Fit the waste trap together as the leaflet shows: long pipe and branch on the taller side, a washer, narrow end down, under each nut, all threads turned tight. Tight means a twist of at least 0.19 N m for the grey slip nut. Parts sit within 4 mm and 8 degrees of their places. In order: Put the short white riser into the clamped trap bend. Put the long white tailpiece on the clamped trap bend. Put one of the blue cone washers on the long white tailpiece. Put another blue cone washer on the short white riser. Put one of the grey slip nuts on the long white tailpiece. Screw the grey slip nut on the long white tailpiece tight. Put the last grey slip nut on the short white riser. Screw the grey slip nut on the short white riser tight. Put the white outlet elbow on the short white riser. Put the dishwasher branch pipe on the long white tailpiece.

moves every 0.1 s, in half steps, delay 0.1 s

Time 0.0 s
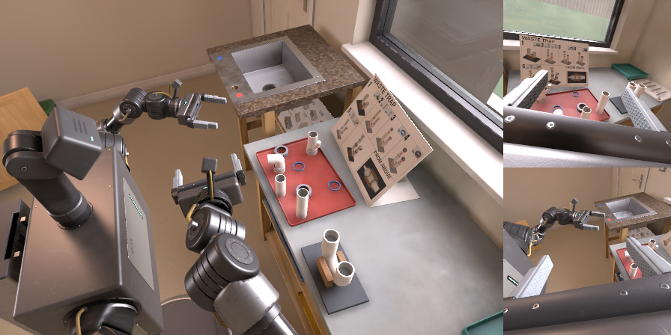C549 R464631370480529594597492523110e516632261 L462674464598507481481503402110e343705472

hold
B502500494
B508500480
B515499462
R509502498 L509502498 B521499449
L510502496 B524499442
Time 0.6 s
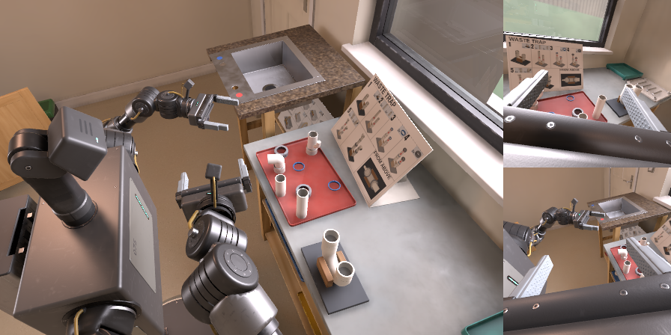C549 R472631364490529595599492513110e513632250 L479674457595507471471502404110e362705478

B524499442
L499498499 B520499450
B515499465
B508500482
hold
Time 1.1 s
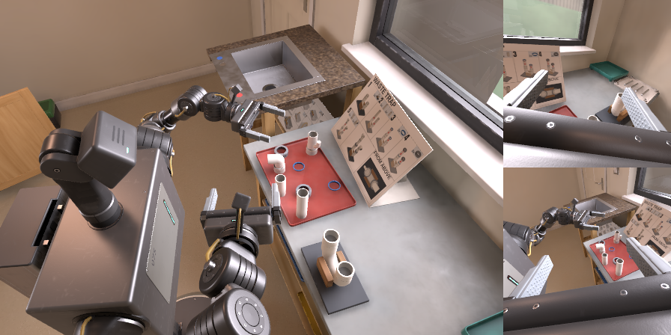C549 R486632352505529596600492497110e506632233 L507674443590507456456503410110e394705482

L493500504
hold
R500500500
hold
hold
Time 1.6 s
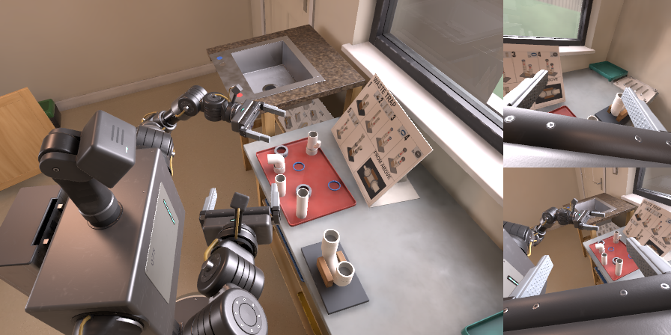C549 R485632353505529596600492497110e506632234 L506674444590507457456503410110e393705482

hold
hold
L500498500
hold
R499492496 L507508502501500501460
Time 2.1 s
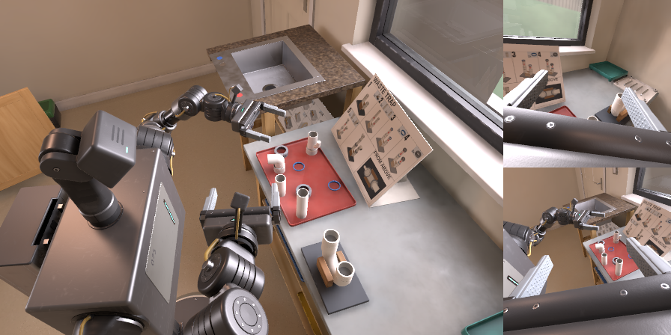C549 R485631353505529596600492497110e506632234 L506674444590507457456503410110e393705482

R492468491 L521530511504498510460
R485444484 L538554519506498516460
R479422476 L554572527509498522463
R476408473 L562588531511496528500
R475402472 L562594531512496532500
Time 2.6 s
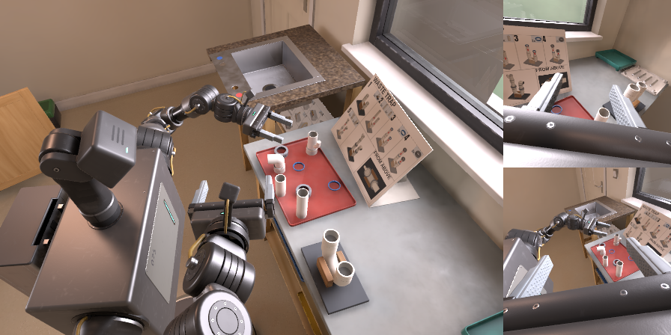C549 R481617348505529596600492497110e501622230 L517688449588522459457502410062e401700487

R473400470 L558602529513496536500
R473402470 L545606524516494542500
R475408472 L530602519517492546500
R480422475 L511586509517494544500
R484438479 L496570501516494539500
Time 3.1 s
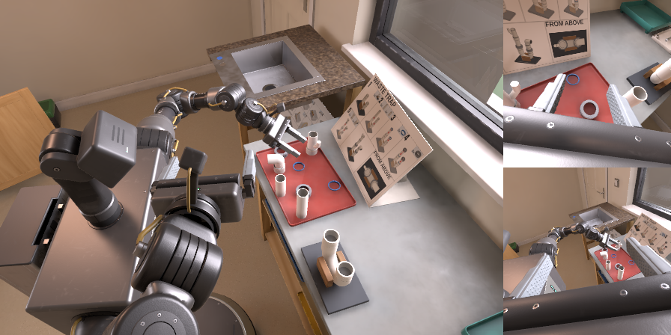C549 R475593341505529596600492497110e492609227 L527713454576557468461499408062e417683497

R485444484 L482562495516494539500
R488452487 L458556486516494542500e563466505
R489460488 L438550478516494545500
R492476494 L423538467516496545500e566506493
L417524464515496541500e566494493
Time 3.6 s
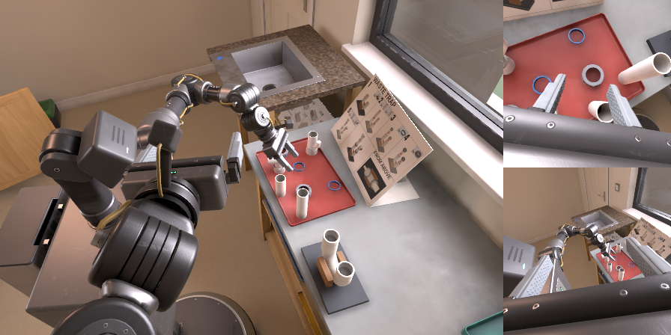C549 R472582338505529596600492497110e487603227 L515727449551584481466499406062e432675499

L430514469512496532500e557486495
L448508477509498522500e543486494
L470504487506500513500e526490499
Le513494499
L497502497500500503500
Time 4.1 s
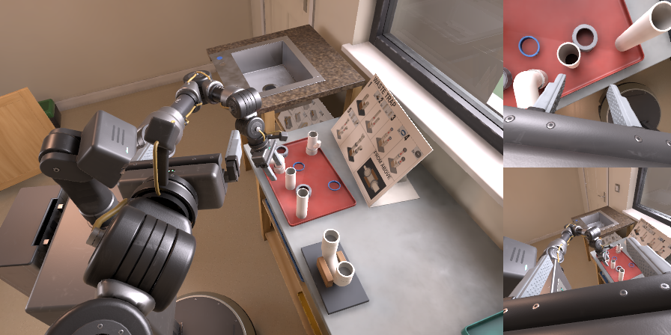C549 R472582338505529596600492497110e487603227 L504729445536592489468501405062e441672498

hold
hold
L511498506499492496500
L523498514498484491500e491486505
L533500522498476486500e490478506
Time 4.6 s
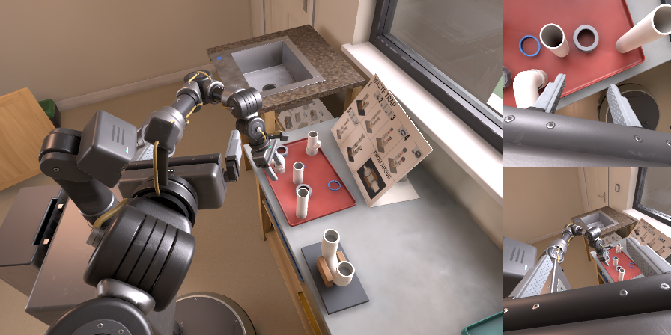C549 R472582338505529596600492497110e487603227 L506729446539592490474500404062e441671498

L537500526498470483500e491482505
L539498526498470483500
L538498525497470484500
L531500520498476486500
L522500515499482490500
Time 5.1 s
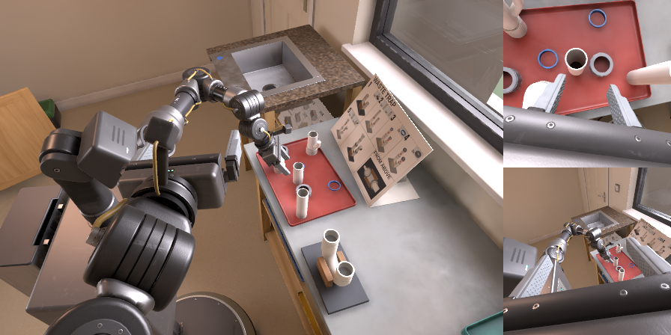C549 R472582338505529596600492497110e487603227 L516729452552585499499500400062e440670498

L511498506
L504498502
hold
hold
L509500508
L518500514
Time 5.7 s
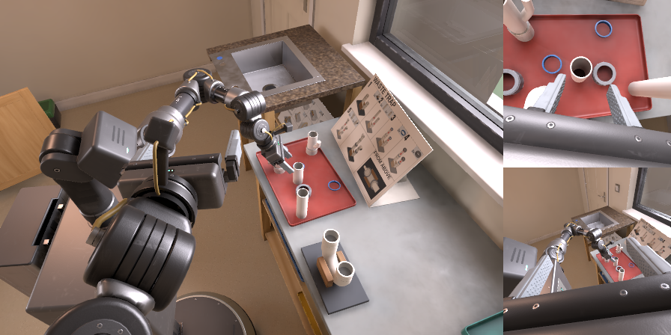C549 R472582338505529596600492497110e487603227 L517729453554584501502500400062e440671498

L519500515
L516500512
L509500508
hold
hold
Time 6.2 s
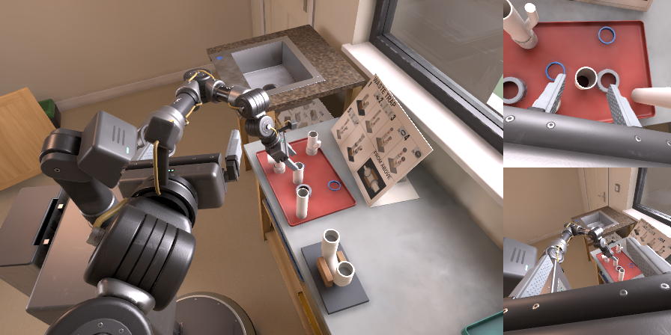C549 R472582338505529596600492497110e487603227 L521729456554584501502500400062e441671498

hold
L508522501
L517544501
L523558501
L525554502500498497500
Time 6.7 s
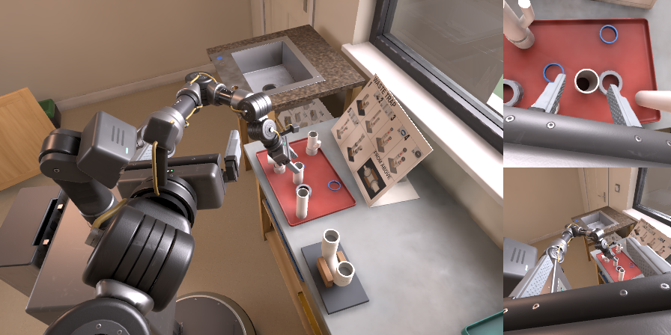C549 R472582338505529596600492497110e487603227 L524737456554584501502500400062e441675497

L521546500
L516534500
L511526501500500500500
L508522501
hold
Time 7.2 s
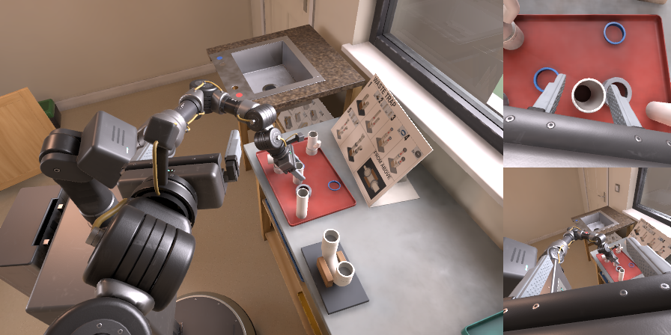C549 R472582338505529596600492497110e487603227 L528746457554584502503500400062e443681495

L501504499
hold
hold
L500500500
L500500500500500500463
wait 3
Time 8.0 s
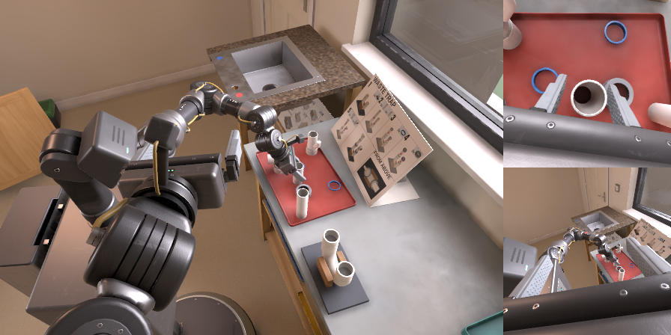C549 R472582338505529596600492497110e487603227 L528746457554584502503500400045e443681495

hold
hold
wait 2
L502470496500502500500
L507444486500508500500
L516438464500520500500
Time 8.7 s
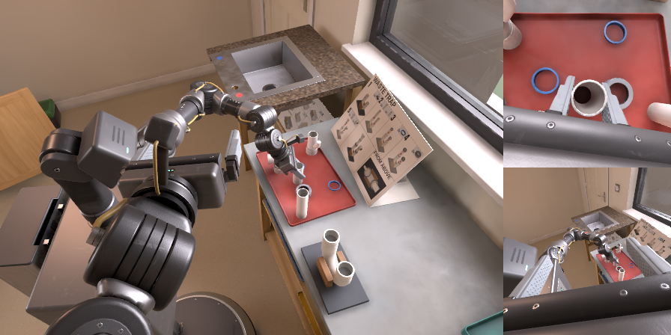C549 R472582338505529596600492497110e487603227 L529743456555584501502500400037e444679495

R500500497 L528450438500532500500
L534460424500538500500
L536468423500538500500
L535474421500540500500e560504474
L535474421500540500500e561490475
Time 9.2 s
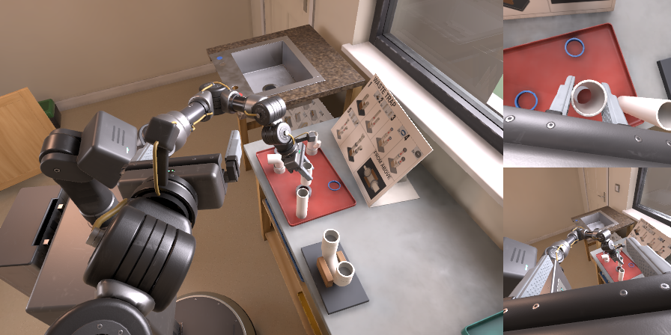C549 R472582338505529596600492497110e487603227 L536731439553584485473500404037e457681490

L532472421500540500500e563484474
L532472421500540500500e563482471
L532472421500540500500e564480467
L532472424500540500500e561470470
L530472425500540500500e563472463
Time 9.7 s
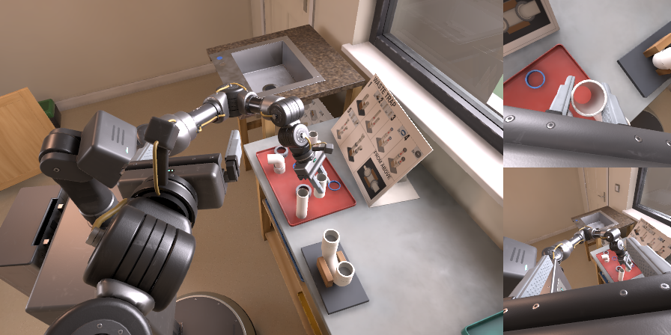C549 R472582338505529596600492497110e487603227 L544725419544584468440500420037e474676482

L532470424500540500500e563468460
L532472421500540500500e564470454
L530472422500540500500e561468451
L529472424499540501500e560464447
L529470424499540501500e562450443
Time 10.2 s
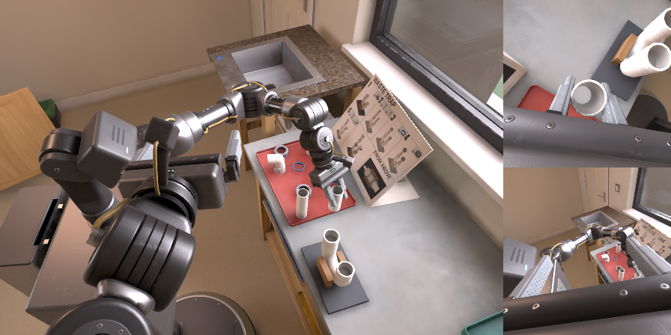C549 R472582338505529596600492497110e487603227 L552718399529584454416500446037e490667470

L530472425500540500500e559450437
L530472425501540499500e557454428
L530472425499540499500
L529472427500538500500e555454414
L527474428500538500500e550446408
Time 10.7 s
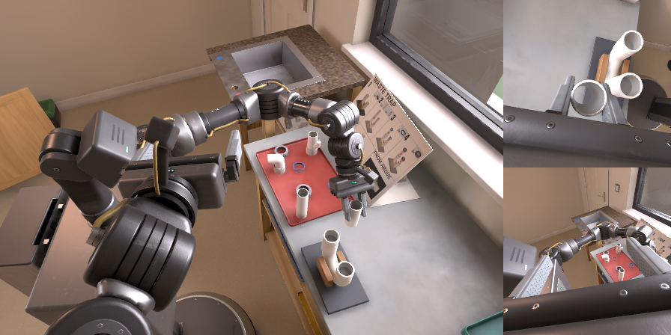C549 R472582338505529596600492497110e487603227 L560711380511584446402500479037e504655451

L527474431501536499500e543442401
L523478445501530499500e532448413
L517482461500522500500e521460433
L510490481e509476462
L503496495499504499500
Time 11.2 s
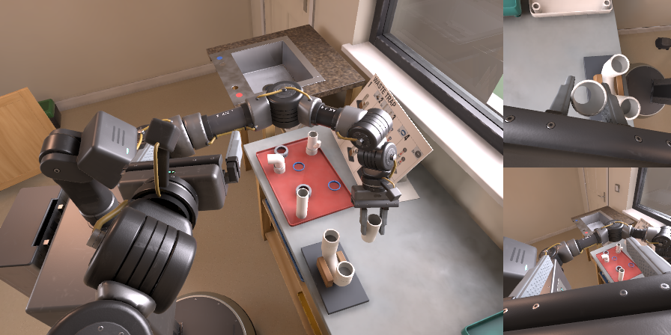C549 R472582337505529596600492497110e487603227 L565705365497584446400500506037e512644431

hold
hold
hold
L481502482
L464504465
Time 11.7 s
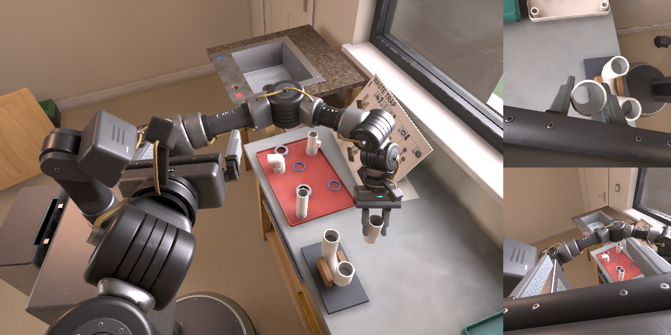C549 R472582338505529596600492497110e487603227 L565705365497584445400501506037e511644432

L446506449
L438506440
L433508436
L440508441501500501500
L457516458
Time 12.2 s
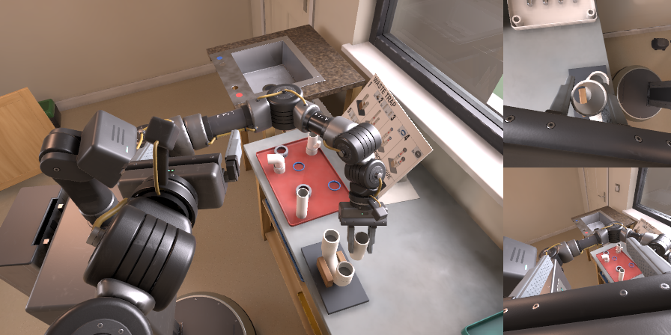C549 R472582338505529596600492497110e487603227 L551707351497584446400501506037e511650434

L476522476
L489518491
hold
hold
hold
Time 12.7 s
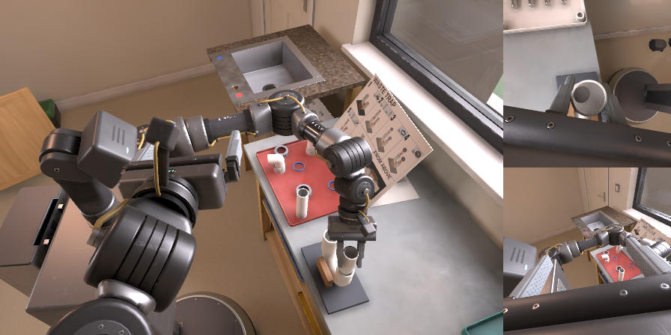C549 R472582338505529596600492497110e487603227 L546710347497584446400500506037e511652433

hold
L500502500
L501506501
L500510503
L499510501
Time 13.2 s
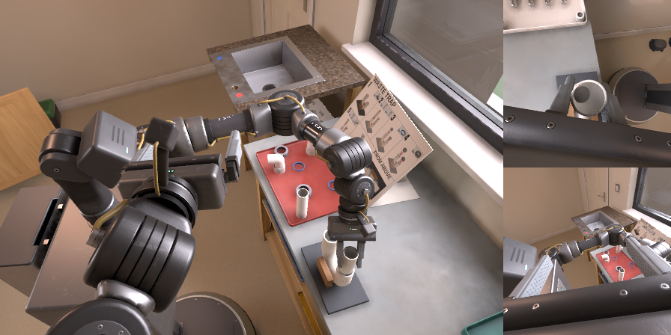C549 R472582338505529596600492497110e487603227 L546711347497584446400500506037e511653434

L500510500
L500510500
L500512500
L500512500
L500510500
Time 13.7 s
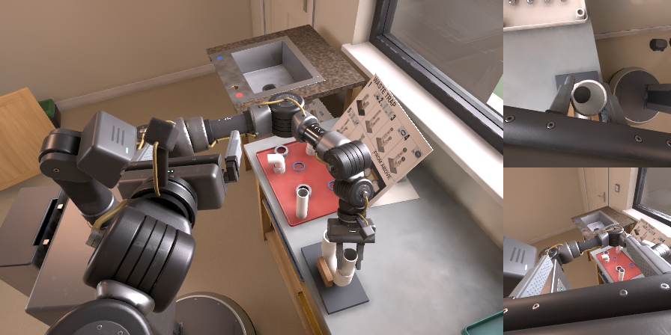C549 R472582338505529596600492497110e487603227 L546714347497584446400500506037e511655433

L499510501
L499510501
L501510501
L501510501
L500512500500500500500
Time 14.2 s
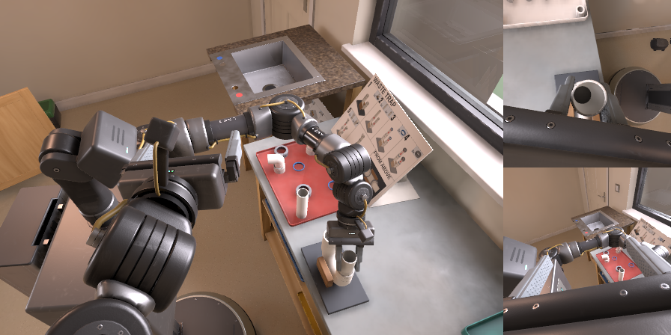C549 R472582338505529596600492497110e487603227 L546717347497584446400500506037e511656433

L499512501
L499510501
L500510500
L501512501
hold
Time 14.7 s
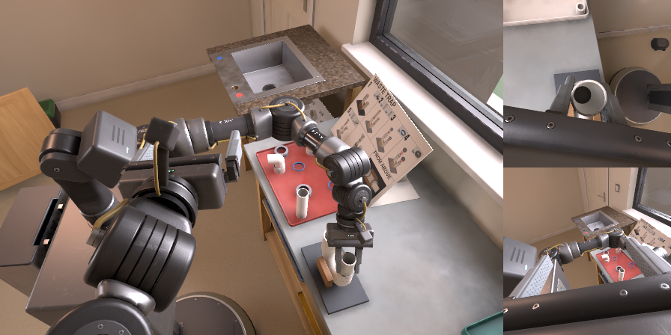C549 R472582338505529596600492497110e487603227 L546720347497584446400500506037e511658433

L499506501
hold
hold
L501500501
hold
hold
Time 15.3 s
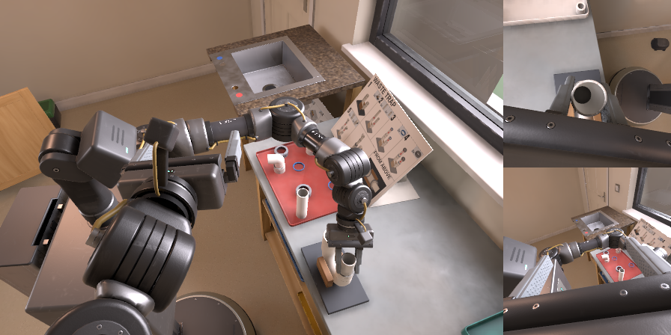C549 R472582338505529596600492497110e487603227 L546720347497584446400500506037e511658433

hold
L500500500
hold
hold
hold
L500500500500500500525
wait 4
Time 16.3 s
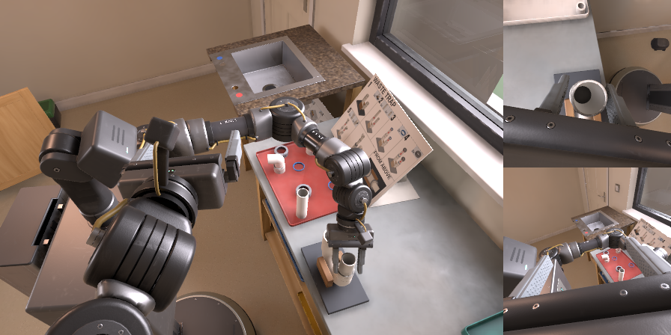C549 R472582338505529596600492497110e487603227 L546720347497584446400500506062e511658433

hold
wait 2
L501478513
L500456530
L497434551500494500500
L490432565501488501500
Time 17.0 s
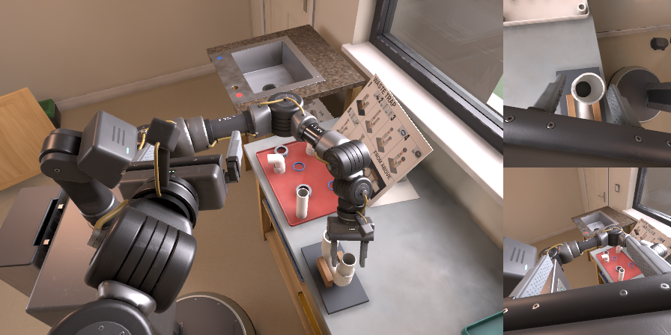C549 R472582337505529596600492497110e487603227 L546712352497584446400500505062e510654438

L483456577504476502500
L475488581506468500500
L471510582507464502500
L472516580507462502500
L473518578507462502500
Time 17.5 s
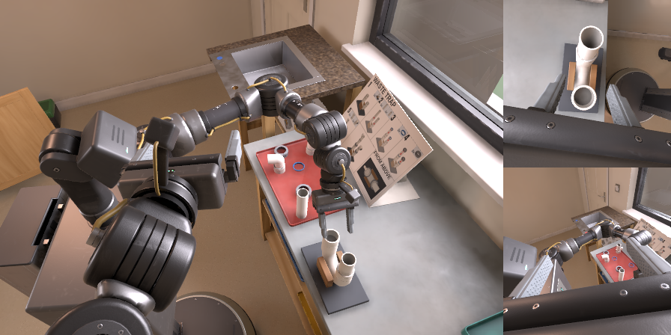C549 R472582338505529596600492497110e487603227 L540708372511586451403500477062e500653458

L471518579507464502500
L472518580505464503500
L475518581507462505500
L477518579507462505500
L477518579507464505500e458494546
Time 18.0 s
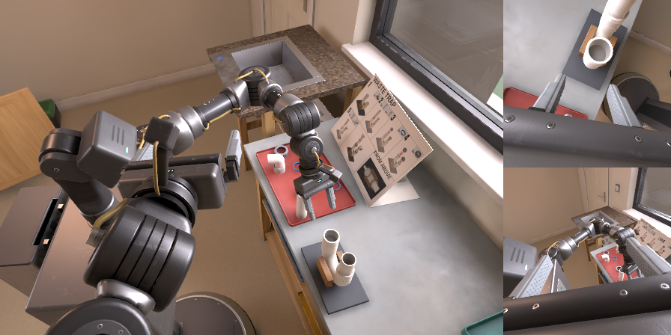C549 R472582338505529596600492497110e487603227 L534713393524589462416500446062e489655472

L474518579507464505500e455484545
L468518579505462503500e449478545
L461516577504464504500e448492544
L459516574505466506500e452502537
L467514559504474504500e460500530
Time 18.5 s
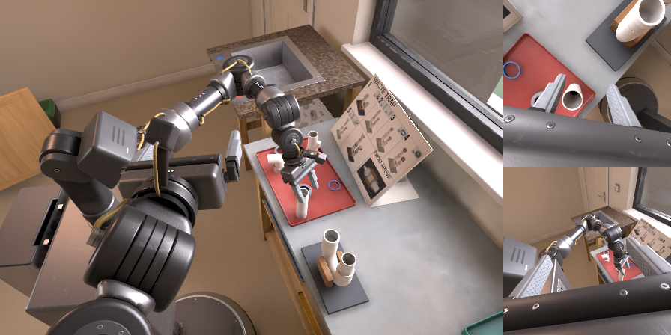C549 R472581338505529596600492497110e487603227 L525717413531592475437499422062e476652484

L476512542503480503500e471490518
L487504522
L494500508501496501500
hold
L501500499
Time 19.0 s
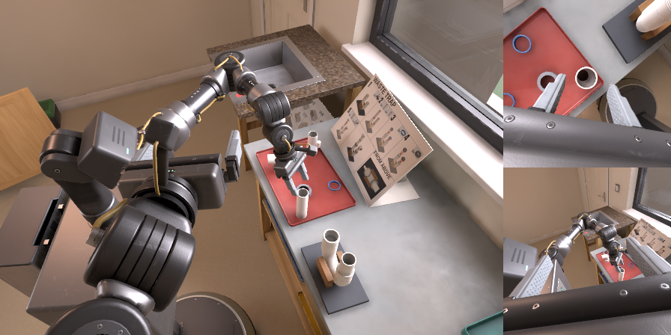C549 R472582338505529596600492497110e487603227 L522719419531593479445500417062e472651487

hold
L501514499
L506536498
L510554494
L515560492
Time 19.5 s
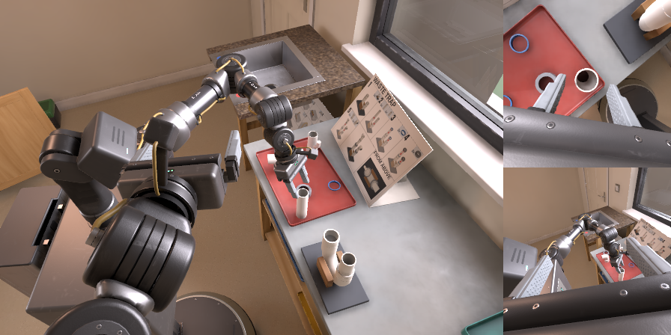C549 R472582338505529596600492497110e487603227 L523725418531593479445500417062e473655486

L513552494
L510542494
L506532495
L504526496
L504518496
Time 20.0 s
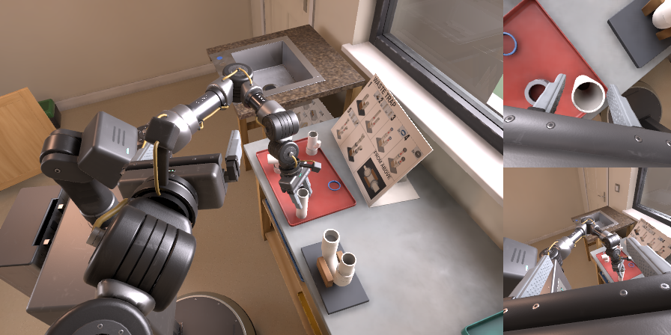C549 R472582338505529596600492497110e487603227 L526736417531593479445500417062e476661484

hold
L500502500
hold
hold
L500500500500500500463
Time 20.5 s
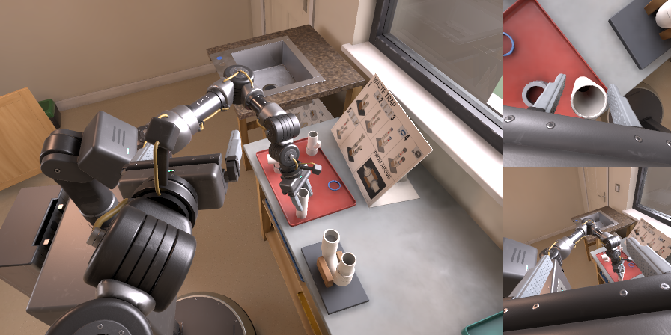C549 R472582338505529596600492497110e487603227 L526737417531593479445500417062e476662484

hold
hold
hold
hold
hold
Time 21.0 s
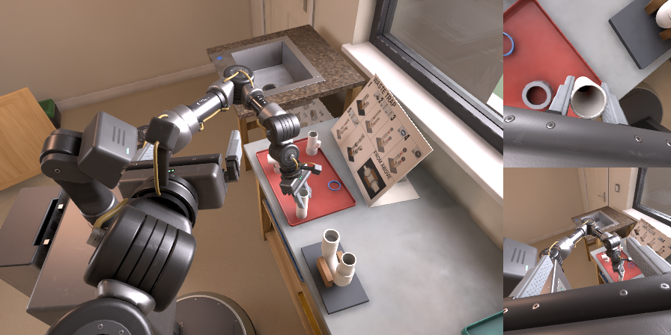C549 R472582338505529596600492497110e487603227 L526737417531593479445500417037e476662484

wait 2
L500472497
L502446493
L510422481501496499500
Re501500499 L515414463501492501500e542432469
L522410449501490501500e552414456
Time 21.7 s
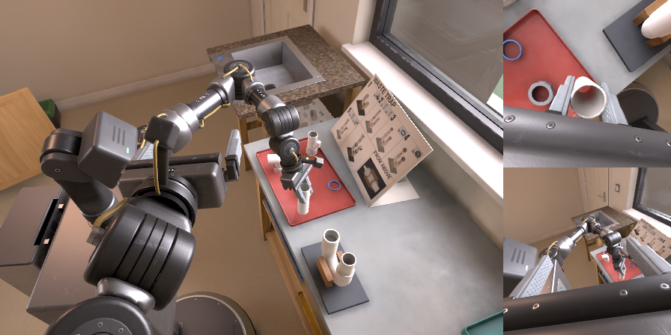C549 R472581338505529596600492497110e487603227 L528723413532593480447500415037e480653481

L525410443500490500500e550402445
L525414443500488500500e542402444
L525414443500488500500e536402438
L523416445500490500500e527402436
L522422449500490500500e518412442
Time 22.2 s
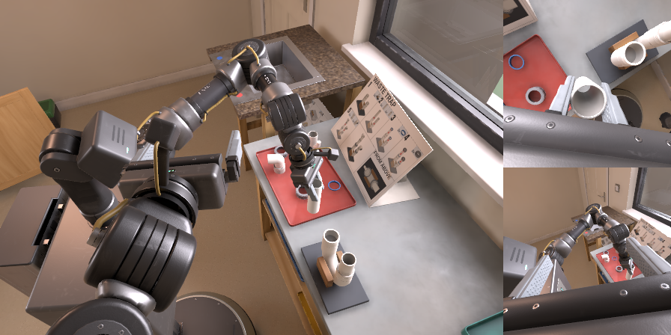C549 R472582338505529596600492497110e487603227 L534701398534593483456500410037e490628466

L517438459500492500500e511436453
L513454470500494500500e505452463
L507476486e501472480
hold
hold
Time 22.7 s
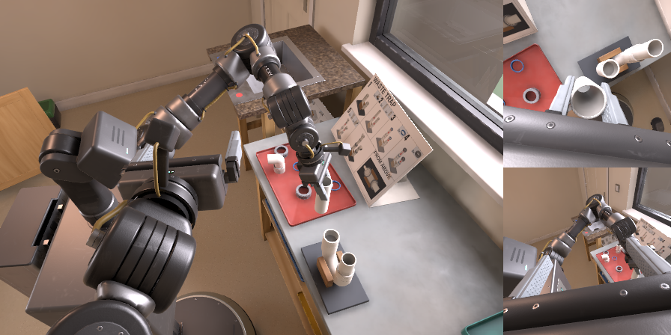C549 R472581337505529596600492497110e487603227 L537691392534593485460500408037e492617458

hold
hold
L507502472
L515506444
L523508421
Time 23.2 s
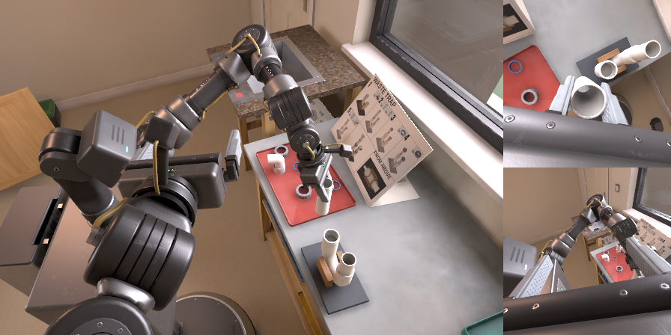C549 R471581338505529596600492497110e487603227 L538692387534593485460500409037e495617453

L525510414
L520518432
L511524458
L505516485
hold
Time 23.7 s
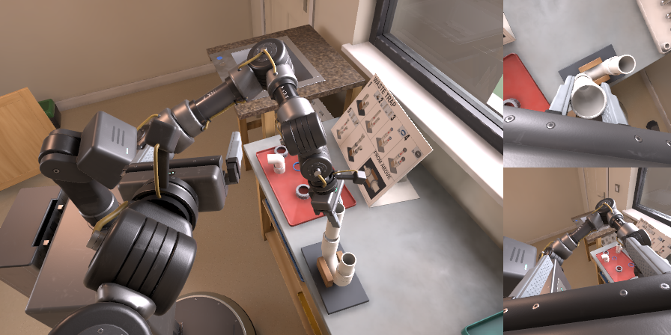C549 R472582337505529596600492497110e487603227 L542696372534593485460500409037e503619440

L500500503
hold
hold
L500502500
L499506501
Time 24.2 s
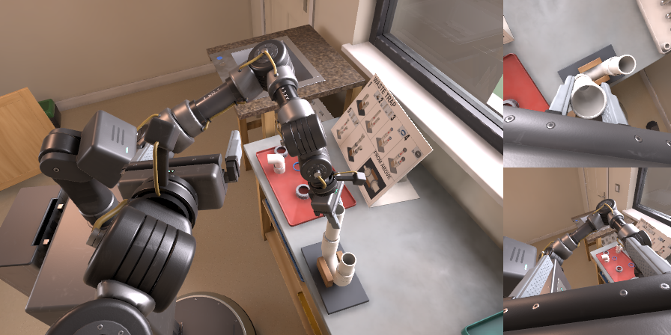C549 R472582337505529596600492497110e487603227 L542696372534593485460500408037e503619440

L499510501
L500510500
L500510500
L499510499
L499512499
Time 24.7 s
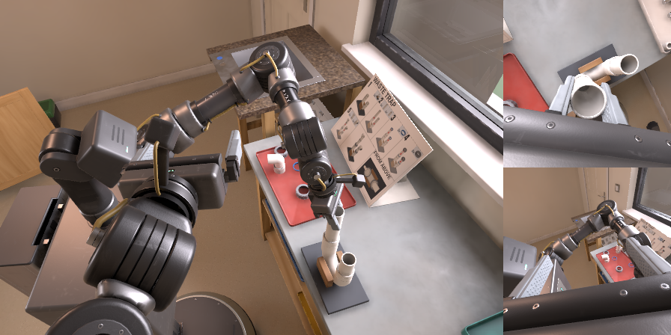C549 R472582338505529596600492497110e487603227 L542699373534593485460500408037e503621440

L500510500
L500510500
L500510500
L500510500e500500497
L499510501
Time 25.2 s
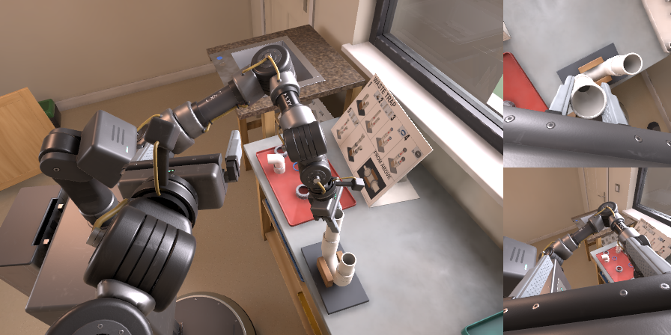C549 R472582338505529596600492497110e487603227 L542702373534593485460500408037e504623440

L499510501
L500510500500498500500
L500510500
L500510500
L500510500
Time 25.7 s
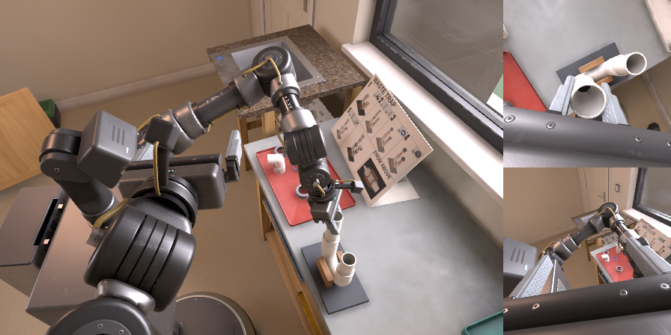C549 R472582338505529596600492497110e487603227 L542705373534593485460500408037e504624440

L500510500
L499508499
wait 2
L500506500
hold
L500500500500500500500
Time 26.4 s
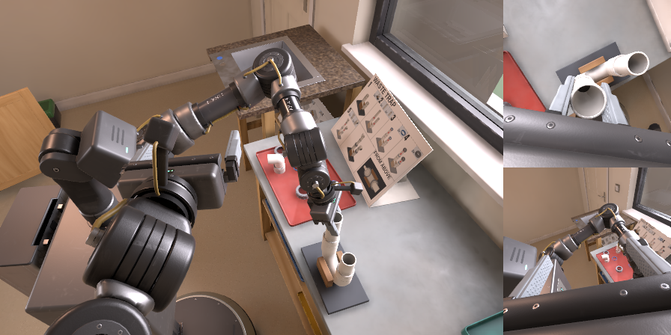C549 R472582338505529596600492497110e487603227 L542706373535593485460500408037e505625439

hold
hold
hold
L500500500500500500525
hold
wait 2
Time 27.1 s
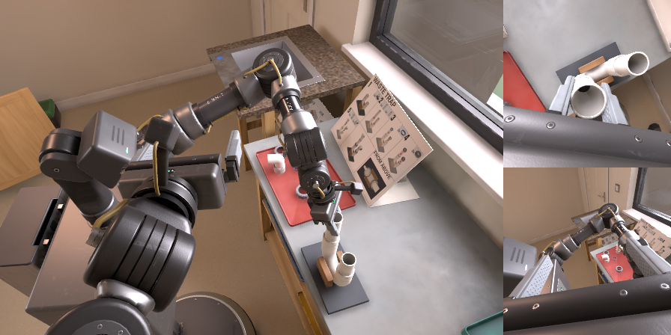C549 R472582338505529596600492497110e487603227 L542706373534593485460500408048e505625439

hold
hold
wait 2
L481484506
L458464513
L439444525
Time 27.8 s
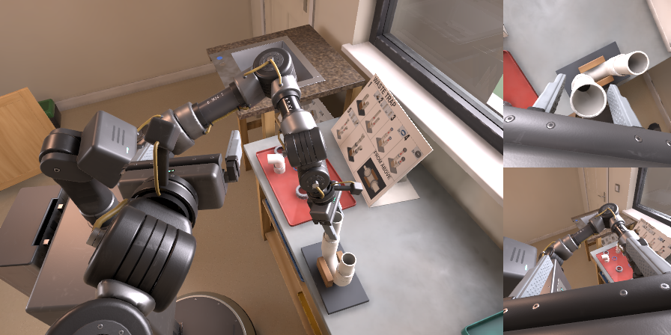C549 R472582338505529596600492497110e487603227 L540704373534593485460500408062e503622441

L435440536499498499500
L465470560499490496500
L498510582498484494500
L524546594498482491500e473540572
L535562594498480491500
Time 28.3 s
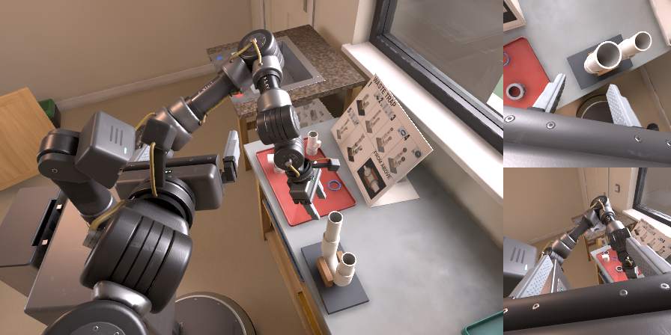C549 R471581337505529596600492497110e487603227 L532697387539591486467500405062e495621456

L530564591498480491500
L521562591498480491500
L519564590499480490500
L519566590499480490500
L523566592499480490500
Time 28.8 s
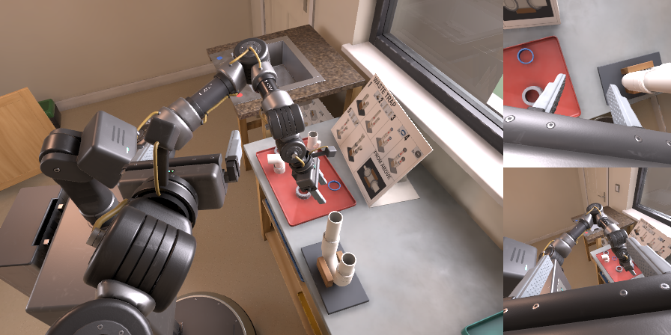C549 R472581338505529596600492497110e487603227 L539714411548587493485500401062e487637473

L527564591499482490500e454552551
L530564591501480489500
L529562590501480489500
L527562585501482489500
L526558581499484490500
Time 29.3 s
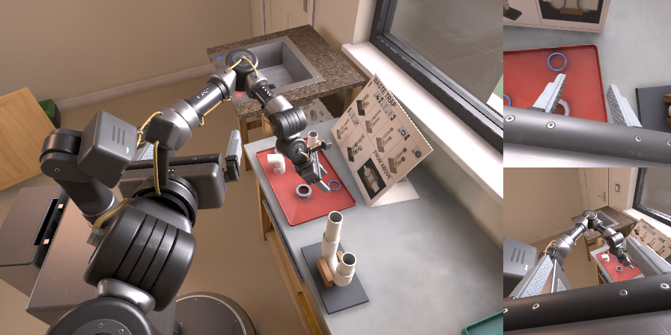C549 R472582338505529596600492497110e487603227 L546731434556583502502500400062e477651483

L523546565501486492500
L516532548500490494500
L509516522500494497500
L504504507500498497500
hold
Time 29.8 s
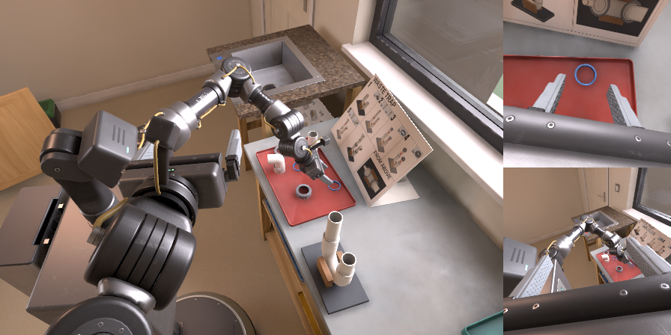C549 R472582338505529596600492497110e487603227 L550740447559580507512500401062e473657486

hold
hold
L511520501
L523542501
L528554502e524524482
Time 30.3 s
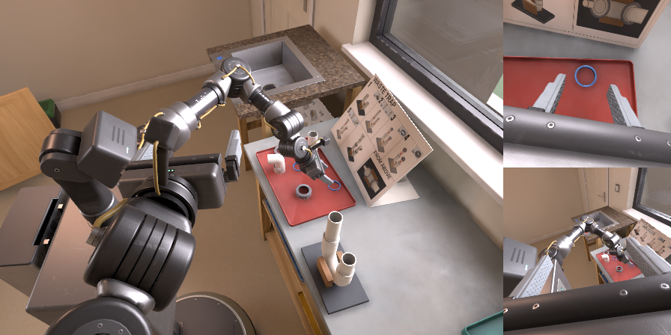C549 R471582338505529596600492497110e487603227 L552743447560580507511500401062e474659485

L530554503e525522480
L524544503
L517534501
L511524501
L511520501
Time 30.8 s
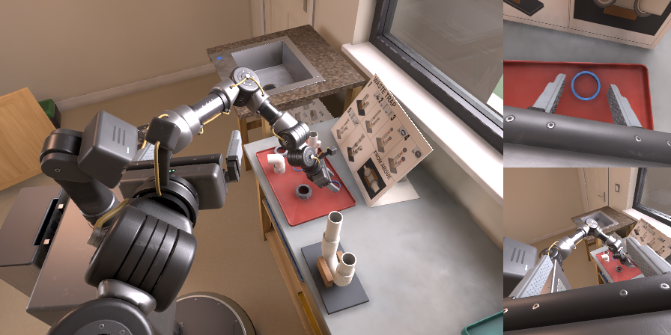C549 R472582338505529596600492497110e487603227 L558754448560580507511500401062e479664481

L506514500
hold
hold
L500500500500500500471
hold
hold
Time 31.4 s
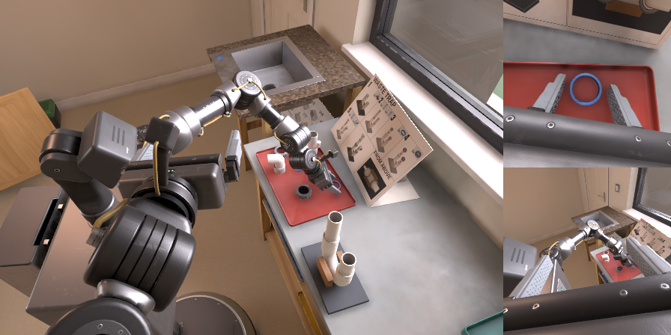C549 R472582338505529596600492497110e487603227 L559756447560580507511500401062e480665480

hold
hold
hold
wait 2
L500472500
L500440500
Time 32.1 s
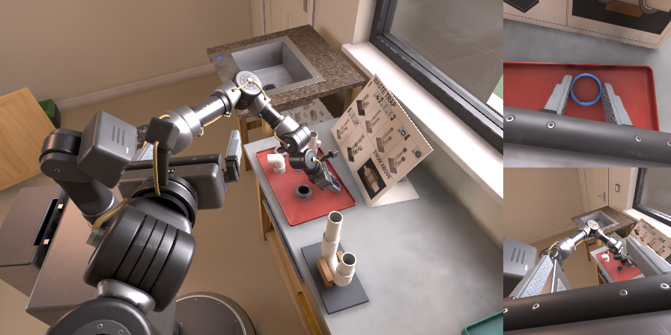C549 R472582338505529596600492497110e487603227 L559756448560580507511500401045e479664481

L500410500
L499398496
L497392484500502500500e495438507
L495392470501506501500
L490402450501510501500
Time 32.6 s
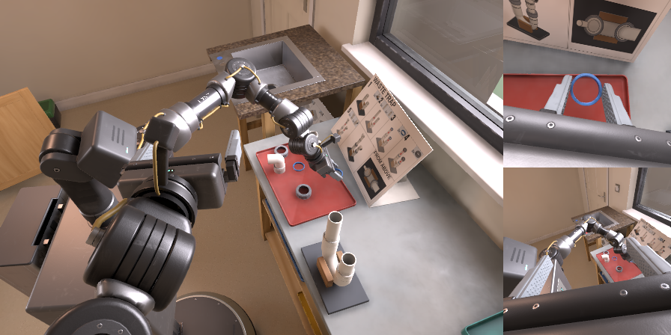C549 R472581338505529596600492497110e487603227 L559732446561579506510500401045e477651483

L487412434501514501500
L485418423500516500500
L481422415499516501500
L480428411499516501500e529446466
L479432407500518500500
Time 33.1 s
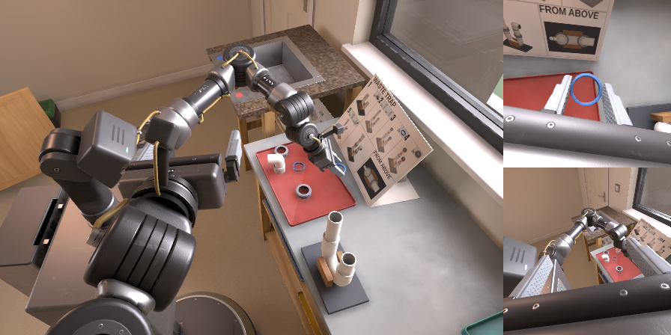C549 R472582338505529596600492497110e487603227 L554710428560580498497500400045e481638478

L479438404500520500500
L478442399501520501500
L478448402501520501500
L478450399500520500500e532450445
L475458396500522500500e531454441
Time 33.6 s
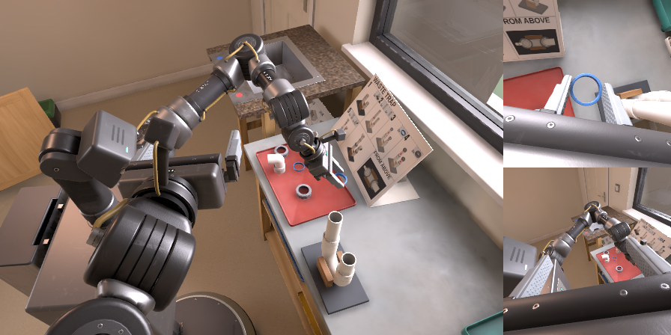C549 R472582338505529596600492497110e487603227 L549695403559580489480501402045e490626466

L474466392500522500500e534460435
L475476394499522501500e532470434
L476484401499520501500
L482500425500516500500
L490514455500510500500
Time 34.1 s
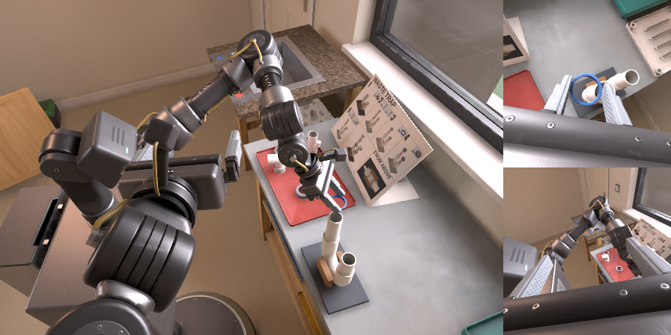C549 R472582337505529596600492497110e487603227 L542688377556580478463500407045e498618449

L494516481
hold
hold
hold
hold
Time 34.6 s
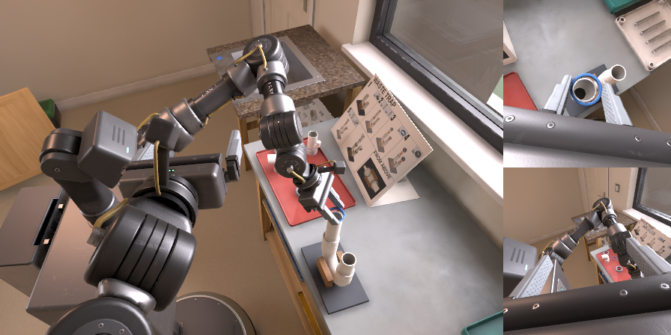C549 R472582338505529596600492497110e487603227 L541691373555580476460500408045e499620448

L500502500
L501506501
L501510501
L501510501
L500510500
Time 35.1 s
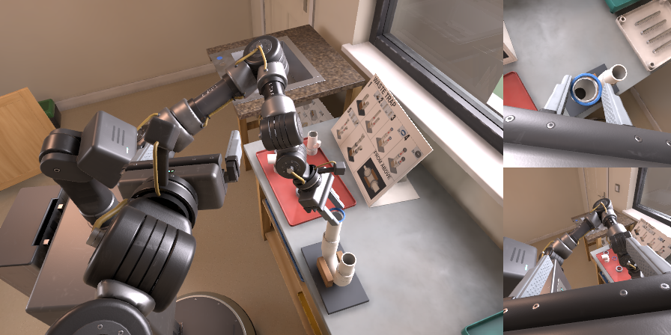C549 R472582338505529596600492497110e487603227 L541692373555580476460500408045e500621448

L500510500
L500510500
L499512501
L499510501
hold
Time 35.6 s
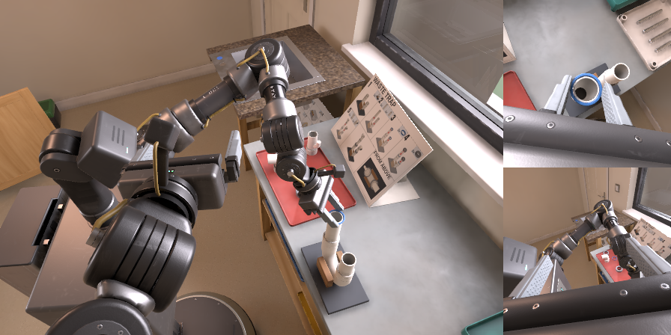C549 R472582338505529596600492497110e487603227 L541695373555580476460500408045e500623448

hold
hold
L500520500
L500544500
L500558500499500499500
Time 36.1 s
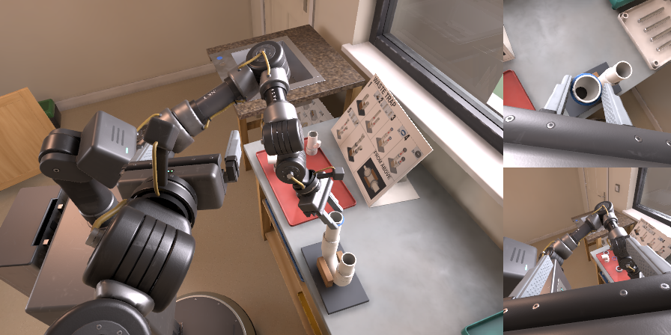C549 R471582338505529596600492497110e487603227 L541699373555580476460500408045e502626448

L500560500
L500558500
L499554499e510538499
L497544500
L499532501
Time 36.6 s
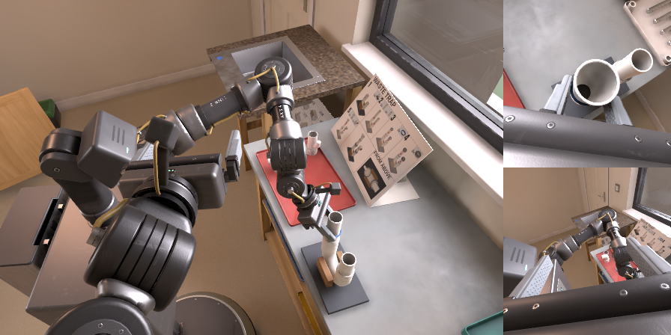C549 R472582338505529596600492497110e487603227 L541713373556580476460500408045e505637448

L500522500
L500518500
L500510500
hold
hold
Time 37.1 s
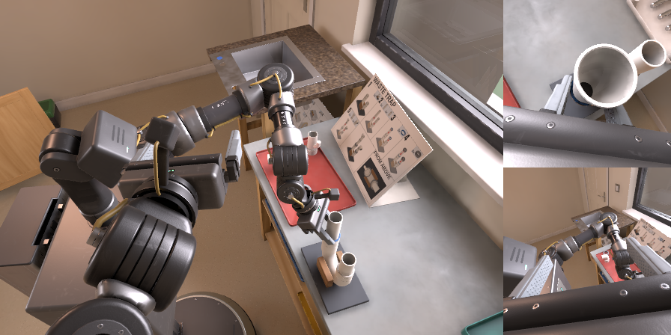C549 R472582338505529596600492497110e487603227 L541717373556579476460500408045e505641448

L500500500500500500515
hold
hold
hold
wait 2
L477482507
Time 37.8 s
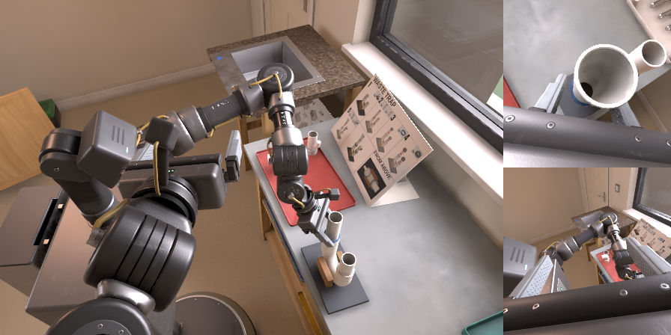C549 R472582338505529596600492497110e487603227 L541717373556579476460500408060e505641448

L452464516
L432446528
L425444542501498501500
L448464568502494506500
L477492592504490510500e444486579
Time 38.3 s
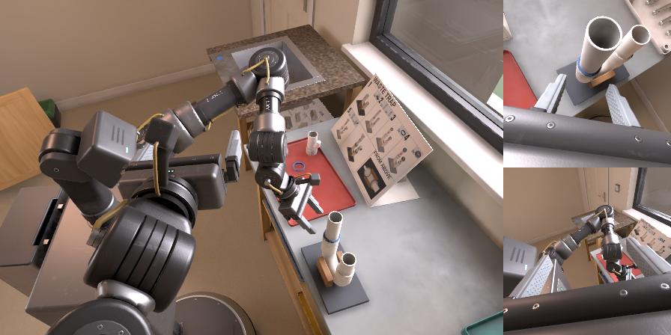C549 R471581337505529596600492497110e487603227 L527706382555580477462500408060e499629454

L506518609502486511500e435518598
L522534612504486510500
L525540609504486510500
L519540609505486512500
L512538610503486513500
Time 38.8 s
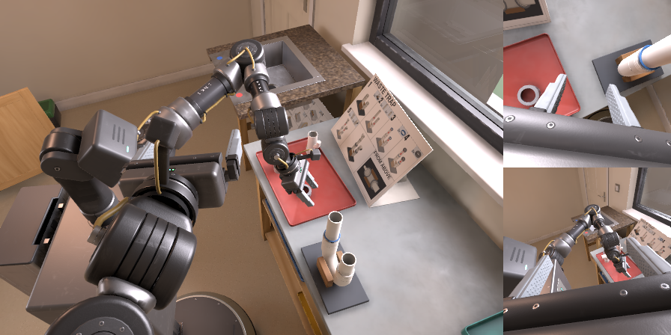C549 R472582338505529596600492497110e487603227 L531714410549586486473500404060e483638477

L509538610502486511500
L500540612504486510500e436524549
L495540612504486510500
L488540610502486511500
L484540608502486511500
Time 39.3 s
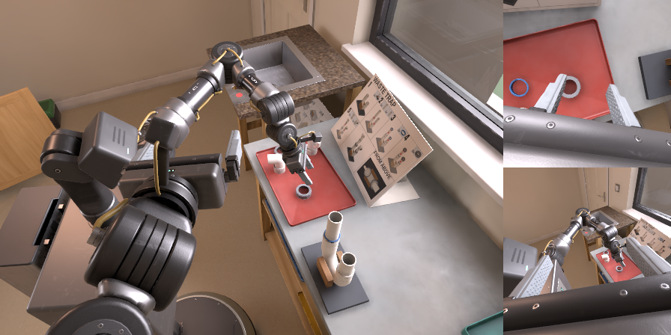C549 R472582338505529596600492497110e487603227 L531724439542591493485500401060e466645490

L479542609502484511500
L479542606502484511500
L481542605501484513500e458512519
L480540598499486511500e467508514
L485532580501488507500
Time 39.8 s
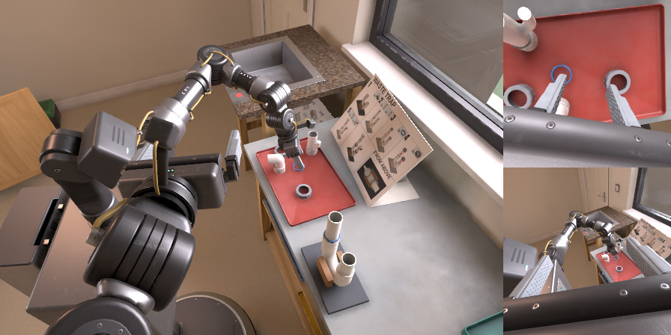C549 R472581338505529596600492497110e487603227 L526735466532595499498499400060e454650496

L488522556502492506500
L494510529501496504500
hold
hold
hold
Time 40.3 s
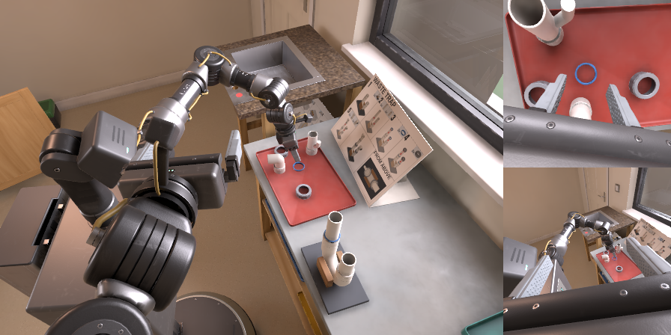C549 R472582338505529596600492497110e487603227 L525738474529596500502500400060e452651496

hold
L504524499
L510550499
L513564499
L514560501
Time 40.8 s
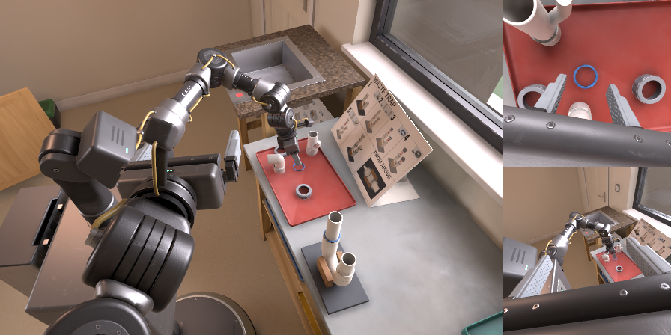C549 R472582338505529596600492497110e487603227 L527747473529596501502500400060e456654495

L510548499
L507536499
L506528500
L504524499
L504514499
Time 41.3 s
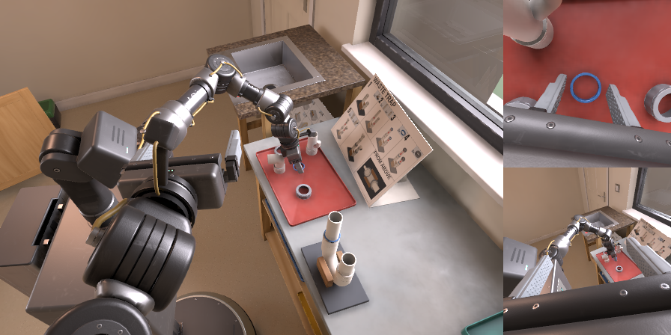C549 R472582338505529596600492497110e487603227 L529756473529596501502500400060e460658493

hold
L500500500
hold
hold
L500500500500500500474
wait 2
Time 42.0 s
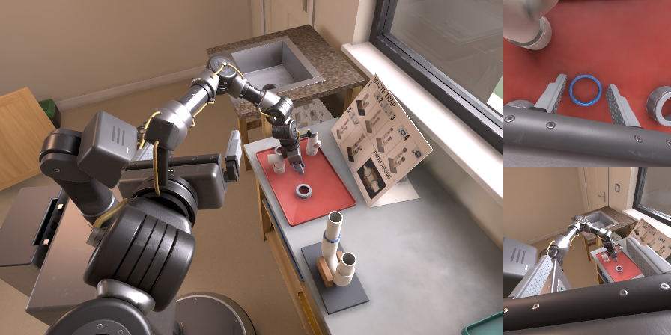C549 R472582338505529596600492497110e487603227 L529757473529596501502500400059e460658493

hold
hold
hold
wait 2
L500470497
L502440490
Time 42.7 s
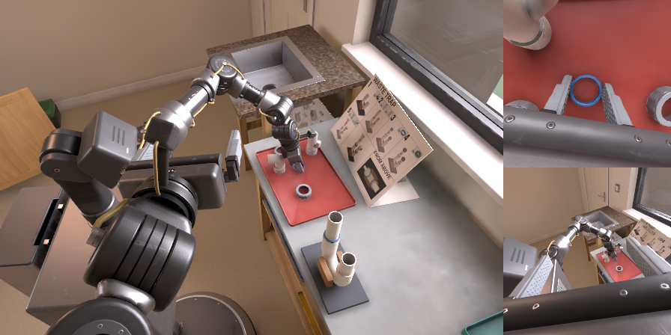C549 R472582338505529596600492497110e487603227 L529755473529596501502500400045e459658493

L505418469e501464501
L508410445e515458492
L511410428
L515414423500502500500
L515414420
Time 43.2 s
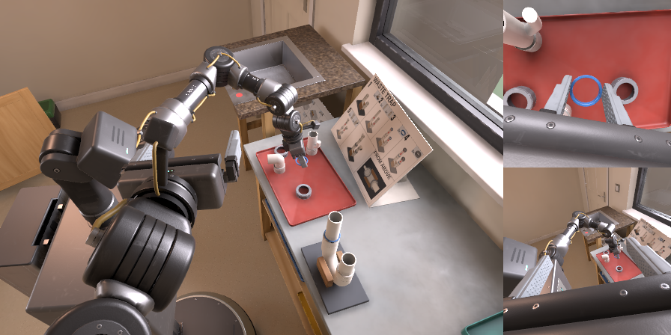C549 R472582338505529596600492497110e487603227 L531733460530595500502500400045e462648492

L512418420
L514418416501502501500
L515420412e558438454
L517424408499502501500e554428449
L516428406499502501500e552414438
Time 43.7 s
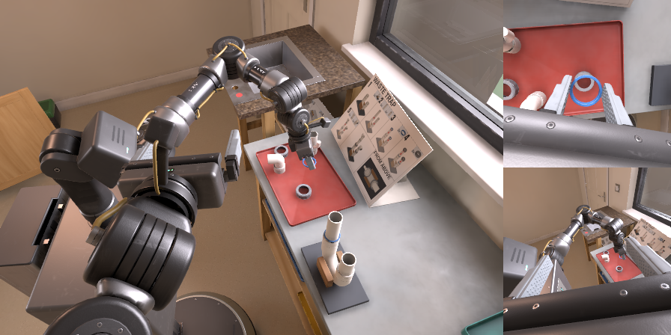C549 R472582338505529596600492497110e487603227 L535712438530595500500500400045e475634482

L516434406e549418432
L516436403500502500500e548428428
L516440400500504500500e543428422
L516442398e541430413
L517448399e539446415
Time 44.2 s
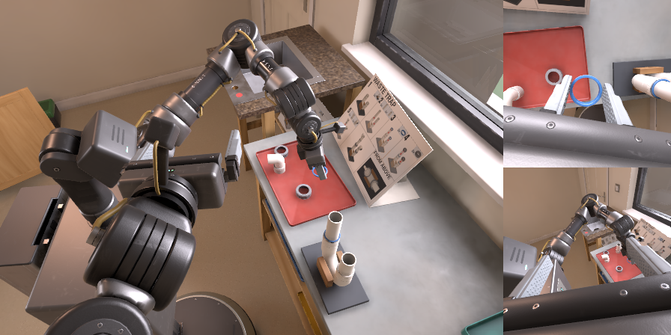C549 R472582338505529596600492497110e487603227 L538696413529596500498500400045e487614462

L516454395500502500500e538458413
L518458391e538466410
L518464391500504500500e534470406
L519472389e533476404
L518480388e530484401
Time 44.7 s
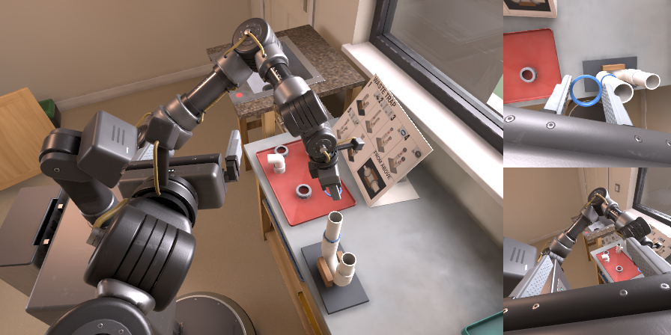C549 R472582338505529596600492497110e487603227 L543686385529596499496501400045e496605438

L518490385499502499500e529492397
L518502385
L518520391500504500500
L516542400
L513570427
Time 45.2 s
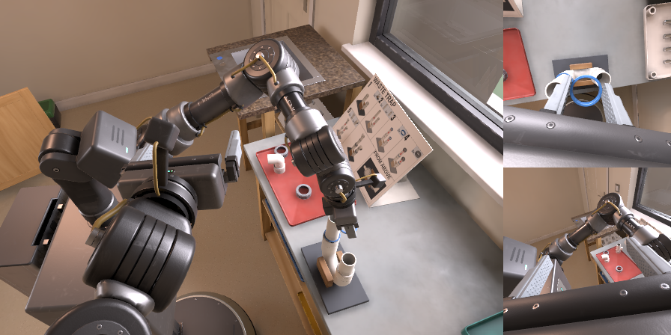C549 R472582337505529596600492497110e487603227 L547689357529596499494501400045e503607411

L508588455
L504582480
L502560496
L499532501
L499512501
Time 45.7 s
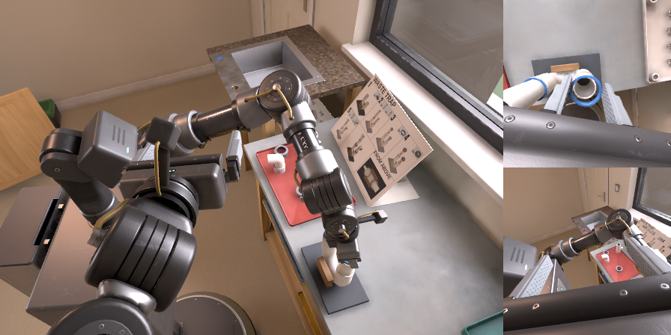C549 R472582338505529596600492497110e487603227 L548706350529596499494500400045e509619405

hold
hold
hold
hold
hold
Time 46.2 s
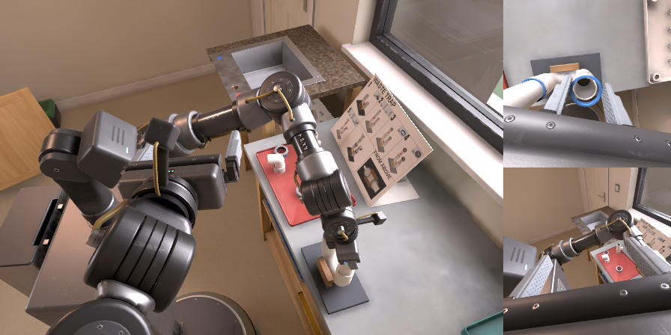C549 R472582338505529596600492497110e487603227 L548706351529596499494500400045e509619405

L499498501
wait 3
L501502501
L500506500497502500500
L499510501
L499512501
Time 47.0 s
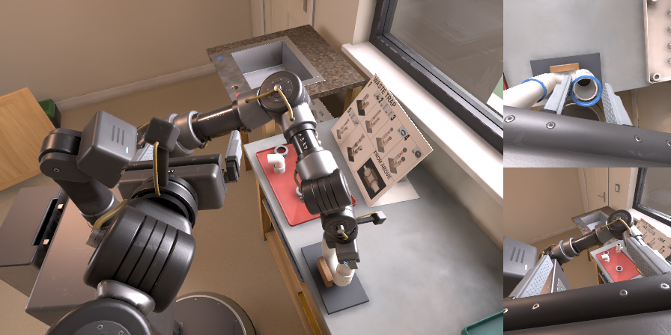C549 R472582338505529596600492497110e487603227 L548707351529596497493499400045e509620406

L500512500
L500512500
L500512500
L500500500500500500500
hold
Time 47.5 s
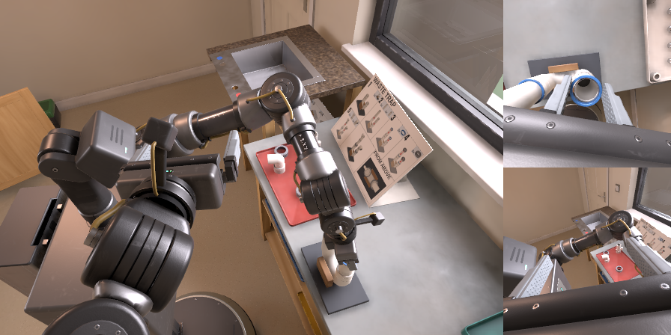C549 R471581338505529596600492497110e487603227 L548708351530595497493499400045e509621407

hold
hold
hold
hold
L500502500
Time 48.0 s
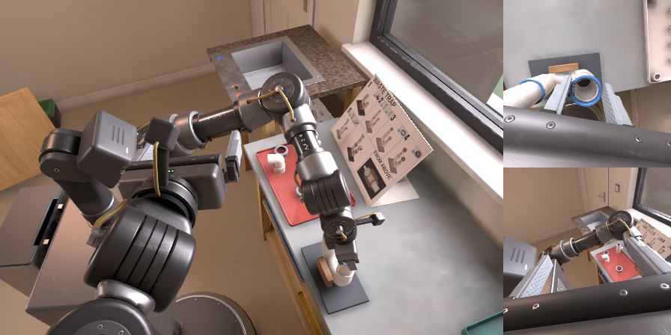C549 R472581338505529596600492497110e487603227 L548708351530595497493499400045e509621407

L500504500501500501500
L500504500
hold
hold
hold
hold
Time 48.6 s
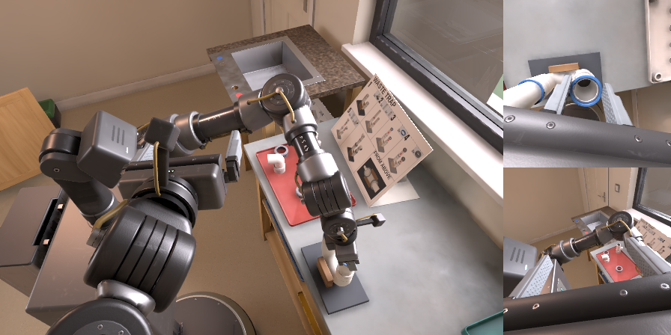C549 R472582338505529596600492497110e487603227 L548709351529596498493499400045e509621406

hold
L500504500
L500508500
L500510500
L500508500
hold
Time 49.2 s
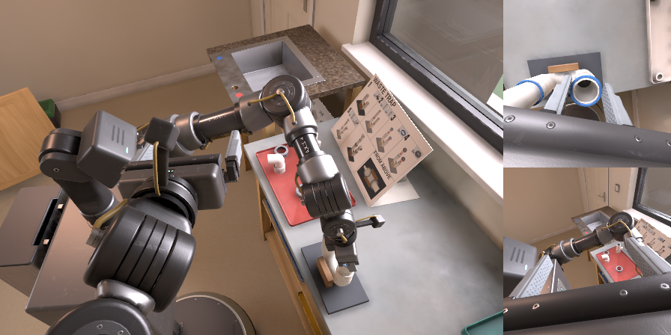C549 R472582338505529596600492497110e487603227 L548711351529596498493499400045e510622406

L499502501501498499500
hold
hold
hold
L501518501
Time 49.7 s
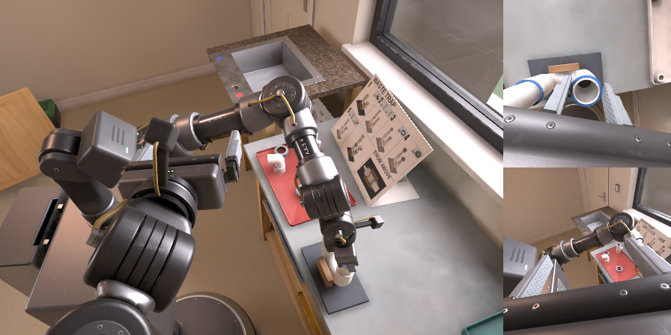C549 R472582338505529596600492497110e487603227 L548711351529596498494500400045e510622405

L501536501
L500546500499502501500
L501540499
L500530500
L500520500
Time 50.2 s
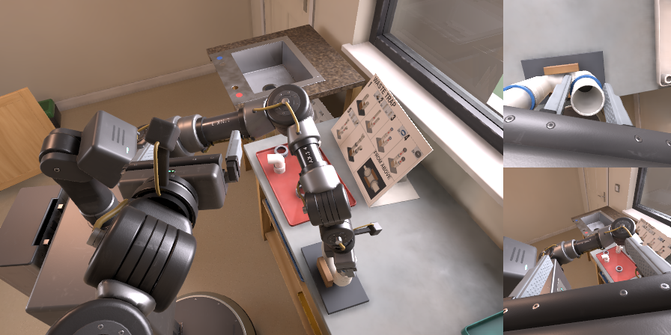C549 R472582338505529596600492497110e487603227 L548720351529596498493500400045e512629405

L500516500
L500514500
L500510500
hold
hold
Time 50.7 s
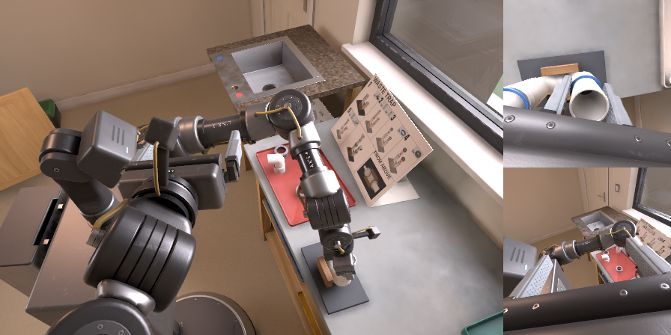C549 R472582338505529596600492497110e487603227 L548723351529596498493500400045e512631405

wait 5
L499500499500500500515
hold
L500500500
hold
hold
hold
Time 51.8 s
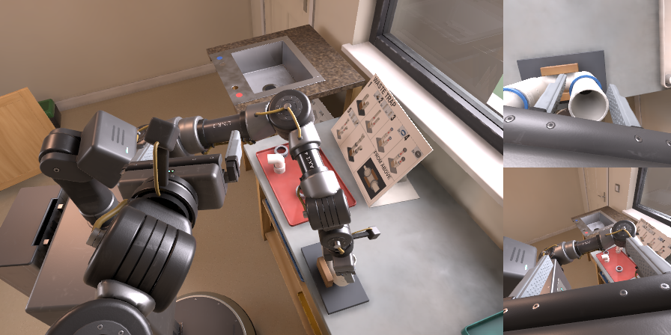C549 R472582338505529596600492497110e487603227 L548723350529596498493500400060e512631405

L493472501500500500512
L487442501
L482414500
L477398501e474424510
L476388503
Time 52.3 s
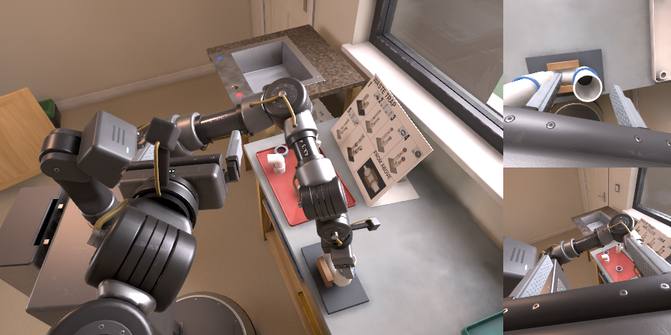C549 R472582338505529596600492497110e487603227 L545707351529596497493499400072e509620407

L477390507e461414508
L476398524500498497500e453410523
L473410548500496494500e453422547
L473436578501496492500e460448575
L477464598499494490500e467472593
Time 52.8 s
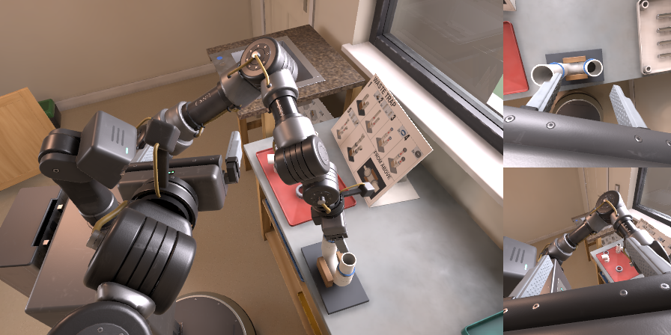C549 R472582337505529596600492497110e487603227 L538683360533594498495500400072e498600417

L486492611499494490500e471492600
L493510613501494489500
L499526610501494489500
L502538605501492489500
L501550603501494489500
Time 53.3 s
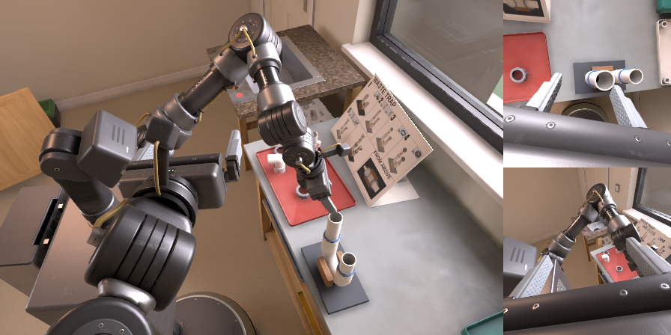C549 R472582338505529596600492497110e487603227 L537687388543590500501500400072e493603443

L495556597501494489500
L490562594502494490500e480546577
L483566592502494490500e477550574
L478570586502496490500e476560575
L475574581501496492500e474578579
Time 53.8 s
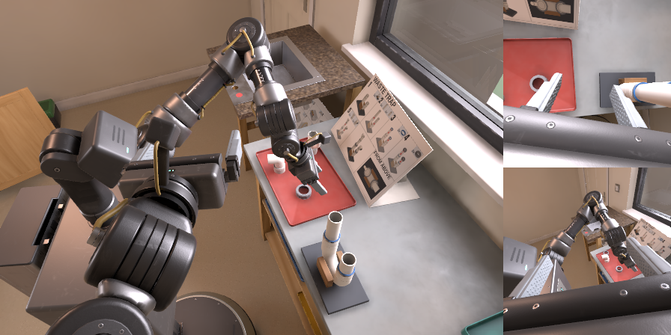C549 R472581338505529596600492497110e487603227 L534703412551586503505500400072e487617463

L474578576501496492500
L473582572501496492500
L469586568502496493500
L468588563502496493500
L467584559501496492500
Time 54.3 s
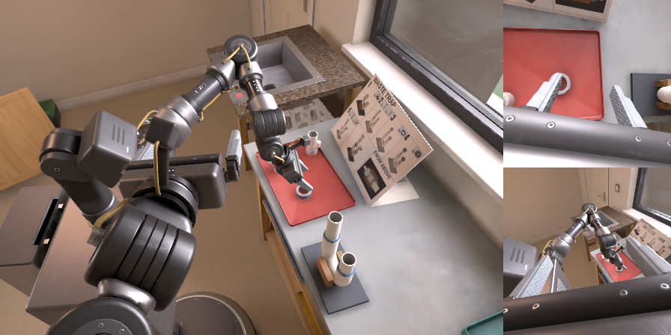C549 R472582338505529596600492497110e487603227 L527724430556582505509500400072e478639481

L467582556499496493500
L476564545500498494500
L484546533502498496500
L491524516
hold
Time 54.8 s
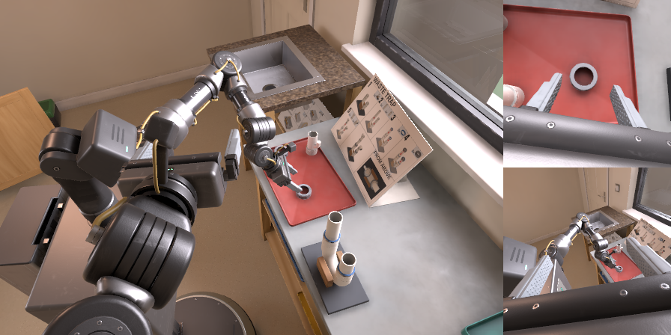C549 R472582338505529596600492497110e487603227 L522739441560580507511500401072e464654491

hold
hold
hold
L511520504e501510499
L521542503e507522496
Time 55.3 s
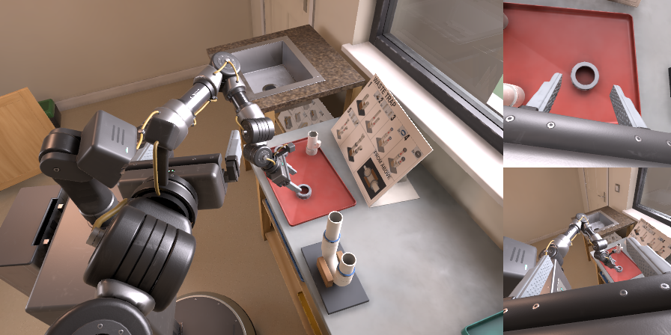C549 R472582338505529596600492497110e487603227 L522740441560580507511500401072e464655491

L527554503e512530495
L527554503e512530495
L522544504e509526492
L517534501e509520495
L511526501e507514496
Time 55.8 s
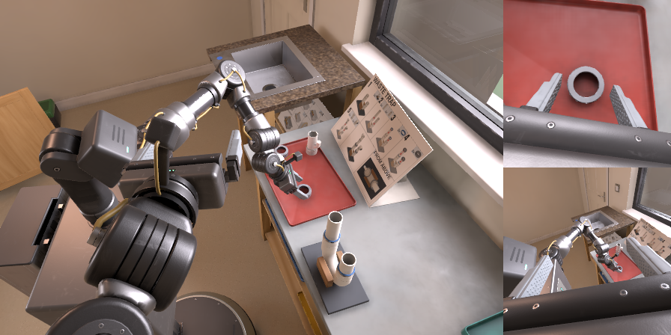C549 R472582338505529596600492497110e487603227 L528753441560580507511500401072e467662489

L510520502
L507512502
hold
hold
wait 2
L500500500500500500473
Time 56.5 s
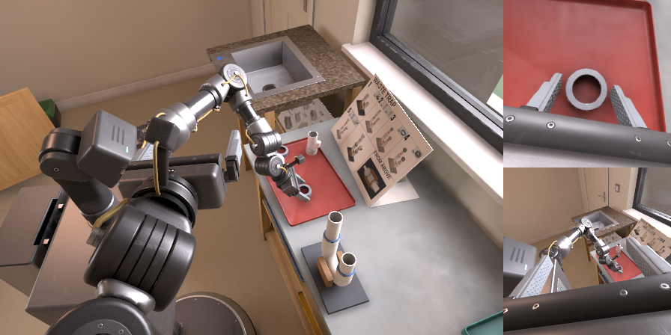C549 R472582338505529596600492497110e487603227 L530755442560580507511500401072e468663489

hold
hold
hold
hold
hold
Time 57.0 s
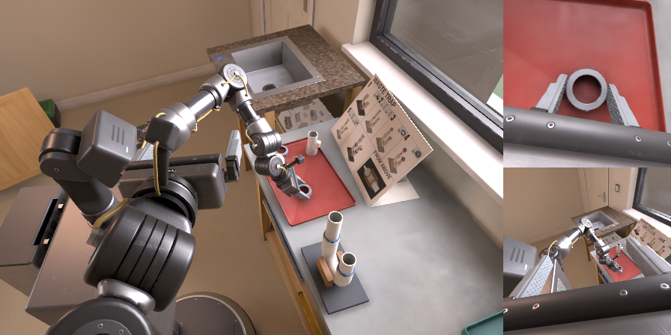C549 R472582338505529596600492497110e487603227 L530755442560580507511500401058e468663489

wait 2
L500470497
L502438490
L507412472500496500500
L510404454500492500500e571430459
L515398441501490501500e595414432
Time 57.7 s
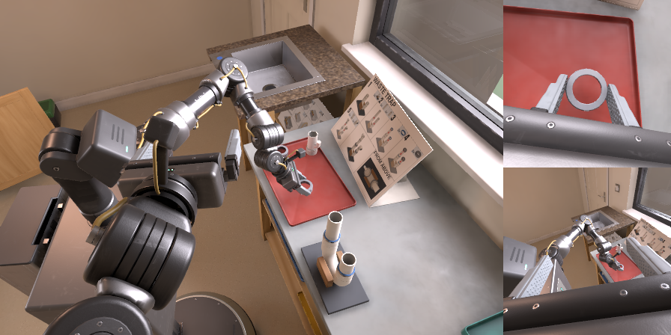C549 R471581338505529596600492497110e487603227 L531740436560580507513499401058e473654486

L517400437501488501500e602404413
L517402434501488501500e596396397
L513404430503488500500e585380382
L509408425503486500500e570372368
L508410421503486500500e550368360
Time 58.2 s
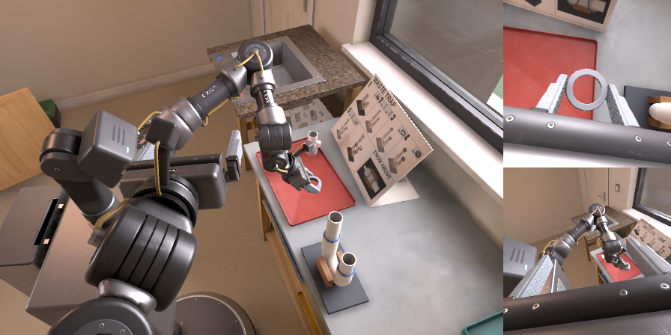C549 R472582338505529596600492497110e487603227 L534716419559580513523499403058e494627460

L504414417501486501500e527374359
L500418412500486500500e506380359
L496422410500486500500e488392363
L491426409500486500500e479410374
L486434406500486500500e475428381
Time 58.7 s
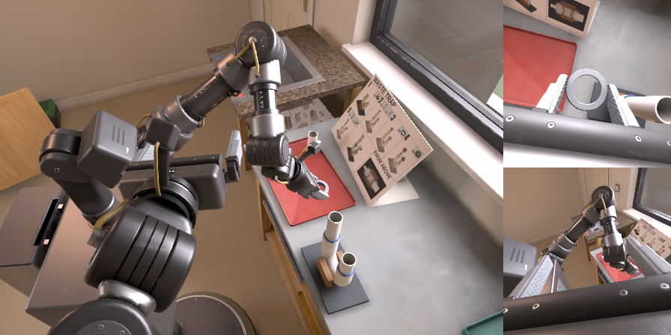C549 R472582338505529596600492497110e487603227 L533695397557580521535500406058e495598425

L486444403500484500500e467434375
L510464409501486501500e477462387
L536486420501490501500e498496413
L550506445
L548516473
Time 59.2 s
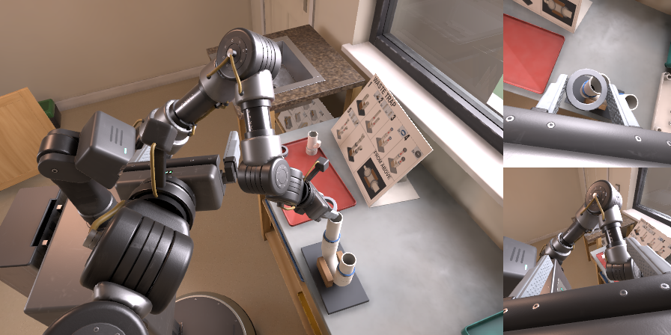C549 R471581337505529596600492497110e487603227 L537688375553580528544501410058e492591400

L532514493499500499500
hold
hold
hold
hold
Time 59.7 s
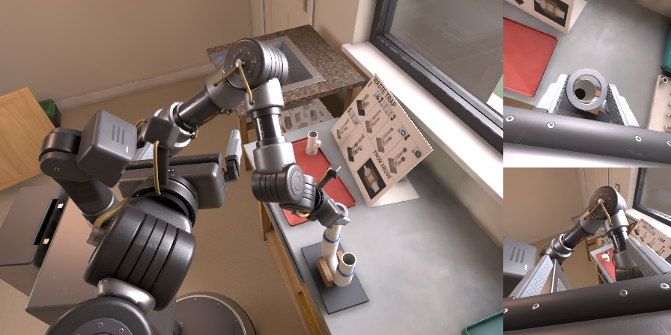C549 R471581338505529596600492497110e487603227 L541689374554580527544500410058e494594399

L501502501
L500508503
L499510501
L497510500
L499510499
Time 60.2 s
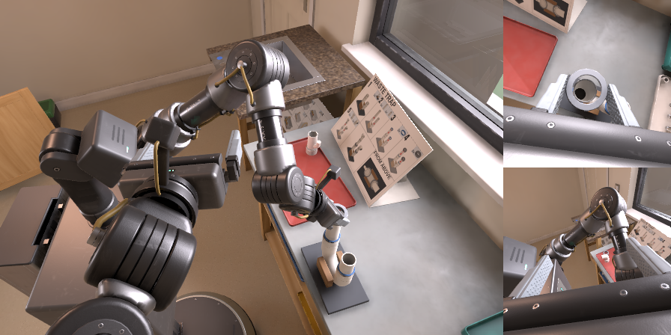C549 R472582338505529596600492497110e487603227 L541691374554580527544500410058e495595399

L500512500
L501512501
L500510500
L500510500
L499510501
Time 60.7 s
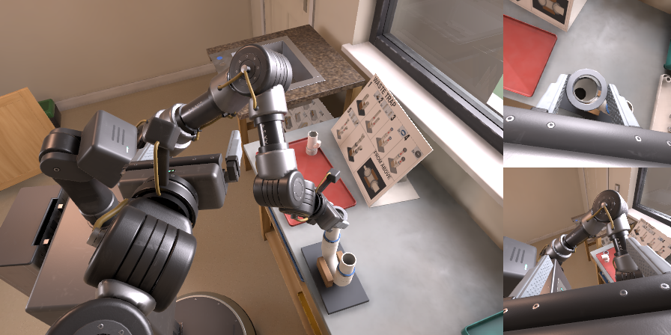C549 R472582338505529596600492497110e487603227 L541694374554580527544500410058e496597398

L499512501
L499512499
L500510500
L500510500
L500510500
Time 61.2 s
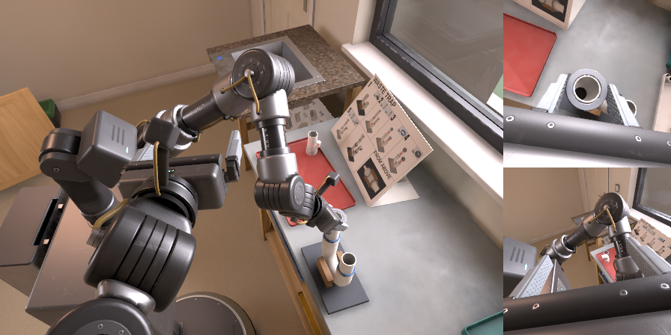C549 R472582338505529596600492497110e487603227 L541697374554580527544500410058e497599398

L499512499
L500508500
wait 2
L499500501
hold
L500502500
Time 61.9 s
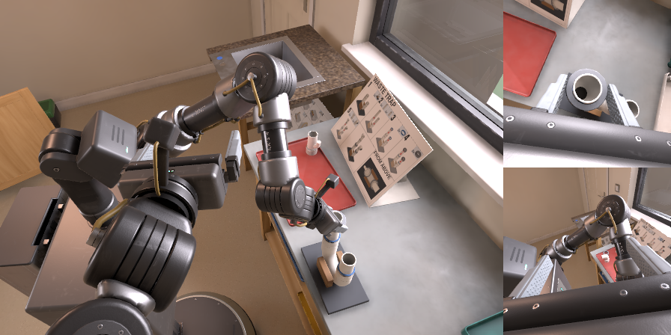C549 R472582338505529596600492497110e487603227 L541699374554580527544500410058e498600397

L500514500499500501500
L499530501
L499538501
L500538500e512524484
L501538501
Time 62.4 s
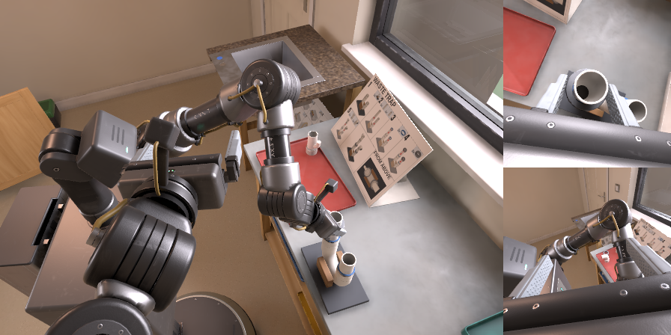C549 R472582338505529596600492497110e487603227 L541706375553580527544500410058e501605396

L503538500
L501532499
L500520497
L497512497
L496508498
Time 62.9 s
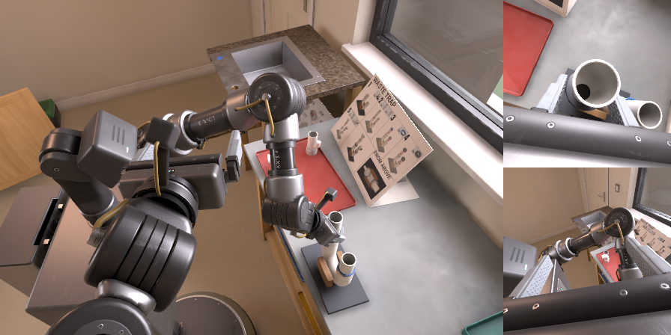C549 R472582338505529596600492497110e487603227 L541713374553580527544500410058e504610394

L494506500
L494504502
L498502504
L500502506
L503502503
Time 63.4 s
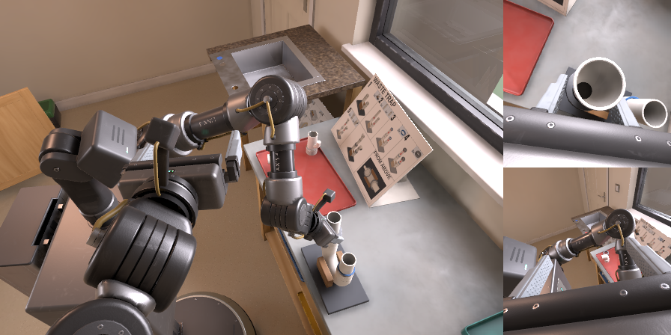C549 R472582338505529596600492497110e487603227 L541714375553580527544500410058e504611394

L504502502
L503502500
L499506499
L497508497
L499510499
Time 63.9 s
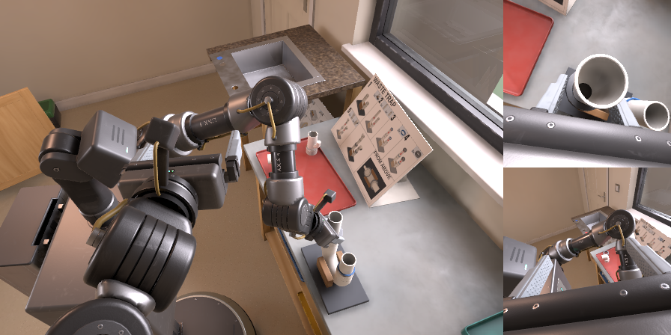C549 R472582338505529596600492497110e487603227 L541715375553580527544500410058e505612394

L500510500
L500510500
hold
hold
hold
L499502499500518500500
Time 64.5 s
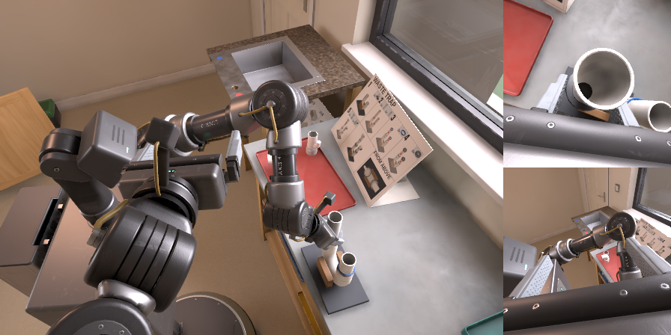C549 R472582338505529596600492497110e487603227 L541717375554580527544500410058e505613393

L499502499500538500500e507504553
L500502497500556500500e512512589
L499502496500566500500
L499502496500570500500e507538646
L499504496499572501500
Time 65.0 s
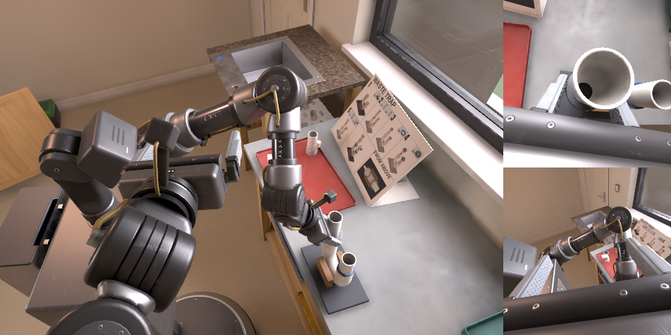C549 R472582338505529596600492497110e487603227 L541717374560580503504500400058e507617417

L497504497499572501500
L496504496500572500500
L496504496500570500500
L496502496500572500500
L495504497500574500500
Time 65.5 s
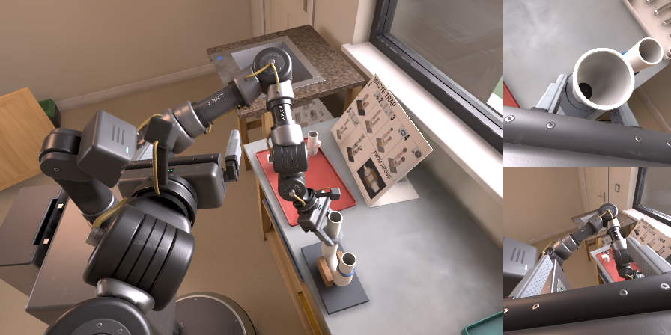C549 R472582338505529596600492497110e487603227 L541717373550580467445500417058e500630452

L495504497500572500500e473524554
L495504497500572500500
L493504498500572500500
L493504498500572500500
L494504500500572500500
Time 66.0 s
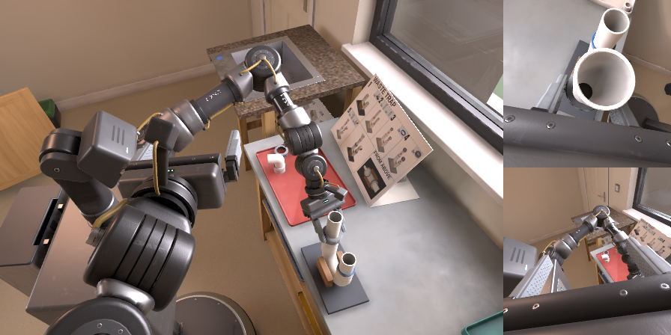C549 R472582338505529596600492497110e487603227 L540717372521580443406500466058e497634460

L494504500500572500500
L494504500500570500500e530486447
L493504501501572499500
L493504501501572499500e537492427
L494504502501572499500
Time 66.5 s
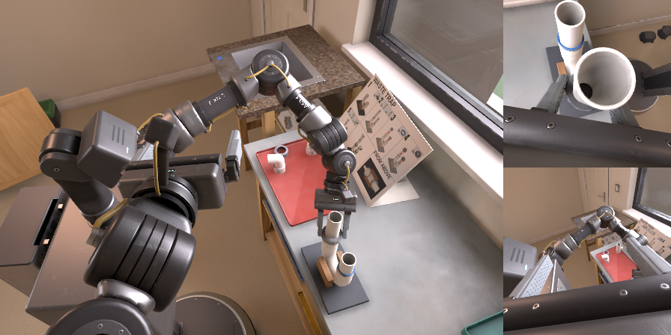C549 R472582338505529596600492497110e487603227 L539717372483579442404500529058e504632447

L494504502500568500500
L494504502501562499500
L496504501501550499500
L497502503500530500500
hold
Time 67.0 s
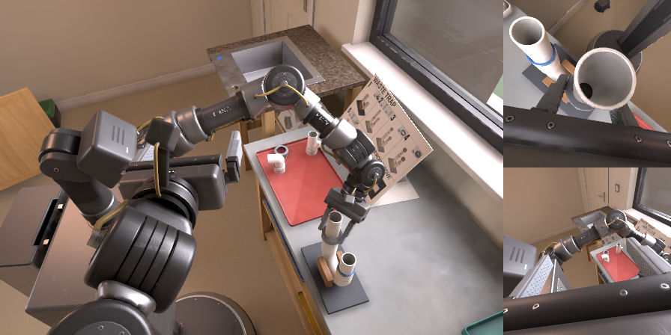C549 R472582337505529596600492497110e487603227 L538717373456580459432500573058e510628426

L499502501
hold
hold
L499502501500500500511
hold
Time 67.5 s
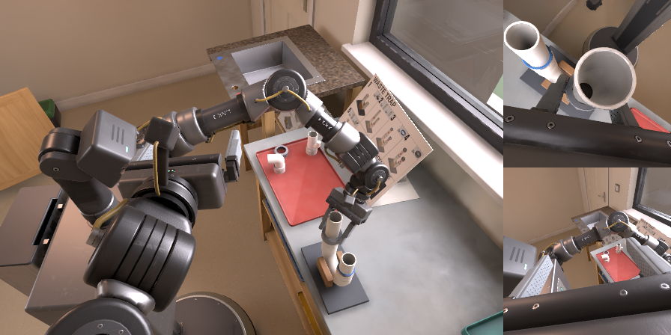C549 R472582338505529596600492497110e487603227 L538717373455579459433500575058e510628425

hold
hold
L500500500500492500500
L501498499500472500500
L501498499500452500500
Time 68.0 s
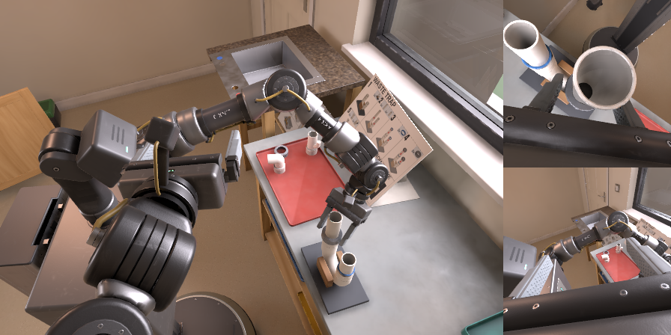C549 R472582337505529596600492497110e487603227 L538717372457580458430500572069e509629430

L501498501500440500500
L503498500500432500500
L504498499500428500500
L504500499500428500500
L504498499500428500500
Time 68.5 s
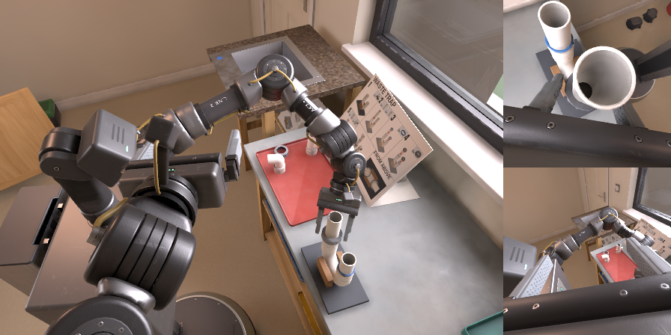C549 R472582338505529596600492497110e487603227 L539717372486580441403500523069e501635453

L503498500500430500500
L503500500500428500500
L504500502500430500500
L504500502500430500500e494498508
L504500502500430500500
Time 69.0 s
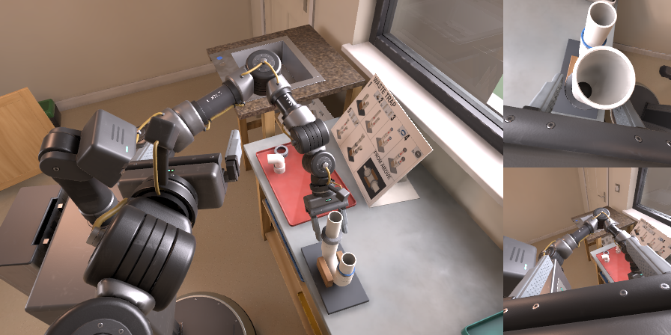C549 R472582338505529596600492497110e487603227 L540717372523580445408499460069e496638462

L503500500500430500500
L504498502501428499500e529472448
L503500503501428499500
L503500503500428500500
L501500501500428500500e543448374
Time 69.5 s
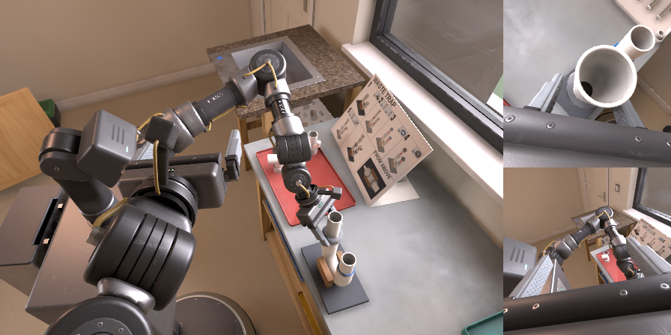C549 R472582338505529596600492497110e487603227 L541717373551580469449499414069e503631448

L503500503503428500500
L503498503503428500500
L501498504503428500500
L500500506503428500500e505466352
L500500506503426500500e493462359
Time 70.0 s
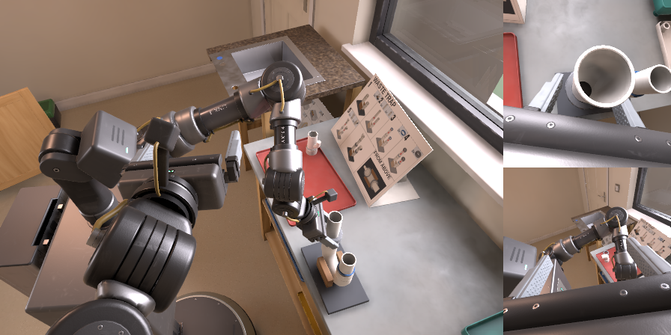C549 R472582337505529596600492497110e487603227 L541717374559580505510499400069e509621412

L498500504503426500500e484466370
L498500504501426501500e484486391
L498498504501428501500
L496500504501432501500e487506428
L496500504500442500500
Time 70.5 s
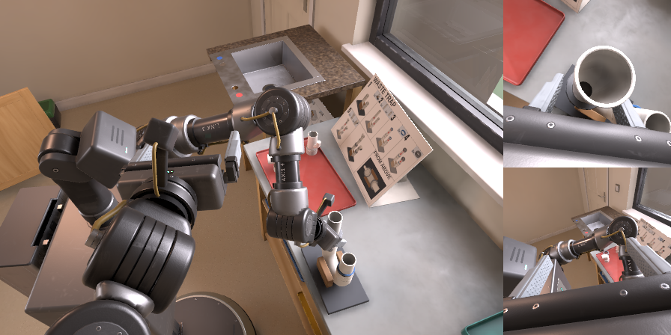C549 R472582337505529596600492497110e487603227 L541717375544580540568500426069e506618386

L499498501500460500500
L499500501500480500500
hold
hold
hold
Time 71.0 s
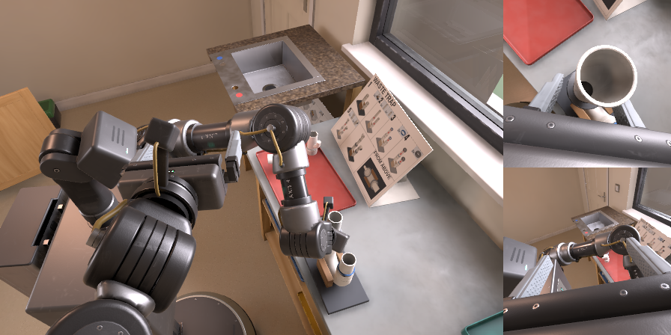C549 R472582338505529596600492497110e487603227 L540717375533580550583500445069e505620382

L500500500500502500473
hold
hold
hold
L499498501500502500500
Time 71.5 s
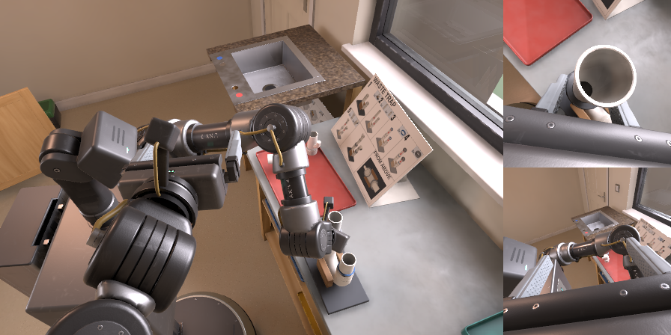C549 R472582337505529596600492497110e487603227 L540717375534580549583500444057e505619382

L500498500500518500500e497486505
L500498500500540500500
L501500499500558500500
L501500499501568501500
L501500499500572500500
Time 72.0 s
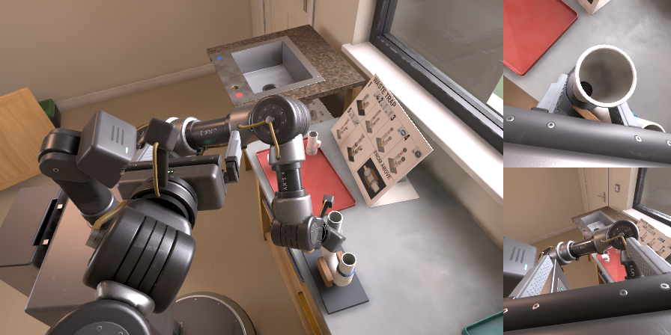C549 R472582337505529596600492497110e487603227 L541717375547580536561500421057e505615390

L501500499500572500500e510498590
L500500497500574500500e513512614
L500500497500574500500e511532640
L500500497500572500500
L500500497500572500500
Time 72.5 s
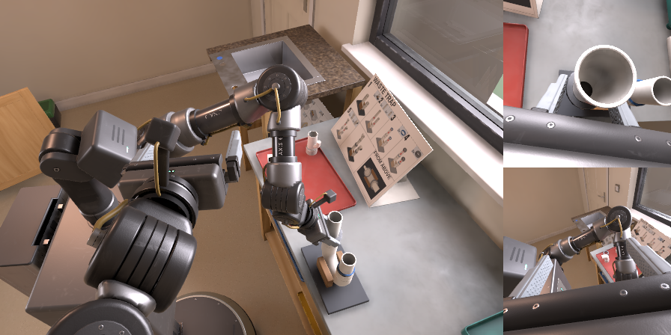C549 R472582338505529596600492497110e487603227 L541717374560580500500499400057e507618420

L497502497501574501500
L497502497500572500500
L497500497500574500500
L497500497500576500500
L497500497500574500500
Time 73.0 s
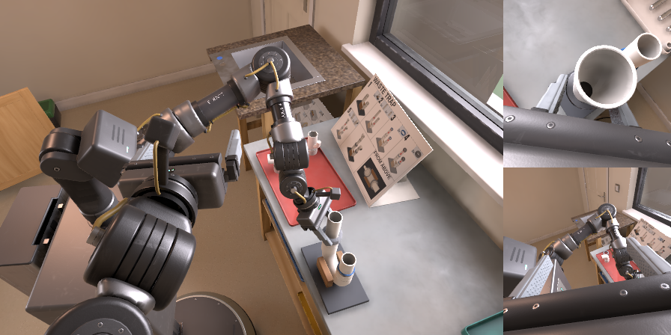C549 R472582338505529596600492497110e487603227 L541717373547580463439499421057e499631454

L497500497500574500500
L496500498500572500500e487506522
L496502498500574500500
L496502498501574499500
L496502498500574500500
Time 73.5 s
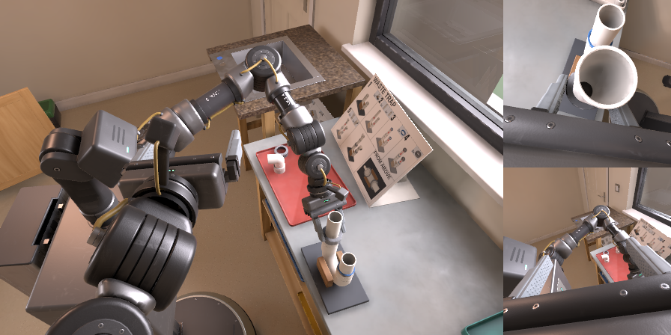C549 R472582338505529596600492497110e487603227 L540717372515580442403499475057e497634459

L496502498500574500500
L494502500501574499500
L496502501500572500500
L496502501500570500500e536492420
L496502501500564500500
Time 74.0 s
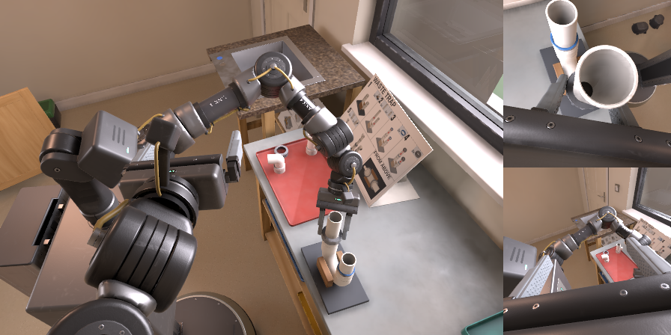C549 R472582337505529596600492497110e487603227 L539717372476580445408500539057e505631443

L496500501500554500500
L497500500499530499500
hold
L497500500500502500500
hold
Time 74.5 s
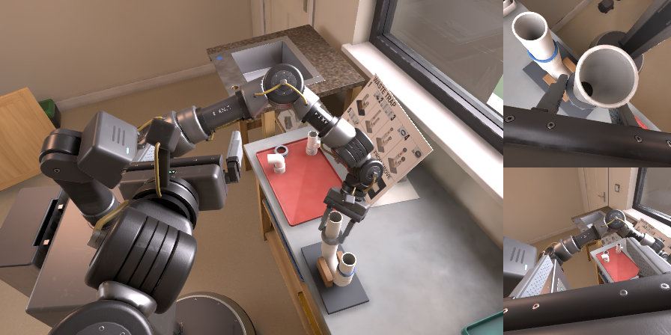C549 R472582337505529596600492497110e487603227 L539717373461580454424500565057e509630432

hold
L497500500500500500511
hold
hold
L500500500
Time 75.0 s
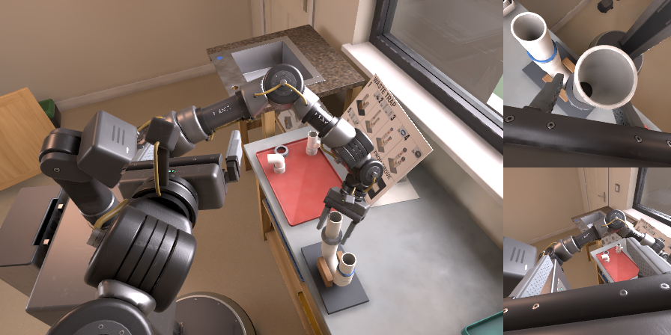C549 R472582338505529596600492497110e487603227 L538717373460580455424500566068e509630432

L501500499500490500500
L501500499500470500500
L501500499500450500500
L501500501499436499500
L501498501499428499500
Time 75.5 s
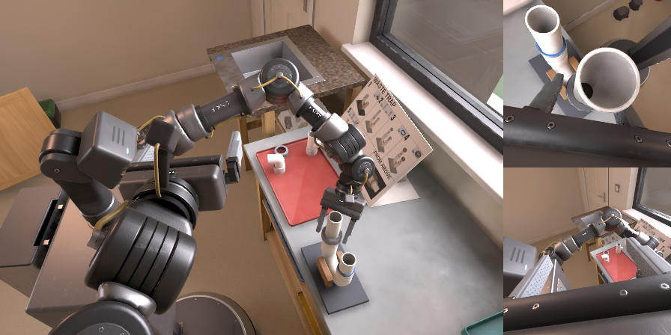C549 R472582337505529596600492497110e487603227 L539717372476580445408500540068e505633445

L503498500500426500500
L504498499500426500500
L504500499500426500500e470510551
L506500500500426500500
L504498502500426500500
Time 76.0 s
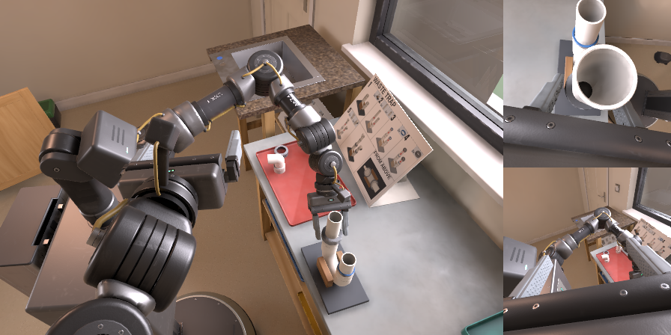C549 R472582338505529596600492497110e487603227 L540717372515580442403500474068e497637461

L503500503500426500500
L504500502499426499500
L504500502500426500500e524480458
L504500502500426500500
L503498503501426499500
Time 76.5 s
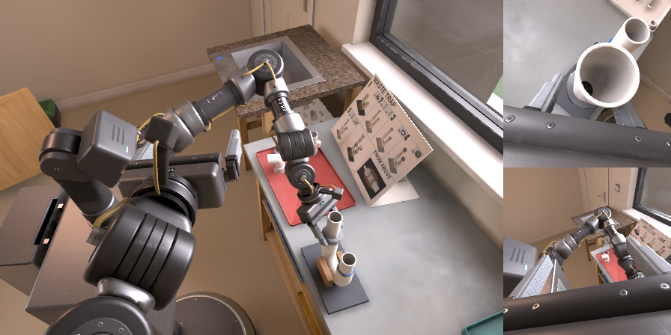C549 R472582338505529596600492497110e487603227 L541717373547580463439499421068e500634455

L501500501503426500500e547448375
L501500501503426500500
L503500503501426499500
L502498506501424499500e522460344
L502498506503424500500e511466349
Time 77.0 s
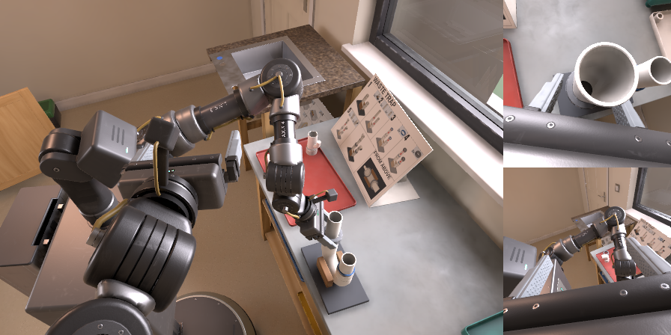C549 R472582337505529596600492497110e487603227 L541717374560580499499499400068e509623421

L500500506503424500500e498466353
L498500504503424500500e486468363
L498498504501424501500e480478381
L497498505501424501500
L496498504501430501500e486502421
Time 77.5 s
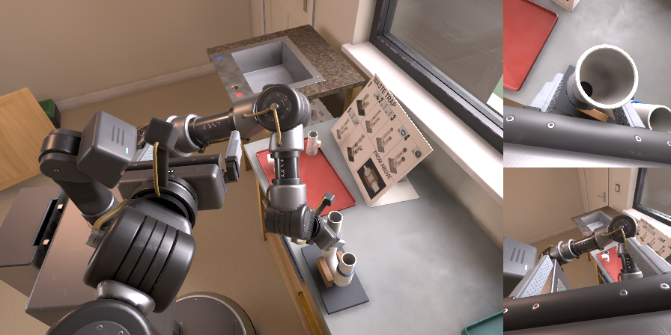C549 R472582337505529596600492497110e487603227 L541717375547580537562499421068e507618390

L497500503501440501500
L499498501500458500500
L499502501500480500500
hold
hold
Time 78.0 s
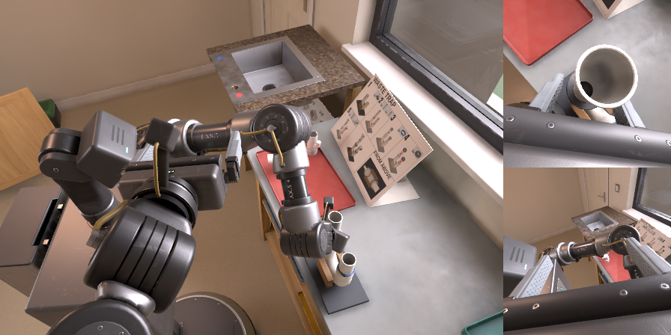C549 R472582337505529596600492497110e487603227 L540717375533580550583500444068e506620382

hold
L499500499500500500473
hold
L500500500
hold
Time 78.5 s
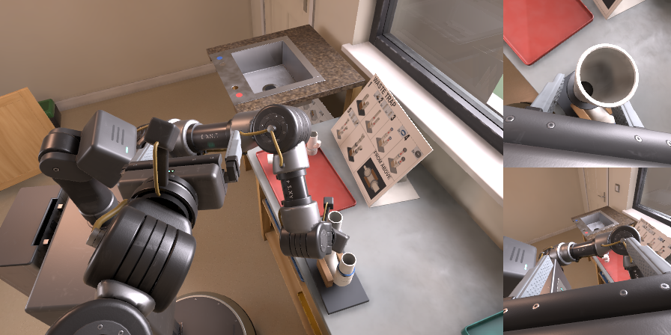C549 R472582337505529596600492497110e487603227 L540717375533580550583500444058e506620382

hold
hold
L500498503500504500500
L500498503500520500500e495484507
L501498501500540500500
L503500500500556500500
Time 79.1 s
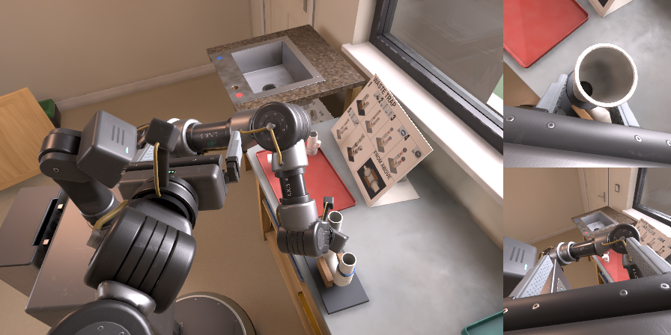C549 R472582337505529596600492497110e487603227 L541717375540580544574500433058e505617384

L503500500500566500500
L503500500500572500500
L501500499500574500500e511498594
L501500499500576500500e516518627
L501500499500574500500e514534645
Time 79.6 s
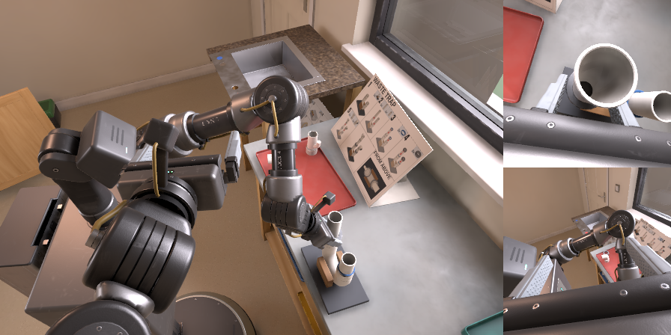C549 R472582337505529596600492497110e487603227 L541717374558580512520500402058e507615405

L501500499500574500500
L500500497500574500500
L500500497500574500500
L499502499500574500500
L499500499500574500500
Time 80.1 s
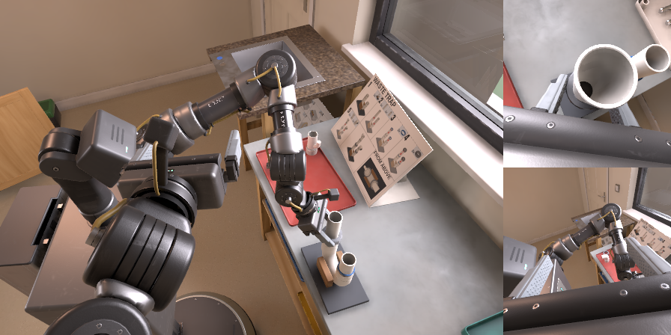C549 R472582338505529596600492497110e487603227 L541717373554580474456500410058e504626444

L499500499500574500500e459538598
L497500497500574500500
L497500497500574500500
L497500497500574500500
L496500498499574499500
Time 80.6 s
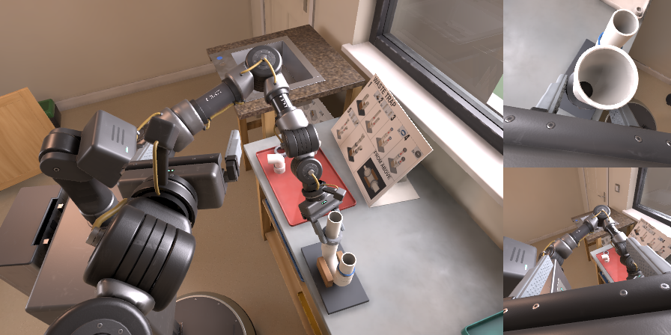C549 R472582338505529596600492497110e487603227 L540717373526580447410500455058e497634460

L496502498499576499500e511498482
L496502498500576500500
L496502498500574500500
L496502498500572500500
L494502500501574499500e537496430
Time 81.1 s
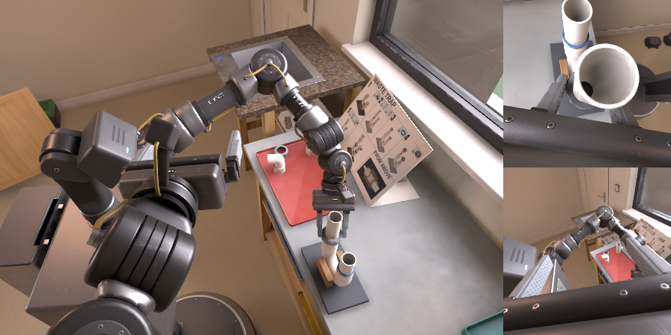C549 R472582338505529596600492497110e487603227 L539717372488580441402500520058e502632451

L494502500500572500500
L496502501500564500500
L496500501500552500500
L497500500501532499500
hold
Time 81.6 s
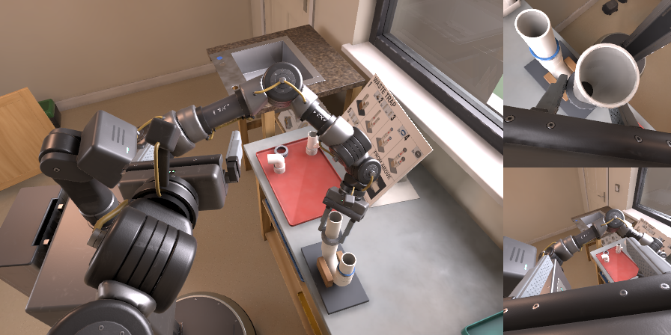C549 R472582337505529596600492497110e487603227 L539717373461580454424500565058e509629432

hold
hold
hold
L497500500500500500511
hold
hold
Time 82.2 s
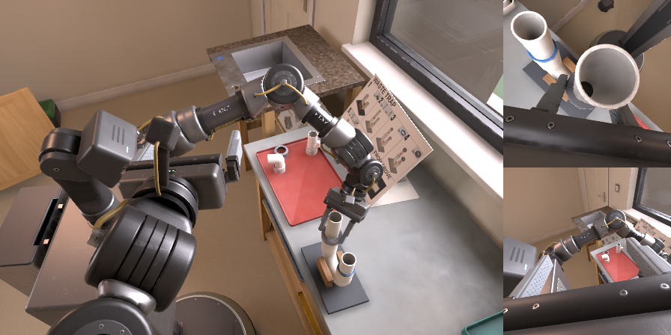C549 R472582338505529596600492497110e487603227 L539717373461580455424500565058e509629431

hold
L500500500500490500500
L501500499500470500500
L503500500500450500500
L503500500499436499500
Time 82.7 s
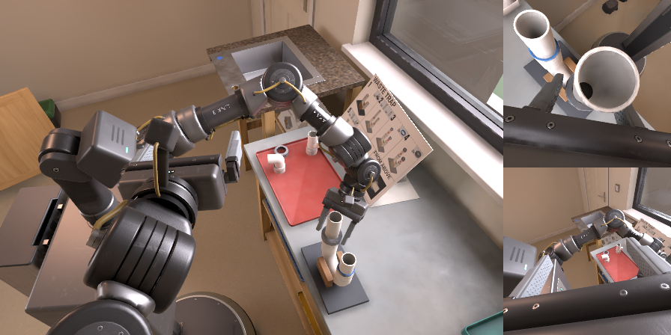C549 R472582337505529596600492497110e487603227 L539718372467580450416500555069e507631440

L503500500499428499500
L503498500500426500500
L504498499500426500500
L504498499499428499500
L503500500499426499500e477508537
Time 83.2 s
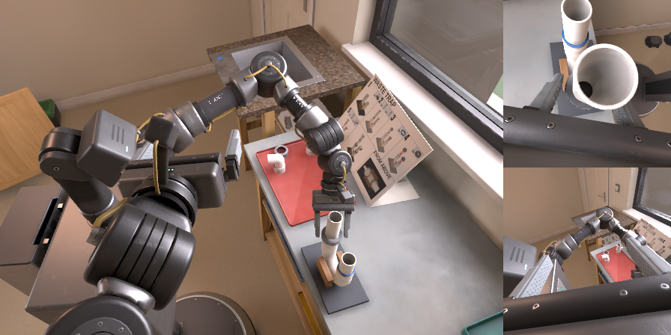C549 R472582338505529596600492497110e487603227 L540718372503580441400500494069e498637459

L504498502500426500500
L504498502500426500500
L505498503500424500500
L503502503500424500500e522480462
L504500502500426500500
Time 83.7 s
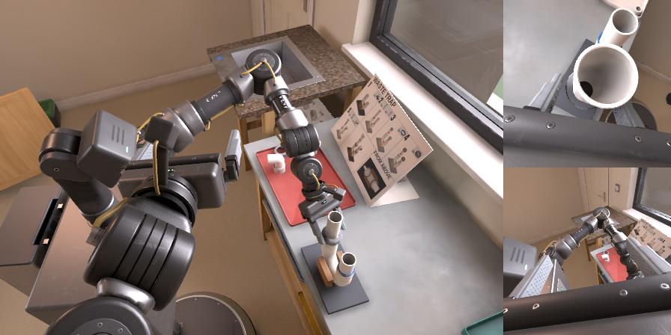C549 R472582338505529596600492497110e487603227 L540718373539580455425500434069e498636458

L501500501500426500500
L501500501500426500500e546452380
L503500503501426499500
L503500503503426500500
L503498503503424500500
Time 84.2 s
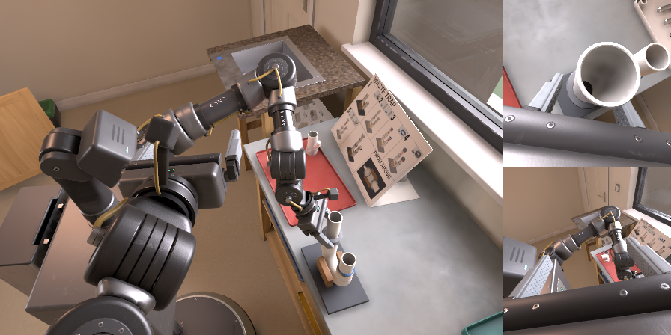C549 R472582338505529596600492497110e487603227 L541718374559580487480499402069e508625429

L501498504503424500500e511468346
L500500506503424500500e496466351
L498500507503424500500e486466363
L497498505503422500500e482478380
L498498504501424501500
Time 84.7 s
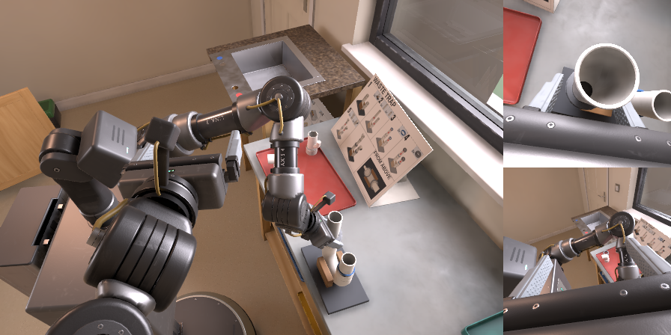C549 R472581338505529596600492497110e487603227 L541718375554580526544499410069e507617394

L497500503500430500500e490510429
L496502504500440500500e488506438
L497500503500458500500
L499498501500480500500
hold
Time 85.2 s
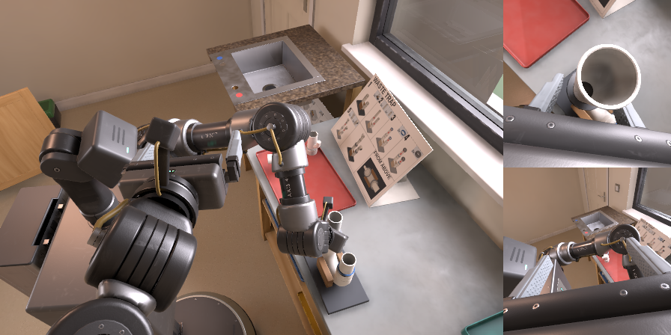C549 R472582337505529596600492497110e487603227 L540718375534580549583500444069e505619382

hold
L500500500
L500500500500500500473
hold
hold
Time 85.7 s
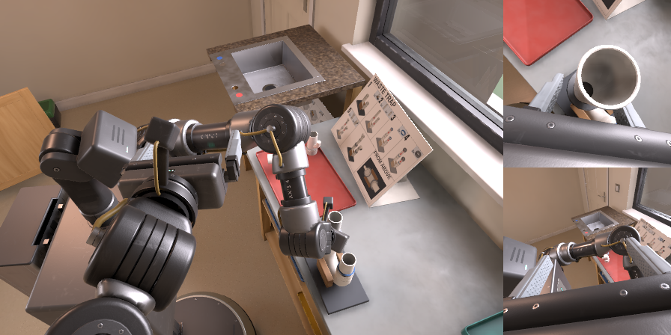C549 R472582338505529596600492497110e487603227 L540717375534580549583500444069e505619382

L500500500
hold
hold
L499500501501504501500
L499500501501520501500
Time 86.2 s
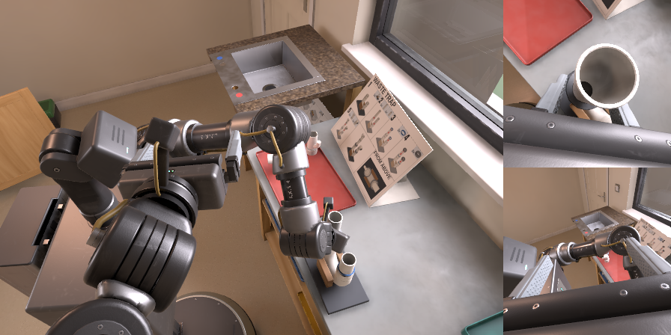C549 R472582337505529596600492497110e487603227 L540718375534580549583499444058e505619382

L500500500501540501500
L501500499501558501500e497472532
L501500499501568501500
L501500499501572501500
L501500499501574501500e511498594
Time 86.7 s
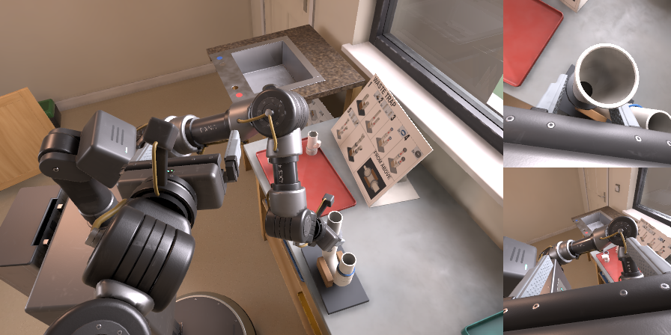C549 R472582338505529596600492497110e487603227 L541718374554580527545499411058e505614392

L500500497501574501500e518522626
L500500497501572501500e515536644
L500500497501572501500
L499502499501574501500
L499502499500574500500
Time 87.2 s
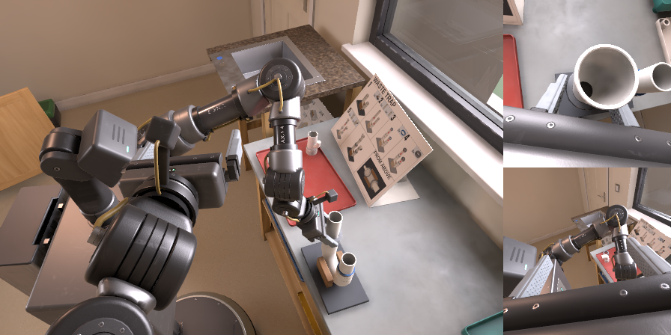C549 R472581338505529596600492497110e487603227 L541718373559580488481500402058e507621429

L499502499500574500500
L499502499500574500500e459546619
L497502497500574500500
L497502497501574499500
L496502498501574499500
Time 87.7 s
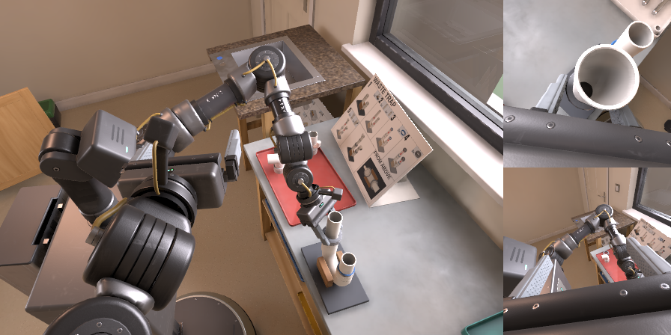C549 R472582338505529596600492497110e487603227 L541718373540580455425500434058e498632457

L496502498500574500500e489512521
L496502498500574500500
L496502498501574499500
L494502500501574499500
L496502501500574500500
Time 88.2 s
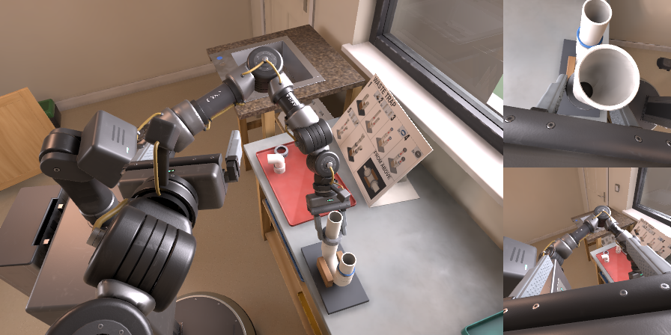C549 R472582338505529596600492497110e487603227 L540718372503580440400500494058e499633457

L496502501500574500500
L496502501501572499500e537494427
L496502501501572499500
L496502501500564500500
L496502501500552500500
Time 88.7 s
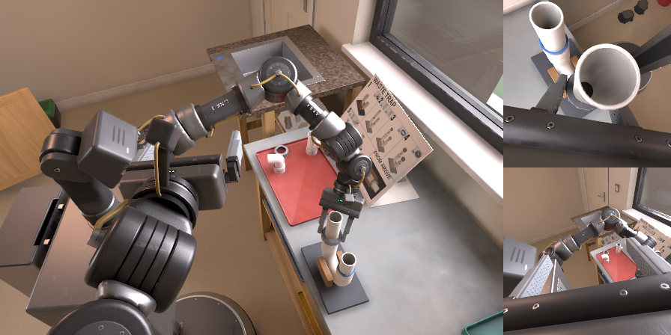C549 R472582337505529596600492497110e487603227 L539718373467580450416500555058e507631438

L499502501501530499500
hold
hold
L499502501500500500500
hold
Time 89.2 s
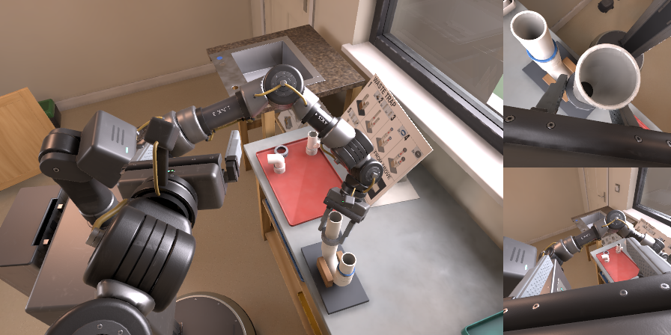C549 R472582338505529596600492497110e487603227 L539718373461580455424500565058e509630431

hold
L499502501500500500510
hold
hold
hold
L500498497500490500500
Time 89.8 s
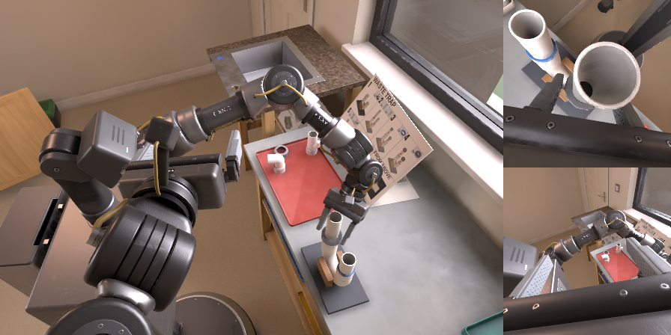C549 R472582338505529596600492497110e487603227 L539718373460580455424500565068e509630431

L500500497500470500500
L501500499499450499500
L503500503499436499500
L503498503500428500500
L503498500500428500500
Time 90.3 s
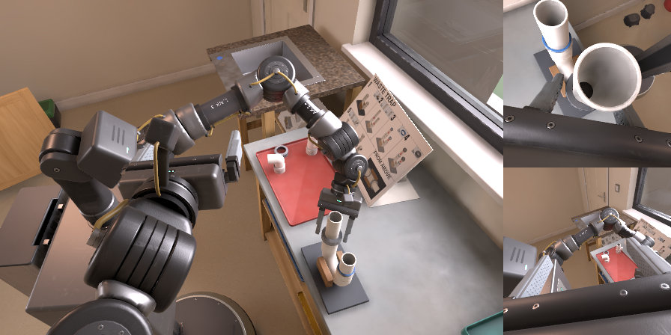C549 R472582338505529596600492497110e487603227 L539718373484580442404500526068e503634450

L504498499500428500500e466514562
L504500499500426500500
L503500500500426500500
L504498502499426499500
L504500502499426499500
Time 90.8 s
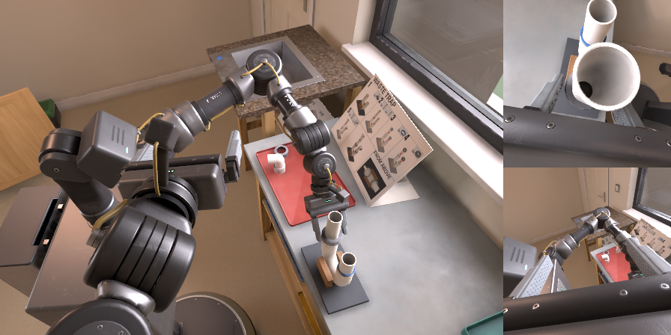C549 R472582338505529596600492497110e487603227 L540718372523580445408500462068e496638461

L504500502500426500500e511484479
L504500502500426500500
L504498502501426499500
L501500501501426501500
L501500501501426501500
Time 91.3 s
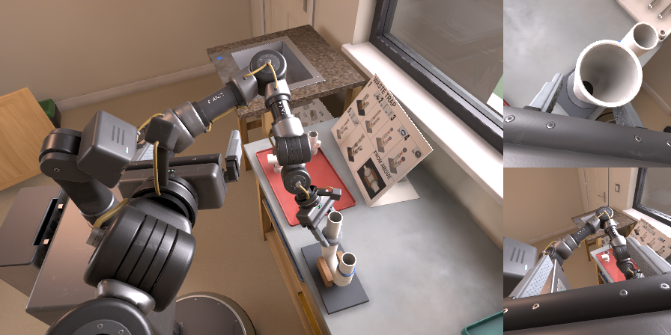C549 R472582338505529596600492497110e487603227 L541718373551580470450499413068e503632449

L503500503501426499500e543446355
L503498503501426499500
L503498503501426499500
L501500504503424500500e511470346
L500500506503424500500e496466348
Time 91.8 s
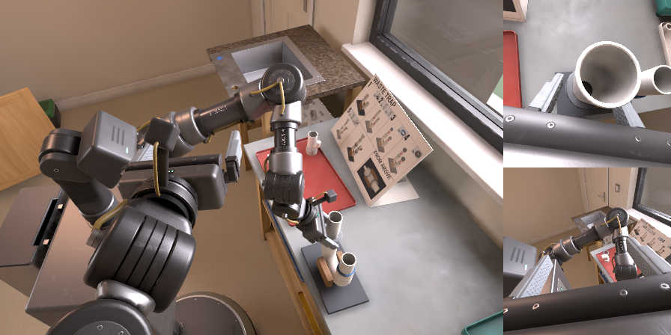C549 R472582337505529596600492497110e487603227 L541718374559580506512499401068e510622413

L498498507503422500500e486466360
L497498505503424500500e483480384
L497500503501424501500
L497500503501430501500e490510431
L498500504500440500500e488506441
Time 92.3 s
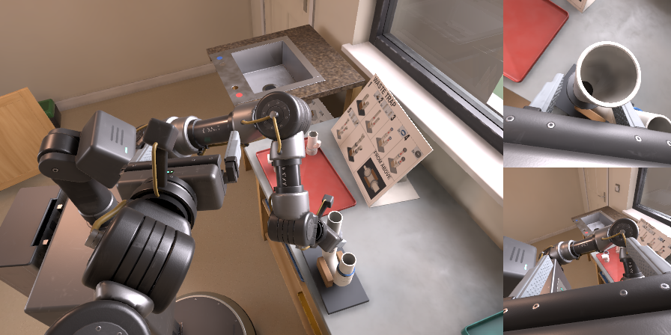C549 R472582337505529596600492497110e487603227 L540718375542580542571500429068e506619387

L498498504500458500500
L497498500500480500500
L497500500
hold
hold
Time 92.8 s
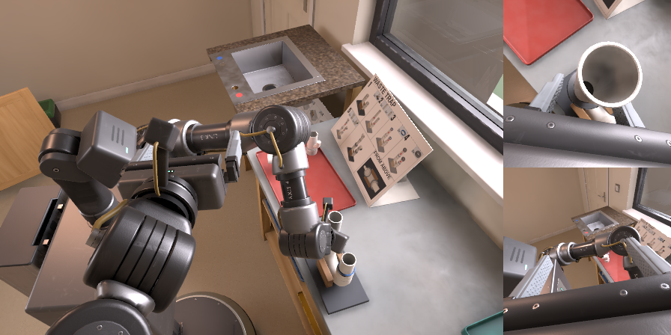C549 R472582338505529596600492497110e487603227 L540718375534580549583500444068e505620382

L500500500500500500474
L500500500
hold
hold
L499500501501504501500
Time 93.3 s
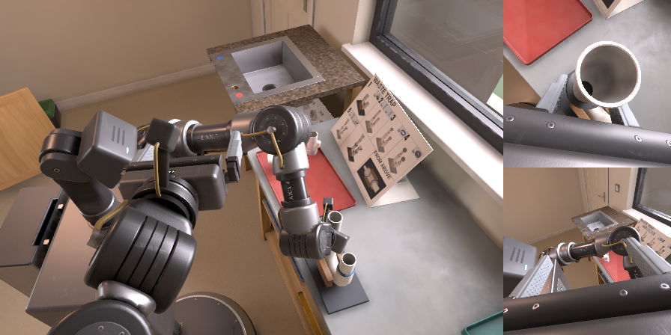C549 R472582337505529596600492497110e487603227 L540718375534580549583499444057e505620382

L500500503501520501500
L501500501501540501500
L501500501501556501500e497472532
L501500501501568501500
L500500500501572501500e506484570
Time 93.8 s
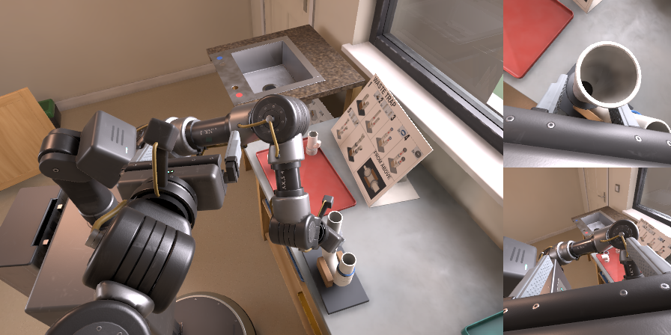C549 R472582337505529596600492497110e487603227 L541718374550580533556499417057e505615389

L500500500501572501500e513502593
L501500499501572501500e516518617
L501500499503574500500e513528641
L500500500503574500500
L500500500501574501500
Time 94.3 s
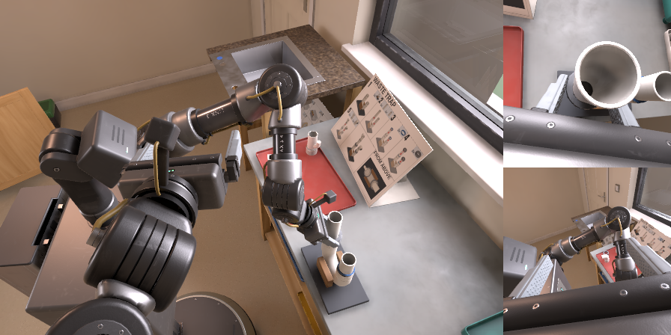C549 R472582338505529596600492497110e487603227 L541718374560580496494499400057e508619420

L499502499501574501500
L499502499503574500500
L499500499501574499500
L499500499501574499500e460536594
L499500499501574499500
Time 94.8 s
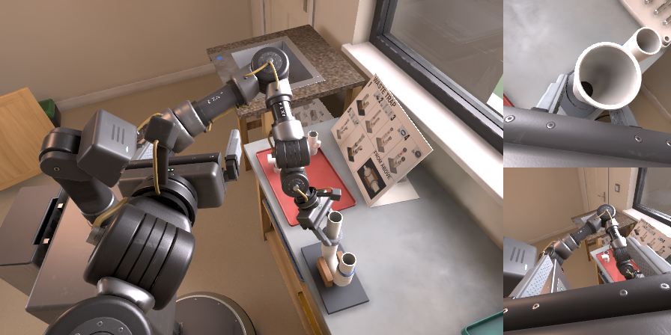C549 R472582338505529596600492497110e487603227 L541718373545580460434499425057e500631454

L497500500501574499500
L497500500501574499500
L497500500500574500500e500502503
L497500500500574500500
L497500500500574497500
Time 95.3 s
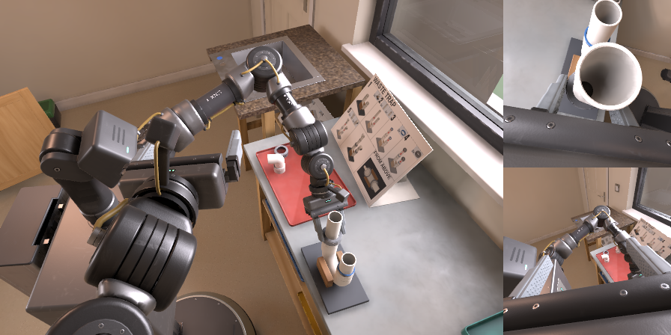C549 R472581338505529596600492497110e487603227 L540718372511580441402499481057e498633458

L497500500500574497500
L496500501500574500500e532500445
L496500501499572499500
L496500501499572499500
L496500501499564499500
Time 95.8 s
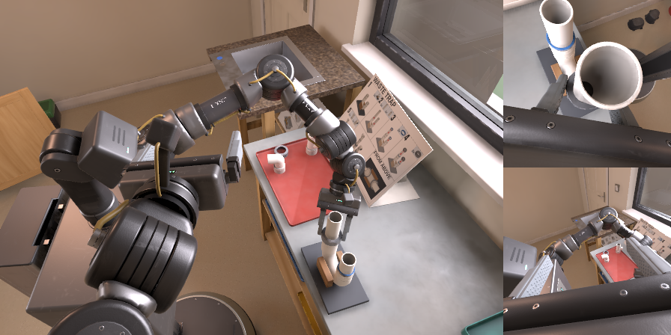C549 R472582337505529596600492497110e487603227 L539718373472580446411499545057e506632442

L499500501500552497500
L499500501500530497500
hold
hold
hold
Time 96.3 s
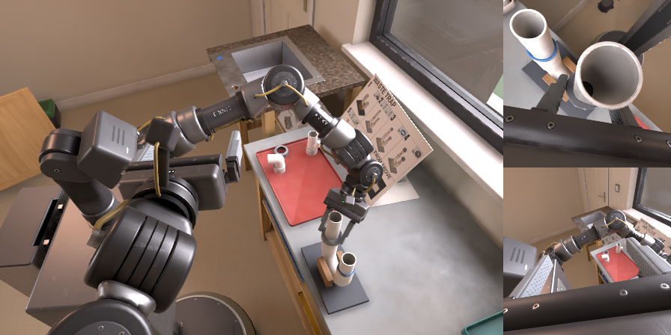C549 R472582338505529596600492497110e487603227 L539718373461580455424500565057e509630431

hold
L499500501499500499511
hold
hold
hold
L501500499500490500500
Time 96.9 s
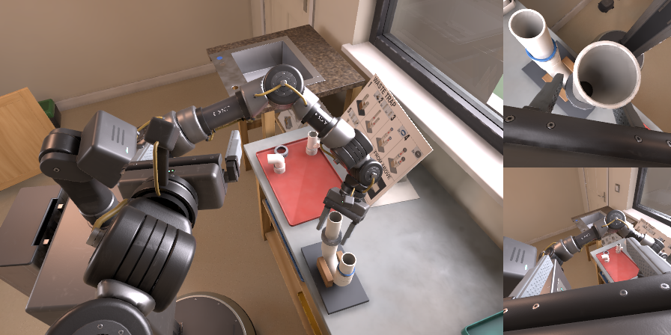C549 R472582338505529596600492497110e487603227 L539718373461580454424500565068e509630432

L501500499500470500500
L501500499500450500500
L501500501500436500500
L501500501500428500500
L503498500499428499500
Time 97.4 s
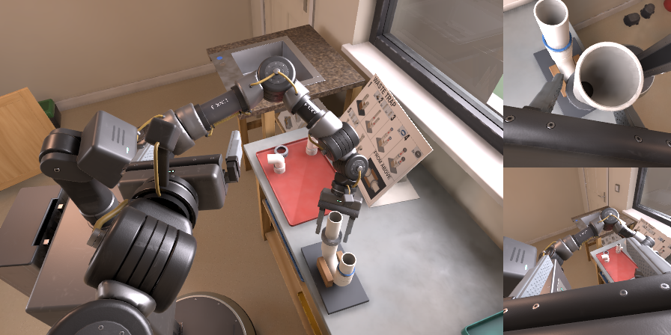C549 R472582338505529596600492497110e487603227 L539719373484580442404500527068e503634450

L504498499499426499500
L504500499500426500500e470508551
L503500500500426500500
L504498502500426500500
L504498502500426500500
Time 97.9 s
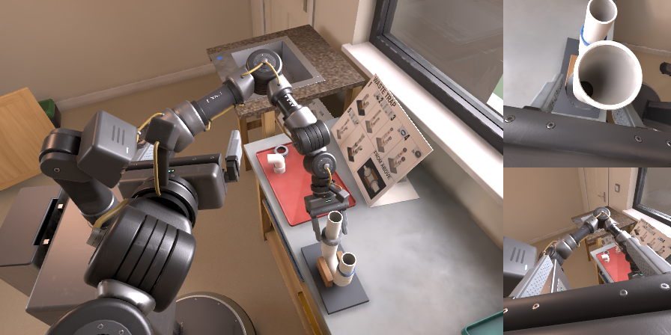C549 R472582338505529596600492497110e487603227 L540718373523580445407500462068e497637461

L504500502500426500500
L504500502500426500500e524480458
L504500502500426500500
L501500501501426499500
L501500501501426499500
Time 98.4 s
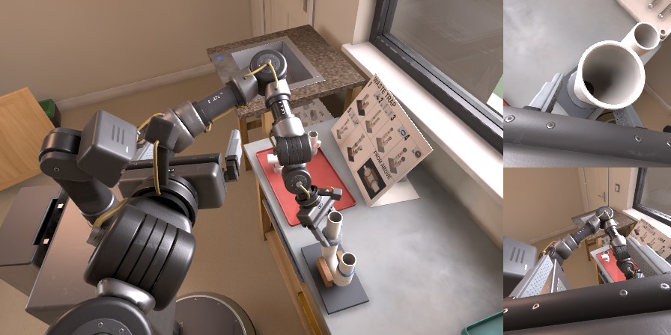C549 R472582338505529596600492497110e487603227 L541718373551580470450499414068e503632449

L503498503501426499500e541442354
L503498503500426500500
L503498503503424500500
L501500504503424500500e512474348
L500500506503424500500e498470353
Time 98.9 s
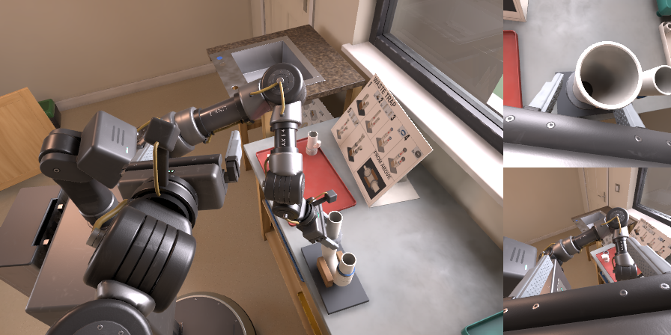C549 R472582337505529596600492497110e487603227 L541718374559580507513499401068e509622413

L498500507503424500500e486468363
L497498505503424500500e482480383
L496498504501424501500
L498500504500430500500e490510431
L498502504500438500500e488506438
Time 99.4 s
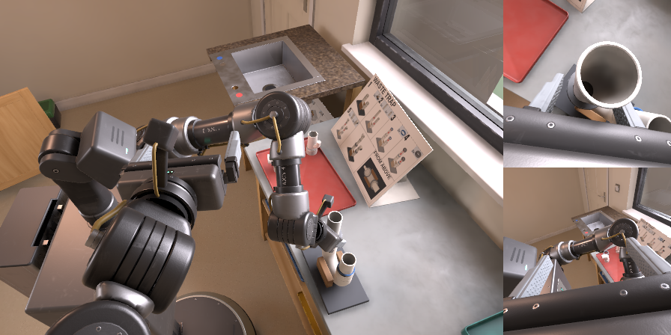C549 R472582337505529596600492497110e487603227 L541718375542580542571500429068e506619387

L499500501500458500500
L497498500500480500500
hold
hold
hold
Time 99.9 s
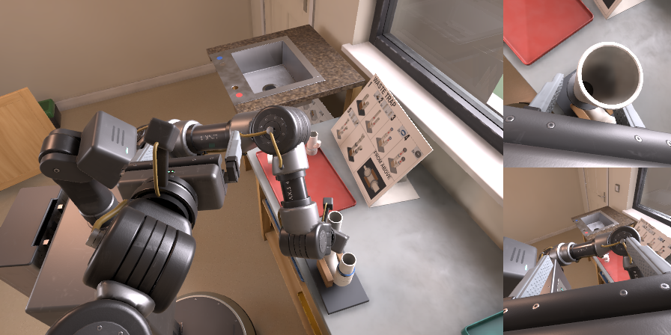C549 R472582338505529596600492497110e487603227 L540718375534580549583499444068e505620382

L500500500501500501473
hold
L500500500500500500500
hold
hold
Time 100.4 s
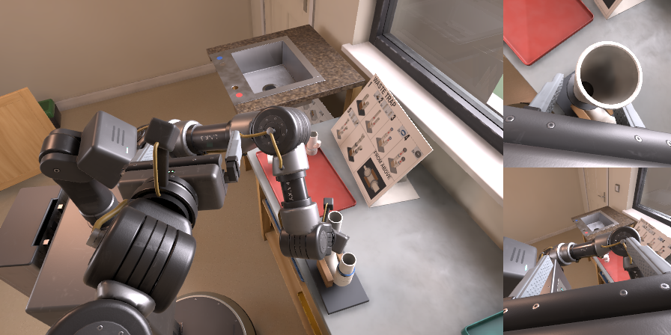C549 R472582337505529596600492497110e487603227 L540718375533580550583500444068e505620381

hold
hold
hold
L499500501500504500500
L499500501500518500500
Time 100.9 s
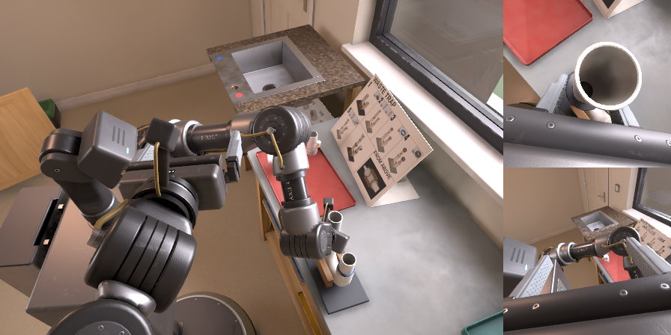C549 R472582337505529596600492497110e487603227 L541718375534580549582500443058e505620382

L500500500500536500500
L500500500500552500500
L501500499500564500500e498472540
L501500499501568501500e505480563
L500500500501568501500e512498583
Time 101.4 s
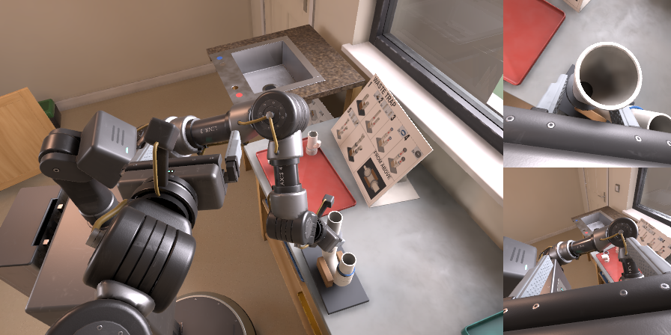C549 R472581337505529596600492497110e487603227 L541718375553580529548500412058e506615391

L499500499500568500500
L499500499500568500500e514522624
L499500499501568501500
L499500499501568501500
L499502499500570500500
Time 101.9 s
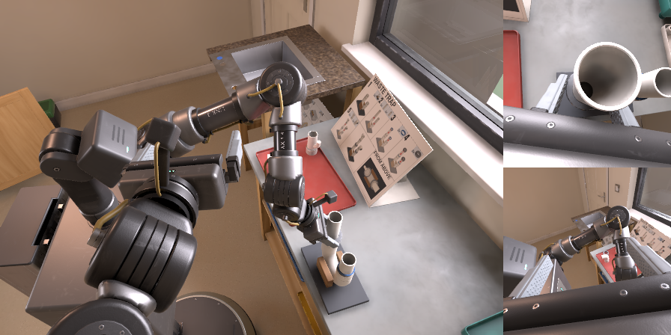C549 R472582338505529596600492497110e487603227 L541718374559580494490500401058e508619422

L499502499500570500500
L497500500500570500500
L497500500500570500500
L497500500500568500500
L497500500500568500500e469524562
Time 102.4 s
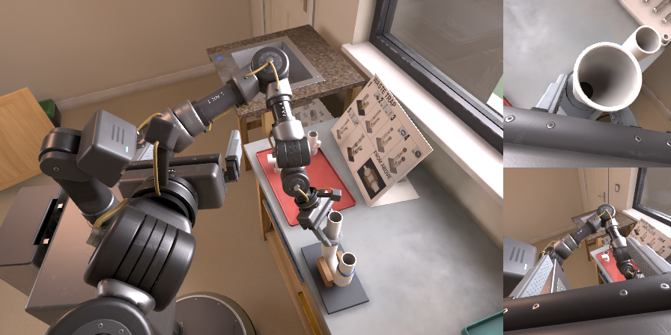C549 R472582338505529596600492497110e487603227 L541718373545580460434500425057e500631454

L497502500500568500500
L497502500500568500500
L496502501500568500500
L496502501500570500500
L496502501500570500500
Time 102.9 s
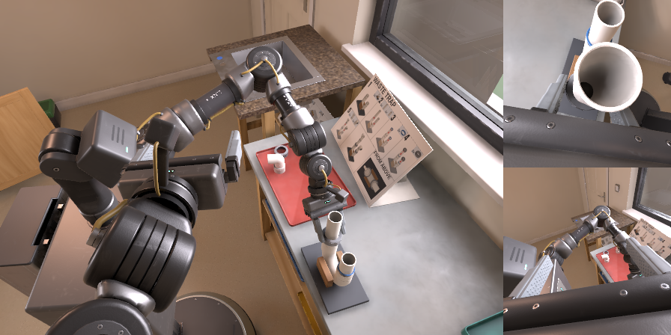C549 R472582337505529596600492497110e487603227 L540718372513580441403500478057e497634459

L497502503500566500500
L497502503500558500500e524500460
L497502503500548500500
L499502501501528499500
hold
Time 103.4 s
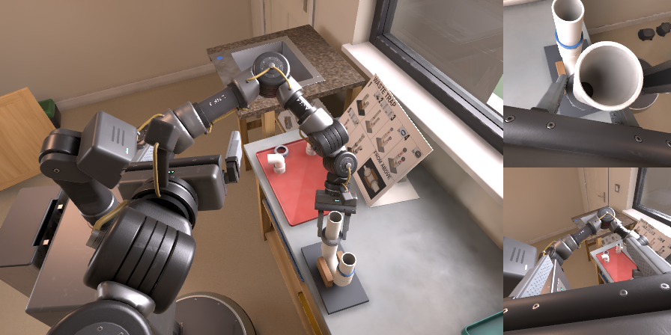C549 R472582337505529596600492497110e487603227 L539718372487580441402500522057e502633451

L500500503500504500500
hold
hold
hold
L500502503501512499500
L500502503501520499500
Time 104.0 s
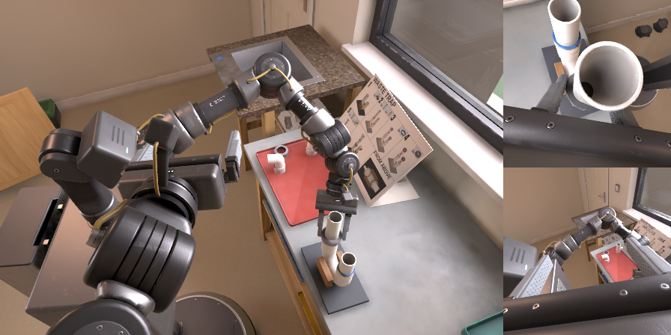C549 R472582337505529596600492497110e487603227 L539718372486580441403500524057e503633450

L499502501501524501500
L499502501501524501500
hold
L500502503500508500500
hold
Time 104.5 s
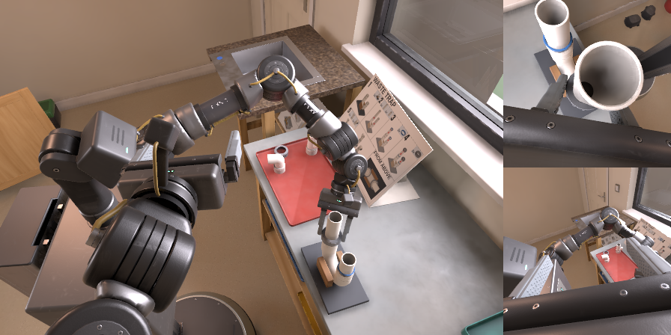C549 R472582337505529596600492497110e487603227 L539718372477580444408500538057e505632445

hold
hold
L501502501501498499500
L501502501501494499500
L501502501500492500500
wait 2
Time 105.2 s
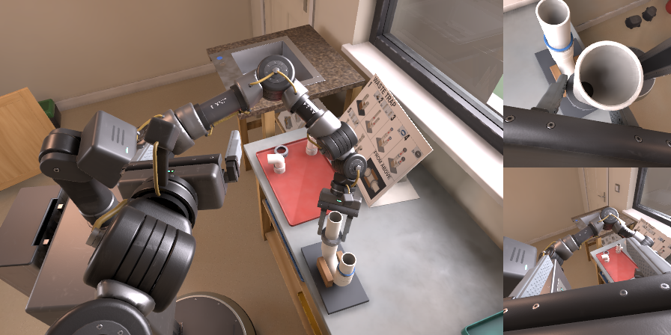C549 R472582338505529596600492497110e487603227 L539718372478580444407500536057e504633446

hold
L501502501501498499515
hold
L500500500500498500500
hold
hold
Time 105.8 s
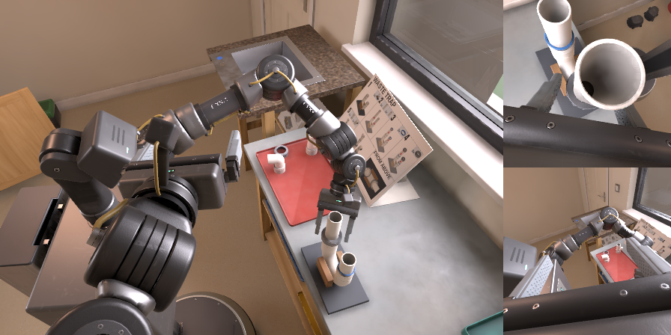C549 R472582338505529596600492497110e487603227 L539719373479580444406500535072e504632446

hold
L505476514500498500500
L508454530501494501500
L506454549503478500500
L499474559504462499500
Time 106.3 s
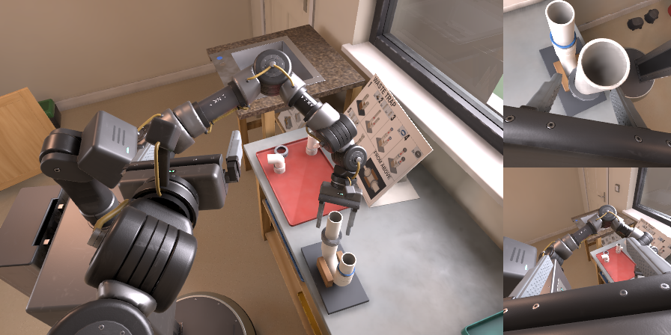C549 R472582337505529596600492497110e487603227 L541712378483580443404500529072e501628451

L495496563506450500500
L492508563506444500500
L492514563504442502500
L492516563506440500500
L492516563507442502500
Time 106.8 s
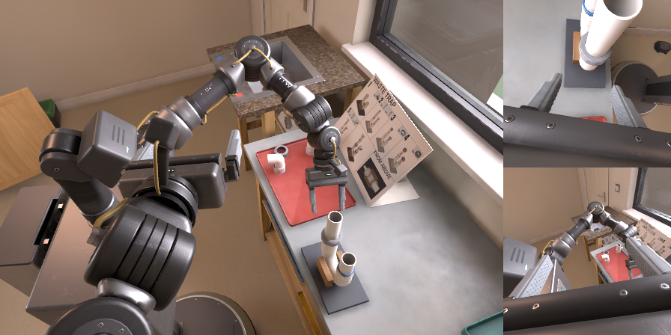C549 R472582338505529596600492497110e487603227 L539714394510583445402499480072e487631471

L492516566507440502500e450526555
L492516569504440502500
L491518572505440503500
L493516570504442504500
L493516568504442504500
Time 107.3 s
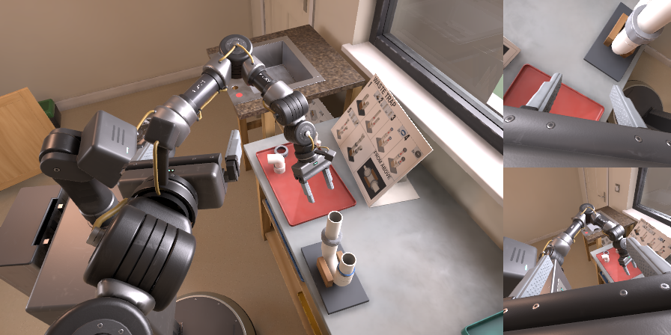C549 R472582338505529596600492497110e487603227 L537718412534586461426499433072e475636482

L493518570504440504500
L491516572504440504500e481498512
L490516573504440504500e484506512
L490514570504442504500e488514511
L486518569502442506500
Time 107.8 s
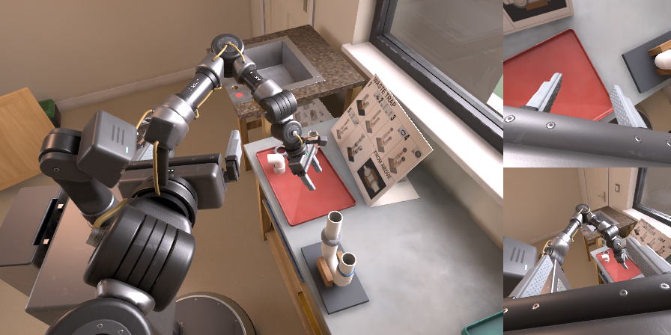C549 R472582338505529596600492497110e487603227 L535722431545588485471499404072e469638487

L483516568502440506500
L480516568501440507500
L477516568500440506500
L475516568500440506500
L472516568500440506500e503496497
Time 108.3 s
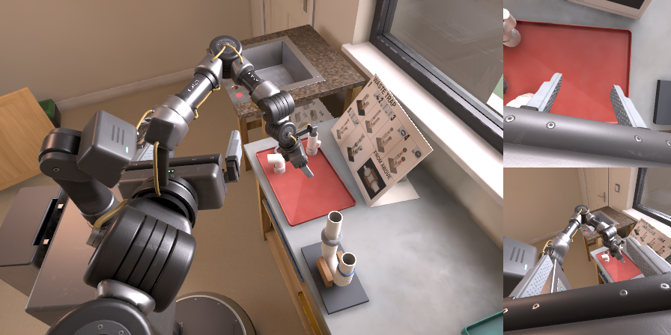C549 R472582338505529596600492497110e487603227 L530726448541591509524498403072e468639488

L472516568500440506500e504494496
L472516565498442507500e503496497
L472516565497440505500
L472516565497440505500
L471516563497440505500
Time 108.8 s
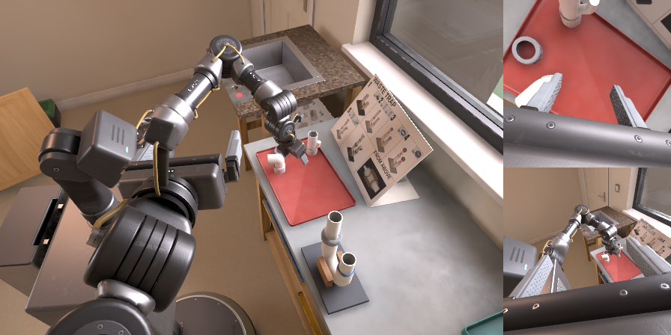C549 R472582338505529596600492497110e487603227 L523730466527593525570499429072e468639488

L471516563496440504500
L472516562497440503500
L472516562497440503500
L472514559494442502500e493504504
L474514558494444502500
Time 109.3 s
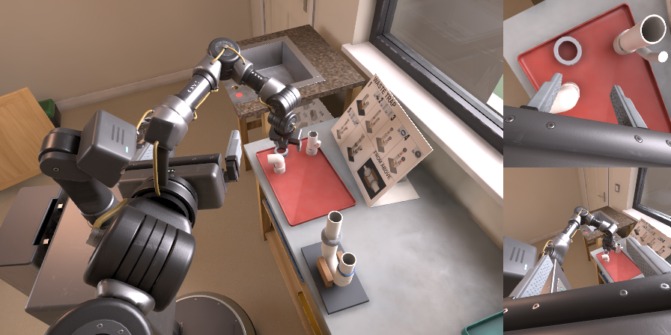C549 R472582338505529596600492497110e487603227 L516735482509595531597499475072e465642490

L477512552496448501500
L480512541499456501500
L487508530499468501500
L490504519499480501500
L495502510500490500500
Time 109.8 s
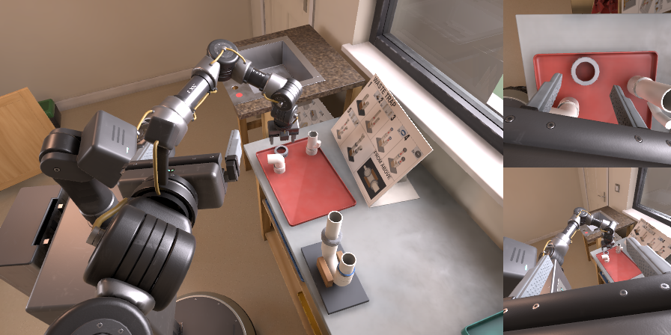C549 R472582338505529596600492497110e487603227 L511737492497596529600500510072e464643491

L497500503500496500500
hold
hold
hold
L501524504
L501550510
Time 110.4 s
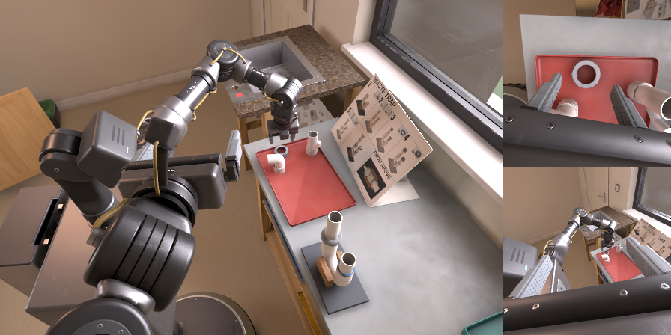C549 R472582338505529596600492497110e487603227 L511738492497596529599500511072e464644491

L498564513
L499562514
L499550511
L498536507e501528501
L497528505e499522501
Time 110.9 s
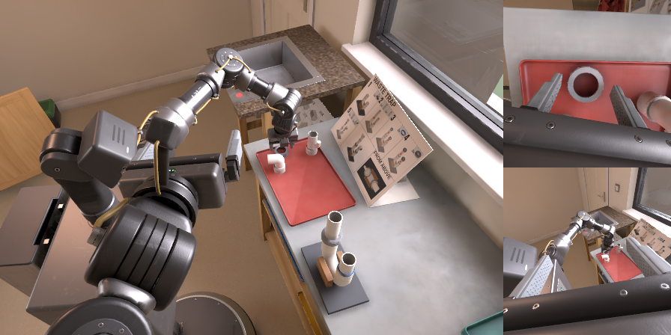C549 R472582338505529596600492497110e487603227 L511752495496596529599500511072e466652490

L497524505
L498514504
hold
L500500500
hold
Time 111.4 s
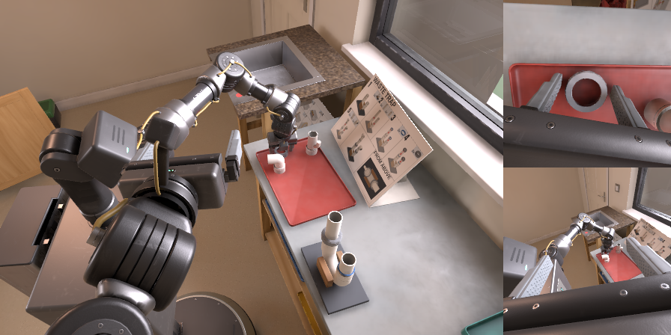C549 R472582338505529596600492497110e487603227 L511756496497596529599500511072e466654490

hold
L500500500500500500473
hold
hold
hold
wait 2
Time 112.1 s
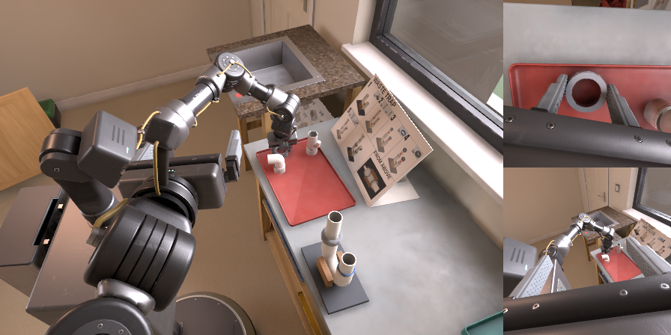C549 R472582338505529596600492497110e487603227 L511756496496596529599500511058e466654490

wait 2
L501468499
L502436496500502500500
L505408485500504500500
L509400471500506500500
L517400450500510500500e506448492
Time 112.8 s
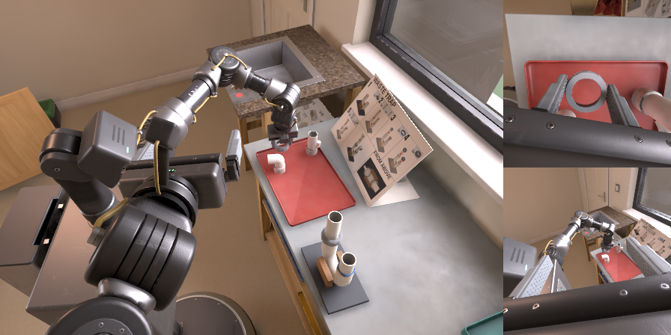C549 R472582338505529596600492497110e487603227 L512740493498596529600499509058e463647492

L525410432500514503500e530434476
L530416420500518503500e539420466
L532418416501518501500e544416456
L532422413500518500500e543422452
L532424410500518500500e543418443
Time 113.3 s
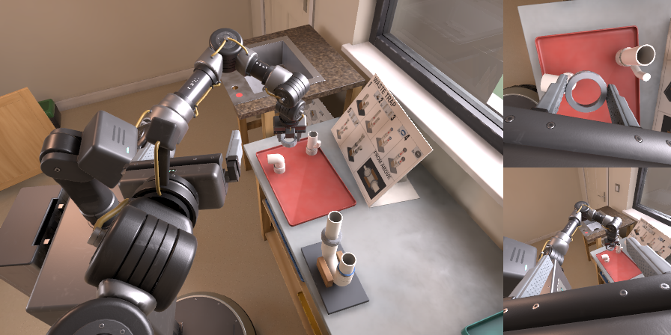C549 R472582338505529596600492497110e487603227 L519718474502596530600499494058e471628483

L531432408499520501500e540426440
L531436408499520501500e538428434
L533438404499520501500e536430428
L534440403500520500500e534440427
L534446400500520500500e536454428
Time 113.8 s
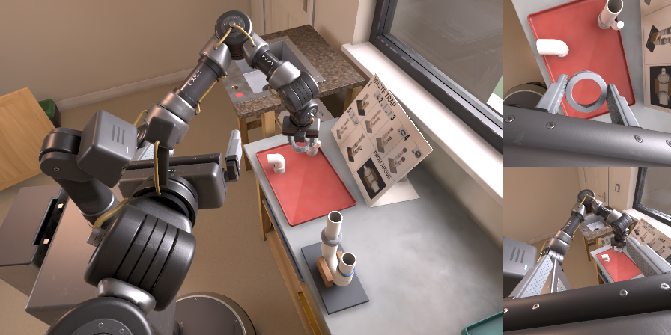C549 R472582338505529596600492497110e487603227 L527701449507596529597500476058e481610466

L533450399500520500500e536462428
L530454396500522500500e530460425
L529456394499522501500e522450414
L525460390499522501500e518452409
L521462388500522500500e518464415
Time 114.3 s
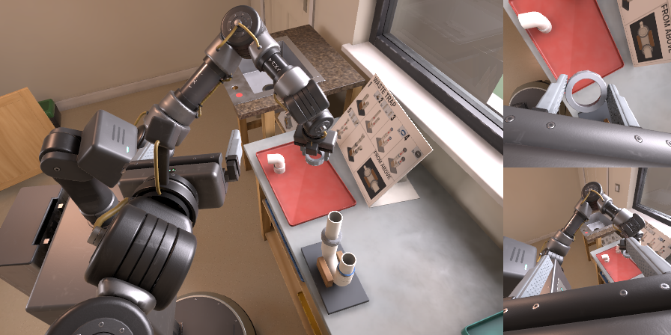C549 R472582338505529596600492497110e487603227 L535690422512596527591501458058e488598444

L517466386499524499500e516474419
L515472388499524499500e516480419
L515480388500524500500e516486416
L518484385500524500500e517492413
L520490384500524500500e517498410
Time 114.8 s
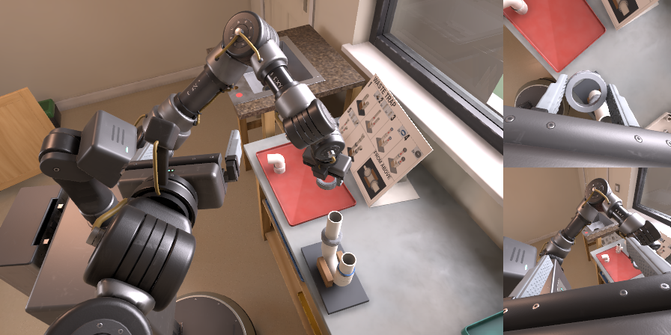C549 R472582338505529596600492497110e487603227 L539683393518595524580500440058e492593422

L523496384500524500500e515504409
L525504384500524500500e516512406
L527512385499524499500e514520407
L526528391499522499500e515530412
L526548402499520499500
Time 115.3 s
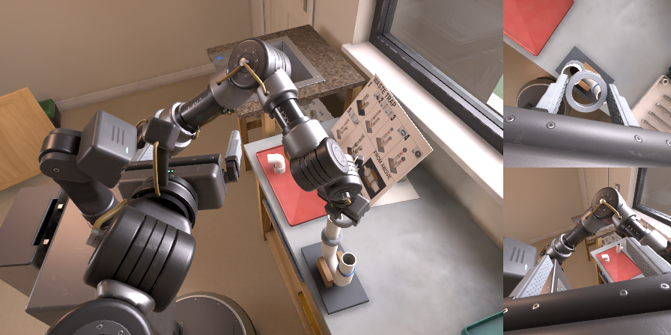C549 R472582338505529596600492497110e487603227 L545685363522596520566501425058e496597397

L520572429500516500500
L513590457500510500500
L505584482
L501562499
L500532503
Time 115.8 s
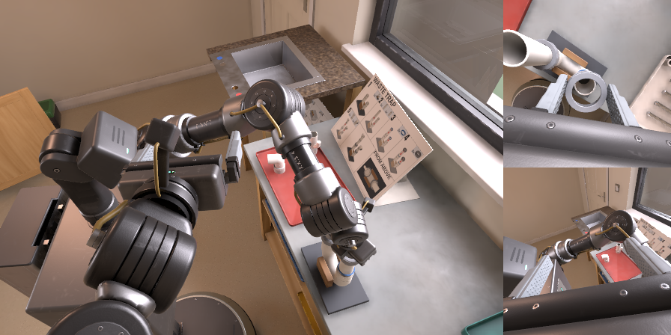C549 R472582338505529596600492497110e487603227 L548704352523596518559501420058e503611387

hold
hold
hold
hold
L501502501
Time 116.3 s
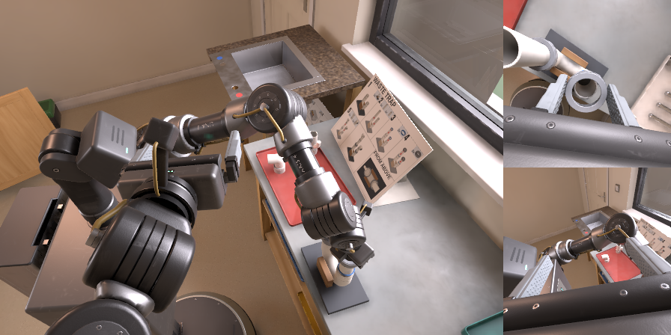C549 R472582337505529596600492497110e487603227 L548705352523596518559501420058e503612387

L500506500497500500500
L500510500
L500510500
L500510500
L500510500
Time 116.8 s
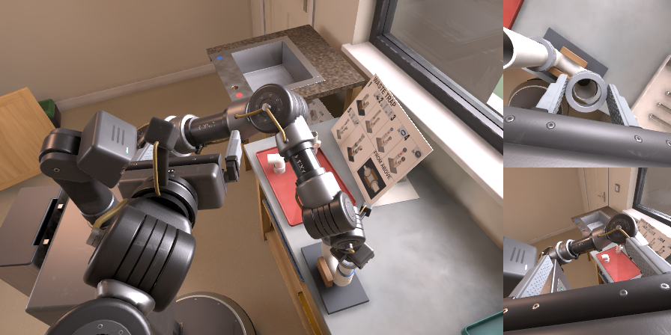C549 R472582338505529596600492497110e487603227 L548707352523596517559500420058e504613388

L500512500
L500512500
L500510500
L499510501
L497510500
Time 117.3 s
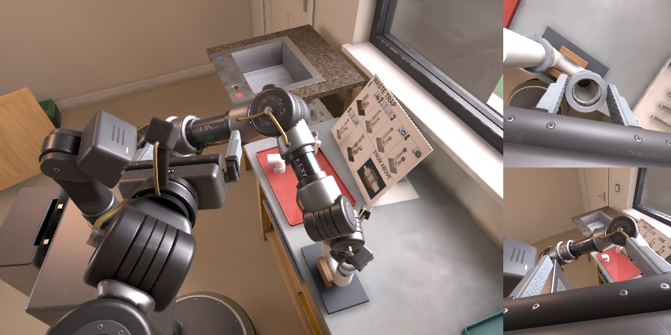C549 R472582338505529596600492497110e487603227 L548710352523596517559500420058e505615388

L500512500
L500512500
L500510500
L500510500
L500510500
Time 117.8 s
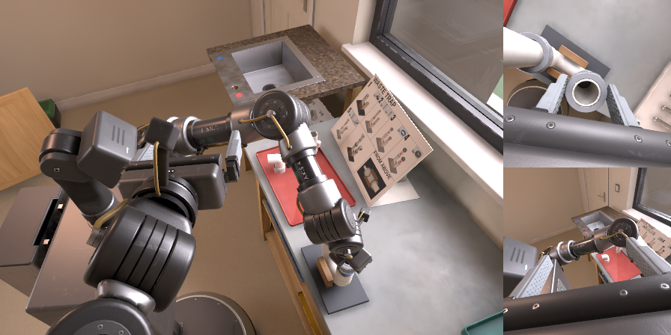C549 R472582338505529596600492497110e487603227 L548713352523596517559500420058e506617388

L499508501
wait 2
L500500500
hold
L500502500
L501508501503500500500
L503516503
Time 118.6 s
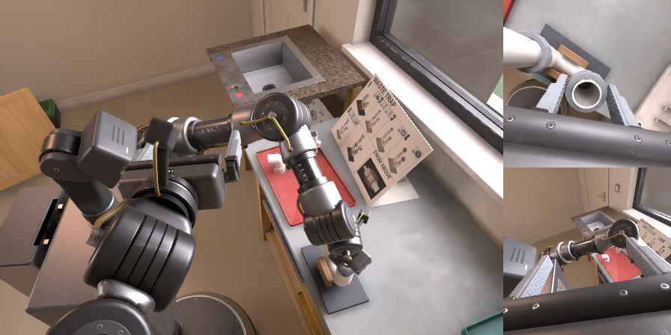C549 R472582338505529596600492497110e487603227 L548715352523596517559500420058e506618387

L503518500
L503516497e508520503
L499512496e508520503
L496508498e507516505
L494506500e504508504
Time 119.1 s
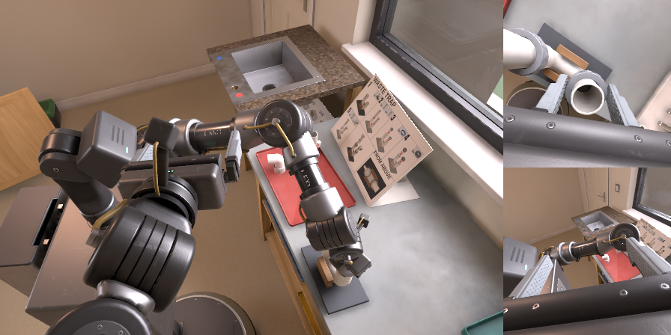C549 R472582338505529596600492497110e487603227 L548719352523596518559501420058e508623387

L494504502e502504506
L497502505
L500502506
L504502504
hold
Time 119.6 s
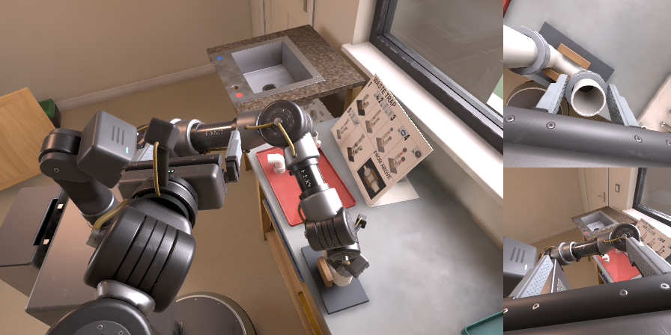C549 R472582338505529596600492497110e487603227 L547720352523596518559501420058e508624388

L503502500
L500506497
L499510499
L499510499
L500510500
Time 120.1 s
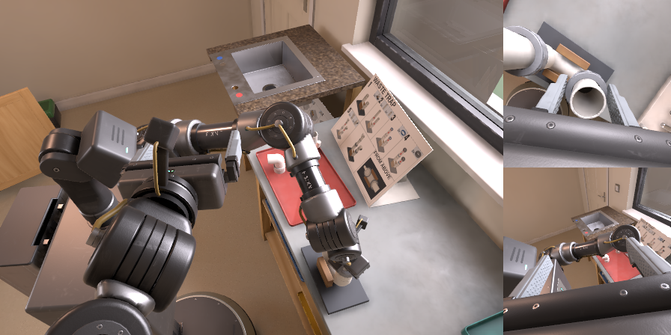C549 R472582338505529596600492497110e487603227 L548721352523596518559501420058e509625388

L500510500
hold
hold
hold
hold
L500502500500520500500
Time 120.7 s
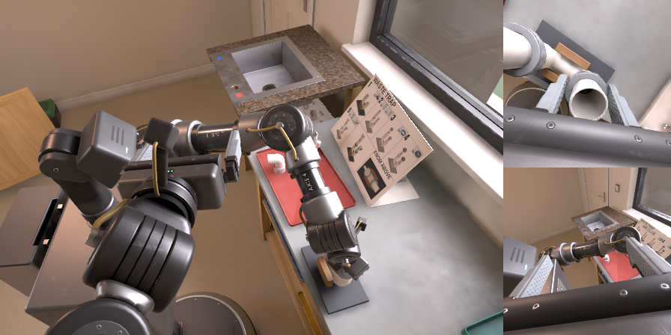C549 R472582338505529596600492497110e487603227 L548722352523596518559501420058e509626387

L501502499500540500500
L503502497500560500500
L502502496500574500500
L502502496500580500500
L502502496500580500500e499482544
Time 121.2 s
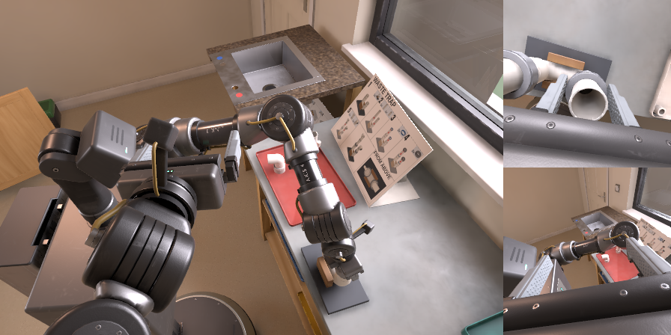C549 R472582338505529596600492497110e487603227 L548723351529596506518501402058e509622396

L500502497500568500500
L500502497500552500500
L500502500500530500500
hold
hold
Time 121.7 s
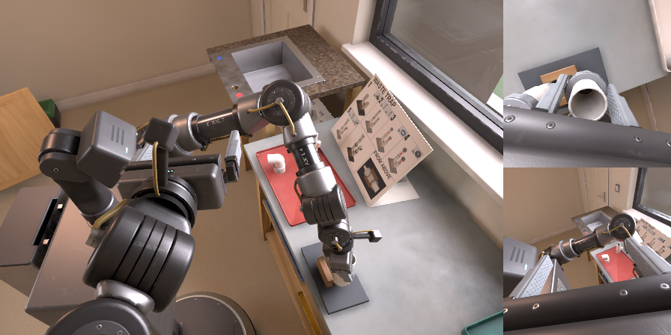C549 R472582338505529596600492497110e487603227 L548723350529596492472501404058e509620402

hold
L501502501500500500511
hold
hold
L500500500
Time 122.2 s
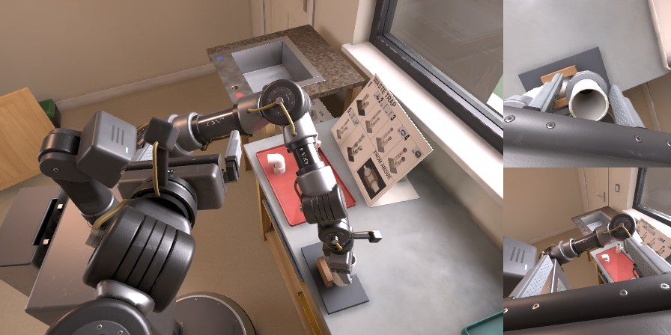C549 R472582338505529596600492497110e487603227 L548723350528596492472501404069e509620402

L500498500500490503500
L499496501501470507500
L497496503501446513500
L498498504500428516500
L498500504497418518500e504520465
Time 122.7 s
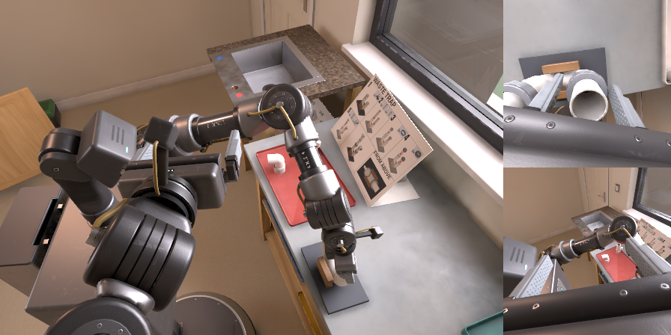C549 R472582338505529596600492497110e487603227 L548722351522598501506500400069e510623398

L494500502496412520500
L491498502492410518500
L492500499491412516500
L494500500488420513500
L496500498488436511500
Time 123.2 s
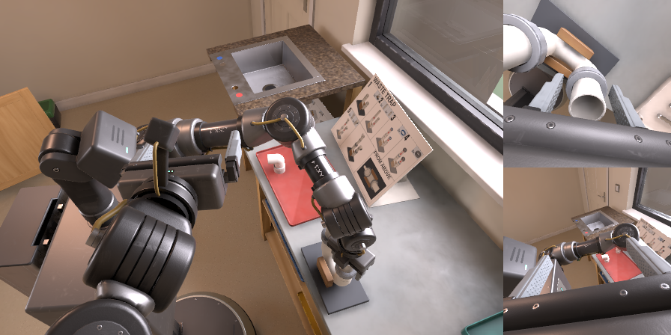C549 R472582338505529596600492497110e487603227 L546722351503600504574500432069e511630396

L497500500493456507500
L497500500497480503500
L499500499
hold
hold
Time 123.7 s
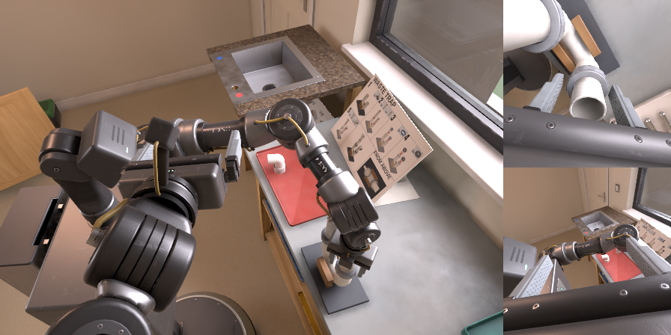C549 R472582338505529596600492497110e487603227 L546722351500600500586500448069e512632398

L500500500500500500473
hold
hold
hold
L500500500500504500500
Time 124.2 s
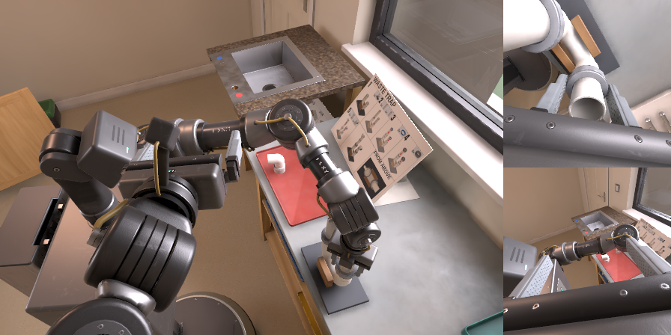C549 R472582338505529596600492497110e487603227 L546722351500600500586500448058e512632398

L500500500500520500500
L500500500500540500500
L500500500500566500500e495480491
L500500500500588500500
L500500500500600500500
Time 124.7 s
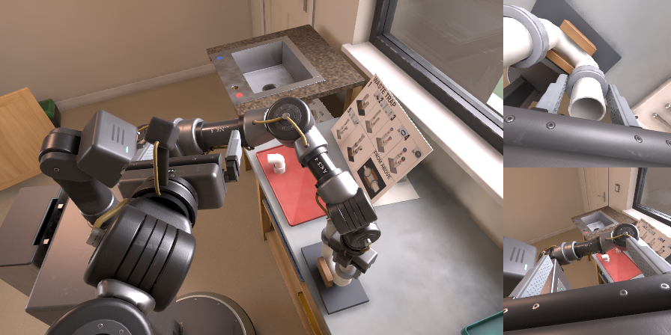C549 R472582338505529596600492497110e487603227 L546722351500600500555500417058e511628396

L500500500500602500500
L499500501501602501500
L499500501501604501500
L499500501501604501500e496494496
L499500501501602501500
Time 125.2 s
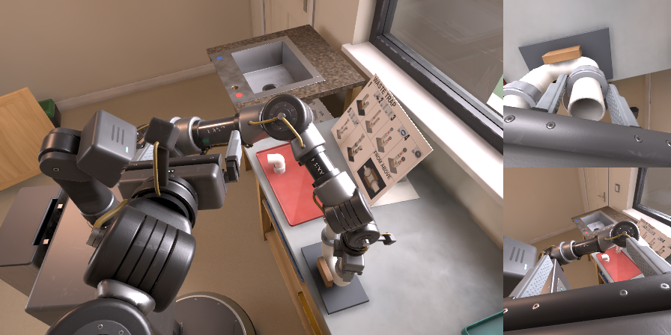C549 R472582337505529596600492497110e487603227 L546722351500600500467500406058e510624394

L500500503501604501500e500502500
L500500503500604500500e503504503
L500500503500602500500e501502501
L500500503500602500500e501502499
L500500503500604500500e500500497
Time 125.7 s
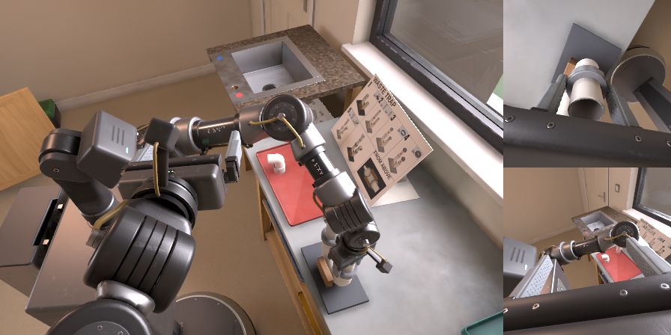C549 R472582337505529596600492497110e487603227 L546723350500600500405500469058e510624394

L501500501500606500500e500500497
L501500501500606500500e501504499
L501500501500604500500e500500497
L501500501500600500500e499498496
L503500503501598499500
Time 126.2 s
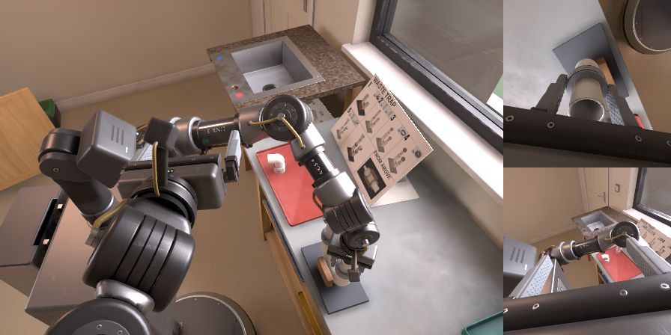C549 R472582338505529596600492497110e487603227 L546723350500600500418500558058e510624394

L503500503501580499500
L503500503500558500500
L503500503500532500500
hold
hold
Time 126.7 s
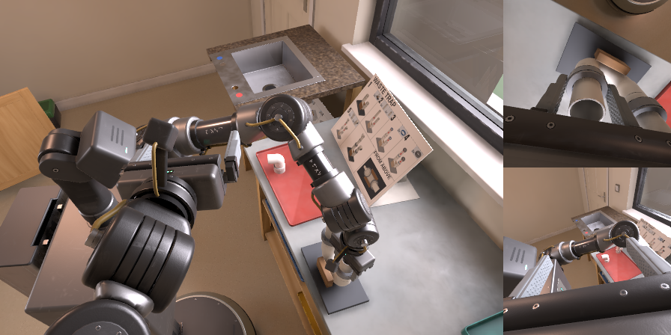C549 R472582337505529596600492497110e487603227 L546723351500600500451500587058e509622393

hold
L501500501500500500500
hold
hold
hold
L501500501500498500510
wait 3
L499500499500492500500
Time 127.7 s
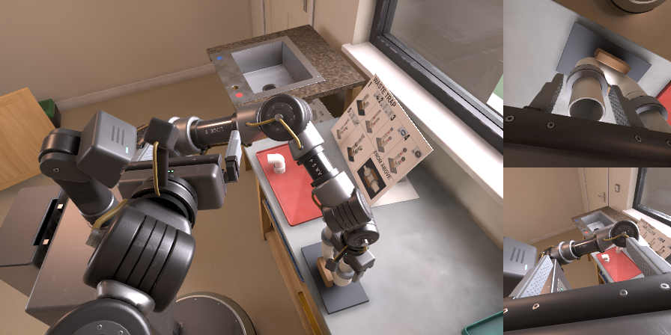C549 R472582338505529596600492497110e487603227 L546723351500600500451500587068e509622393

L499500499501474499500
L500498500501452499500
L501498501500426500500
L501500501500408500500
L501502501500400500500
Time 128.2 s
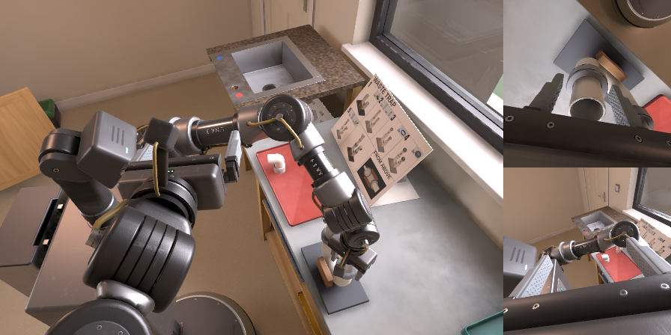C549 R472582337505529596600492497110e487603227 L546723351500600500420500560068e510625394

L500500500500398500500
L499500499500396500500
L500500500500396500500
L499500501500396500500
L500500500501396499500
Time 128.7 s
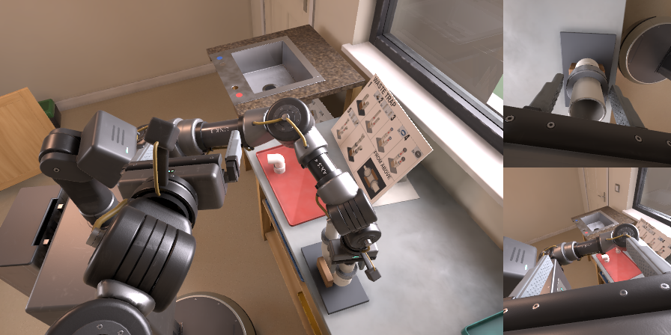C549 R472582337505529596600492497110e487603227 L546723351500600500404500473068e512631398

L500500500501398499500
L500500500500396500500e501506501
L500500500499396499500e500496500
L499500499500396500500e499496501
L499500501500396500500e500500500
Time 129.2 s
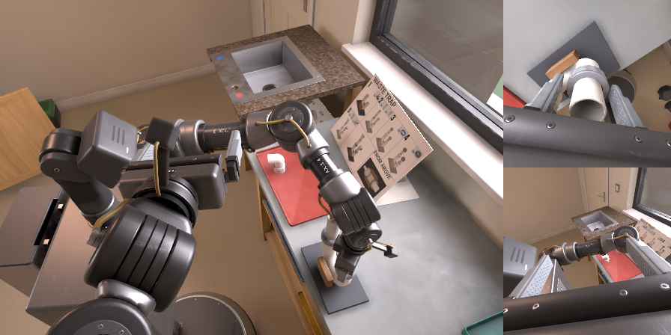C549 R472582338505529596600492497110e487603227 L546723351500600500463500407068e513634398

L500500500500394500500
L500498500501396499500e499496501
L499500501500398500500e500498497
L500498500500398500500e499494499
L500500500500408500500e500500500
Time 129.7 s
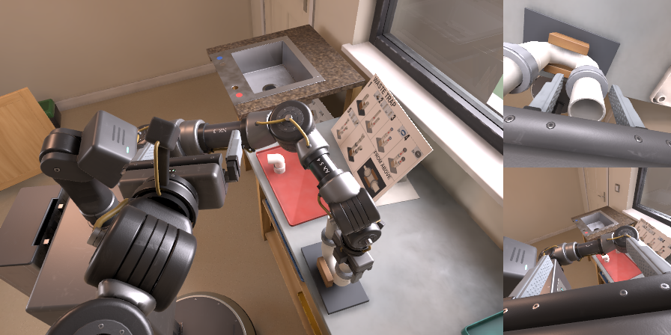C549 R472582338505529596600492497110e487603227 L546723351500600500552500415068e513634398

L500500500500428500500e499496499
L500500500500450500500
L500500500500476500500
hold
hold
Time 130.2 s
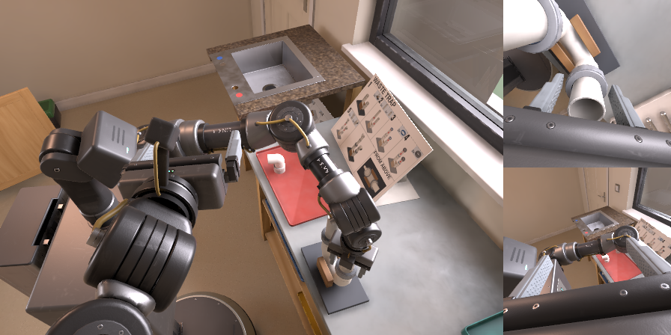C549 R472582338505529596600492497110e487603227 L546723351500600500586500448068e513634398

hold
L499500501500500500474
hold
hold
hold
L500498500500508500500
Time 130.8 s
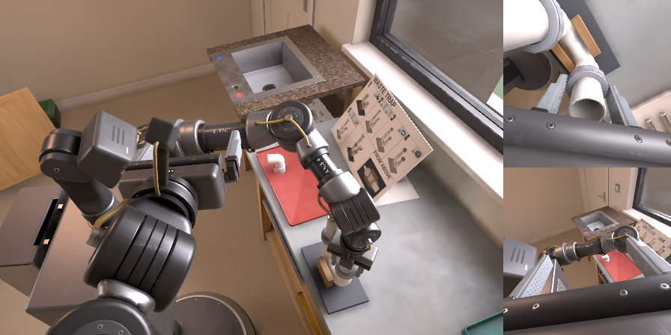C549 R472582338505529596600492497110e487603227 L546723351500600500586500448057e513634398

L500500500500524500500
L500500500500548500500
L500500500500574500500e494476490
L500500500500592500500
L500500500500600500500
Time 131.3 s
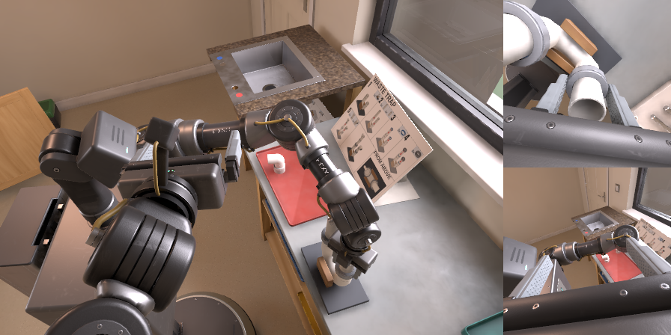C549 R472582338505529596600492497110e487603227 L546723351500600500558500419057e512630397

L500500500500602500500
L500500500500606500500
L500500500500606500500
L500500500500602500500e495486491
L499500501500602500500e497492497
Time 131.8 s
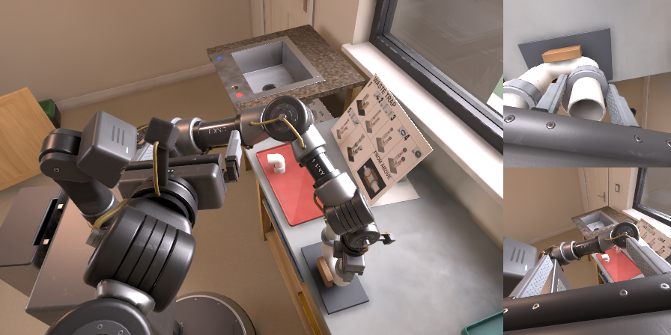C549 R472582338505529596600492497110e487603227 L546723351500600500470500405057e510625394

L499500501500604500500e500498500
L499500501501604501500e501504501
L499500501500604500500e501502501
L500500503500606500500e499496499
L500500503501604501500e500500497
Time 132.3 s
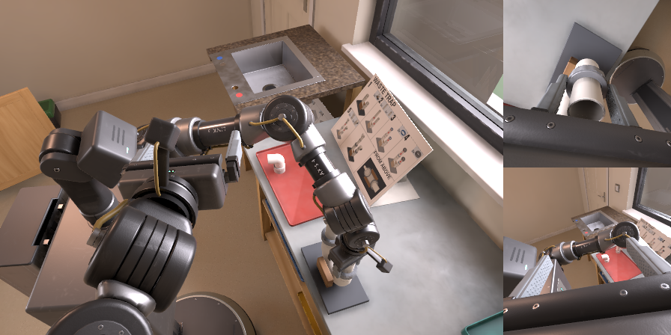C549 R472582338505529596600492497110e487603227 L546723350500600500406500466057e510624394

L500500503501604501500e501504501
L500500503501604501500
L500500503501604501500e499500499
L500500503501602501500
L501500501501592501500
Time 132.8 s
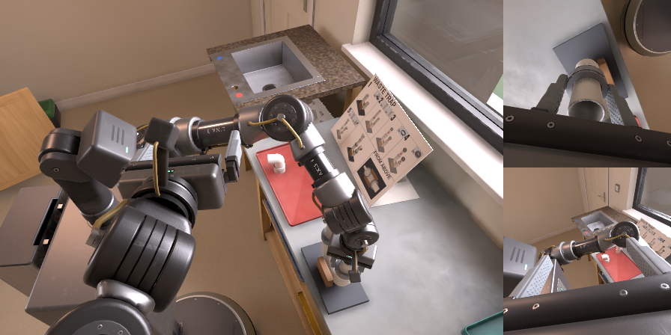C549 R472582337505529596600492497110e487603227 L546723350500600500417500555057e510624394

L501500501501572501500
L501500501501550501500
L501500501503526500500
hold
hold
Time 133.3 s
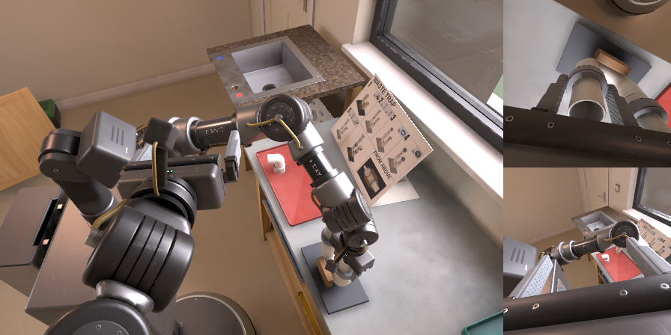C549 R472582338505529596600492497110e487603227 L546723351500600500451500587057e508622393

hold
L501500501503498500511
hold
hold
hold
hold
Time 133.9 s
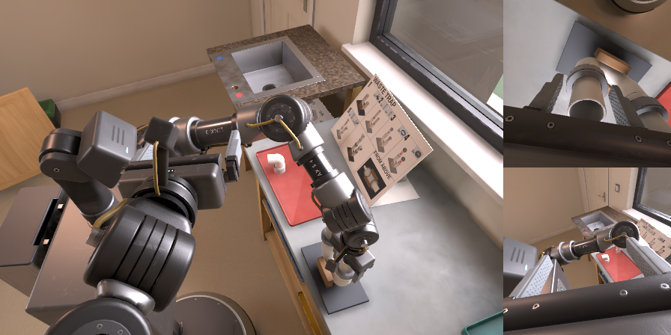C549 R472582338505529596600492497110e487603227 L546723351500600500451500587068e508622392

L500498500500486500500
L500498500500466500500
L500500500500438500500
L500500500500414500500
L499500501499402499500
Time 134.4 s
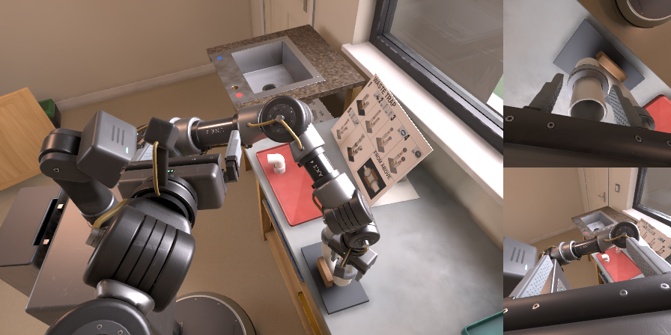C549 R472582338505529596600492497110e487603227 L546723351500600501420500560068e510624393

L499500501499400499500
L499500501500396500500
L500500500500396500500
L500500500500396500500
L500500500500396500500
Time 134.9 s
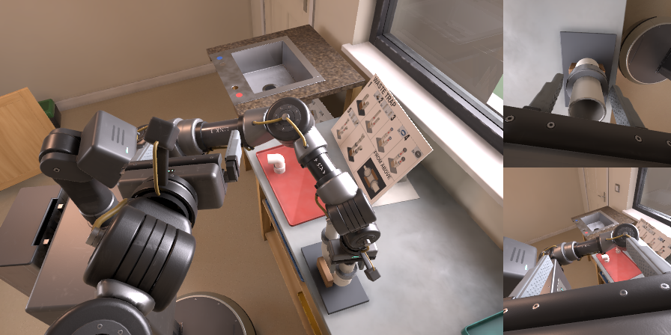C549 R472582338505529596600492497110e487603227 L546723351500600500403500474068e512631397

L500500500500396500500
L500500500500396500500e503510500
L500500500501398499500
L500500500501398499500e500502500
L499500499500396500500e500500500
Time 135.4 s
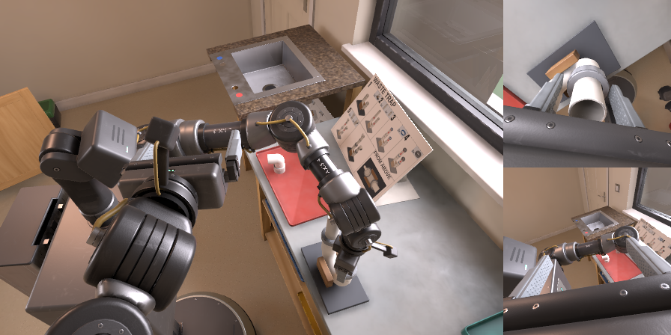C549 R472582338505529596600492497110e487603227 L546723351500600500463500407068e513634398

L499500501500394500500e499494499
L499500501500396500500e499496499
L500500500500396500500
L500498500500398500500e500500500
L500500500500400500500
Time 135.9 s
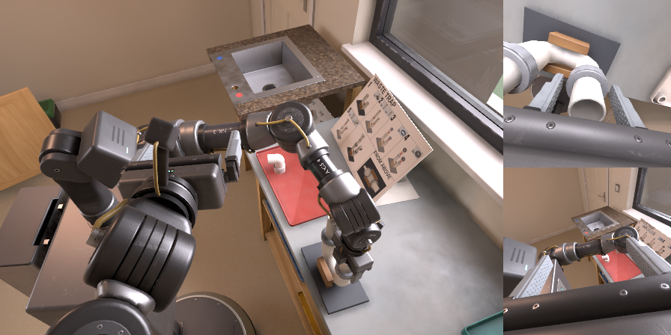C549 R472582338505529596600492497110e487603227 L546723351500600500552500415068e513634398

L500500500501416499500e499494499
L499500501500438500500e499492499
L500498500500464500500
hold
hold
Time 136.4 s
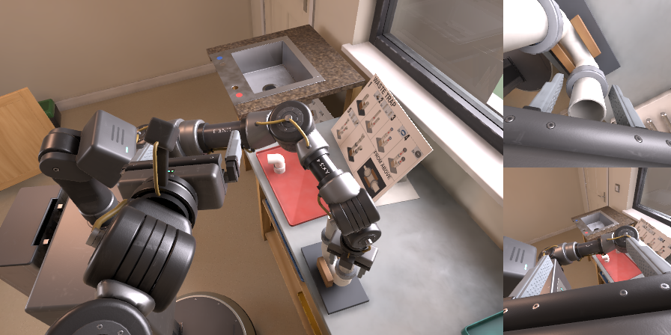C549 R472582338505529596600492497110e487603227 L546723351500600500586500449068e513634398

hold
L500500500500500500473
hold
hold
hold
L500500500
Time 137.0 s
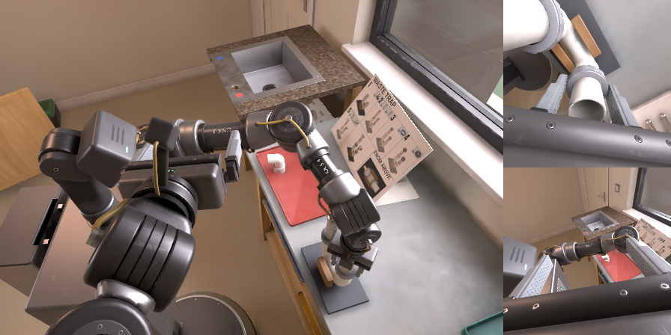C549 R472582338505529596600492497110e487603227 L546723351499600501586501449058e513634398

hold
L500500500499508499500
L500500500499526499500
L500500500500548500500
L500500500500574500500
L500500500499592499500
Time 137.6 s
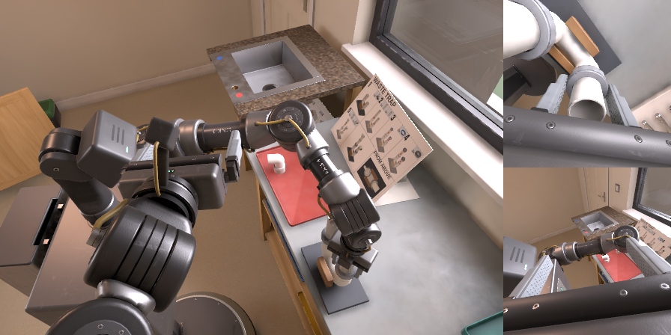C549 R472582338505529596600492497110e487603227 L546723351500600501571501429057e512632397

L500500500500600500500
L500500500500604500500e491472490
L500500500500602500500
L499500501500604500500
L499500501500604500500e496488496
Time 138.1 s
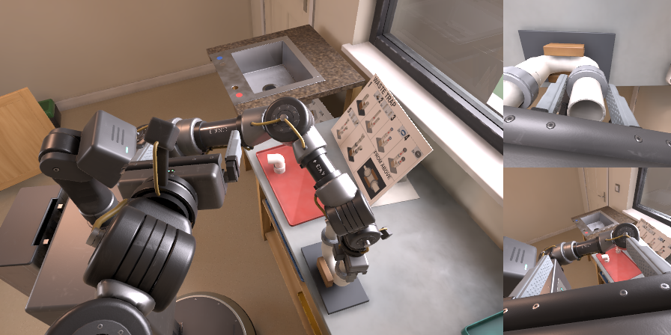C549 R472582338505529596600492497110e487603227 L546723351500600501489501401057e510626394

L499500501500602500500
L499500501499602501500e499496499
L499500501500604500500e501502501
L499500501500604500500e504508504
L499500501501604501500
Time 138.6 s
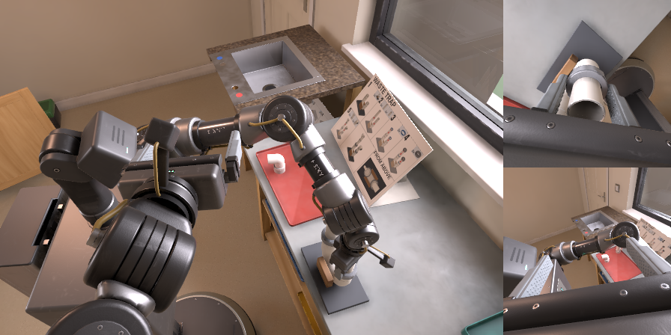C549 R472582337505529596600492497110e487603227 L546723350501600500414501449057e510625394

L500500503501604501500e500500500
L500500503501604501500
L500500503501604501500e501504501
L500500503501604501500e501506501
L500500503501602501500
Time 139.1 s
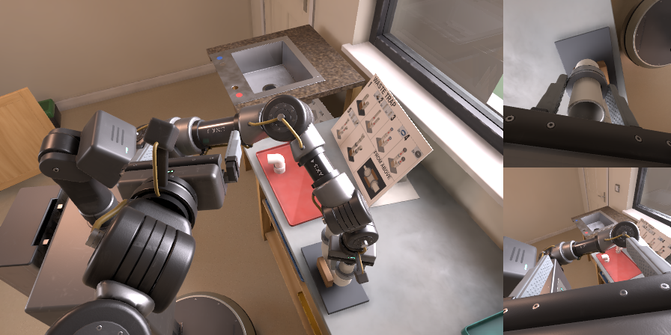C549 R472582337505529596600492497110e487603227 L546723350501600500408501539057e510625395

L500500503501592501500
L500500503501574501500
L501500501501548501500
L501500501501524501500
hold
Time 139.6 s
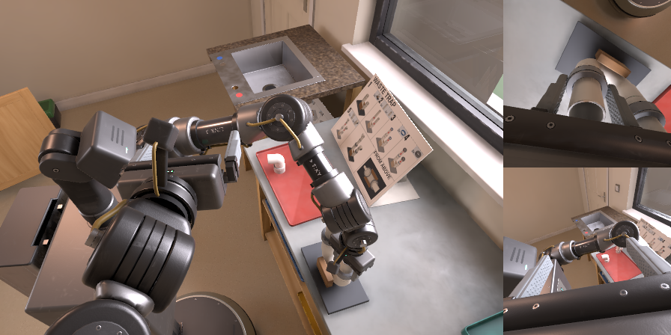C549 R472582337505529596600492497110e487603227 L546724351500600499450501586057e509622393

hold
L501500501503500500511
hold
hold
L500500500
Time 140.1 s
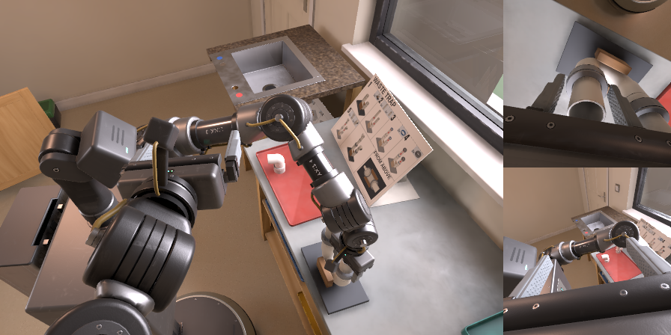C549 R472582338505529596600492497110e487603227 L546724351500600500451500587068e509622392

L499500501500498500500
L499500501500484500500
L500500500500464500500
L501500499500438500500
L500500500500416500500
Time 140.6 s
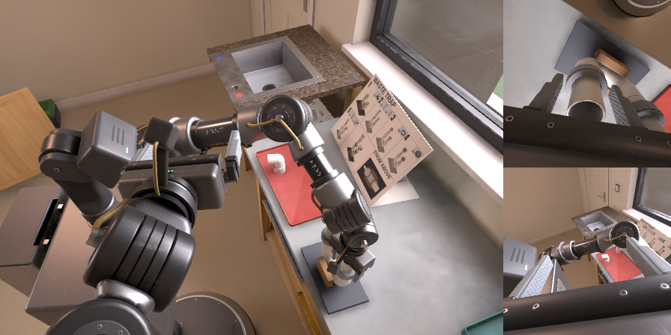C549 R472582338505529596600492497110e487603227 L546724351500600500437500578068e509624393

L500500500500402500500
L500500500500398500500
L499500501500396500500
L499500501499396499500
L500500500500396500500
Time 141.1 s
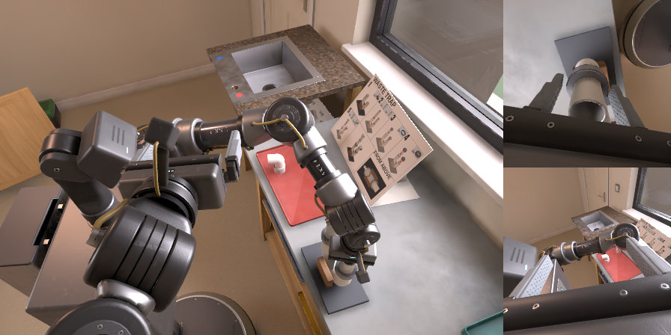C549 R472582338505529596600492497110e487603227 L546724351500600500400500501068e512630397

L500500500500396500500
L500500500500396500500
L499500501500396500500e504514504
L500500500500396500500
L500500500501396499500e499496496
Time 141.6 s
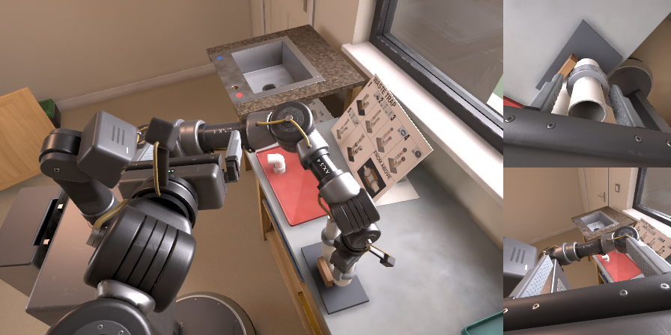C549 R472582338505529596600492497110e487603227 L546724351500600500439500421068e513635399

L500500500500396500500e499496499
L500498500500396500500e499496499
L499500501500398500500e500498500
L499500501500396500500
L500500500500396500500e500500500
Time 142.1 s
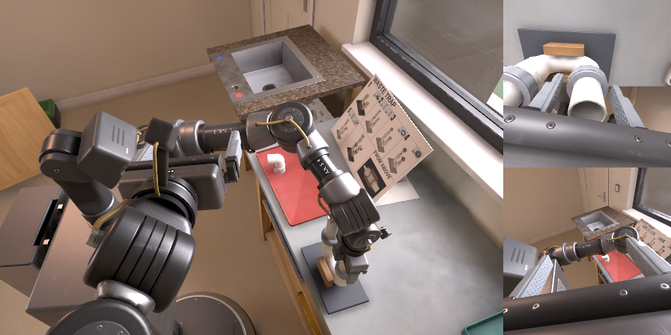C549 R472581338505529596600492497110e487603227 L546724351500600500527500404068e513635399

L500502500500400500500e500502497
L500498500501418499500e497492497
L499500499500438500500
L500498500500464500500e499496499
L499500501500486500500
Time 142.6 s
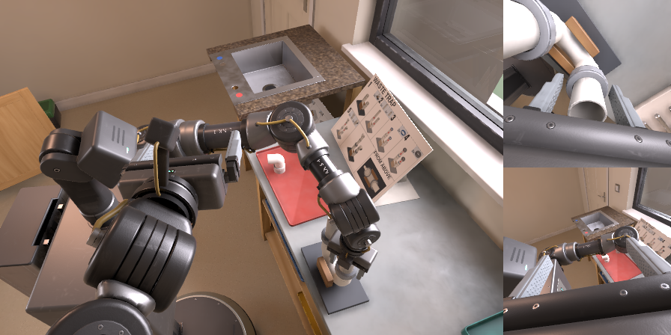C549 R472582337505529596600492497110e487603227 L546724351500600500584500446068e513634398

hold
L500500500500500500500
hold
hold
L500500500500500500473
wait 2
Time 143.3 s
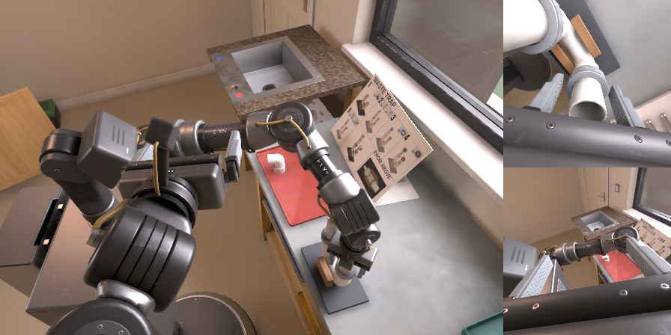C549 R472582338505529596600492497110e487603227 L546724351500600500586500448068e513634398

hold
hold
hold
L500500500500508500500
L500500500500524500500
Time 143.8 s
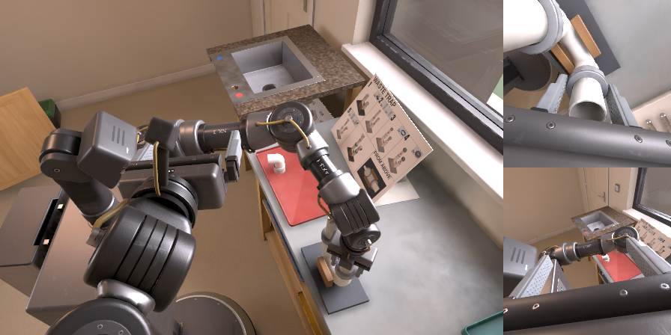C549 R472582338505529596600492497110e487603227 L546724351500600500585500447058e513634398

L499500499500548500500
L499500499500574500500
L499500499500592500500
L499500499500602500500e492472488
L500500500500604500500
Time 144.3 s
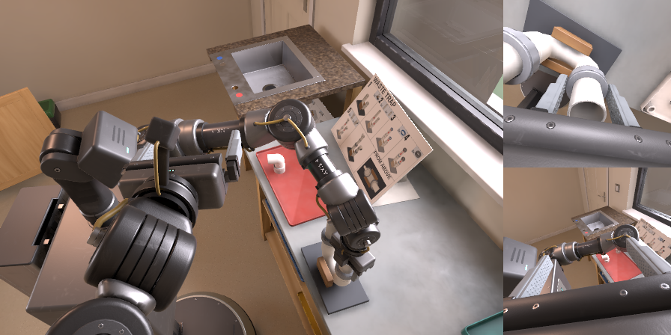C549 R472582338505529596600492497110e487603227 L546724351500600500535500406058e512630397

L499500501500604500500
L499500501500604500500
L499500501501604501500e495486491
L499500501501604501500e499498496
L499500501500604500500
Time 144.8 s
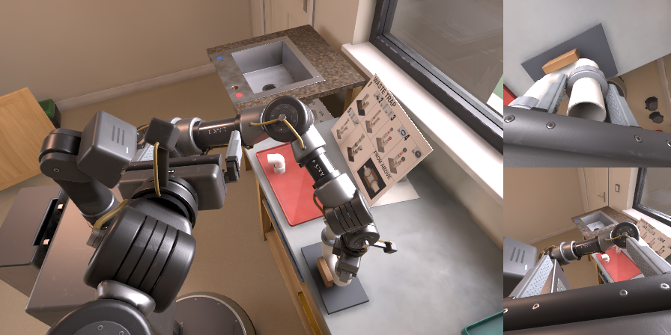C549 R472582338505529596600492497110e487603227 L546724350500600500445500416058e510626394

L499500501500604500500e499498499
L499500501501602501500e500502500
L499500501501604501500e500502497
L499500501500604500500e501502499
L500500503500604500500e499496499
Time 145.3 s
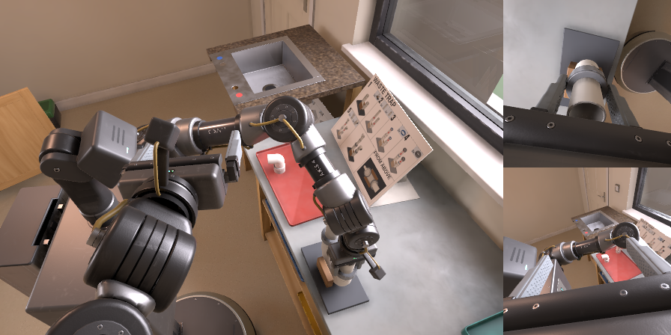C549 R472582338505529596600492497110e487603227 L546724350500600500400500493058e510625394

L500500503500604500500e500500497
L500500503500604500500e501504501
L500500503500604500500
L500500503501594499500
L501500501501572499500
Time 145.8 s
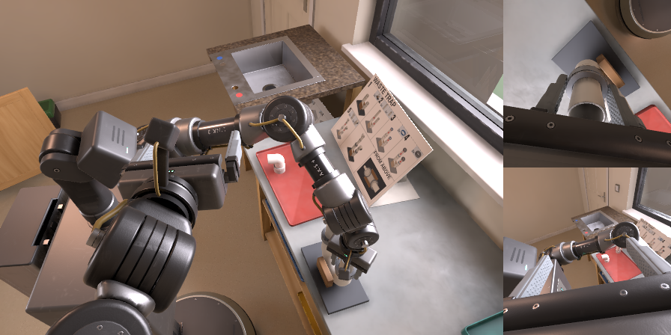C549 R472582338505529596600492497110e487603227 L546724350500600500433500574058e509624393

L501500501501548499500
L501500501500524500500
hold
hold
L501500501500500500510
hold
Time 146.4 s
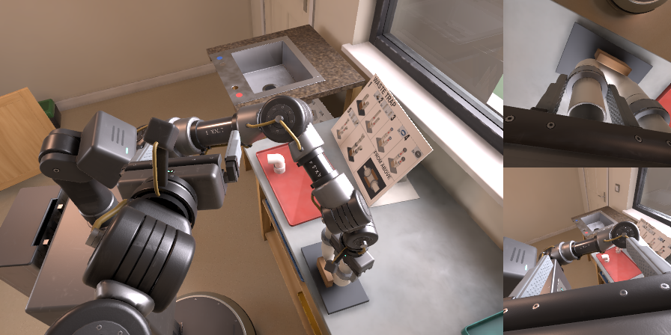C549 R472582337505529596600492497110e487603227 L546724351500600500451500587058e509622392

hold
hold
L500500500500498500500
L500500500500484500500
L500498500500464500500
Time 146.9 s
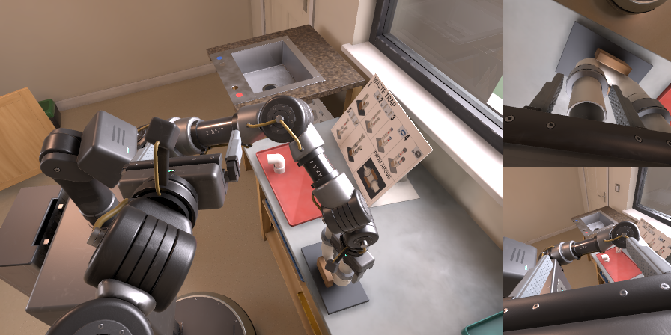C549 R472582338505529596600492497110e487603227 L546724351500600500450500587068e509623393

L500498500500438500500
L500500500500416500500
L500500500500402500500
L500500500500396500500
L497500500500396500500
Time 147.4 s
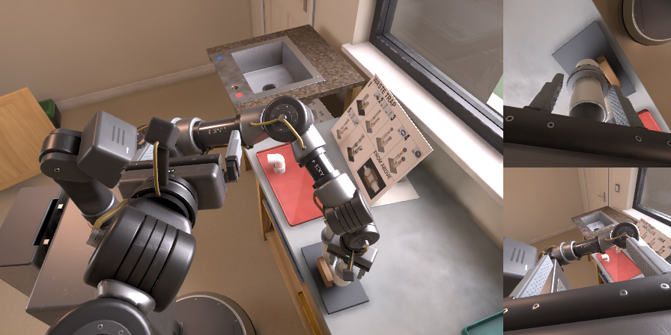C549 R472582338505529596600492497110e487603227 L546724351500600500407500537068e511628396

L500500500500396500500
L500500500500396500500
L500500500500396500500
L500500500501396499500
L499500501500396500500e504514502
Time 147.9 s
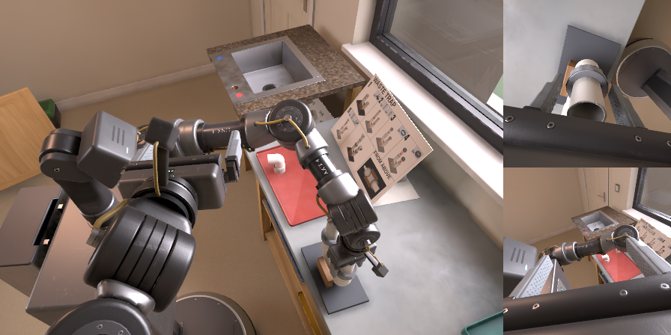C549 R472582338505529596600492497110e487603227 L546724351500600500414500448068e513634398

L499500501500396500500
L500500500500396500500e500500500
L500502500500398500500e499496496
L500500500500398500500e499496499
L499500501500396500500e500500500
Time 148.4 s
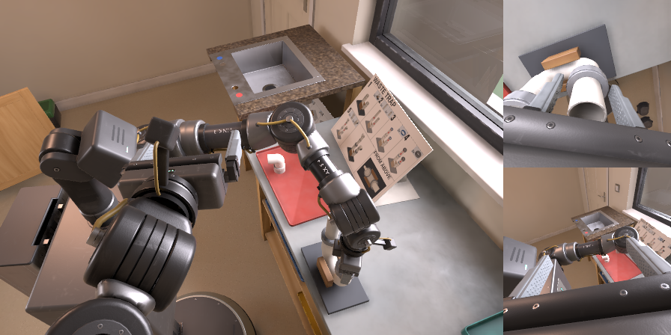C549 R472582338505529596600492497110e487603227 L546724351500600500490500400068e513635398

L500498500500396500500e500500500
L500500500500396500500e500500500
L500500500500400500500e500502500
L499500501500418500500e500498497
L500500500500438500500
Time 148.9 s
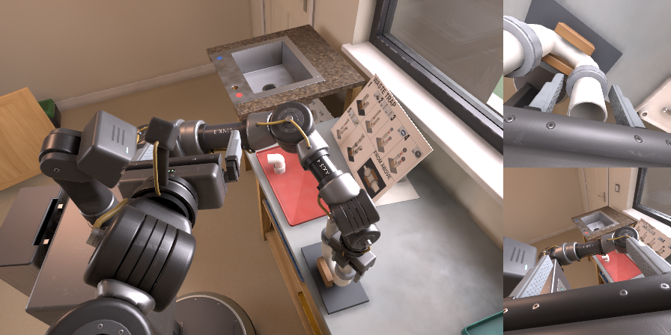C549 R472582338505529596600492497110e487603227 L546724351500600500573500431068e513635399

L500500500500466500500e499494499
hold
L500498500500498500500
hold
hold
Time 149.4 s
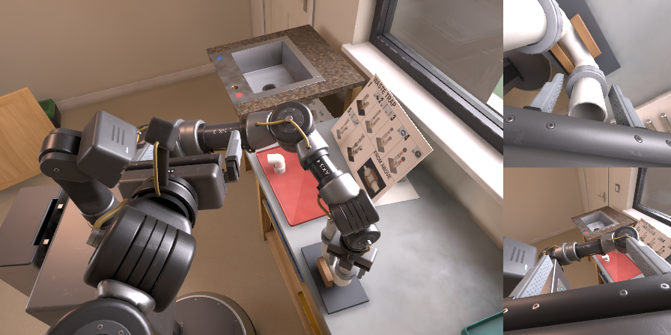C549 R472582338505529596600492497110e487603227 L546724351500600500586500449068e513634398

L499500501500500500474
hold
hold
hold
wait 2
L500500500500508500500
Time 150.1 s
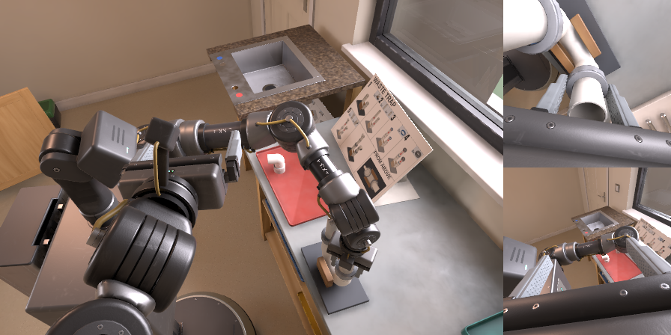C549 R472582338505529596600492497110e487603227 L546724351500600500586500449057e513634398

L500500500500524500500
L500500500500546500500
L500500500500572500500
L500500500500588500500
L500500500500596500500
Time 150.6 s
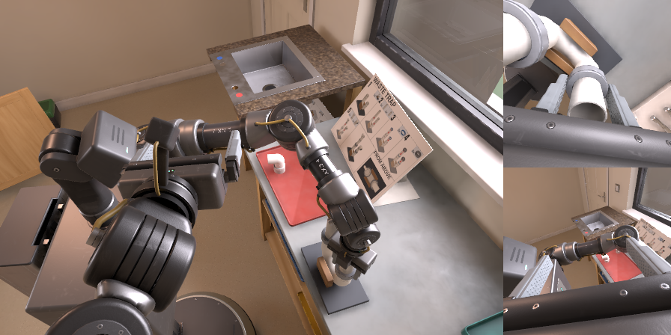C549 R472582338505529596600492497110e487603227 L546724351500600500560500420057e512631397

L500500500500602500500
L500500500501602499500
L499500501500600500500
L499500501500602500500
L499500501500602500500e495486491
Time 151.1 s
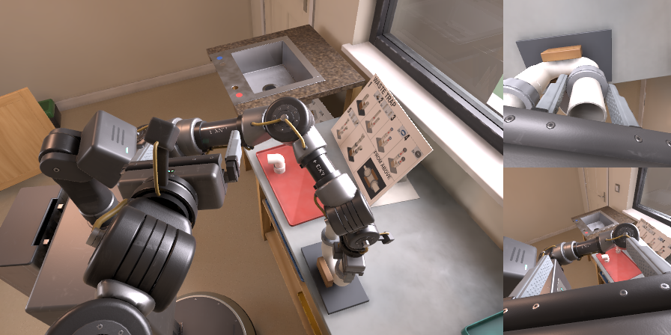C549 R472582338505529596600492497110e487603227 L546724351500600500475500403057e510626395

L499500501500602500500e499498496
L499500501500602500500e500500500
L499500501500602500500e500500497
L499500501501602499500e501502499
L499500501500602500500e501504501
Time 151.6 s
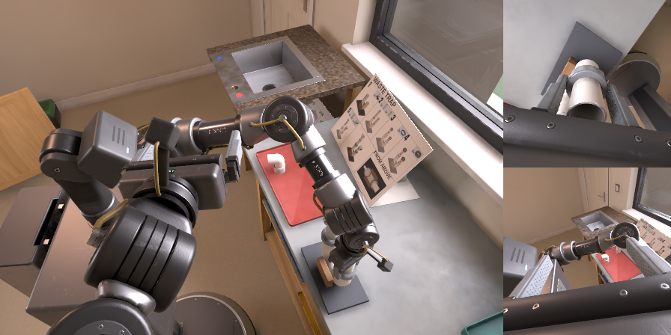C549 R472582338505529596600492497110e487603227 L546724350500600500408500460057e510626394

L500500503500600500500e500500497
L500500503500598500500e500500497
L500500503500590500500
L501500501500570500500e500500500
L501500501500546500500e504510504
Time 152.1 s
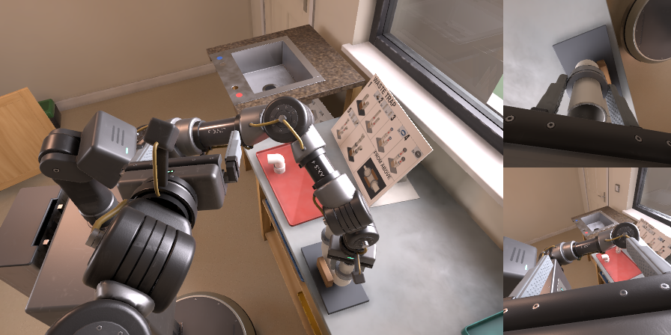C549 R472582337505529596600492497110e487603227 L546724350500600500409500542057e510625394

L501500501501524499500
hold
hold
L501500501500498500511
hold
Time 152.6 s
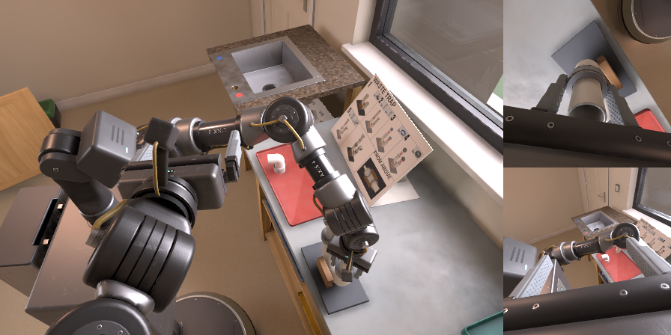C549 R472582337505529596600492497110e487603227 L546725351500600500417500556057e510626394

hold
hold
hold
L499494499
L500488500
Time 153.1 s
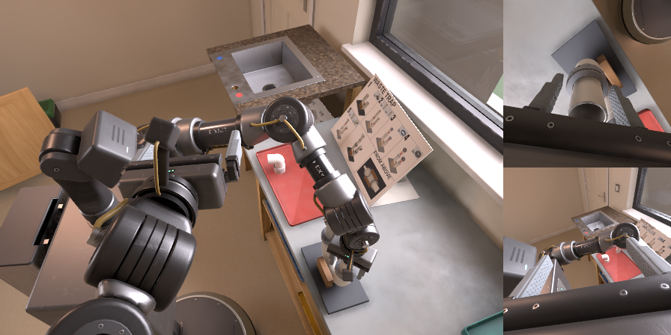C549 R472582338505529596600492497110e487603227 L546724351500600500417500555068e510626394

L499482501
L499480501
L500480500
L500484500
L500490500
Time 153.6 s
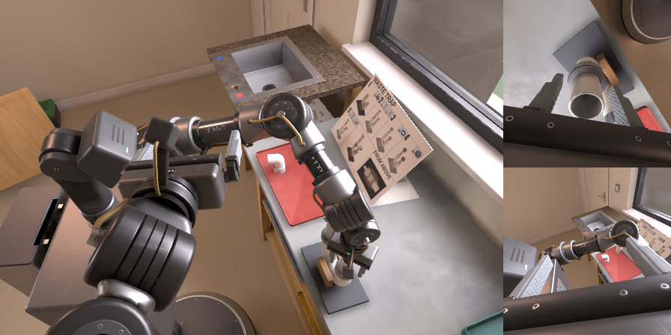C549 R472582338505529596600492497110e487603227 L546720351500600500417500555068e509623395

hold
hold
L500500500500500500461
hold
hold
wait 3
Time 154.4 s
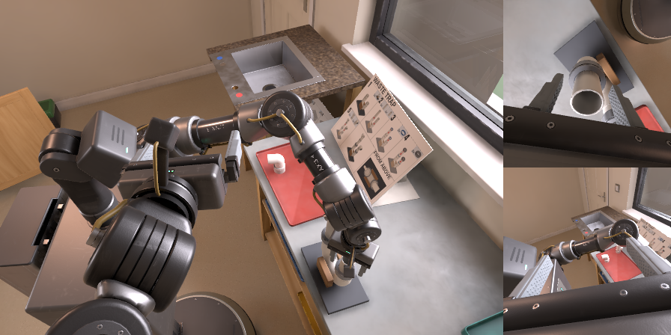C549 R472582338505529596600492497110e487603227 L546719351500600500417500555063e509623395

hold
hold
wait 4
L499500499
L499498499
L497498500
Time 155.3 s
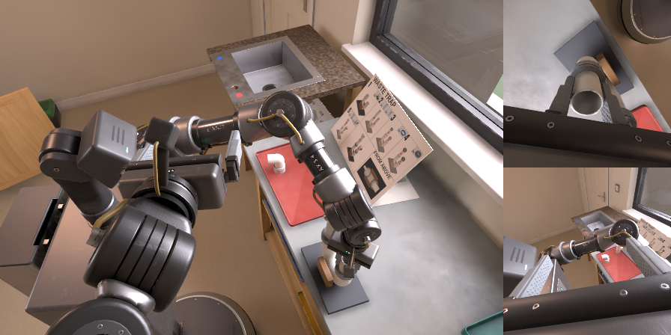C549 R472582338505529596600492497110e487603227 L546719350500600500417500555037e509623395

L497498503
L498500504
L500500503
L503500503
hold
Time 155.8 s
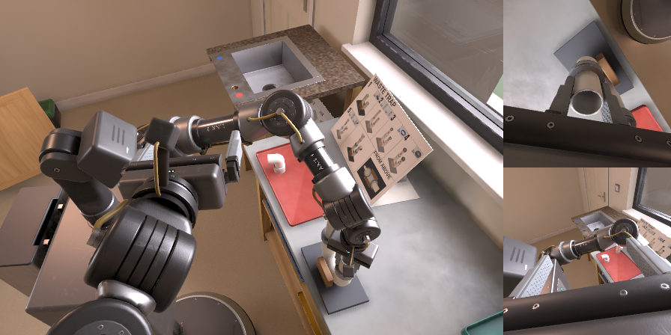C549 R472582338505529596600492497110e487603227 L546719351500600500417500555037e509622395

L503500500
hold
L501500499
L500498497
L499498499
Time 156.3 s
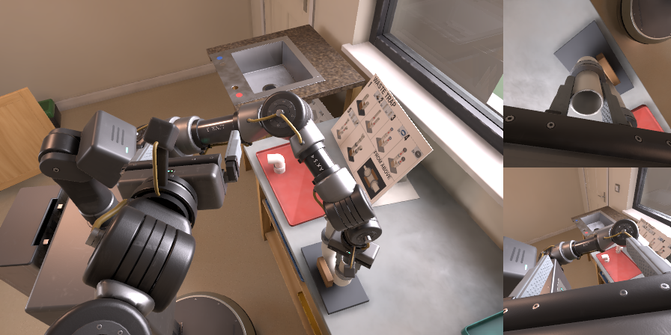C549 R472582338505529596600492497110e487603227 L546719351500600500417500555037e509623395

L497500500
hold
L499502501
hold
L501500501
hold
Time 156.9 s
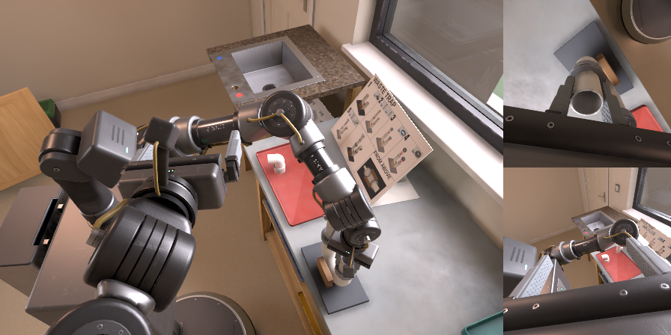C549 R472582338505529596600492497110e487603227 L546719351500600500417500555037e509623395

L500500500
hold
L500500500500500500531
hold
hold
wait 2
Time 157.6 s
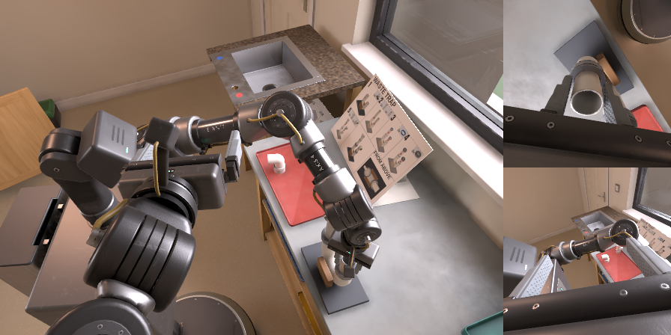C549 R472582338505529596600492497110e487603227 L546719351500600500417500555059e509623395

hold
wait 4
L499502501
L499508501
L499516499
L500520500
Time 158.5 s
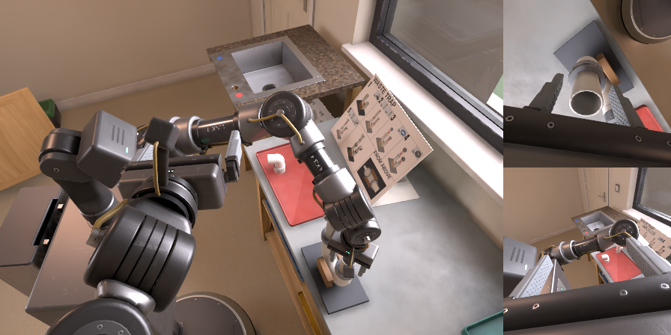C549 R472582338505529596600492497110e487603227 L546720351500600500417500555068e510624395

L500520500
L500516500
L500510500
L500504500
hold
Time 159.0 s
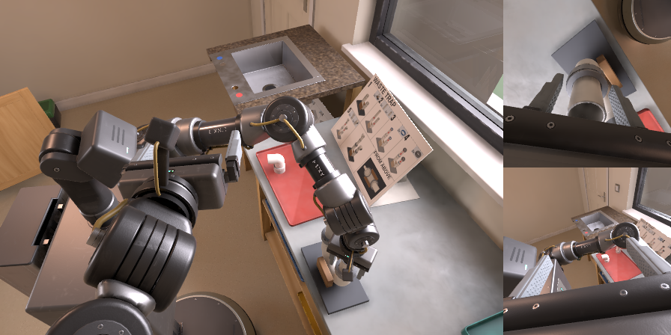C549 R472582338505529596600492497110e487603227 L546724351500600500417500555068e510626395

hold
L500500500500500500473
hold
hold
hold
L500500500500506500500
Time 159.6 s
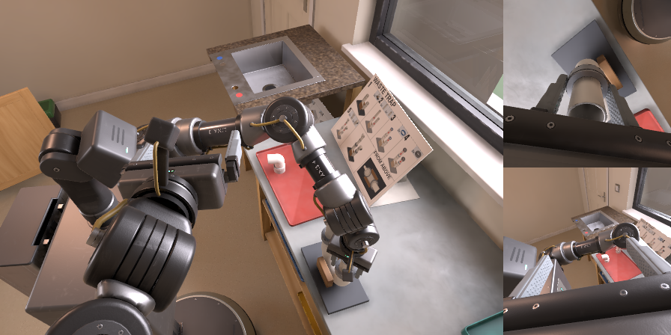C549 R472582338505529596600492497110e487603227 L546725351500600500417500555057e510626394

L500500500500514500500
L500500500500522500500
L500500500500526500500
L500500500500520500500
L499500499500514500500
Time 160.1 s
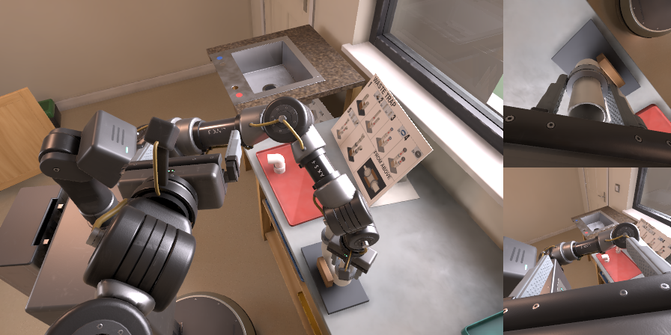C549 R472582338505529596600492497110e487603227 L546725351500600500423500564058e510625394

hold
hold
hold
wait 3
L499498499500500500500
L499498499500494500500
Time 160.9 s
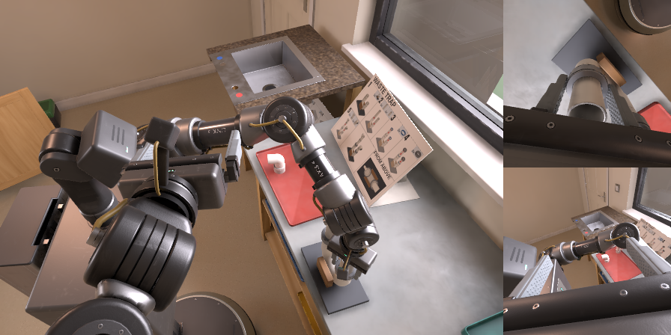C549 R472582338505529596600492497110e487603227 L546725351500600500425500566058e510625394

L499498499500492500500
hold
hold
L499500499500498500515
hold
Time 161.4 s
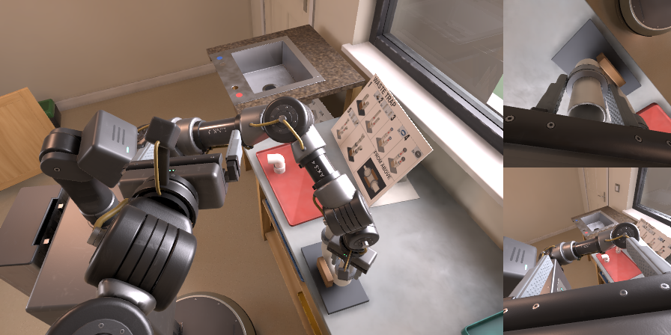C549 R472582338505529596600492497110e487603227 L546725351500600500424500564063e510625394

hold
hold
hold
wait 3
L500498503
hold
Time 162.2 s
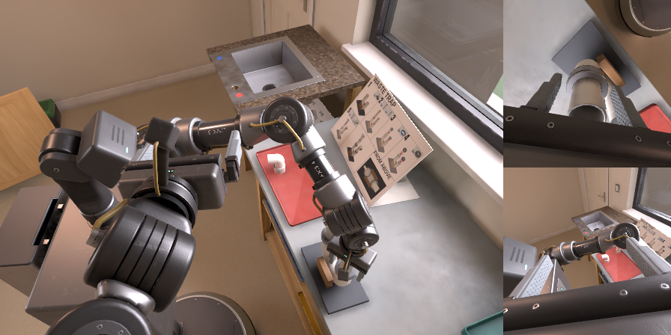C549 R472582337505529596600492497110e487603227 L546724351500600500423500564073e510625394

hold
hold
hold
L500470500
L500438500
L500408500
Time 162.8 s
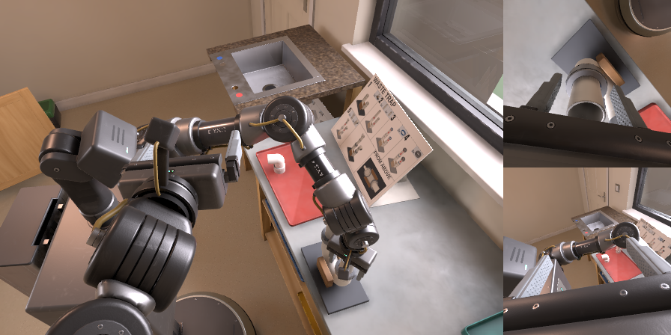C549 R472582338505529596600492497110e487603227 L546721351500600500423500564073e509621395

L499394501500498500500
L497384508500494500500
L492392521499490501500
L485412540499478501500
L481438563499468501500
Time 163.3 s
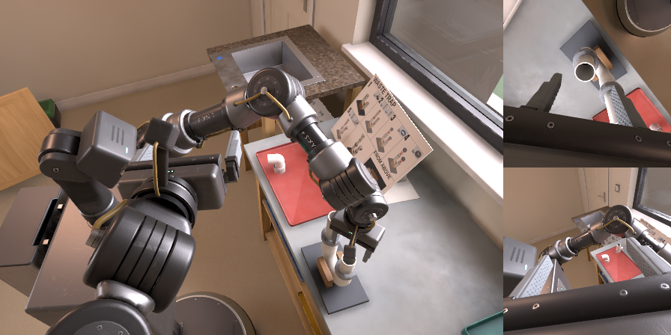C549 R472582337505529596600492497110e487603227 L545694353500600500420501559073e501604400

L476470575499462501500
L475494578499460501500
L476504575499460501500
L478508575499460501500
L480510574499460501500
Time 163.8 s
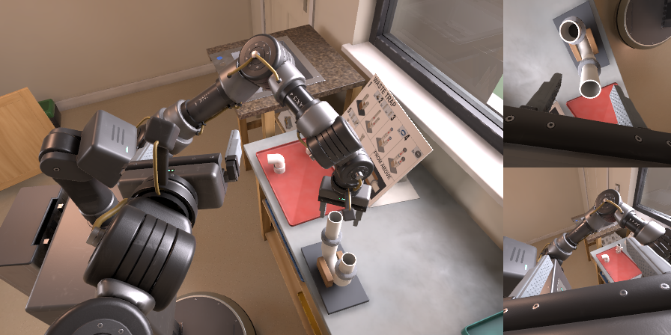C549 R472582338505529596600492497110e487603227 L539689372500600498404501528073e499602422

L484512576499460501500
L488514577499460501500
L490516576499460501500
L493518576499460501500
L494520578499460499500
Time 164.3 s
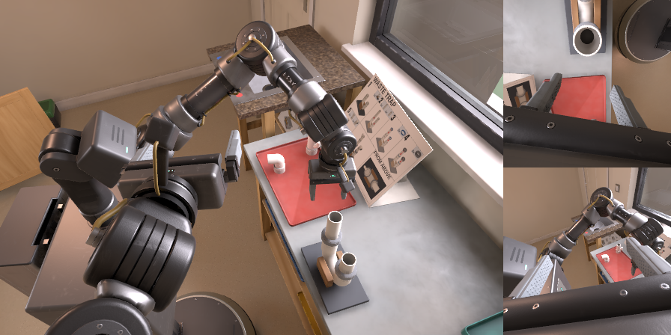C549 R472582338505529596600492497110e487603227 L536692392500600496400500493073e495606441

L494522578499460499500
L492522579499460499500
L492522579499460501500
L491524580499460501500e469520559
L489526582499460499500e467520559
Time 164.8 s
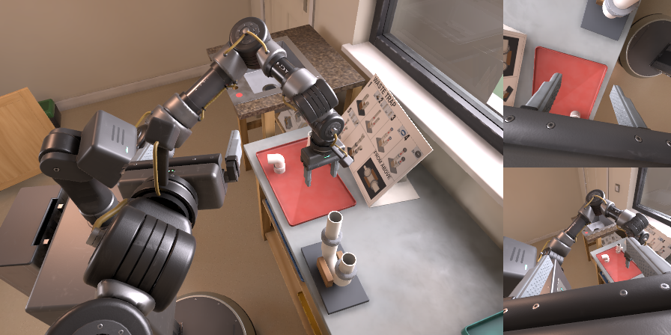C549 R472582338505529596600492497110e487603227 L535698412502600495409500458073e489612458

L488526583499460499500e464524562
L484528584499460499500e462528560
L482530585499460499500e460530557
L478532584499460499500e457532557
L474534582499460499500e454532554
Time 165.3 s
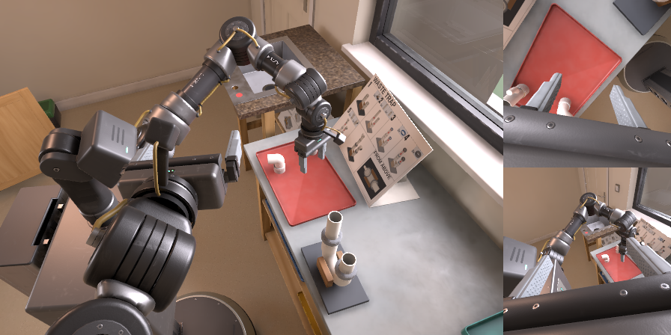C549 R472582338505529596600492497110e487603227 L531705434505600495430500429073e479619474

L468536579501460499500
L466536576501460499500
L462538571499460499500
L456542571499460499500
L452544569500460497500
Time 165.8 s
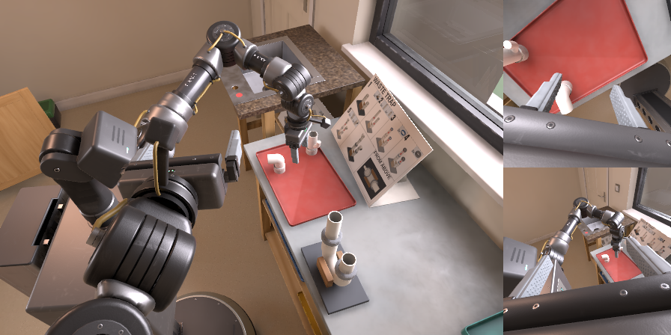C549 R472582338505529596600492497110e487603227 L523715453508600496460500408073e465629487

L448544568500460497500
L447542563500462497500
L450540558500464500500
L459532547500470500500
L472524535501478499500
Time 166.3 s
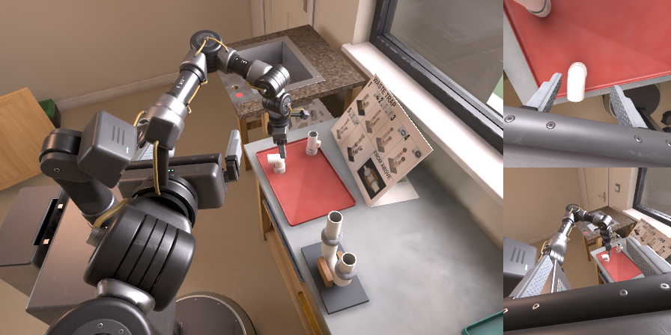C549 R472582338505529596600492497110e487603227 L510726470510599499493500400073e450640496

L486512518
hold
L499500499500500500500
hold
L500500500
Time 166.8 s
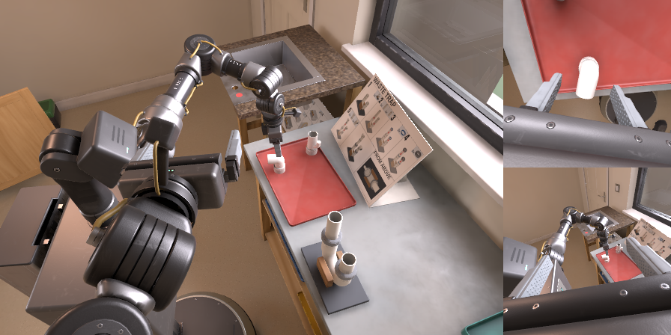C549 R472582338505529596600492497110e487603227 L507728473511599500500500400073e447641497

L501514499500500500488
L503540495500498500500e514524498
L505562493e517532498
L506572495e517538498
L506566498e514534498
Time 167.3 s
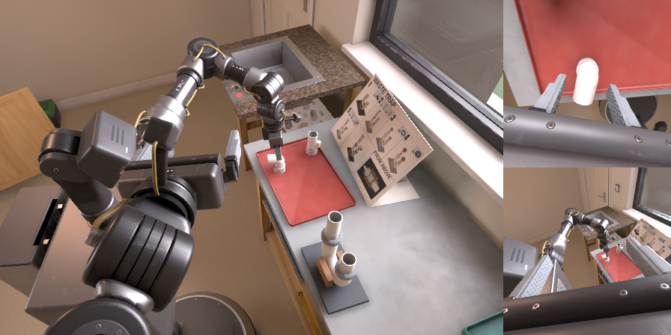C549 R472582338505529596600492497110e487603227 L508737472510599500501500400061e451647497

L503554497
L503538500
L501530499
L500522500
L500510500
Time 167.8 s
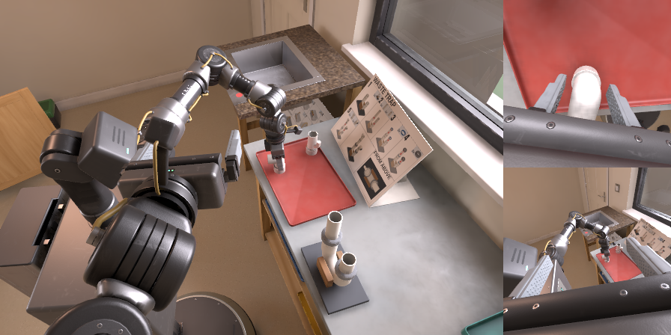C549 R472582338505529596600492497110e487603227 L509749472510599500501500400061e454651496

hold
hold
hold
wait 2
L501500499
hold
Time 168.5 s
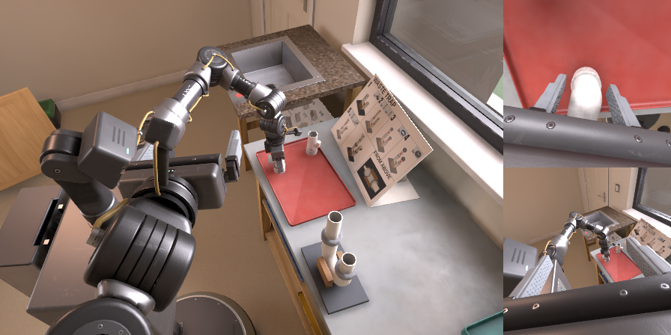C549 R472582338505529596600492497110e487603227 L509750472511599500501500400061e454651496

hold
hold
L500500500500500500465
hold
hold
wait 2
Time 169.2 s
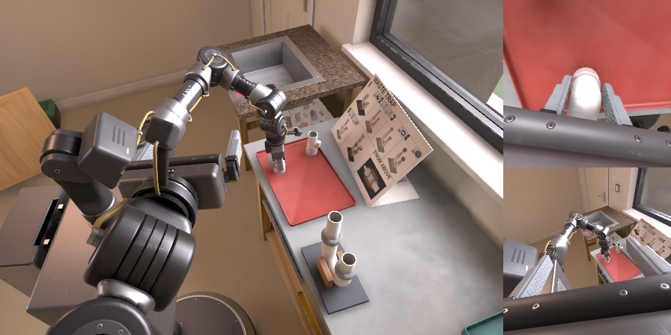C549 R472582338505529596600492497110e487603227 L509750472511599500501500400038e454651496

hold
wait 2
L499470499
L500438497500498500500
L509410489500494500500
L518398476500488500500
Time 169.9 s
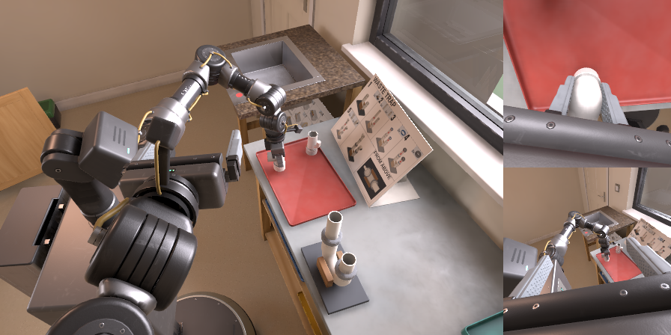C549 R472582338505529596600492497110e487603227 L509742472511599500502500400037e452648497

L534398460500480503500
L544406445500472503500e557440471
L552416435501468501500e571428459
L555418430500466500500e571416448
L551422428500466500500e567418440
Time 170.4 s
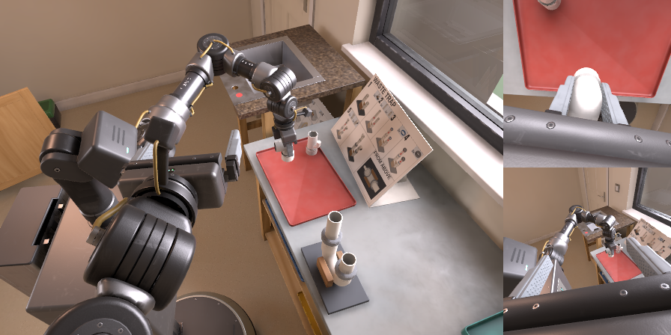C549 R472581338505529596600492497110e487603227 L519718459511599503523500403037e465632488

L548422425500464500500e564420433
L543426419500462500500e560424429
L538432413500460500500e554424423
L532438410500460500500e549430419
L528442408500460500500e546444419
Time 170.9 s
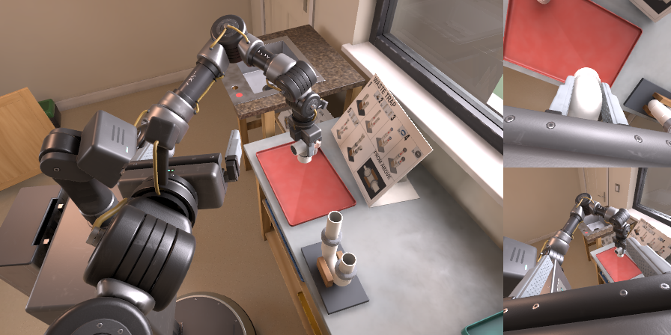C549 R472582338505529596600492497110e487603227 L530699438509599506554500416037e480613469

L524448407500460500500e541446416
L521454406500460500500e535448410
L524458407499460501500e534458411
L528462405497460500500e533464407
L532466410499460499500e530468404
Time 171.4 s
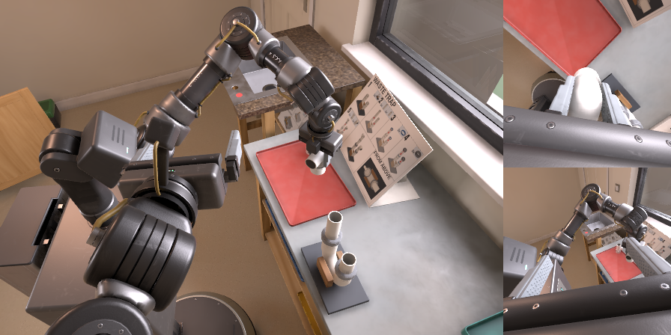C549 R472582338505529596600492497110e487603227 L536687414506599509581501441037e489601446

L534470409500460500500e530478401
L534476411500460500500e530490401
L537482412500460500500e525490395
L539488412500460500500e523498394
L539492412500460500500e525512395
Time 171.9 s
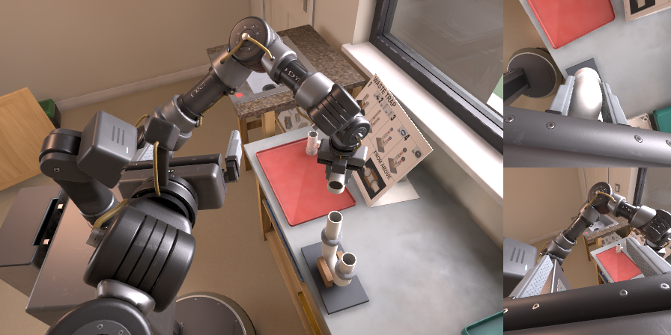C549 R472582338505529596600492497110e487603227 L545680391502599511596501473037e496597419

L538500410499460499500e522520392
L538508413501460499500e516526385
L539512412501460499500e516540379
L538518413500460500500e516558379
L536534420499464499500e512566390
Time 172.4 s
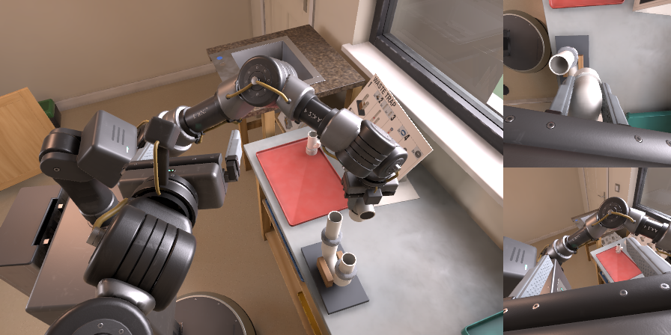C549 R472582338505529596600492497110e487603227 L555681368498599511600501509037e501606388

L531550430499470499500e507566408
L520554459499480499500e509548452
L508550485
L501532501
hold
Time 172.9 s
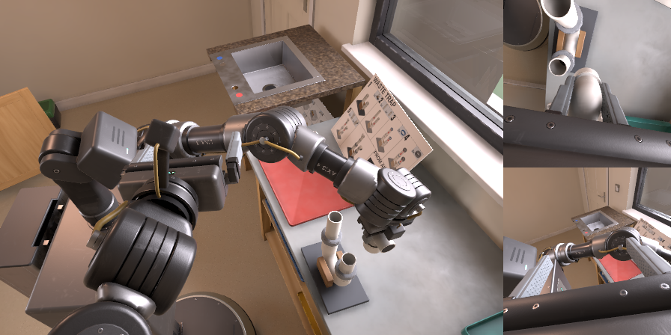C549 R472582337505529596600492497110e487603227 L560693356497599510596501528037e503618377

hold
hold
hold
L481502493
L458506489
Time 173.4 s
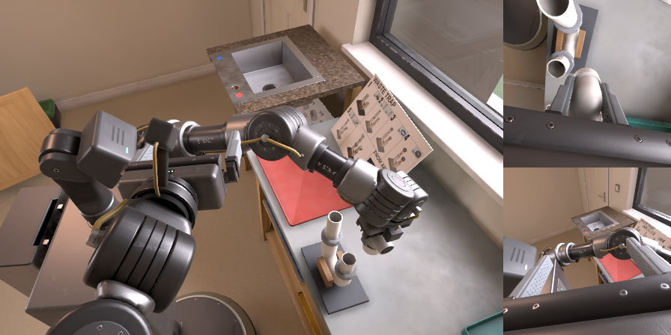C549 R472582337505529596600492497110e487603227 L560694356497599510596500528037e503617378

L440508484501500501500
L435508480
L451516484500500500500
L472522490
L489518496
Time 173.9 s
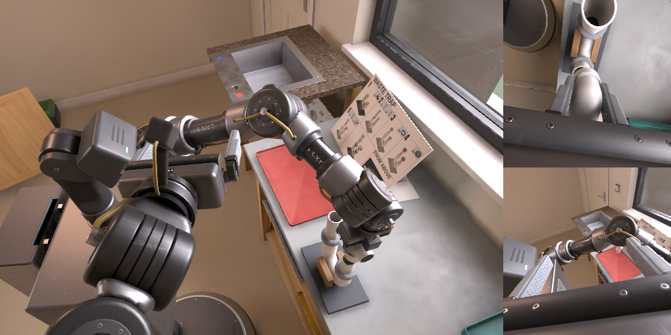C549 R471581337505529596600492497110e487603227 L547697352497599510596500528037e504613387

hold
hold
hold
L500500500
L500504500
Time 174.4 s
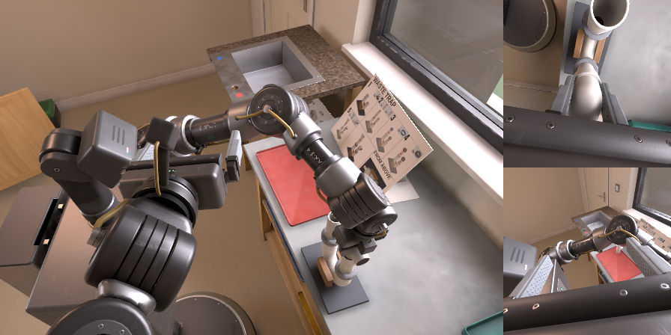C549 R472582338505529596600492497110e487603227 L546699352497599510596500528037e504614387

L499510501
L499512501
L500510503
L500510500
L500510500
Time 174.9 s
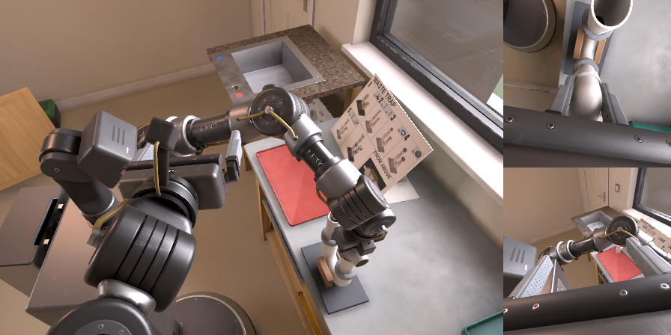C549 R472582338505529596600492497110e487603227 L546701352497599510596500528037e505615388

L500510500
L500510500
L500510500
L499510501
L499510501
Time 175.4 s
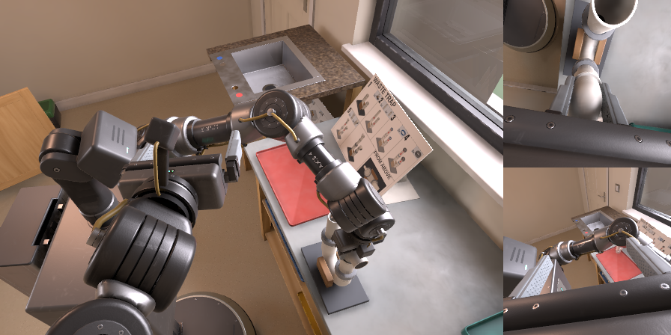C549 R472582338505529596600492497110e487603227 L546704352497599510596500528037e506617388

L500510500
L500510500
L500510500
L500510500
L500510500
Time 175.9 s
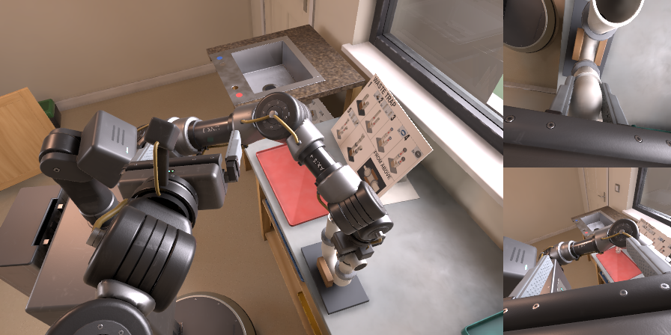C549 R472582338505529596600492497110e487603227 L546707352497599510596500528037e507619388

hold
hold
hold
L500500500
hold
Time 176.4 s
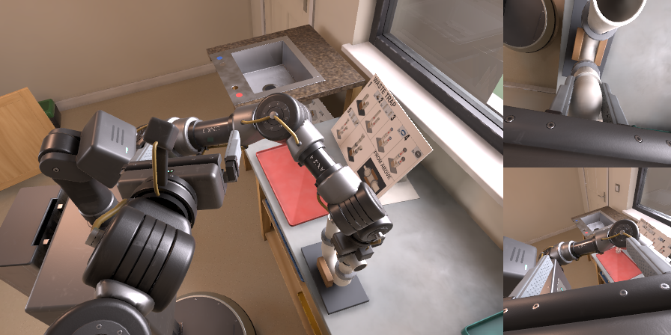C549 R472582338505529596600492497110e487603227 L546707352497599510596500528037e507619388

hold
hold
L500500500500500500523
hold
hold
hold
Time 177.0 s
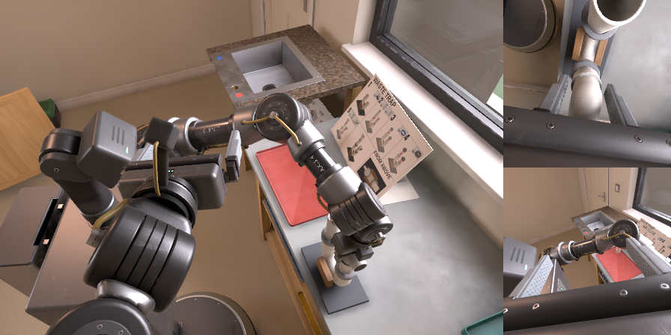C549 R472582338505529596600492497110e487603227 L546707352497599510596500528060e507619388

hold
hold
L499472501
L498442504
L497416518503502500500
L496408538e467428511
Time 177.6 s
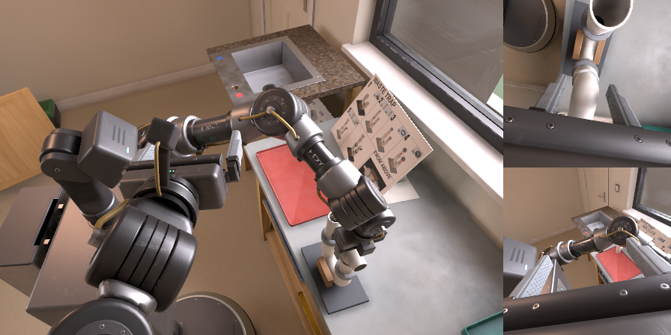C549 R472582338505529596600492497110e487603227 L546697353497599511596500527060e504613389

L496426571504504502500e468430536
L495454600507508502500
L496484619508510503500
L495502622508508503500
L495510622508508501500
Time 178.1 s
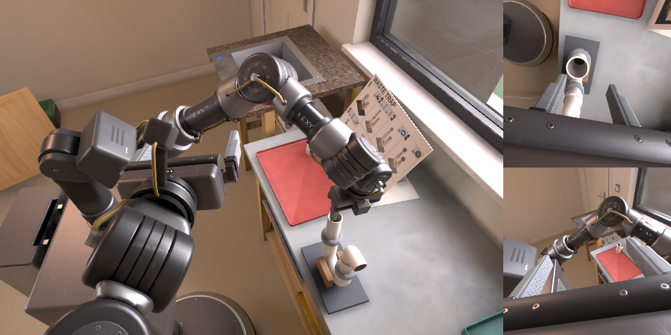C549 R472582338505529596600492497110e487603227 L545687378496599516598500521060e499601404

L496514619508510501500e491490577
L494518617510510502500e493498573
L493522619508508503500
L494526617507508502500
L497528617508510501500
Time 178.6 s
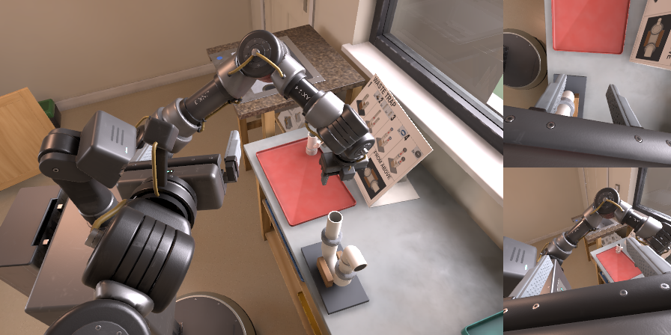C549 R472582337505529596600492497110e487603227 L544692408497597523599500513060e498601424

L496530616508510501500
L494530614508508501500
L494532614508508501500
L494536614508508501500
L496540613508508501500e490538567
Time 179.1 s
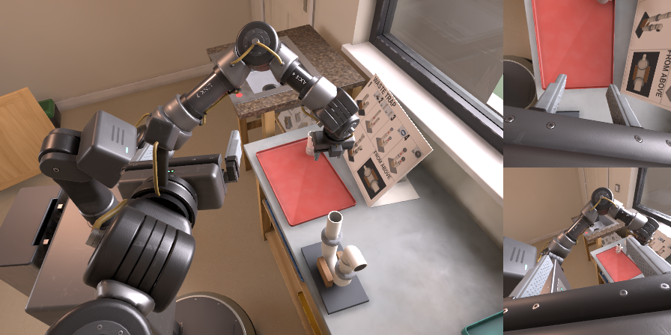C549 R472582338505529596600492497110e487603227 L543700438498595530600500505060e495606442

L497540612508508501500e490542567
L496542610508508501500e487546567
L495544609510508499500e485548564
L495550609509510498500e483556566
L496550607507510499500e481554560
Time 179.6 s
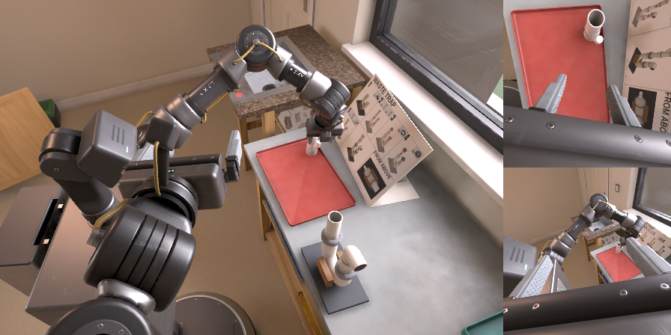C549 R472582338505529596600492497110e487603227 L542712466501593537600500498060e492618459

L498550603507508499500e481556554
L497550599507506499500e483560550
L498540576507506499500e483548539
L498528555e487536528
L500512527503502497500e492518515
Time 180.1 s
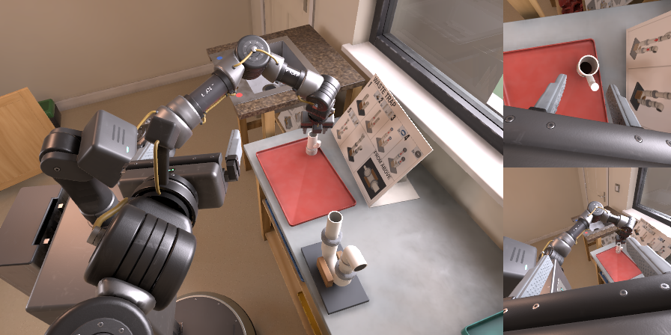C549 R472582338505529596600492497110e487603227 L542723489503591541600501492060e488631470

Le494506508
L501498499
hold
hold
L502528509e501528507
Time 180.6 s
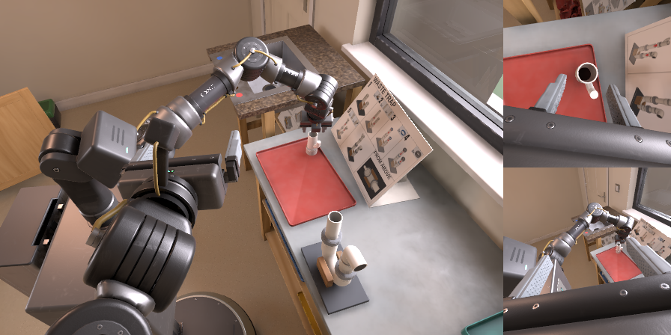C549 R472582338505529596600492497110e487603227 L542723490504591542600500492060e487632471

L503554516e505550509
L501570523e502562511
L503566521e504558507
L500556518e504550504
L501544513e503542503
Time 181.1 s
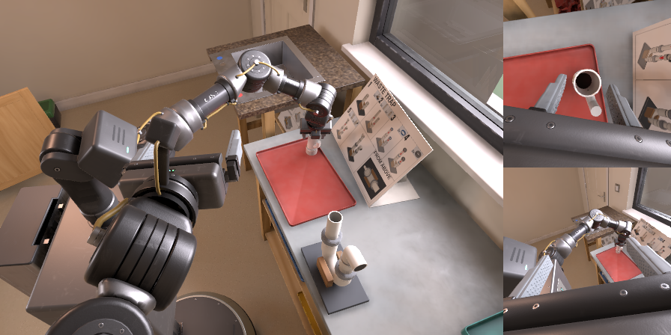C549 R472582338505529596600492497110e487603227 L543739495503591542600500492060e488646473

L501532510e498532504
L499526508
L500514506
hold
L500500500
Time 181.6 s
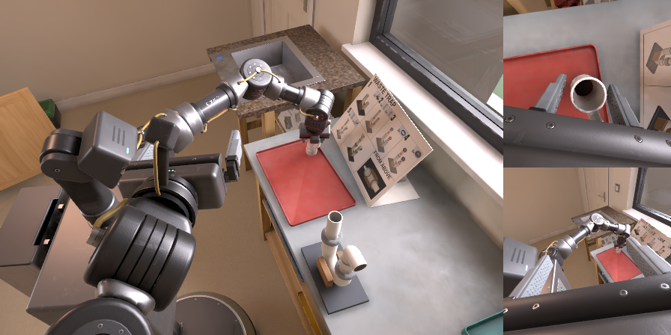C549 R472582338505529596600492497110e487603227 L543744496504591542600500492060e488651473

hold
hold
L500500500500500500465
hold
hold
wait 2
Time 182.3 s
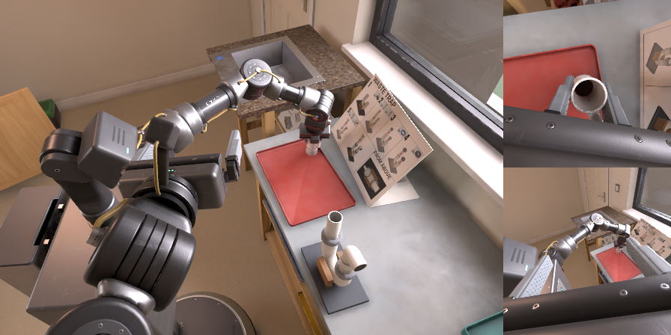C549 R472582338505529596600492497110e487603227 L543744496504591542600500492037e488651473

hold
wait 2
L500470497500502500500
L499444490500508500500
L499434472500522500500
L497446452499538501500
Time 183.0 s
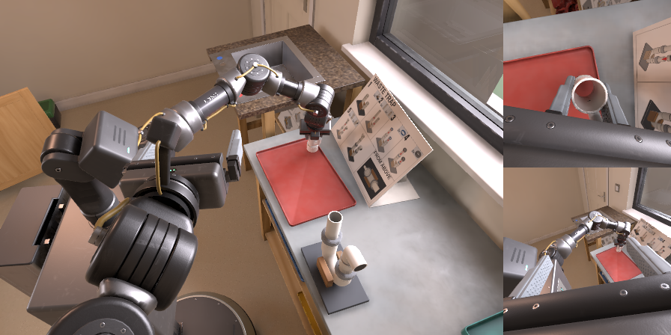C549 R472582338505529596600492497110e487603227 L543736494507591542599500485037e485645476

L498454438499550501500
L499460429500556500500
L497462425500560500500
L496460423500560500500e472470517
L496460423499560501500e477472513
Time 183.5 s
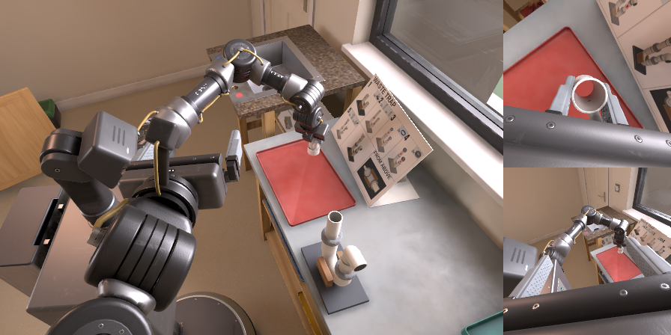C549 R472582338505529596600492497110e487603227 L542725476526591534580500440037e477637481

L496460423499560501500e478478511
L495462422499560501500e478484511
L493462423500558500500e480484510
L493462423500558500500e483484507
L495462422499560501500e486484505
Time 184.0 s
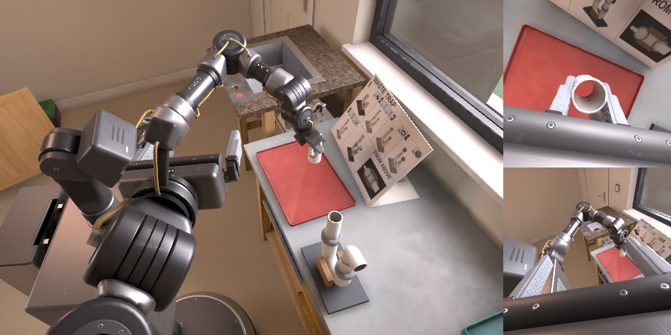C549 R472582338505529596600492497110e488603227 L540715456539591516538501407037e472632484

L495462422499560501500e487482503
L495460422499560501500
L495460422500560500500
L495462422500558500500
L496462420497558500500
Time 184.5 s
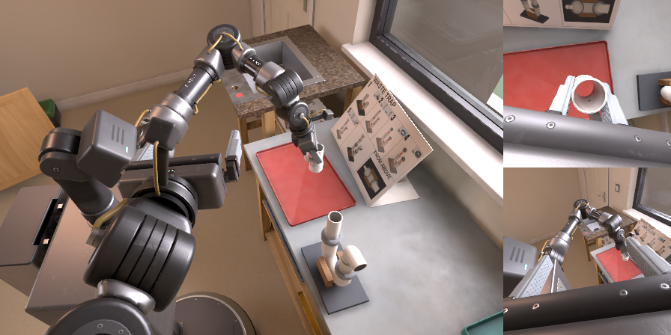C549 R472582338505529596600492497110e487603227 L539705436542591495485501401037e470628484

L495462422499558501500
L496460423499560501500e511476482
L496460420500560500500e515472478
L496460420500560500500e521472473
L495460422499560501500
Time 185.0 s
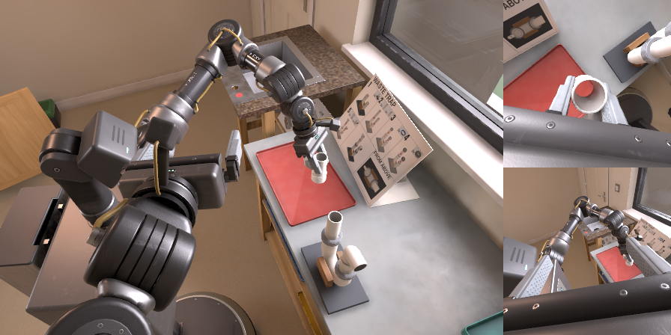C549 R472582338505529596600492497110e487603227 L537695416533591474437501422037e474622479

L491460423499560501500
L488460426499560501500
L485462425500558500500
L483460424500558500500
L479462425499558501500
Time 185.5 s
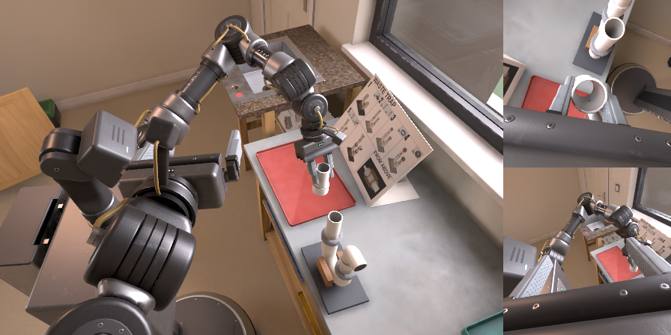C549 R472582338505529596600492497110e487603227 L534684396514591461406500466037e482615469

L478462426499560501500e527466449
L476460428499560501500e528462441
L483464430500556500500e530464434
L508480434500546500500
L537498443500536500500
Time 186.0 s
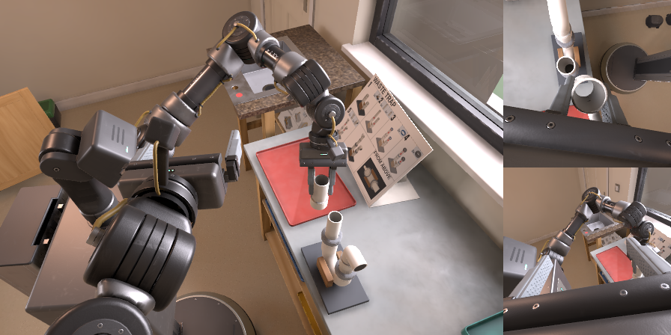C549 R471582338505529596600492497110e487603227 L530676378493591459401500515037e489607453

L552512459499522501500
L547518477
L527510492
L508504501500500497500
hold
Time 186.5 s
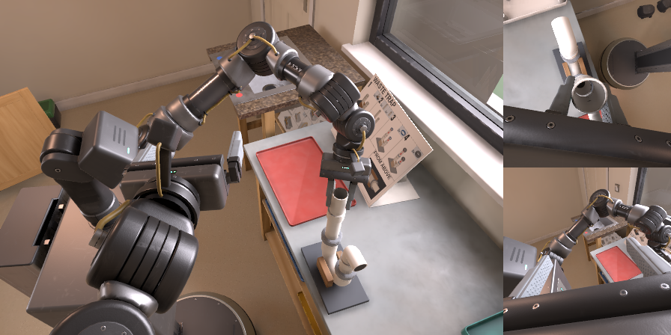C549 R472582338505529596600492497110e487603227 L539679372489591459403499525037e496608442

hold
hold
hold
L500506500
L499508501
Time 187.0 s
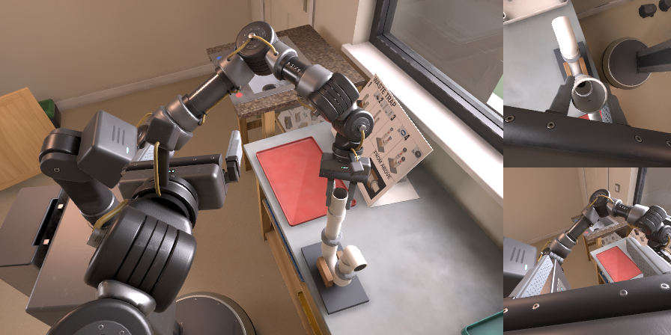C549 R472582338505529596600492497110e487603227 L539679372489591459403500525037e496608442

L499510501
L500510500
L499510499
L500510500
L500510500
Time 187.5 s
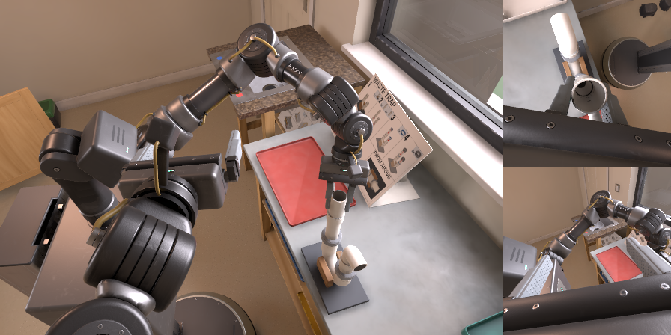C549 R472582338505529596600492497110e487603227 L539682372489591459403500525037e497610442

L500510500
L499510499
L500510500
L500510500500498500500
L500510500
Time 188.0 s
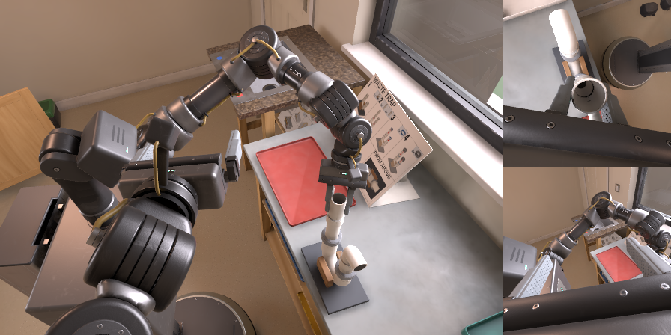C549 R472582338505529596600492497110e487603227 L539684372489591459403500524037e498611443

L500510500
L500510500
L500510500
L500508500
hold
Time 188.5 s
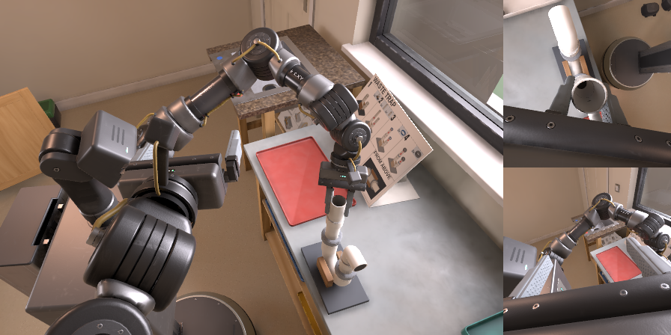C549 R472581338505529596600492497110e487603227 L539686372490591459403500524037e498613443

hold
hold
L500500500
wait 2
L500500500
L500500500500500500523
hold
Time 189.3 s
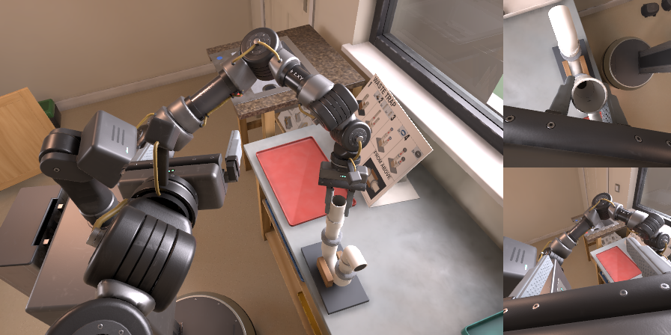C549 R472582338505529596600492497110e487603227 L539686372490591459403500524037e498613443

hold
hold
L500500500
hold
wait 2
L501474507
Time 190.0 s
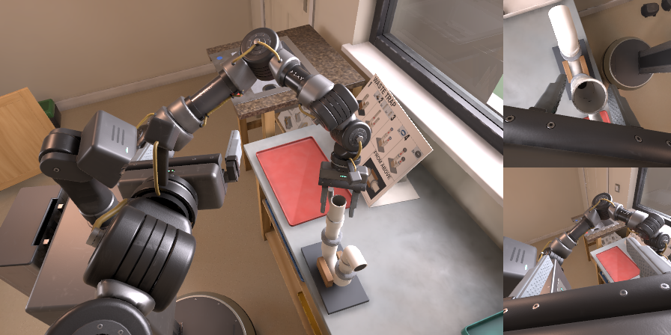C549 R472582338505529596600492497110e487603227 L539686372490591459403500524060e498613443

L502446517
L503414527497500500500
L498400531494500502500
L491406532483500505500
L478428530471500507500
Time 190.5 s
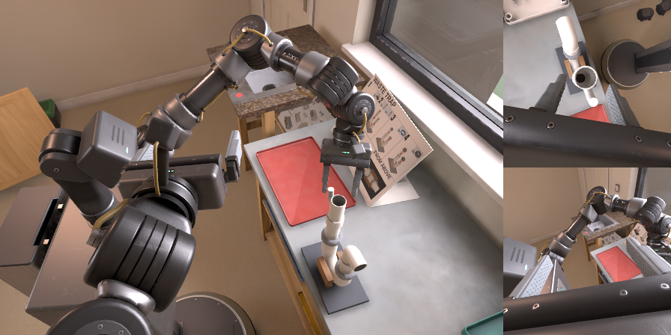C549 R472581337505529596600492497110e487603227 L539666378489588454403500524060e491604446

L470464527465500509500
L466492519465500509500
L472506511470500508500
L480506504478500506500
L487504501487500503500
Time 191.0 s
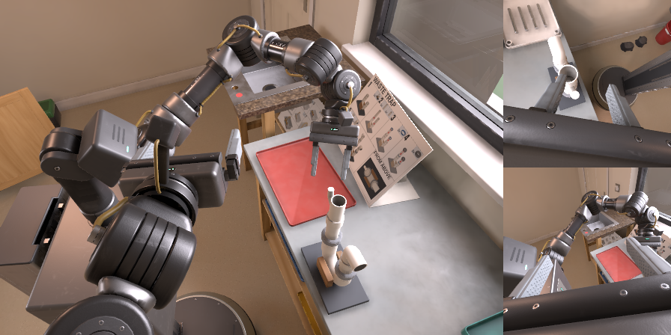C549 R472582338505529596600492497110e487603227 L532663383483572433403500524060e486616465

hold
hold
hold
hold
hold
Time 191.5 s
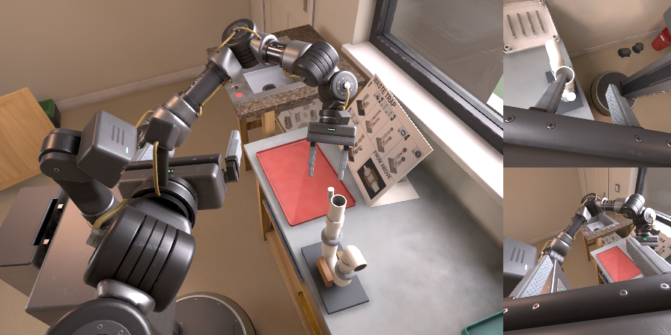C549 R472582338505529596600492497110e487603227 L531663382483571431403499524060e485617466

hold
hold
hold
hold
hold
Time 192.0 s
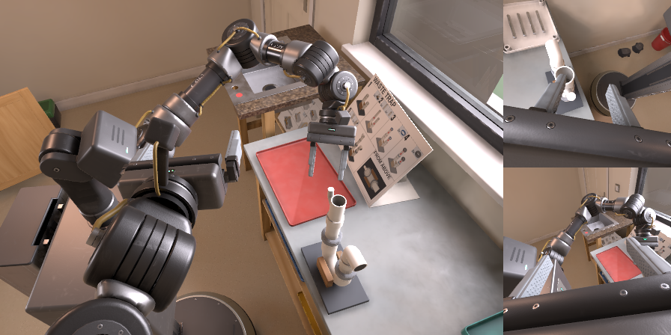C549 R472582338505529596600492497110e487603227 L531663382483571431403499524060e485617466

done
